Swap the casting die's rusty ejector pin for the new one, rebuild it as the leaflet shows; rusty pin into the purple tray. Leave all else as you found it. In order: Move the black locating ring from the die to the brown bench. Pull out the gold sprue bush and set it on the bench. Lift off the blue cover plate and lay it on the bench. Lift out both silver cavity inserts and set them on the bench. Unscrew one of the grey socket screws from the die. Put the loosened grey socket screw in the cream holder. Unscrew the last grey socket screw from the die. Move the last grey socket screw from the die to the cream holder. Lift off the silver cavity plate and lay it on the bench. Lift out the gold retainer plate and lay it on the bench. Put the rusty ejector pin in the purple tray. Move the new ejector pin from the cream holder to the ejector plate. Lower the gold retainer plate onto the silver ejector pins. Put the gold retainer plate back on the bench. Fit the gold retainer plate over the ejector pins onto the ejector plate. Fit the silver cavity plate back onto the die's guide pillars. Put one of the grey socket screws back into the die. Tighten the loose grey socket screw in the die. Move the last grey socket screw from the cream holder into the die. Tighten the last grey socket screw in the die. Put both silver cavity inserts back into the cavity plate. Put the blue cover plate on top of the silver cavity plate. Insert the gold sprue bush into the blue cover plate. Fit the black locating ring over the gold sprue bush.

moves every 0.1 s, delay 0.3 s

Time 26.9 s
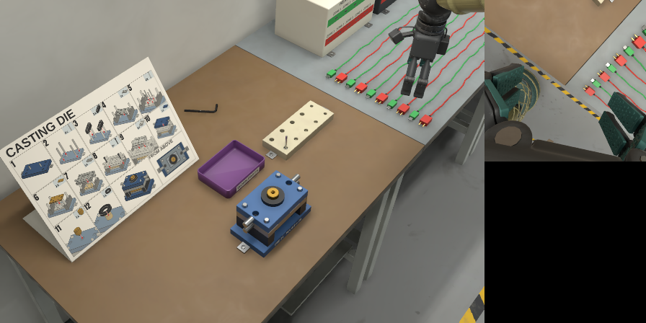C547 R608711513500600499532501595112e653599416

hold
B505500504
B518500512
B532501521
R495502500 B540501527
B538501524
B527500517
R504498500
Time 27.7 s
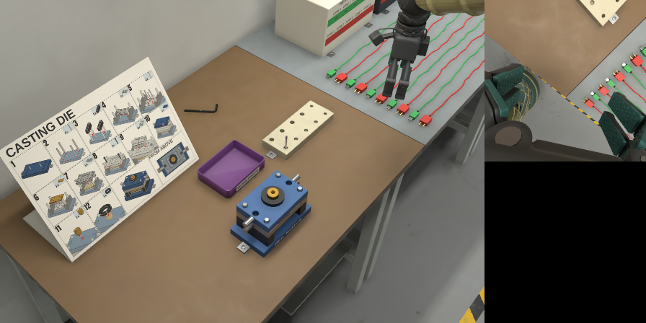C547 R592711511500600499528501596112e644599416

hold
hold
hold
hold
hold
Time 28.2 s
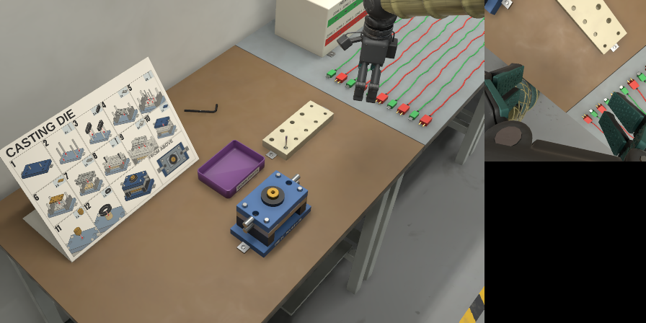C547 R578710508500600499524501597112e630599416

R495496493500498500500
R486494484500495500500
R476495474500490500500
R470499466500486500500e506498494
R466503462500482500500e510495501
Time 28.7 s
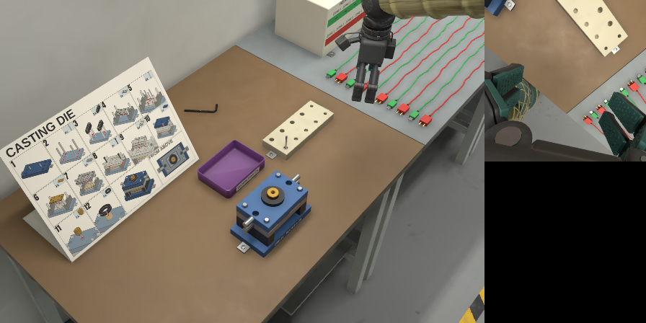C547 R576710507500600499522501598112e630599415

R464504460500478501500e507497501
R462503459500476501500e501499498
R462503458500475501500e498501498
R463504458499475501500e496502499
R464505459499475500500
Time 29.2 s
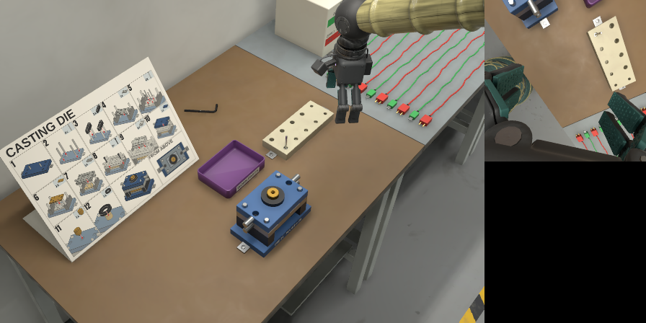C547 R558711488500600500490500599112e633598412

R464504460500476500500e496501511
R465504461499478501500e497499519
R469503465499481501500e494501514
R472503469499485501500e490505504
R475504472500488501500
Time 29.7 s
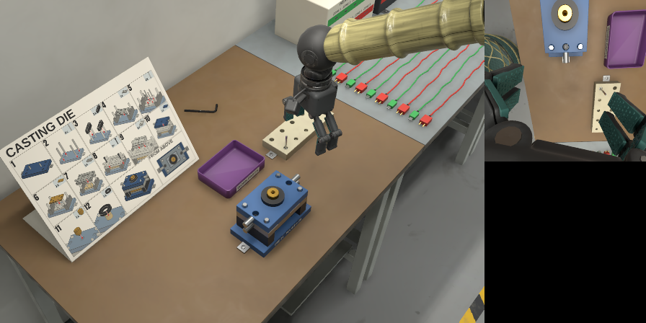C547 R538713466501600501447500585112e630600412

R479505477500491501500
R485507483499494501500
R490508489499496500500
R494505494
R498502497500499501500
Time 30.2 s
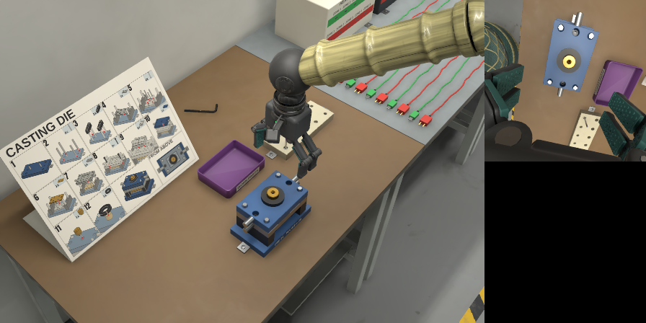C547 R525715452500600500428500569112e625602414

hold
hold
R498504498500500500460
R495510495500500500460e494502509
R494519493500500500460e491504515
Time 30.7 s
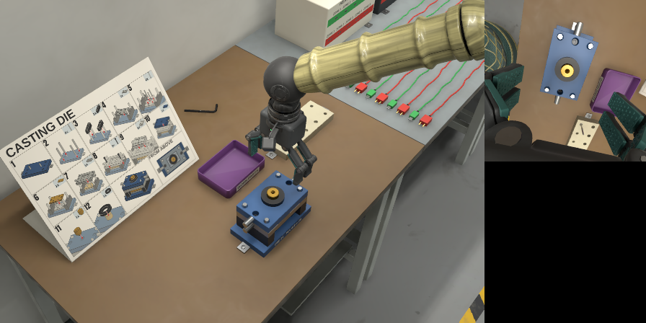C547 R523717449500600500426500567112e623603414

R493525493
R494526493
R494523492500499500500
R496519495
R497516497
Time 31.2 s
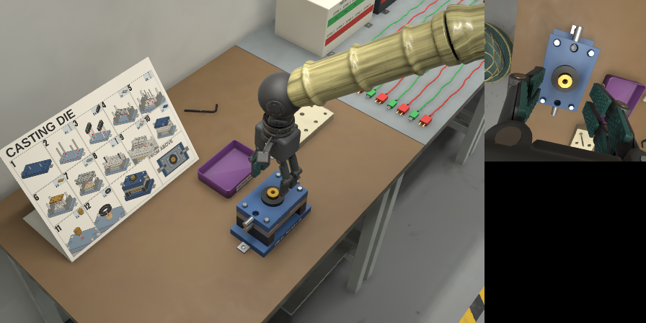C547 R520726447500600500426500567068e620605418

R498512498
R500508498
R500504499
R500501500
hold
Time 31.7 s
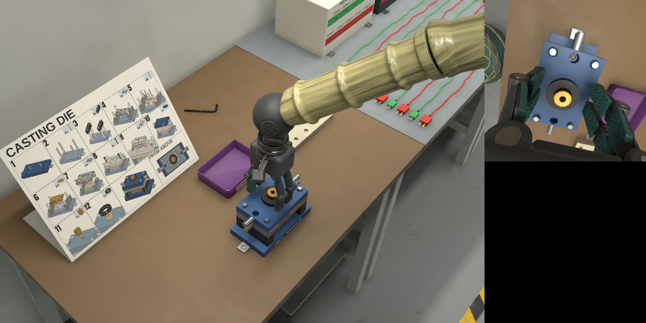C547 R518735445500600500425500566068e614609419

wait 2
R500500500
R500501500
R499502500
R499503500
R500504500
R501505500
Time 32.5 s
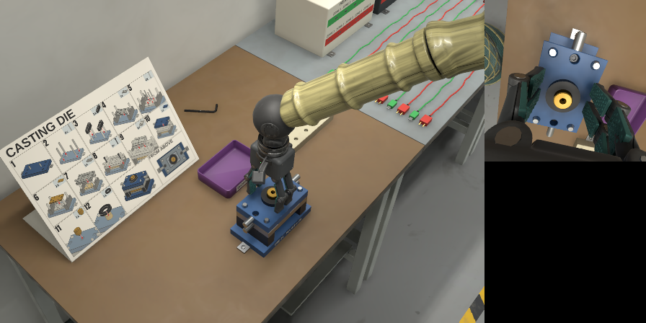C547 R518736445500600500425500566068e613609419

R500506500
R500506500
R500505499
R500505499
R500504500
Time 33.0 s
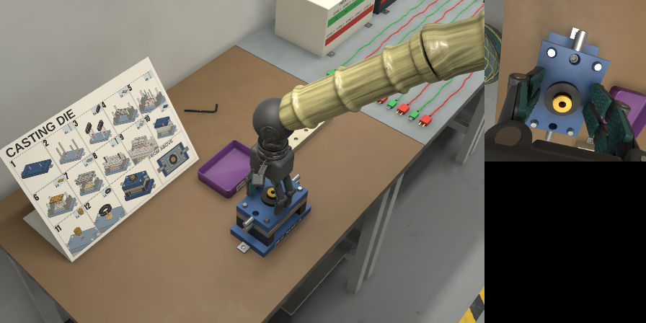C547 R518738445500600500425500566068e612610419

R500500500
hold
hold
hold
hold
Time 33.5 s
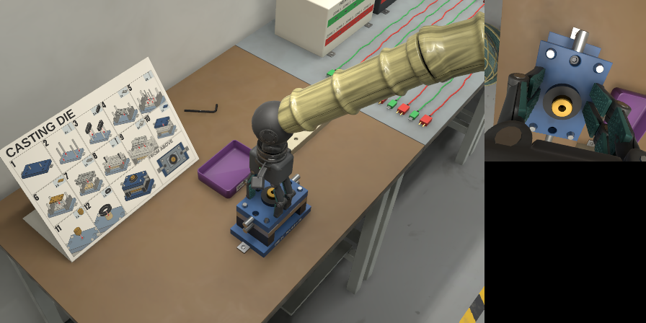C547 R518740445500600500425500566068e611611420

hold
R500500500500500500473
hold
hold
hold
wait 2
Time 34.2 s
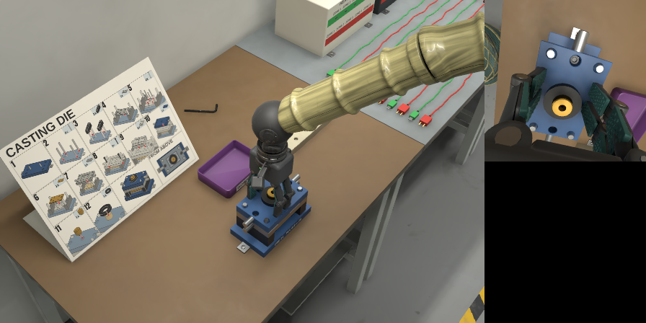C547 R518740445500600500425500566056e611611419

R499493500
R499483500
R499472498
R498469493
R490480478e504498495
R482494463e494505494
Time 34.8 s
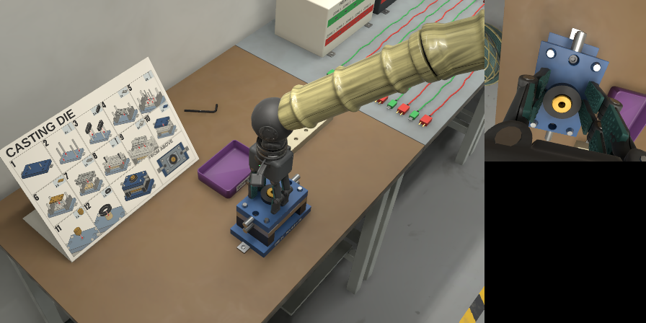C547 R518737445500600500425500566054e613610419

R478509456e486510497
R479518456e482513501
R480523457e479515505
R479523457499501501500e478517500
R479524457e477519500
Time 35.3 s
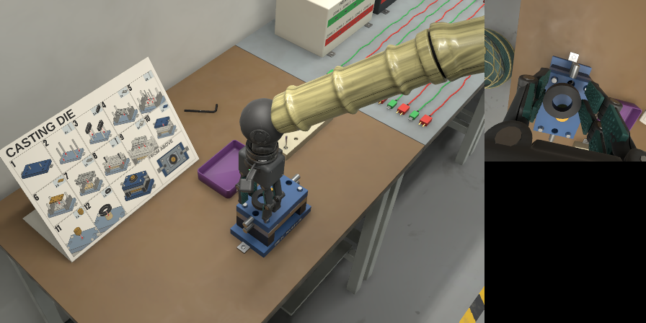C547 R511730431501600501425500566054e613610417

R481524457e477522496
R481523458e477523498
R481522459e477523501
R482521464e478523502
R485520469e480522502
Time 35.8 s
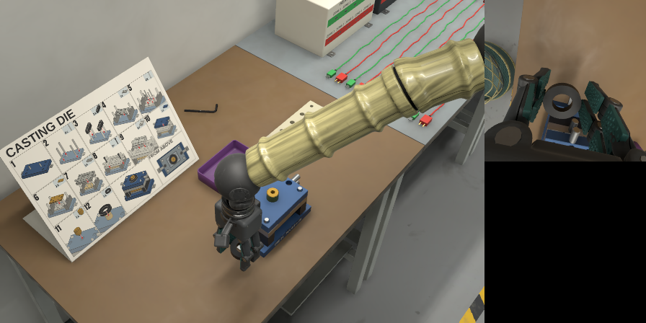C547 R500743408501600501426500567054e601620416

R488520474e482520503
R491519480
R495519488
R498517494
R499513498
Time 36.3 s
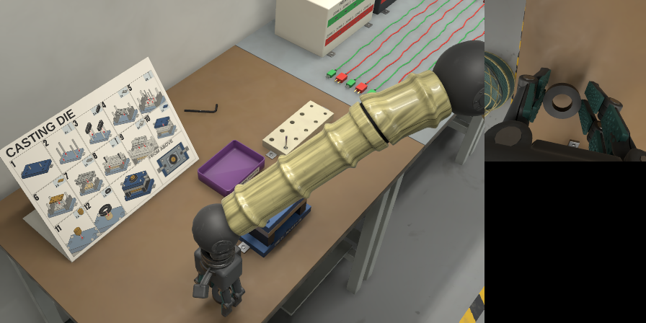C547 R491754390501600501425500567054e589632416

R500509500
R501505500
R501502500e498502508
R500500500e498502509
R500500501499500500500e499501504
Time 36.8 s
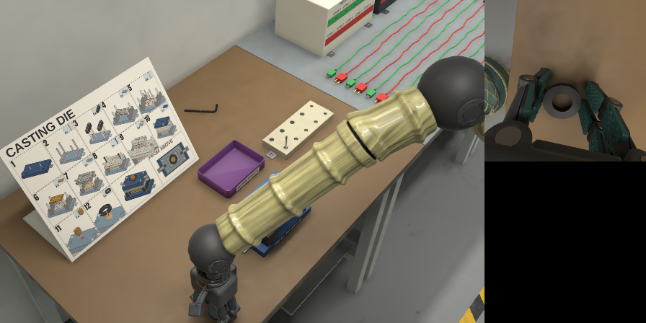C547 R489763386500600500425500567054e585638415

R500499500e500500501
hold
R500500500500500500514
hold
R500499500
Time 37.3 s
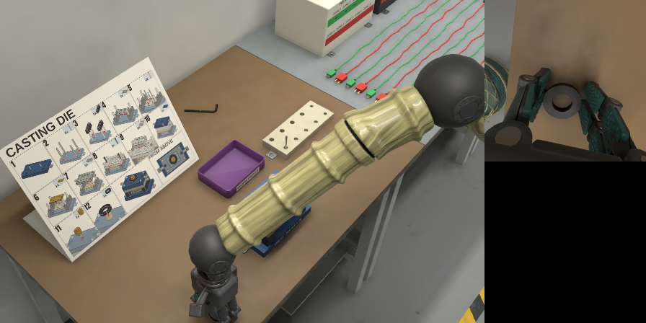C547 R489763386500600500426500567054e585638417

hold
R500498500
R501490500
R501479502
R505468509
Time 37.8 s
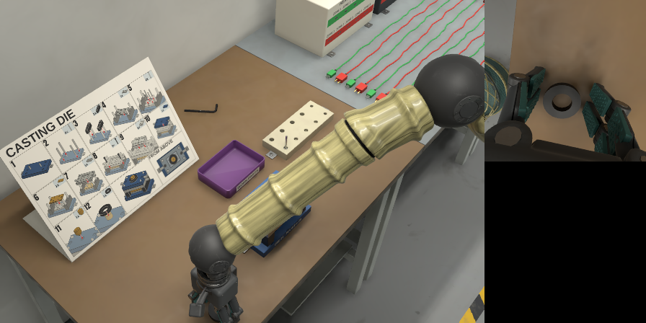C547 R489763386500600500426500567068e585638417

R509463518
R515465529
R519472538
R521480543
R523486546
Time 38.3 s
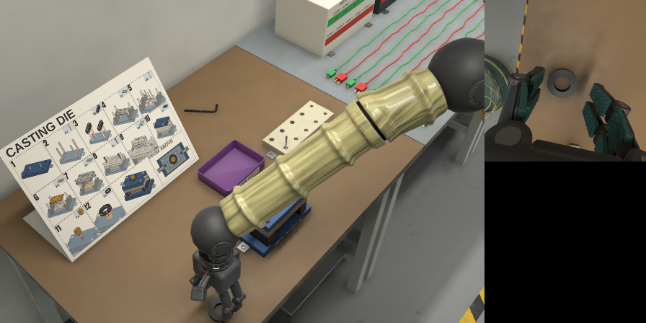C547 R491751390500600500426500567068e590631420

R524489547
R524489547
R523490547
R522491545501500499500
R520492541
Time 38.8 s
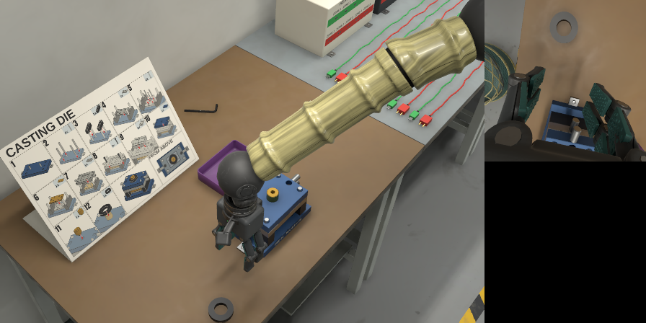C547 R503740413500600499426500567068e603618435

R518493537
R516495532
R514498528
R511501522
R509504517
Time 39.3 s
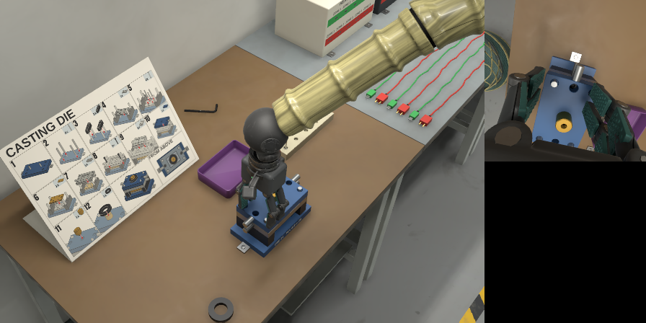C547 R515735436500600499426501567068e614611450

R505506511
R503507505
hold
hold
hold
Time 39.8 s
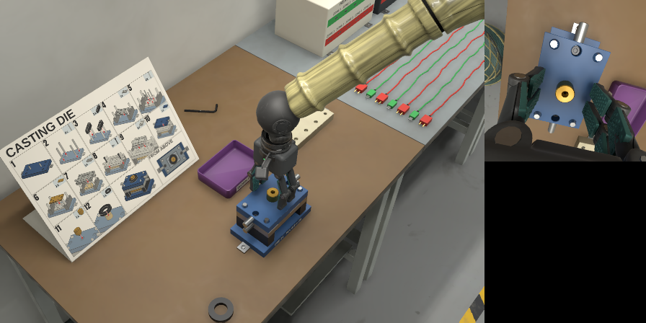C547 R520736447500600499426501567068e619610457

R500500500
R500500500500500500460
R500500500500500500460
R500500500500500500460
R500500500500500500472
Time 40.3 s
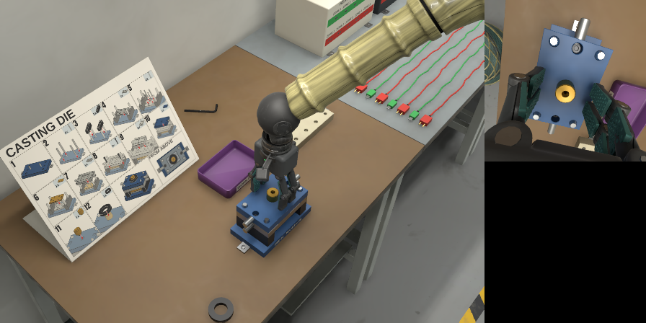C547 R521738447501600500426501567068e618610457

hold
hold
hold
hold
R500490500
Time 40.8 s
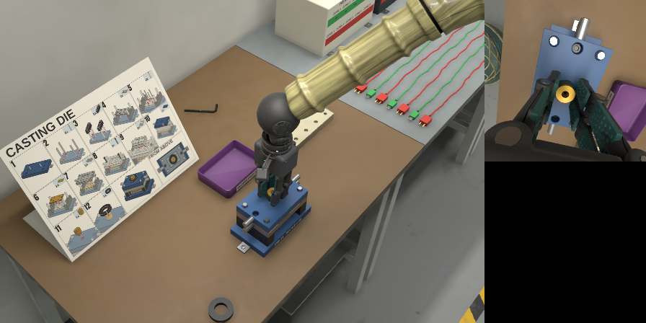C547 R521738447501600499426501567025e618610457

R501481502
R509477511
R520482521
R528493532
R533503538
R535509540
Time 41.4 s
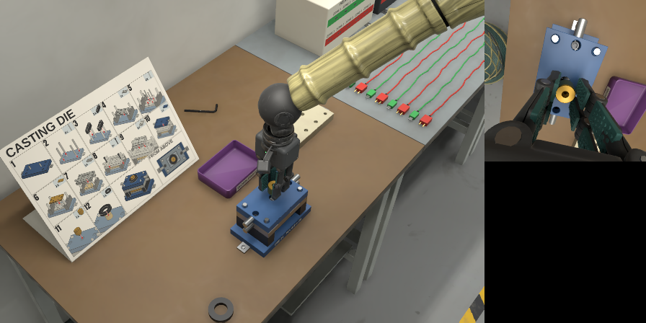C547 R522732449501600500426501567025e622608458

R536510540501500500500
R536510540
R535509540
R535510540
R535511540
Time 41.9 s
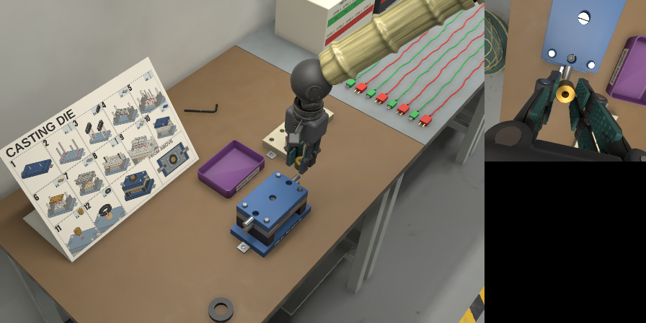C547 R540733469500600499426500567025e637604470

R534513539
R532515536
R528519531
R523522526
R516525519
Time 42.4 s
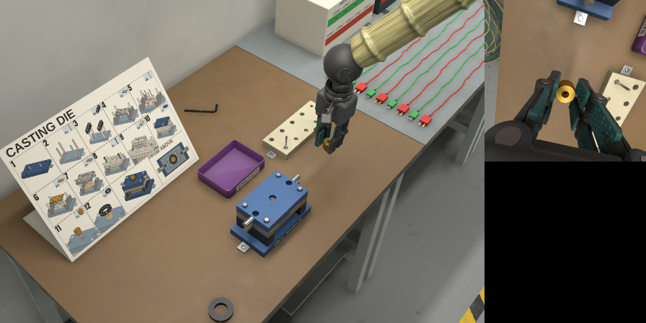C547 R559739490500600499426500567025e651604483

R511525512
R506523506
R503519502
R501513500
R500508500
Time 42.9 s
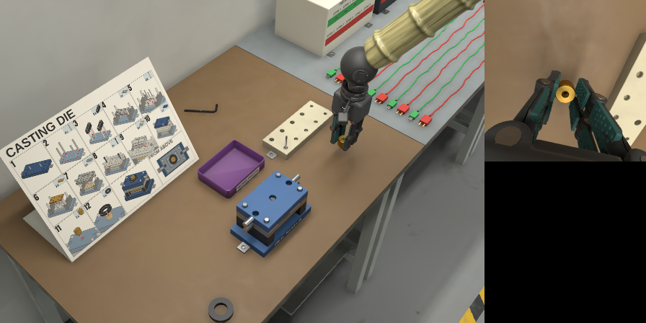C547 R570751503500600499426500567025e653608491

R500504500
R500502499
hold
hold
R500499500
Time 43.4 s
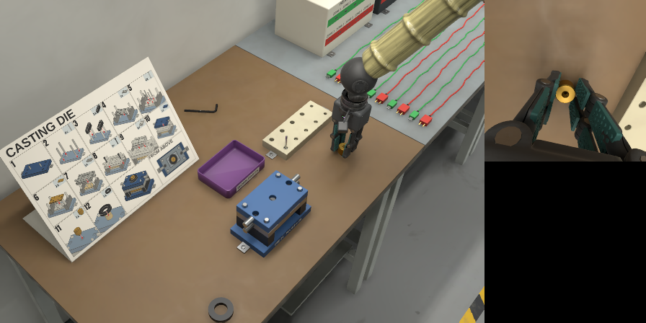C547 R571758504500600500426500567025e649610493

hold
hold
hold
R500500499500500500540
R500500499500500500540
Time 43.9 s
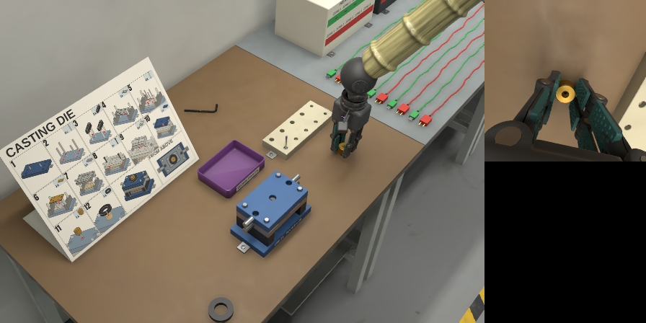C547 R571758504500600500426500567025e649610493

R500500500500500500540
R500499500500500500540
R500499500500500500540
R500500499500500500533
R500500499
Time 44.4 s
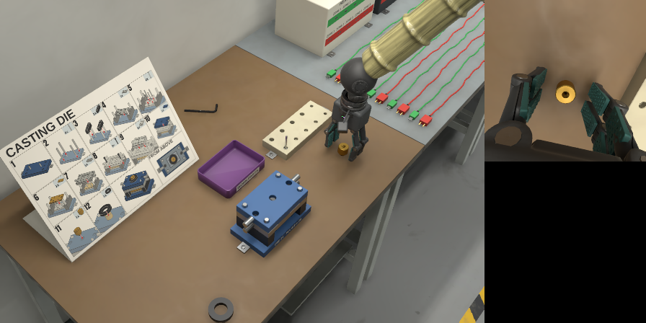C547 R571758504500600500426500567066e649610493

hold
hold
R496496495
R490491488
R480488477
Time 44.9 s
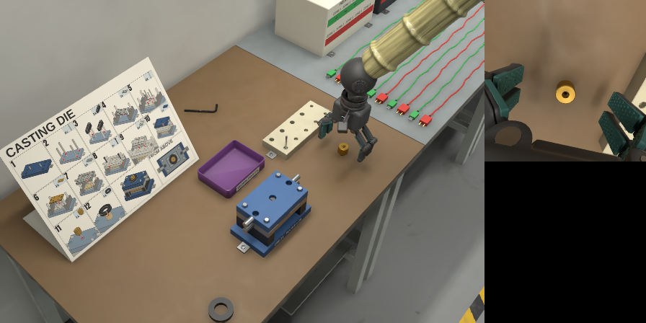C547 R571758503500600499426500567112e649610493

R471489467
R466490460
R464490458
R463490457
R463490457
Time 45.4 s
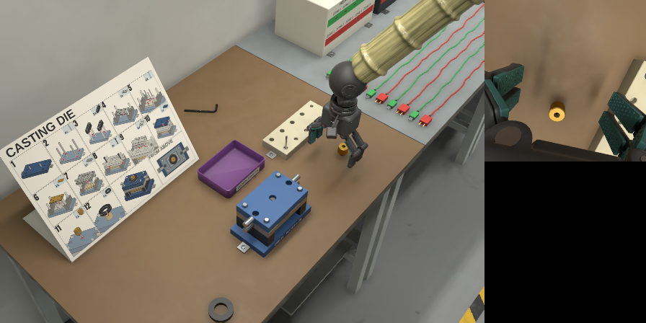C547 R561754493500600500426500567112e644609487

R463491457
R463490458
R466491460
R469492463
R473493468
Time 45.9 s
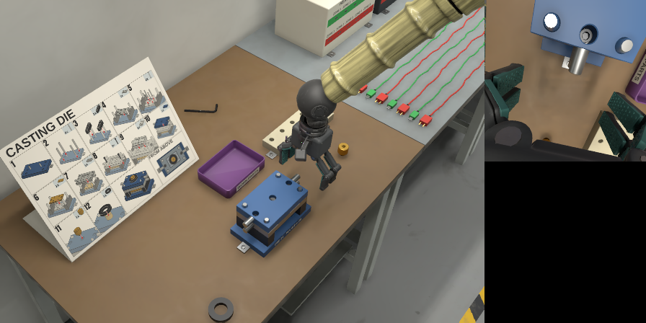C547 R541749470501600500426500567112e630609473

R476494473
R480497477
R483499481
R488501486
R493504492
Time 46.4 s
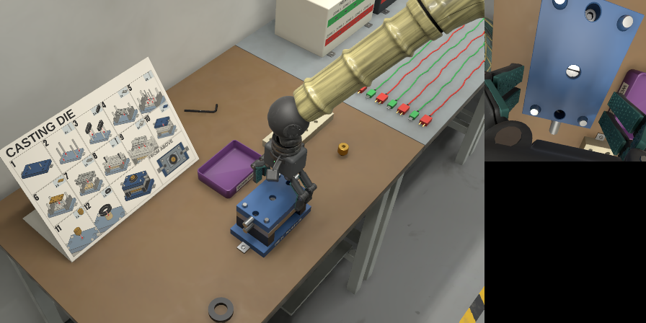C547 R525745453501600500426500567112e619611461

R497504496
hold
hold
hold
hold
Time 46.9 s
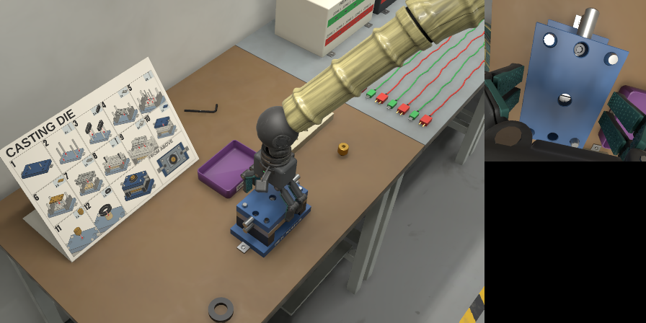C547 R520746447500600500426500567112e614613457

R500500500500500500460
R500500500500500500460
R500500500500500500460
R500500500500500500460
R500500500500500500490
R500500500500500500490
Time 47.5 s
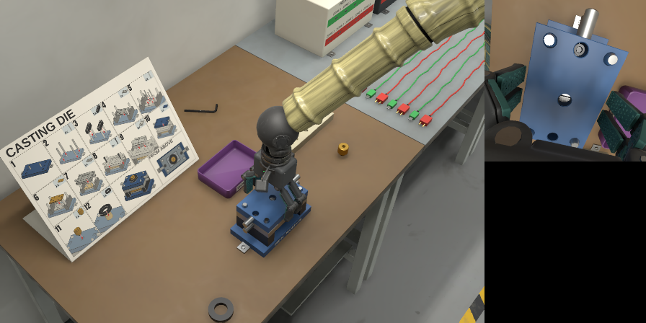C547 R520746447500600500426500567100e614613457

R500500500500500500490
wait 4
R500491500
R500481500
R500470500
R502463501
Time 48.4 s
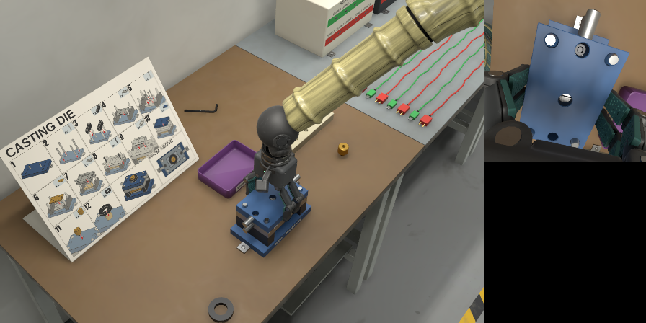C547 R521746447501600499425501567096e614614458

R513461510
R526466521
R537477529
R541486532
R542492533
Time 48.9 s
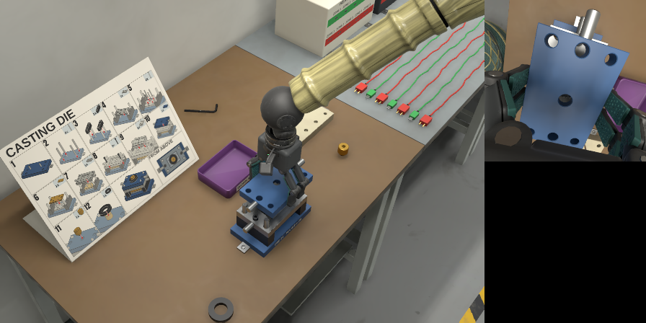C547 R524733450501600500425500566096e621609458

R542495533
R541503532
R538512529501500500500
R531524524
R524532518
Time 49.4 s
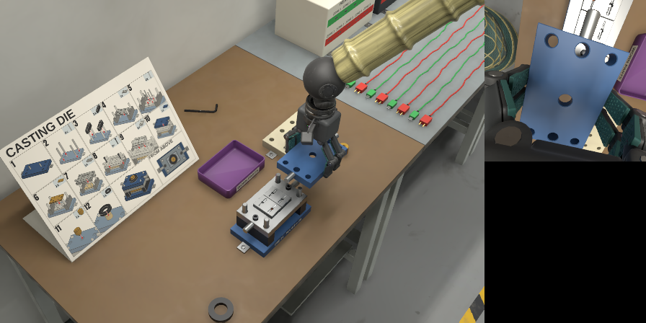C547 R546731468500600499425500566096e641602469

R515536511
R509534506
R505529503
R504524500
R502519500
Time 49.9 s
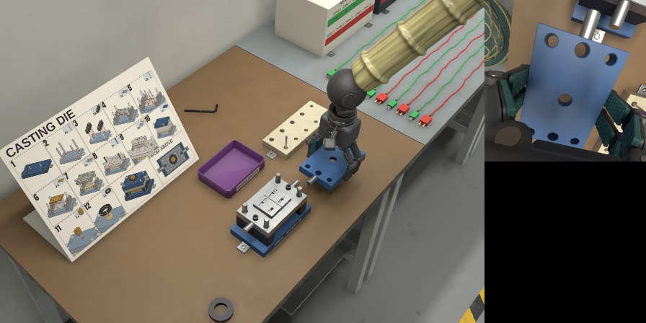C547 R559749478500600500425500567096e644604477

R501514500
R501508499
R501503499
R500499499
R500497499
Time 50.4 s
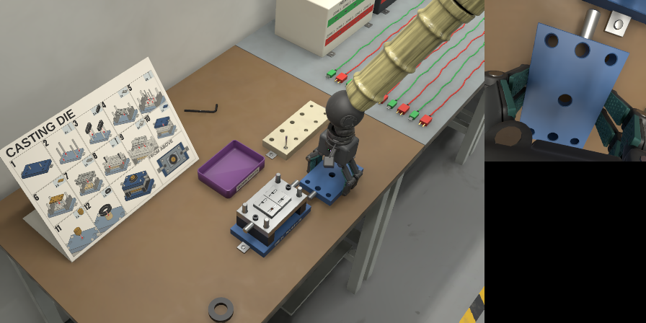C547 R560763479500600500425500567096e634609478

hold
hold
R500494499500500500500
hold
hold
hold
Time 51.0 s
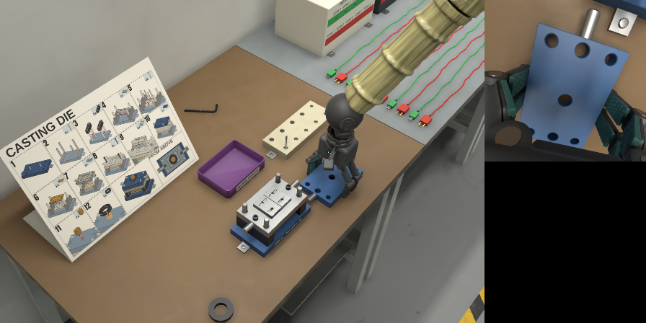C547 R560764479500600500425501567096e632610479

R501499500500500500516
hold
hold
hold
R500501499
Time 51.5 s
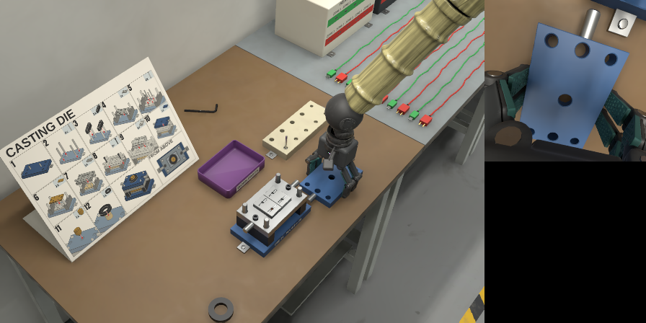C547 R560764479500600500425501567103e632610479

R499494498
R497484497
R490472491
R482465484
R472465476
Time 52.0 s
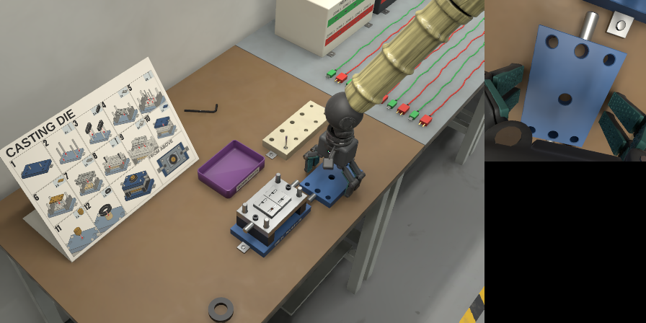C547 R560762479500600500425501567112e633610479

R465469471
R461475468500500500500
R459480467
R461484468
R464486471
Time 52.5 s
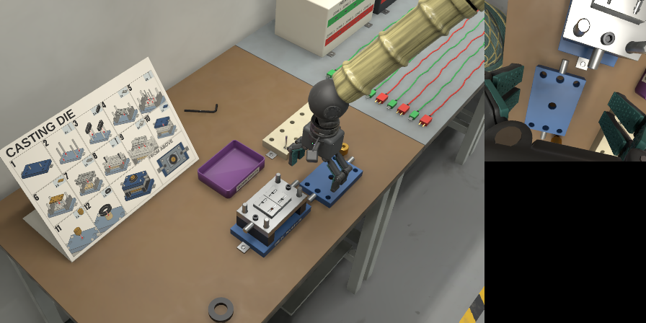C547 R546746468500600500425500567112e635606472

R468492474
R472498477
R478506482
R485511488
R491512493
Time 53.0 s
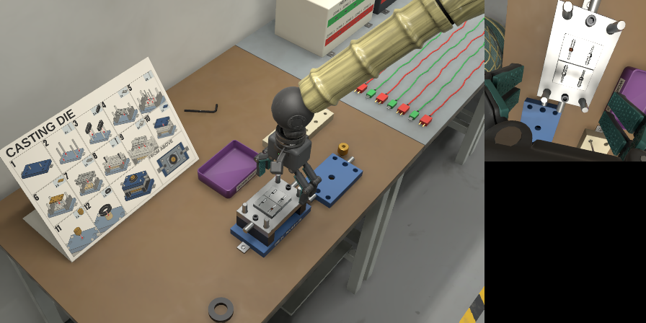C547 R527739452501600500425501567112e623608461

R496511496
R499507498
hold
hold
hold
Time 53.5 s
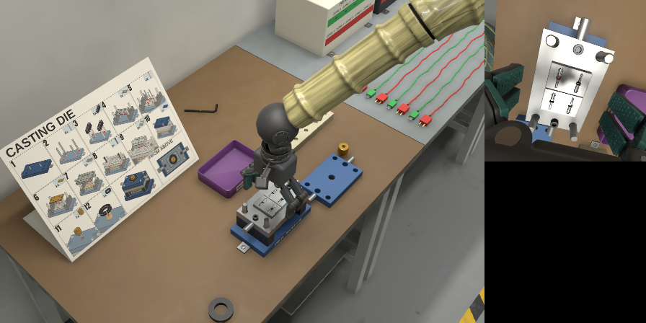C547 R521744447501600500425501566112e615613458

hold
R500500500500500500460
R500500500500500500460
R500500500500500500460
hold
R500499500500500500460
R500499500500500500460
R500500500500500500460
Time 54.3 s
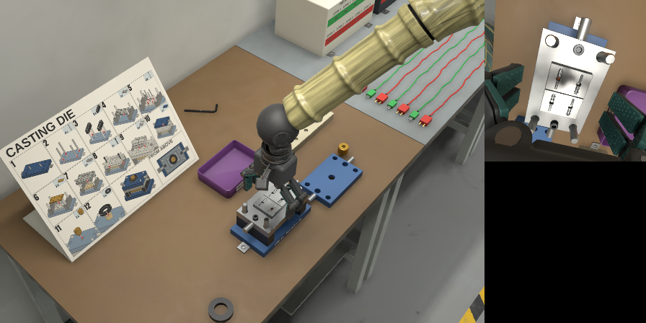C547 R521745447500600500425500566110e615613458

R501500499500500500460
R500500500500500500490
R500500500500500500490
R500500500500500500490
hold
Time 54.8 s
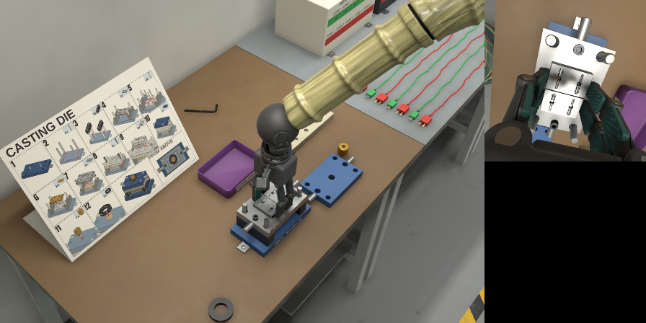C547 R521744447500600500425501566056e615613458

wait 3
R500490500
R500479499
R496467496
R491463490
R478470479
R467485468
R461501462
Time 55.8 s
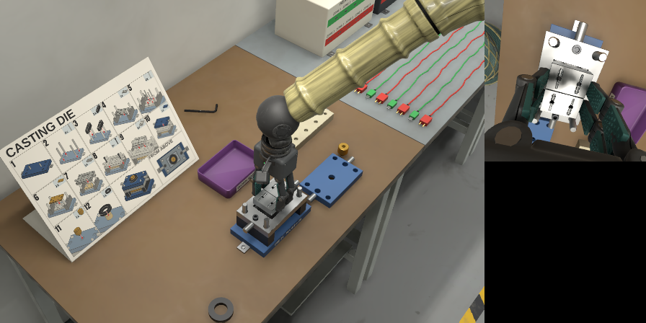C547 R520737447500600500425501566056e618611458

R461511462
R463514463
R463516464
R463519465
R465521466
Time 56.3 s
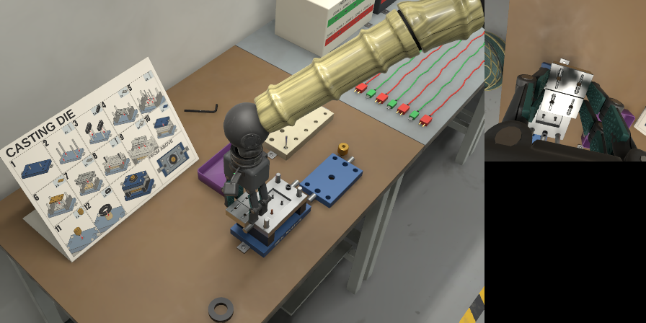C547 R503732431501600500425501566056e607616447

R470523471
R475525476
R482527482
R487526488
R493523494
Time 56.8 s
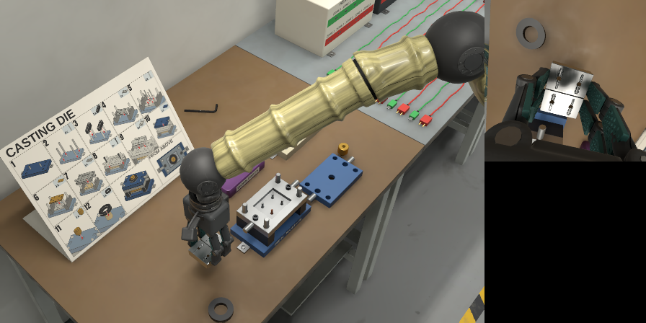C547 R484744413501600500425501566056e589632434

R497519498500501501500
R500514500
R501509500
R500504500
R500500500
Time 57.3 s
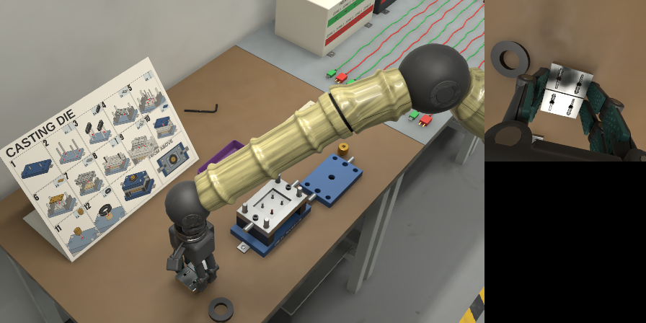C547 R478758407500600500425501567056e581643430

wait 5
R501498500
hold
hold
hold
R500499500500500500516
hold
hold
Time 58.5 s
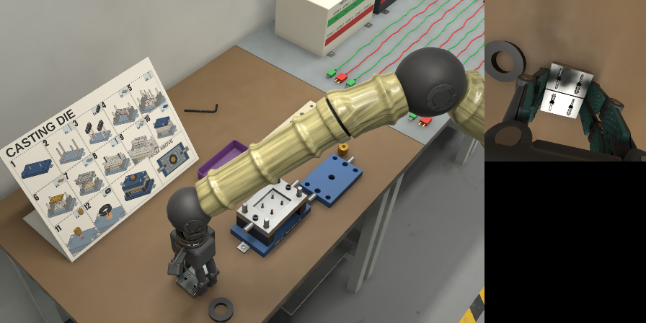C547 R478761407500600500426500567056e580644430

hold
R501496500
R501487500
R500485500
R500492500
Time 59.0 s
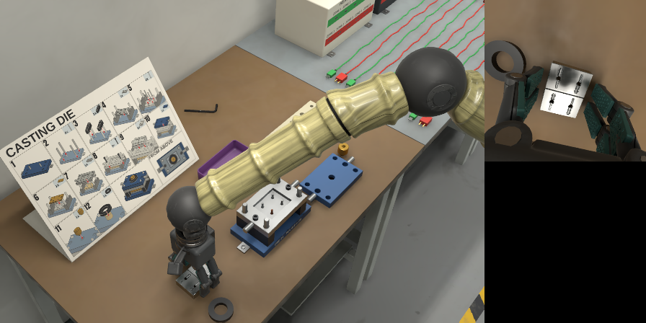C547 R478761407500600500426500567072e580644430

hold
hold
hold
R502488501500500500460
R504477504500500500460
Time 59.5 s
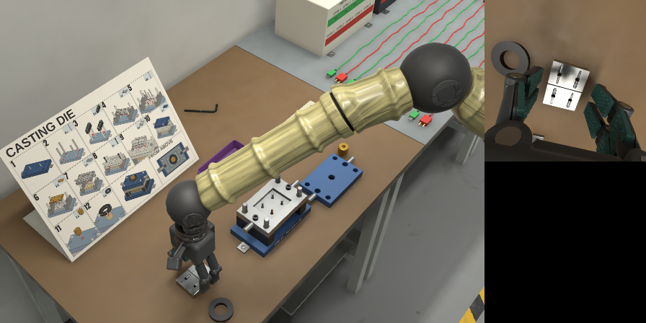C547 R478756407500600500426500567072e582642430

R511466511500500500460
R519463519500500500463
R528468528
R535476534
R538485538
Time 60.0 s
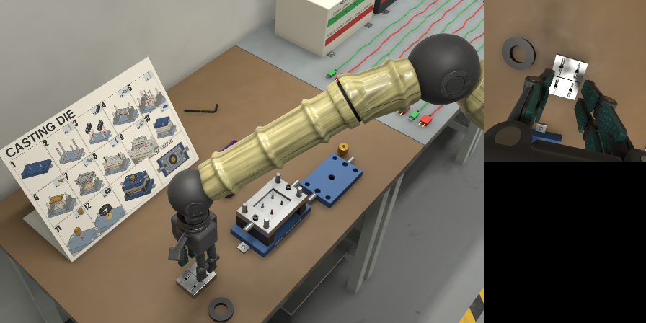C547 R480748409500600500426500567033e586637431

R539491539
R540495539
R540497540
R540497540
R539498538501499499500
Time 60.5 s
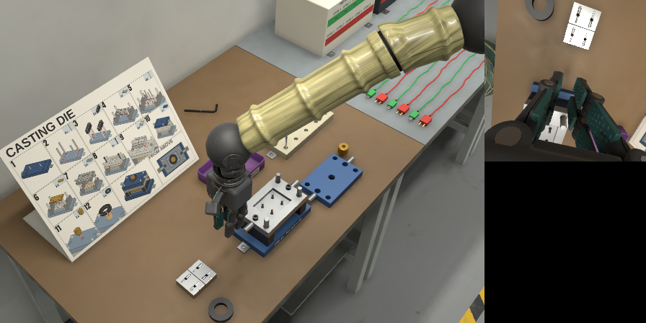C547 R498737427500600500426500567019e602620444

R536498535
R532498532
R528499529
R524500524
R519501519
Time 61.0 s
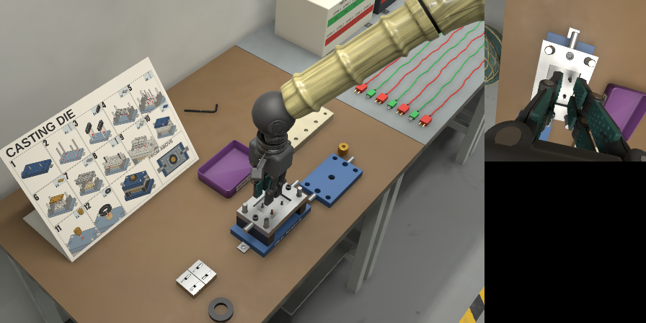C547 R519735447500600500425500566019e619610457

R515502515
R511504511
R507505506
R502503502500500500500
hold
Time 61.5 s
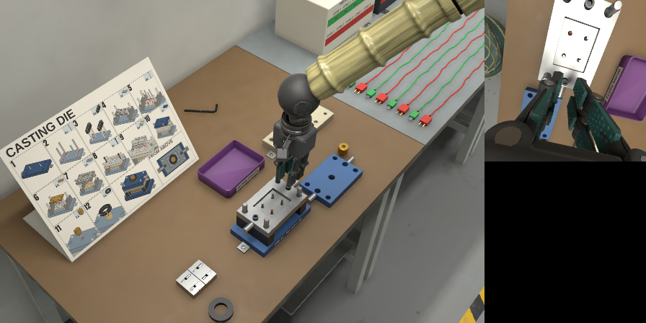C547 R532735460500600500425500566019e629607465

hold
hold
R500501499
R500502499
R500503499
R500504500
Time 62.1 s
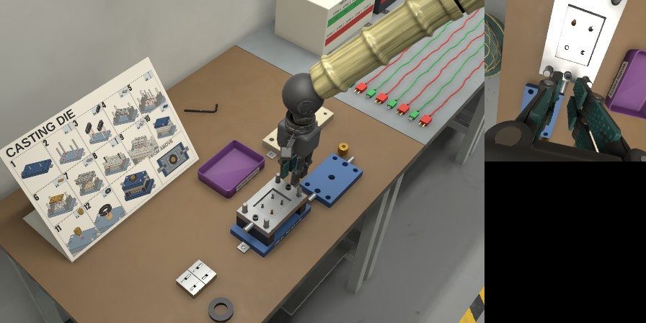C547 R533737461500600500425500566019e629607466

R501506500
R501506500
R500505499
R500505499
R500506500
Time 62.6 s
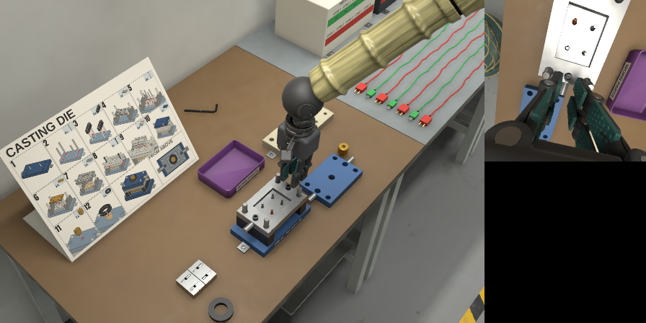C547 R533739461500600500425500566019e628607466

R500506500
R500505500
R500505500
R500505500
R500506499
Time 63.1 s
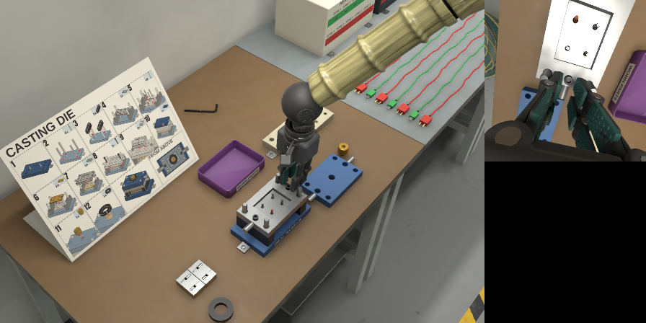C547 R533742461500600500425500566019e626608466

R500506499
R500504500
R500500500
hold
hold
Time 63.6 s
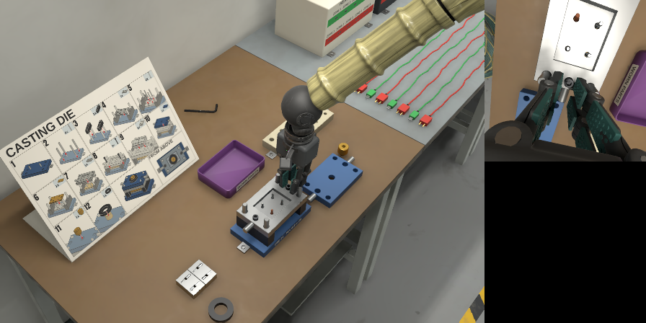C547 R533744461500600500425500566019e625609466

hold
hold
hold
R500500500500500500481
hold
hold
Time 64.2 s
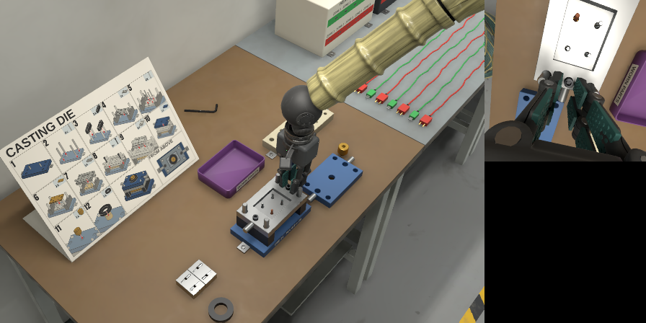C547 R533744461500600500425500566019e625609466

hold
hold
hold
R500500500500492500500
R499499501500485500500
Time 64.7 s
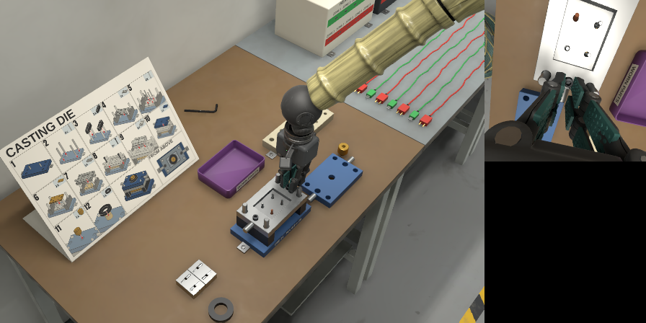C547 R533744461500600500425500566012e625609467

R499499501500481500500
R498499501500481500500
R498499501500481500500
R498499501500483500500
R499500500500489500500
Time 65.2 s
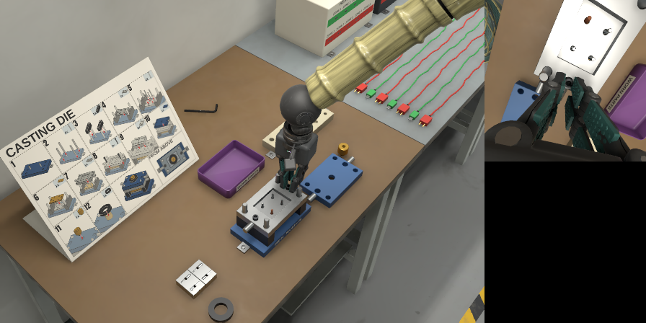C547 R533744462500600500413500549012e626611471

hold
hold
R501500500500500500510
hold
R500499500500502500500
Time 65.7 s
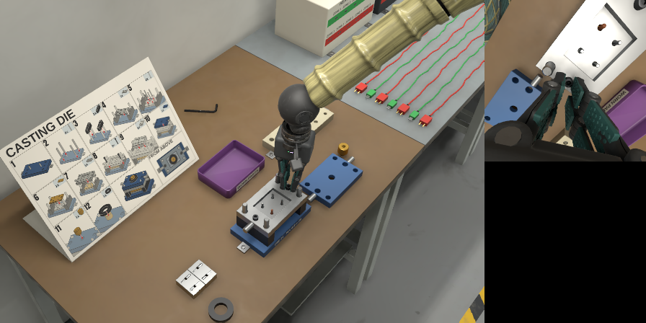C547 R532744462500600500405500530012e626613477

R498500500500508500500
R498500501500515500500
R502500505500519500491
R507500509500520500500
R511499505500519501500
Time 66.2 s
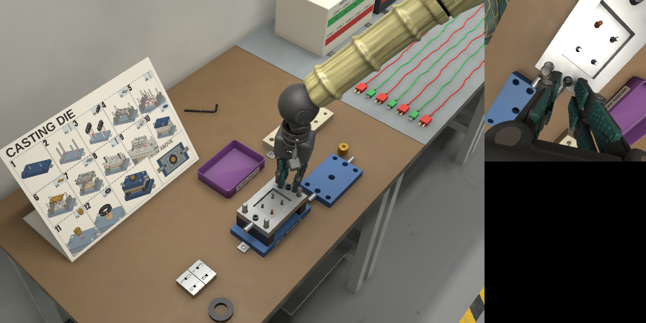C547 R532744462500600500407501538022e626613476

R509499497500517501500
R499499486501510500500
R489499481
R487500486
R493501499499500499500
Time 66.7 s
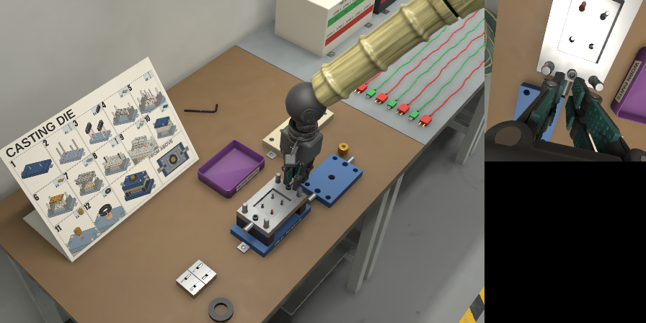C547 R535744463500600500425500566015e627609469

R503502512
R511500518
R513500512
R508500501
R497500488
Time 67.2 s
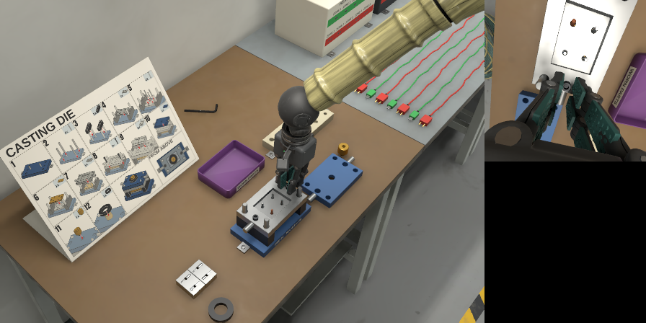C547 R533744461501600500426501567016e624610466

R488499481
R487499487500499500500
R492499499
R504500511
R512500518
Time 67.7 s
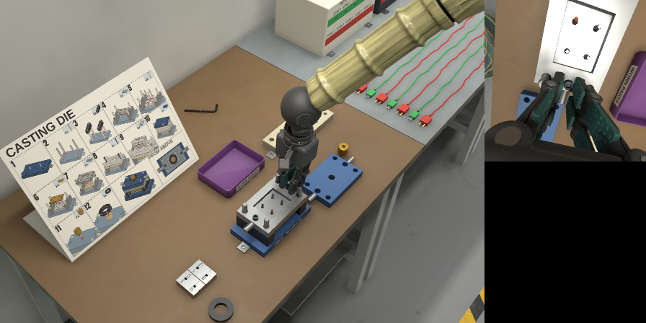C547 R532744460500600500426500567015e625609465

R513499512
R508499501
R497500488
R488499481
R487500486
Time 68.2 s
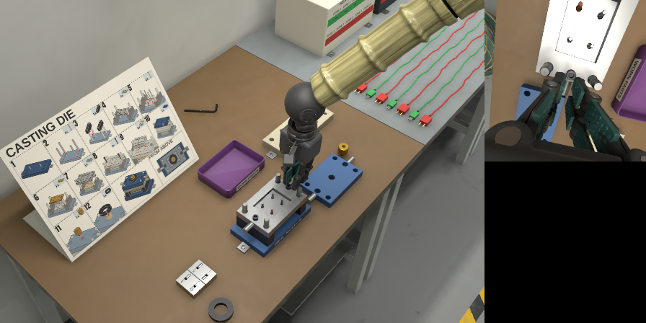C547 R535744464500600499425500566014e627609468

R492500499
R503500511
R512499518
R513499512
R508500501
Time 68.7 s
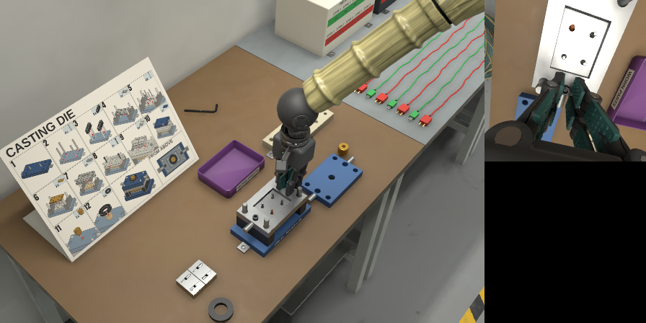C547 R531744460500600500425500567015e623610465

R497500488
R489500481
R487500486
R492500498
R503500511
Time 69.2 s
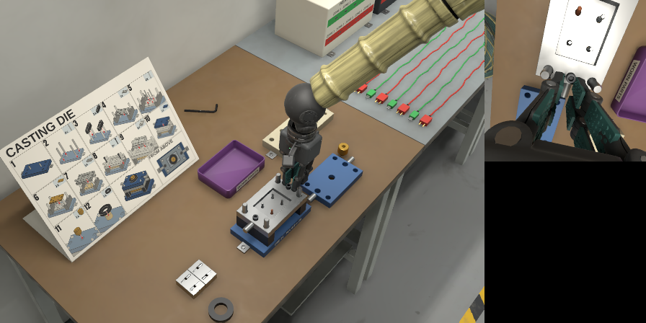C547 R534744462500600500426500567016e627608467

R512500518
R513499513
R509499501
R497499488
R488499481
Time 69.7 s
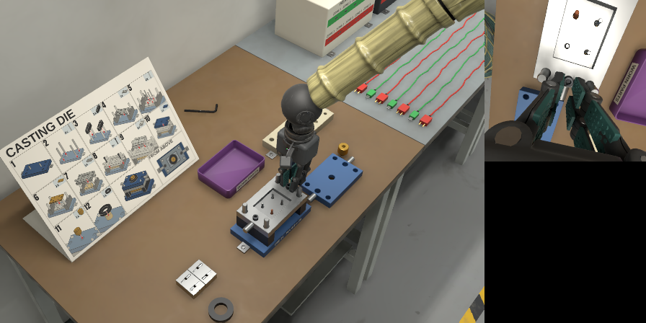C547 R534744463500600499425501566015e625609467

R487499486
R492500499
R503500511
R512500518
R513500513
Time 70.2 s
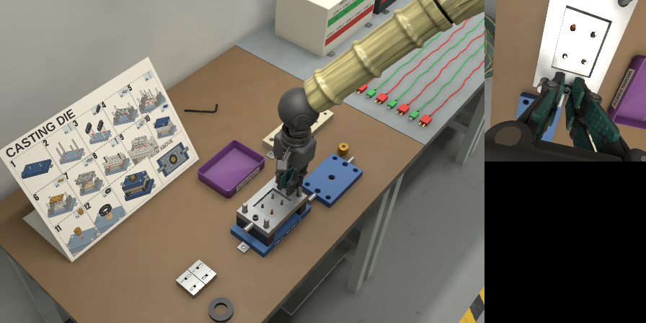C547 R531744459500600500426500567013e624609464

R509499501
R497499488
R488499481
R487500487
R493500500
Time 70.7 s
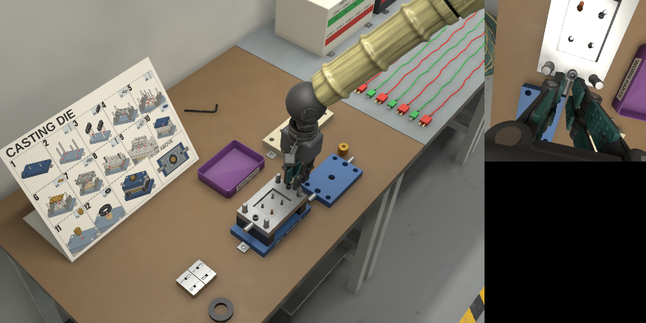C547 R535744463500600500426500567015e627608468

R504499512
R512499517
R512499510
R508500500
R498500489
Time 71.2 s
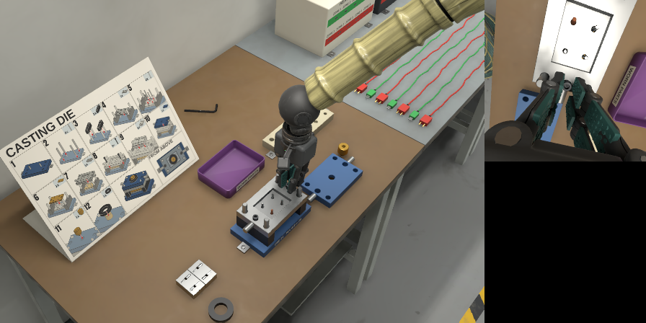C547 R533744462500600500425501566015e624609466

R490499483
R488500483
R491499489500501500500
R493499493499507500500
R492500495499513500500
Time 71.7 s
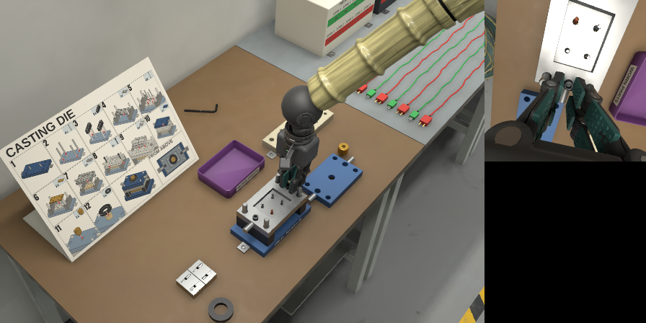C547 R532744460500600500426500567015e625608465

R494500496500510500500
R498499498500504500500
hold
hold
R500500500500500500487
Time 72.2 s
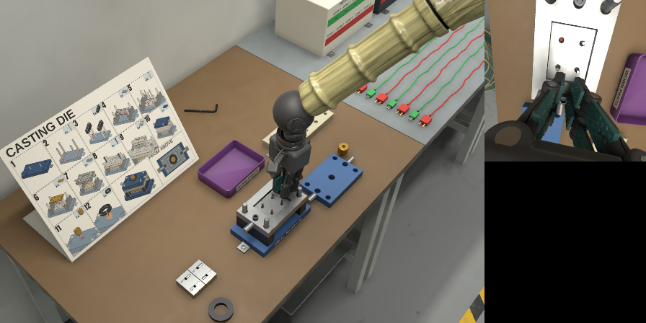C547 R529744457500600500435500576014e621609460

R500500499
hold
hold
hold
hold
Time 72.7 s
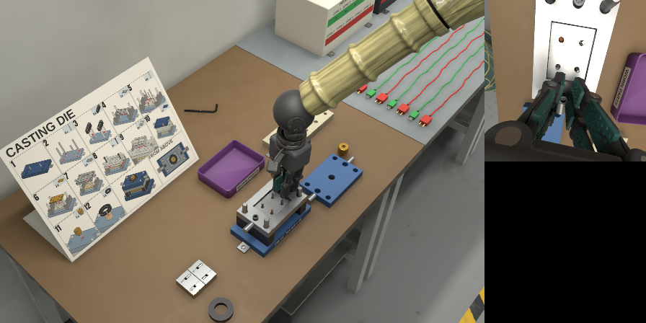C547 R529744457500600500435500576013e621609460

R500499500500499500500
R501499499500493500500
R501499499500486500500
R501499499500482500500
R501498499501482500500
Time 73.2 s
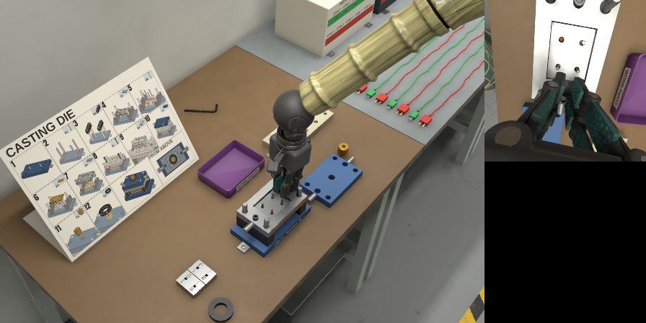C547 R529744457500600500434500575012e621609460

R502497499501483500500
R502496498500485500500
R501496499500491500500
R500496500
hold
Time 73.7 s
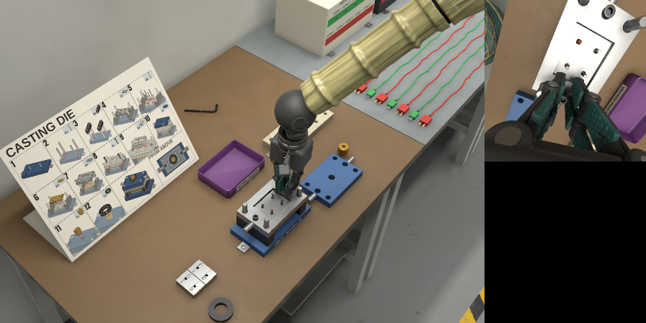C547 R530743456500600500414500551012e623610467

R500498499
hold
hold
R500490500
R500481500
R501475500
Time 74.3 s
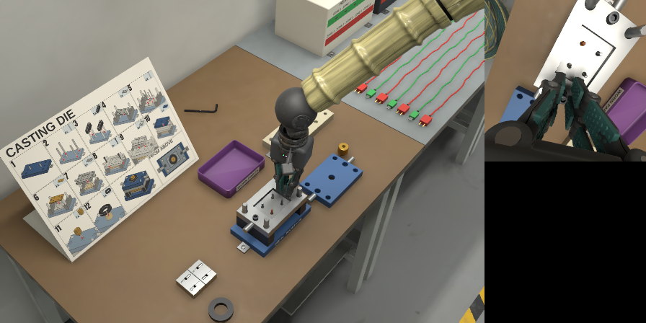C547 R530741456500600500411500546012e624610469

R501474500
R500471501
R501469505500501500500
R505472520500502500500
R509477536500502499500
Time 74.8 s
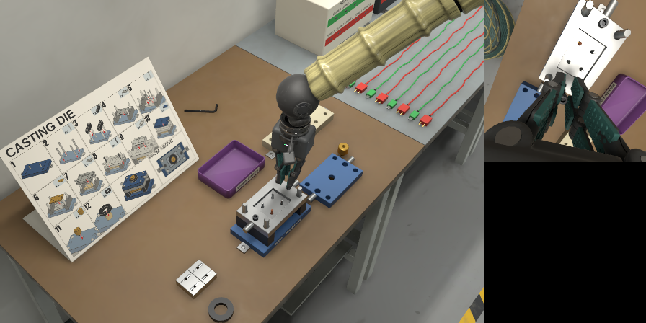C547 R530732456500600500411500546012e629607469

R512488547500503499500
R512497551500504500500
R512503551500504500500
R512505552501504500500
R513506552501504500500
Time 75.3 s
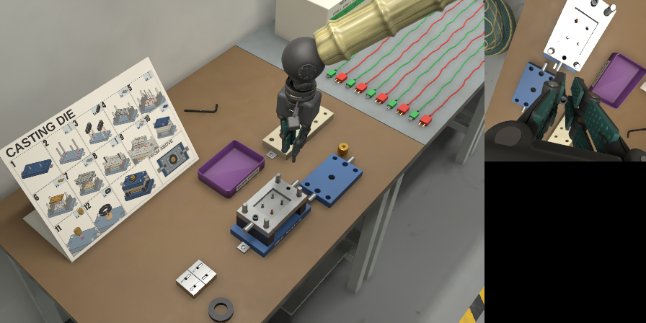C547 R533719470500600500413500549012e639605475

R513505551501504500500e512508524
R513505551501505500500e511509524
R512505552501505500500
R512506552501504499500
R513506550500504499500
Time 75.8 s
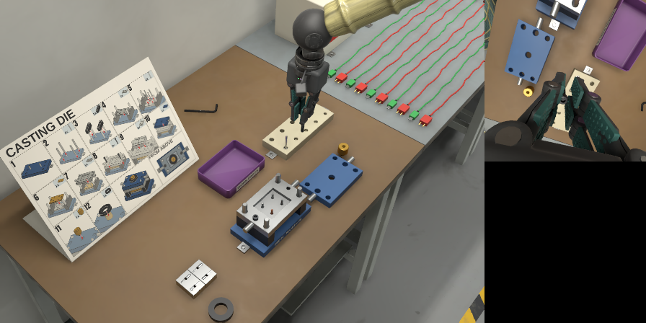C547 R540721497500600500417500556012e647609488

R513508549500504500500
R512510547501504500500
R510513541501503500500
R508516534501503500500
R506520525
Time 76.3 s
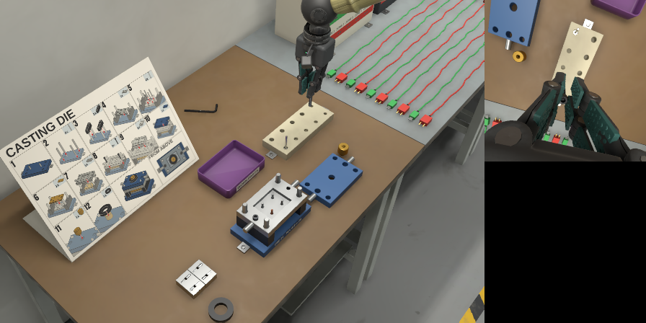C547 R547725525500600499422501562012e652615501

R505522518501501500500
R503520511501501500500
R501516505
R500512501
R500509500500501500500
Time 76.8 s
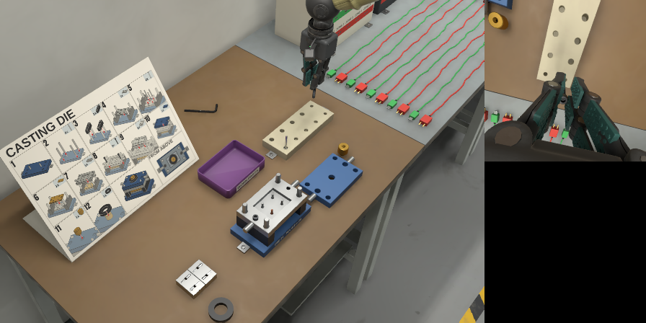C547 R551734542500600500425500566012e652621508

hold
hold
hold
hold
R500500499
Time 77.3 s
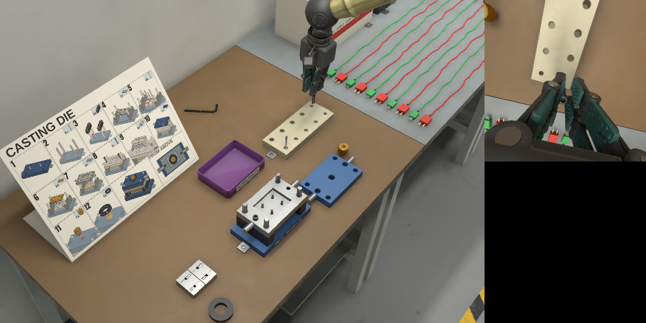C547 R552741544500600500426500567012e650623510

R500500498
hold
hold
hold
hold
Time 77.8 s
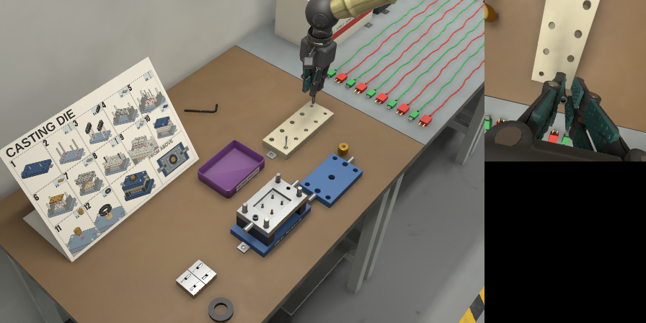C547 R552741544500600500426500567012e650623510

R499500498
R498500497
R498502497
R499503499
R500503499
R501502499
R501502499
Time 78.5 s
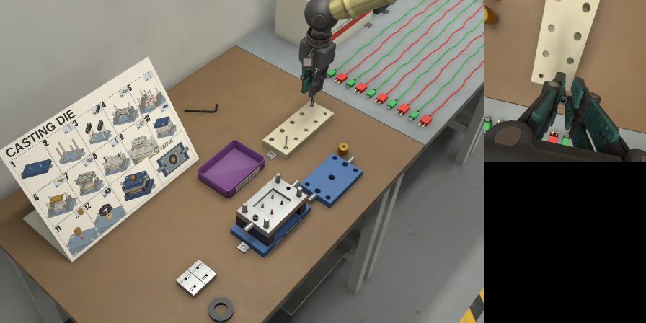C547 R551741543500600500426500567012e649623510

R500502500
R500504500
R500505499
R500505499
R500505499
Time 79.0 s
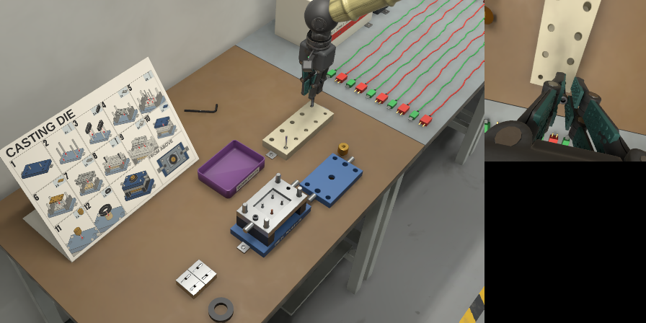C547 R551743543500600500426500567012e649624510

R500505499
R500505500
R500505500
R500504499
R500502499
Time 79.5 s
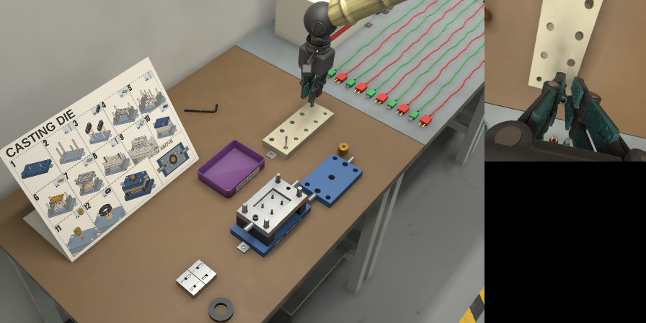C547 R551746543500600500426500567012e648625510

R500499499
hold
hold
hold
hold
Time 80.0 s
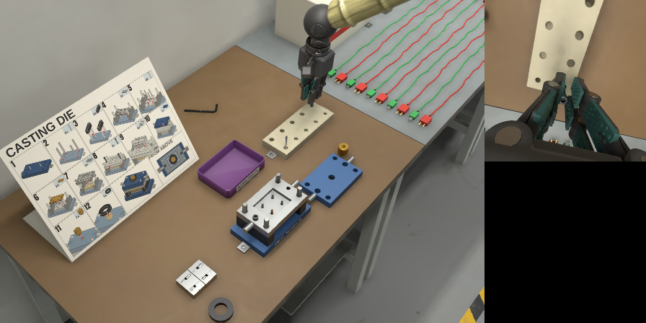C547 R551747543500600500426500567012e647625510

hold
R500500500500500500510
R500500499500500500507
hold
hold
R500494499
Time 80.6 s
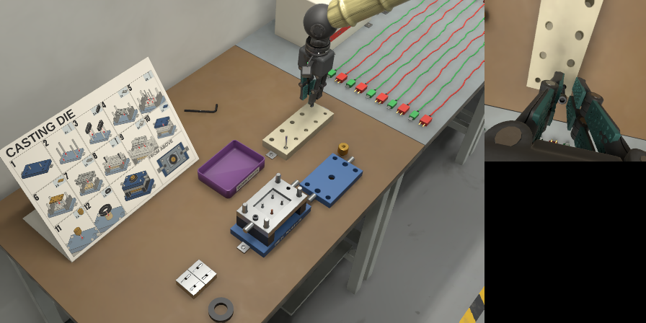C547 R551747543500600500426500567022e647625511

R500484498
R496478488
R489479471
R483486456
R481492449
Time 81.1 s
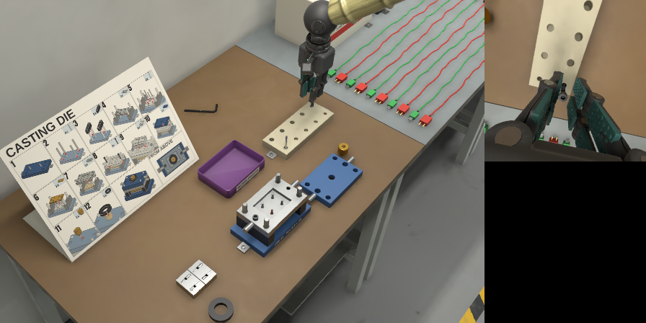C547 R551743542500600500426500567019e648624510

R480496447
R480497447
R479497446
R480497447
R480497447
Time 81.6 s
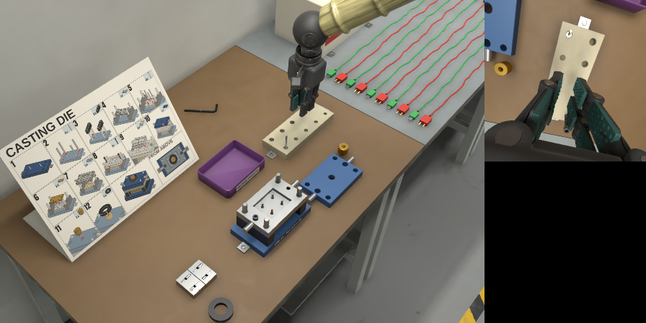C547 R541738518500600501426500567019e642617498

R480497447499499501500
R480498447
R481497447
R480497447e482499475
R480497447
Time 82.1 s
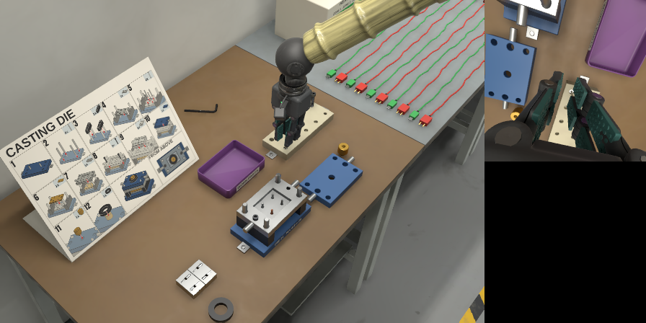C547 R530737490500600500425500566019e631613483

R480498448
R481497448
R482497450
R483497455
R485498461
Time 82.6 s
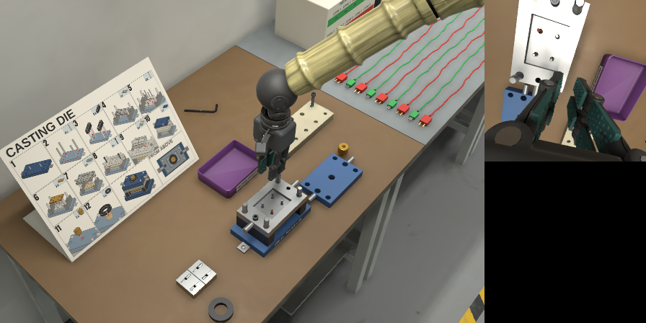C547 R519736461500600501425500566019e621612467

R487500466
R489500471
R492501477
R494503484
R496505490
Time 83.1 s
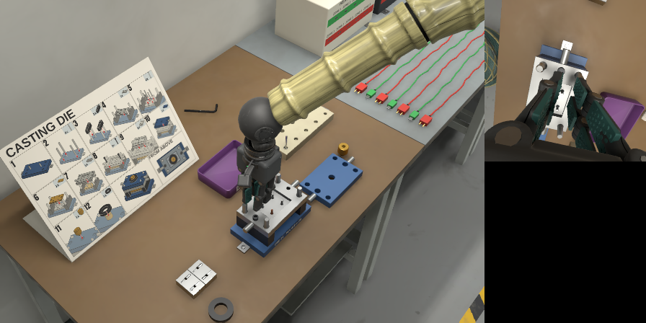C547 R511735440500600501425500566019e613613453

R498505494
hold
hold
hold
hold
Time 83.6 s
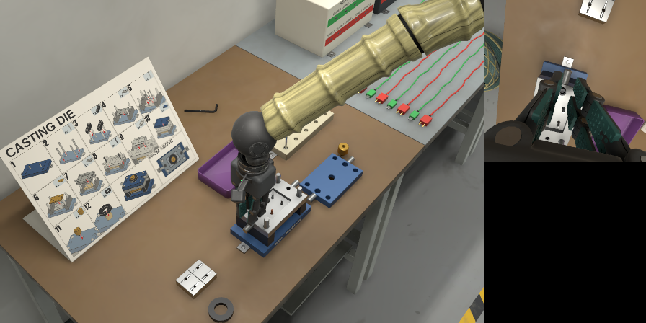C547 R508737433500600500425500566019e609615448

hold
R500500501
hold
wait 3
R500501499
R500502499
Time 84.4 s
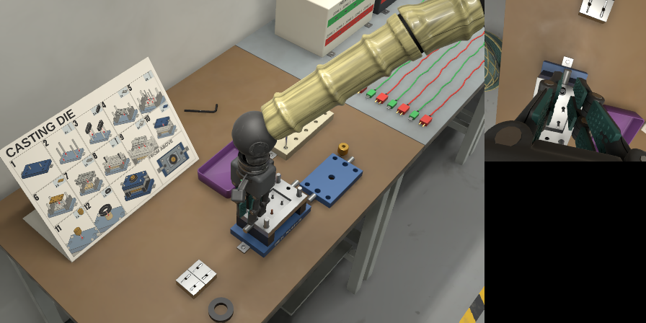C547 R508737433500600500425500566019e609615449

R500504499
R500505500
R501506500
R501506500
R500505499
R500505499
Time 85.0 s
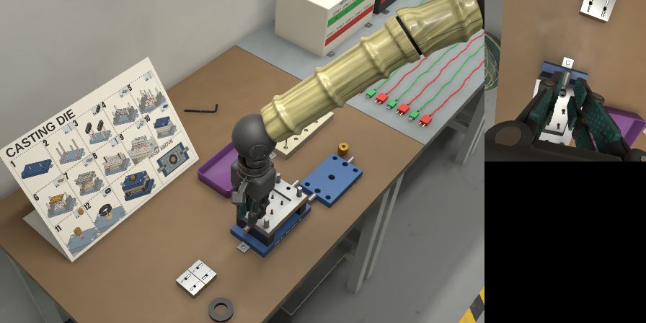C547 R508739433500600500425500566019e608616448

R500506500
R500506500
R500506500
R500506500
R500506500
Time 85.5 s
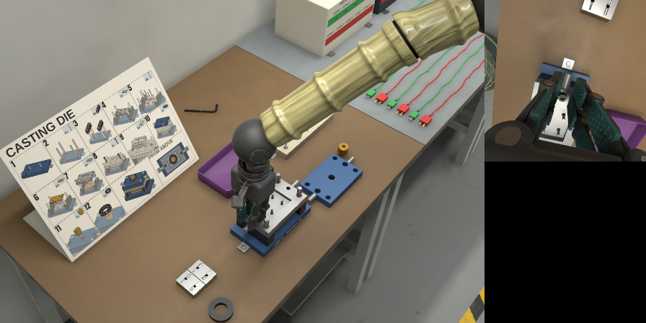C547 R508742433500600500425500566019e607617448

R500505499
R500504499
R500500500
hold
hold
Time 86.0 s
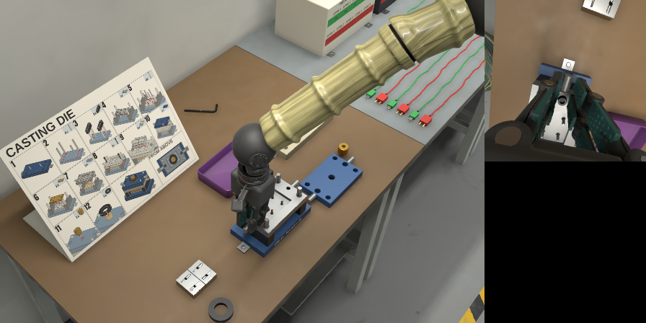C547 R508744433500600500425500566019e606618448

hold
hold
hold
R500500499500500500481
hold
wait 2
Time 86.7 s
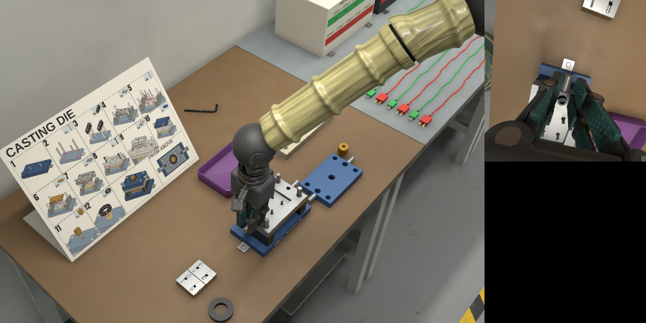C547 R508744433500600500425500566019e606618448

hold
hold
R501500499500493500500
R502499499500485500500
R503499499500481500500
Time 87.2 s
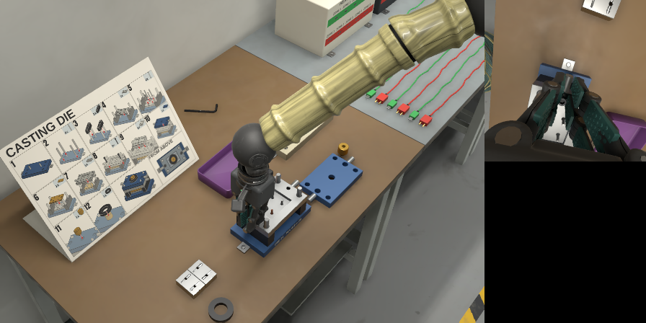C547 R508745433500600500425500566013e606618448

R503499499500481500500
R503499499500481500500
R502499499500483500500
R501499499500489500500
hold
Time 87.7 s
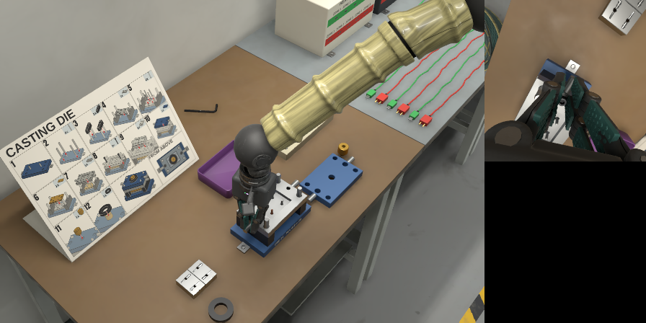C547 R509745433500600501410500543012e606619453

R500499500
hold
R500499500500500500510
hold
R500499500500502500500
R499499501500508500500
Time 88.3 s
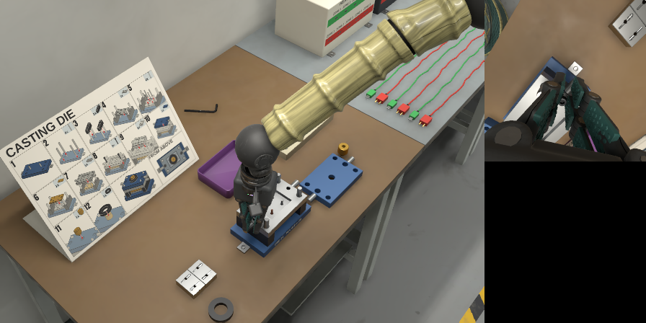C547 R510745432500600500405500530012e606619457

R497499503500515500500
R499500507500519500492
R503500511500520500500
R507500508500519499500
R506499500500517500500
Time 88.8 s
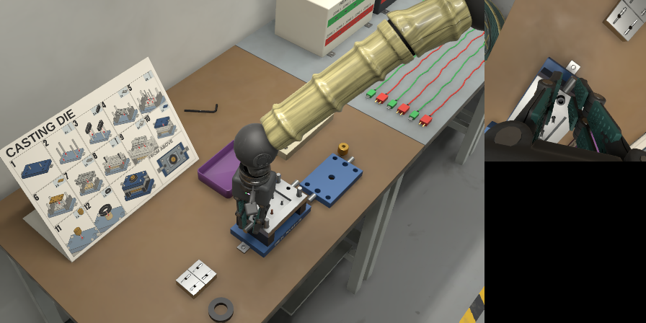C547 R509744433500600500409500541022e606619455

R497500488500510500500
R489500481500504500500
R487501488
R492501498
R503501510
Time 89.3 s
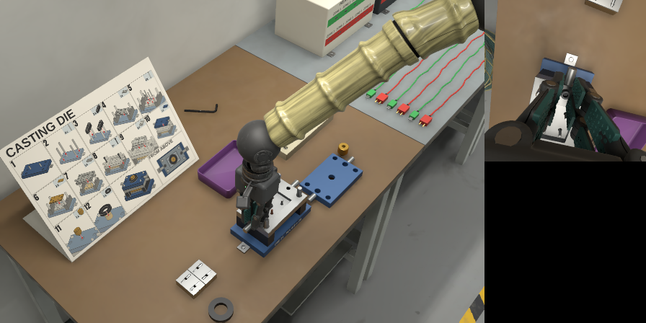C547 R510744434500600500425500566016e607617449

R512501517
R514502512
R509501500
R498500488
R489500482
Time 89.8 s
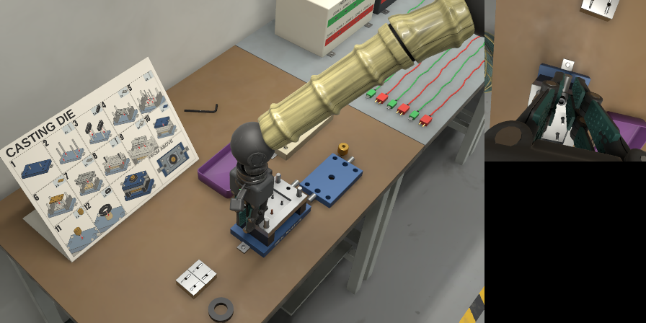C547 R509744434500600500426500567015e606618449

R487500486
R492501498
R503501511
R512500517
R513500512
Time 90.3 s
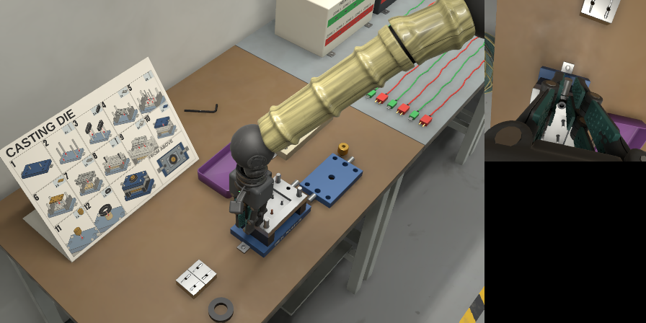C547 R507744431500600501425500567015e605618447

R508500500
R498500488
R489499481
R487499487
R492500498
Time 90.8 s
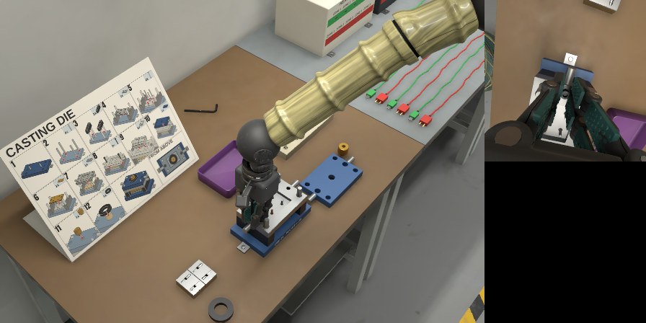C547 R511744435500600500426500567015e607616450

R503500511
R512500517
R513499512
R509499500
R498500488
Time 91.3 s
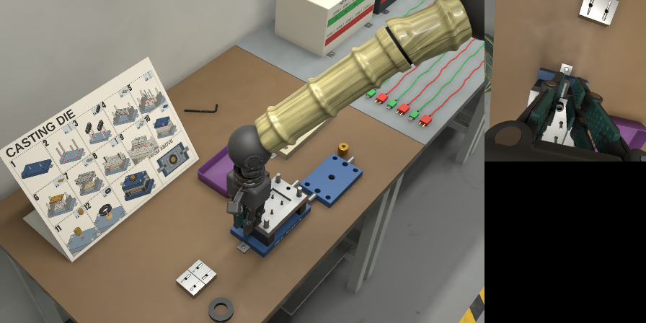C547 R507744432500600500425500567016e605618448

R489500481
R487500486
R492500498
R503500511
R512500517
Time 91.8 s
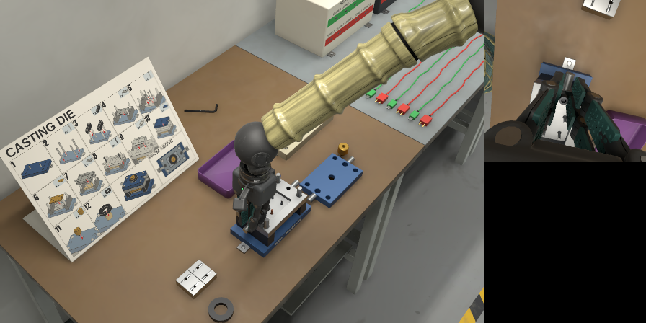C547 R508744433500600500426500567016e606617447

R514499512
R509499501
R498500488
R488500481
R487500486
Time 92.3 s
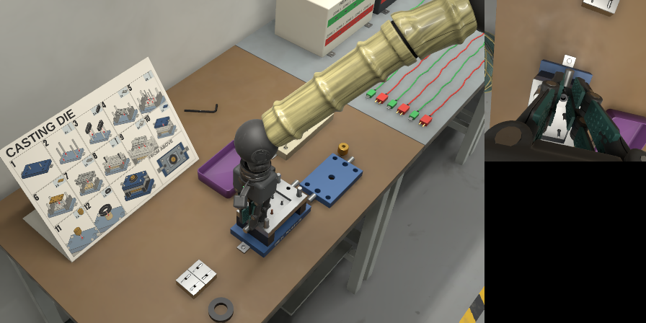C547 R510744435500600499426500567014e607617450

R492500498
R503500511
R512500517
R514500512
R508499500
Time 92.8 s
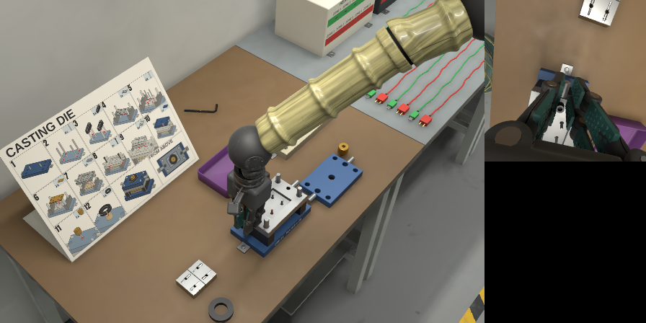C547 R506744431500600500425500567015e604618447

R497499488
R489499481
R488500487
R492500498
R503500511
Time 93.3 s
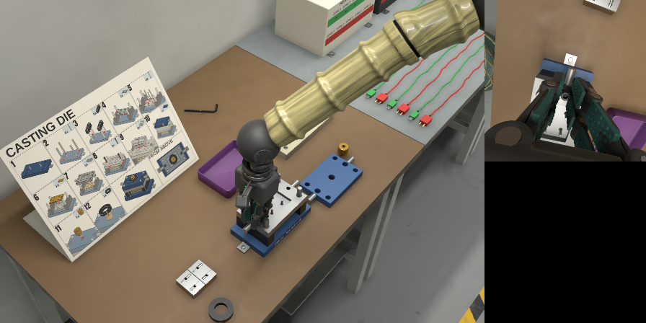C547 R510744434500600500426500567016e607617449

R512500517
R513500512
R508499500
R498499488
R489499482
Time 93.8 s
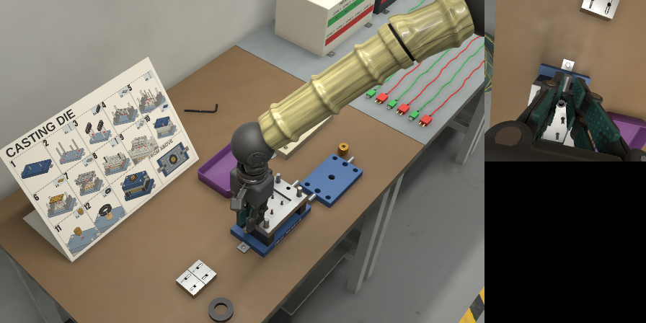C547 R509744434500600500426501567015e606617450

R487499487
R491500497
R499500507
R506500510500501500500
R505500507500507500500
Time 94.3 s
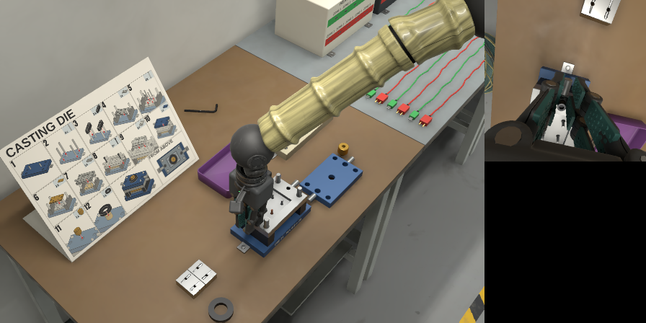C547 R507744431500600500425500567014e605618447

R502500502500513500500
R501500499500510500500
R501499499500504501500
hold
R500500500
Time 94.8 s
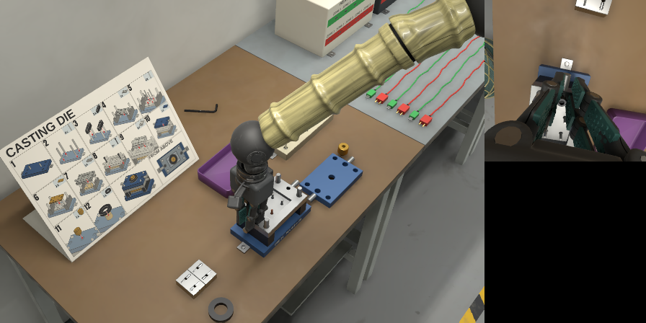C547 R508744434501600500433501574014e606617447

hold
hold
hold
hold
R500500499
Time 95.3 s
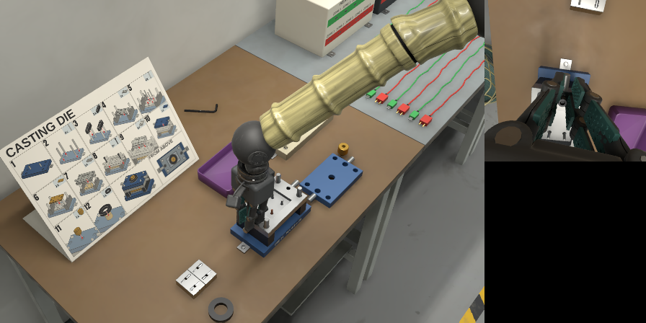C547 R508744434500600500435500576014e606617446

hold
hold
hold
R501500500500500500486
hold
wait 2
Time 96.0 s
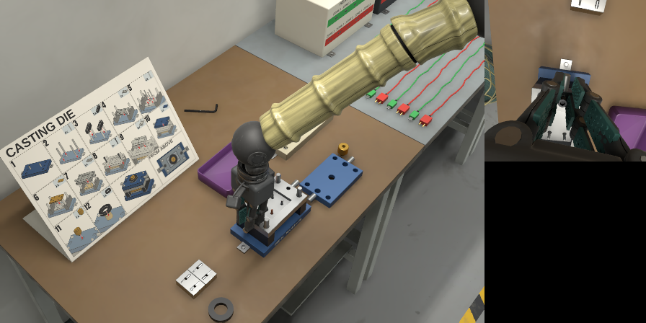C547 R508744433500600500435500576014e606617446

R501500499500496499500
R502499498500489499500
R502499498500484500500
R502498498500481500500
R502497498500482500500
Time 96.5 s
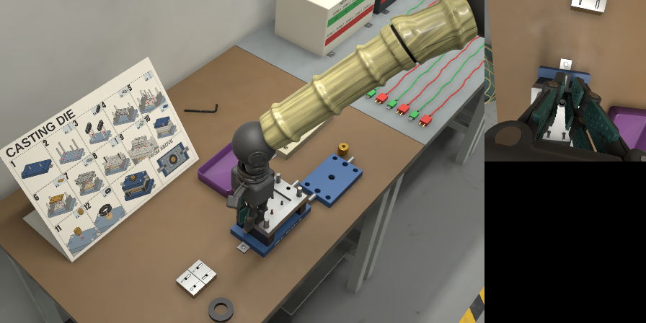C547 R508744434500600500433500575012e606617446

R502497498500485500500
R502496499500489500500
R501495499
R500496500
R500498500
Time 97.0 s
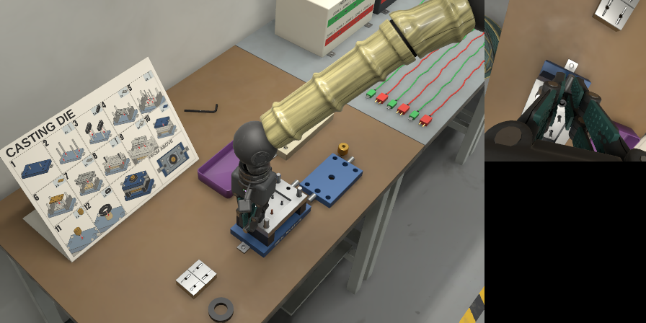C547 R509743433500600500414500551012e607618453

hold
hold
R500490500
R500479500
R501473500
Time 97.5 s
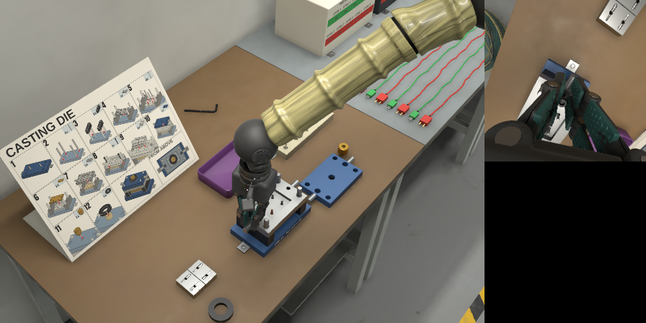C547 R509742433500600500412500547012e607618454

R501472500
R501469501
R503466505
R510468520501501500500
R517475535500502500500
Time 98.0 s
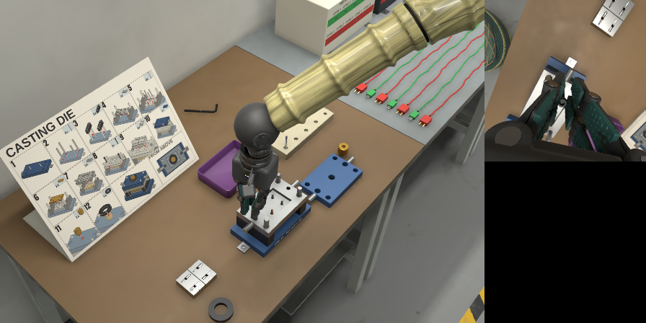C547 R509730433500600500412500547012e612614454

R522489545500503500500
R524501550500503499500
R524508549500503499500
R523510549501504499500
R524511549501504500500
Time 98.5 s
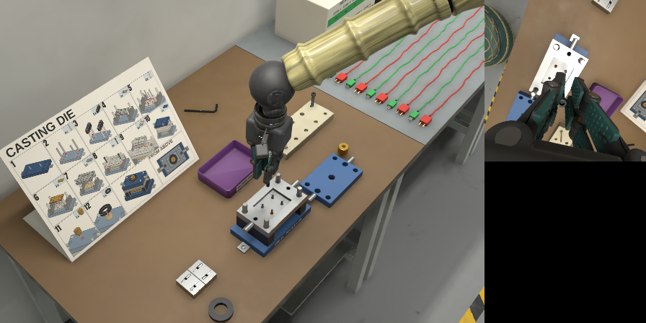C547 R517718449500600500413500550012e624608461

R524512548501504500500
R524512549501504500500
R524511549500504499500
R524511549500504499500
R524512548501504500500
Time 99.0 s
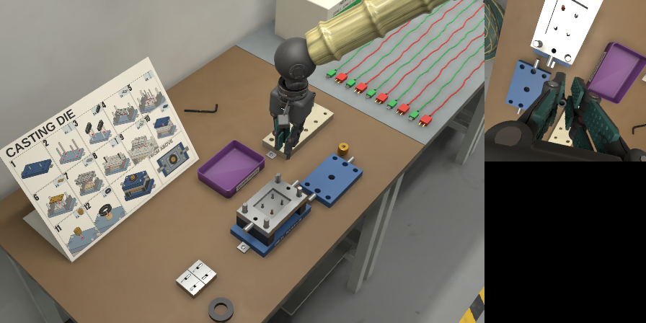C547 R530724475500600500417500556012e634608476

R523512548501503500500e519506525
R523511548501503500500e518508526
R523511548501504500500
R523511546501504500500
R521509542
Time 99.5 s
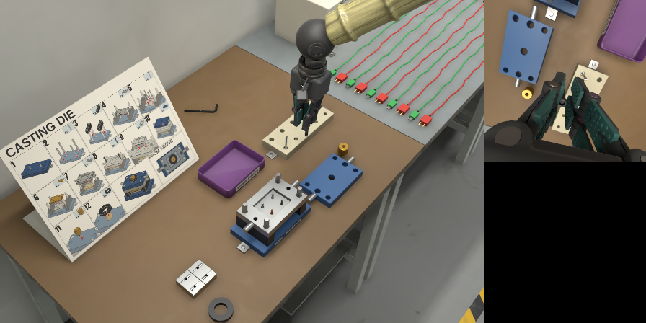C547 R543730501500600500421500561012e645610489

R519508538500502499500
R516508533500502499500
R513508527
R510508521501501500500
R508507516
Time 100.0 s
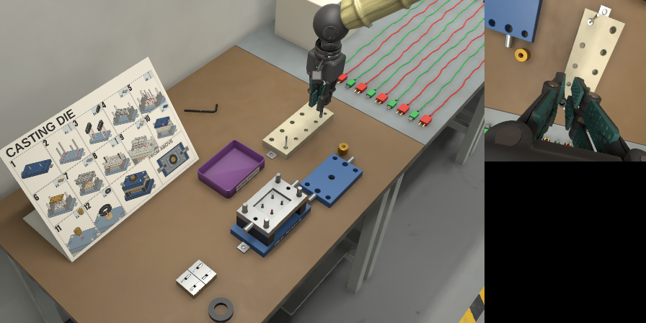C547 R555736524500600499424501565012e654614501

R505507510
R503506505
R501503501
hold
hold
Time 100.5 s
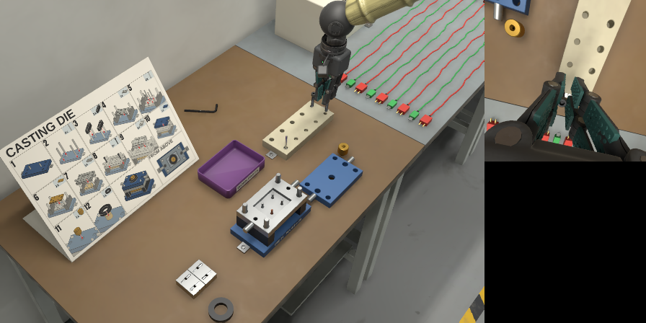C547 R559740534500600500425500566012e657617506

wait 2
R500500500
R500501500
R500502500
R500503500
R500503499
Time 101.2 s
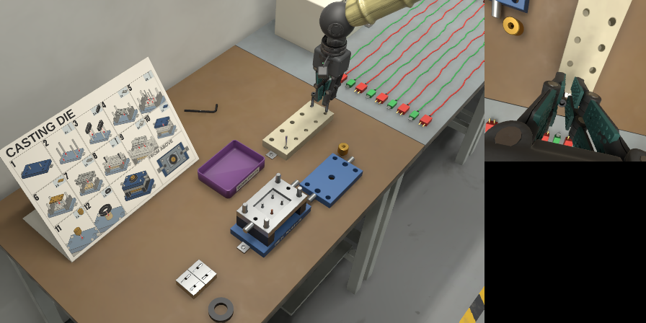C547 R559741534500600500425500566012e657618507

R500502499
R500501499
R500502500
R500504500
R500505499
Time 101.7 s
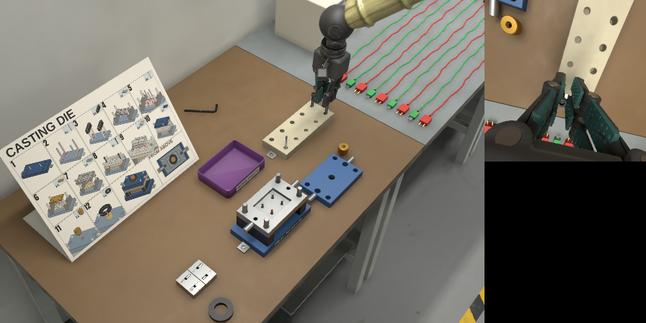C547 R559742534500600500425500566012e656618507

R500505499
R500504499
R500505500
R500505500
R500505499
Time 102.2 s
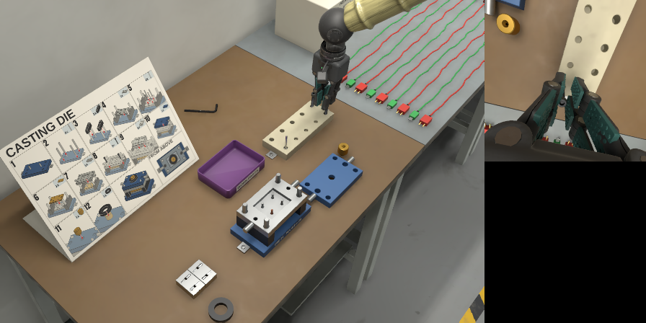C547 R559745534500600500425500566012e655619507

R500505499
hold
R500499499
hold
hold
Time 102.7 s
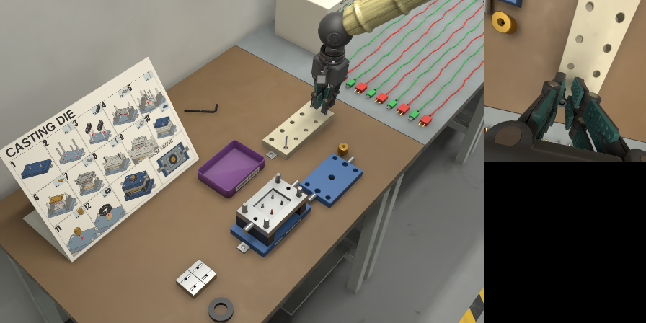C547 R559747534500600500425500566012e654620508

hold
hold
hold
R500500500500500500512
hold
R500500500500501500500
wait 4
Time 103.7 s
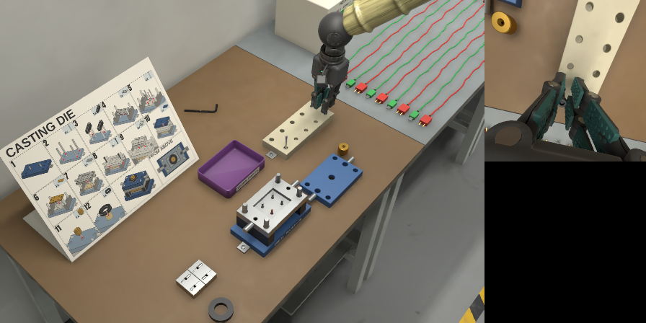C547 R559747534500600500425500567012e654620508

R500499499
R500498499
R500493499
R500487500
R500488500
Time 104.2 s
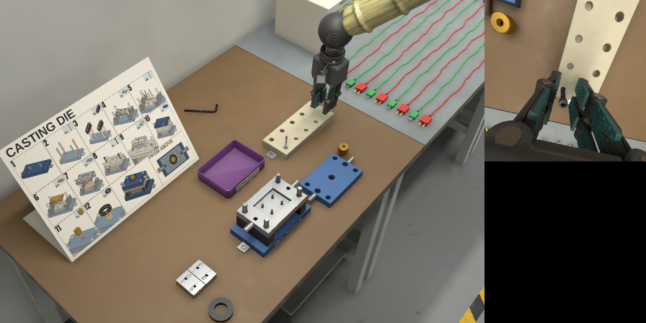C547 R559747534500600500426500567024e654620508

hold
hold
hold
R497495491500500500540
R493491482500500500540
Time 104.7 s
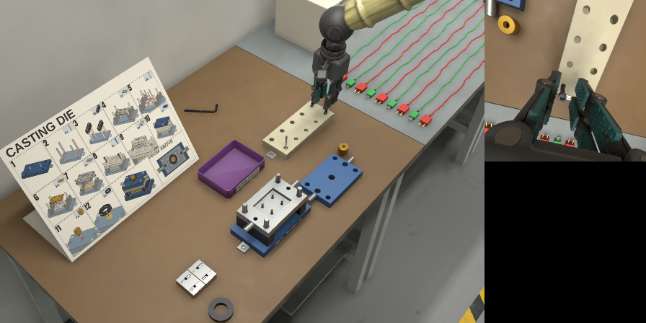C547 R559743534500600500426500567024e655618507

R487491470500500500540
R483494461500500500540
R481496455500500500540
R480497452500500500533
R479497450
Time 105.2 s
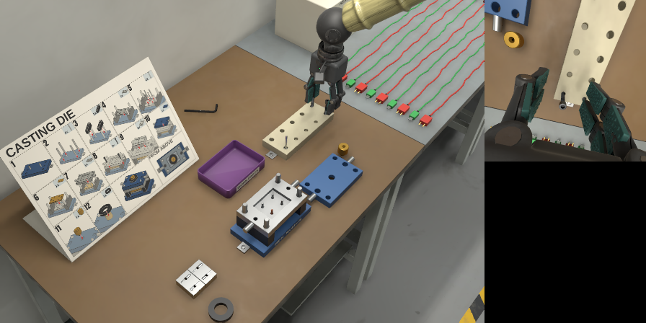C547 R556741527500600500426500567066e653616503

R478498451
R479498451
R479498451
R479497451
R479497452
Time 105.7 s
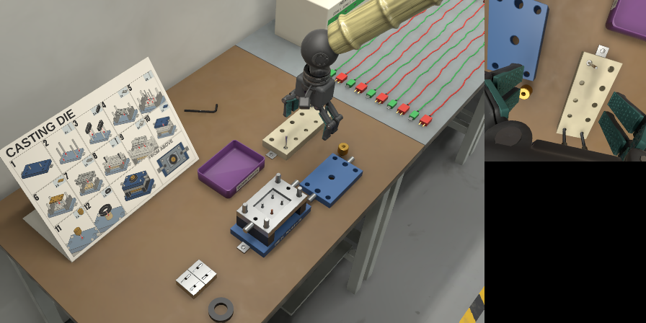C547 R545740502500600501426500567112e642611489

R479498452e482500479
R479498452e482501479
R480499453e481501477
R481501455e481502476
R483506460e481504478
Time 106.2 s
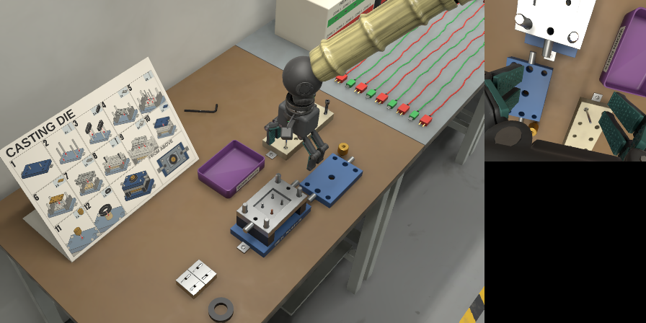C547 R533739476501600501426500567112e630610475

R485511466e481506481
R488515472e482507486
R491518480e484508490
R495518487e487507494
R497517493e490507497
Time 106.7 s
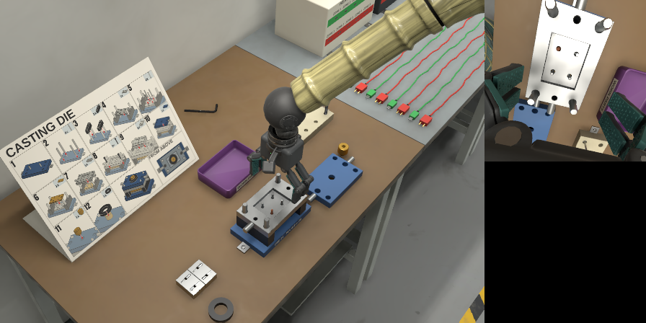C547 R524741454501600501426500567112e619611462

R499512497e493505499
R500509499e496503500
R500504499e498501500
Re500501500
hold
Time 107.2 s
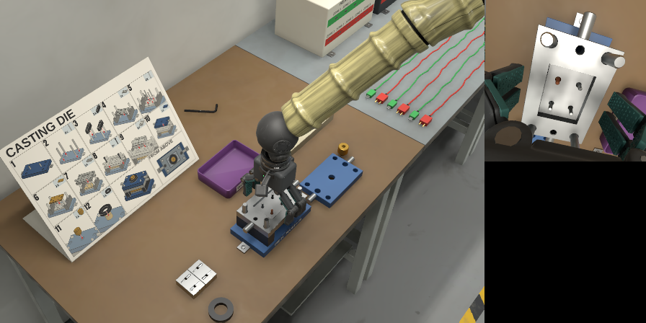C547 R521750447500600501426500567112e612615459

hold
hold
hold
R500500500499500500460
R500500500499500500460
R500500500500500500460
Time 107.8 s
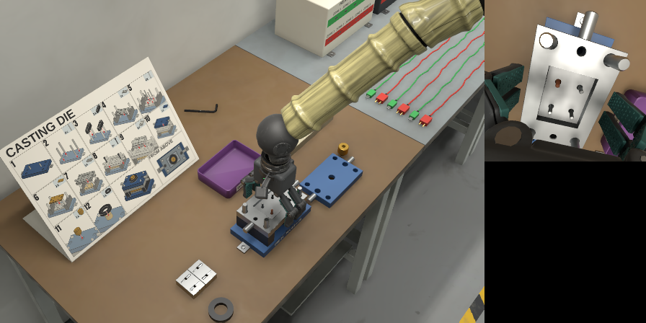C547 R521751447500600501426500567112e612616459

R500500500500500500460
R500500500500500500490
R500500500500500500490
R500500500500500500490
hold
hold
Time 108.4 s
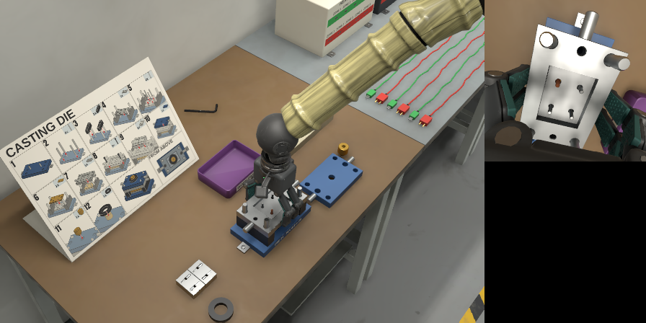C547 R521751447500600500425501566096e612616460

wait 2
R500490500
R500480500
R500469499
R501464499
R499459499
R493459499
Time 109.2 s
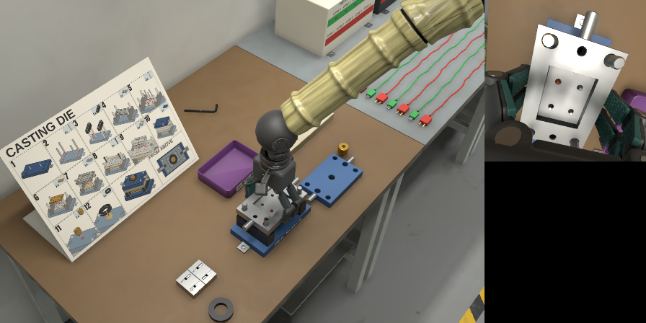C547 R520748447501600499425501566096e613615460

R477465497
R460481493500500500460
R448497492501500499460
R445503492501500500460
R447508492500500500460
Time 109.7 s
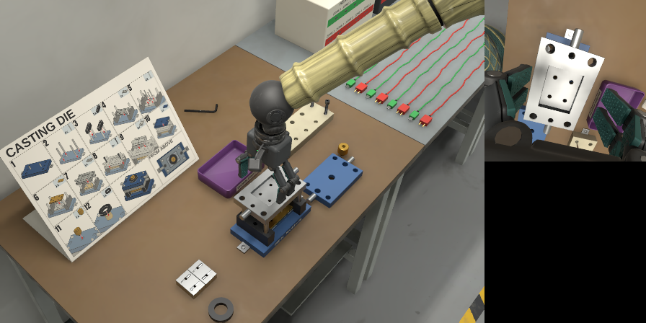C547 R514729446500600500425500566097e619611459

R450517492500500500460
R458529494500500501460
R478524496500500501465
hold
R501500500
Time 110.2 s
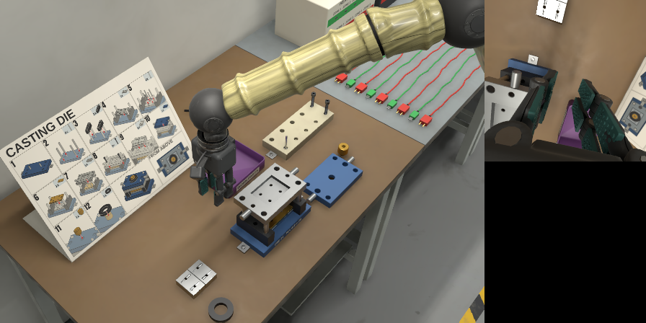C547 R486733442501600500425501566022e598626453

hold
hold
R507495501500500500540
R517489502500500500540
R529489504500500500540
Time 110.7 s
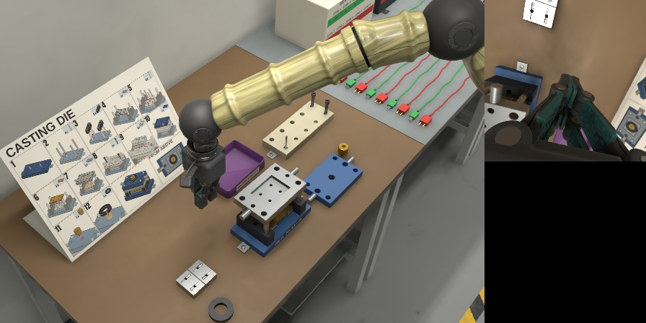C547 R483737442500600500425500566000e593632452

R537493506500501500540
R542495507500501500540
R543495507500500500540
R539496506500500499539
R534498505
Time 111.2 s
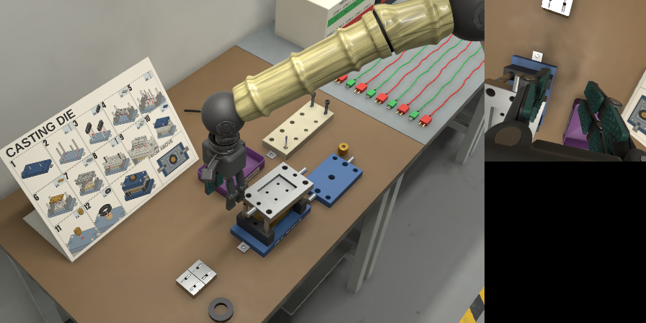C547 R496734444500600500426500567062e601623454

R528500505
R524501504
R518503502
R512505501
R506504501500501500500
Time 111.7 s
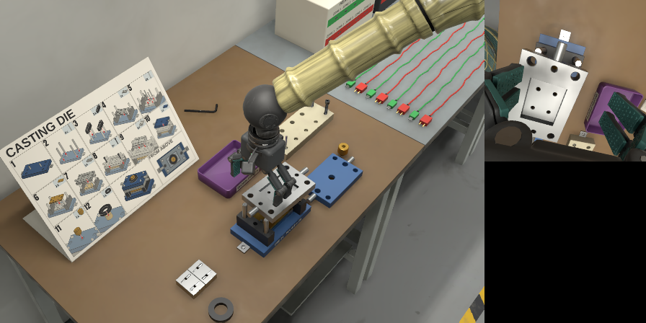C547 R515732447500600500426500567112e616612458

hold
hold
hold
R505500501500501499500
R511500502500503499500
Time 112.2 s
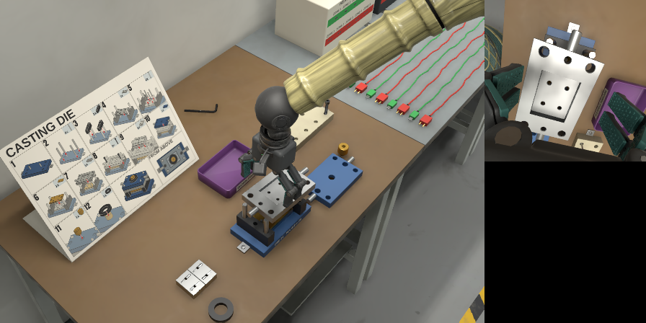C547 R519734448500600500427500568112e619610459

R512499502500504500500
R511499502500504500500
R506499501
hold
hold
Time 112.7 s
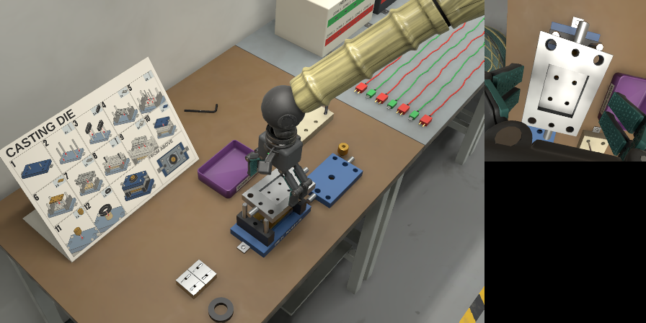C547 R523734449500600500430500571112e621609458

R500506499500499500500
R500512499
R500513500500499500500
R500511500
R500507499
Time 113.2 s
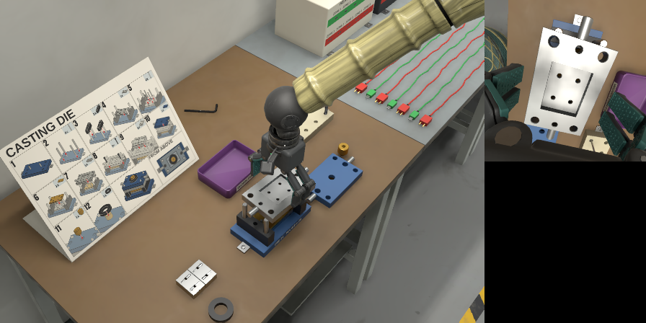C547 R524735449500600500430500571112e622608458

R500505499
hold
hold
hold
R500500500
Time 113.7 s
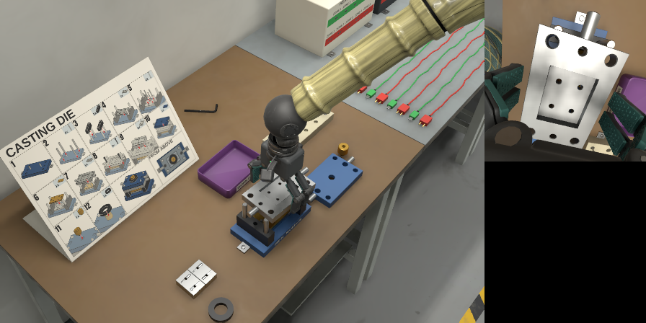C547 R524740449501600500430500571112e620610459

hold
R500500501
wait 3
R500499500500500500460
R500499500500500500460
R500500500500500500460
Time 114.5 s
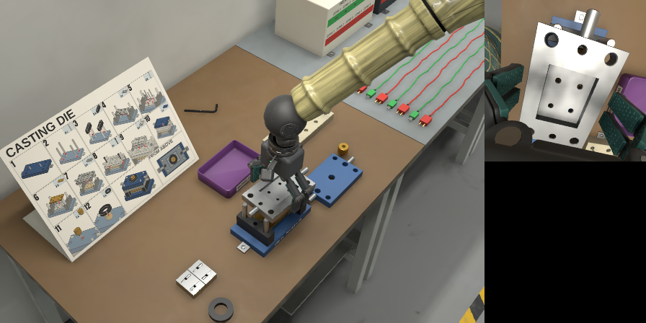C547 R524740449500600500430500571112e619610459

R500500499500500500460
R500500499500500500490
R500500500500500500490
R500500500500500500490
hold
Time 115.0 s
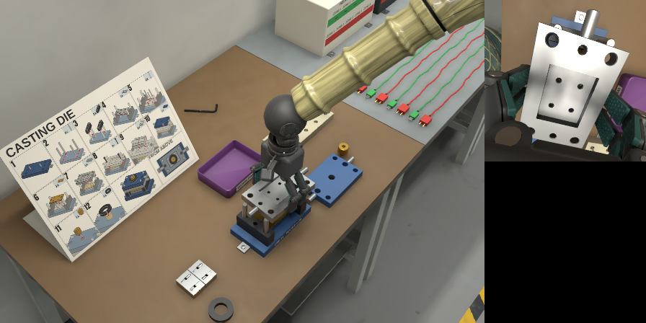C547 R524740449500600500430500571096e620610459

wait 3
R499490499
R495480499
R478474496
R461472493500499501500
R448480490
R445487490500499500500
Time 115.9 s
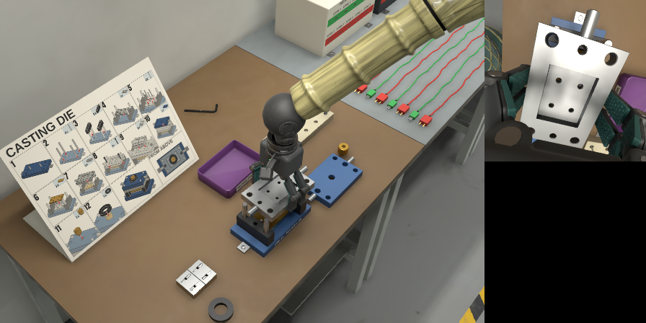C547 R523738449501600500430501571096e620610459

R446494490500498501500
R447500491
R452514492500499501500
R460527493500498501500
R472536495
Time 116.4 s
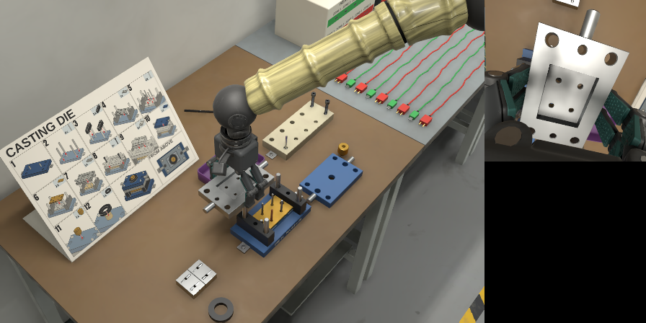C547 R497731445502600500428501569096e604621454

R483537497
R492533498500499501500
R497529498
R499523499
R501518500
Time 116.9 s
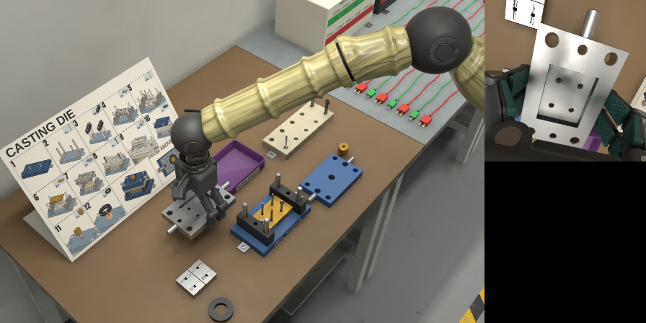C547 R478748442501600499426501567096e586640451

R501511500
R502506500
R501500500
R501497500
hold
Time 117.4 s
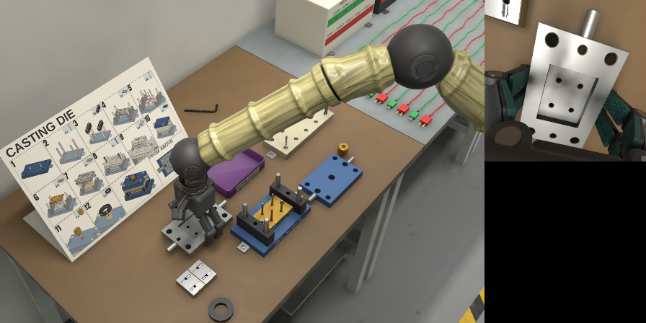C547 R477764441501600499425501567096e581647451

hold
R501494500
hold
hold
hold
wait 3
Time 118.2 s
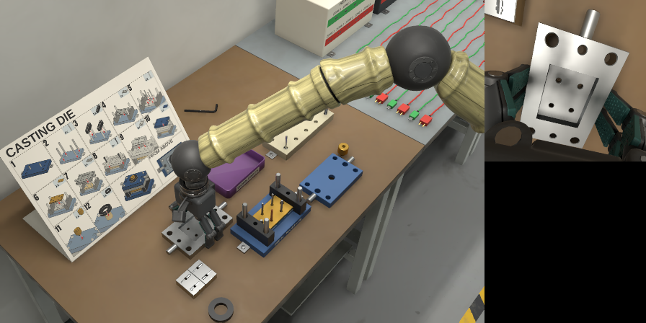C547 R477765442501600500425501567096e581648451

hold
R501499499500500500516
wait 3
R501500500
R502490500
R506480501
R514470502
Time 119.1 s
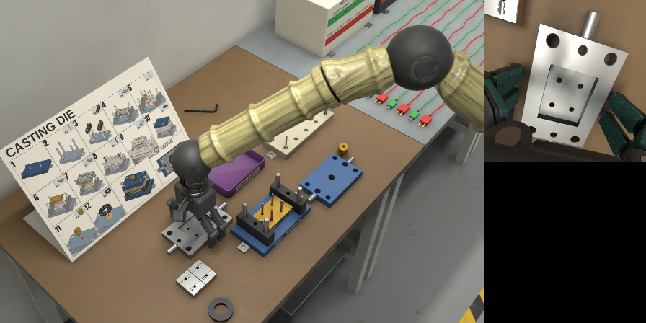C547 R477765441501600500425501567112e581648451

R522464503
R532463504
R539466505
R543471506
R546476507
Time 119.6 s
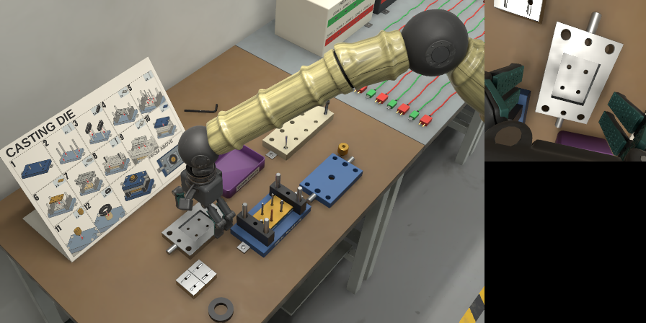C547 R482753442500600500426500567112e588638452

R548484506500499499500
R546493506
R540507505
R531519504
R520527502
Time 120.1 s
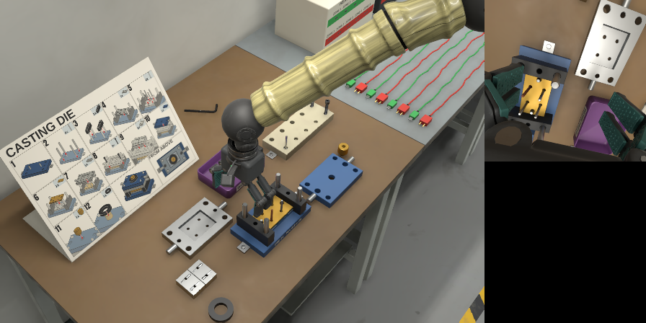C547 R505739446500600500425500567112e608618456

R510527501
R505524500
R503519500
R502514500
R501509500
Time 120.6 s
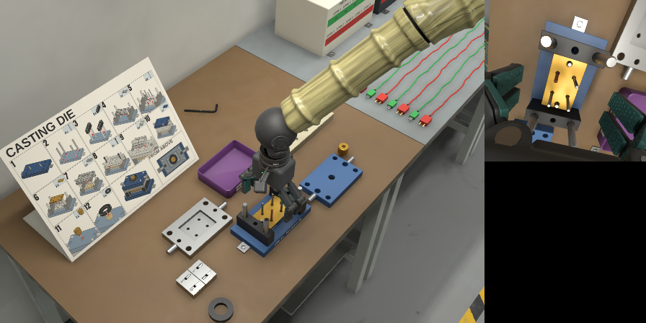C547 R520749447500600500425500566112e613615458

hold
R500501499
hold
hold
R500500500
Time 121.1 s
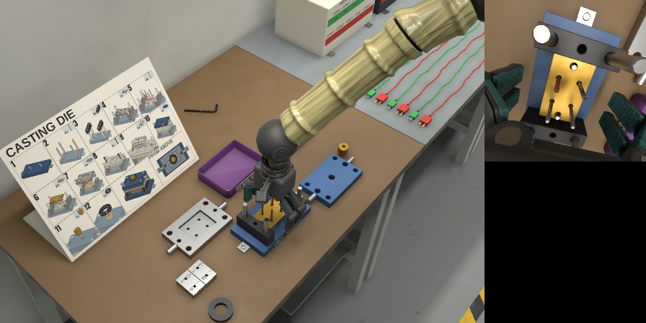C547 R521755448501600500425501566112e610617459

R500500500500500500460
R500500500500500500460
R500500500500500500460
R500500500500500500460
R500499500500500500460
R500499500500500500460
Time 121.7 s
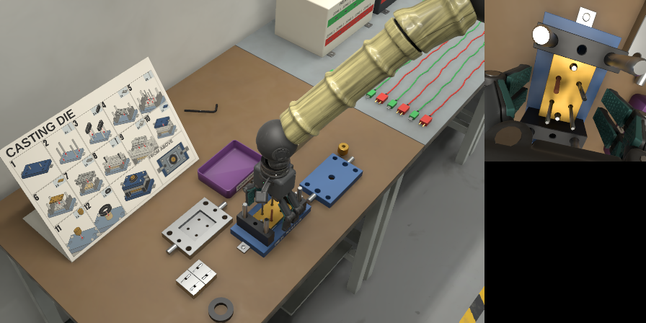C547 R521756447501600500425501566087e609618458

R500500500500500500490
R500499500500500501490
R500499500500500501490
hold
hold
hold
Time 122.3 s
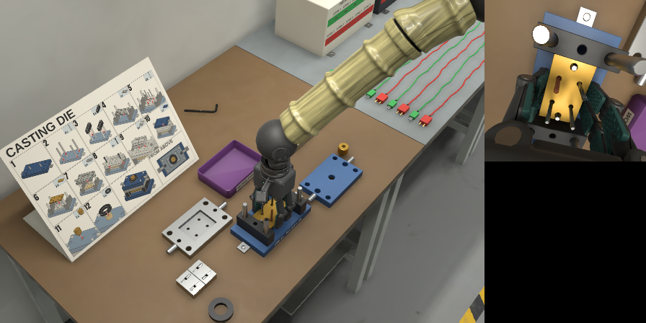C547 R521756447501600500425501566056e610618459

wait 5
R500489499
R500479499
R500473500
R500472500
R500472500
R500471499
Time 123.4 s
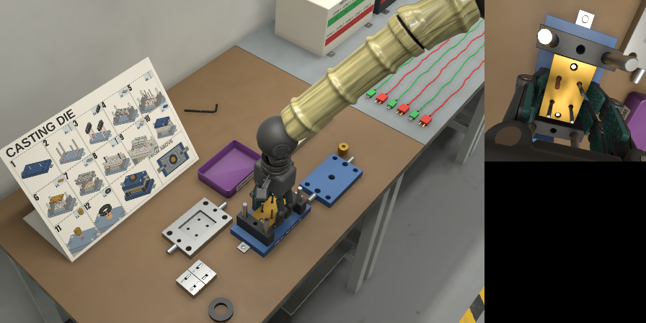C547 R521752447500600500425500566056e612616459

R500469499
R498467496
R493468484
R488472469
R483486457
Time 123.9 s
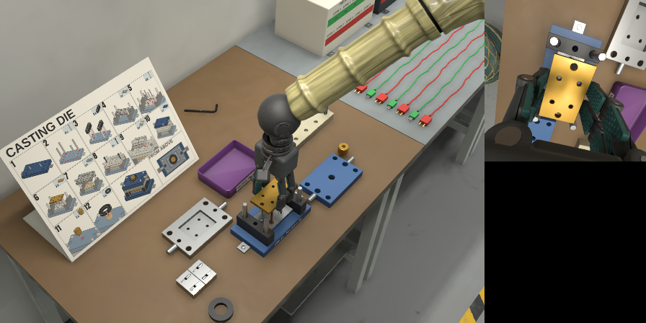C547 R521737447500600499425500566056e619610459

R481502452
R481515452
R481522455
R484529461
R487536468
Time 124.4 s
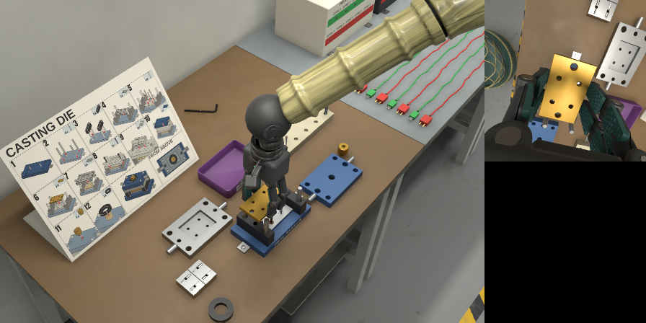C547 R514727430500600500425500566056e616609448

R491539477
R494538484
R497534491
R498530495
R499524498
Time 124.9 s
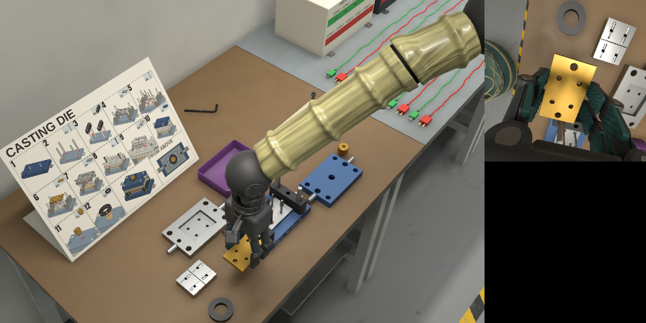C547 R505744412501600500425501566056e602619435

R500520499
R501513500
R501508500
R501504500
R500502500
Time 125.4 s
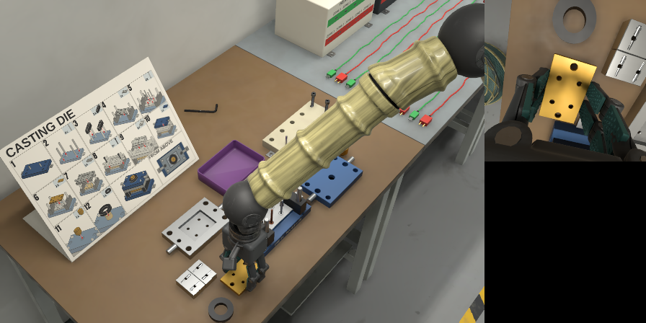C547 R504760409500600500425500566056e595626433

hold
hold
hold
R500499500500501500516
hold
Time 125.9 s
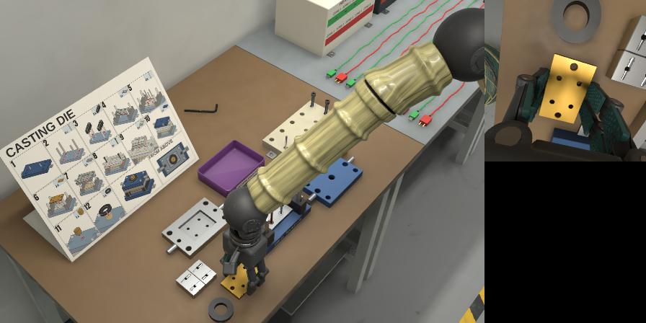C547 R504763409500600500425500566056e593627432

R501499500500500500500
R501500500
R500496500
R500487500
R500485500
R501492500
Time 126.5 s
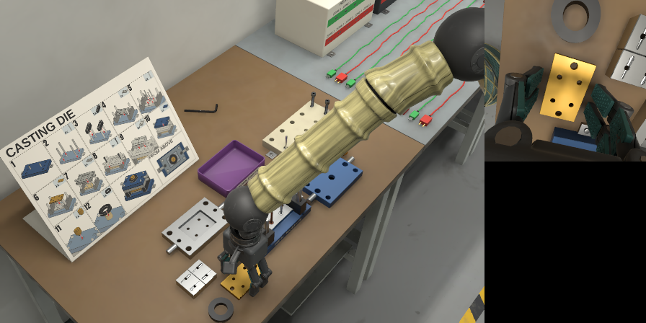C547 R504762409500600500425500567072e594627432

R500499499
hold
hold
R501490502500495500460
R503480505500489500460
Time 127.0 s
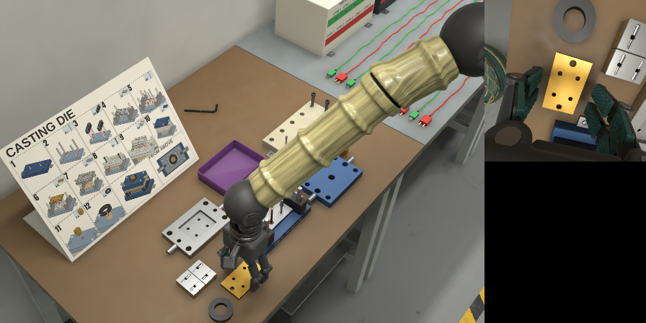C547 R504758409500600500425500567072e595625433

R507471510500481500460
R511468516501474500477
R512470520501470500500
R513472522500467500500
R514476523500466500500
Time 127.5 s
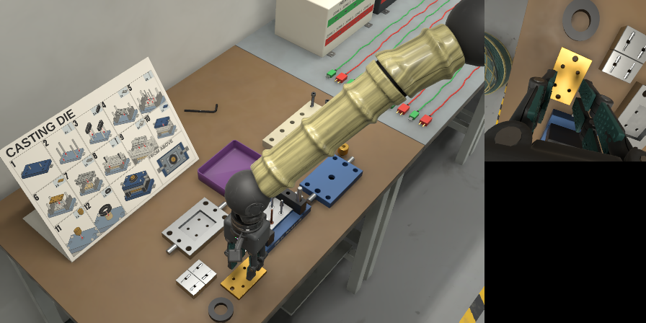C547 R506751411500600500416500554031e599622438

R515479524501467500500
R515480524501467500500
R516482524501467499500
R517487527500467499500
R517495528500468500500
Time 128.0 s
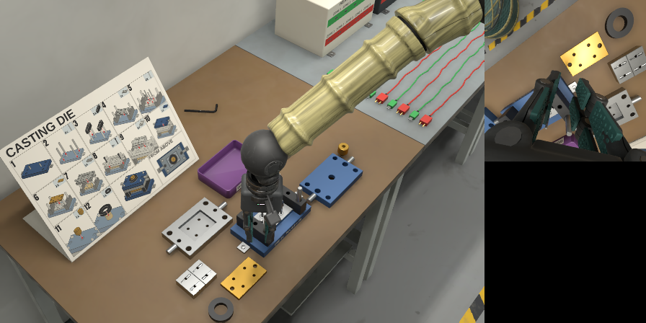C547 R513737422500600500400500496026e610617459

R514507523501473500500
R511517515501478500500
R505520508500484499500
R503519504500489499500e494513513
R501515502500493500500
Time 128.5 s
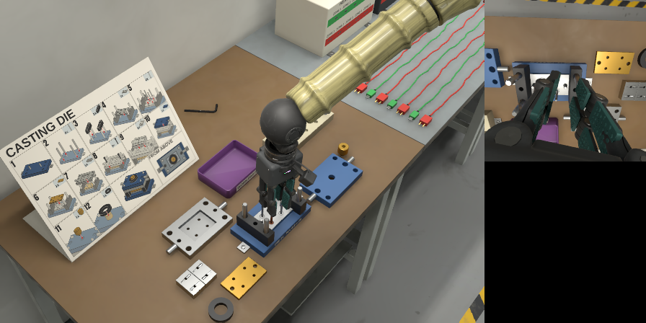C547 R522732436500600500419500441026e619620481

R500510500500495500500
R500504499
hold
hold
R501506499501500501489
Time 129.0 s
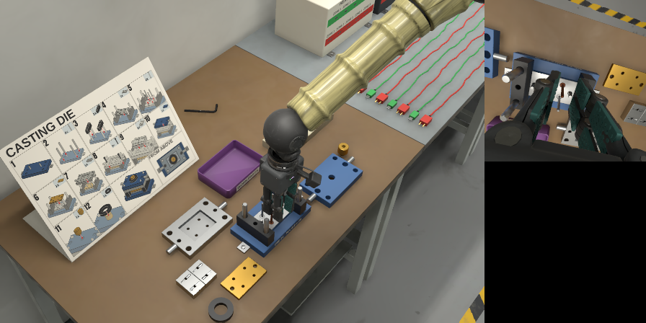C547 R524741438501600499433500426026e617626488

R501513499
R501514499500500500500
R501511500
R501508500
R500505499
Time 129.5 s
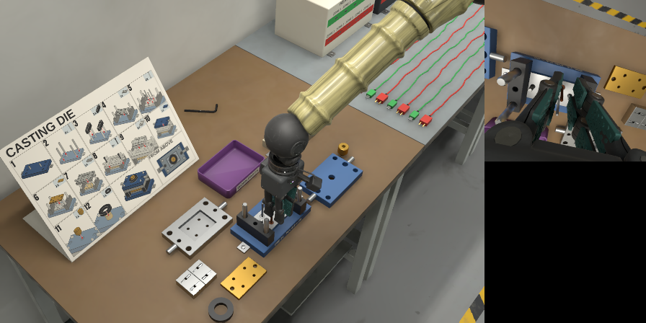C547 R524744438500600500434500425015e616626487

hold
hold
hold
R500500500500500500485
hold
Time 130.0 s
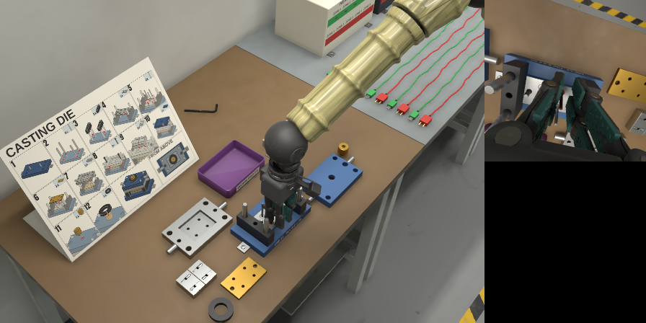C547 R524748438500600500433500425015e615627487

hold
hold
hold
hold
hold
hold
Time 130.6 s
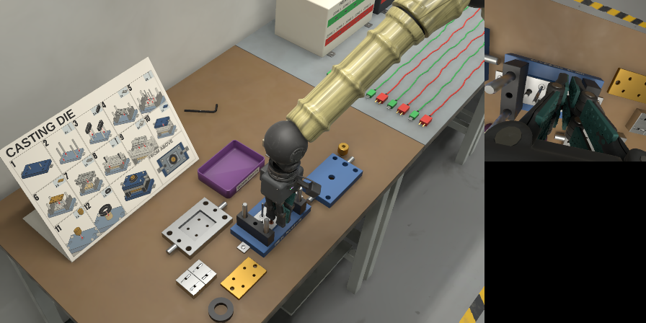C547 R524748438500600500433500425004e615627487

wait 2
R500490500
R500479501498502500500
R497469506494506499500
R493466514491509499500
R486471527487513498500
R481480537484516496500
R477493543481518494500
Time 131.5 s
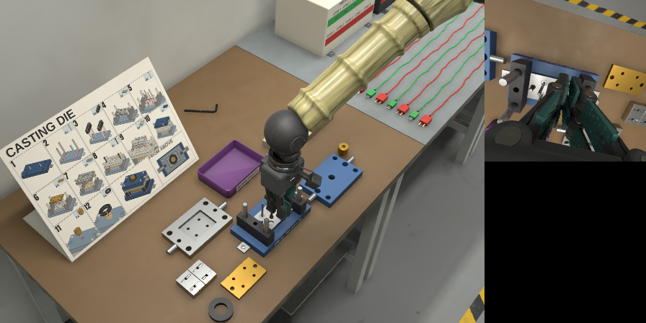C547 R523740439500600496430497428004e618626489

R476503544480519493500
R477508544480519492500
R477510544481519491500
R478511541482517490500
R480512537484514490500
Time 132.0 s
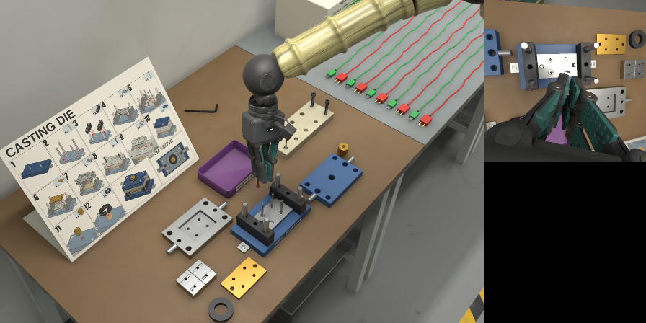C547 R513731458503594466412486455004e622640508

R483512533487511492500
R485511528489509493500
R487511523492507494500
R489512518494505495500
R493512512496503497500
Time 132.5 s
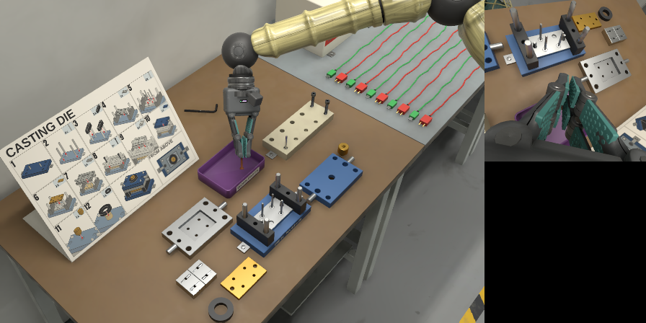C547 R502736479504579438401493485004e617660519

R497511507497502498500
R499507503
R500502500500501500500
hold
hold
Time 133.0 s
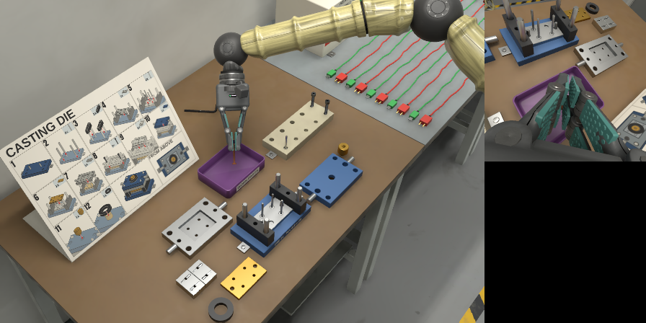C547 R497742488504571429400500494004e611671520

hold
hold
R500500499
hold
hold
hold
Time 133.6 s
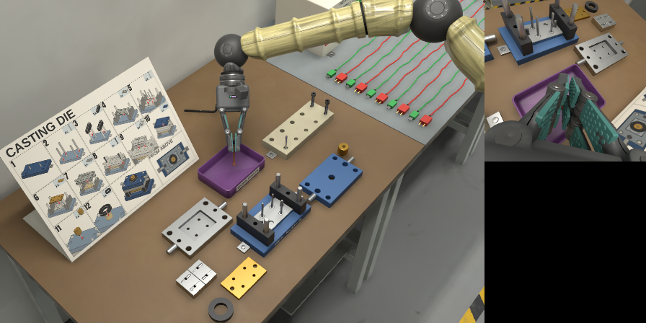C547 R497743488504571429400500494004e611671520

R498506495
R495512491
R496515492
R498515496
R500512499
R500510499
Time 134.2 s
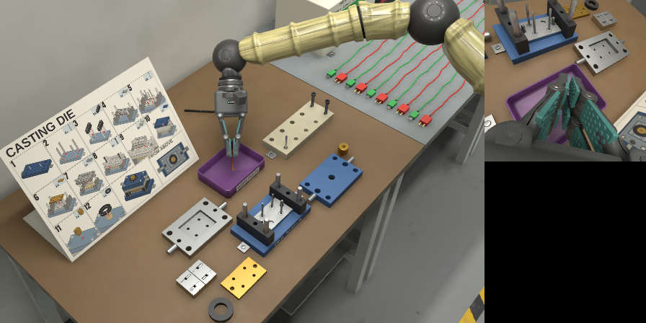C547 R496747486504571429400500494004e610672520

R500507499
R500505499
hold
hold
R500501499500500500519
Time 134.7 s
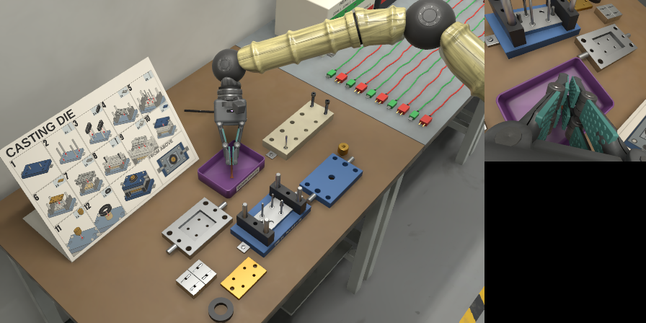C547 R496752485504571429400500494004e608675520

hold
hold
hold
R502498500501499500500
R508493502503498502500
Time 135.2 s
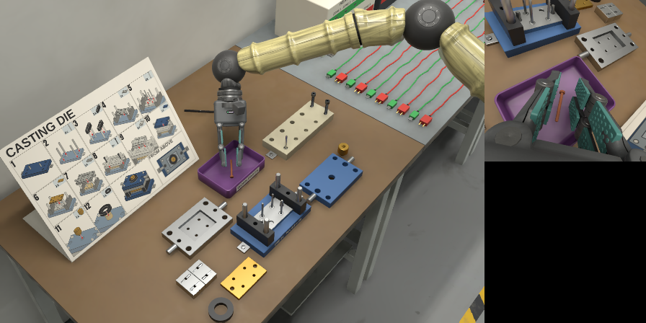C547 R495753485504571429400500494025e608675520

R515488505507495505500
R526486510513489509500
R534487513519484513500
R538488514522481514500e539462509
R538489514524479513500e537463505
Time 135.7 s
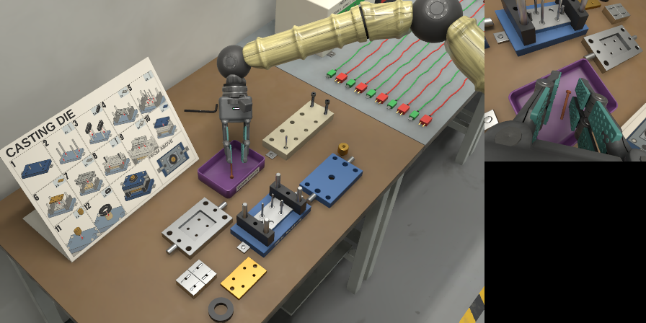C547 R500750487504576435401495488025e612671521

R537490514525477510500
R535490513524477508500
R533491512521480506500
R530493511518483503500
R525495510514487501500
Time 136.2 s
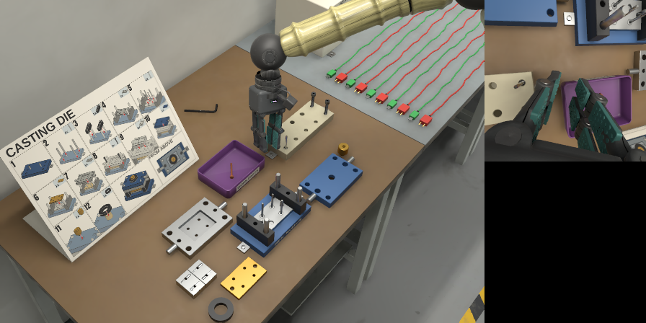C547 R520745495502596472415486449025e631652524

R519498507510491500500
R514501505506494500500
R509503503504496500500
R504503502
hold
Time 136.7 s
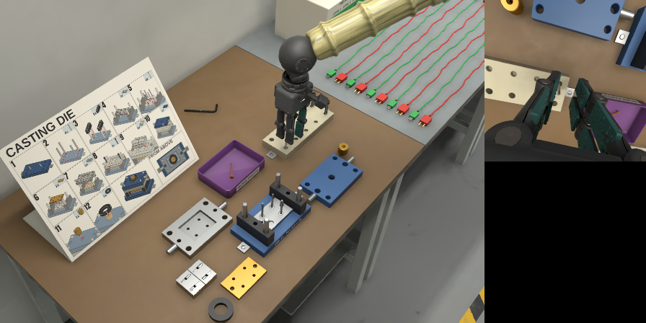C547 R534743500500600498432498427025e643640522

hold
hold
R500506497500500500490
R499512496
R499514497
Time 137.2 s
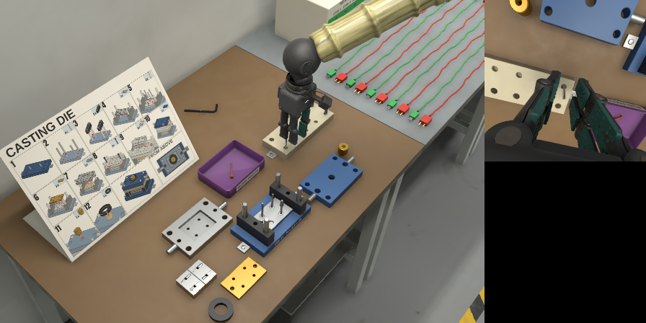C547 R536744501500600500433500425025e645639522

R500511498
R501508499
R500505499
hold
hold
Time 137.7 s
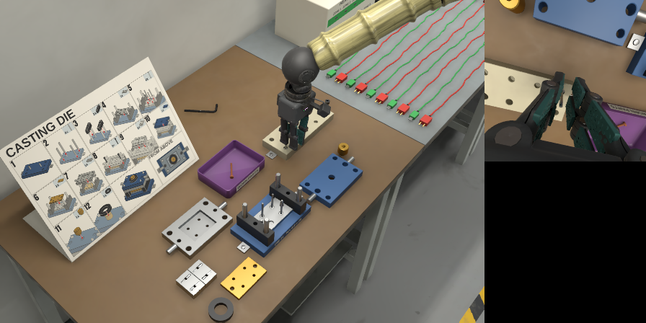C547 R535749500500600500433500425015e642640522

hold
hold
R500500500500500500485
hold
hold
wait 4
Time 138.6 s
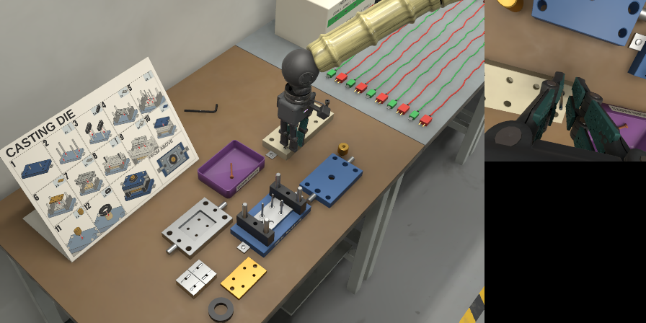C547 R535750500500600500433500425015e642640522

hold
hold
hold
R500489498
R499478496e506495499
R498468485
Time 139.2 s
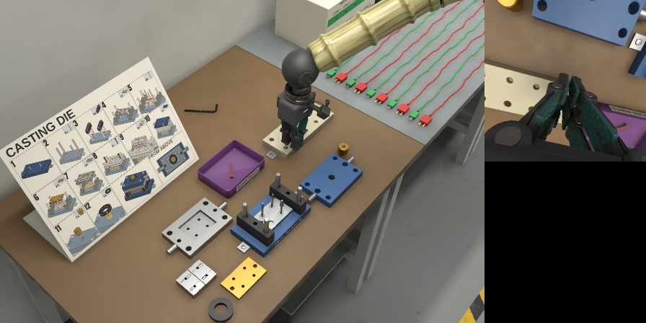C547 R535750500500600500433500425004e642640522

R496466473
R493469461
R491475452
R491481448
R491484447e484487477
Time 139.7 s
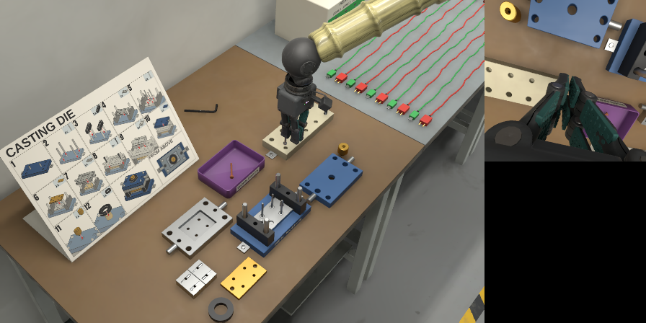C547 R534737492500600500433500425004e644636519

R491486447
R491489447
R490495447
R491502449
R492511456499500500500
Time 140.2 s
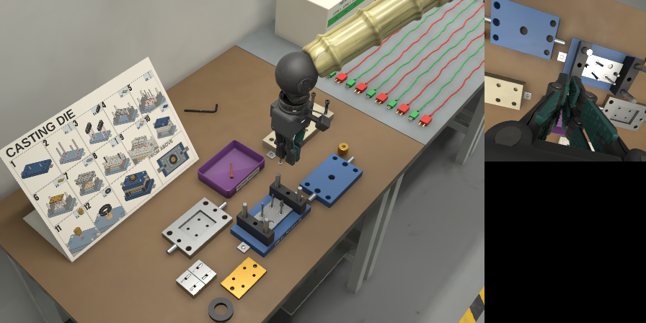C547 R529728464500600501433501425004e635627505

R494520465
R496526476
R497528485
R498524492e488509499
R500520496
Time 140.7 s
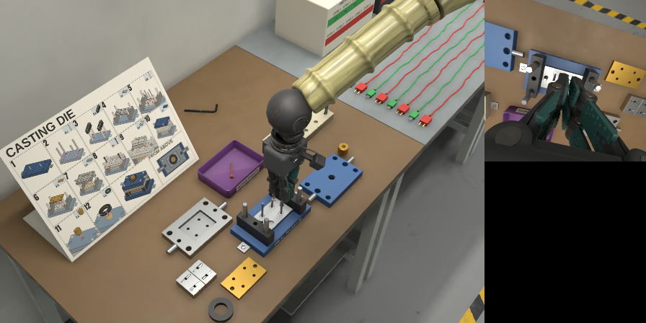C547 R525733441501600501433501426004e623623491

R501515498
R500510499
R500505500
R500502500
hold
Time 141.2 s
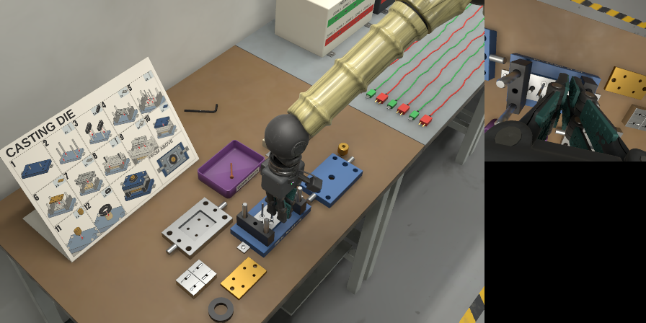C547 R524744438500600500433500426004e616627489

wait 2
R500501500
R500502500
R500504500
R500504500
R500503500
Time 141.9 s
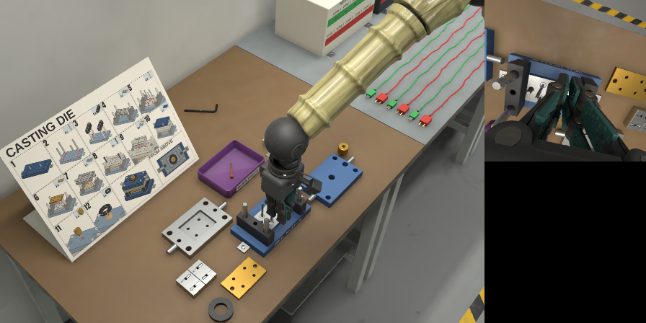C547 R524745438500600500433500426004e616628489

R500502499
R500502499
R500503499
R500504500
R500505500
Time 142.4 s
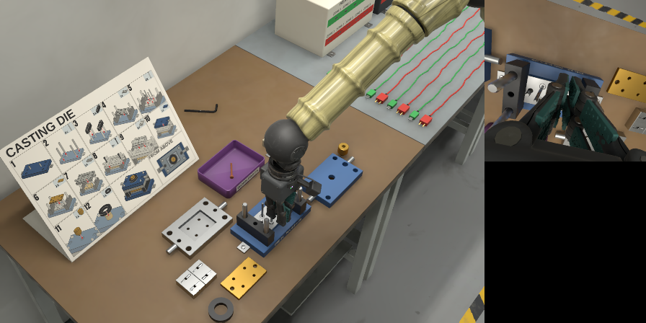C547 R524747438500600500433500426004e615628488

R500500500
hold
hold
hold
hold
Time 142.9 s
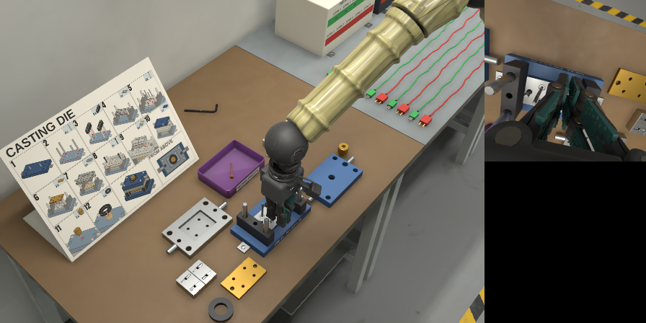C547 R524748438500600500433500426004e614628488

hold
R500500499500500500510
R500500499500500500509
hold
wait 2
R500492500
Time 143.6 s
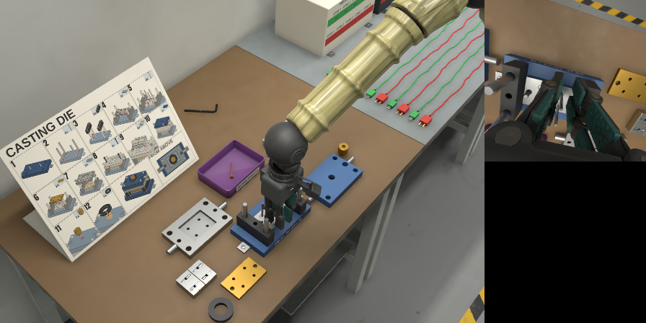C547 R524748438500600500433500426015e614629488

R500481500
R501473500
R501472500
R500480500
R500491500
hold
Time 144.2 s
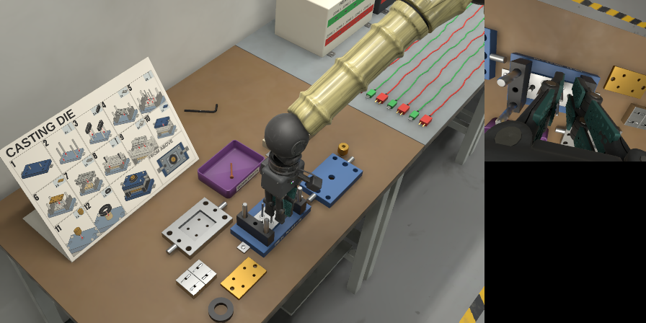C547 R524741438500600500433500426015e617626488

hold
hold
hold
R500500499500500500540
R500500499500500500540
R500500500500500500540
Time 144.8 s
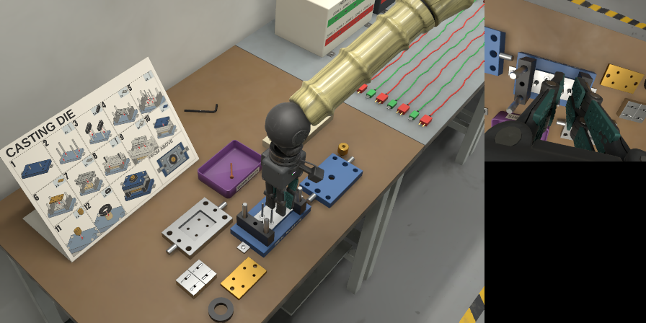C547 R524736438500600500433500425015e619625488

R500500500500500500539
hold
hold
R499500498500501500500
R495500492500506500500
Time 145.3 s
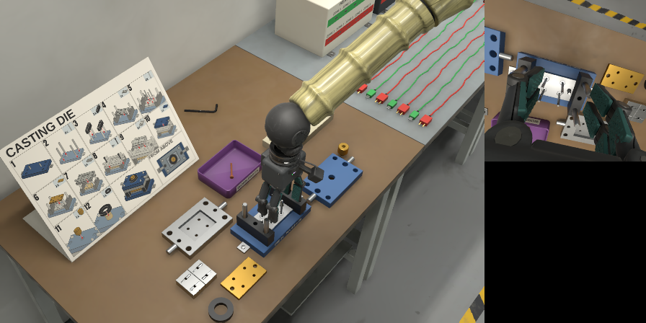C547 R524736438500600500433500425073e619625488

R491502486500514500500
R487507479500523500500
R485513477499529500500
R485515477499532500500
R487514479500533500500
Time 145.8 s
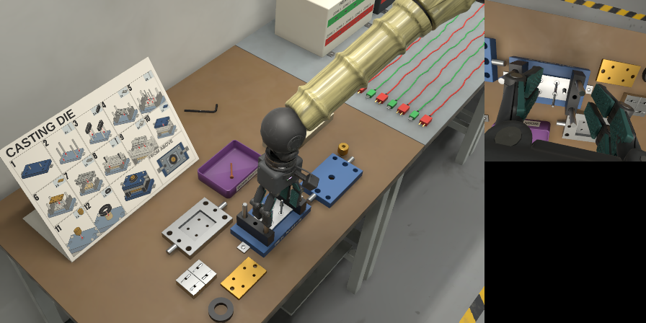C547 R521737434500600500423500436073e617624484

R488513480500533500500
R488512481499533501500
R488513481499533501500
R487513480500533500500
R487514479500532500500
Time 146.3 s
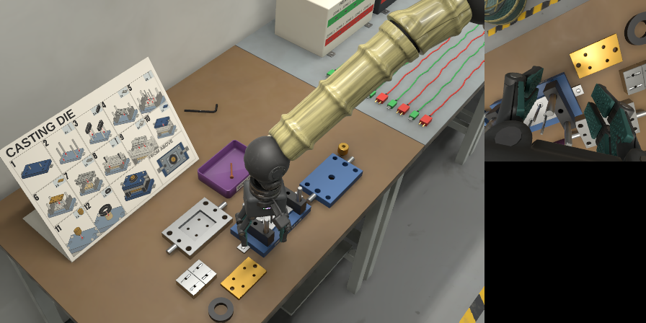C547 R514745423501600500400501492073e607621464

R487515479499530500500
R489515482499526500500
R490515485500521500500
R493513489500515501500
R496510493500509501500
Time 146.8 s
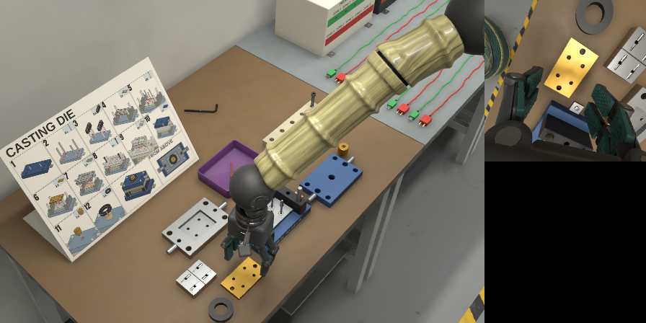C547 R507753412501600500413501549073e599623444

R498505498500504500500
hold
hold
hold
hold
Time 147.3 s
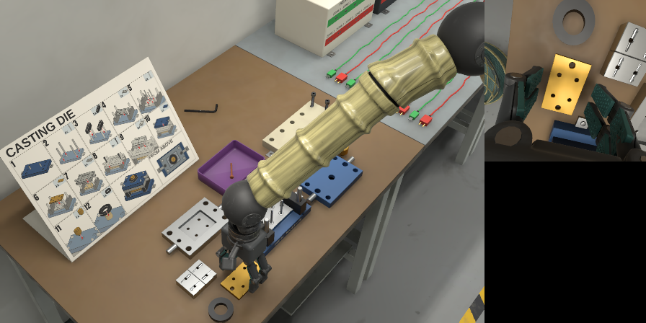C547 R504758408500600500425500566073e595626434

hold
R501500500
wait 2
R500501500
R500505501
R501510501500501500500
R501512500
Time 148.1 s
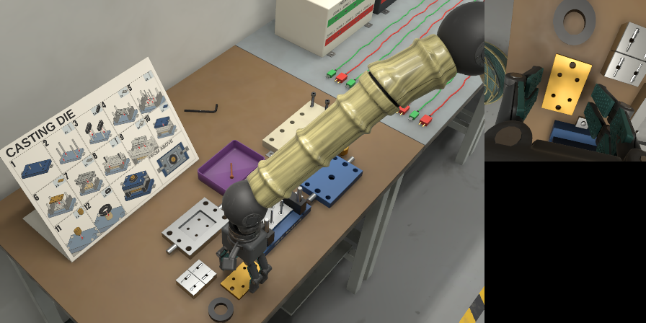C547 R504758408500600500425500566073e595626434

R500510499
R500506500
R500504500
hold
hold
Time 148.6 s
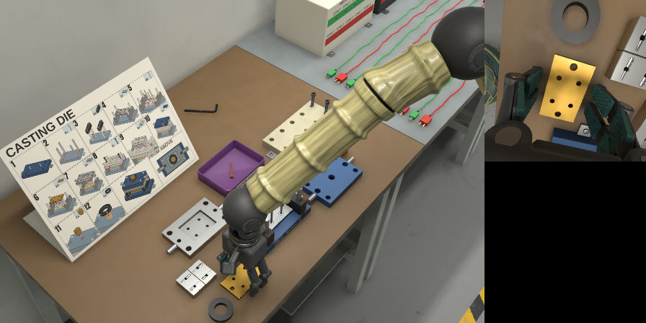C547 R504763408500600500425500566073e593628434

hold
R500500500500500500460
R500500500500500500460
R500500500500500500460
R500500500500500501460
R500501500500500500490
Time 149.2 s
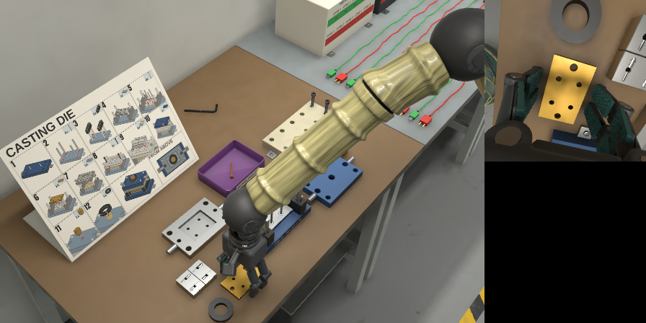C547 R504764409500600500425500566070e593628434

R500501500500500500490
R500501500500500501490
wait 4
R500491500
R500479500
R502463502
R503454505
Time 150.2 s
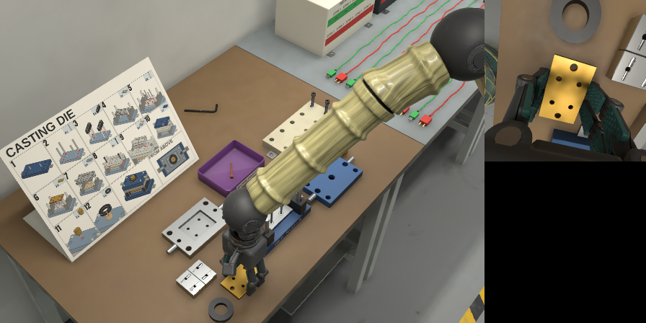C547 R504763409500600500425500566056e593628434

R505450512
R507451519500500499500
R511455526e525481523
R514460533
R516467539
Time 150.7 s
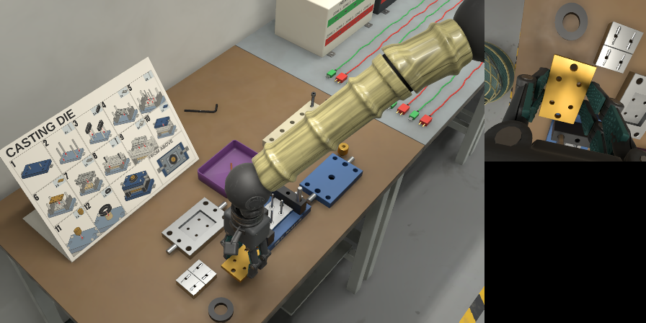C547 R505745411499600500425499567056e602619436

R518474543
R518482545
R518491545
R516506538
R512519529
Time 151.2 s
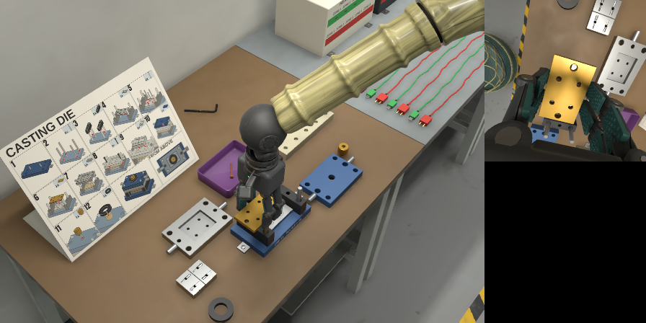C547 R513726429500600500425500566056e616610450

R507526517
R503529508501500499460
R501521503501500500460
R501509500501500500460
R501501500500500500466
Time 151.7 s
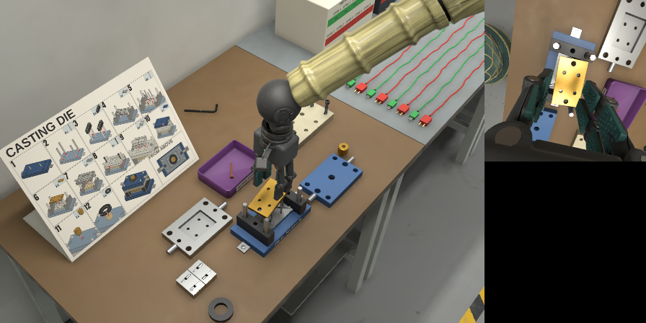C547 R520730447500600499425501566046e622609461

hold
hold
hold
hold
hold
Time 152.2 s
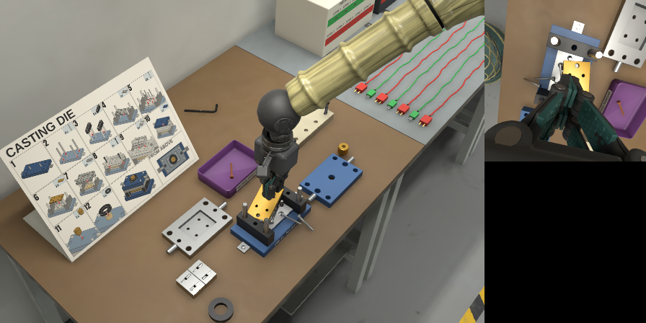C547 R521736448501600500425500567000e619611461

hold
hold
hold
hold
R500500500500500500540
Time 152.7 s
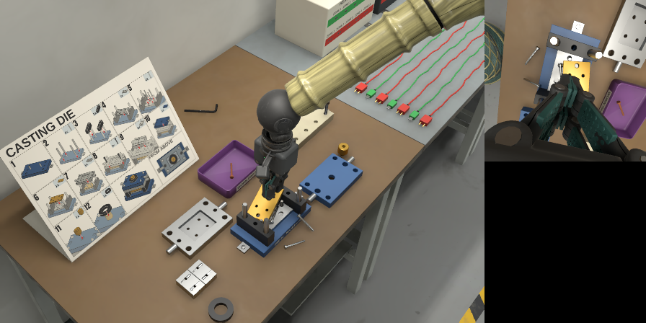C547 R521736448501600500425500566000e619611461

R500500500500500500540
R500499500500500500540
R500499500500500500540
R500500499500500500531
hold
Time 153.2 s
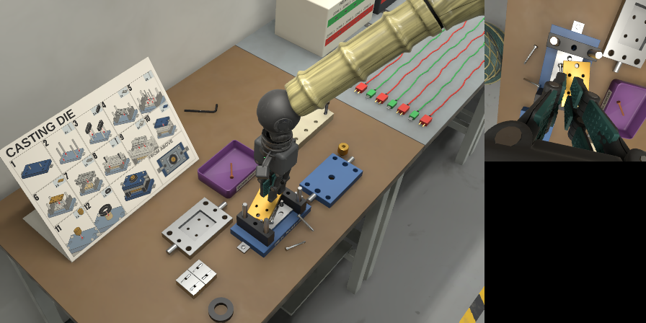C547 R521736448501600500425501566022e619611461

hold
hold
R499500501501499499500
R496503504504496497500
R493507505507494494500
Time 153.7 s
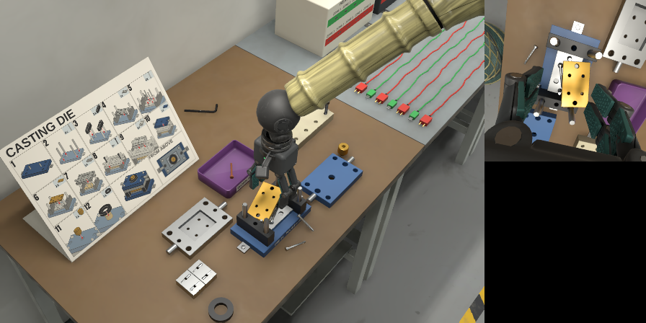C547 R520736447501600500425501566072e619611461

R492511505508492492500
R493514505509491491500
R494515506509491490500
R495515504509491491500
R496515503507493493500
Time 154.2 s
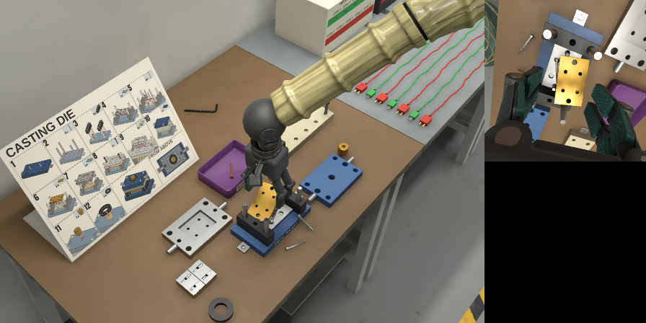C547 R518739450510599510419502559072e613614457

R498511502504495495500
hold
hold
hold
hold
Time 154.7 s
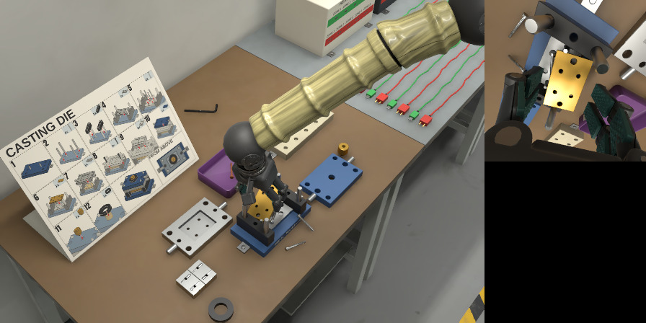C547 R516746452521595523413508548073e602622449

R500501500
R500502500501501499500
R501505501
R501509502500500500500
R502510503
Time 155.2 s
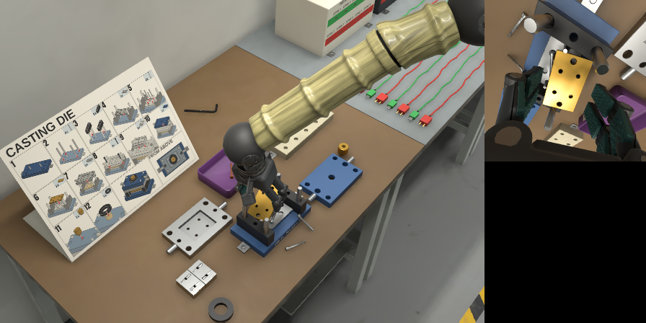C547 R516746452521595523413508548072e601622449

R502509502
R501506501
R501504500
hold
hold
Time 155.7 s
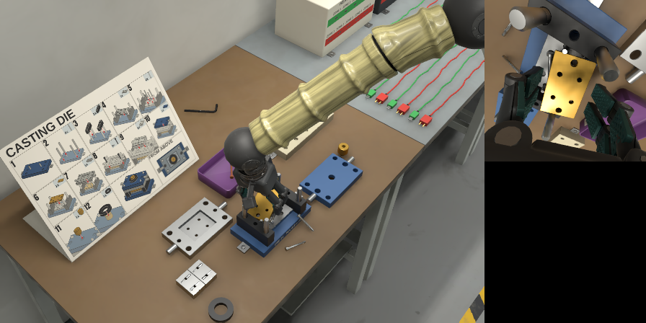C547 R516751453522595523413508549073e600623449

hold
R500499500500500500460
R500500500500500500460
R500500500500500500460
R500500500500500500490
R500500500500500500490
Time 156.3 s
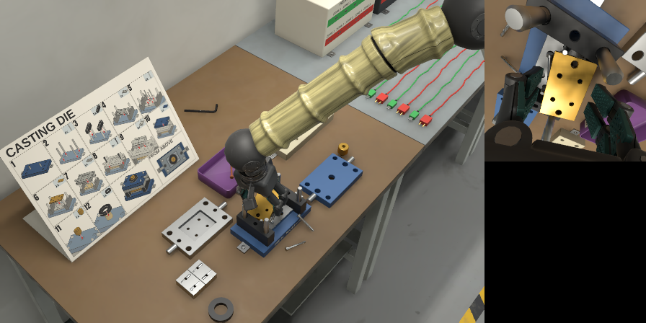C547 R517752453521595523413508549068e600624449

R500500500500500500490
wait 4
R500498499
R499494499
R499487498
R498481497
R499477498
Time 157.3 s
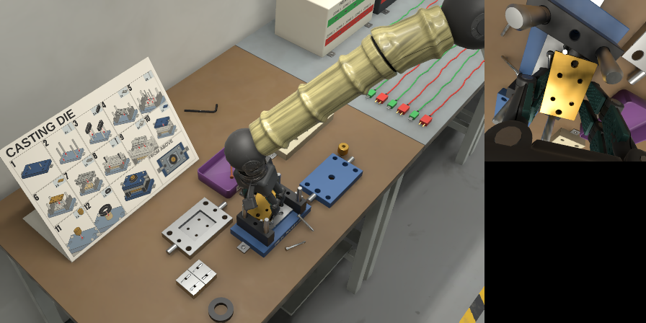C547 R517751453522595523413508549056e600624449

R500474499
R500467497500501501500
R499462493499502502500
R495463479497503503500
R491470465496504504500
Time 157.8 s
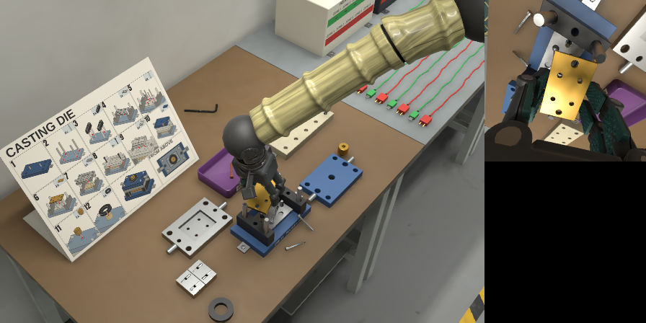C547 R516740452521595523413508549056e603620449

R488485454496505505500
R488501449496505506500
R488514450495505507500
R488522453494506507500
R489530457493506506500
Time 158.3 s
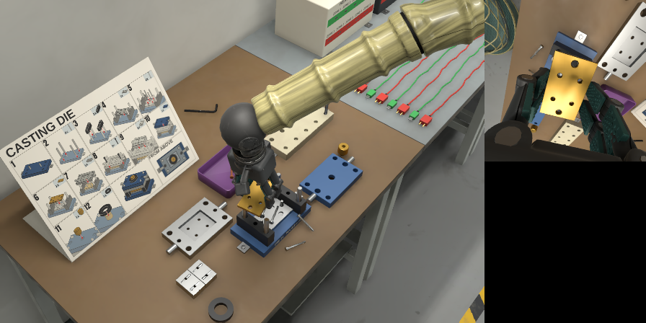C547 R512727436515597516416504555056e609614443

R491536464494506506500
R494539473495505505500
R496538481495504505500
R497535489496503504500
R499531494497502503500
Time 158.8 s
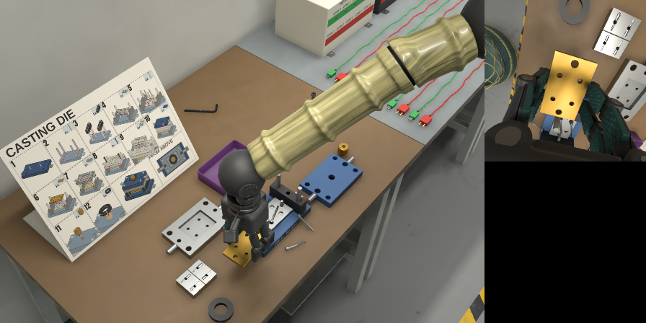C547 R506742414506600506422500563056e602619435

R500526497498501502500
R500521499499501501500
R500515500
R500511500
R501505500
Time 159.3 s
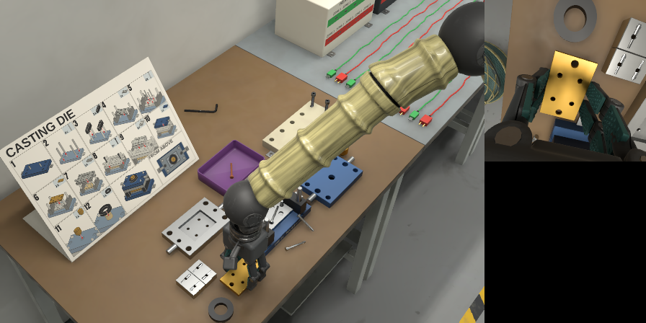C547 R505759409500600501425500566056e595625433

R501502500
hold
hold
R500499500
hold
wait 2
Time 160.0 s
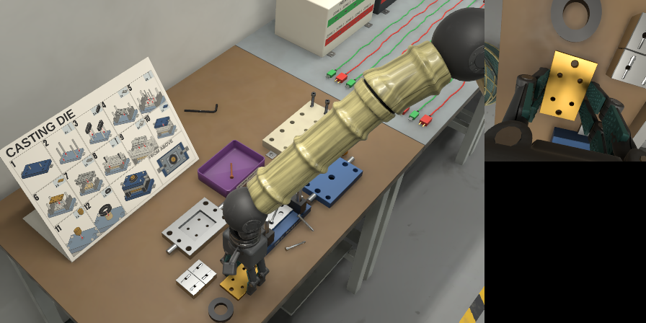C547 R504763409501600501425500567056e593628433

R500500500500500500516
hold
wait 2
R500497500
R501490500
R501486500500500501500
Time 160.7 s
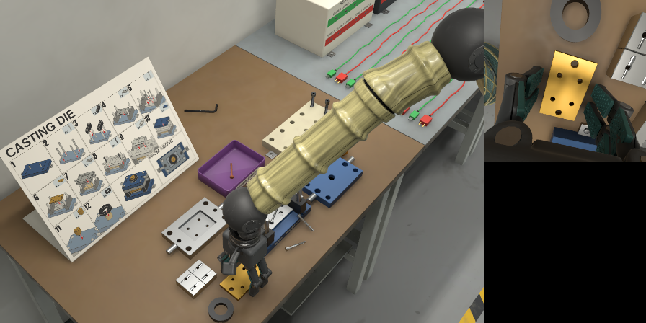C547 R504763409501600501425500567072e593628433

R501491500
hold
hold
hold
R501489500499499500460
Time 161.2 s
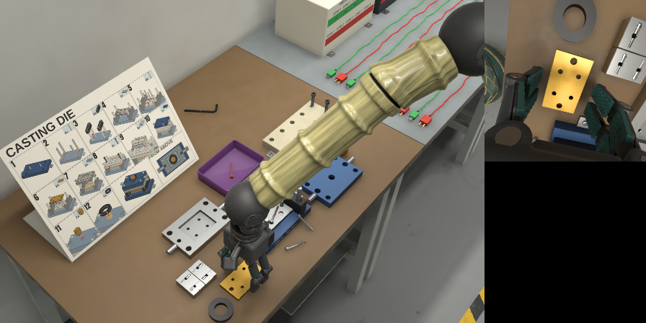C547 R505759409500600501426499567072e595625433

R501478501497498501460
R502465506495496502460
R505458512493495503464
R510458522491493504500
R515463532490491505500
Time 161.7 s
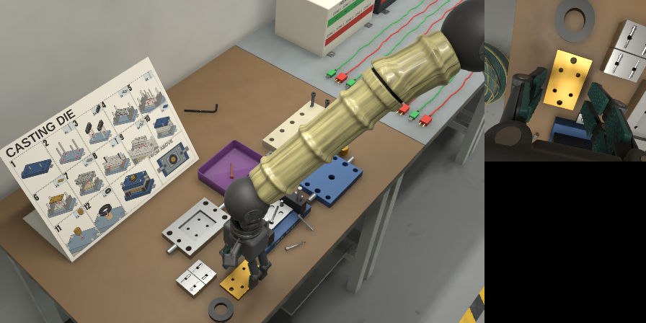C547 R505755409499600499425500566051e597624436

R519475541489491506500
R521487545489491507500
R520496545490491506500
R519502542491492505500
R517508536493494505500
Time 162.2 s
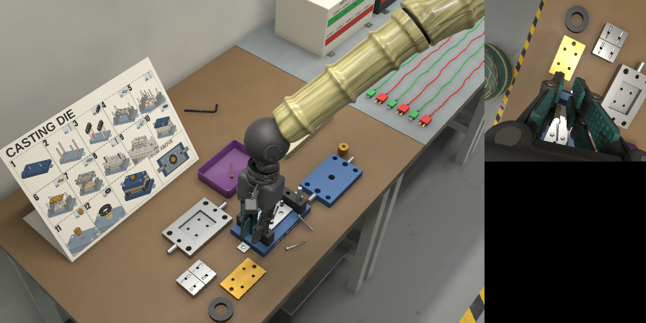C547 R511735422492598482416503554016e614616464

R514512531494495504500
R511514523496496503500
R507517516497497502500
R504516508498498502500
R502513503
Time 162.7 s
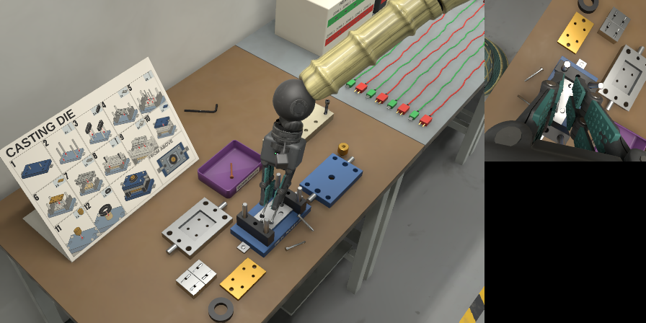C547 R521737443485593465409501542016e629624496

R501507501
hold
hold
R500507499498497501500
R500514498496495501500
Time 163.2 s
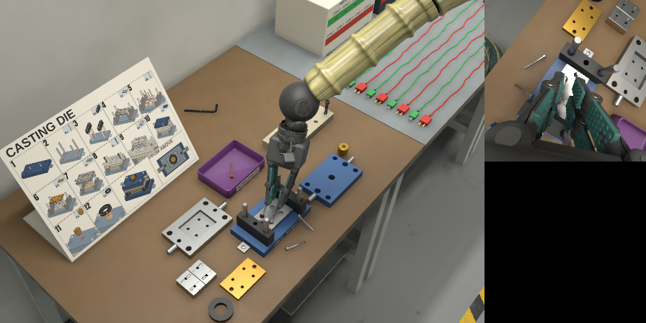C547 R523744448484591461408500539016e630629504

R499516500497496501500
R499513500
R500509498
R501507499
R501505500
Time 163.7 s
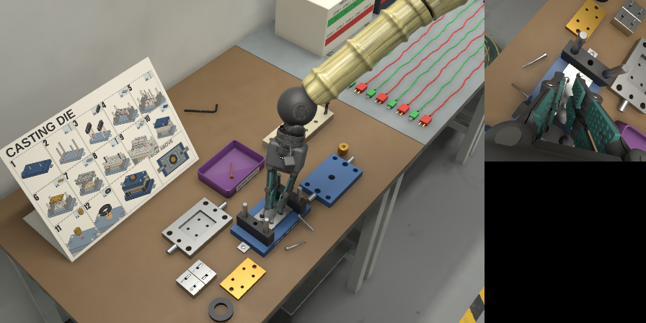C547 R523749448485589457406500535016e628635509

hold
R500499499
hold
hold
R500500500
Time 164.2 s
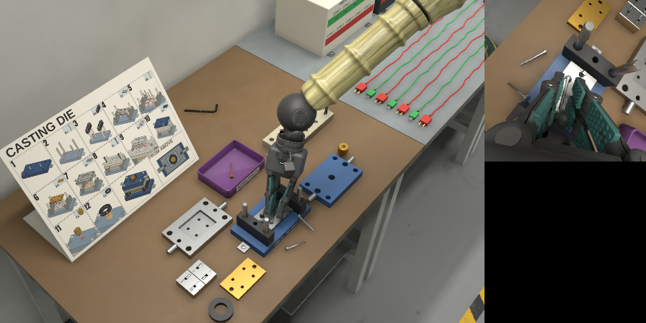C547 R523752447484589457406500534016e627636509

R500500500
R500501500
R500502500
R500504500
R500505499
R500500500
hold
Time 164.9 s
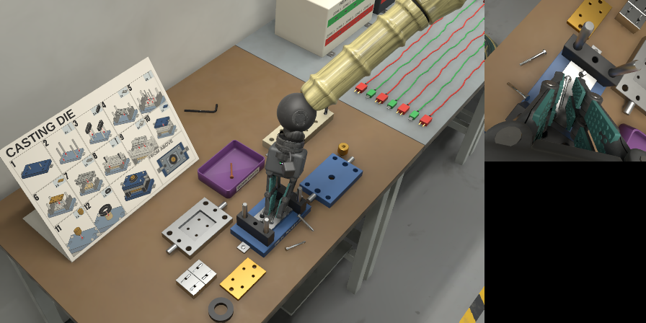C547 R523753447484589457406500535016e627637509

R500500499
R500500499
hold
hold
R500500500500500500485
R500500499
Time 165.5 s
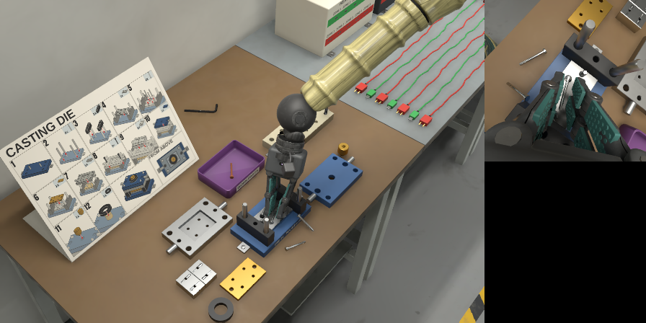C547 R523753447484589457406500534016e627637509

hold
hold
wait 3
Re502510511
Re504520521
R500500501e505524524
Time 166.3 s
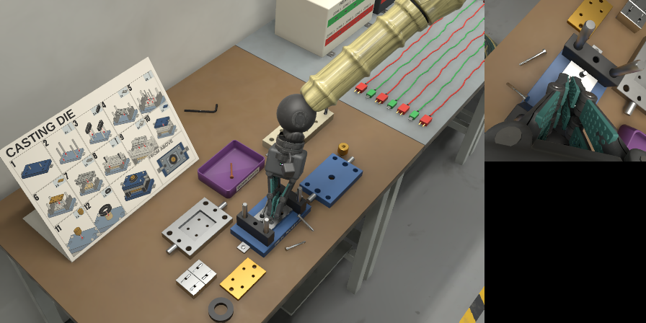C547 R523753447485589457406500534004e626637509

Re505526524
Re505527523
Re504527521
R500491500e506517515
R500479500
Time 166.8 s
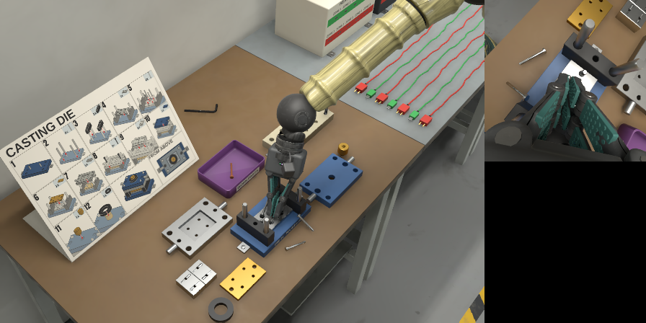C547 R523753447485589458406500534004e628646518

R501467498504497501500
R501459495511492503500
R500461493519487504500
R501469492525483505500
R501479491529480504500e489457453
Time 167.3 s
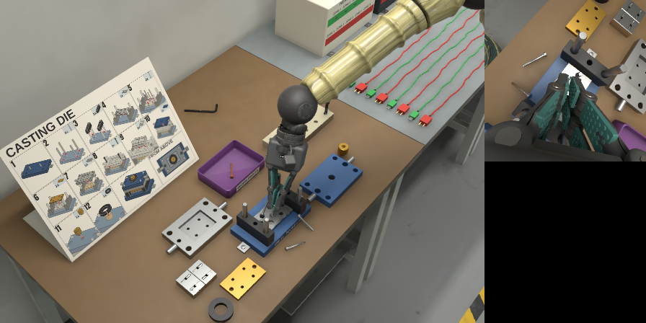C547 R523745447485590459405499533004e632650523

R501486490531480502500e485460447
R501491491531480499500
R501494491531481498500
R501495490531481498500
R502496490530480499500e488473438
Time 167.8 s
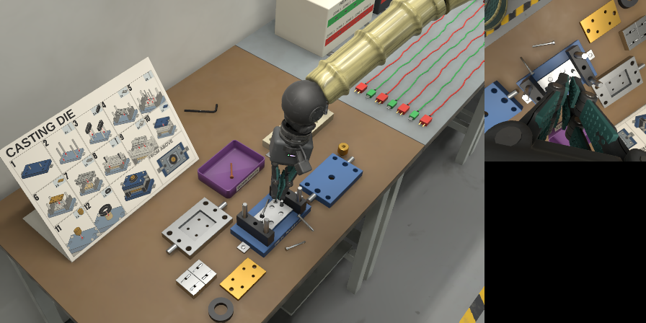C547 R524731444485599496401485498004e629628502

R502499491528480503500e494476444
R502502492526480507500e499478447
R503507493525481510500e499480445
R503513493525482512500e496485440
R502519494522484514500e491492441
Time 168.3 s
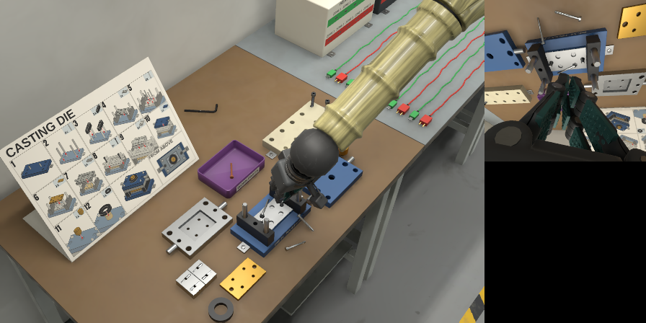C547 R524728440479588542409499458004e622613471

R501522496519485515500e485500448
R501525498513488514500
R501528499507491512500
R500528499503494507500
R501525499501497503500
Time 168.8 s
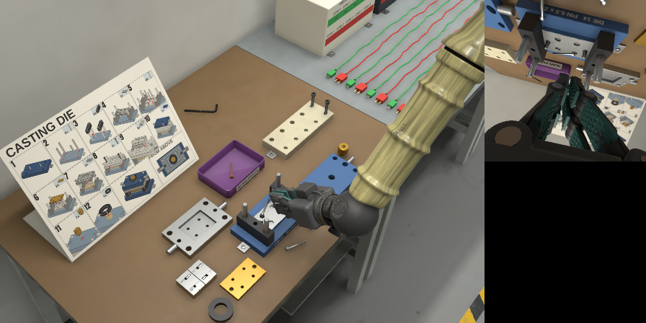C547 R525735438446557562427504432004e618607443

R501519499
R501513500e489509502
R500508500
hold
R500500500
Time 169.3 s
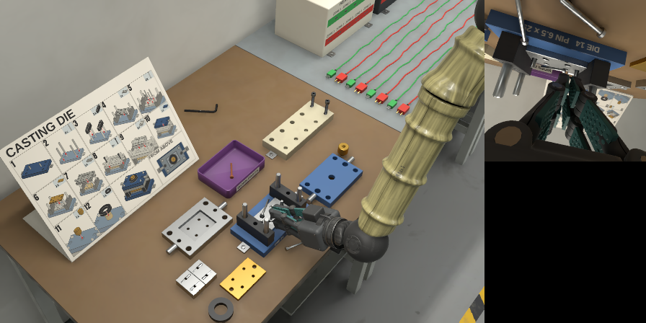C547 R525748437433545560433500425004e607615435

hold
hold
R501500502
R502500504
R502501504
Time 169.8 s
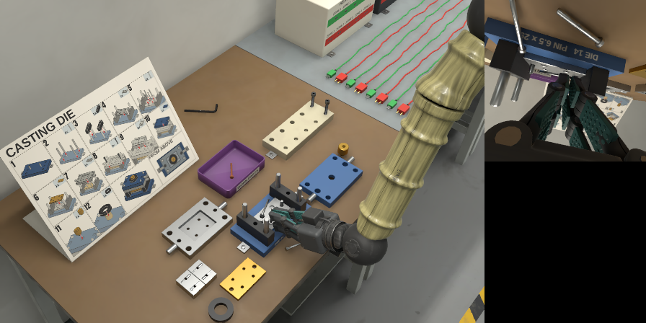C547 R525750437434545560433500425004e605616436

R501502501
R500503500
R500502499
R500502500
R500503500
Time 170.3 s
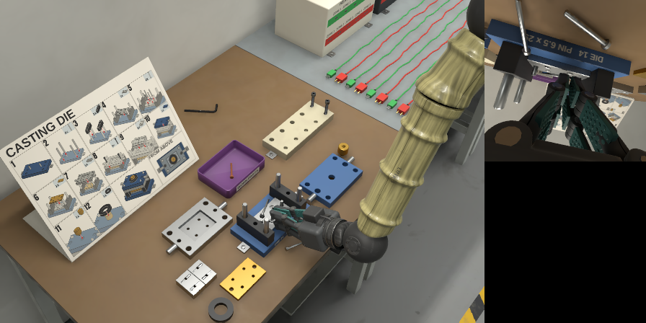C547 R525751439434545559433500425004e605616437

R500504500
R500505499
hold
R500500500
hold
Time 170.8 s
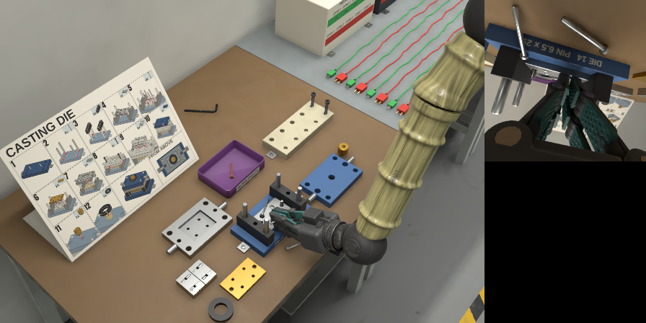C547 R525752439434545560433500425004e604617436

hold
hold
hold
hold
R500500500500500500510
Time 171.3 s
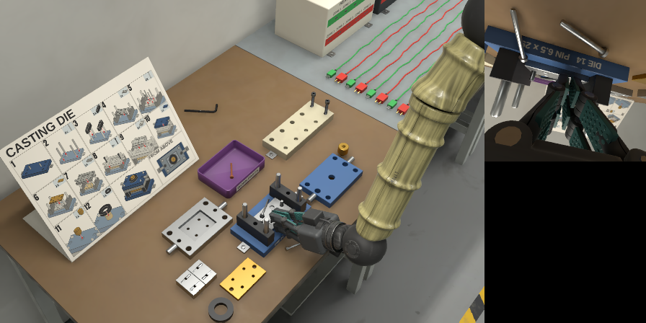C547 R525753439434545560433500425004e603618436

hold
hold
hold
hold
R505498495
R511496490
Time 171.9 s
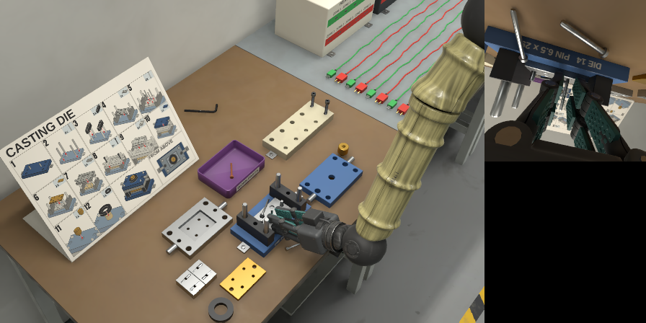C547 R525753439434545560433500425016e603618436

R520494486
R528494484e511490492
R530497493499498499500e511491502
R527501507498495499500e511492514
R521505516499495499500e508495518
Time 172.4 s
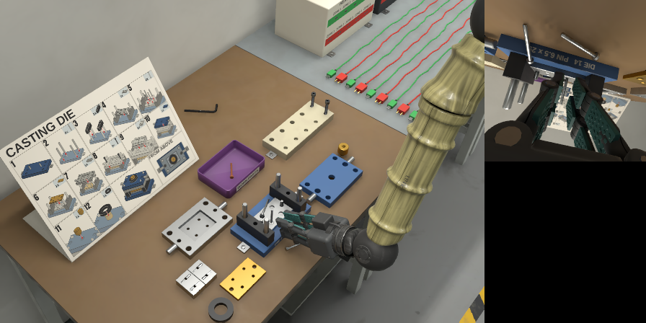C547 R531751434434545560433500425016e606616433

R517506516e504499516
R512506512
R508506509
R505505506
hold
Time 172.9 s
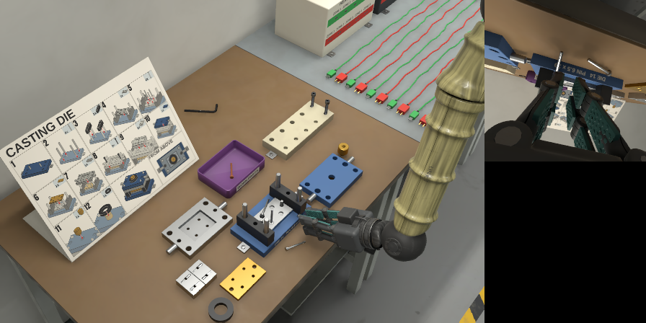C547 R544752438431547555438500422016e610612439

hold
R500503502501500499500
R500507505
R500508504
R500507502501500500500
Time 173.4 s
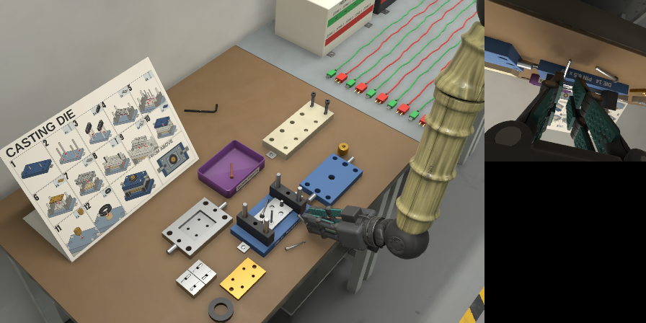C547 R545754440431547555438500422016e609613441

R500505501
R500504500
hold
hold
hold
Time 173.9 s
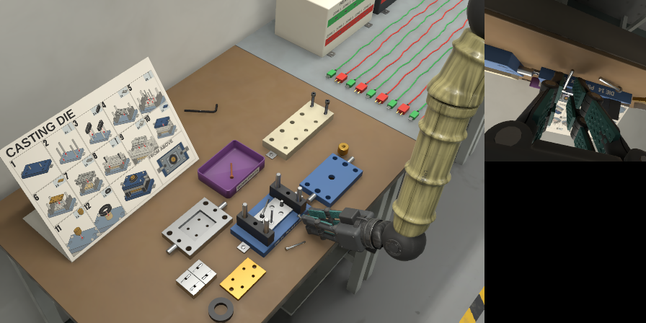C547 R545758442431546556438502422016e606616440

R500501500
hold
R500502500
R501502499
R501502499
R500501500
hold
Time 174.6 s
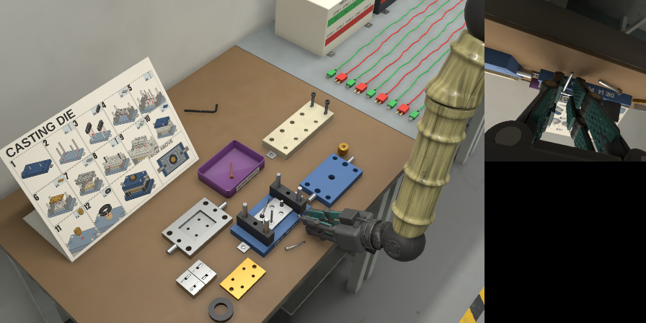C547 R545758442431547556438502422016e605617440

R500500500
hold
R500500500500500500484
hold
hold
hold
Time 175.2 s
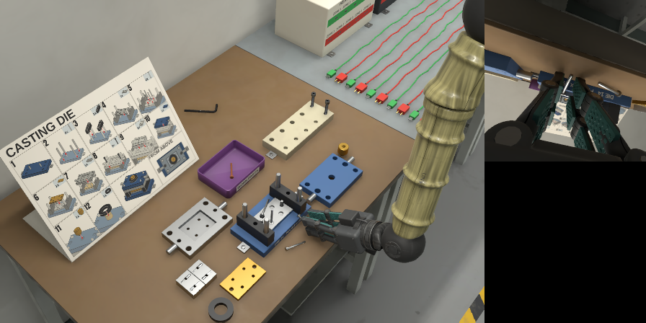C547 R545759442431547556438502422016e605617440

hold
hold
R501489495
R502478491498501501500
R504470487490507506500e524482512
R503470487482515512500e522486524
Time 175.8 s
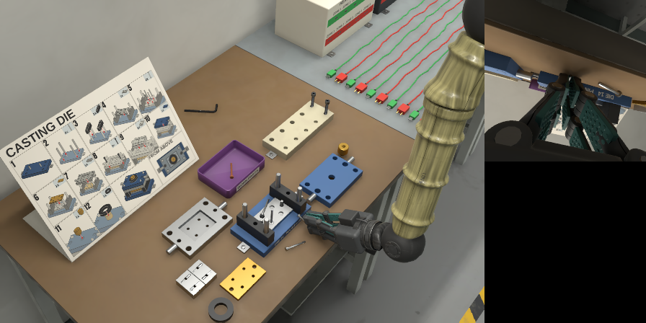C547 R545759442431547556438502422004e605617440

R501477490476520517500
R500484492473521519500
R499487495472522521500
R498490497472522522500e500510536
R497492498472522522500
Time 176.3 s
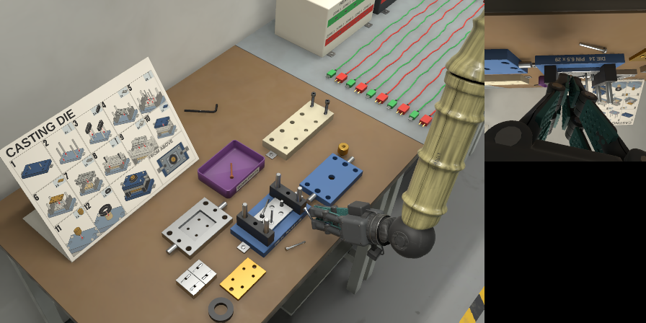C547 R547745436434549557425468442004e615610447

R496494499471522522500
R496494499471522523500e498514532
R497495499472522523500e496516531
R497496500472522522500e496517529
R497497500472522522500e496517528
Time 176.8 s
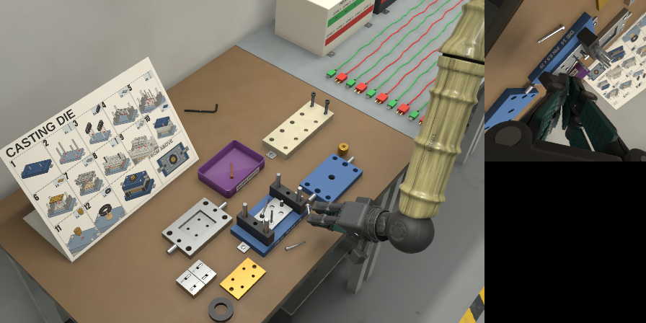C547 R545741434437553557437422502004e616615465

R497498501472523522500
R497499502473523522500e495520526
R496499502473523522500
R495501503472523522500
R493501505472524522500e496524527
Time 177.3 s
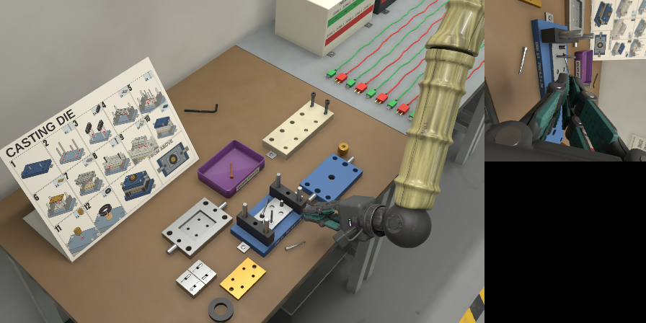C547 R544739434438555556487422562004e615624481

R491502507473524522500e495526527
R489503510475522520500e497526525
R487504511478520519500e498524523
R484506515483516515500e499522521
R482509517488511511500e499520518
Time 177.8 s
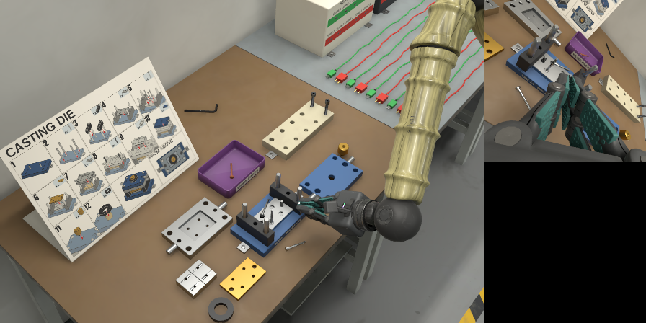C547 R540740437439557555545468583004e612636495

R484511515493506507500
R490513509497502504500
R495512504
R498510502500500500500
hold
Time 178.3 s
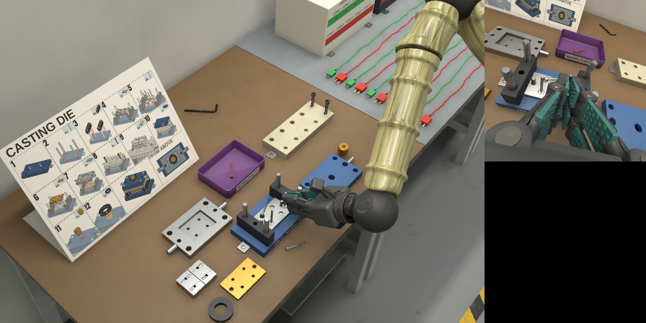C547 R532744444439557555566499575004e611647505

R500501499
hold
hold
R500500500
R501500499
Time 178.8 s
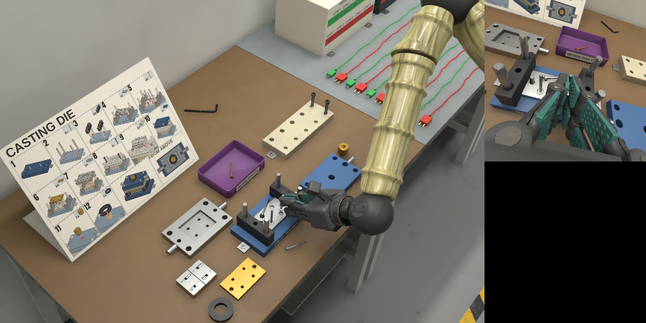C547 R531748445439557555566500575004e610650506

R501501498
R500503498
R500504499
R500505500
R500505499
R500504499
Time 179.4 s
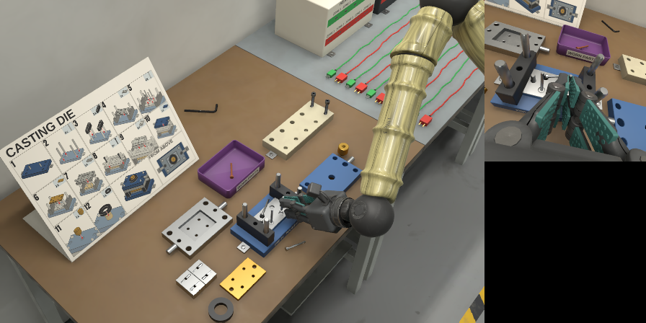C547 R531749444439557555566500575004e609650505

R500503499
R501503500
R500503500
R500504500
R500504499
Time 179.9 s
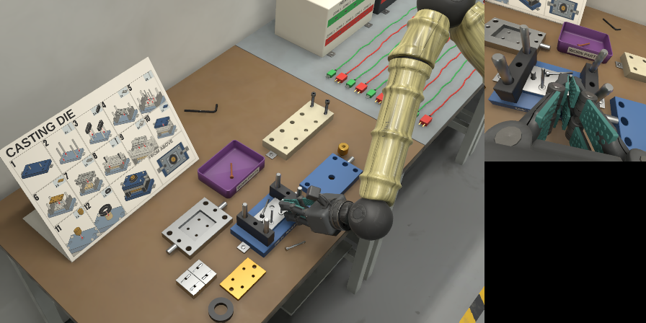C547 R531751444439557555566500575004e608651505

R500500500
hold
hold
hold
hold
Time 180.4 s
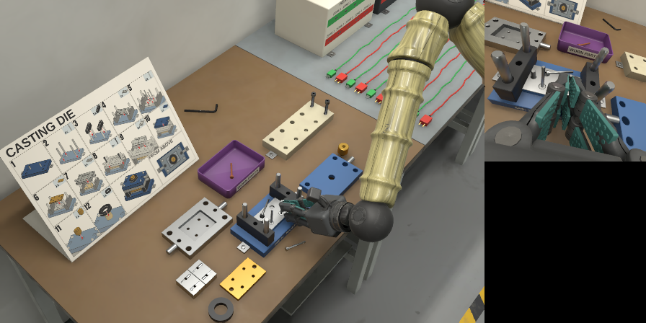C547 R531752444439557555566500575004e607651504

hold
R500500499500500500510
R500500499500500500507
hold
hold
R502498498
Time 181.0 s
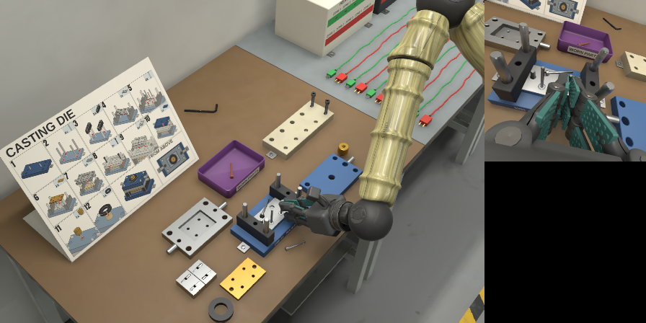C547 R531752444439557555566500575005e607651504

R508493493
R512485489501500496500
R509475488504500484500e507478488
R504468490505498472500e511475488
R499468494501491467500e518483503
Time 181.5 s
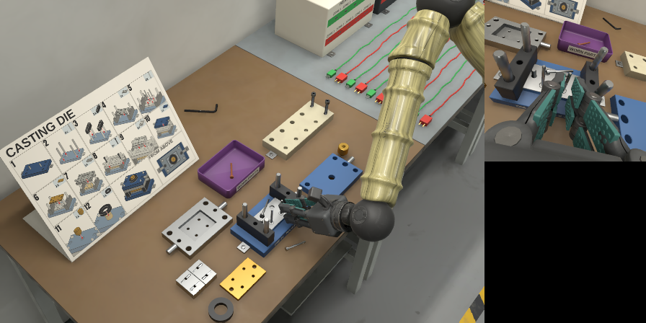C547 R533751443439557554566500575013e608650504

R495471500496484466500e521496518
R492476506493479468500e518506524
R490482507492476470500e511514523
R489487507491474471500e505519521
R489492508489474474500e500524519
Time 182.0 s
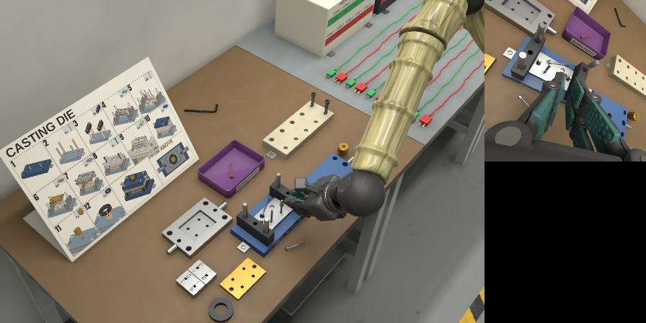C547 R534736439464579550549470582013e615642503

R488496510487473477500e498528520
R487498511484471481500e497532520
R486498512481470485500e499535522
R485499513478471489500e500536521
R483500515476472493500e499539520
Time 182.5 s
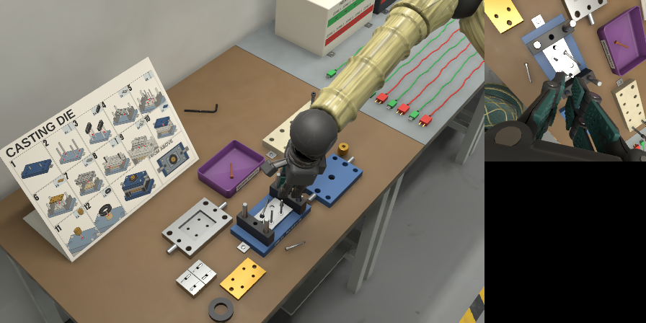C547 R529729443493597522490478597013e617652514

R481502515474474495500e498543519
R479505517471477497500e495547516
R478511518468481499500e494551514
R479518517468484501500
R482524514470488504500
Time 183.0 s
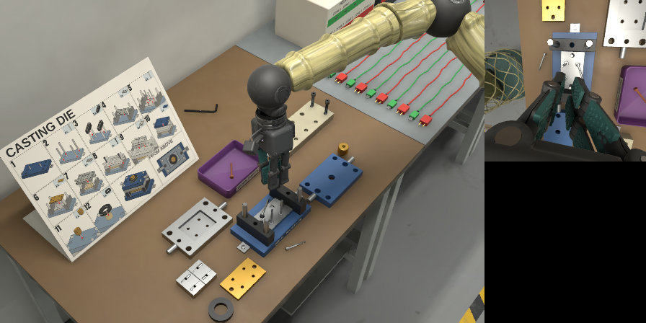C547 R520728450512597480441523577013e616672525

R489529508474492505500
R496531503480495505500
R500528500488497504500e504532507
R502523499495499503500
R505516497498500501500
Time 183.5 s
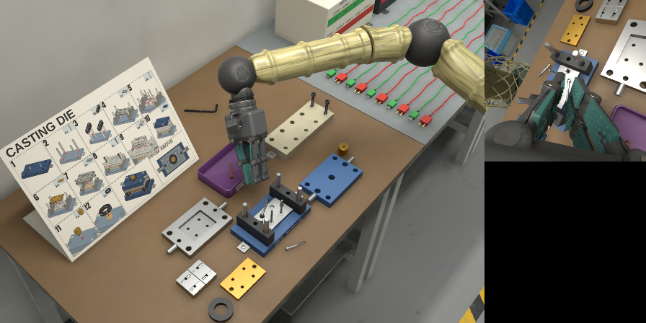C547 R510738457520574435423553536013e614698531

R506510496
R504505497
hold
hold
R501500496500498500500
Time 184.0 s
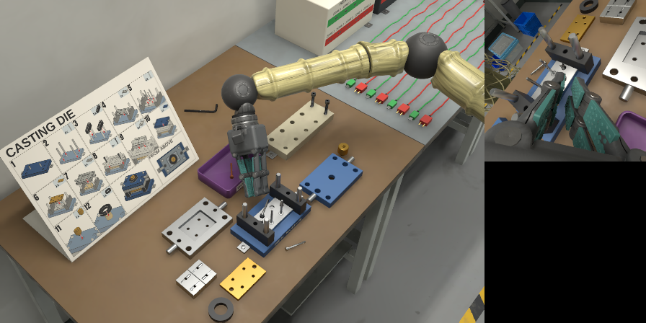C547 R511749457519566427420553527013e616708533

R502502492500497500500
R503505493
R504505496501499500500
R503504499
R502503499
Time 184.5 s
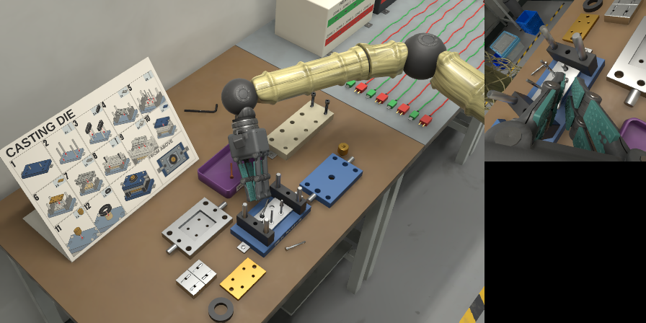C547 R512750455521566428419553525013e616708533

hold
hold
R500499499
hold
hold
hold
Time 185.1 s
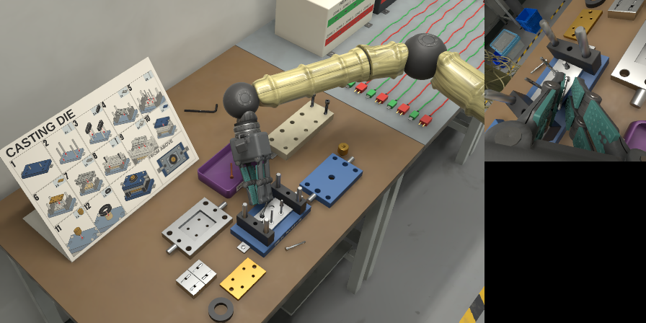C547 R513752454522567429419553525013e616708533

R500500499
R501501499
R502502499
R502502499
R501502499
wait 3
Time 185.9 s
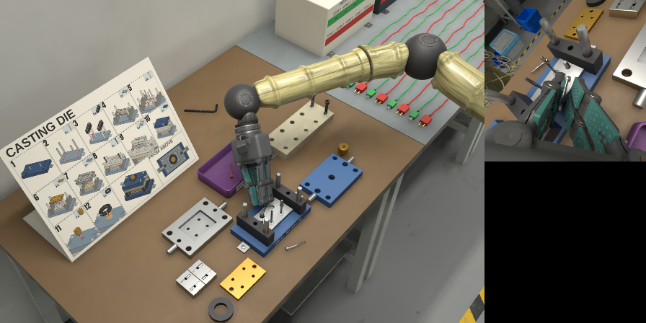C547 R514753454522567429419553525013e616708534

R500499500500500500487
hold
hold
hold
hold
hold
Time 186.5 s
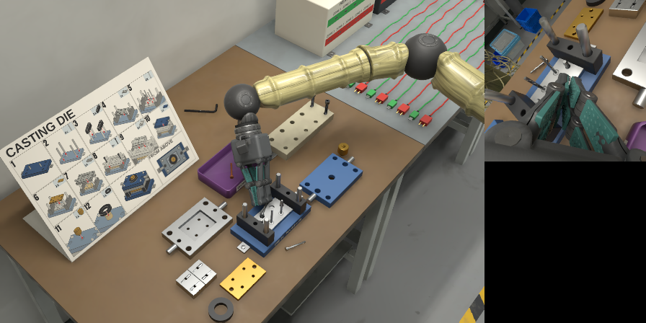C547 R514753454522566428419553525004e616708534

R495491501500500499500
R489482503501501496500
R487480503506506485500e480487484
R489484502512511472500
R491489501516515466500
R494492499518516465500
R497494498519518467500
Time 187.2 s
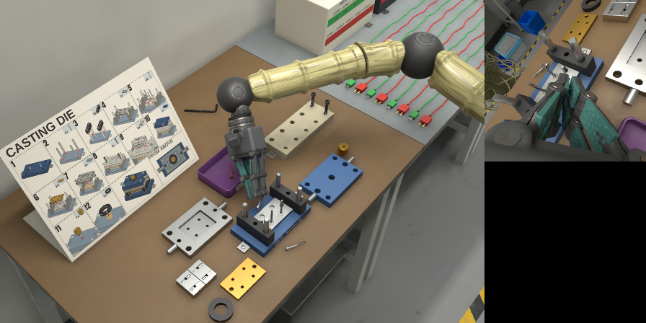C547 R510747455525566430426560530004e612705530

R498495497519519469500e481485478
R499496496520520471500e483486480
R500497495521520472500e485486481
R500497494521520473500
R500497494521520474500
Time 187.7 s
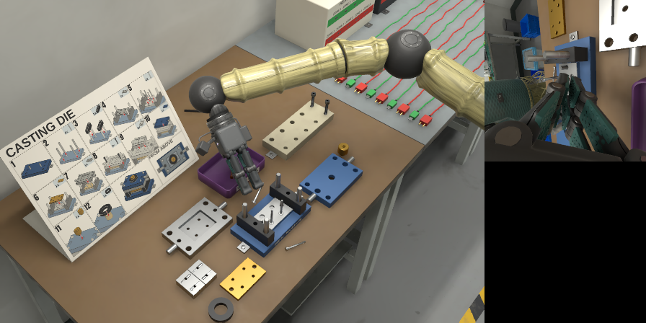C547 R507743456546565440485573567004e598694517

R501498495520519476500
R502500495519517479500
R502503494517515482500
R503506494515513485500
R505509493511509489500e497499496
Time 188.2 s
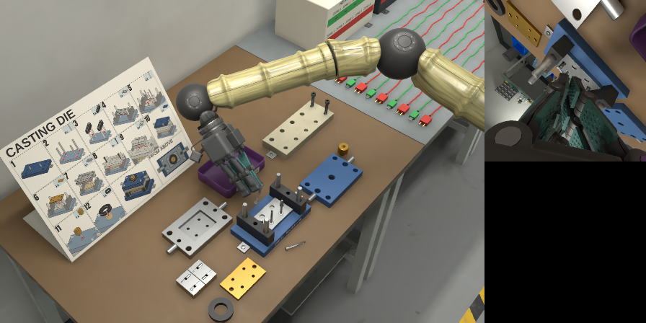C547 R507741453557562446542535584004e592687507

R506511494508506493500
R505511495504503496500
R503508497
R502505498
hold
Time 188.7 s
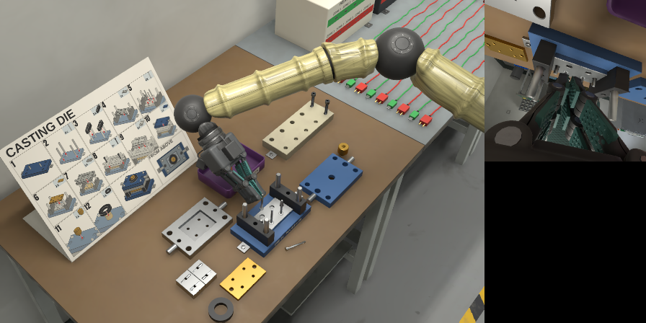C547 R509745450561560449564501577004e589684503

hold
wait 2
R498500500
R498502500
R499504499
R500505500
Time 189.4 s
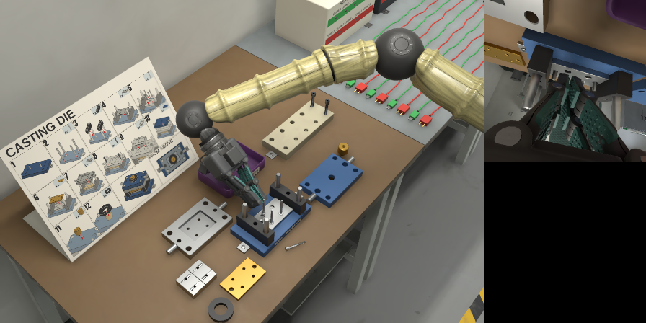C547 R510748449562560449564499577004e589684503

R500504500
R500504500
R500503499
R500503499
R500503500
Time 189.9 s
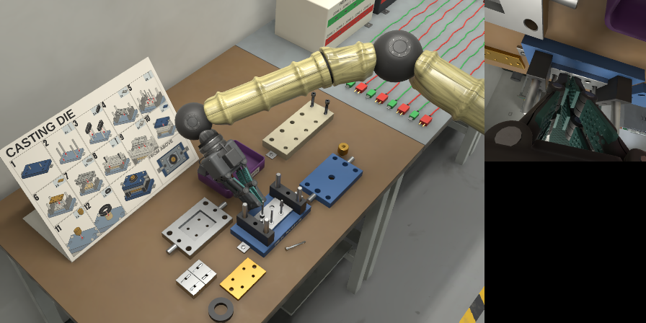C547 R509750449562560449564500577004e589685503

R500504500
R500503500
R500500500
hold
hold
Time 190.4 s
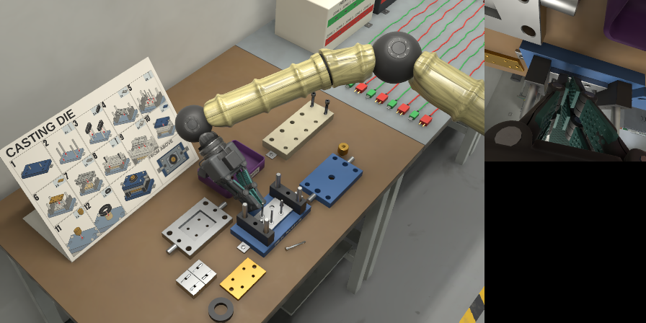C547 R509751449562559448564500577004e588686503

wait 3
R500500499500500500510
R501500499500500500509
hold
R500499500
R499498501
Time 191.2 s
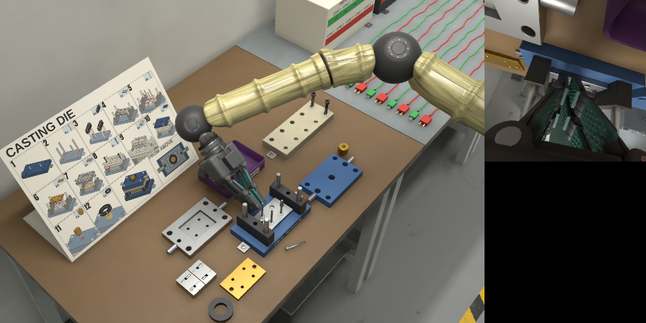C547 R509751449562559448564500577011e588686503

R494494505
R489488510500500502500
R490475513500497509500
R496463512501493518500
R504458505503489528500e531459521
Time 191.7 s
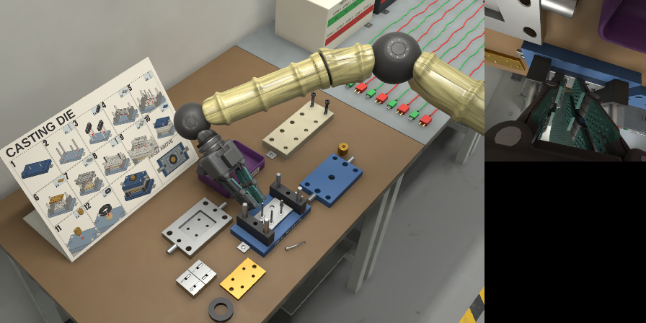C547 R508750451561560448564500576015e588686502

R509462498505486533500e541457527
R514469492507484535500e545458527
R518476487508483534500e547463526
R524485482508481533500e546471525
R529493479508479531500e545479525
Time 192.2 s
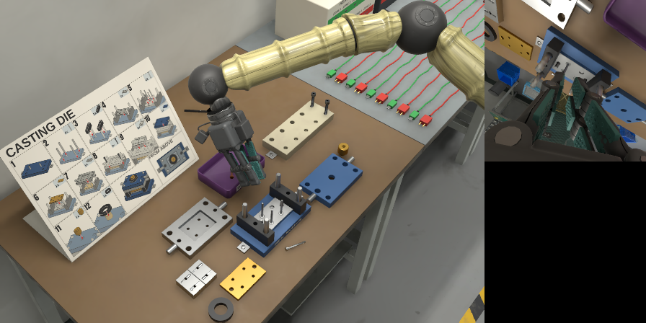C547 R508732454538584461545520587015e599670509

R535499475508477529500e542485523
R538501473507477527500e540489521
R537508473506479528500e539498523
R534516476503481529500e537508526
R528527481500484527500e532515526
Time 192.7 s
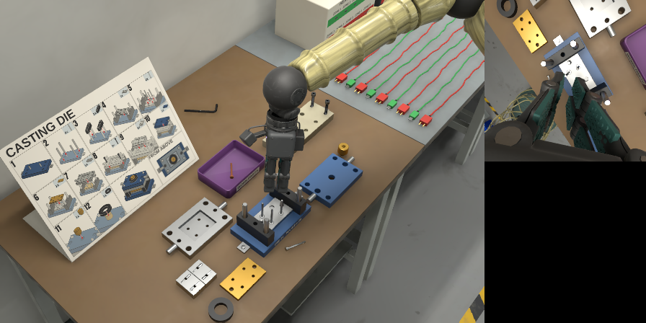C547 R524728443494598481495518598015e624656522

R520534486498487524500e523522523
R506535489498491520500e509525517
R496532492498495515500e497524510
R493529495498498508500
R495525498498499503500
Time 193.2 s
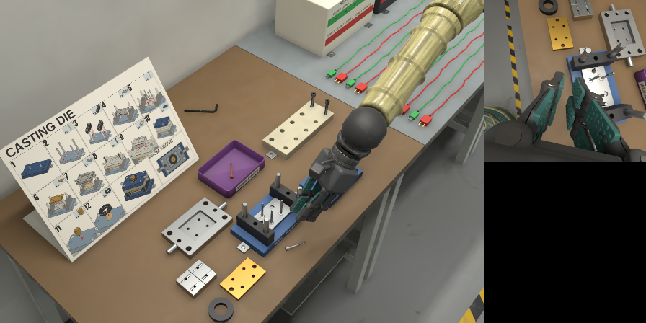C547 R538740433453585477460503592015e641660534

R497519500
R499514500
R500508500
hold
hold
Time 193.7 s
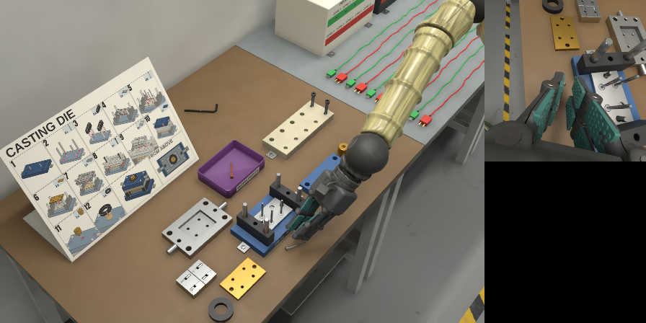C547 R536753431445579473456500590015e639669537

hold
R500504500
R501509499
R501510499501499500500
R500508500
R500505500500500500500
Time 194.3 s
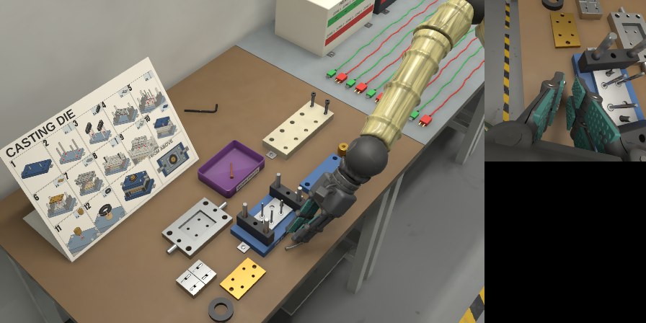C547 R536755431445579473457501590015e638670537

R500504500
hold
hold
hold
R500500499
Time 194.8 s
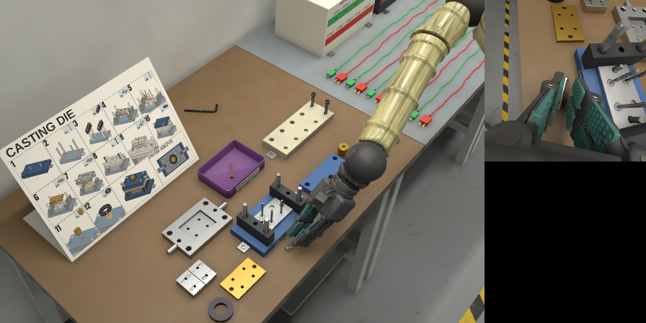C547 R536759431445579473456500590015e636672537

R500501499
R500503499
R500504500
R500505500
R500505500
R500500500
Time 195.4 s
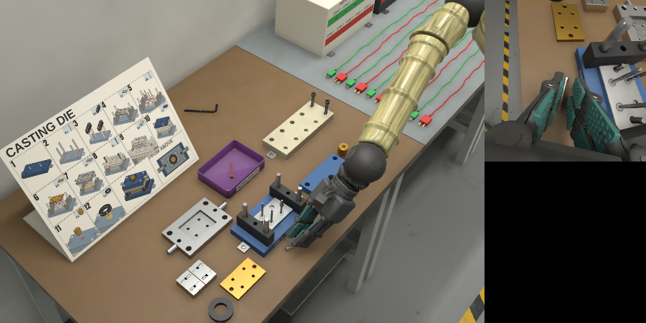C547 R536760431445579473456500590015e636672537

hold
hold
hold
hold
hold
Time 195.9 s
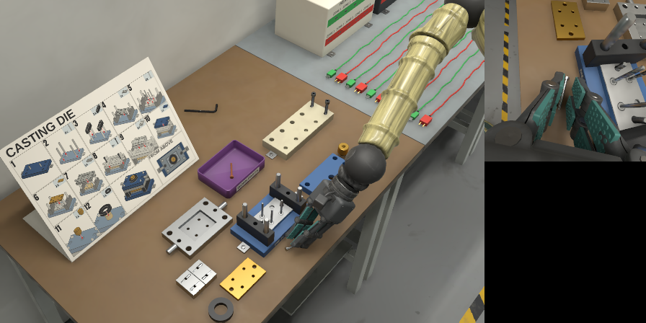C547 R536760431445579473456500590015e636672537

R500500499500500500485
hold
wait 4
R501488499
R502474499500500499500
R502462503501503494500e511475495
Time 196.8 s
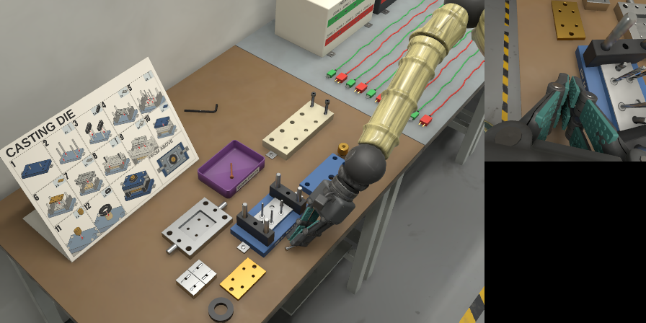C547 R536760431445579473456500590004e636672537

R501455507501506488500e510474493
R497453511501510481500e501476489
R492453515500514474500e491475483
R485457519500518470500e480474476
R479463521500520469500e472478472
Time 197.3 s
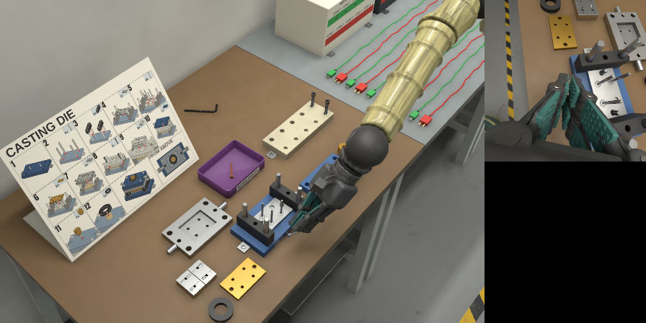C547 R537746432450583476460503592004e640664535

R475477524497522469500e467489474
R472491528494525469500e464502478
R471501530492525468500e461512481
R472504529491524468500e460518481
R476508524491522467500e458523480
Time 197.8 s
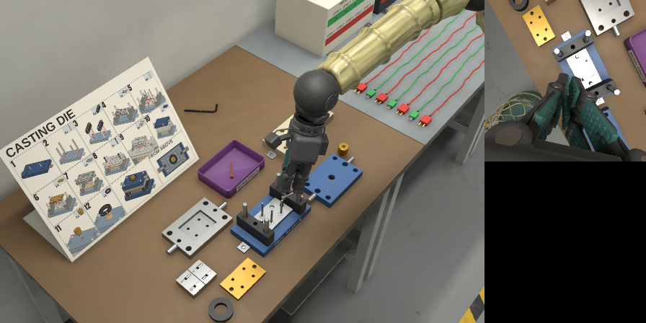C547 R529725443492598483498517599004e630653524

R481512520492520466500e457528479
R486523515493517467500e458535481
R490534510493513469500
R497537504494509474500
R503534498495505480500
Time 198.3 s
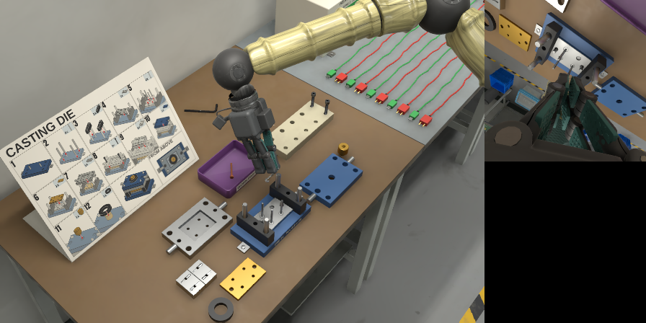C547 R515726457537585462550517585004e609663514

R507527493496502488500
R507522493498501494500
R506517495e499510503
R503511497e499508503
R501505499
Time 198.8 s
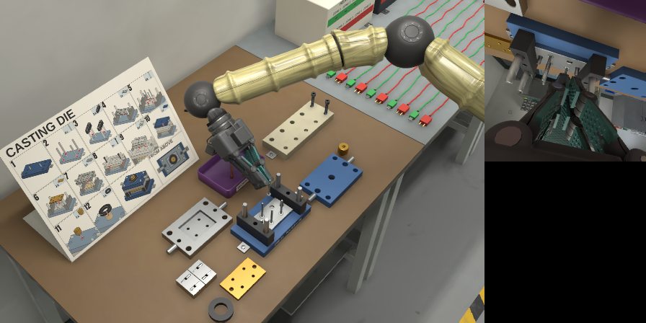C547 R514743458561559447565501576004e595680508

hold
hold
hold
R501500499
hold
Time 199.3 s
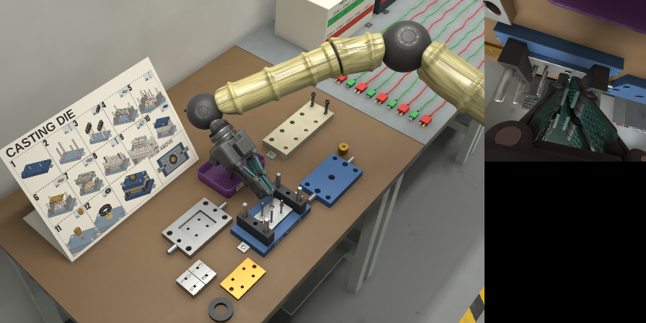C547 R516748457562557446566500576004e595683509

R501502499
R500504499
R500505499
R500504499
R501503500
R500503500
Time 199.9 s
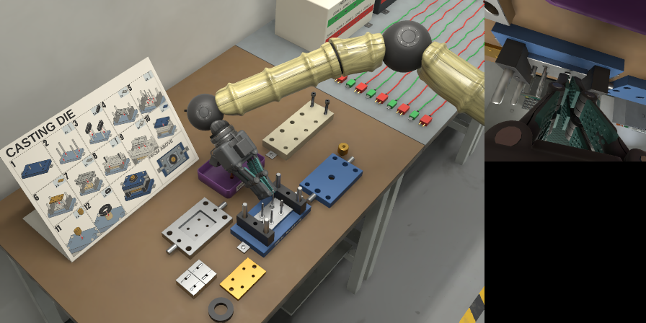C547 R516749456562557446566500576004e595684509

R500503500
R500504499
R500504499
R500499500
R500499500
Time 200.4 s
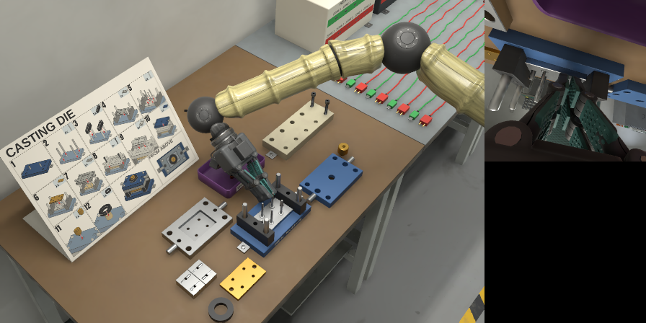C547 R516751456562557446566500575004e594685509

hold
hold
hold
hold
R500500500500500500510
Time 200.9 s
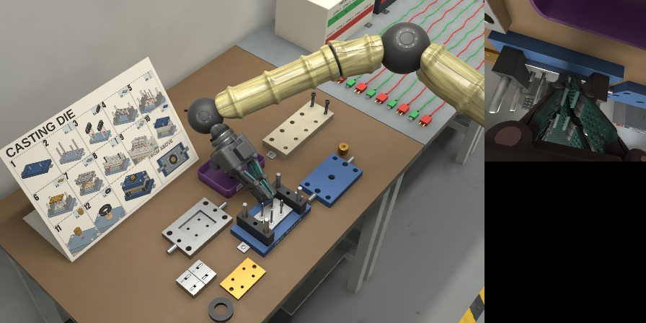C547 R516751456562557446566500575004e594685509

R500500499500500500508
hold
hold
R500499500
R496496504
R492492508
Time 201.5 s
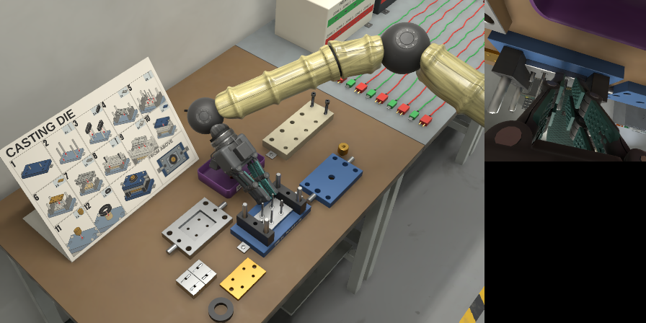C547 R516751456562557446566500575014e594685509

R489485508500499501500
R489478507501499503500
R491474503502498506500
R495475500503497508500
R497483499e504490500
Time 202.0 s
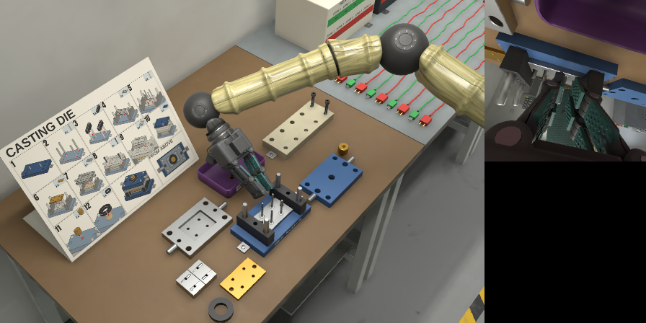C547 R513748459562558446565501576014e593684508

R499494500501500502500
hold
hold
hold
hold
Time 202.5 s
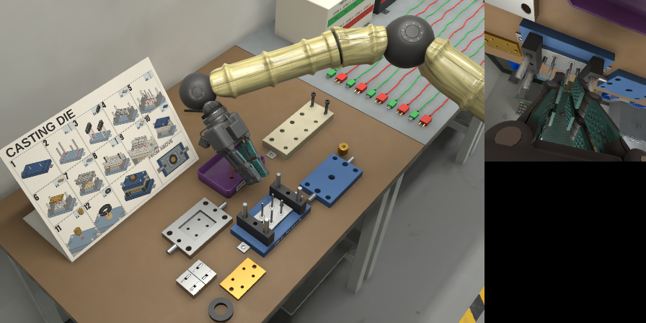C547 R510738460558565450563504578014e594678507

R500500499
R500499499
hold
hold
R500500499
hold
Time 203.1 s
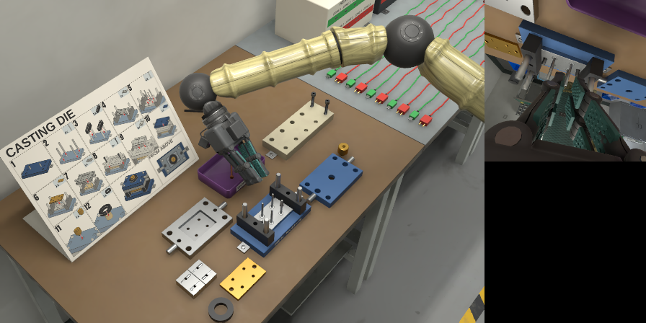C547 R510738460557565450563504577014e594678507

R499497497500498502540
R495490493499496505540
R489488484498492511540
R481496474497486518532
R476506467497481522500e488498483
R475513465497477524500e488501483
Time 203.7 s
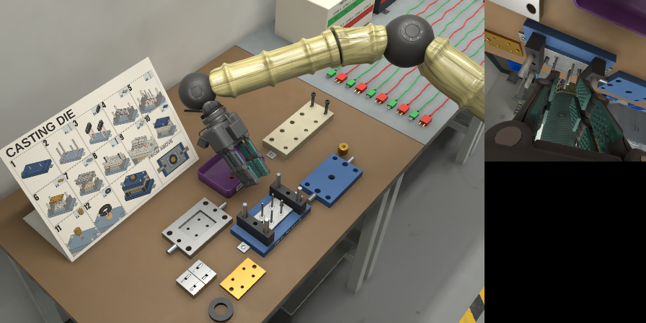C547 R509737459557566451561507579040e594677506

R479515467498475525500e492498487
R485514467499474525500e496495491
R490514466501473524500e499493494
R496515465502472523500
R502514465503471522500
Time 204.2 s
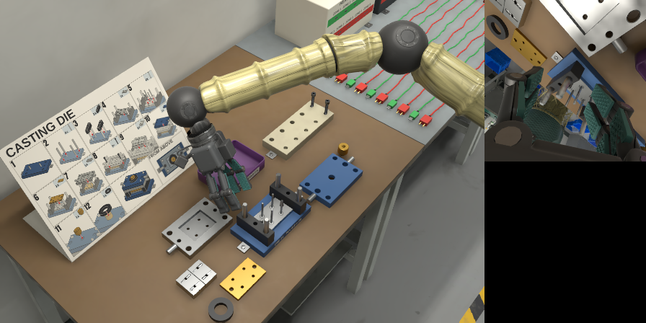C547 R498740443543583465522529593072e588675497

R508514465505471520500e504488498
R512514465506472518500e503490497
R513514467506475515500e502490495
R513513471506479512500e500490493
R512512475505483509500
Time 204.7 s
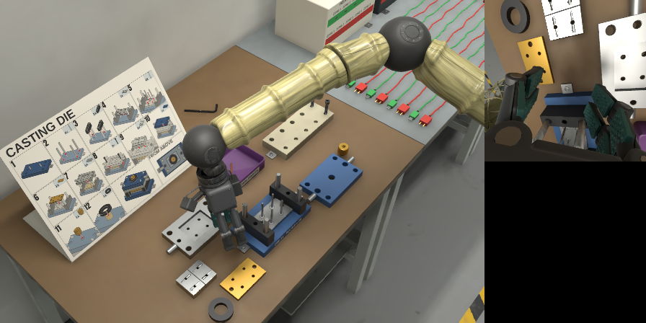C547 R496748424519597485461522589072e588671494

R509511480504488506500
R507511487502492503500
R504508492501495502500
hold
hold
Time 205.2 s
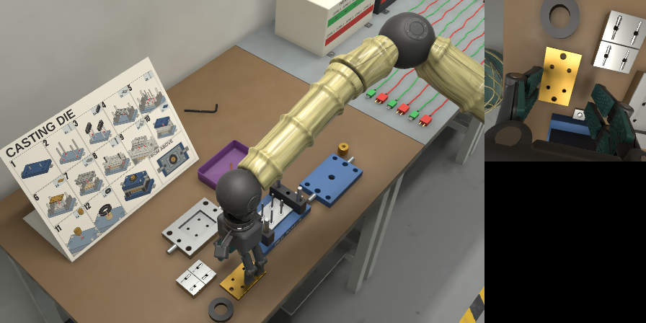C547 R503756410502600499428502570072e587666490

hold
R500500500
hold
R500501499
R500505498
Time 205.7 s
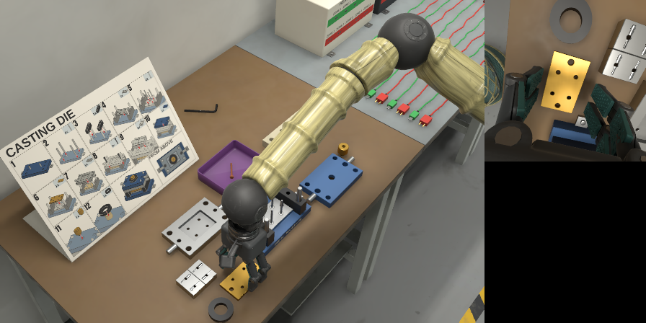C547 R504758408500600500425500566072e587666489

R500510497500499500500
R500511497e496507499
R500510498e497507500
R500507499e498505500
R500505499
hold
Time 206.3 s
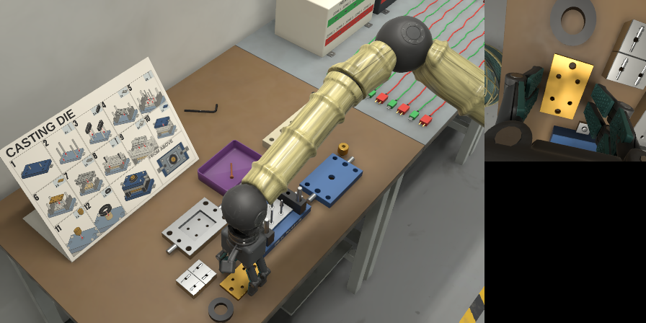C547 R504761407500600500425500566072e586668489

R501501500
hold
hold
hold
hold
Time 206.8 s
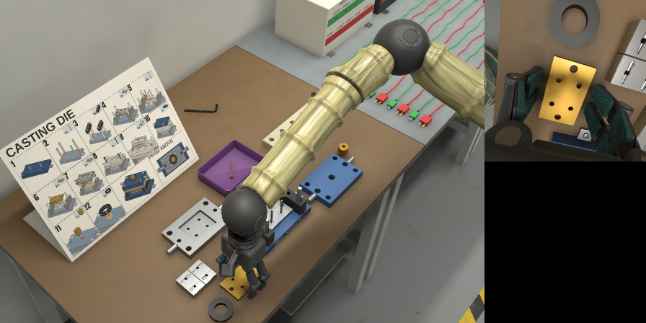C547 R504764407500600500425500566072e585669489

R500500500500500500460
R500500500500500500460
R500500500500500500460
R499502500501500500460
R500501500501500500490
R500502500500500500490
R500502500500500500490
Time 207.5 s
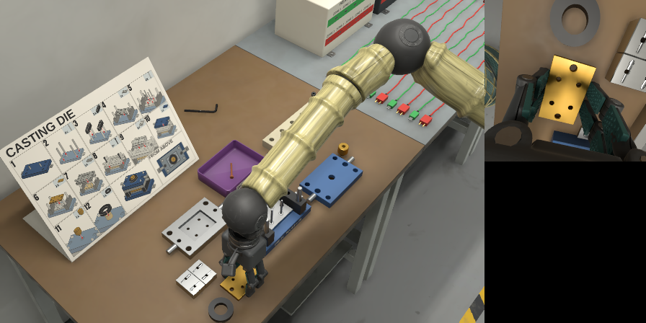C547 R504763407500600499425500566056e585669489

hold
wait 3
R500492500
R500481500
R501466502e508485502
R502455504e511483505
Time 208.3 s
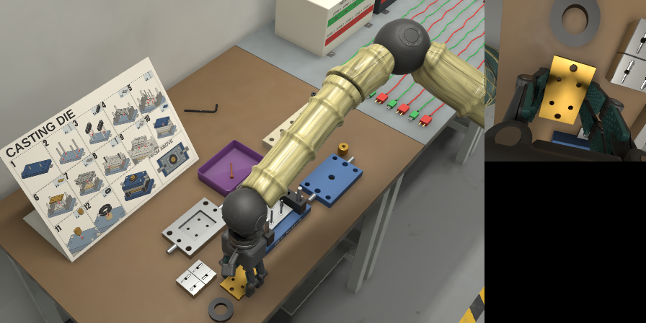C547 R504763407500600500425500566056e585669489

R505452511e515481509
R508453518e519481513
R511457526e523483519
R513463533e525486524
R516472539500501499500e527490528
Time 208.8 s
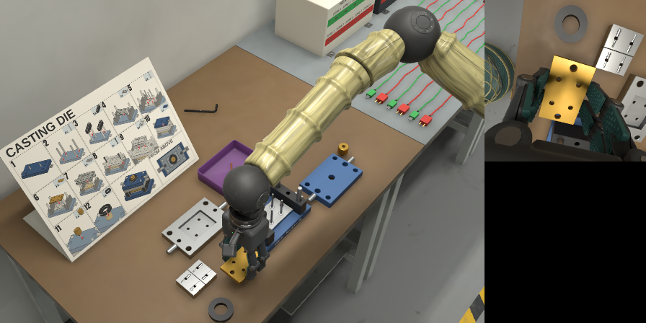C547 R505746409500600500425500566056e590661491

R518478542e529494530
R518485544e530498531
R518492544e529501530
R516502539e525505527
R514511532e519508523
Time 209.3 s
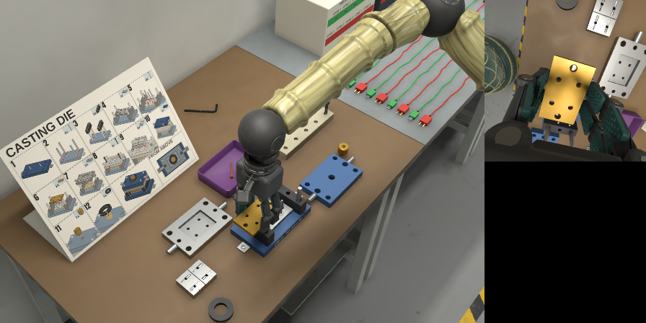C547 R512728427500600499425500566056e605655504

R509519521e511509515
R505523511500501500500e504510509
R502522504e499509505
R500517501e497507502
R500512499
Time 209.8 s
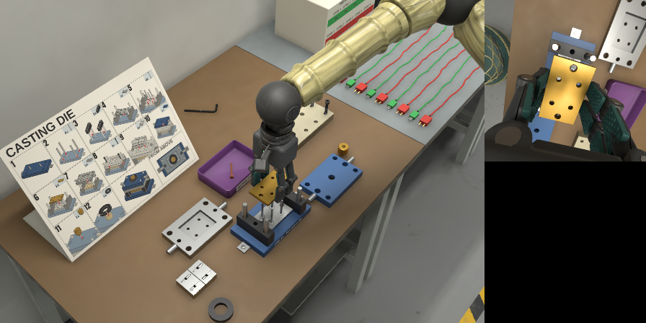C547 R520731446500600499425501566056e616658517

R500509499
hold
R501500500
hold
hold
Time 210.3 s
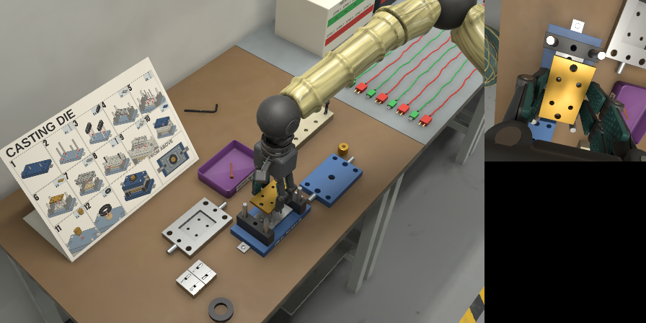C547 R520740447500600499426501567056e616661519

hold
R500499498
R501500496501499500500
R501502497
R500504499
R500504500
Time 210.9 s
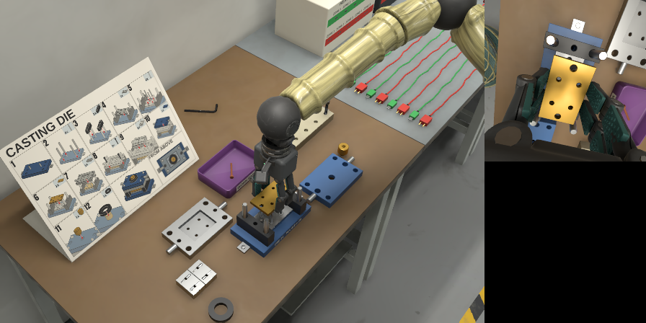C547 R520741447500600499426501567056e616661519

R500503500
R501501499
R501501499
R500501500
R500503500
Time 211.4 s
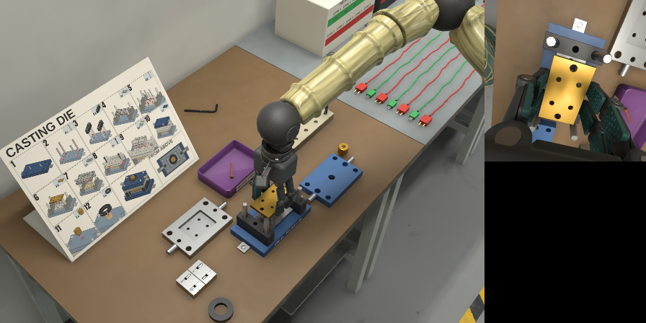C547 R520743446500600500425500566056e615661518

R500504499
R500504499
R500504499
R500505500e499506503
R501505500
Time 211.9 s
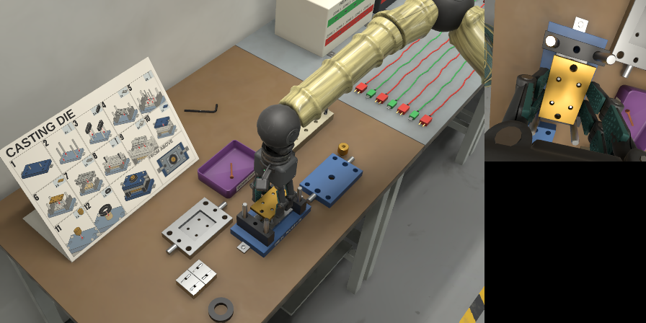C547 R521745446500600500425500566056e614662518

R501505500
R500504499
R500504499
R500504499
R500505500
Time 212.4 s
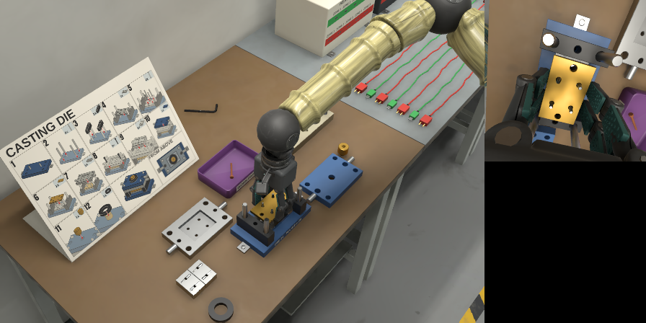C547 R521749446500600500425500566056e614664519

R500504500
R501504499
R501504499
R500505500
R500506500
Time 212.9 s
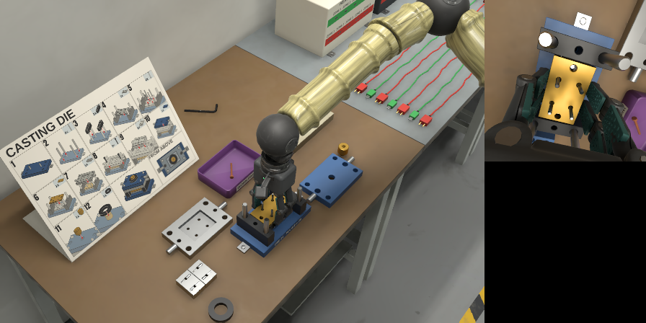C547 R520752446500600500425500566056e613665519

R500506500
R501505499
R501504499
hold
hold
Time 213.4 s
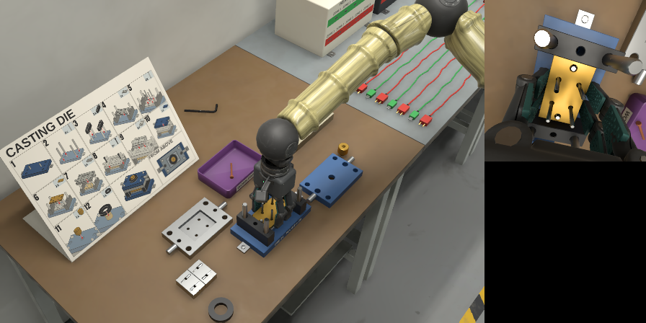C547 R520755446500600500425500566056e612666519

R500499499500500500500
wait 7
R500500500500500500540
R500500500500500500540
R500500499500500500540
R500499499500500500540
hold
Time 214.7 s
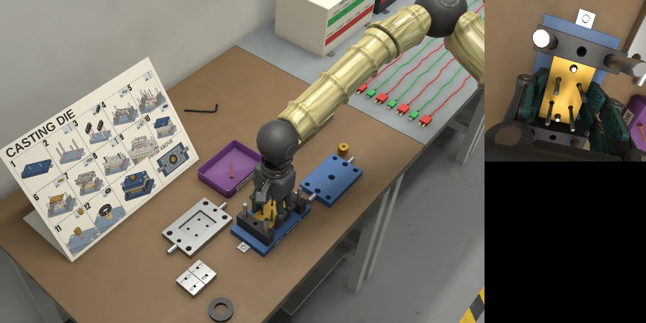C547 R520756446500600500425500566057e612666519

hold
hold
R500492500500501500500
R499481500
R494468499e502489496
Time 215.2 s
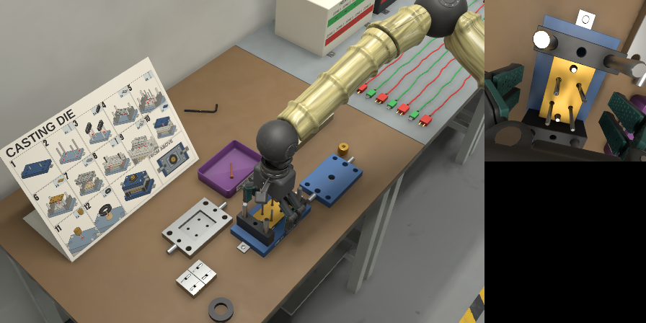C547 R520755446500600500425500566112e612666519

R487460497e498488491
R472464496e488490483
R458475494e476496475
R450493493e467504470
R448508492e464511468
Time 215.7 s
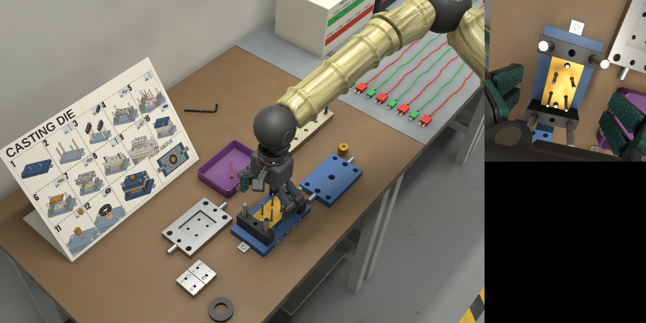C547 R518743446500600500425500566112e613662517

R450517493e465516469
R454522494501501501500e467519471
R462525494e472520475
R469527495e478520480
R478527497e484519487
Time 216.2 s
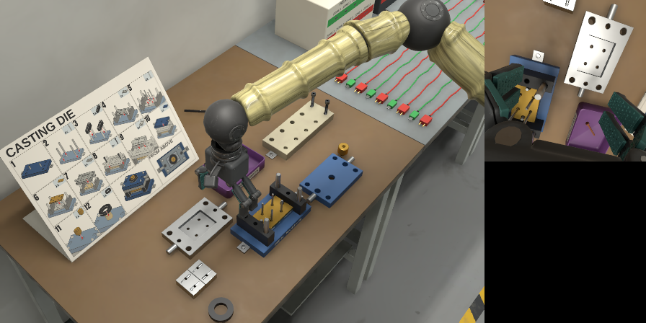C547 R492740443501600499425501566112e596665502

R486526499
R493522499
R497517499
R499510500
R500504500
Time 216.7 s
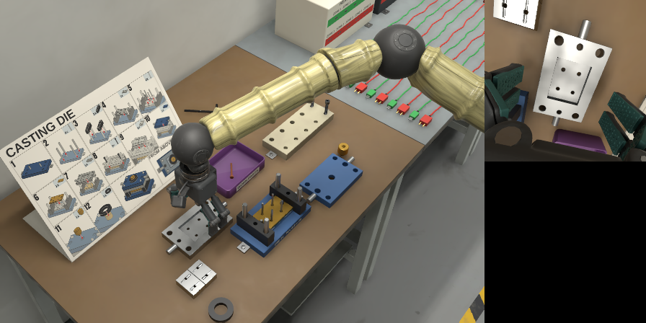C547 R477754441501600500426501567112e585675492

hold
hold
R500500500
hold
hold
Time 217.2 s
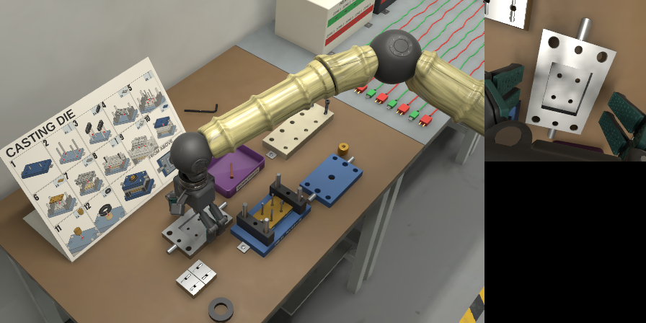C547 R476759440500600500426500567112e583677491

R500500501
hold
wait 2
R500506499
R500512499500499500500
R500513500
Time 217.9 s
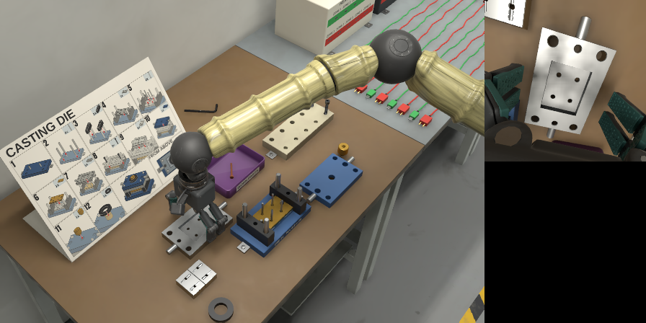C547 R476759441500600500426500567112e584677491

R501510500
R501507500e499506502
R500505500
hold
hold
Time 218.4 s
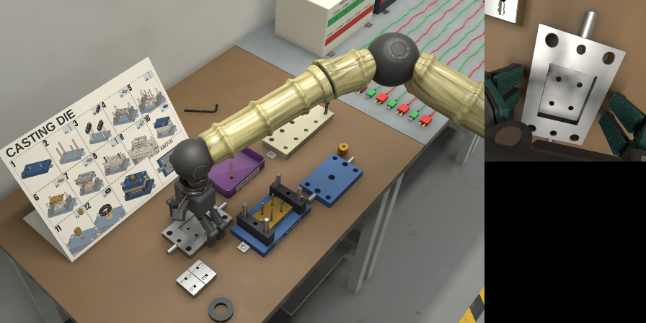C547 R477764441500600500425500566112e583679491

hold
hold
R500500500500500500460
R500500499500500500460
R500500499500500500460
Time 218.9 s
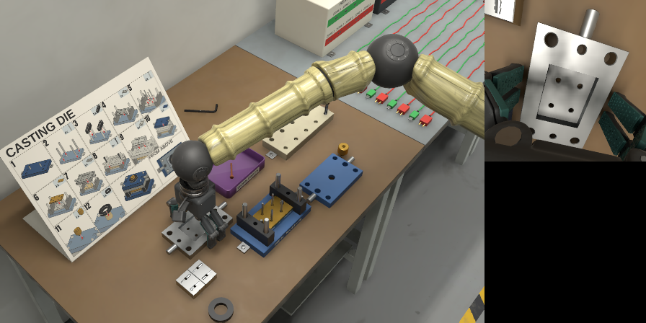C547 R476765441500600500425500566112e583680492

R500500500500500500460
R500500500500500500490
R500500500500500500490
R500500500500500500490
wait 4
R500491500
R500482500
R500471500
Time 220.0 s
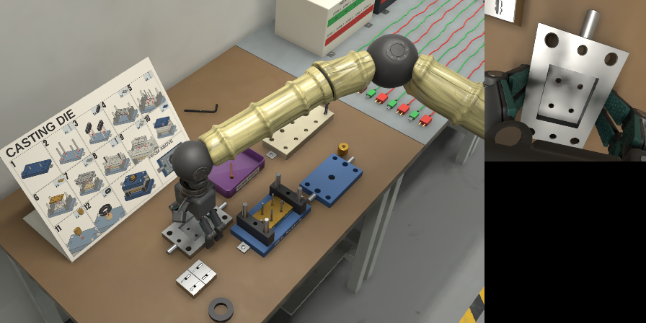C547 R477765441500600500425500566096e583680492

R501463499e505486500
R502452498e506483500
R505449500
R512446501
R522449502
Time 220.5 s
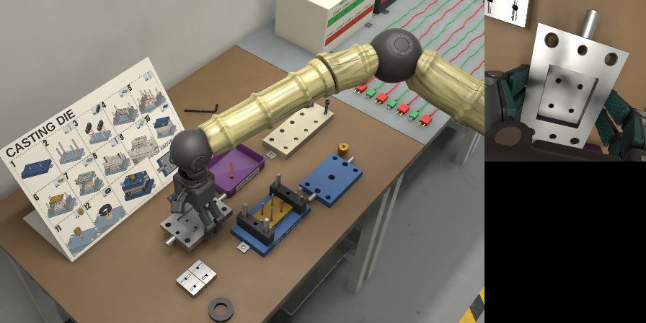C547 R477755441500600500425500566096e584677492

R533458503e525477521
R543470505
R548483506
R549492506
R545497504e528495528
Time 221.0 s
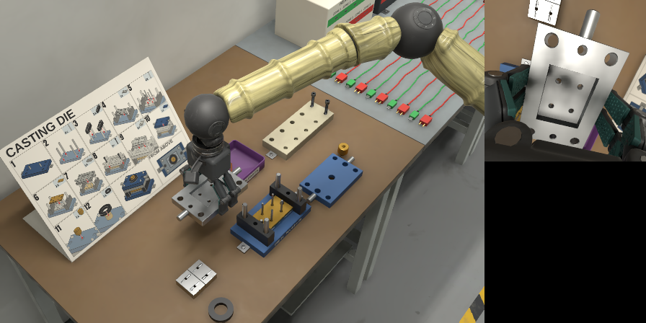C547 R488733442500600500425500566096e593664497

R541499504500499499500e525499525
R535500504
R530500503
R524500501
R518503501
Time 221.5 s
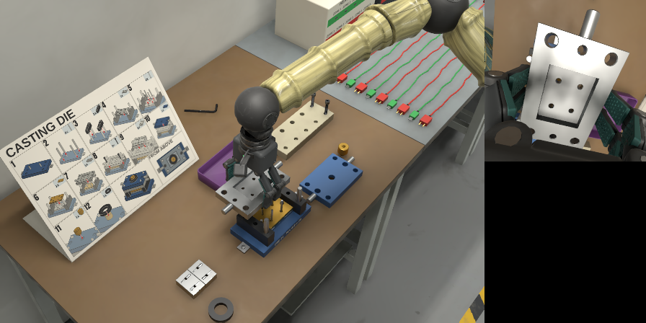C547 R511733445500600500425500566096e609659512

R510504501
R504503500
R501499499
hold
hold
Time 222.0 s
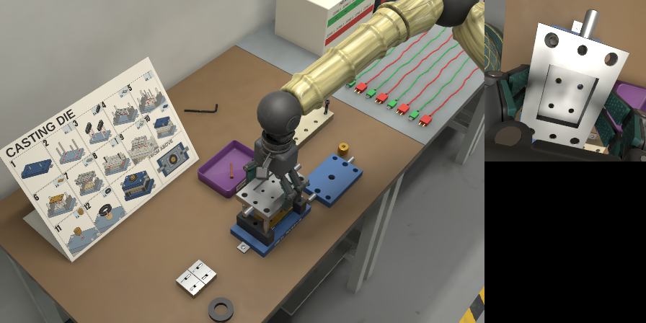C547 R521737447501600500425500566096e616659518

hold
hold
hold
R501494498
R501493498
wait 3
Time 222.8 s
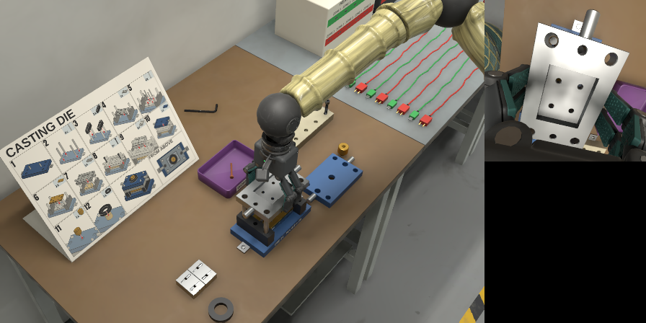C547 R521738447501600500425500566096e616659518

hold
R502495499
R502496499
R502497500500501501500
R501499500e500505503
R501500499500500500500e499506503
R501501499e498503500
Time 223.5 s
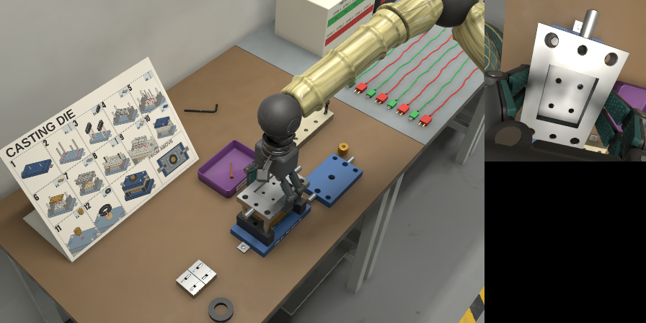C547 R521738446501600500425500566096e616659518

R501500499e500500500
R501499499
R501499499
R501500499
R501500499
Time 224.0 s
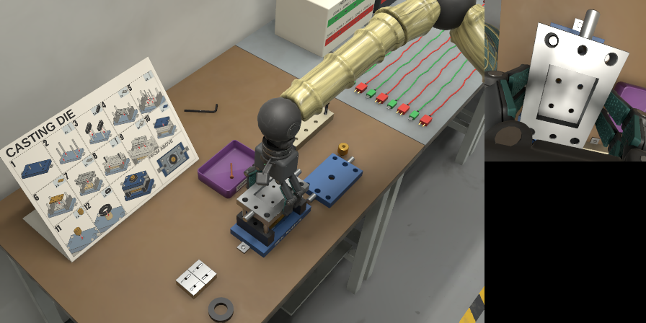C547 R521741446500600500425500566096e615661519

R501500499
R501500499
R501500499
R501499499
R501499499
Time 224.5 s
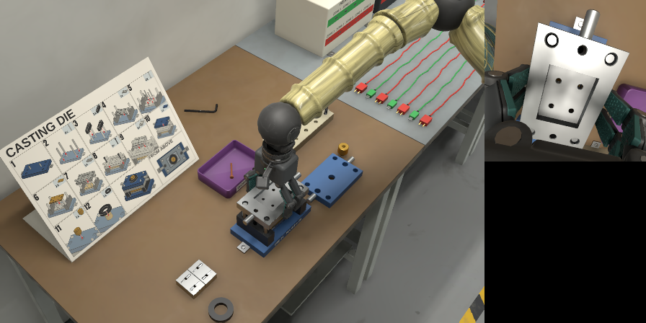C547 R521744446500600500425500566096e615662519

R501500499
R501500499
R501500499
R501500499
R501500499
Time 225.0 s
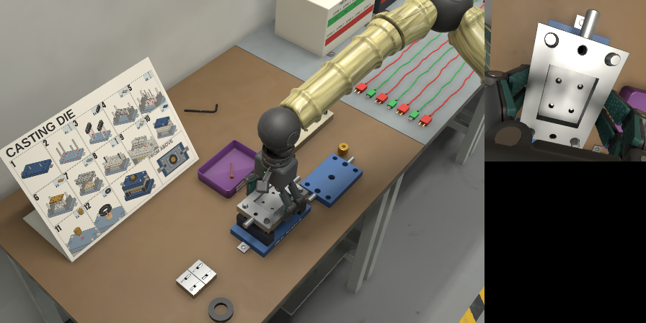C547 R521747446500600500425500566096e614663519

R501500499
R501500499
R501499499
R501497499
hold
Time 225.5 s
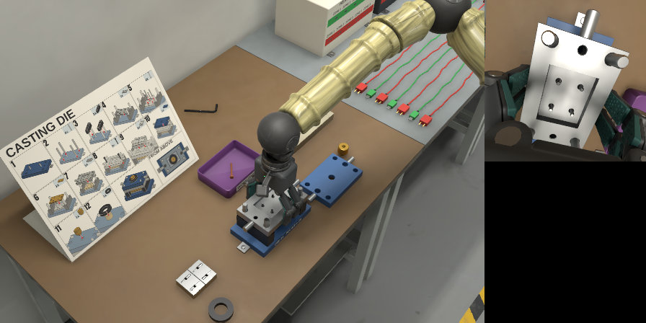C547 R521750446500600500425500566096e614664519

hold
R501495499500500500500
hold
hold
hold
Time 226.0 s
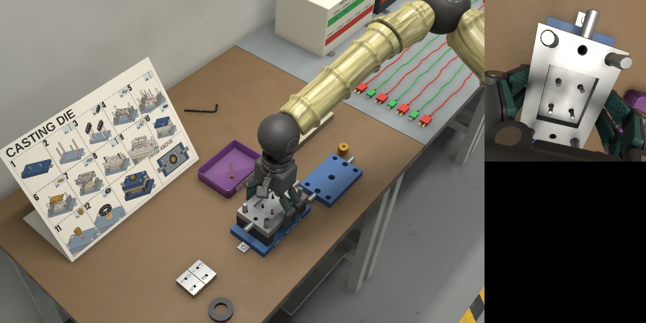C547 R521751446500600500425500566096e613664519

R500499499500500500516
hold
hold
hold
R501499501
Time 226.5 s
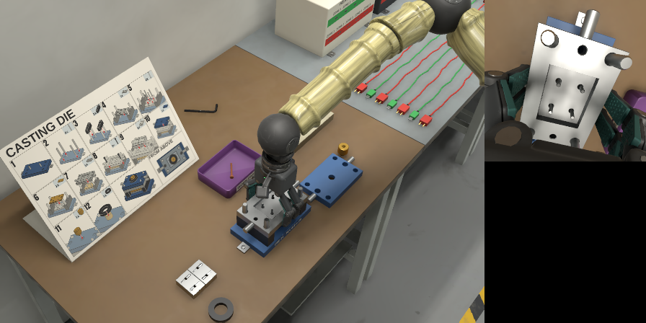C547 R521751446500600500425500566099e613664518

R501490500500501500500
R501480499
R501475499e505492500
R500476500
R500486500
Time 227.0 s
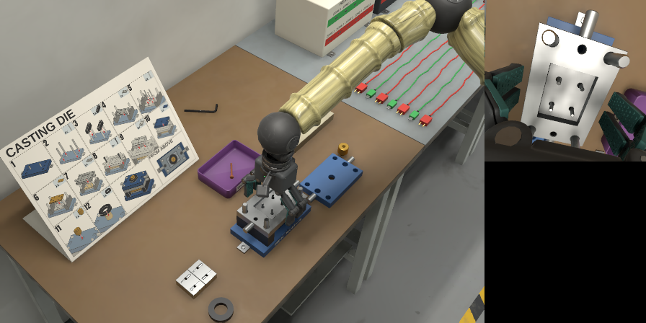C547 R521749446500600500425500566112e614663518

hold
hold
R500500500
hold
hold
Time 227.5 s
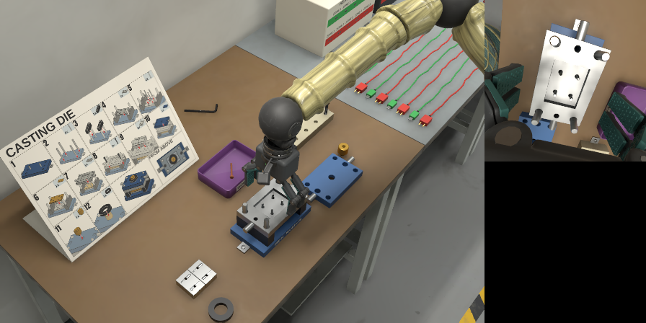C547 R521740446500600500425500566112e616660518

R500500500
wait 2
R500498501500500500460
R502491505500500500460
R505485511500500500460
R511485524500500500460e520500515
R516489536500500500460e528505523
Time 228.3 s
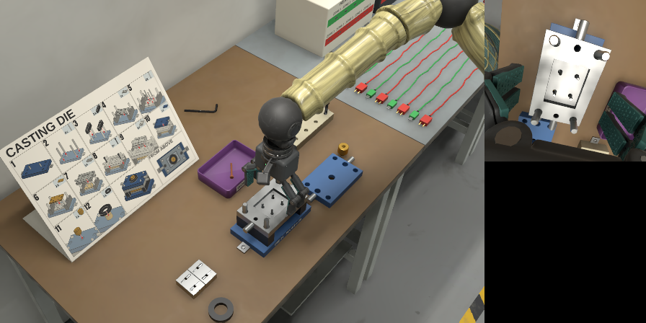C547 R521740447500600500425500566110e616660518

R520496545500500500472e534508527
R521501548e535510527
R522502548e536512527
R522503549e536513525
R522503549e536514523
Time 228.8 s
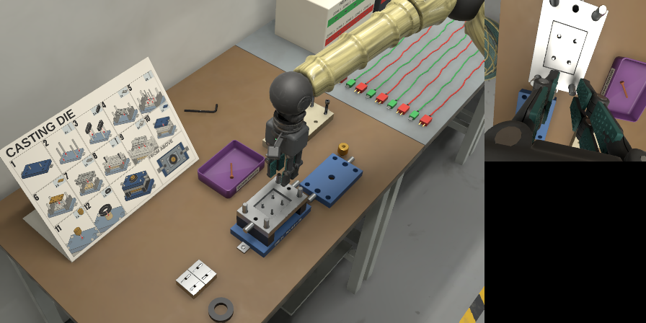C547 R528735462500600500425500566028e628660527

R522503549e536515521
R522503548e535515519
R522503548e534516517
R521503548e534516516
R521503548501501499500e532517514
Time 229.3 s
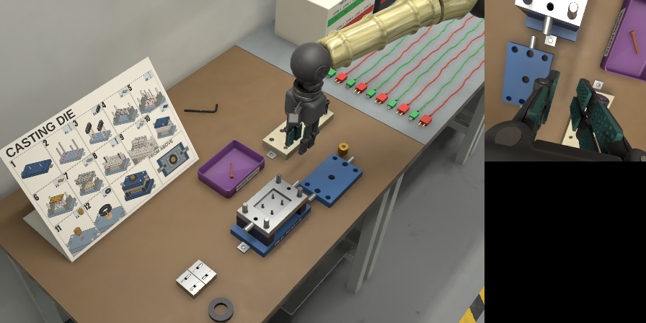C547 R539736488500600499425500566028e648668541

R520503545e530516512
R519503542e527515510
R517502537501500500500e524513508
R515502532e521514507
R512503527
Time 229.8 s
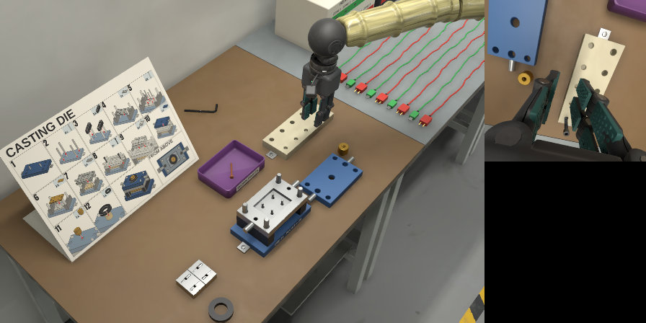C547 R551738513500600499425501567028e667677549

R510504522
R507506516
R505506510
R502504505
hold
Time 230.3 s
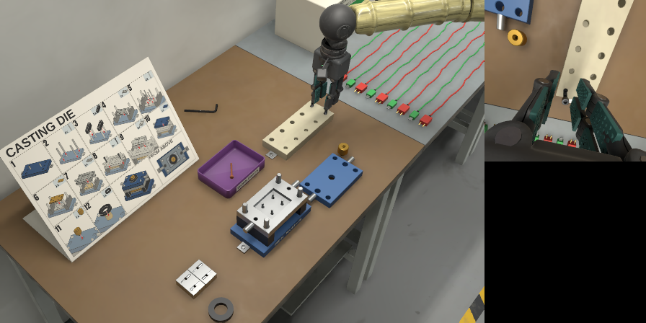C547 R559740530500600499425500567028e678684552

hold
hold
hold
R498505499500500500496
R496510499
R496511499
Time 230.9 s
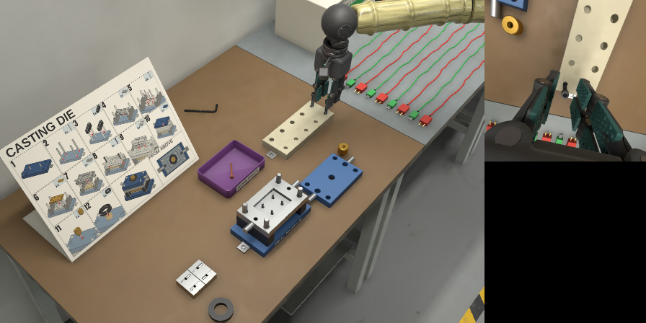C547 R560742533500600500425500567028e679686553

R498509499
R500506499
R500503499
R500501499
hold
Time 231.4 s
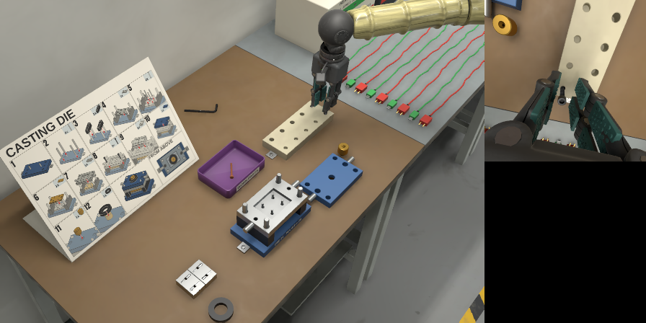C547 R558746533500600500425500567024e678686553

hold
R500499499500500500476
hold
hold
hold
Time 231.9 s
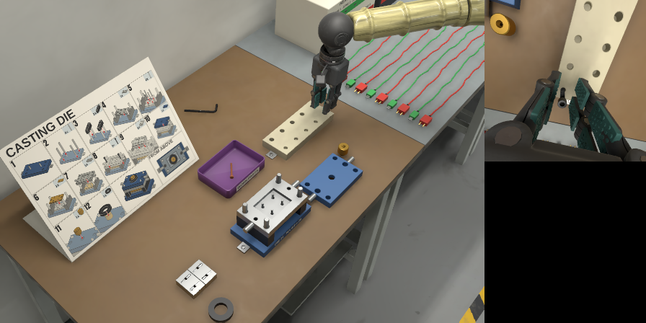C547 R559747533500600500425500567024e678686553

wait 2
R500489499
R500478499
R498467496
R495462490501499500500e493487496
R488462477501497500500e484482493
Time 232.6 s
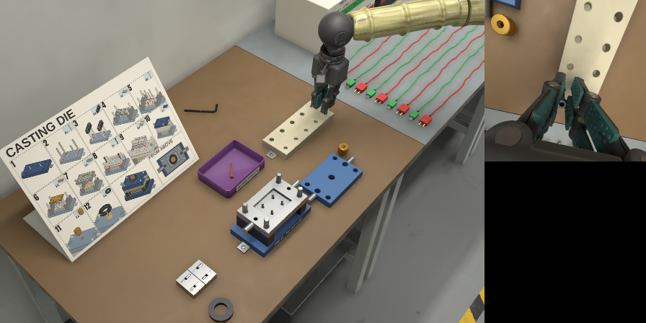C547 R559746533500600499425500567012e678686553

R483468464500496499500e476477490
R477477455500496499500e470476488
R475485450500496500500e466477486
R474491449499495500500e466480485
R475494449499494501500e466482484
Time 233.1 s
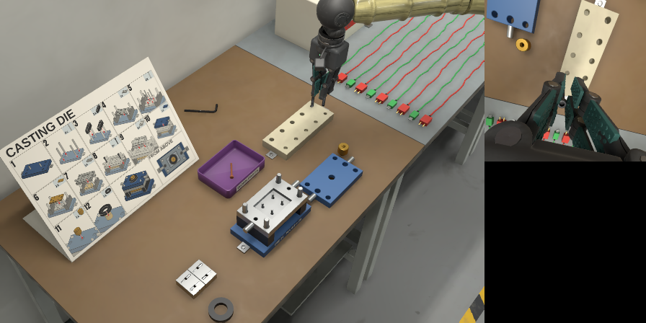C547 R554728524500600500423500564012e672677550

R474495449499494501500e465483483
R474495449500495501500e464484481
R474496449500495500500e463485479
R475495449500494500500e463486477
R475495449499494501500e464486476
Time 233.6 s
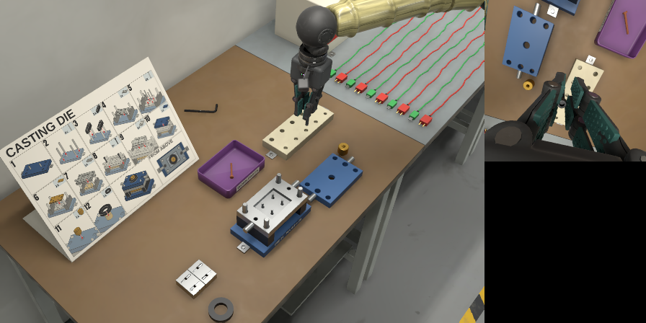C547 R540723498500600500417500556012e653666541

R474495449499494501500e464488474
R474494449500494501500e463489472
R475496449500495500500e464490471
R475495450500495500500e465491470
R475495451499496501500e466493469
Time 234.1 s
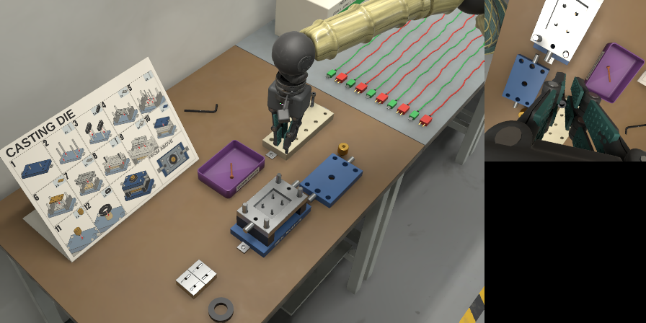C547 R526721471500600500412500547012e632658528

R477497455499497501500e470495471
R480499460500497501500e474497473
R484504467500497501500
R488510475
R493515486
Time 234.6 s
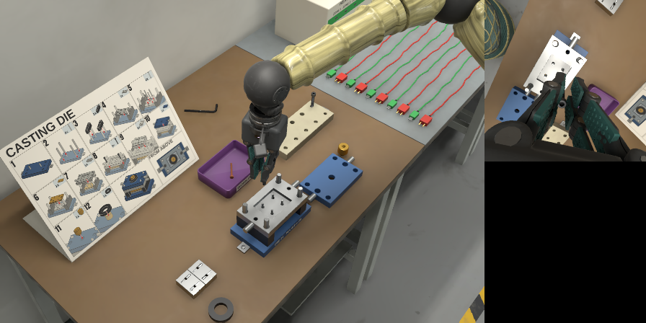C547 R513719445501600500408501540012e613653512

R497517495
R500515499500499500500
R501510500e498506503
R500504500500500500500
R500501500
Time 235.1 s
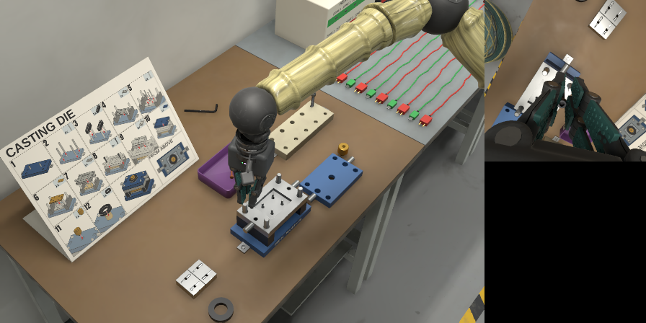C547 R507724434500600500407500538012e605654504

hold
hold
hold
R502500498
R504500496
R505500496
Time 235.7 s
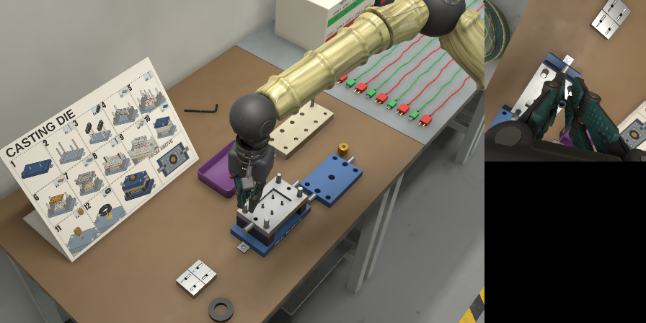C547 R507727433500600500407500537012e604656505

R504500496
R504500496
R503502497
R502504499
R500506500
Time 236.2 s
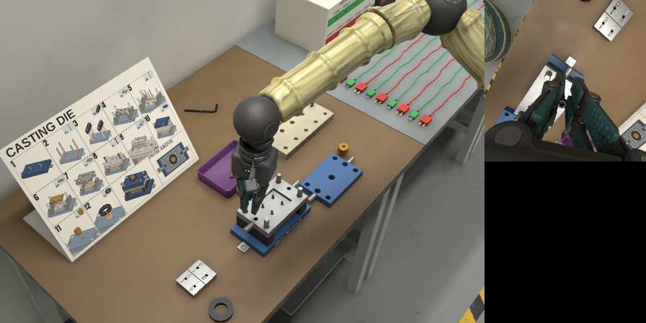C547 R509727432500600500407500537012e605655505

R500505500
R500503499
R500502499
R500502499
R500503500
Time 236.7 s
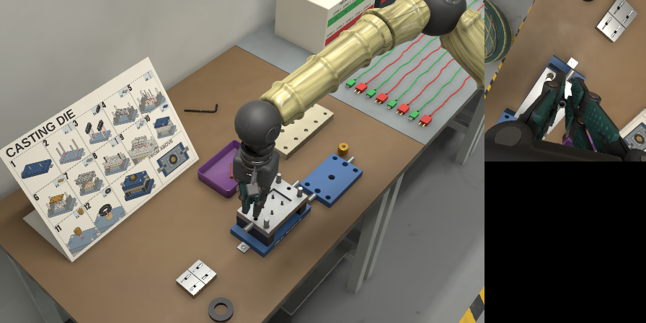C547 R510730432500600500407500537012e604656505

R500504500
R500505500
R500505499e498505502
R500505499
R500506500
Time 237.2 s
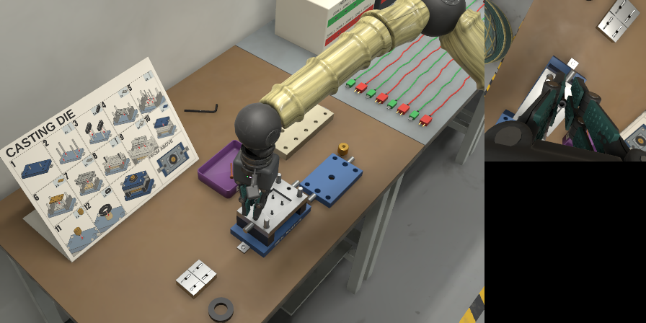C547 R510731431500600500407500537012e604656505

R500506500
R500505500
R500505500
R500506500
R500506500
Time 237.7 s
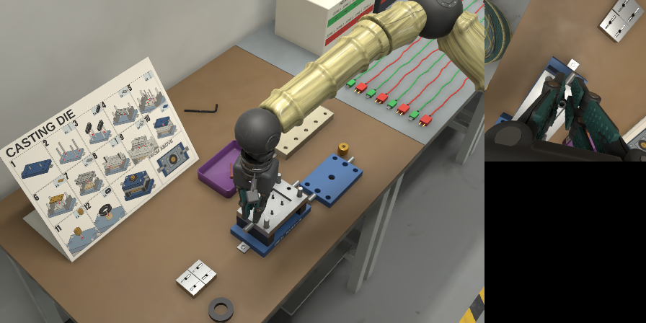C547 R510735431500600500407500537012e603658505

R500505500
R501505499
R501506499
R500506500
R500505500
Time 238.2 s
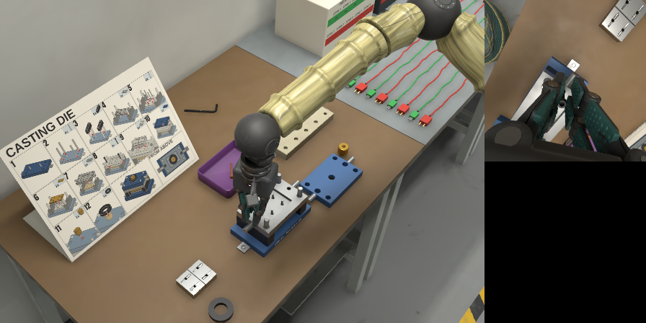C547 R510738432500600500407500537012e603659506

R500505500
R500505500
R500505500
R500505499e499506502
R500505499
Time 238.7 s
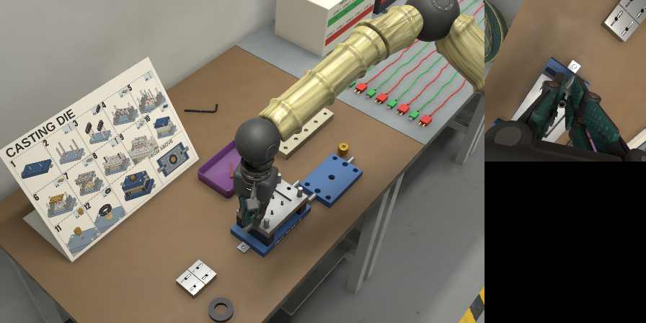C547 R510741432500600500407500537012e602660506

R500506500
R500506500
R502506500
R500499499500500501500
hold
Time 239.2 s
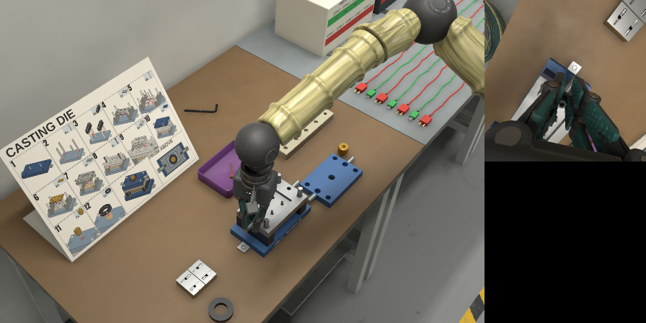C547 R509744432499600500407499537012e602662506

hold
hold
hold
hold
R500499500500508500500
R499499501500515500500
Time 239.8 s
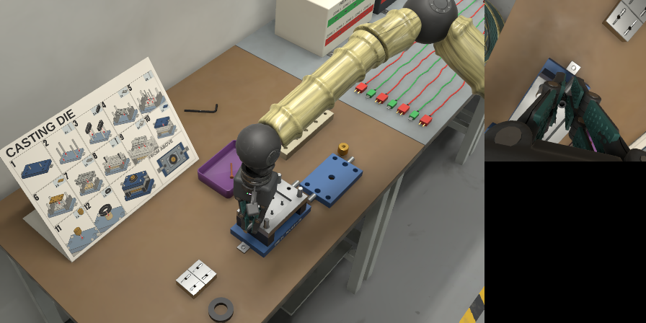C547 R509744432499600500407499537012e602661506

R499500501500518500500e499497497
R499500501500519500500
R499500501500519500500
R499500501500518500500
R500500501500511500500
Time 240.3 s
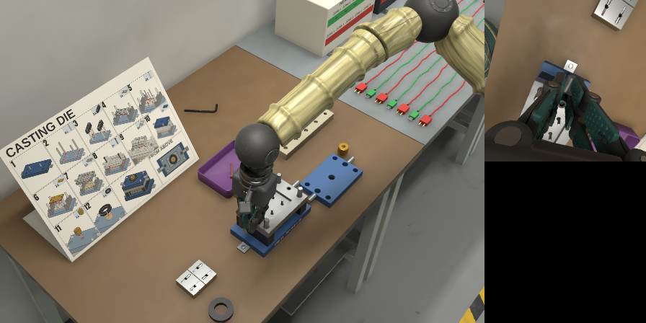C547 R509744432499600501417498555012e602660505

R501500500500504500500
R501500500
hold
R501500500500500499510
hold
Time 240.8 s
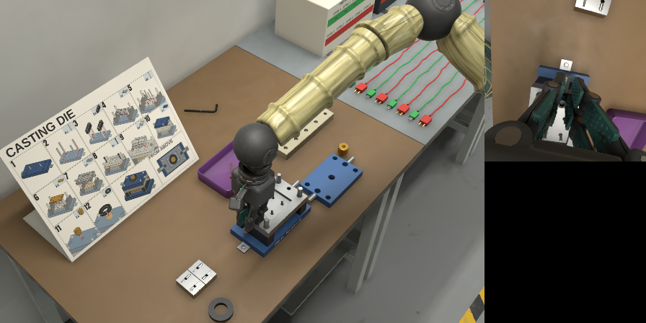C547 R508744433499600501430498571012e602658504

R501500499500499500500
R503500498500492500500e500504503
R506500497501486500500
R508500502501486500492
R509500506500489500500
R504500508
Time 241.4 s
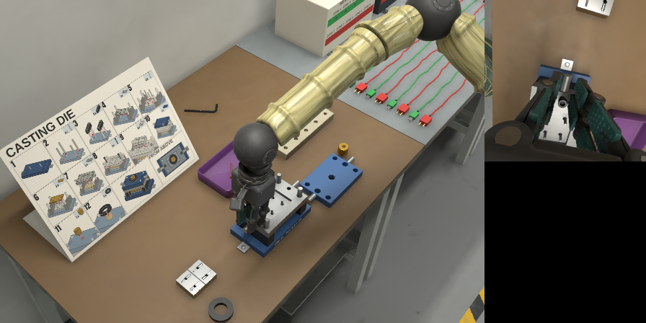C547 R508744432499600501427499568021e602658504

R497500504e498506502
R489500493
R486500484
R492500484
R501500492
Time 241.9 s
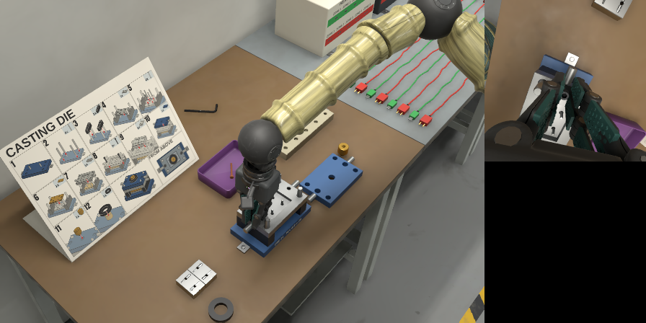C547 R510744435499600501417499556014e604660507

R510499506
R515499516e514501516
R509500515
R499500507500500499500
R489500493
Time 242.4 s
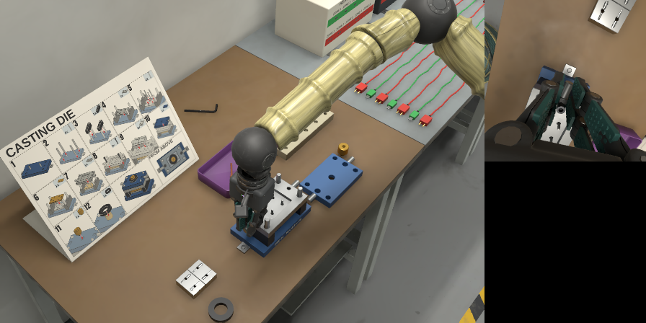C547 R508744431499600501417498555015e601659504

R486500483
R492500485
R502500493
R510499506e508501511
R514500515
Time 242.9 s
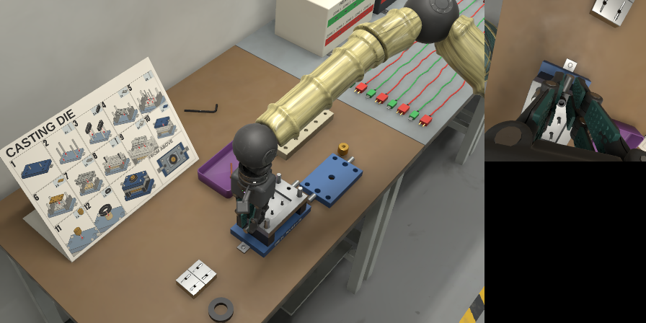C547 R508744431500600501417500555015e601660503

R509500515
R499500508
R490500494
R486500484
R491500484
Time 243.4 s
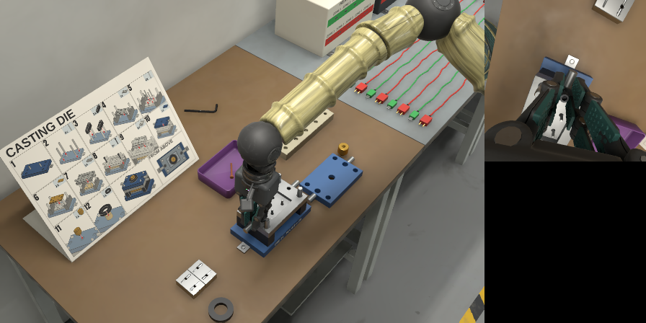C547 R510744434499600501417498555014e603660507

R501499491e499500499
R510499505
R514499515
R509500516
R499500508
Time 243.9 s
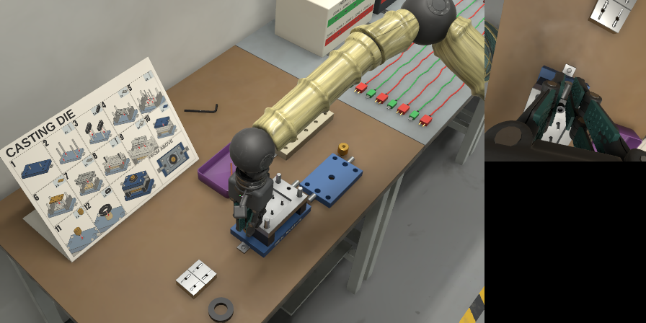C547 R507744430500600501417499555015e600660503

R490500494
R486500484e487503486
R492500484
R501500492
R511499506
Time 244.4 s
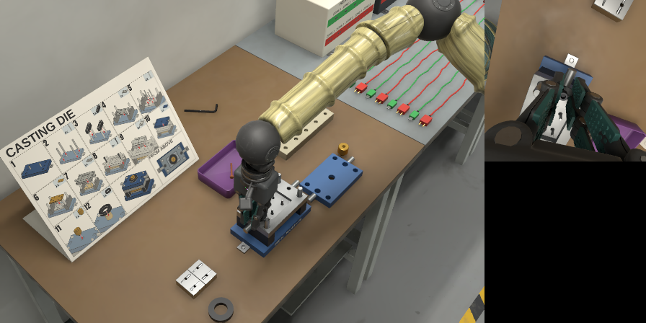C547 R509744433500600501417499555016e602660505

R515500516
R509500516
R499500507
R490500493e491505494
R486500484
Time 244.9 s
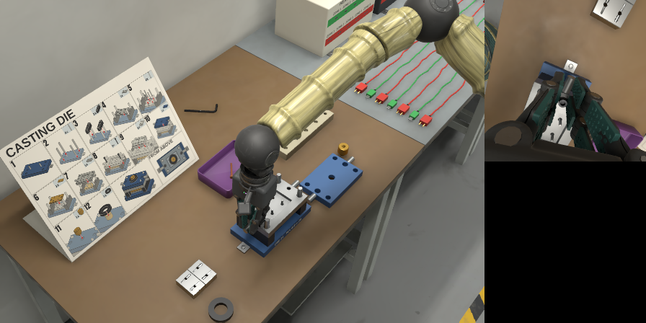C547 R510744433499600501417498555015e603659506

R491500485
R501500492
R510500505
R514500514
R508500514
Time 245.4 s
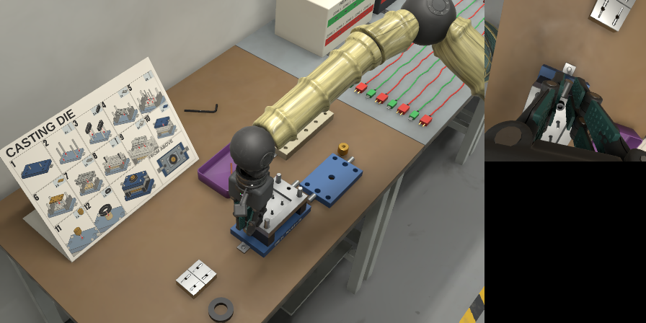C547 R507744430500600501417499555014e600660503

R499500508
R491500495e493504495
R488500487e488504489
R493500487
R502500493
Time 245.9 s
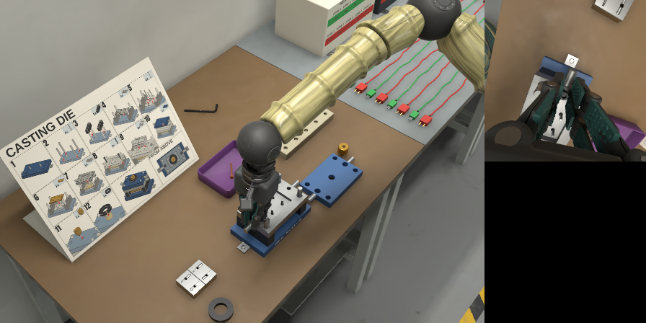C547 R510744434499600501417499555015e603660506

R509499504
R513500513
R508500514
R499500508
R491500496
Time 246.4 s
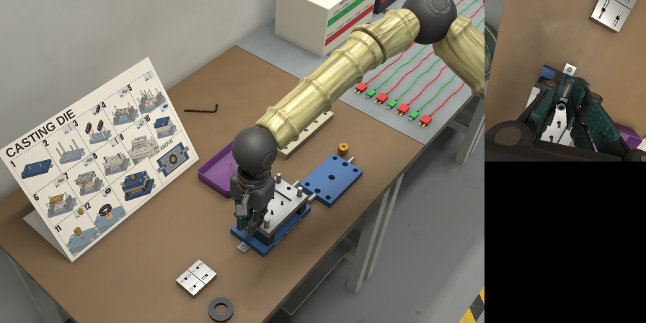C547 R508744431499600501417498555015e601660504

R488500487e488503489
R492500486
R500500490
R506500498
R508499504500499501500
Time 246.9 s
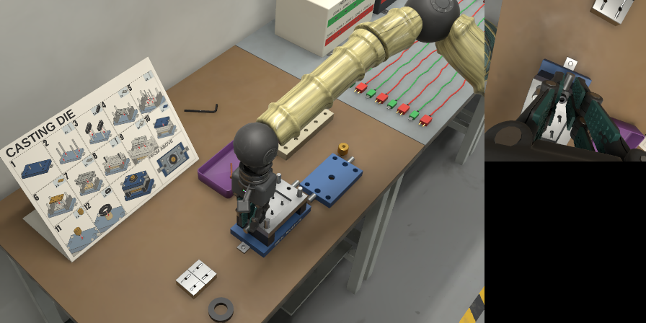C547 R508744432500600501417499555015e601660504

R506500505500492500500
R504500504500487499500
R502500502500490499500
hold
hold
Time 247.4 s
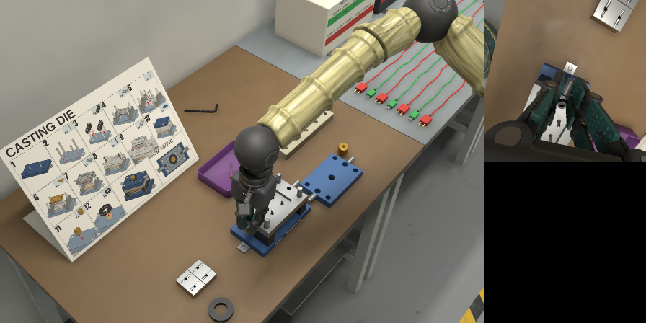C547 R509744431498600501414498551015e601660505

hold
R500500500501500500487
hold
hold
hold
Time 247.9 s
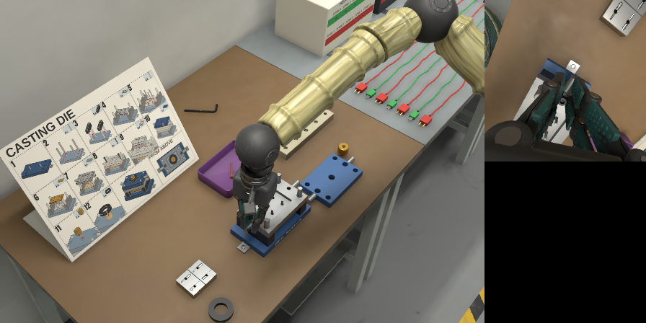C547 R509744432499600500410499543013e602661506

R500499500500504500500e500503501
R499499500499510500500
R498499500499515500500
R498499500500516501500
R498499500500517501500
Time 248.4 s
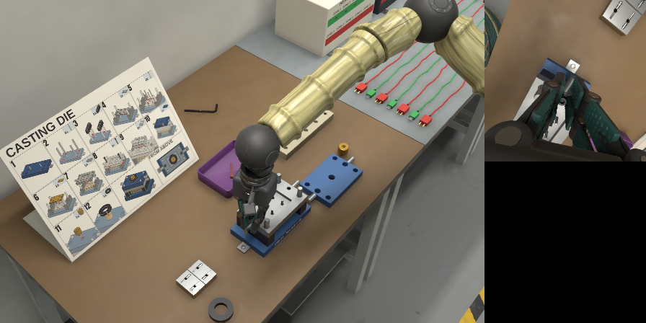C547 R509744432499600501411499545012e602661505

R500500499500499500500
hold
hold
hold
hold
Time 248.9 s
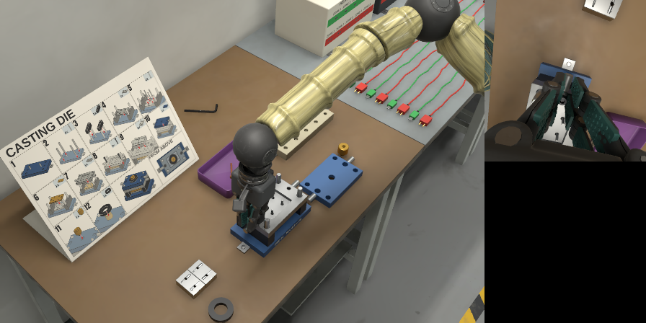C547 R509745433500600501421500561012e602659504

R499500500499507500500e500501501
R498499500499514500500
R498499501499517500500
R498499501500518501500e501497498
R498499501500518501500
R498499501500517500500
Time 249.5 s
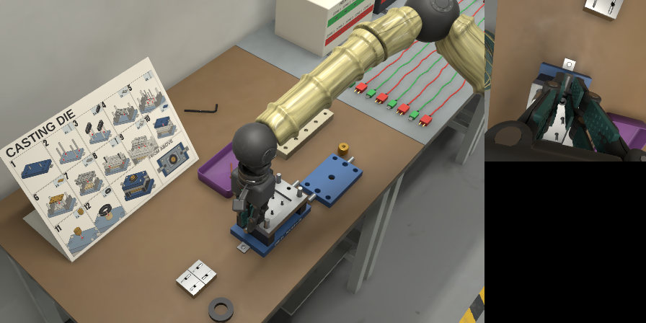C547 R508745433500600500425500566012e602659504

R499499500500510500500
hold
hold
R500500500500501500510
R500500500500501500508
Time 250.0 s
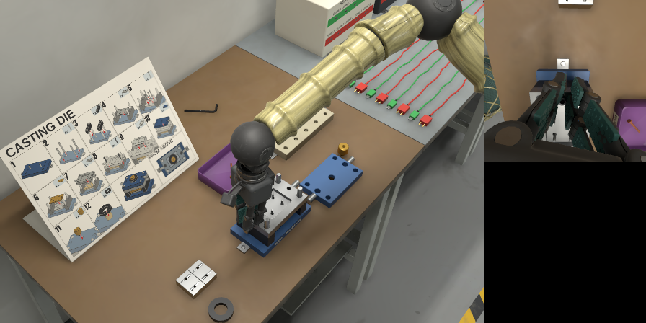C547 R508744433500600500446500584012e602657503

hold
hold
R500498500
R500490500
R500480500
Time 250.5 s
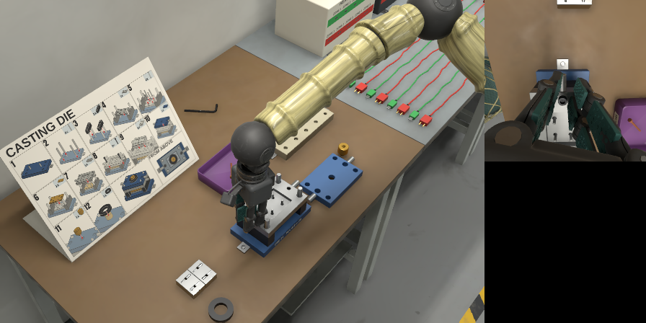C547 R508744433500600500447500585020e602657503

R501471501500499500500e507491502
R503467505e510491504
R508468519500498500500e518491513
R514473534500498500500e526494522
R518484545500497500500e530499529
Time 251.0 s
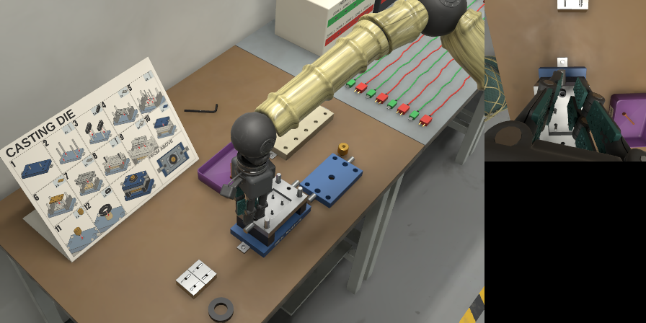C547 R508737434500600500447500585020e604654503

R520495549500497500500e531505532
R520503550500497499500e531509532
R520506550500496499500e531511530
R520508550501496500500e531513529
R520509550501496500500e531514528
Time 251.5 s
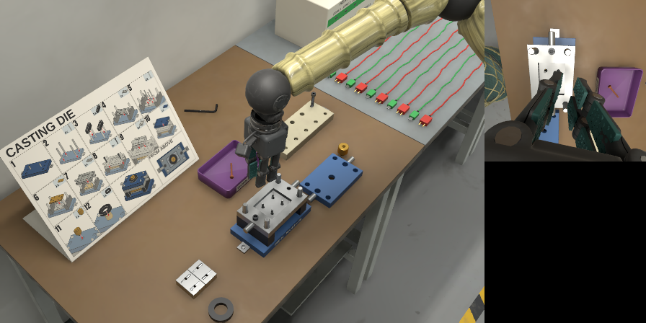C547 R515726452499600500443500582020e618652515

R520508550501496499500e531515527
R520507550501496499500
R520508549500496500500
R520508549500496500500e532517522
R521507550501496500500e531518521
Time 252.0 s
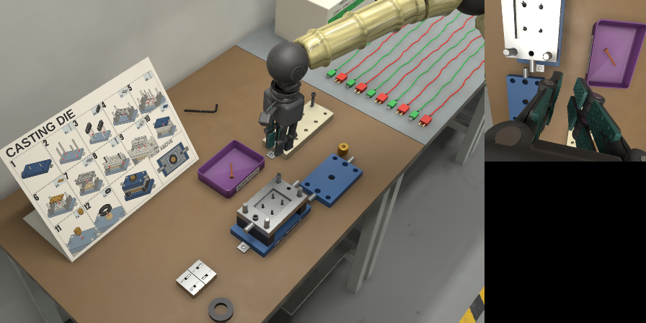C547 R526730479500600500437500578020e635660530

R520508551501496499500e530517518
R520508550501496499500e529517516
R520508549501496500500e528517515
R519507546501497500500e527515513
R518506543501497500500e523515511
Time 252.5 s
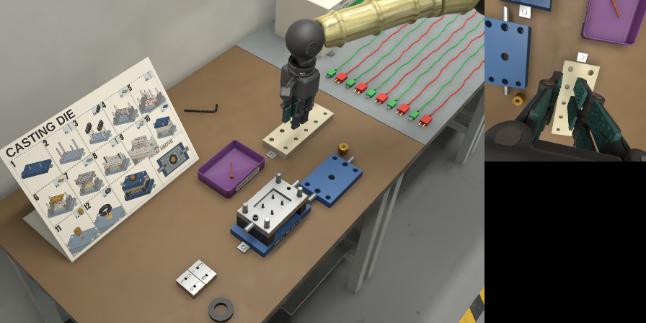C547 R537734506500600499431500572020e653668542

R515506537e520514509
R514505533501498500500
R512506528
R509506522
R506507516500499499500
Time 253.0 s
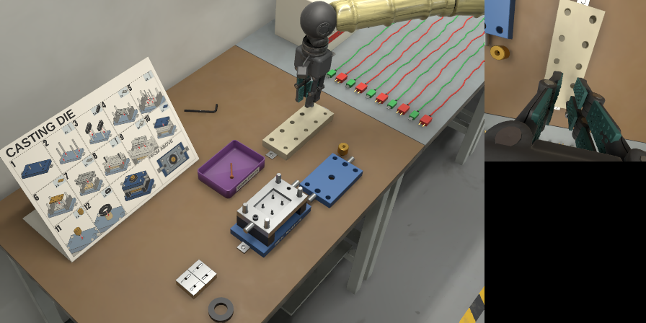C547 R547738530499600499427500568020e667677549

R504507510
R502505504
R501501500501500500500
R500499499
hold
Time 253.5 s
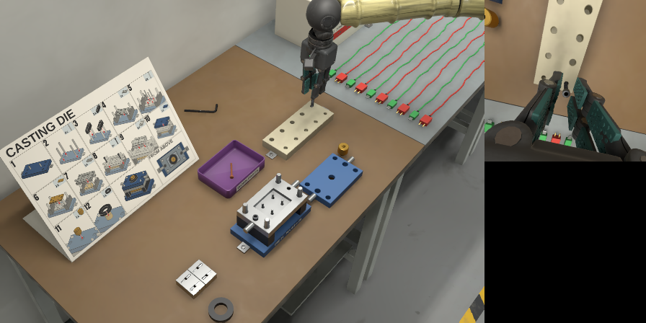C547 R551742542500600499425501567020e672681551

R499500499500500500504
R498505499
R496509499
R497510499
R499508499
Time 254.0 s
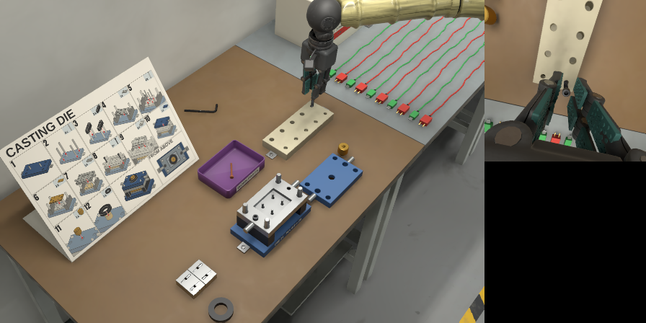C547 R552742542500600500425500567021e672681551

R500505499
R500503499
R500502499
hold
hold
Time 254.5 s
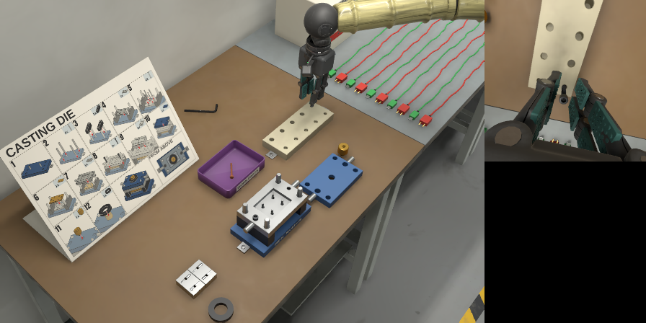C547 R550747542500600500425500567024e671682551

hold
R500499499500500500476
hold
hold
hold
hold
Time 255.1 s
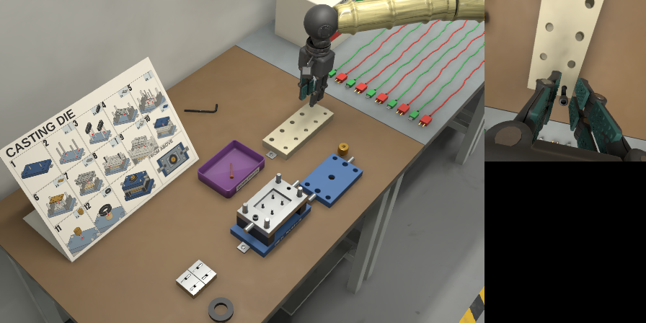C547 R550747542500600500425500567024e671682551

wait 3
R500489500e500501500
R500478499
R499468497
R498461493501499500500
R496458483501497500500
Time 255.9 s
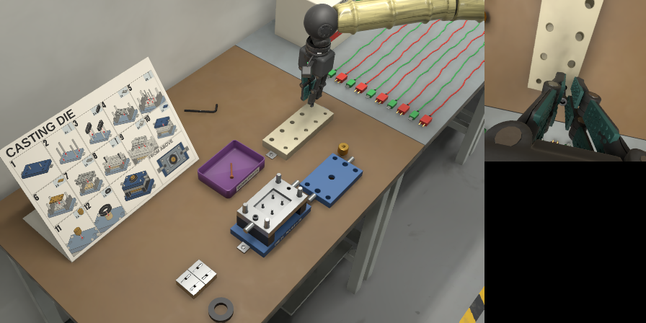C547 R550746542500600500425500567012e671682551

R493458471500496500500e490483493
R489464460500495499500e484482491
R487473453500495499500e481480489
R486480449500494500500e479481488
R486484448499494500500e478483488
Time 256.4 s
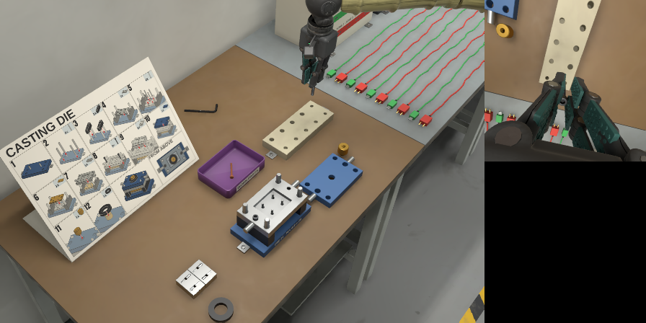C547 R549726535499600500423499564012e669674548

R486489447499494500500e477484487
R485491446499493500500e476483485
R485491446500493500500e475484484
R486490446500494501500e474484483
R486491446499494501500e474484482
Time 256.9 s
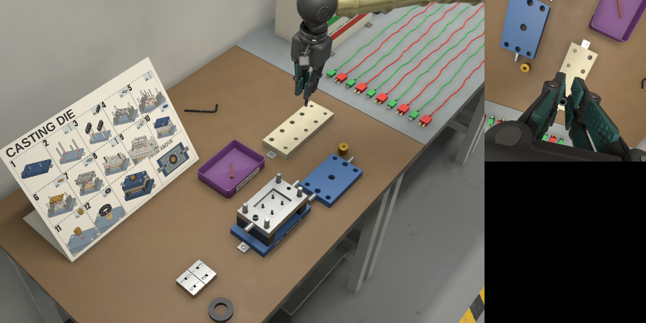C547 R541716509500600500417500555012e657664542

R486492446499494500500e472485480
R485495447499494500500e471487479
R485500449500495500500e472489479
R488507455500496500500e474493481
R490515462499496500500e478498486
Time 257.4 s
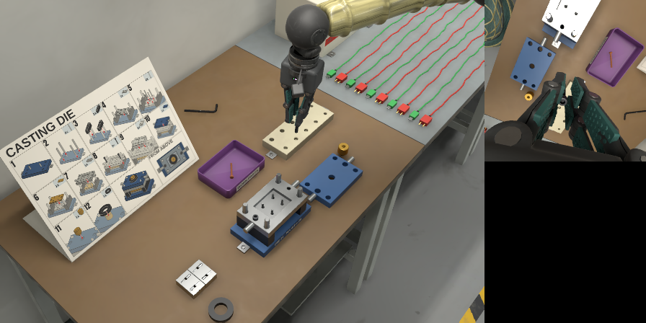C547 R534711480500600500411500545012e643655532

R493523475499497501500e484504493
R497527487e490507498
R499525495e495509502
R500520499
R500514500500499500500
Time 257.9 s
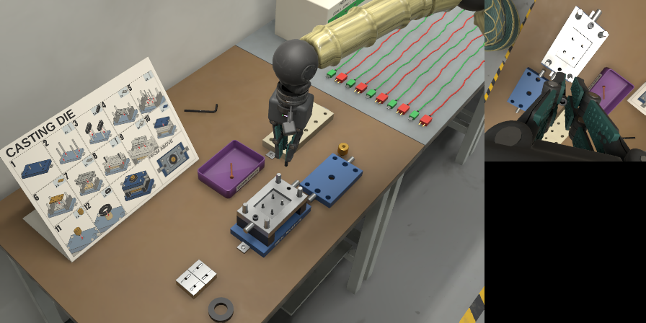C547 R527717458500600500407500538012e629652523

R500510500
R500505500500500500500
hold
hold
hold
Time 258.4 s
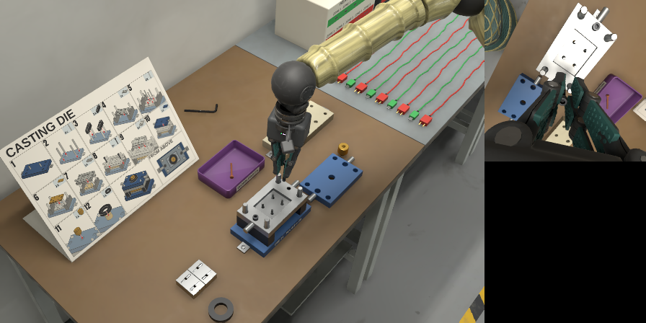C547 R527727457500600500407500537012e627656524

R500499499
R502500498
R504500496
R505500496
R505500496
R504500496
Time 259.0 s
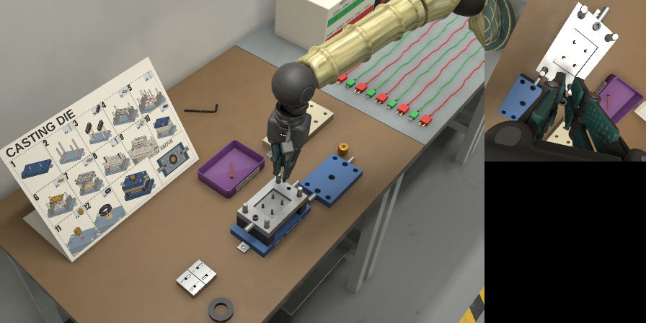C547 R527728457500600500407500537012e627656524

R504501496
R503502497
R501504499
R500505500
R500505500
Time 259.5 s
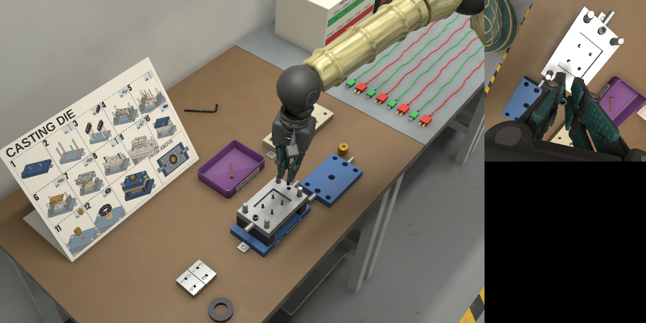C547 R530728455500600500407500537012e628655524

R500503500
R500502499
R500502499
R500503500
R500505500
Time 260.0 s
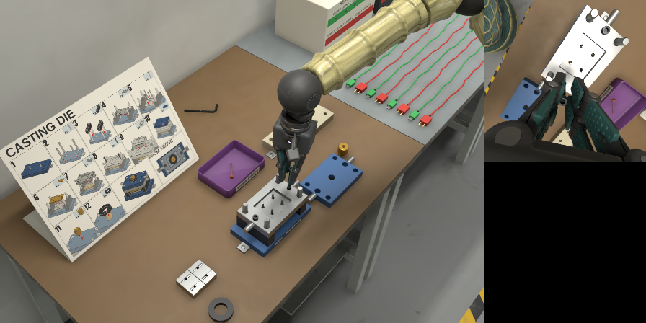C547 R530730455500600500407500537012e628656524

R500506500e498505502
R500505499
R500505499
R500505500
R500505500
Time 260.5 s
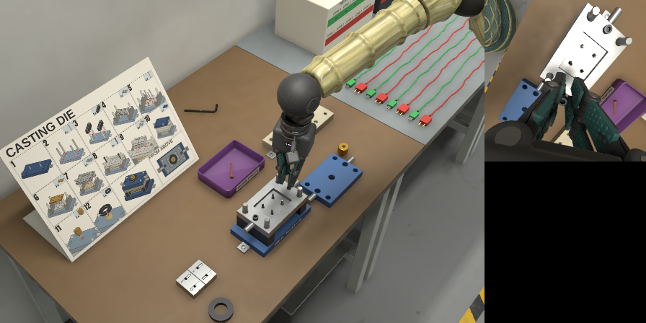C547 R530733455500600500407500537012e627657524

R500505500
R500505500
R500506499
R499506499
R499505500
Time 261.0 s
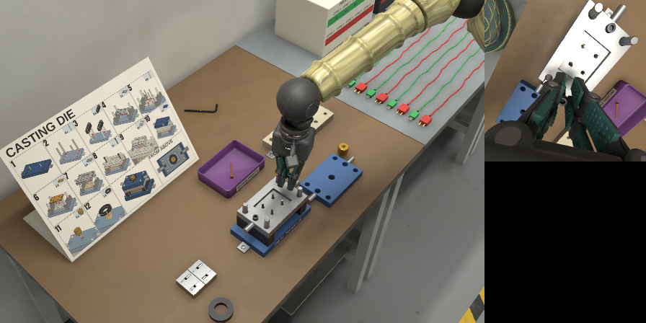C547 R530735455500600500407500537012e627658525

R500505500
R500506500
R500506500
R500505500
R500505500e499505502
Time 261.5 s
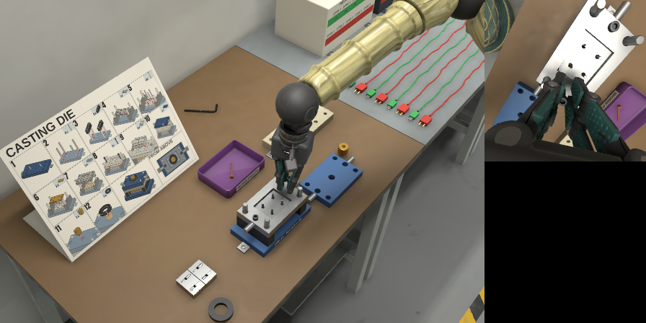C547 R530739455500600500407500537012e626659525

R500505500
R500506500
R500505499
R499505499
R499505500
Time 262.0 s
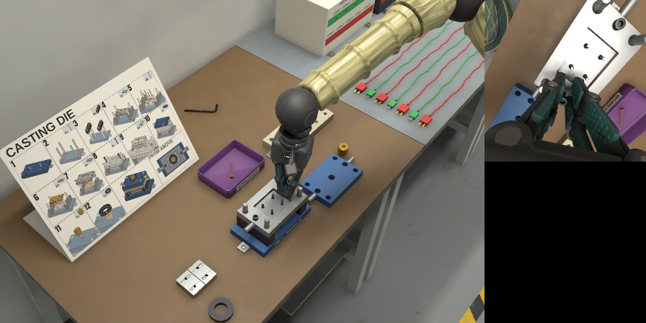C547 R530742455500600500407500537012e625660525

R500506500
R500500500
hold
hold
hold
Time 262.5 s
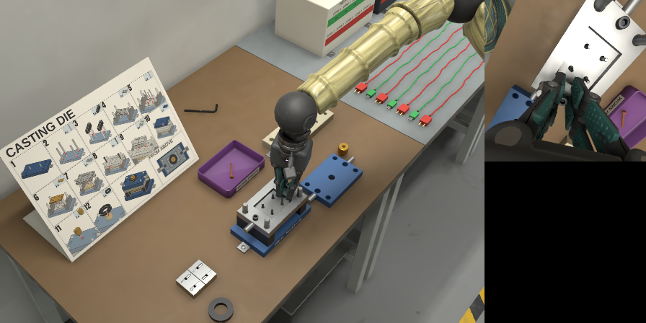C547 R529744455500600500407500537012e625661525

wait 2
R500500500500508500500
R499500500500516500500
R499500501500518500500
R499500501500518500500e499498498
R499500501499519500500
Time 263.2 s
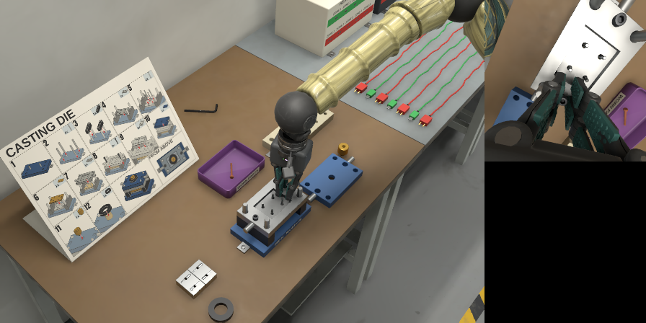C547 R529744455500600500410500545012e625660525

R499500501499518500500
R500500500500511500500
hold
hold
R501500500500500499510
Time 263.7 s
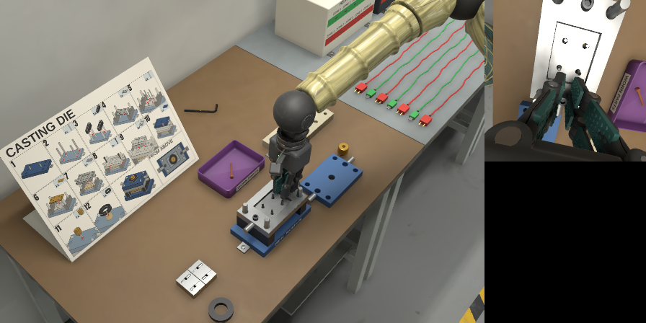C547 R528744456500600500430500571012e625658524

hold
R500500499500498500500
R501500499500492501500
R502500499500486500500
R505500503500486500492e504506506
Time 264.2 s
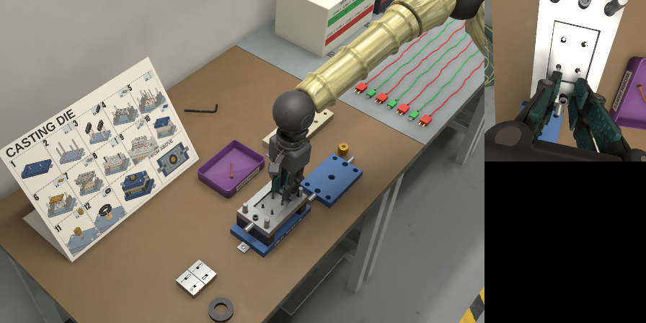C547 R529744456500600500430500572022e625658523

R507500508501489500500e508508510
R510499511e511505510
R511499511500498500500
R511499510
R510500510
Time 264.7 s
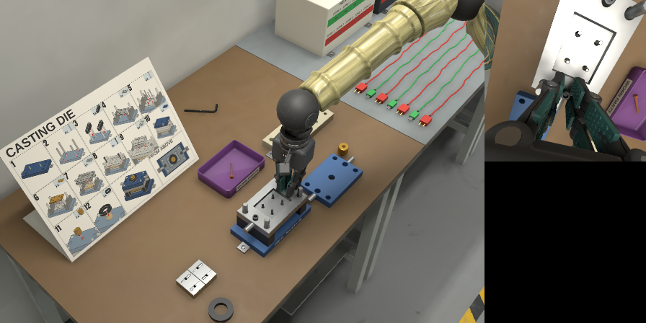C547 R531744458500600500417500556014e627660526

R504500508
R496499504
R489499493
R486499484
R491500484
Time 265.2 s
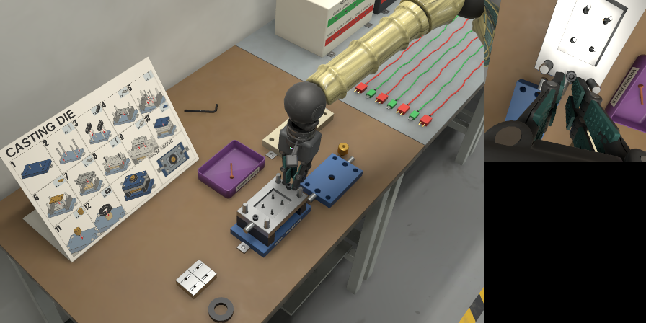C547 R534744463500600500417500556014e632661530

R501500491e498500499
R510499506e510504508
R514499516e517505513
R509499515
R498499507
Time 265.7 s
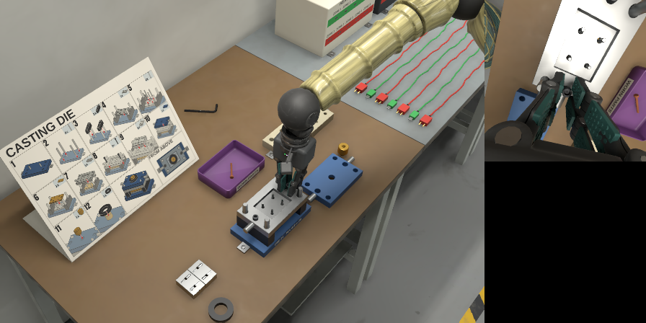C547 R531744458500600500417500555016e628660526

R489500493
R485500483
R491500484
R501500492
R511499506e510503508
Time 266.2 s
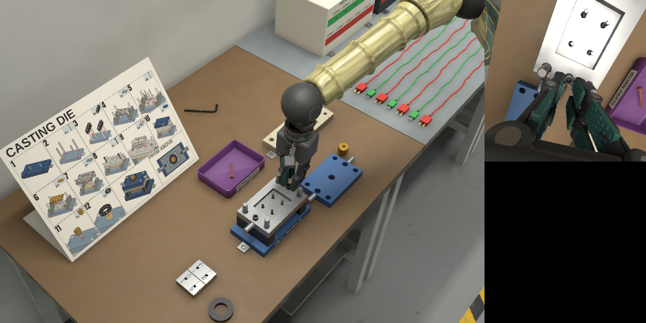C547 R533744461501600500417501555015e630661529

R514499516e517506513
R509499516
R499499509
R489499494
R485500483
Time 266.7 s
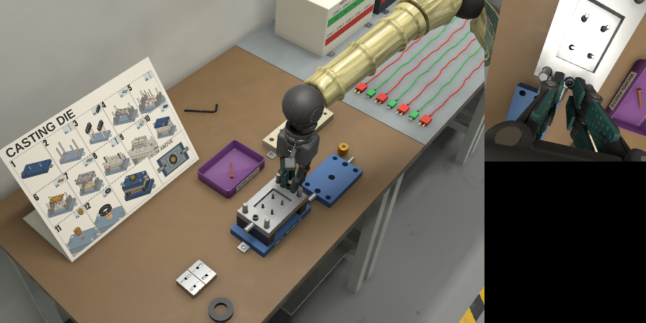C547 R534744462499600500417500556015e631661529

R490500483
R501500491
R511499506e511503509
R514499517e517506514
R508499515e512505510
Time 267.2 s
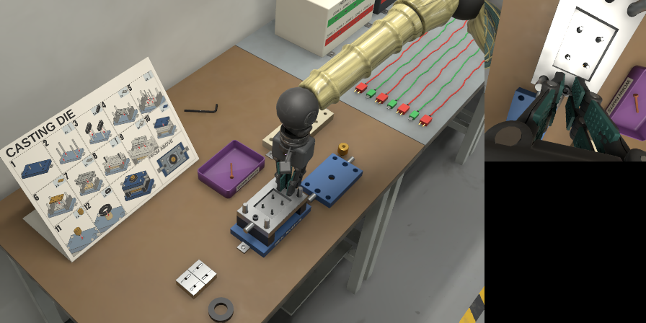C547 R531744458501600500417500555014e627659526

R498499507
R489500493
R485500484
R491500484
R501500492
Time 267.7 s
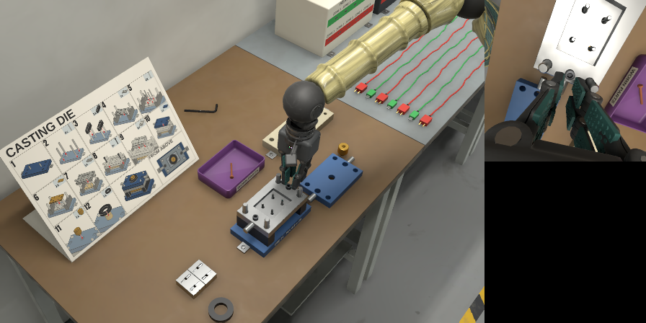C547 R534744463500600500417500555016e632661530

R510500506
R514500516e516506513
R508499515
R498499507
R489499493
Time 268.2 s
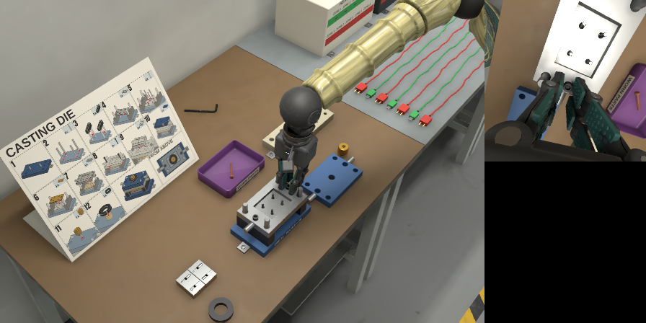C547 R533744460500600500417500556015e629659527

R485500483
R491500484
R501501492
R510501505e510503508
R513500515e516506513
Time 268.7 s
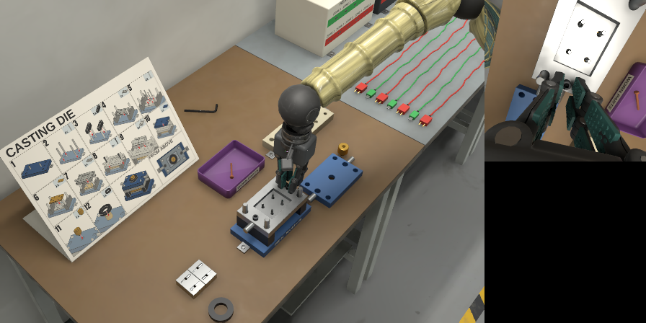C547 R531744459501600500417501555015e629660527

R508500515
R499499508
R490500495
R487500486
R492500486
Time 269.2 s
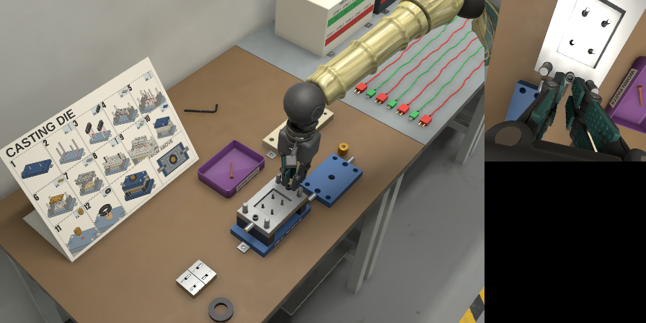C547 R534744463499600500417500555014e632661529

R500501491
R509500503e508503507
R512500513e514506512
R507501513
R498500508
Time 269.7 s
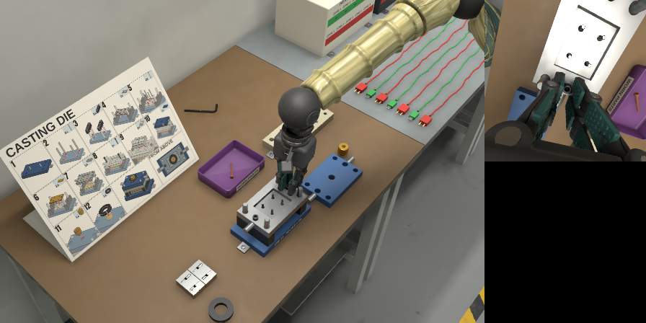C547 R532744459500600500417500555015e628659526

R490500495
R487500486
R492500486
R500501491
R506500499
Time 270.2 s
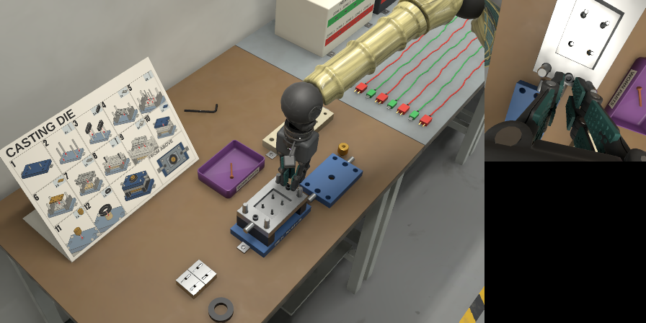C547 R533744461501600500417501555015e630661529

R507500505500499501500
R504501507500493500500e505507507
R500500505500487499500e500509505
R498500503500490499500
R499500500500496500500
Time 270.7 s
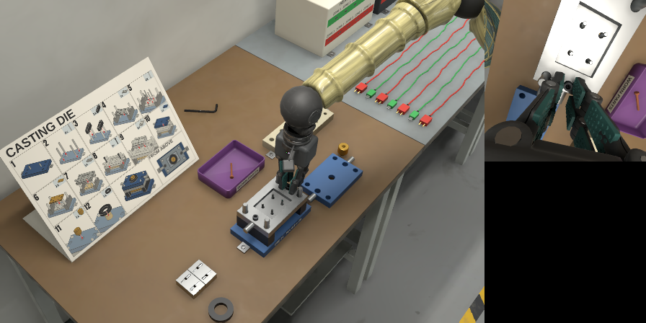C547 R532744460499600500416499554015e629659527

hold
hold
R499500500500500500486
hold
hold
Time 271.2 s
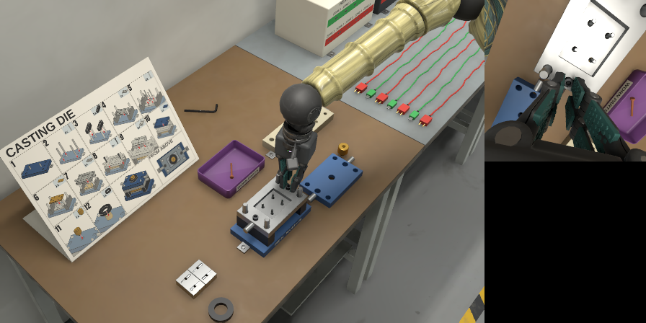C547 R532744461500600500410500544014e630662529

hold
R500500500500500500500
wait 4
R501501499501508500500
R501501499501515500500
R501501498500517500500
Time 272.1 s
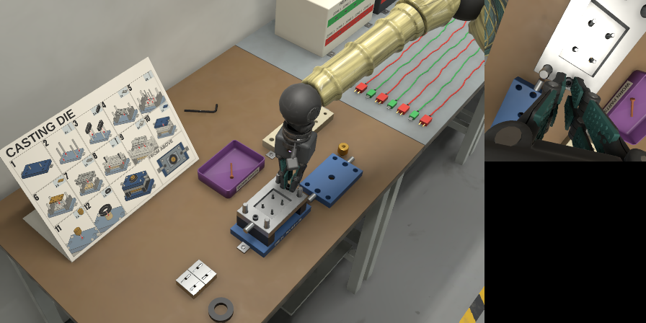C547 R532744461500600499410501543011e630662529

R501502498500518500500
R502502498500518500500e501497499
R501501498500517500500
R501501499500510500500
R500501499500504500500
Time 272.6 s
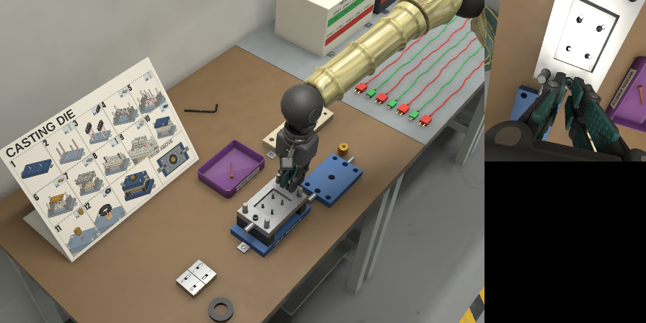C547 R533744461500600500422500562012e630659527

hold
hold
R500501499500508499500
R501501498500516499500
R501501497500519500500e500496498
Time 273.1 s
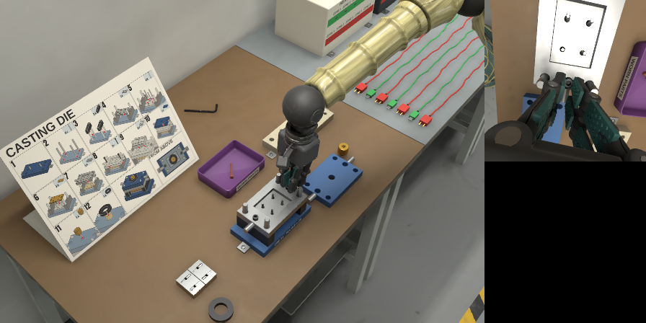C547 R533744460499600500433499574012e630658527

R501501498500517500500
R501501499499511500500
hold
hold
R500501500500500499510
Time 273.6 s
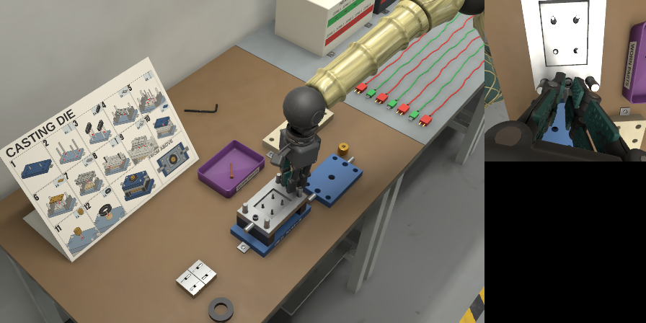C547 R534744459500600500452499588012e630656526

R500501500500500499508
hold
hold
hold
hold
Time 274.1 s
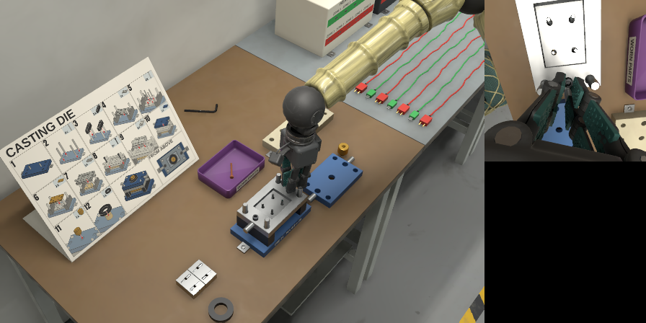C547 R534744459500600500456500590012e630656526

R500498499
R500492499
R500484500
R500480500
R501482499
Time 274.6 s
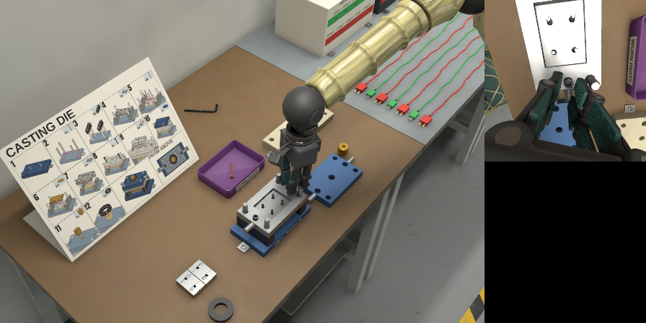C547 R534744459500600500456500590020e630656526

R500489499
hold
hold
hold
hold
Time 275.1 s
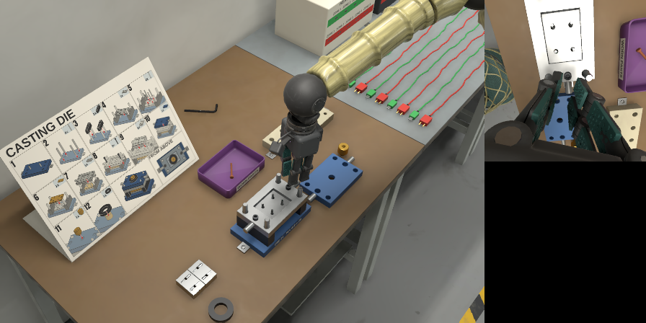C547 R534736459500600500456500590020e632652525

R495494494500499500540e495500497
R488489488500498500540e489497491
R478492478501497500540e477496482
R470498470501496501530e467497475
R464504465500494500500e462500471
R462506463500493500500e460502468
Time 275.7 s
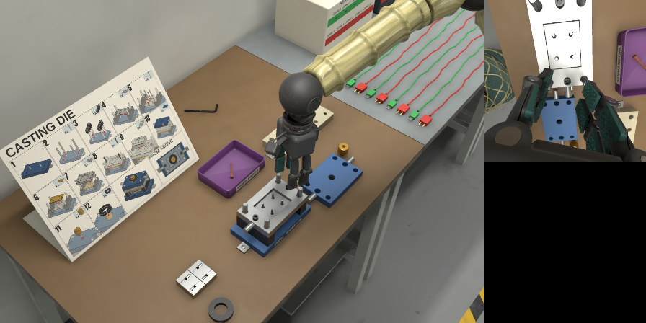C547 R530733456500600500454500589059e630652523

R462507463500493501500e460506467
R462506462500492501500e463507467
R463507463500492501500e463509465
R462507463500492501500e464510464
R462507463500492501500e466512463
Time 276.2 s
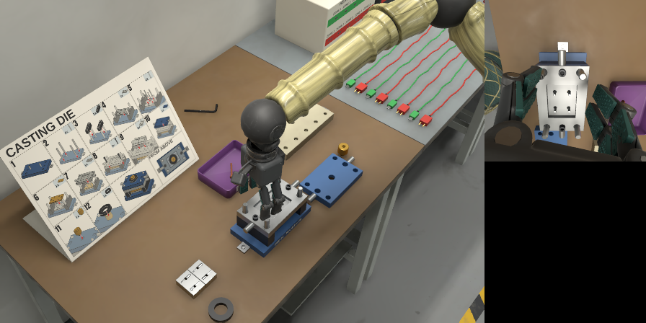C547 R511736438501600500444500583076e609652507

R462508464500492501500e467514462
R465512466500493501500e470516464
R469515469500494501500e474517467
R474518475500495501500e478518472
R479520480500496501500e482517477
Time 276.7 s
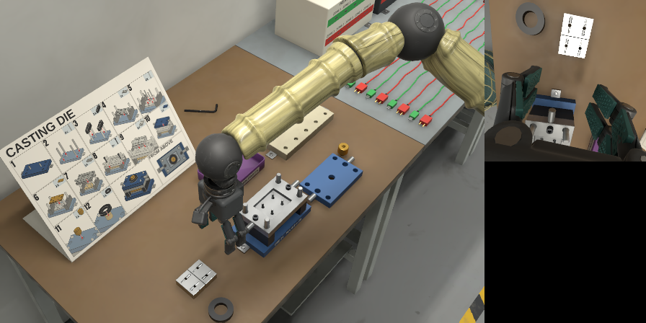C547 R490740418501600500432500573076e589659487

R485522487500497502500e487514485
R490521492500498502500e491513492
R495518496500498501500
R498514498
R500508499
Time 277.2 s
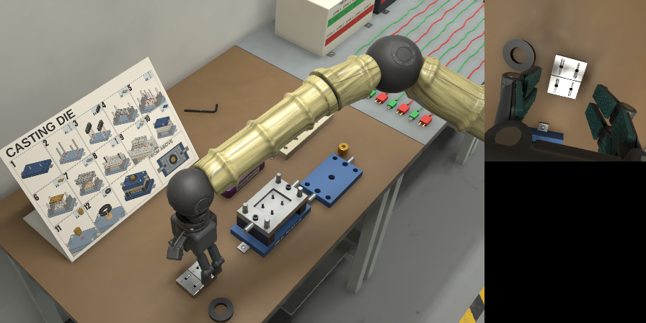C547 R479750407500600500427500568076e578668473

hold
hold
hold
R500505500500499500496
R501511500
R501512500
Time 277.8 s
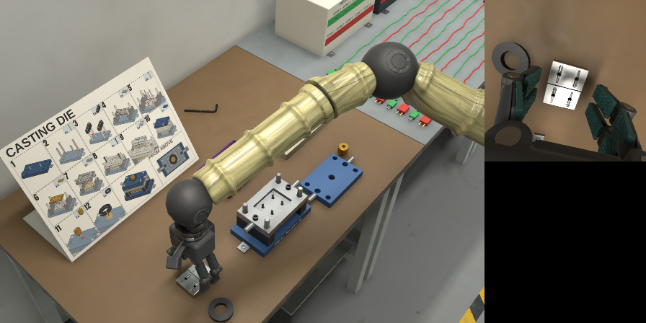C547 R478755406500600500426500567076e576671472

R500509500
R500506500
R500504500
hold
R500500499
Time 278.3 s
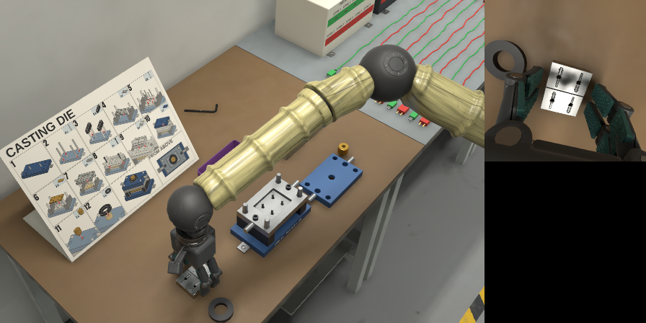C547 R478760406500600500425500566072e575673472

hold
hold
R500500500500500500460
R500499500500500500460
R500499500500500500460
R500500500500500500460
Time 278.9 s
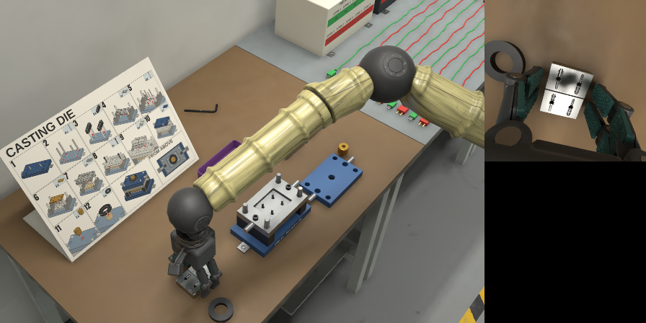C547 R478761406500600500425500566072e575673472

R500500500500500500490
R500500500500500500490
R500500500500500500490
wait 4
R500490500e501499502
R501479501
R505465505
R511456509
R519457517e519477521
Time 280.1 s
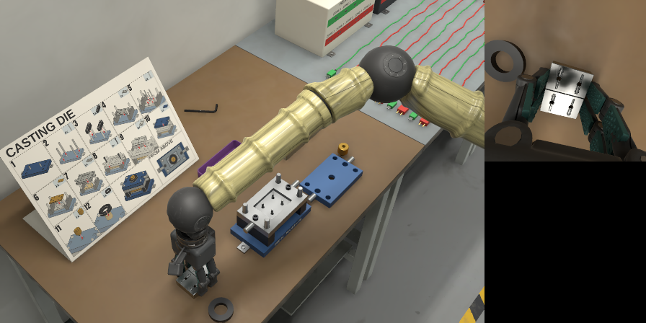C547 R478760406500600500425500566056e575673472

R526463524
R531471530
R534476532
R536481533e531487538
R536485534e532491539
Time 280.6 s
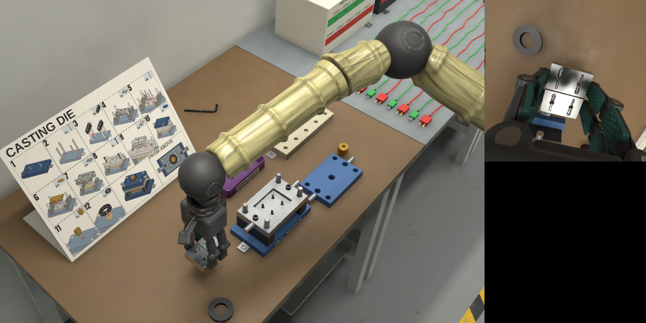C547 R485741413499600500425499566056e584662480

R536489535e533492537
R535490533e533493534
R533493529e531496531
R529497527
R524503523
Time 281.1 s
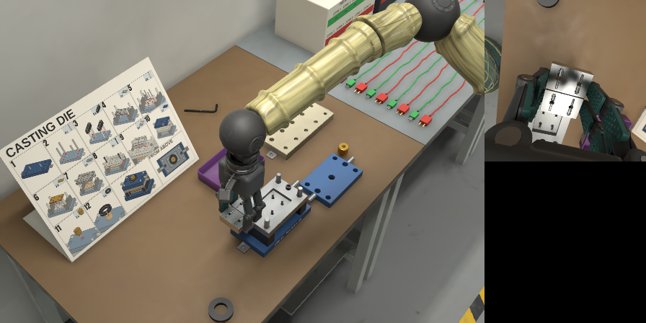C547 R504732431499600500425499566056e601655500

R519508518
R513512512
R508513507e504508509
R504511503
R502508501
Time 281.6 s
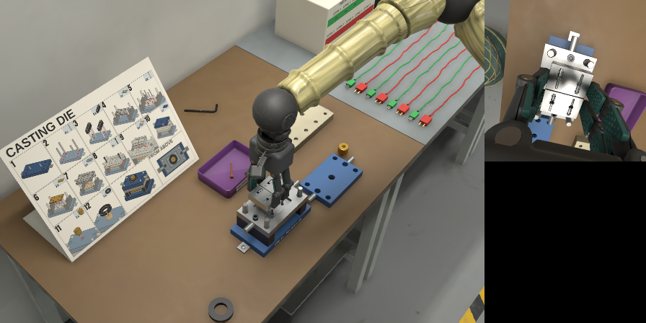C547 R518733444500600500425500566056e615654514

R501503499
hold
hold
hold
R500499500500499500500
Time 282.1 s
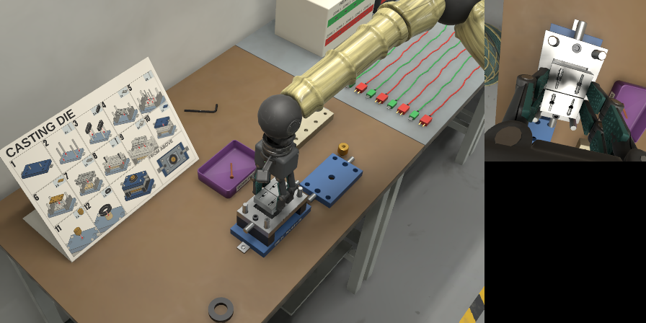C547 R521739447500600500425500566056e616657516

R501501500
R501503500
R501504499
R501504499
R500503499
R500502500
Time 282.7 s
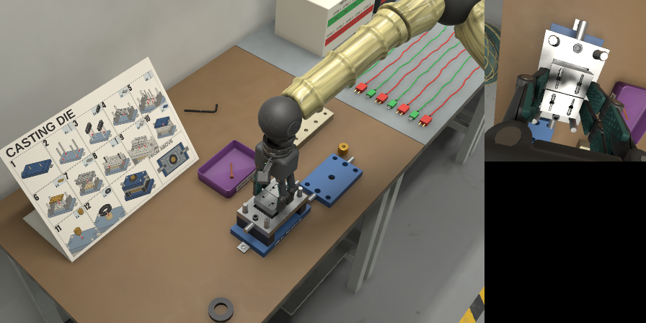C547 R521740447500600500424500566056e616657517

R501501500
hold
hold
R500499500
hold
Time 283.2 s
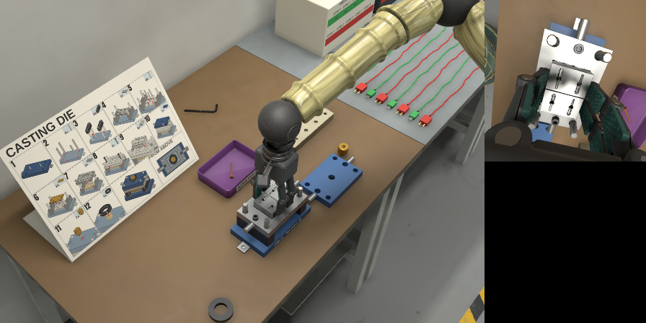C547 R521742447500600500424500566056e616658517

hold
hold
R500499499
R500501499
R501503499
R501503500
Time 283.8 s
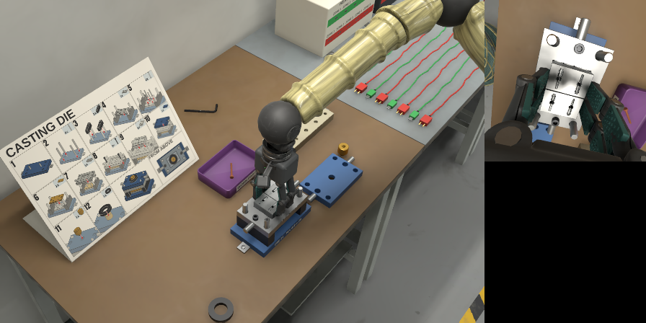C547 R521743447500600500424500566056e616658517

R500502500
R500498500
hold
hold
hold
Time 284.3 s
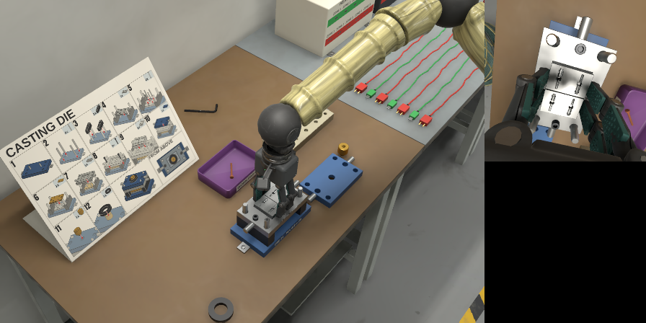C547 R521745446500600500424500566056e615658517

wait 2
R500499499500500501540
R500499500500500501540
R500500500501500500540
R501501500501500500540
R500500499
hold
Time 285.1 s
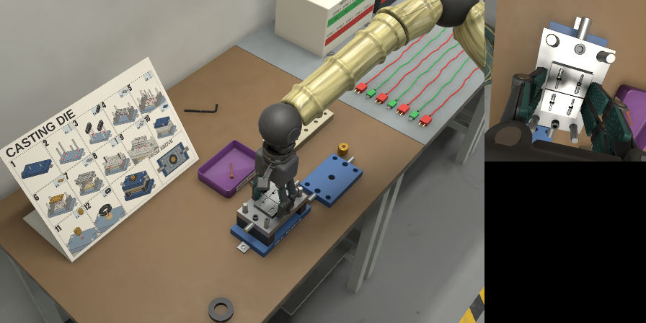C547 R521744447500600500425500566072e616658517

R501498500
R504493502
R509486507
R520486515
R530492524e531502524
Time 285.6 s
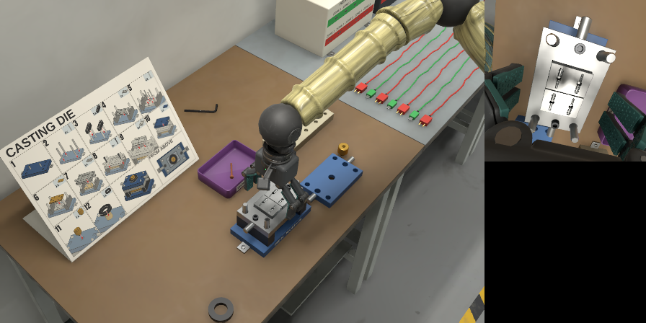C547 R521744447500600501424499566112e616658516

R536499530e537508530
R538504532
R540507531500501499500
R540509531
R536512529e539517526
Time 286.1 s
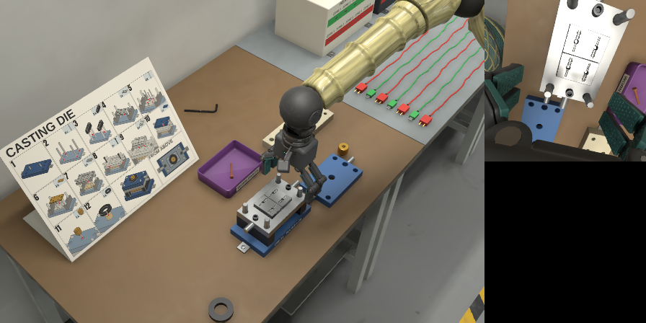C547 R533740456499600501425499566112e629657526

R532515526e534520523
R526519522
R521520517
R515521511
R509521508
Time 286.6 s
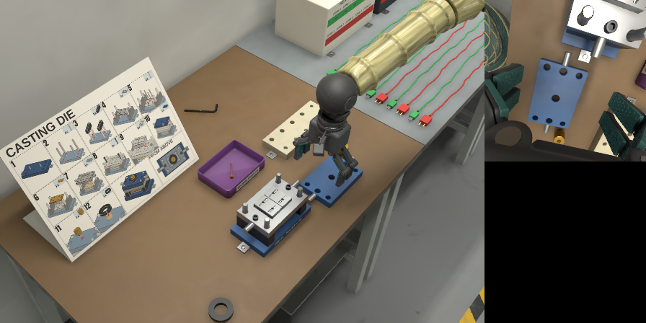C547 R553745472499600500425499566112e651665540

R505518504
R503514501500501500500
R501507500
R500502500
hold
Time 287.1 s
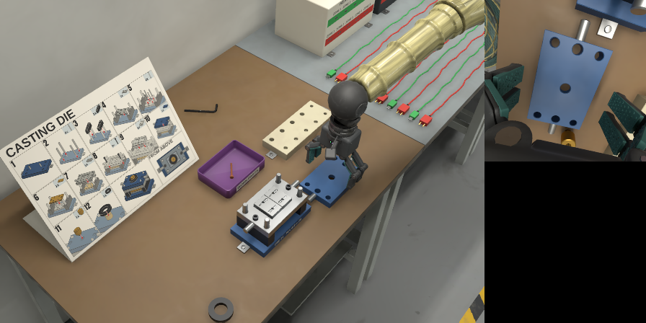C547 R560756478500600500425500566112e657671544

hold
R499505499500499500500e497505501
R499511499
R499513500
R500511500
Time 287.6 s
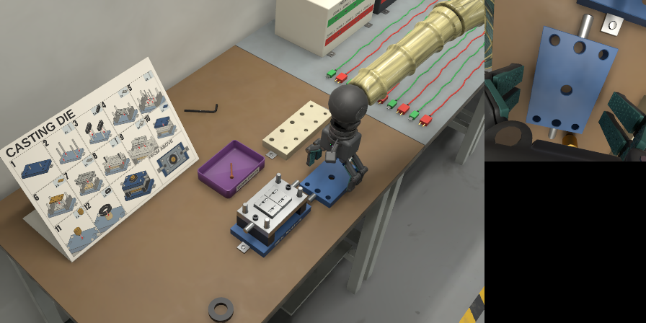C547 R561758478500600500425500567112e658671545

R500507500
R500504499
hold
hold
R500500500
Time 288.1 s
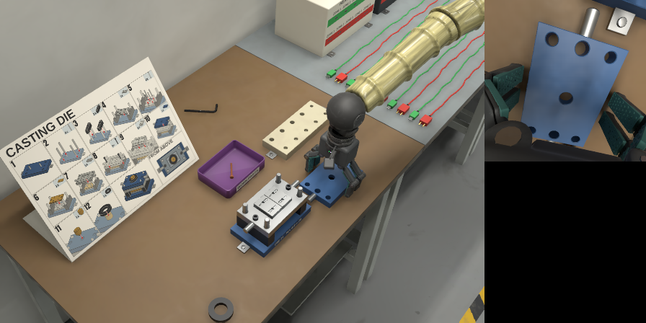C547 R560764478500600500425500566112e656674545

hold
R500500500500500500460
R500499499500499500460
R500499499500500500460
R500500499500500500460
R500500499500500500490
R500500499500500500490
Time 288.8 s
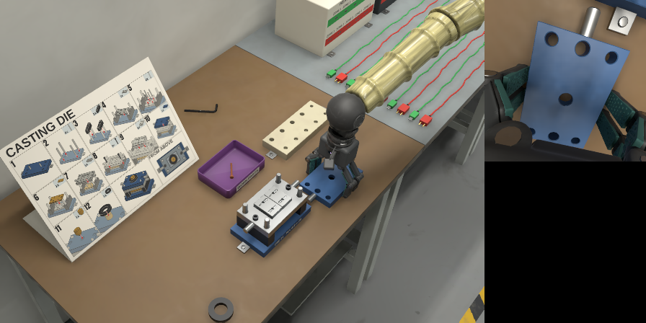C547 R560764478500600500425500566096e656674545

R500500499500500500490
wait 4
R500490500
R500480500
R500468499e506492498
R499460497e506490498
R496447494e503485495
R491441491
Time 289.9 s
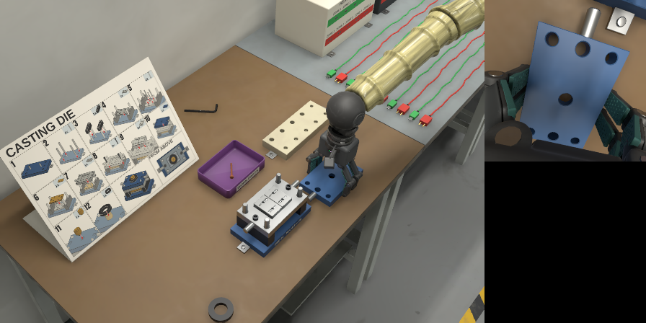C547 R560762479500600500424500566096e656673545

R483444484
R475452477
R466464471e465476476
R462474467
R461484466
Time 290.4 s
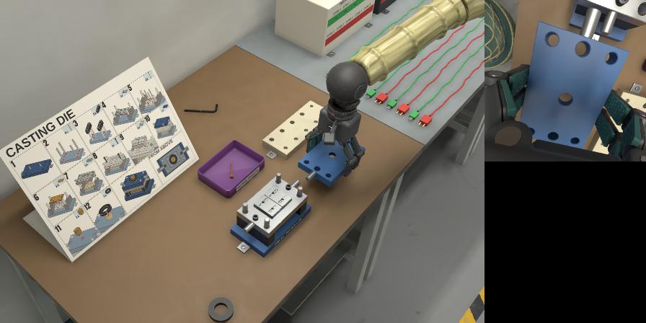C547 R556739475500600500425500566096e656664541

R461489466
R464492468e461493473
R467495472e466498477
R472499477e472498479
R478502480
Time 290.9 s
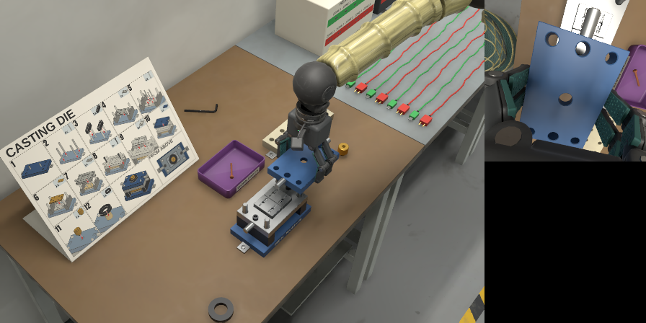C547 R536730459501600500425500566096e635653527

R485505485
R491508491
R496507497
R500504499
hold
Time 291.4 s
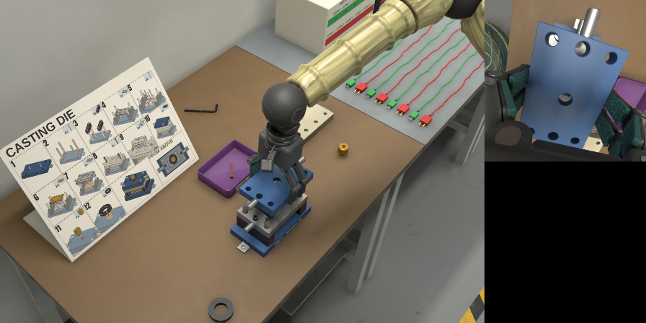C547 R522733447500600500424500566096e619653516

hold
R501493500
hold
hold
hold
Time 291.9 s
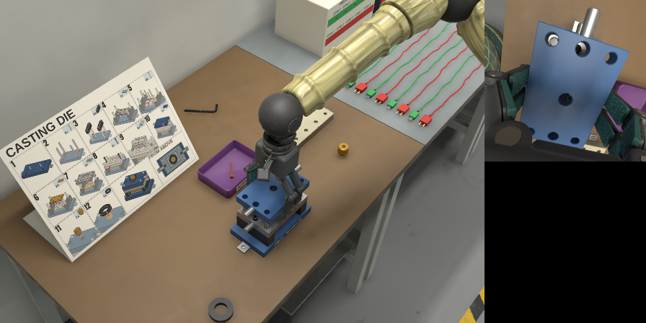C547 R521737446500600500425500566096e617654515

hold
R502493499
hold
R501493499
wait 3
R502495499
R502496499500501501500
R501498499
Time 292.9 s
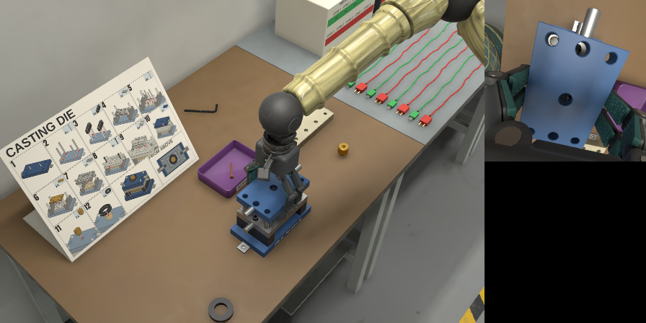C547 R521737447500600500425500566096e617654515

R501499499500500500500
R501499499e498505502
R501499499e498505502
R501499499e499502501
R501499499e500500500
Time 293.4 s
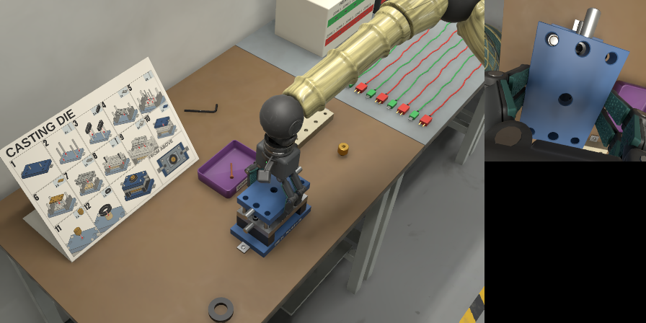C547 R521739447500600500425500566096e617654516

R501499499e499500499
R501500499e499500499
R501500499e500500500
R501499499e499501500
R501499499e499501500
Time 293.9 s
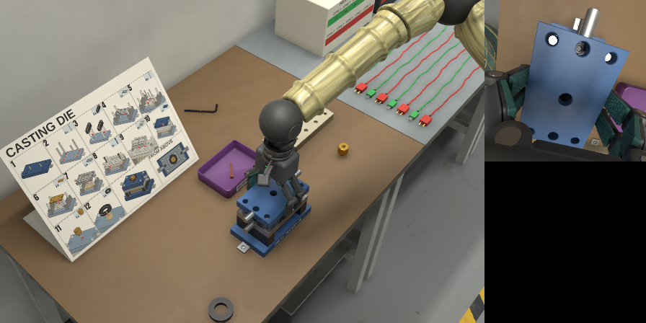C547 R521742447500600500425500566096e616657516

R501499499e499500499
R501500499
R501501499
R502500499
hold
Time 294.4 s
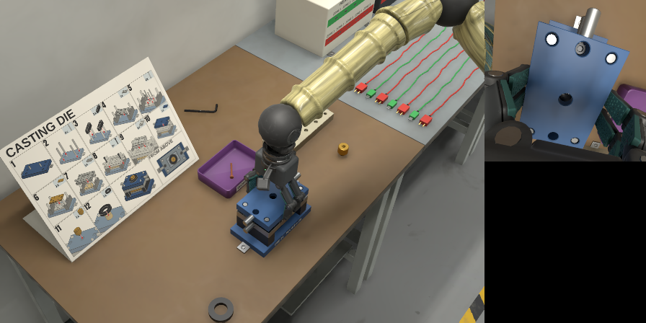C547 R521745447500600501425499566096e615657516

hold
R501494499
hold
hold
R501494499500500500500
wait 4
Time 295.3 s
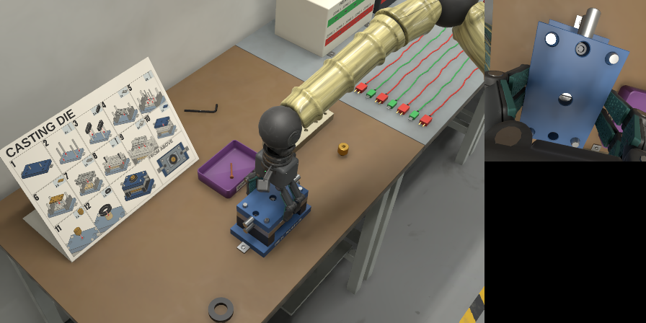C547 R521746447500600500424500566096e615658516

R501499499500500500516
hold
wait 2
R500500500
R501492500500501500500
R504484503
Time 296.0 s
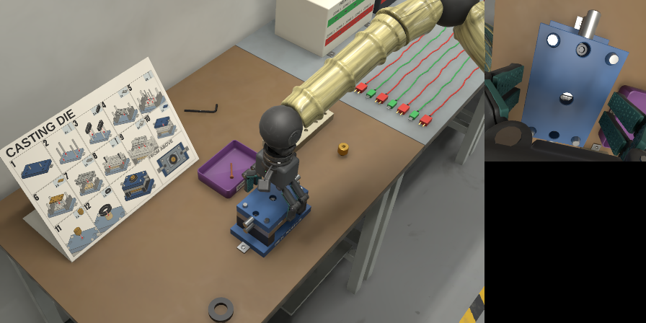C547 R521746446499600500424499566112e615658516

R515486515e519498514
R527494530e532503526
R534501540e540507532
R536505542e543510533
R537507541e544513531
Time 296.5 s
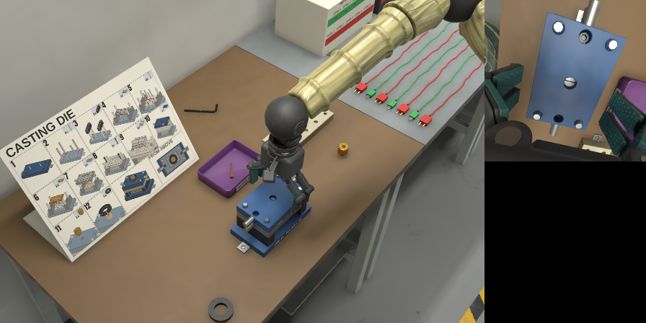C547 R525741451499600500425499566112e619656519

R537507542e545515530
R537507542e546517528
R537506542e547519526
R536507540501501499500e546520523
R534506539e544521520
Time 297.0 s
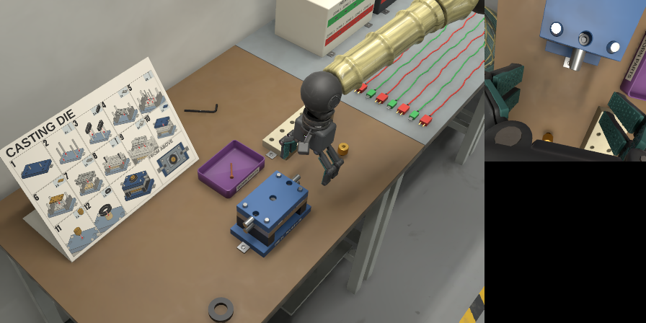C547 R545744473499600500425499566112e643662536

R530506535e540522517
R527505530e535521514
R523505525e530519511
R519506521
R514507515
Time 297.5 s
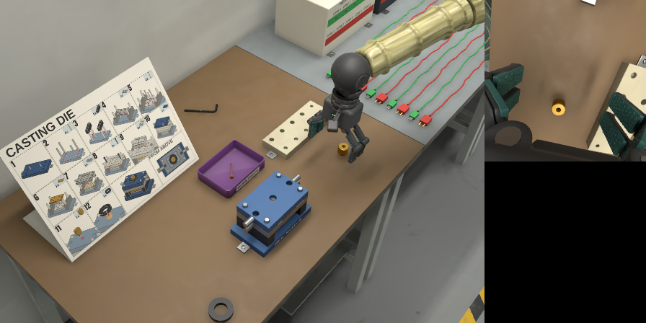C547 R563747493499600500425499567112e668674548

R509508510
R504506505
R501502501500500499500
hold
hold
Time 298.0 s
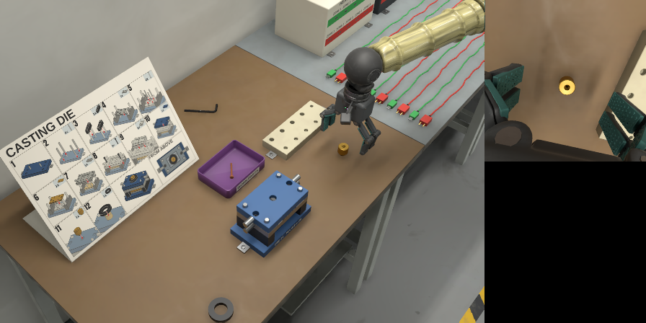C547 R571751502499600500425499567112e681682552

hold
hold
R499500500
hold
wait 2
R499506499500500500460
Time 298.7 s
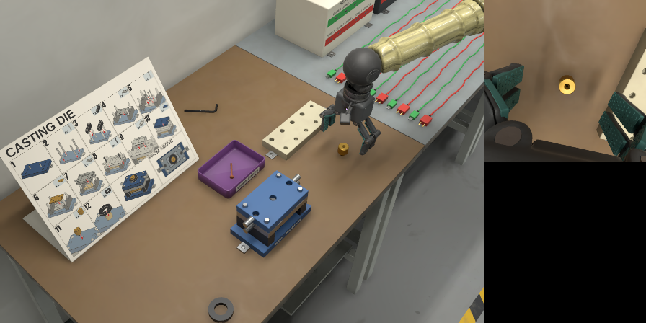C547 R571751502500600500425500567112e681682552

R498513500500500500460
R498515500501500500460
R499513500501500500460
R499509499500500500476
R500505499
R500502500
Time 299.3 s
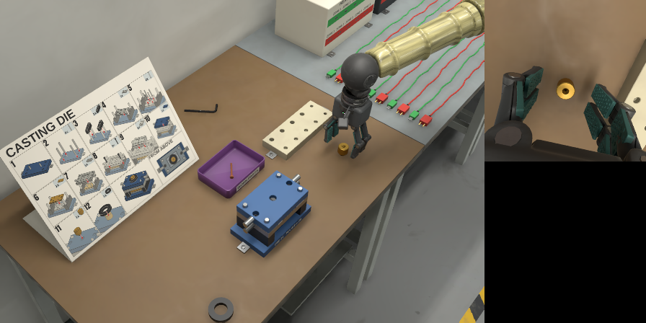C547 R570756503500600500425500567068e679683552

hold
hold
R500500499500500500470
hold
hold
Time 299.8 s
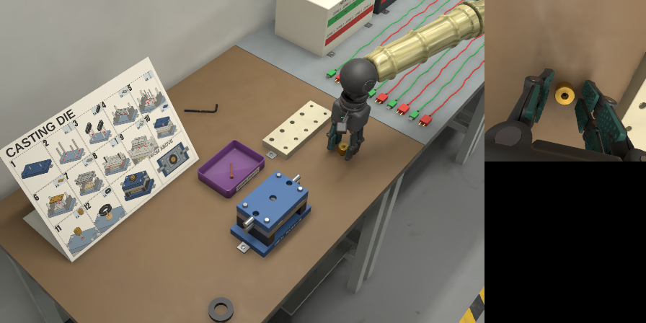C547 R570759503500600500425500567044e679683552

hold
hold
hold
R500488499
R497477496
R488470485e486484494
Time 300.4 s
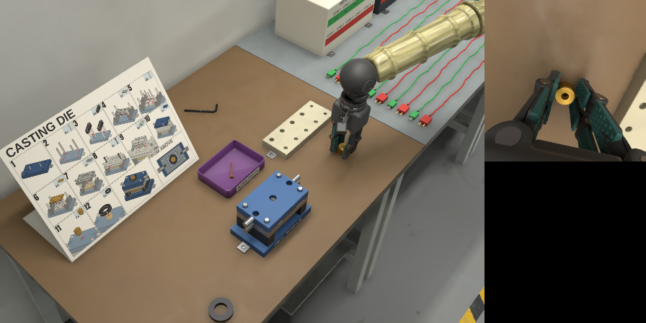C547 R570759503500600500425500567026e679683552

R478469474e472476489
R470473465e461470484
R467477460e456469481
R465480459e455471478
R465482459e456474476
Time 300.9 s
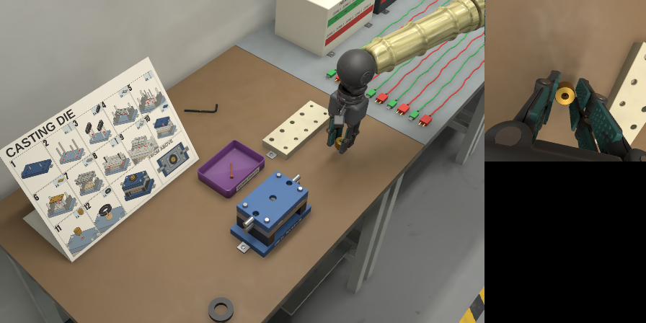C547 R565748497500600500426500567026e673677549

R465483459e457477475
R465482459e458478473
R465482459e460480472
R466483460e462483471
R468485463e465486472
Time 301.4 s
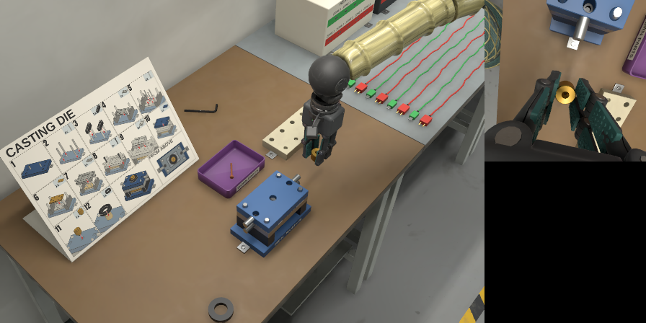C547 R546737476501600501426500567025e648661537

R471487466e469489474
R475491471e473492477
R479497475499500501500e477496481
R484503481e482499486
R489508487e486502490
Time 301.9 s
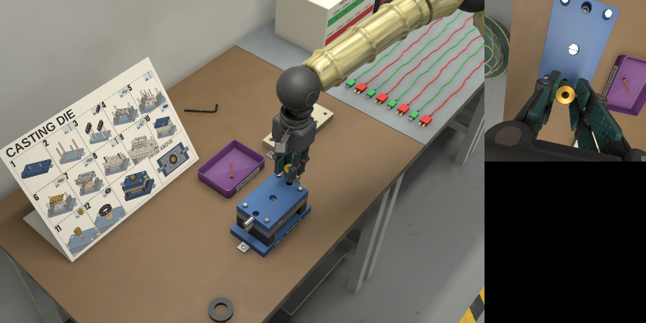C547 R529729456501600501426500567025e627652522

R494510493e492504496
R498509497
R500505500
hold
hold
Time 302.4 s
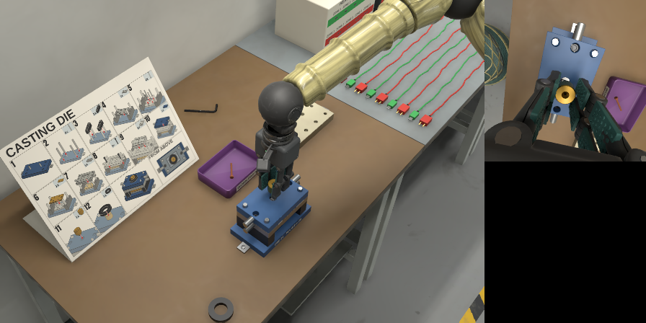C547 R521731446500600500426500567025e618652515

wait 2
R502500502
R502502502
R501503501
R500503500
R500503499
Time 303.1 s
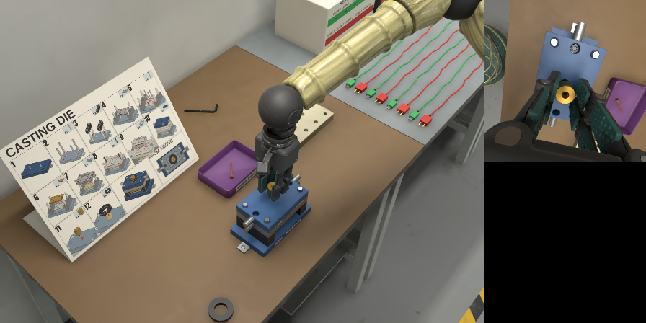C547 R521733447500600500426500567025e618653515

R500502499
R500502500
R500502500
R500504499
R500505499
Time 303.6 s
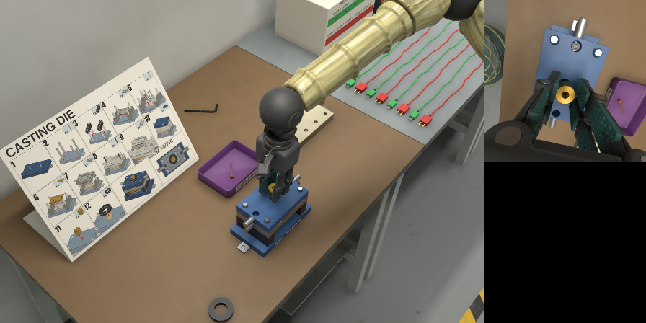C547 R521735447500600500426500567025e618653515

R500499499
hold
hold
hold
hold
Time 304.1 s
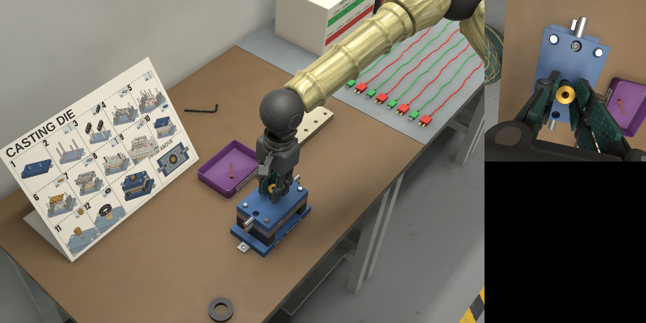C547 R521736447500600500426500567025e618653515

hold
hold
R500500500
R500501500
R500503500
R500506500
R500507500
R500500500
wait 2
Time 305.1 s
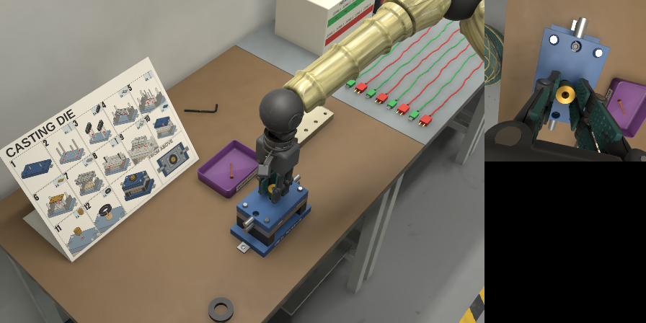C547 R521736447499600500426500567025e618653515

hold
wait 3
R500499499
R500498498
R499498497
R499499498
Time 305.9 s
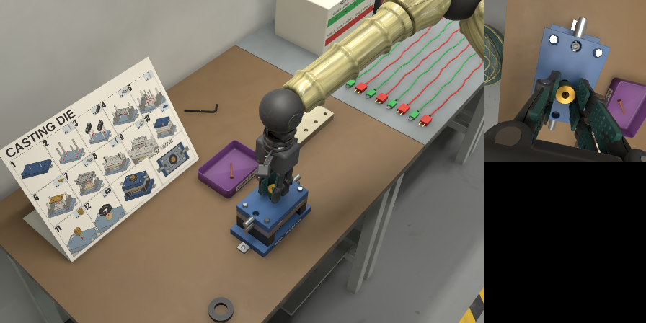C547 R521736447500600500426500567025e618653515

R499501499
hold
R500502499
R501502499
R500503500
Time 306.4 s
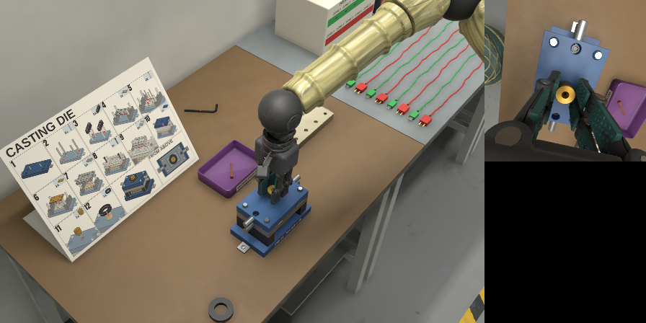C547 R521736447500600500426500567025e617653515

R500503500
R500504500
R500505500
R500505500
R500499500
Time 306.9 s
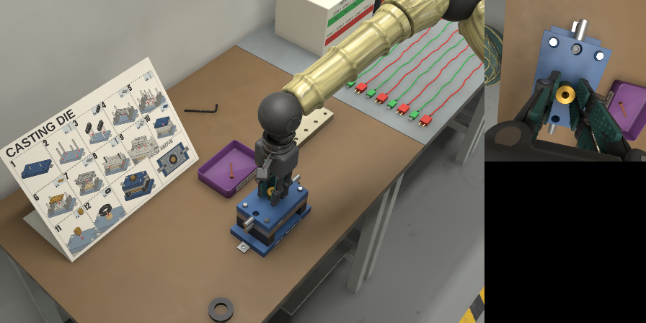C547 R521737446500600500426500567025e617653515

hold
hold
hold
hold
hold
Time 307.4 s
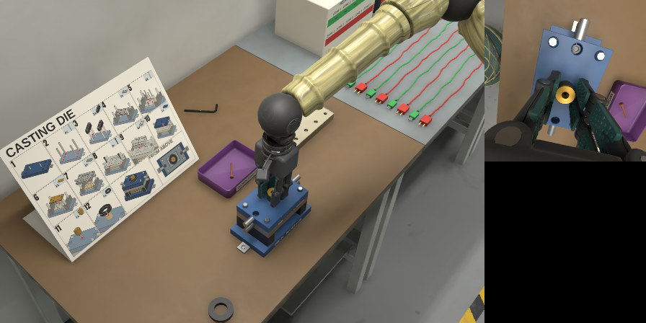C547 R521738446500600500426500567025e617653515

R500500500500500500540
R500500500501500500540
R500500499501500500540
R500500499500500500526
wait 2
R500498499
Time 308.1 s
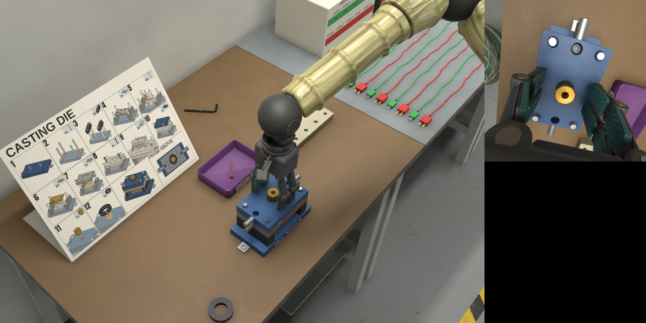C547 R521738446500600500426500567067e617653514

R499491495
R496483490
R489485477e487494484
R482494463e475497474
R477507455e468500467
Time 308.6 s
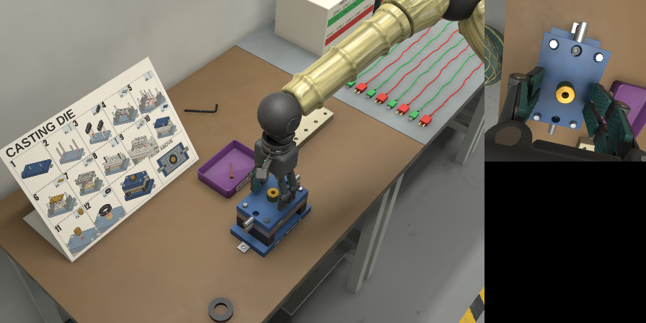C547 R520736445500600500426500567068e617652514

R476514453e465503464
R477517453e465507464
R476518452e467508463
R476519452e468510462
R477519453e469512461
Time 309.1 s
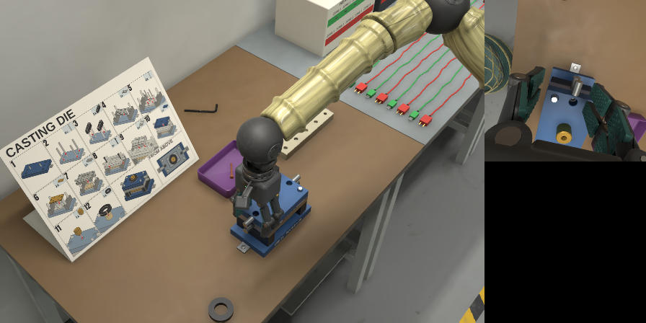C547 R509737425501600501426500567067e603651500

R478519455e472513462
R479518457e474514463
R481517462e478514467
R484518468
R487519476
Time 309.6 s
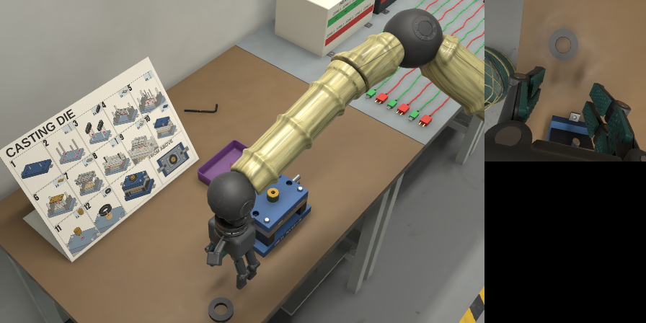C547 R497747400501600501426500567067e586657479

R491519482
R495517489
R497514495
R498509498
hold
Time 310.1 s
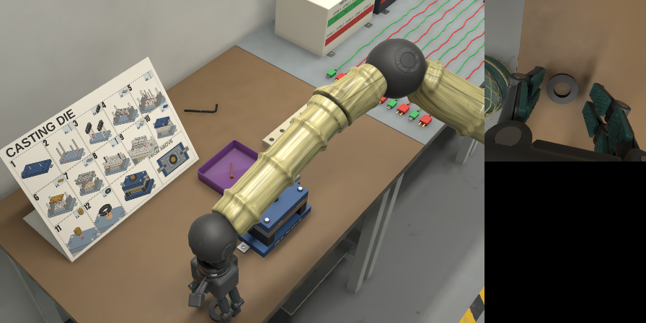C547 R490757386501600500426500567067e576664464

hold
R501499500
hold
hold
hold
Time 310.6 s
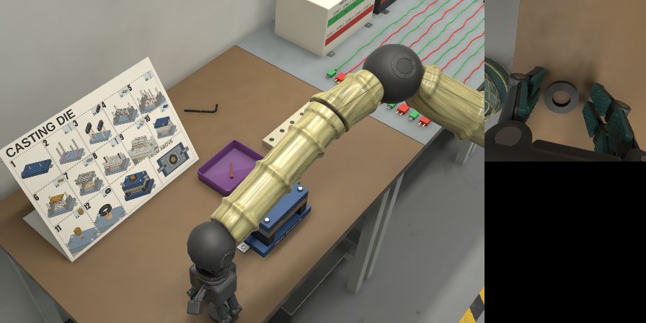C547 R489760385500600500426500567068e575666462

R501501500
R501502500
R501504500e499505503
R500505500
R500506500
R500506499
R500506499
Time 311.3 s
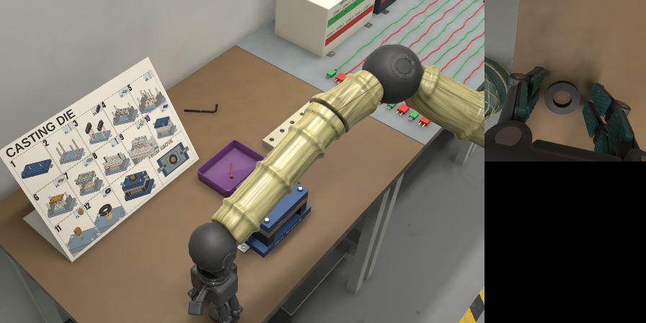C547 R490761385500600500426500567067e575666463

R500506500
R500505500
R500500500
hold
hold
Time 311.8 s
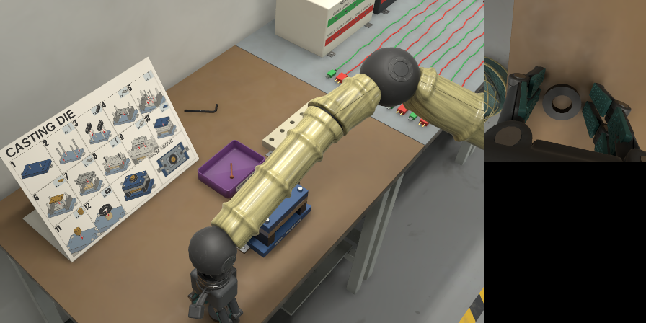C547 R489764385500600500426500567068e574668463

hold
hold
hold
R500500500500500500473
hold
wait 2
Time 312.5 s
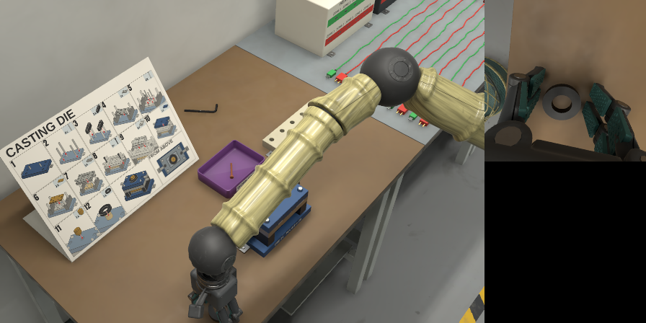C547 R489764385500600500426500567067e574668463

hold
hold
R500492500
R501481502
R505468509
R510462519e515481520
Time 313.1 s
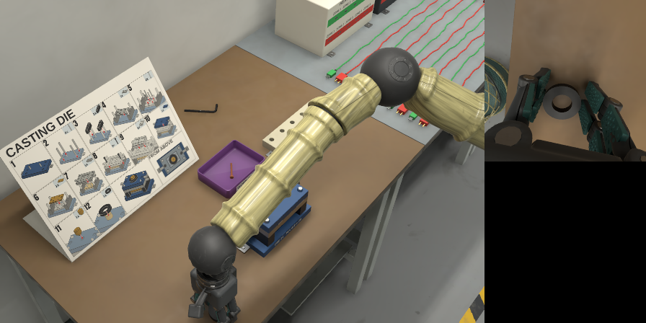C547 R490763385501600500426500567054e574668463

R515465530e520482530
R518472538e523483535
R521477542e526483537
R521479544e527485538
R522481544e528489538
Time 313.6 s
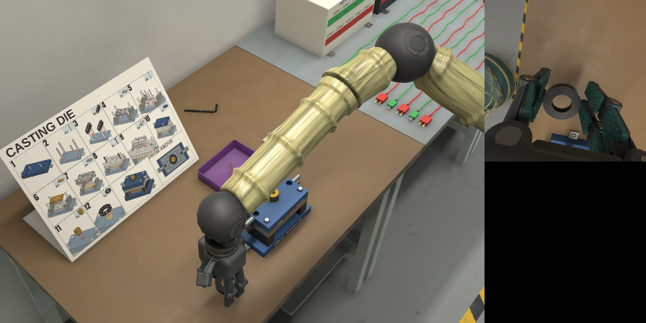C547 R494747395500600500426500567054e581659470

R522482545e529491537
R522483544e530492535
R521483542e529493532
R518484539e527494529
R517487535e525496525
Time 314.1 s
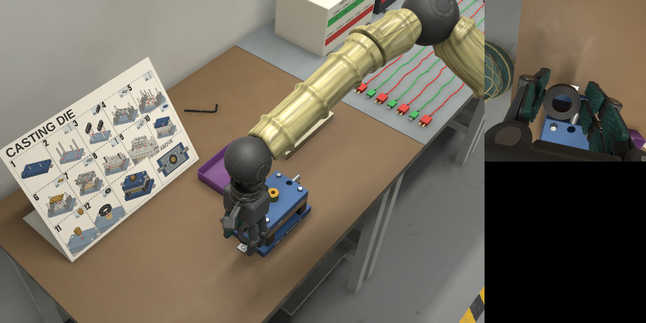C547 R506737419499600500426500567054e596652491

R515490530e522498521
R513493526e518500518
R510498521
R508503516
R504506509
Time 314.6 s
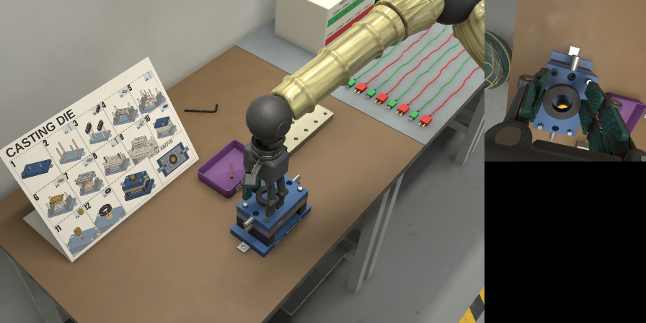C547 R515730438500600500426500567054e611649506

R502506503
R500504500
R500501500
hold
hold
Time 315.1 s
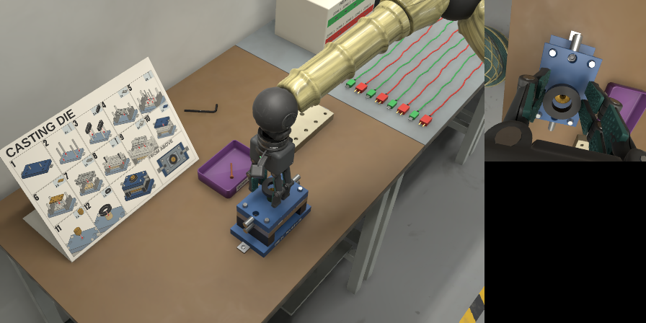C547 R518732443500600500426500567054e615650511

hold
R500500500
R501501500
R501503500
R500504500
R500505500
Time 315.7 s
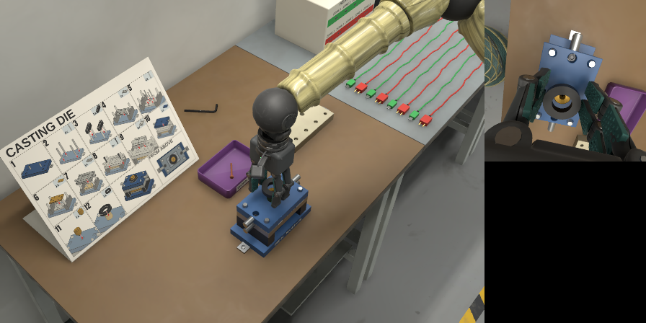C547 R518732444500600500426500567054e615650511

R500504500
R500502500
R500501499
R500503499
R501505500
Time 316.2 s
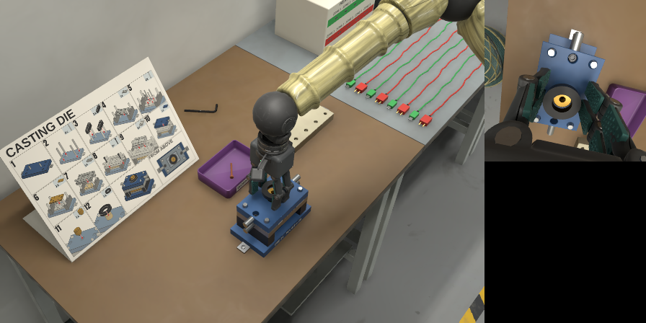C547 R518735444500600500426500567054e615651511

R501505500
R500504500e498505502
R500505500
R500506500
R500505500
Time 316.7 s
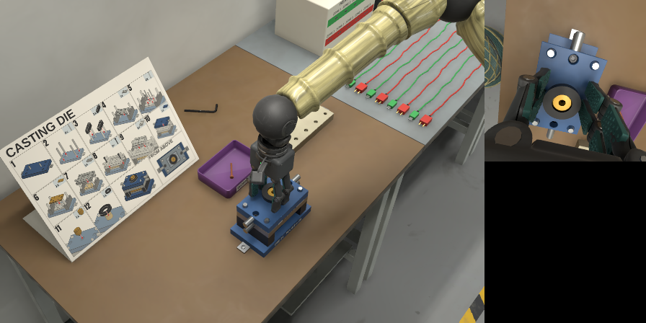C547 R518737444500600500426500567054e615651511

R500505500
R500504500
hold
R500499500
hold
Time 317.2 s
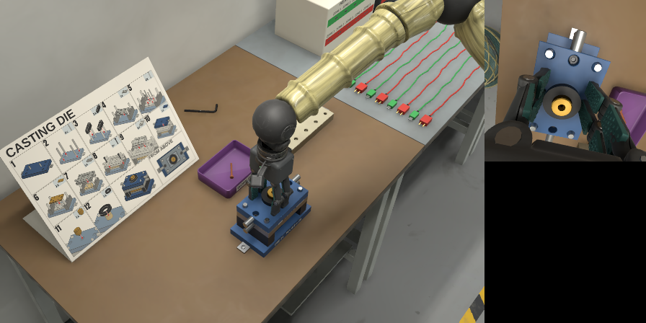C547 R518740444501600500426500567054e614653512

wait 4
R501500500500500500527
hold
hold
hold
R502495498
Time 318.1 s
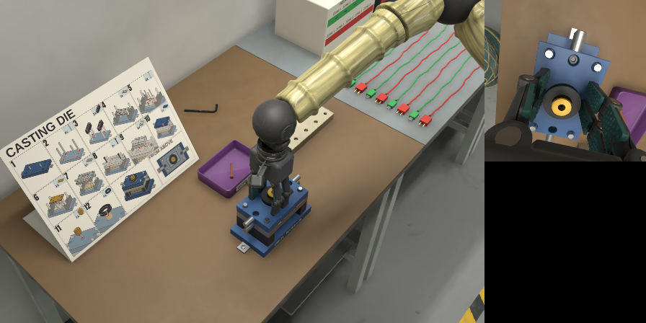C547 R518740444500600500426500567058e614653512

R505485498
R512474496
R522466493e519484504
R529463491e522484506
R530464491e523484506
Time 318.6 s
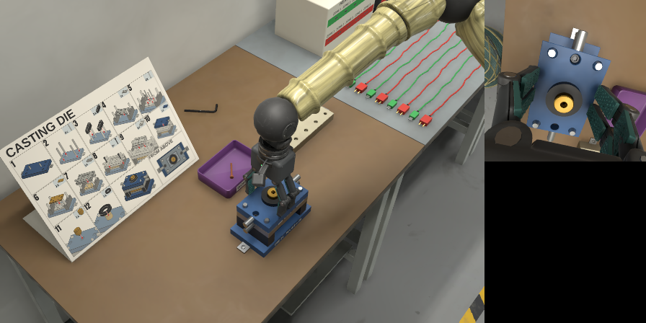C547 R519737444500600500426500567081e615652512

R528467491e521485504
R525472492e519487503
R522479493e515490503
R519486494e512493503
R513493495e508496502
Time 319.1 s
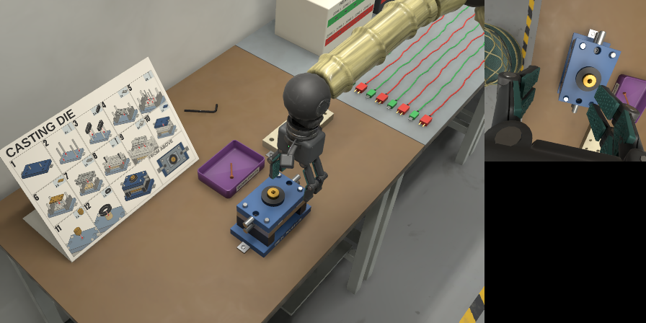C547 R533719440500600500426500567081e627643514

R505497498
R501499499
hold
hold
hold
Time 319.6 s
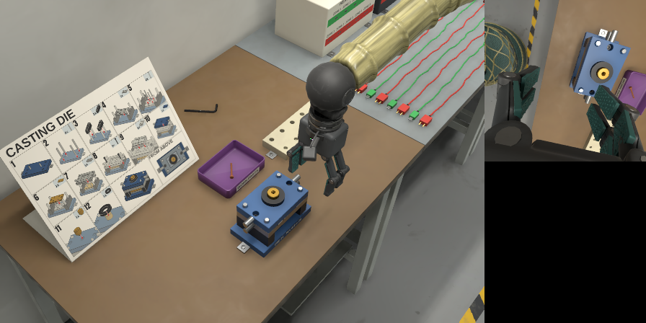C547 R541712437500600500426500567081e632640515

hold
hold
hold
hold
hold
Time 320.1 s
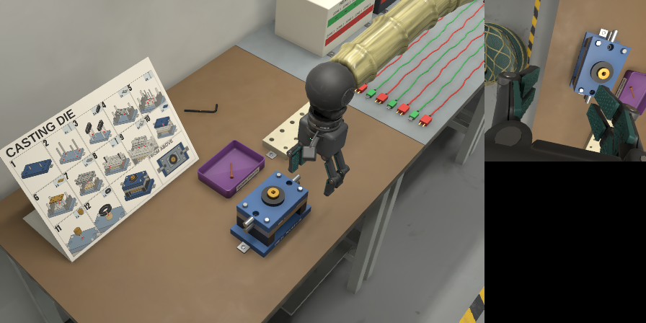C547 R541712437500600500426500567081e632640515

hold
hold
hold
hold
hold
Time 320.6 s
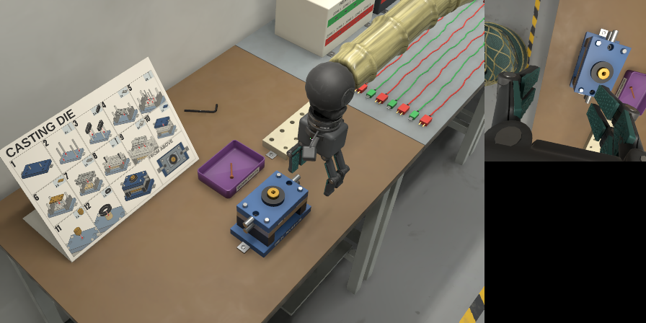C547 R541712437500600500426500567081e632640515

done
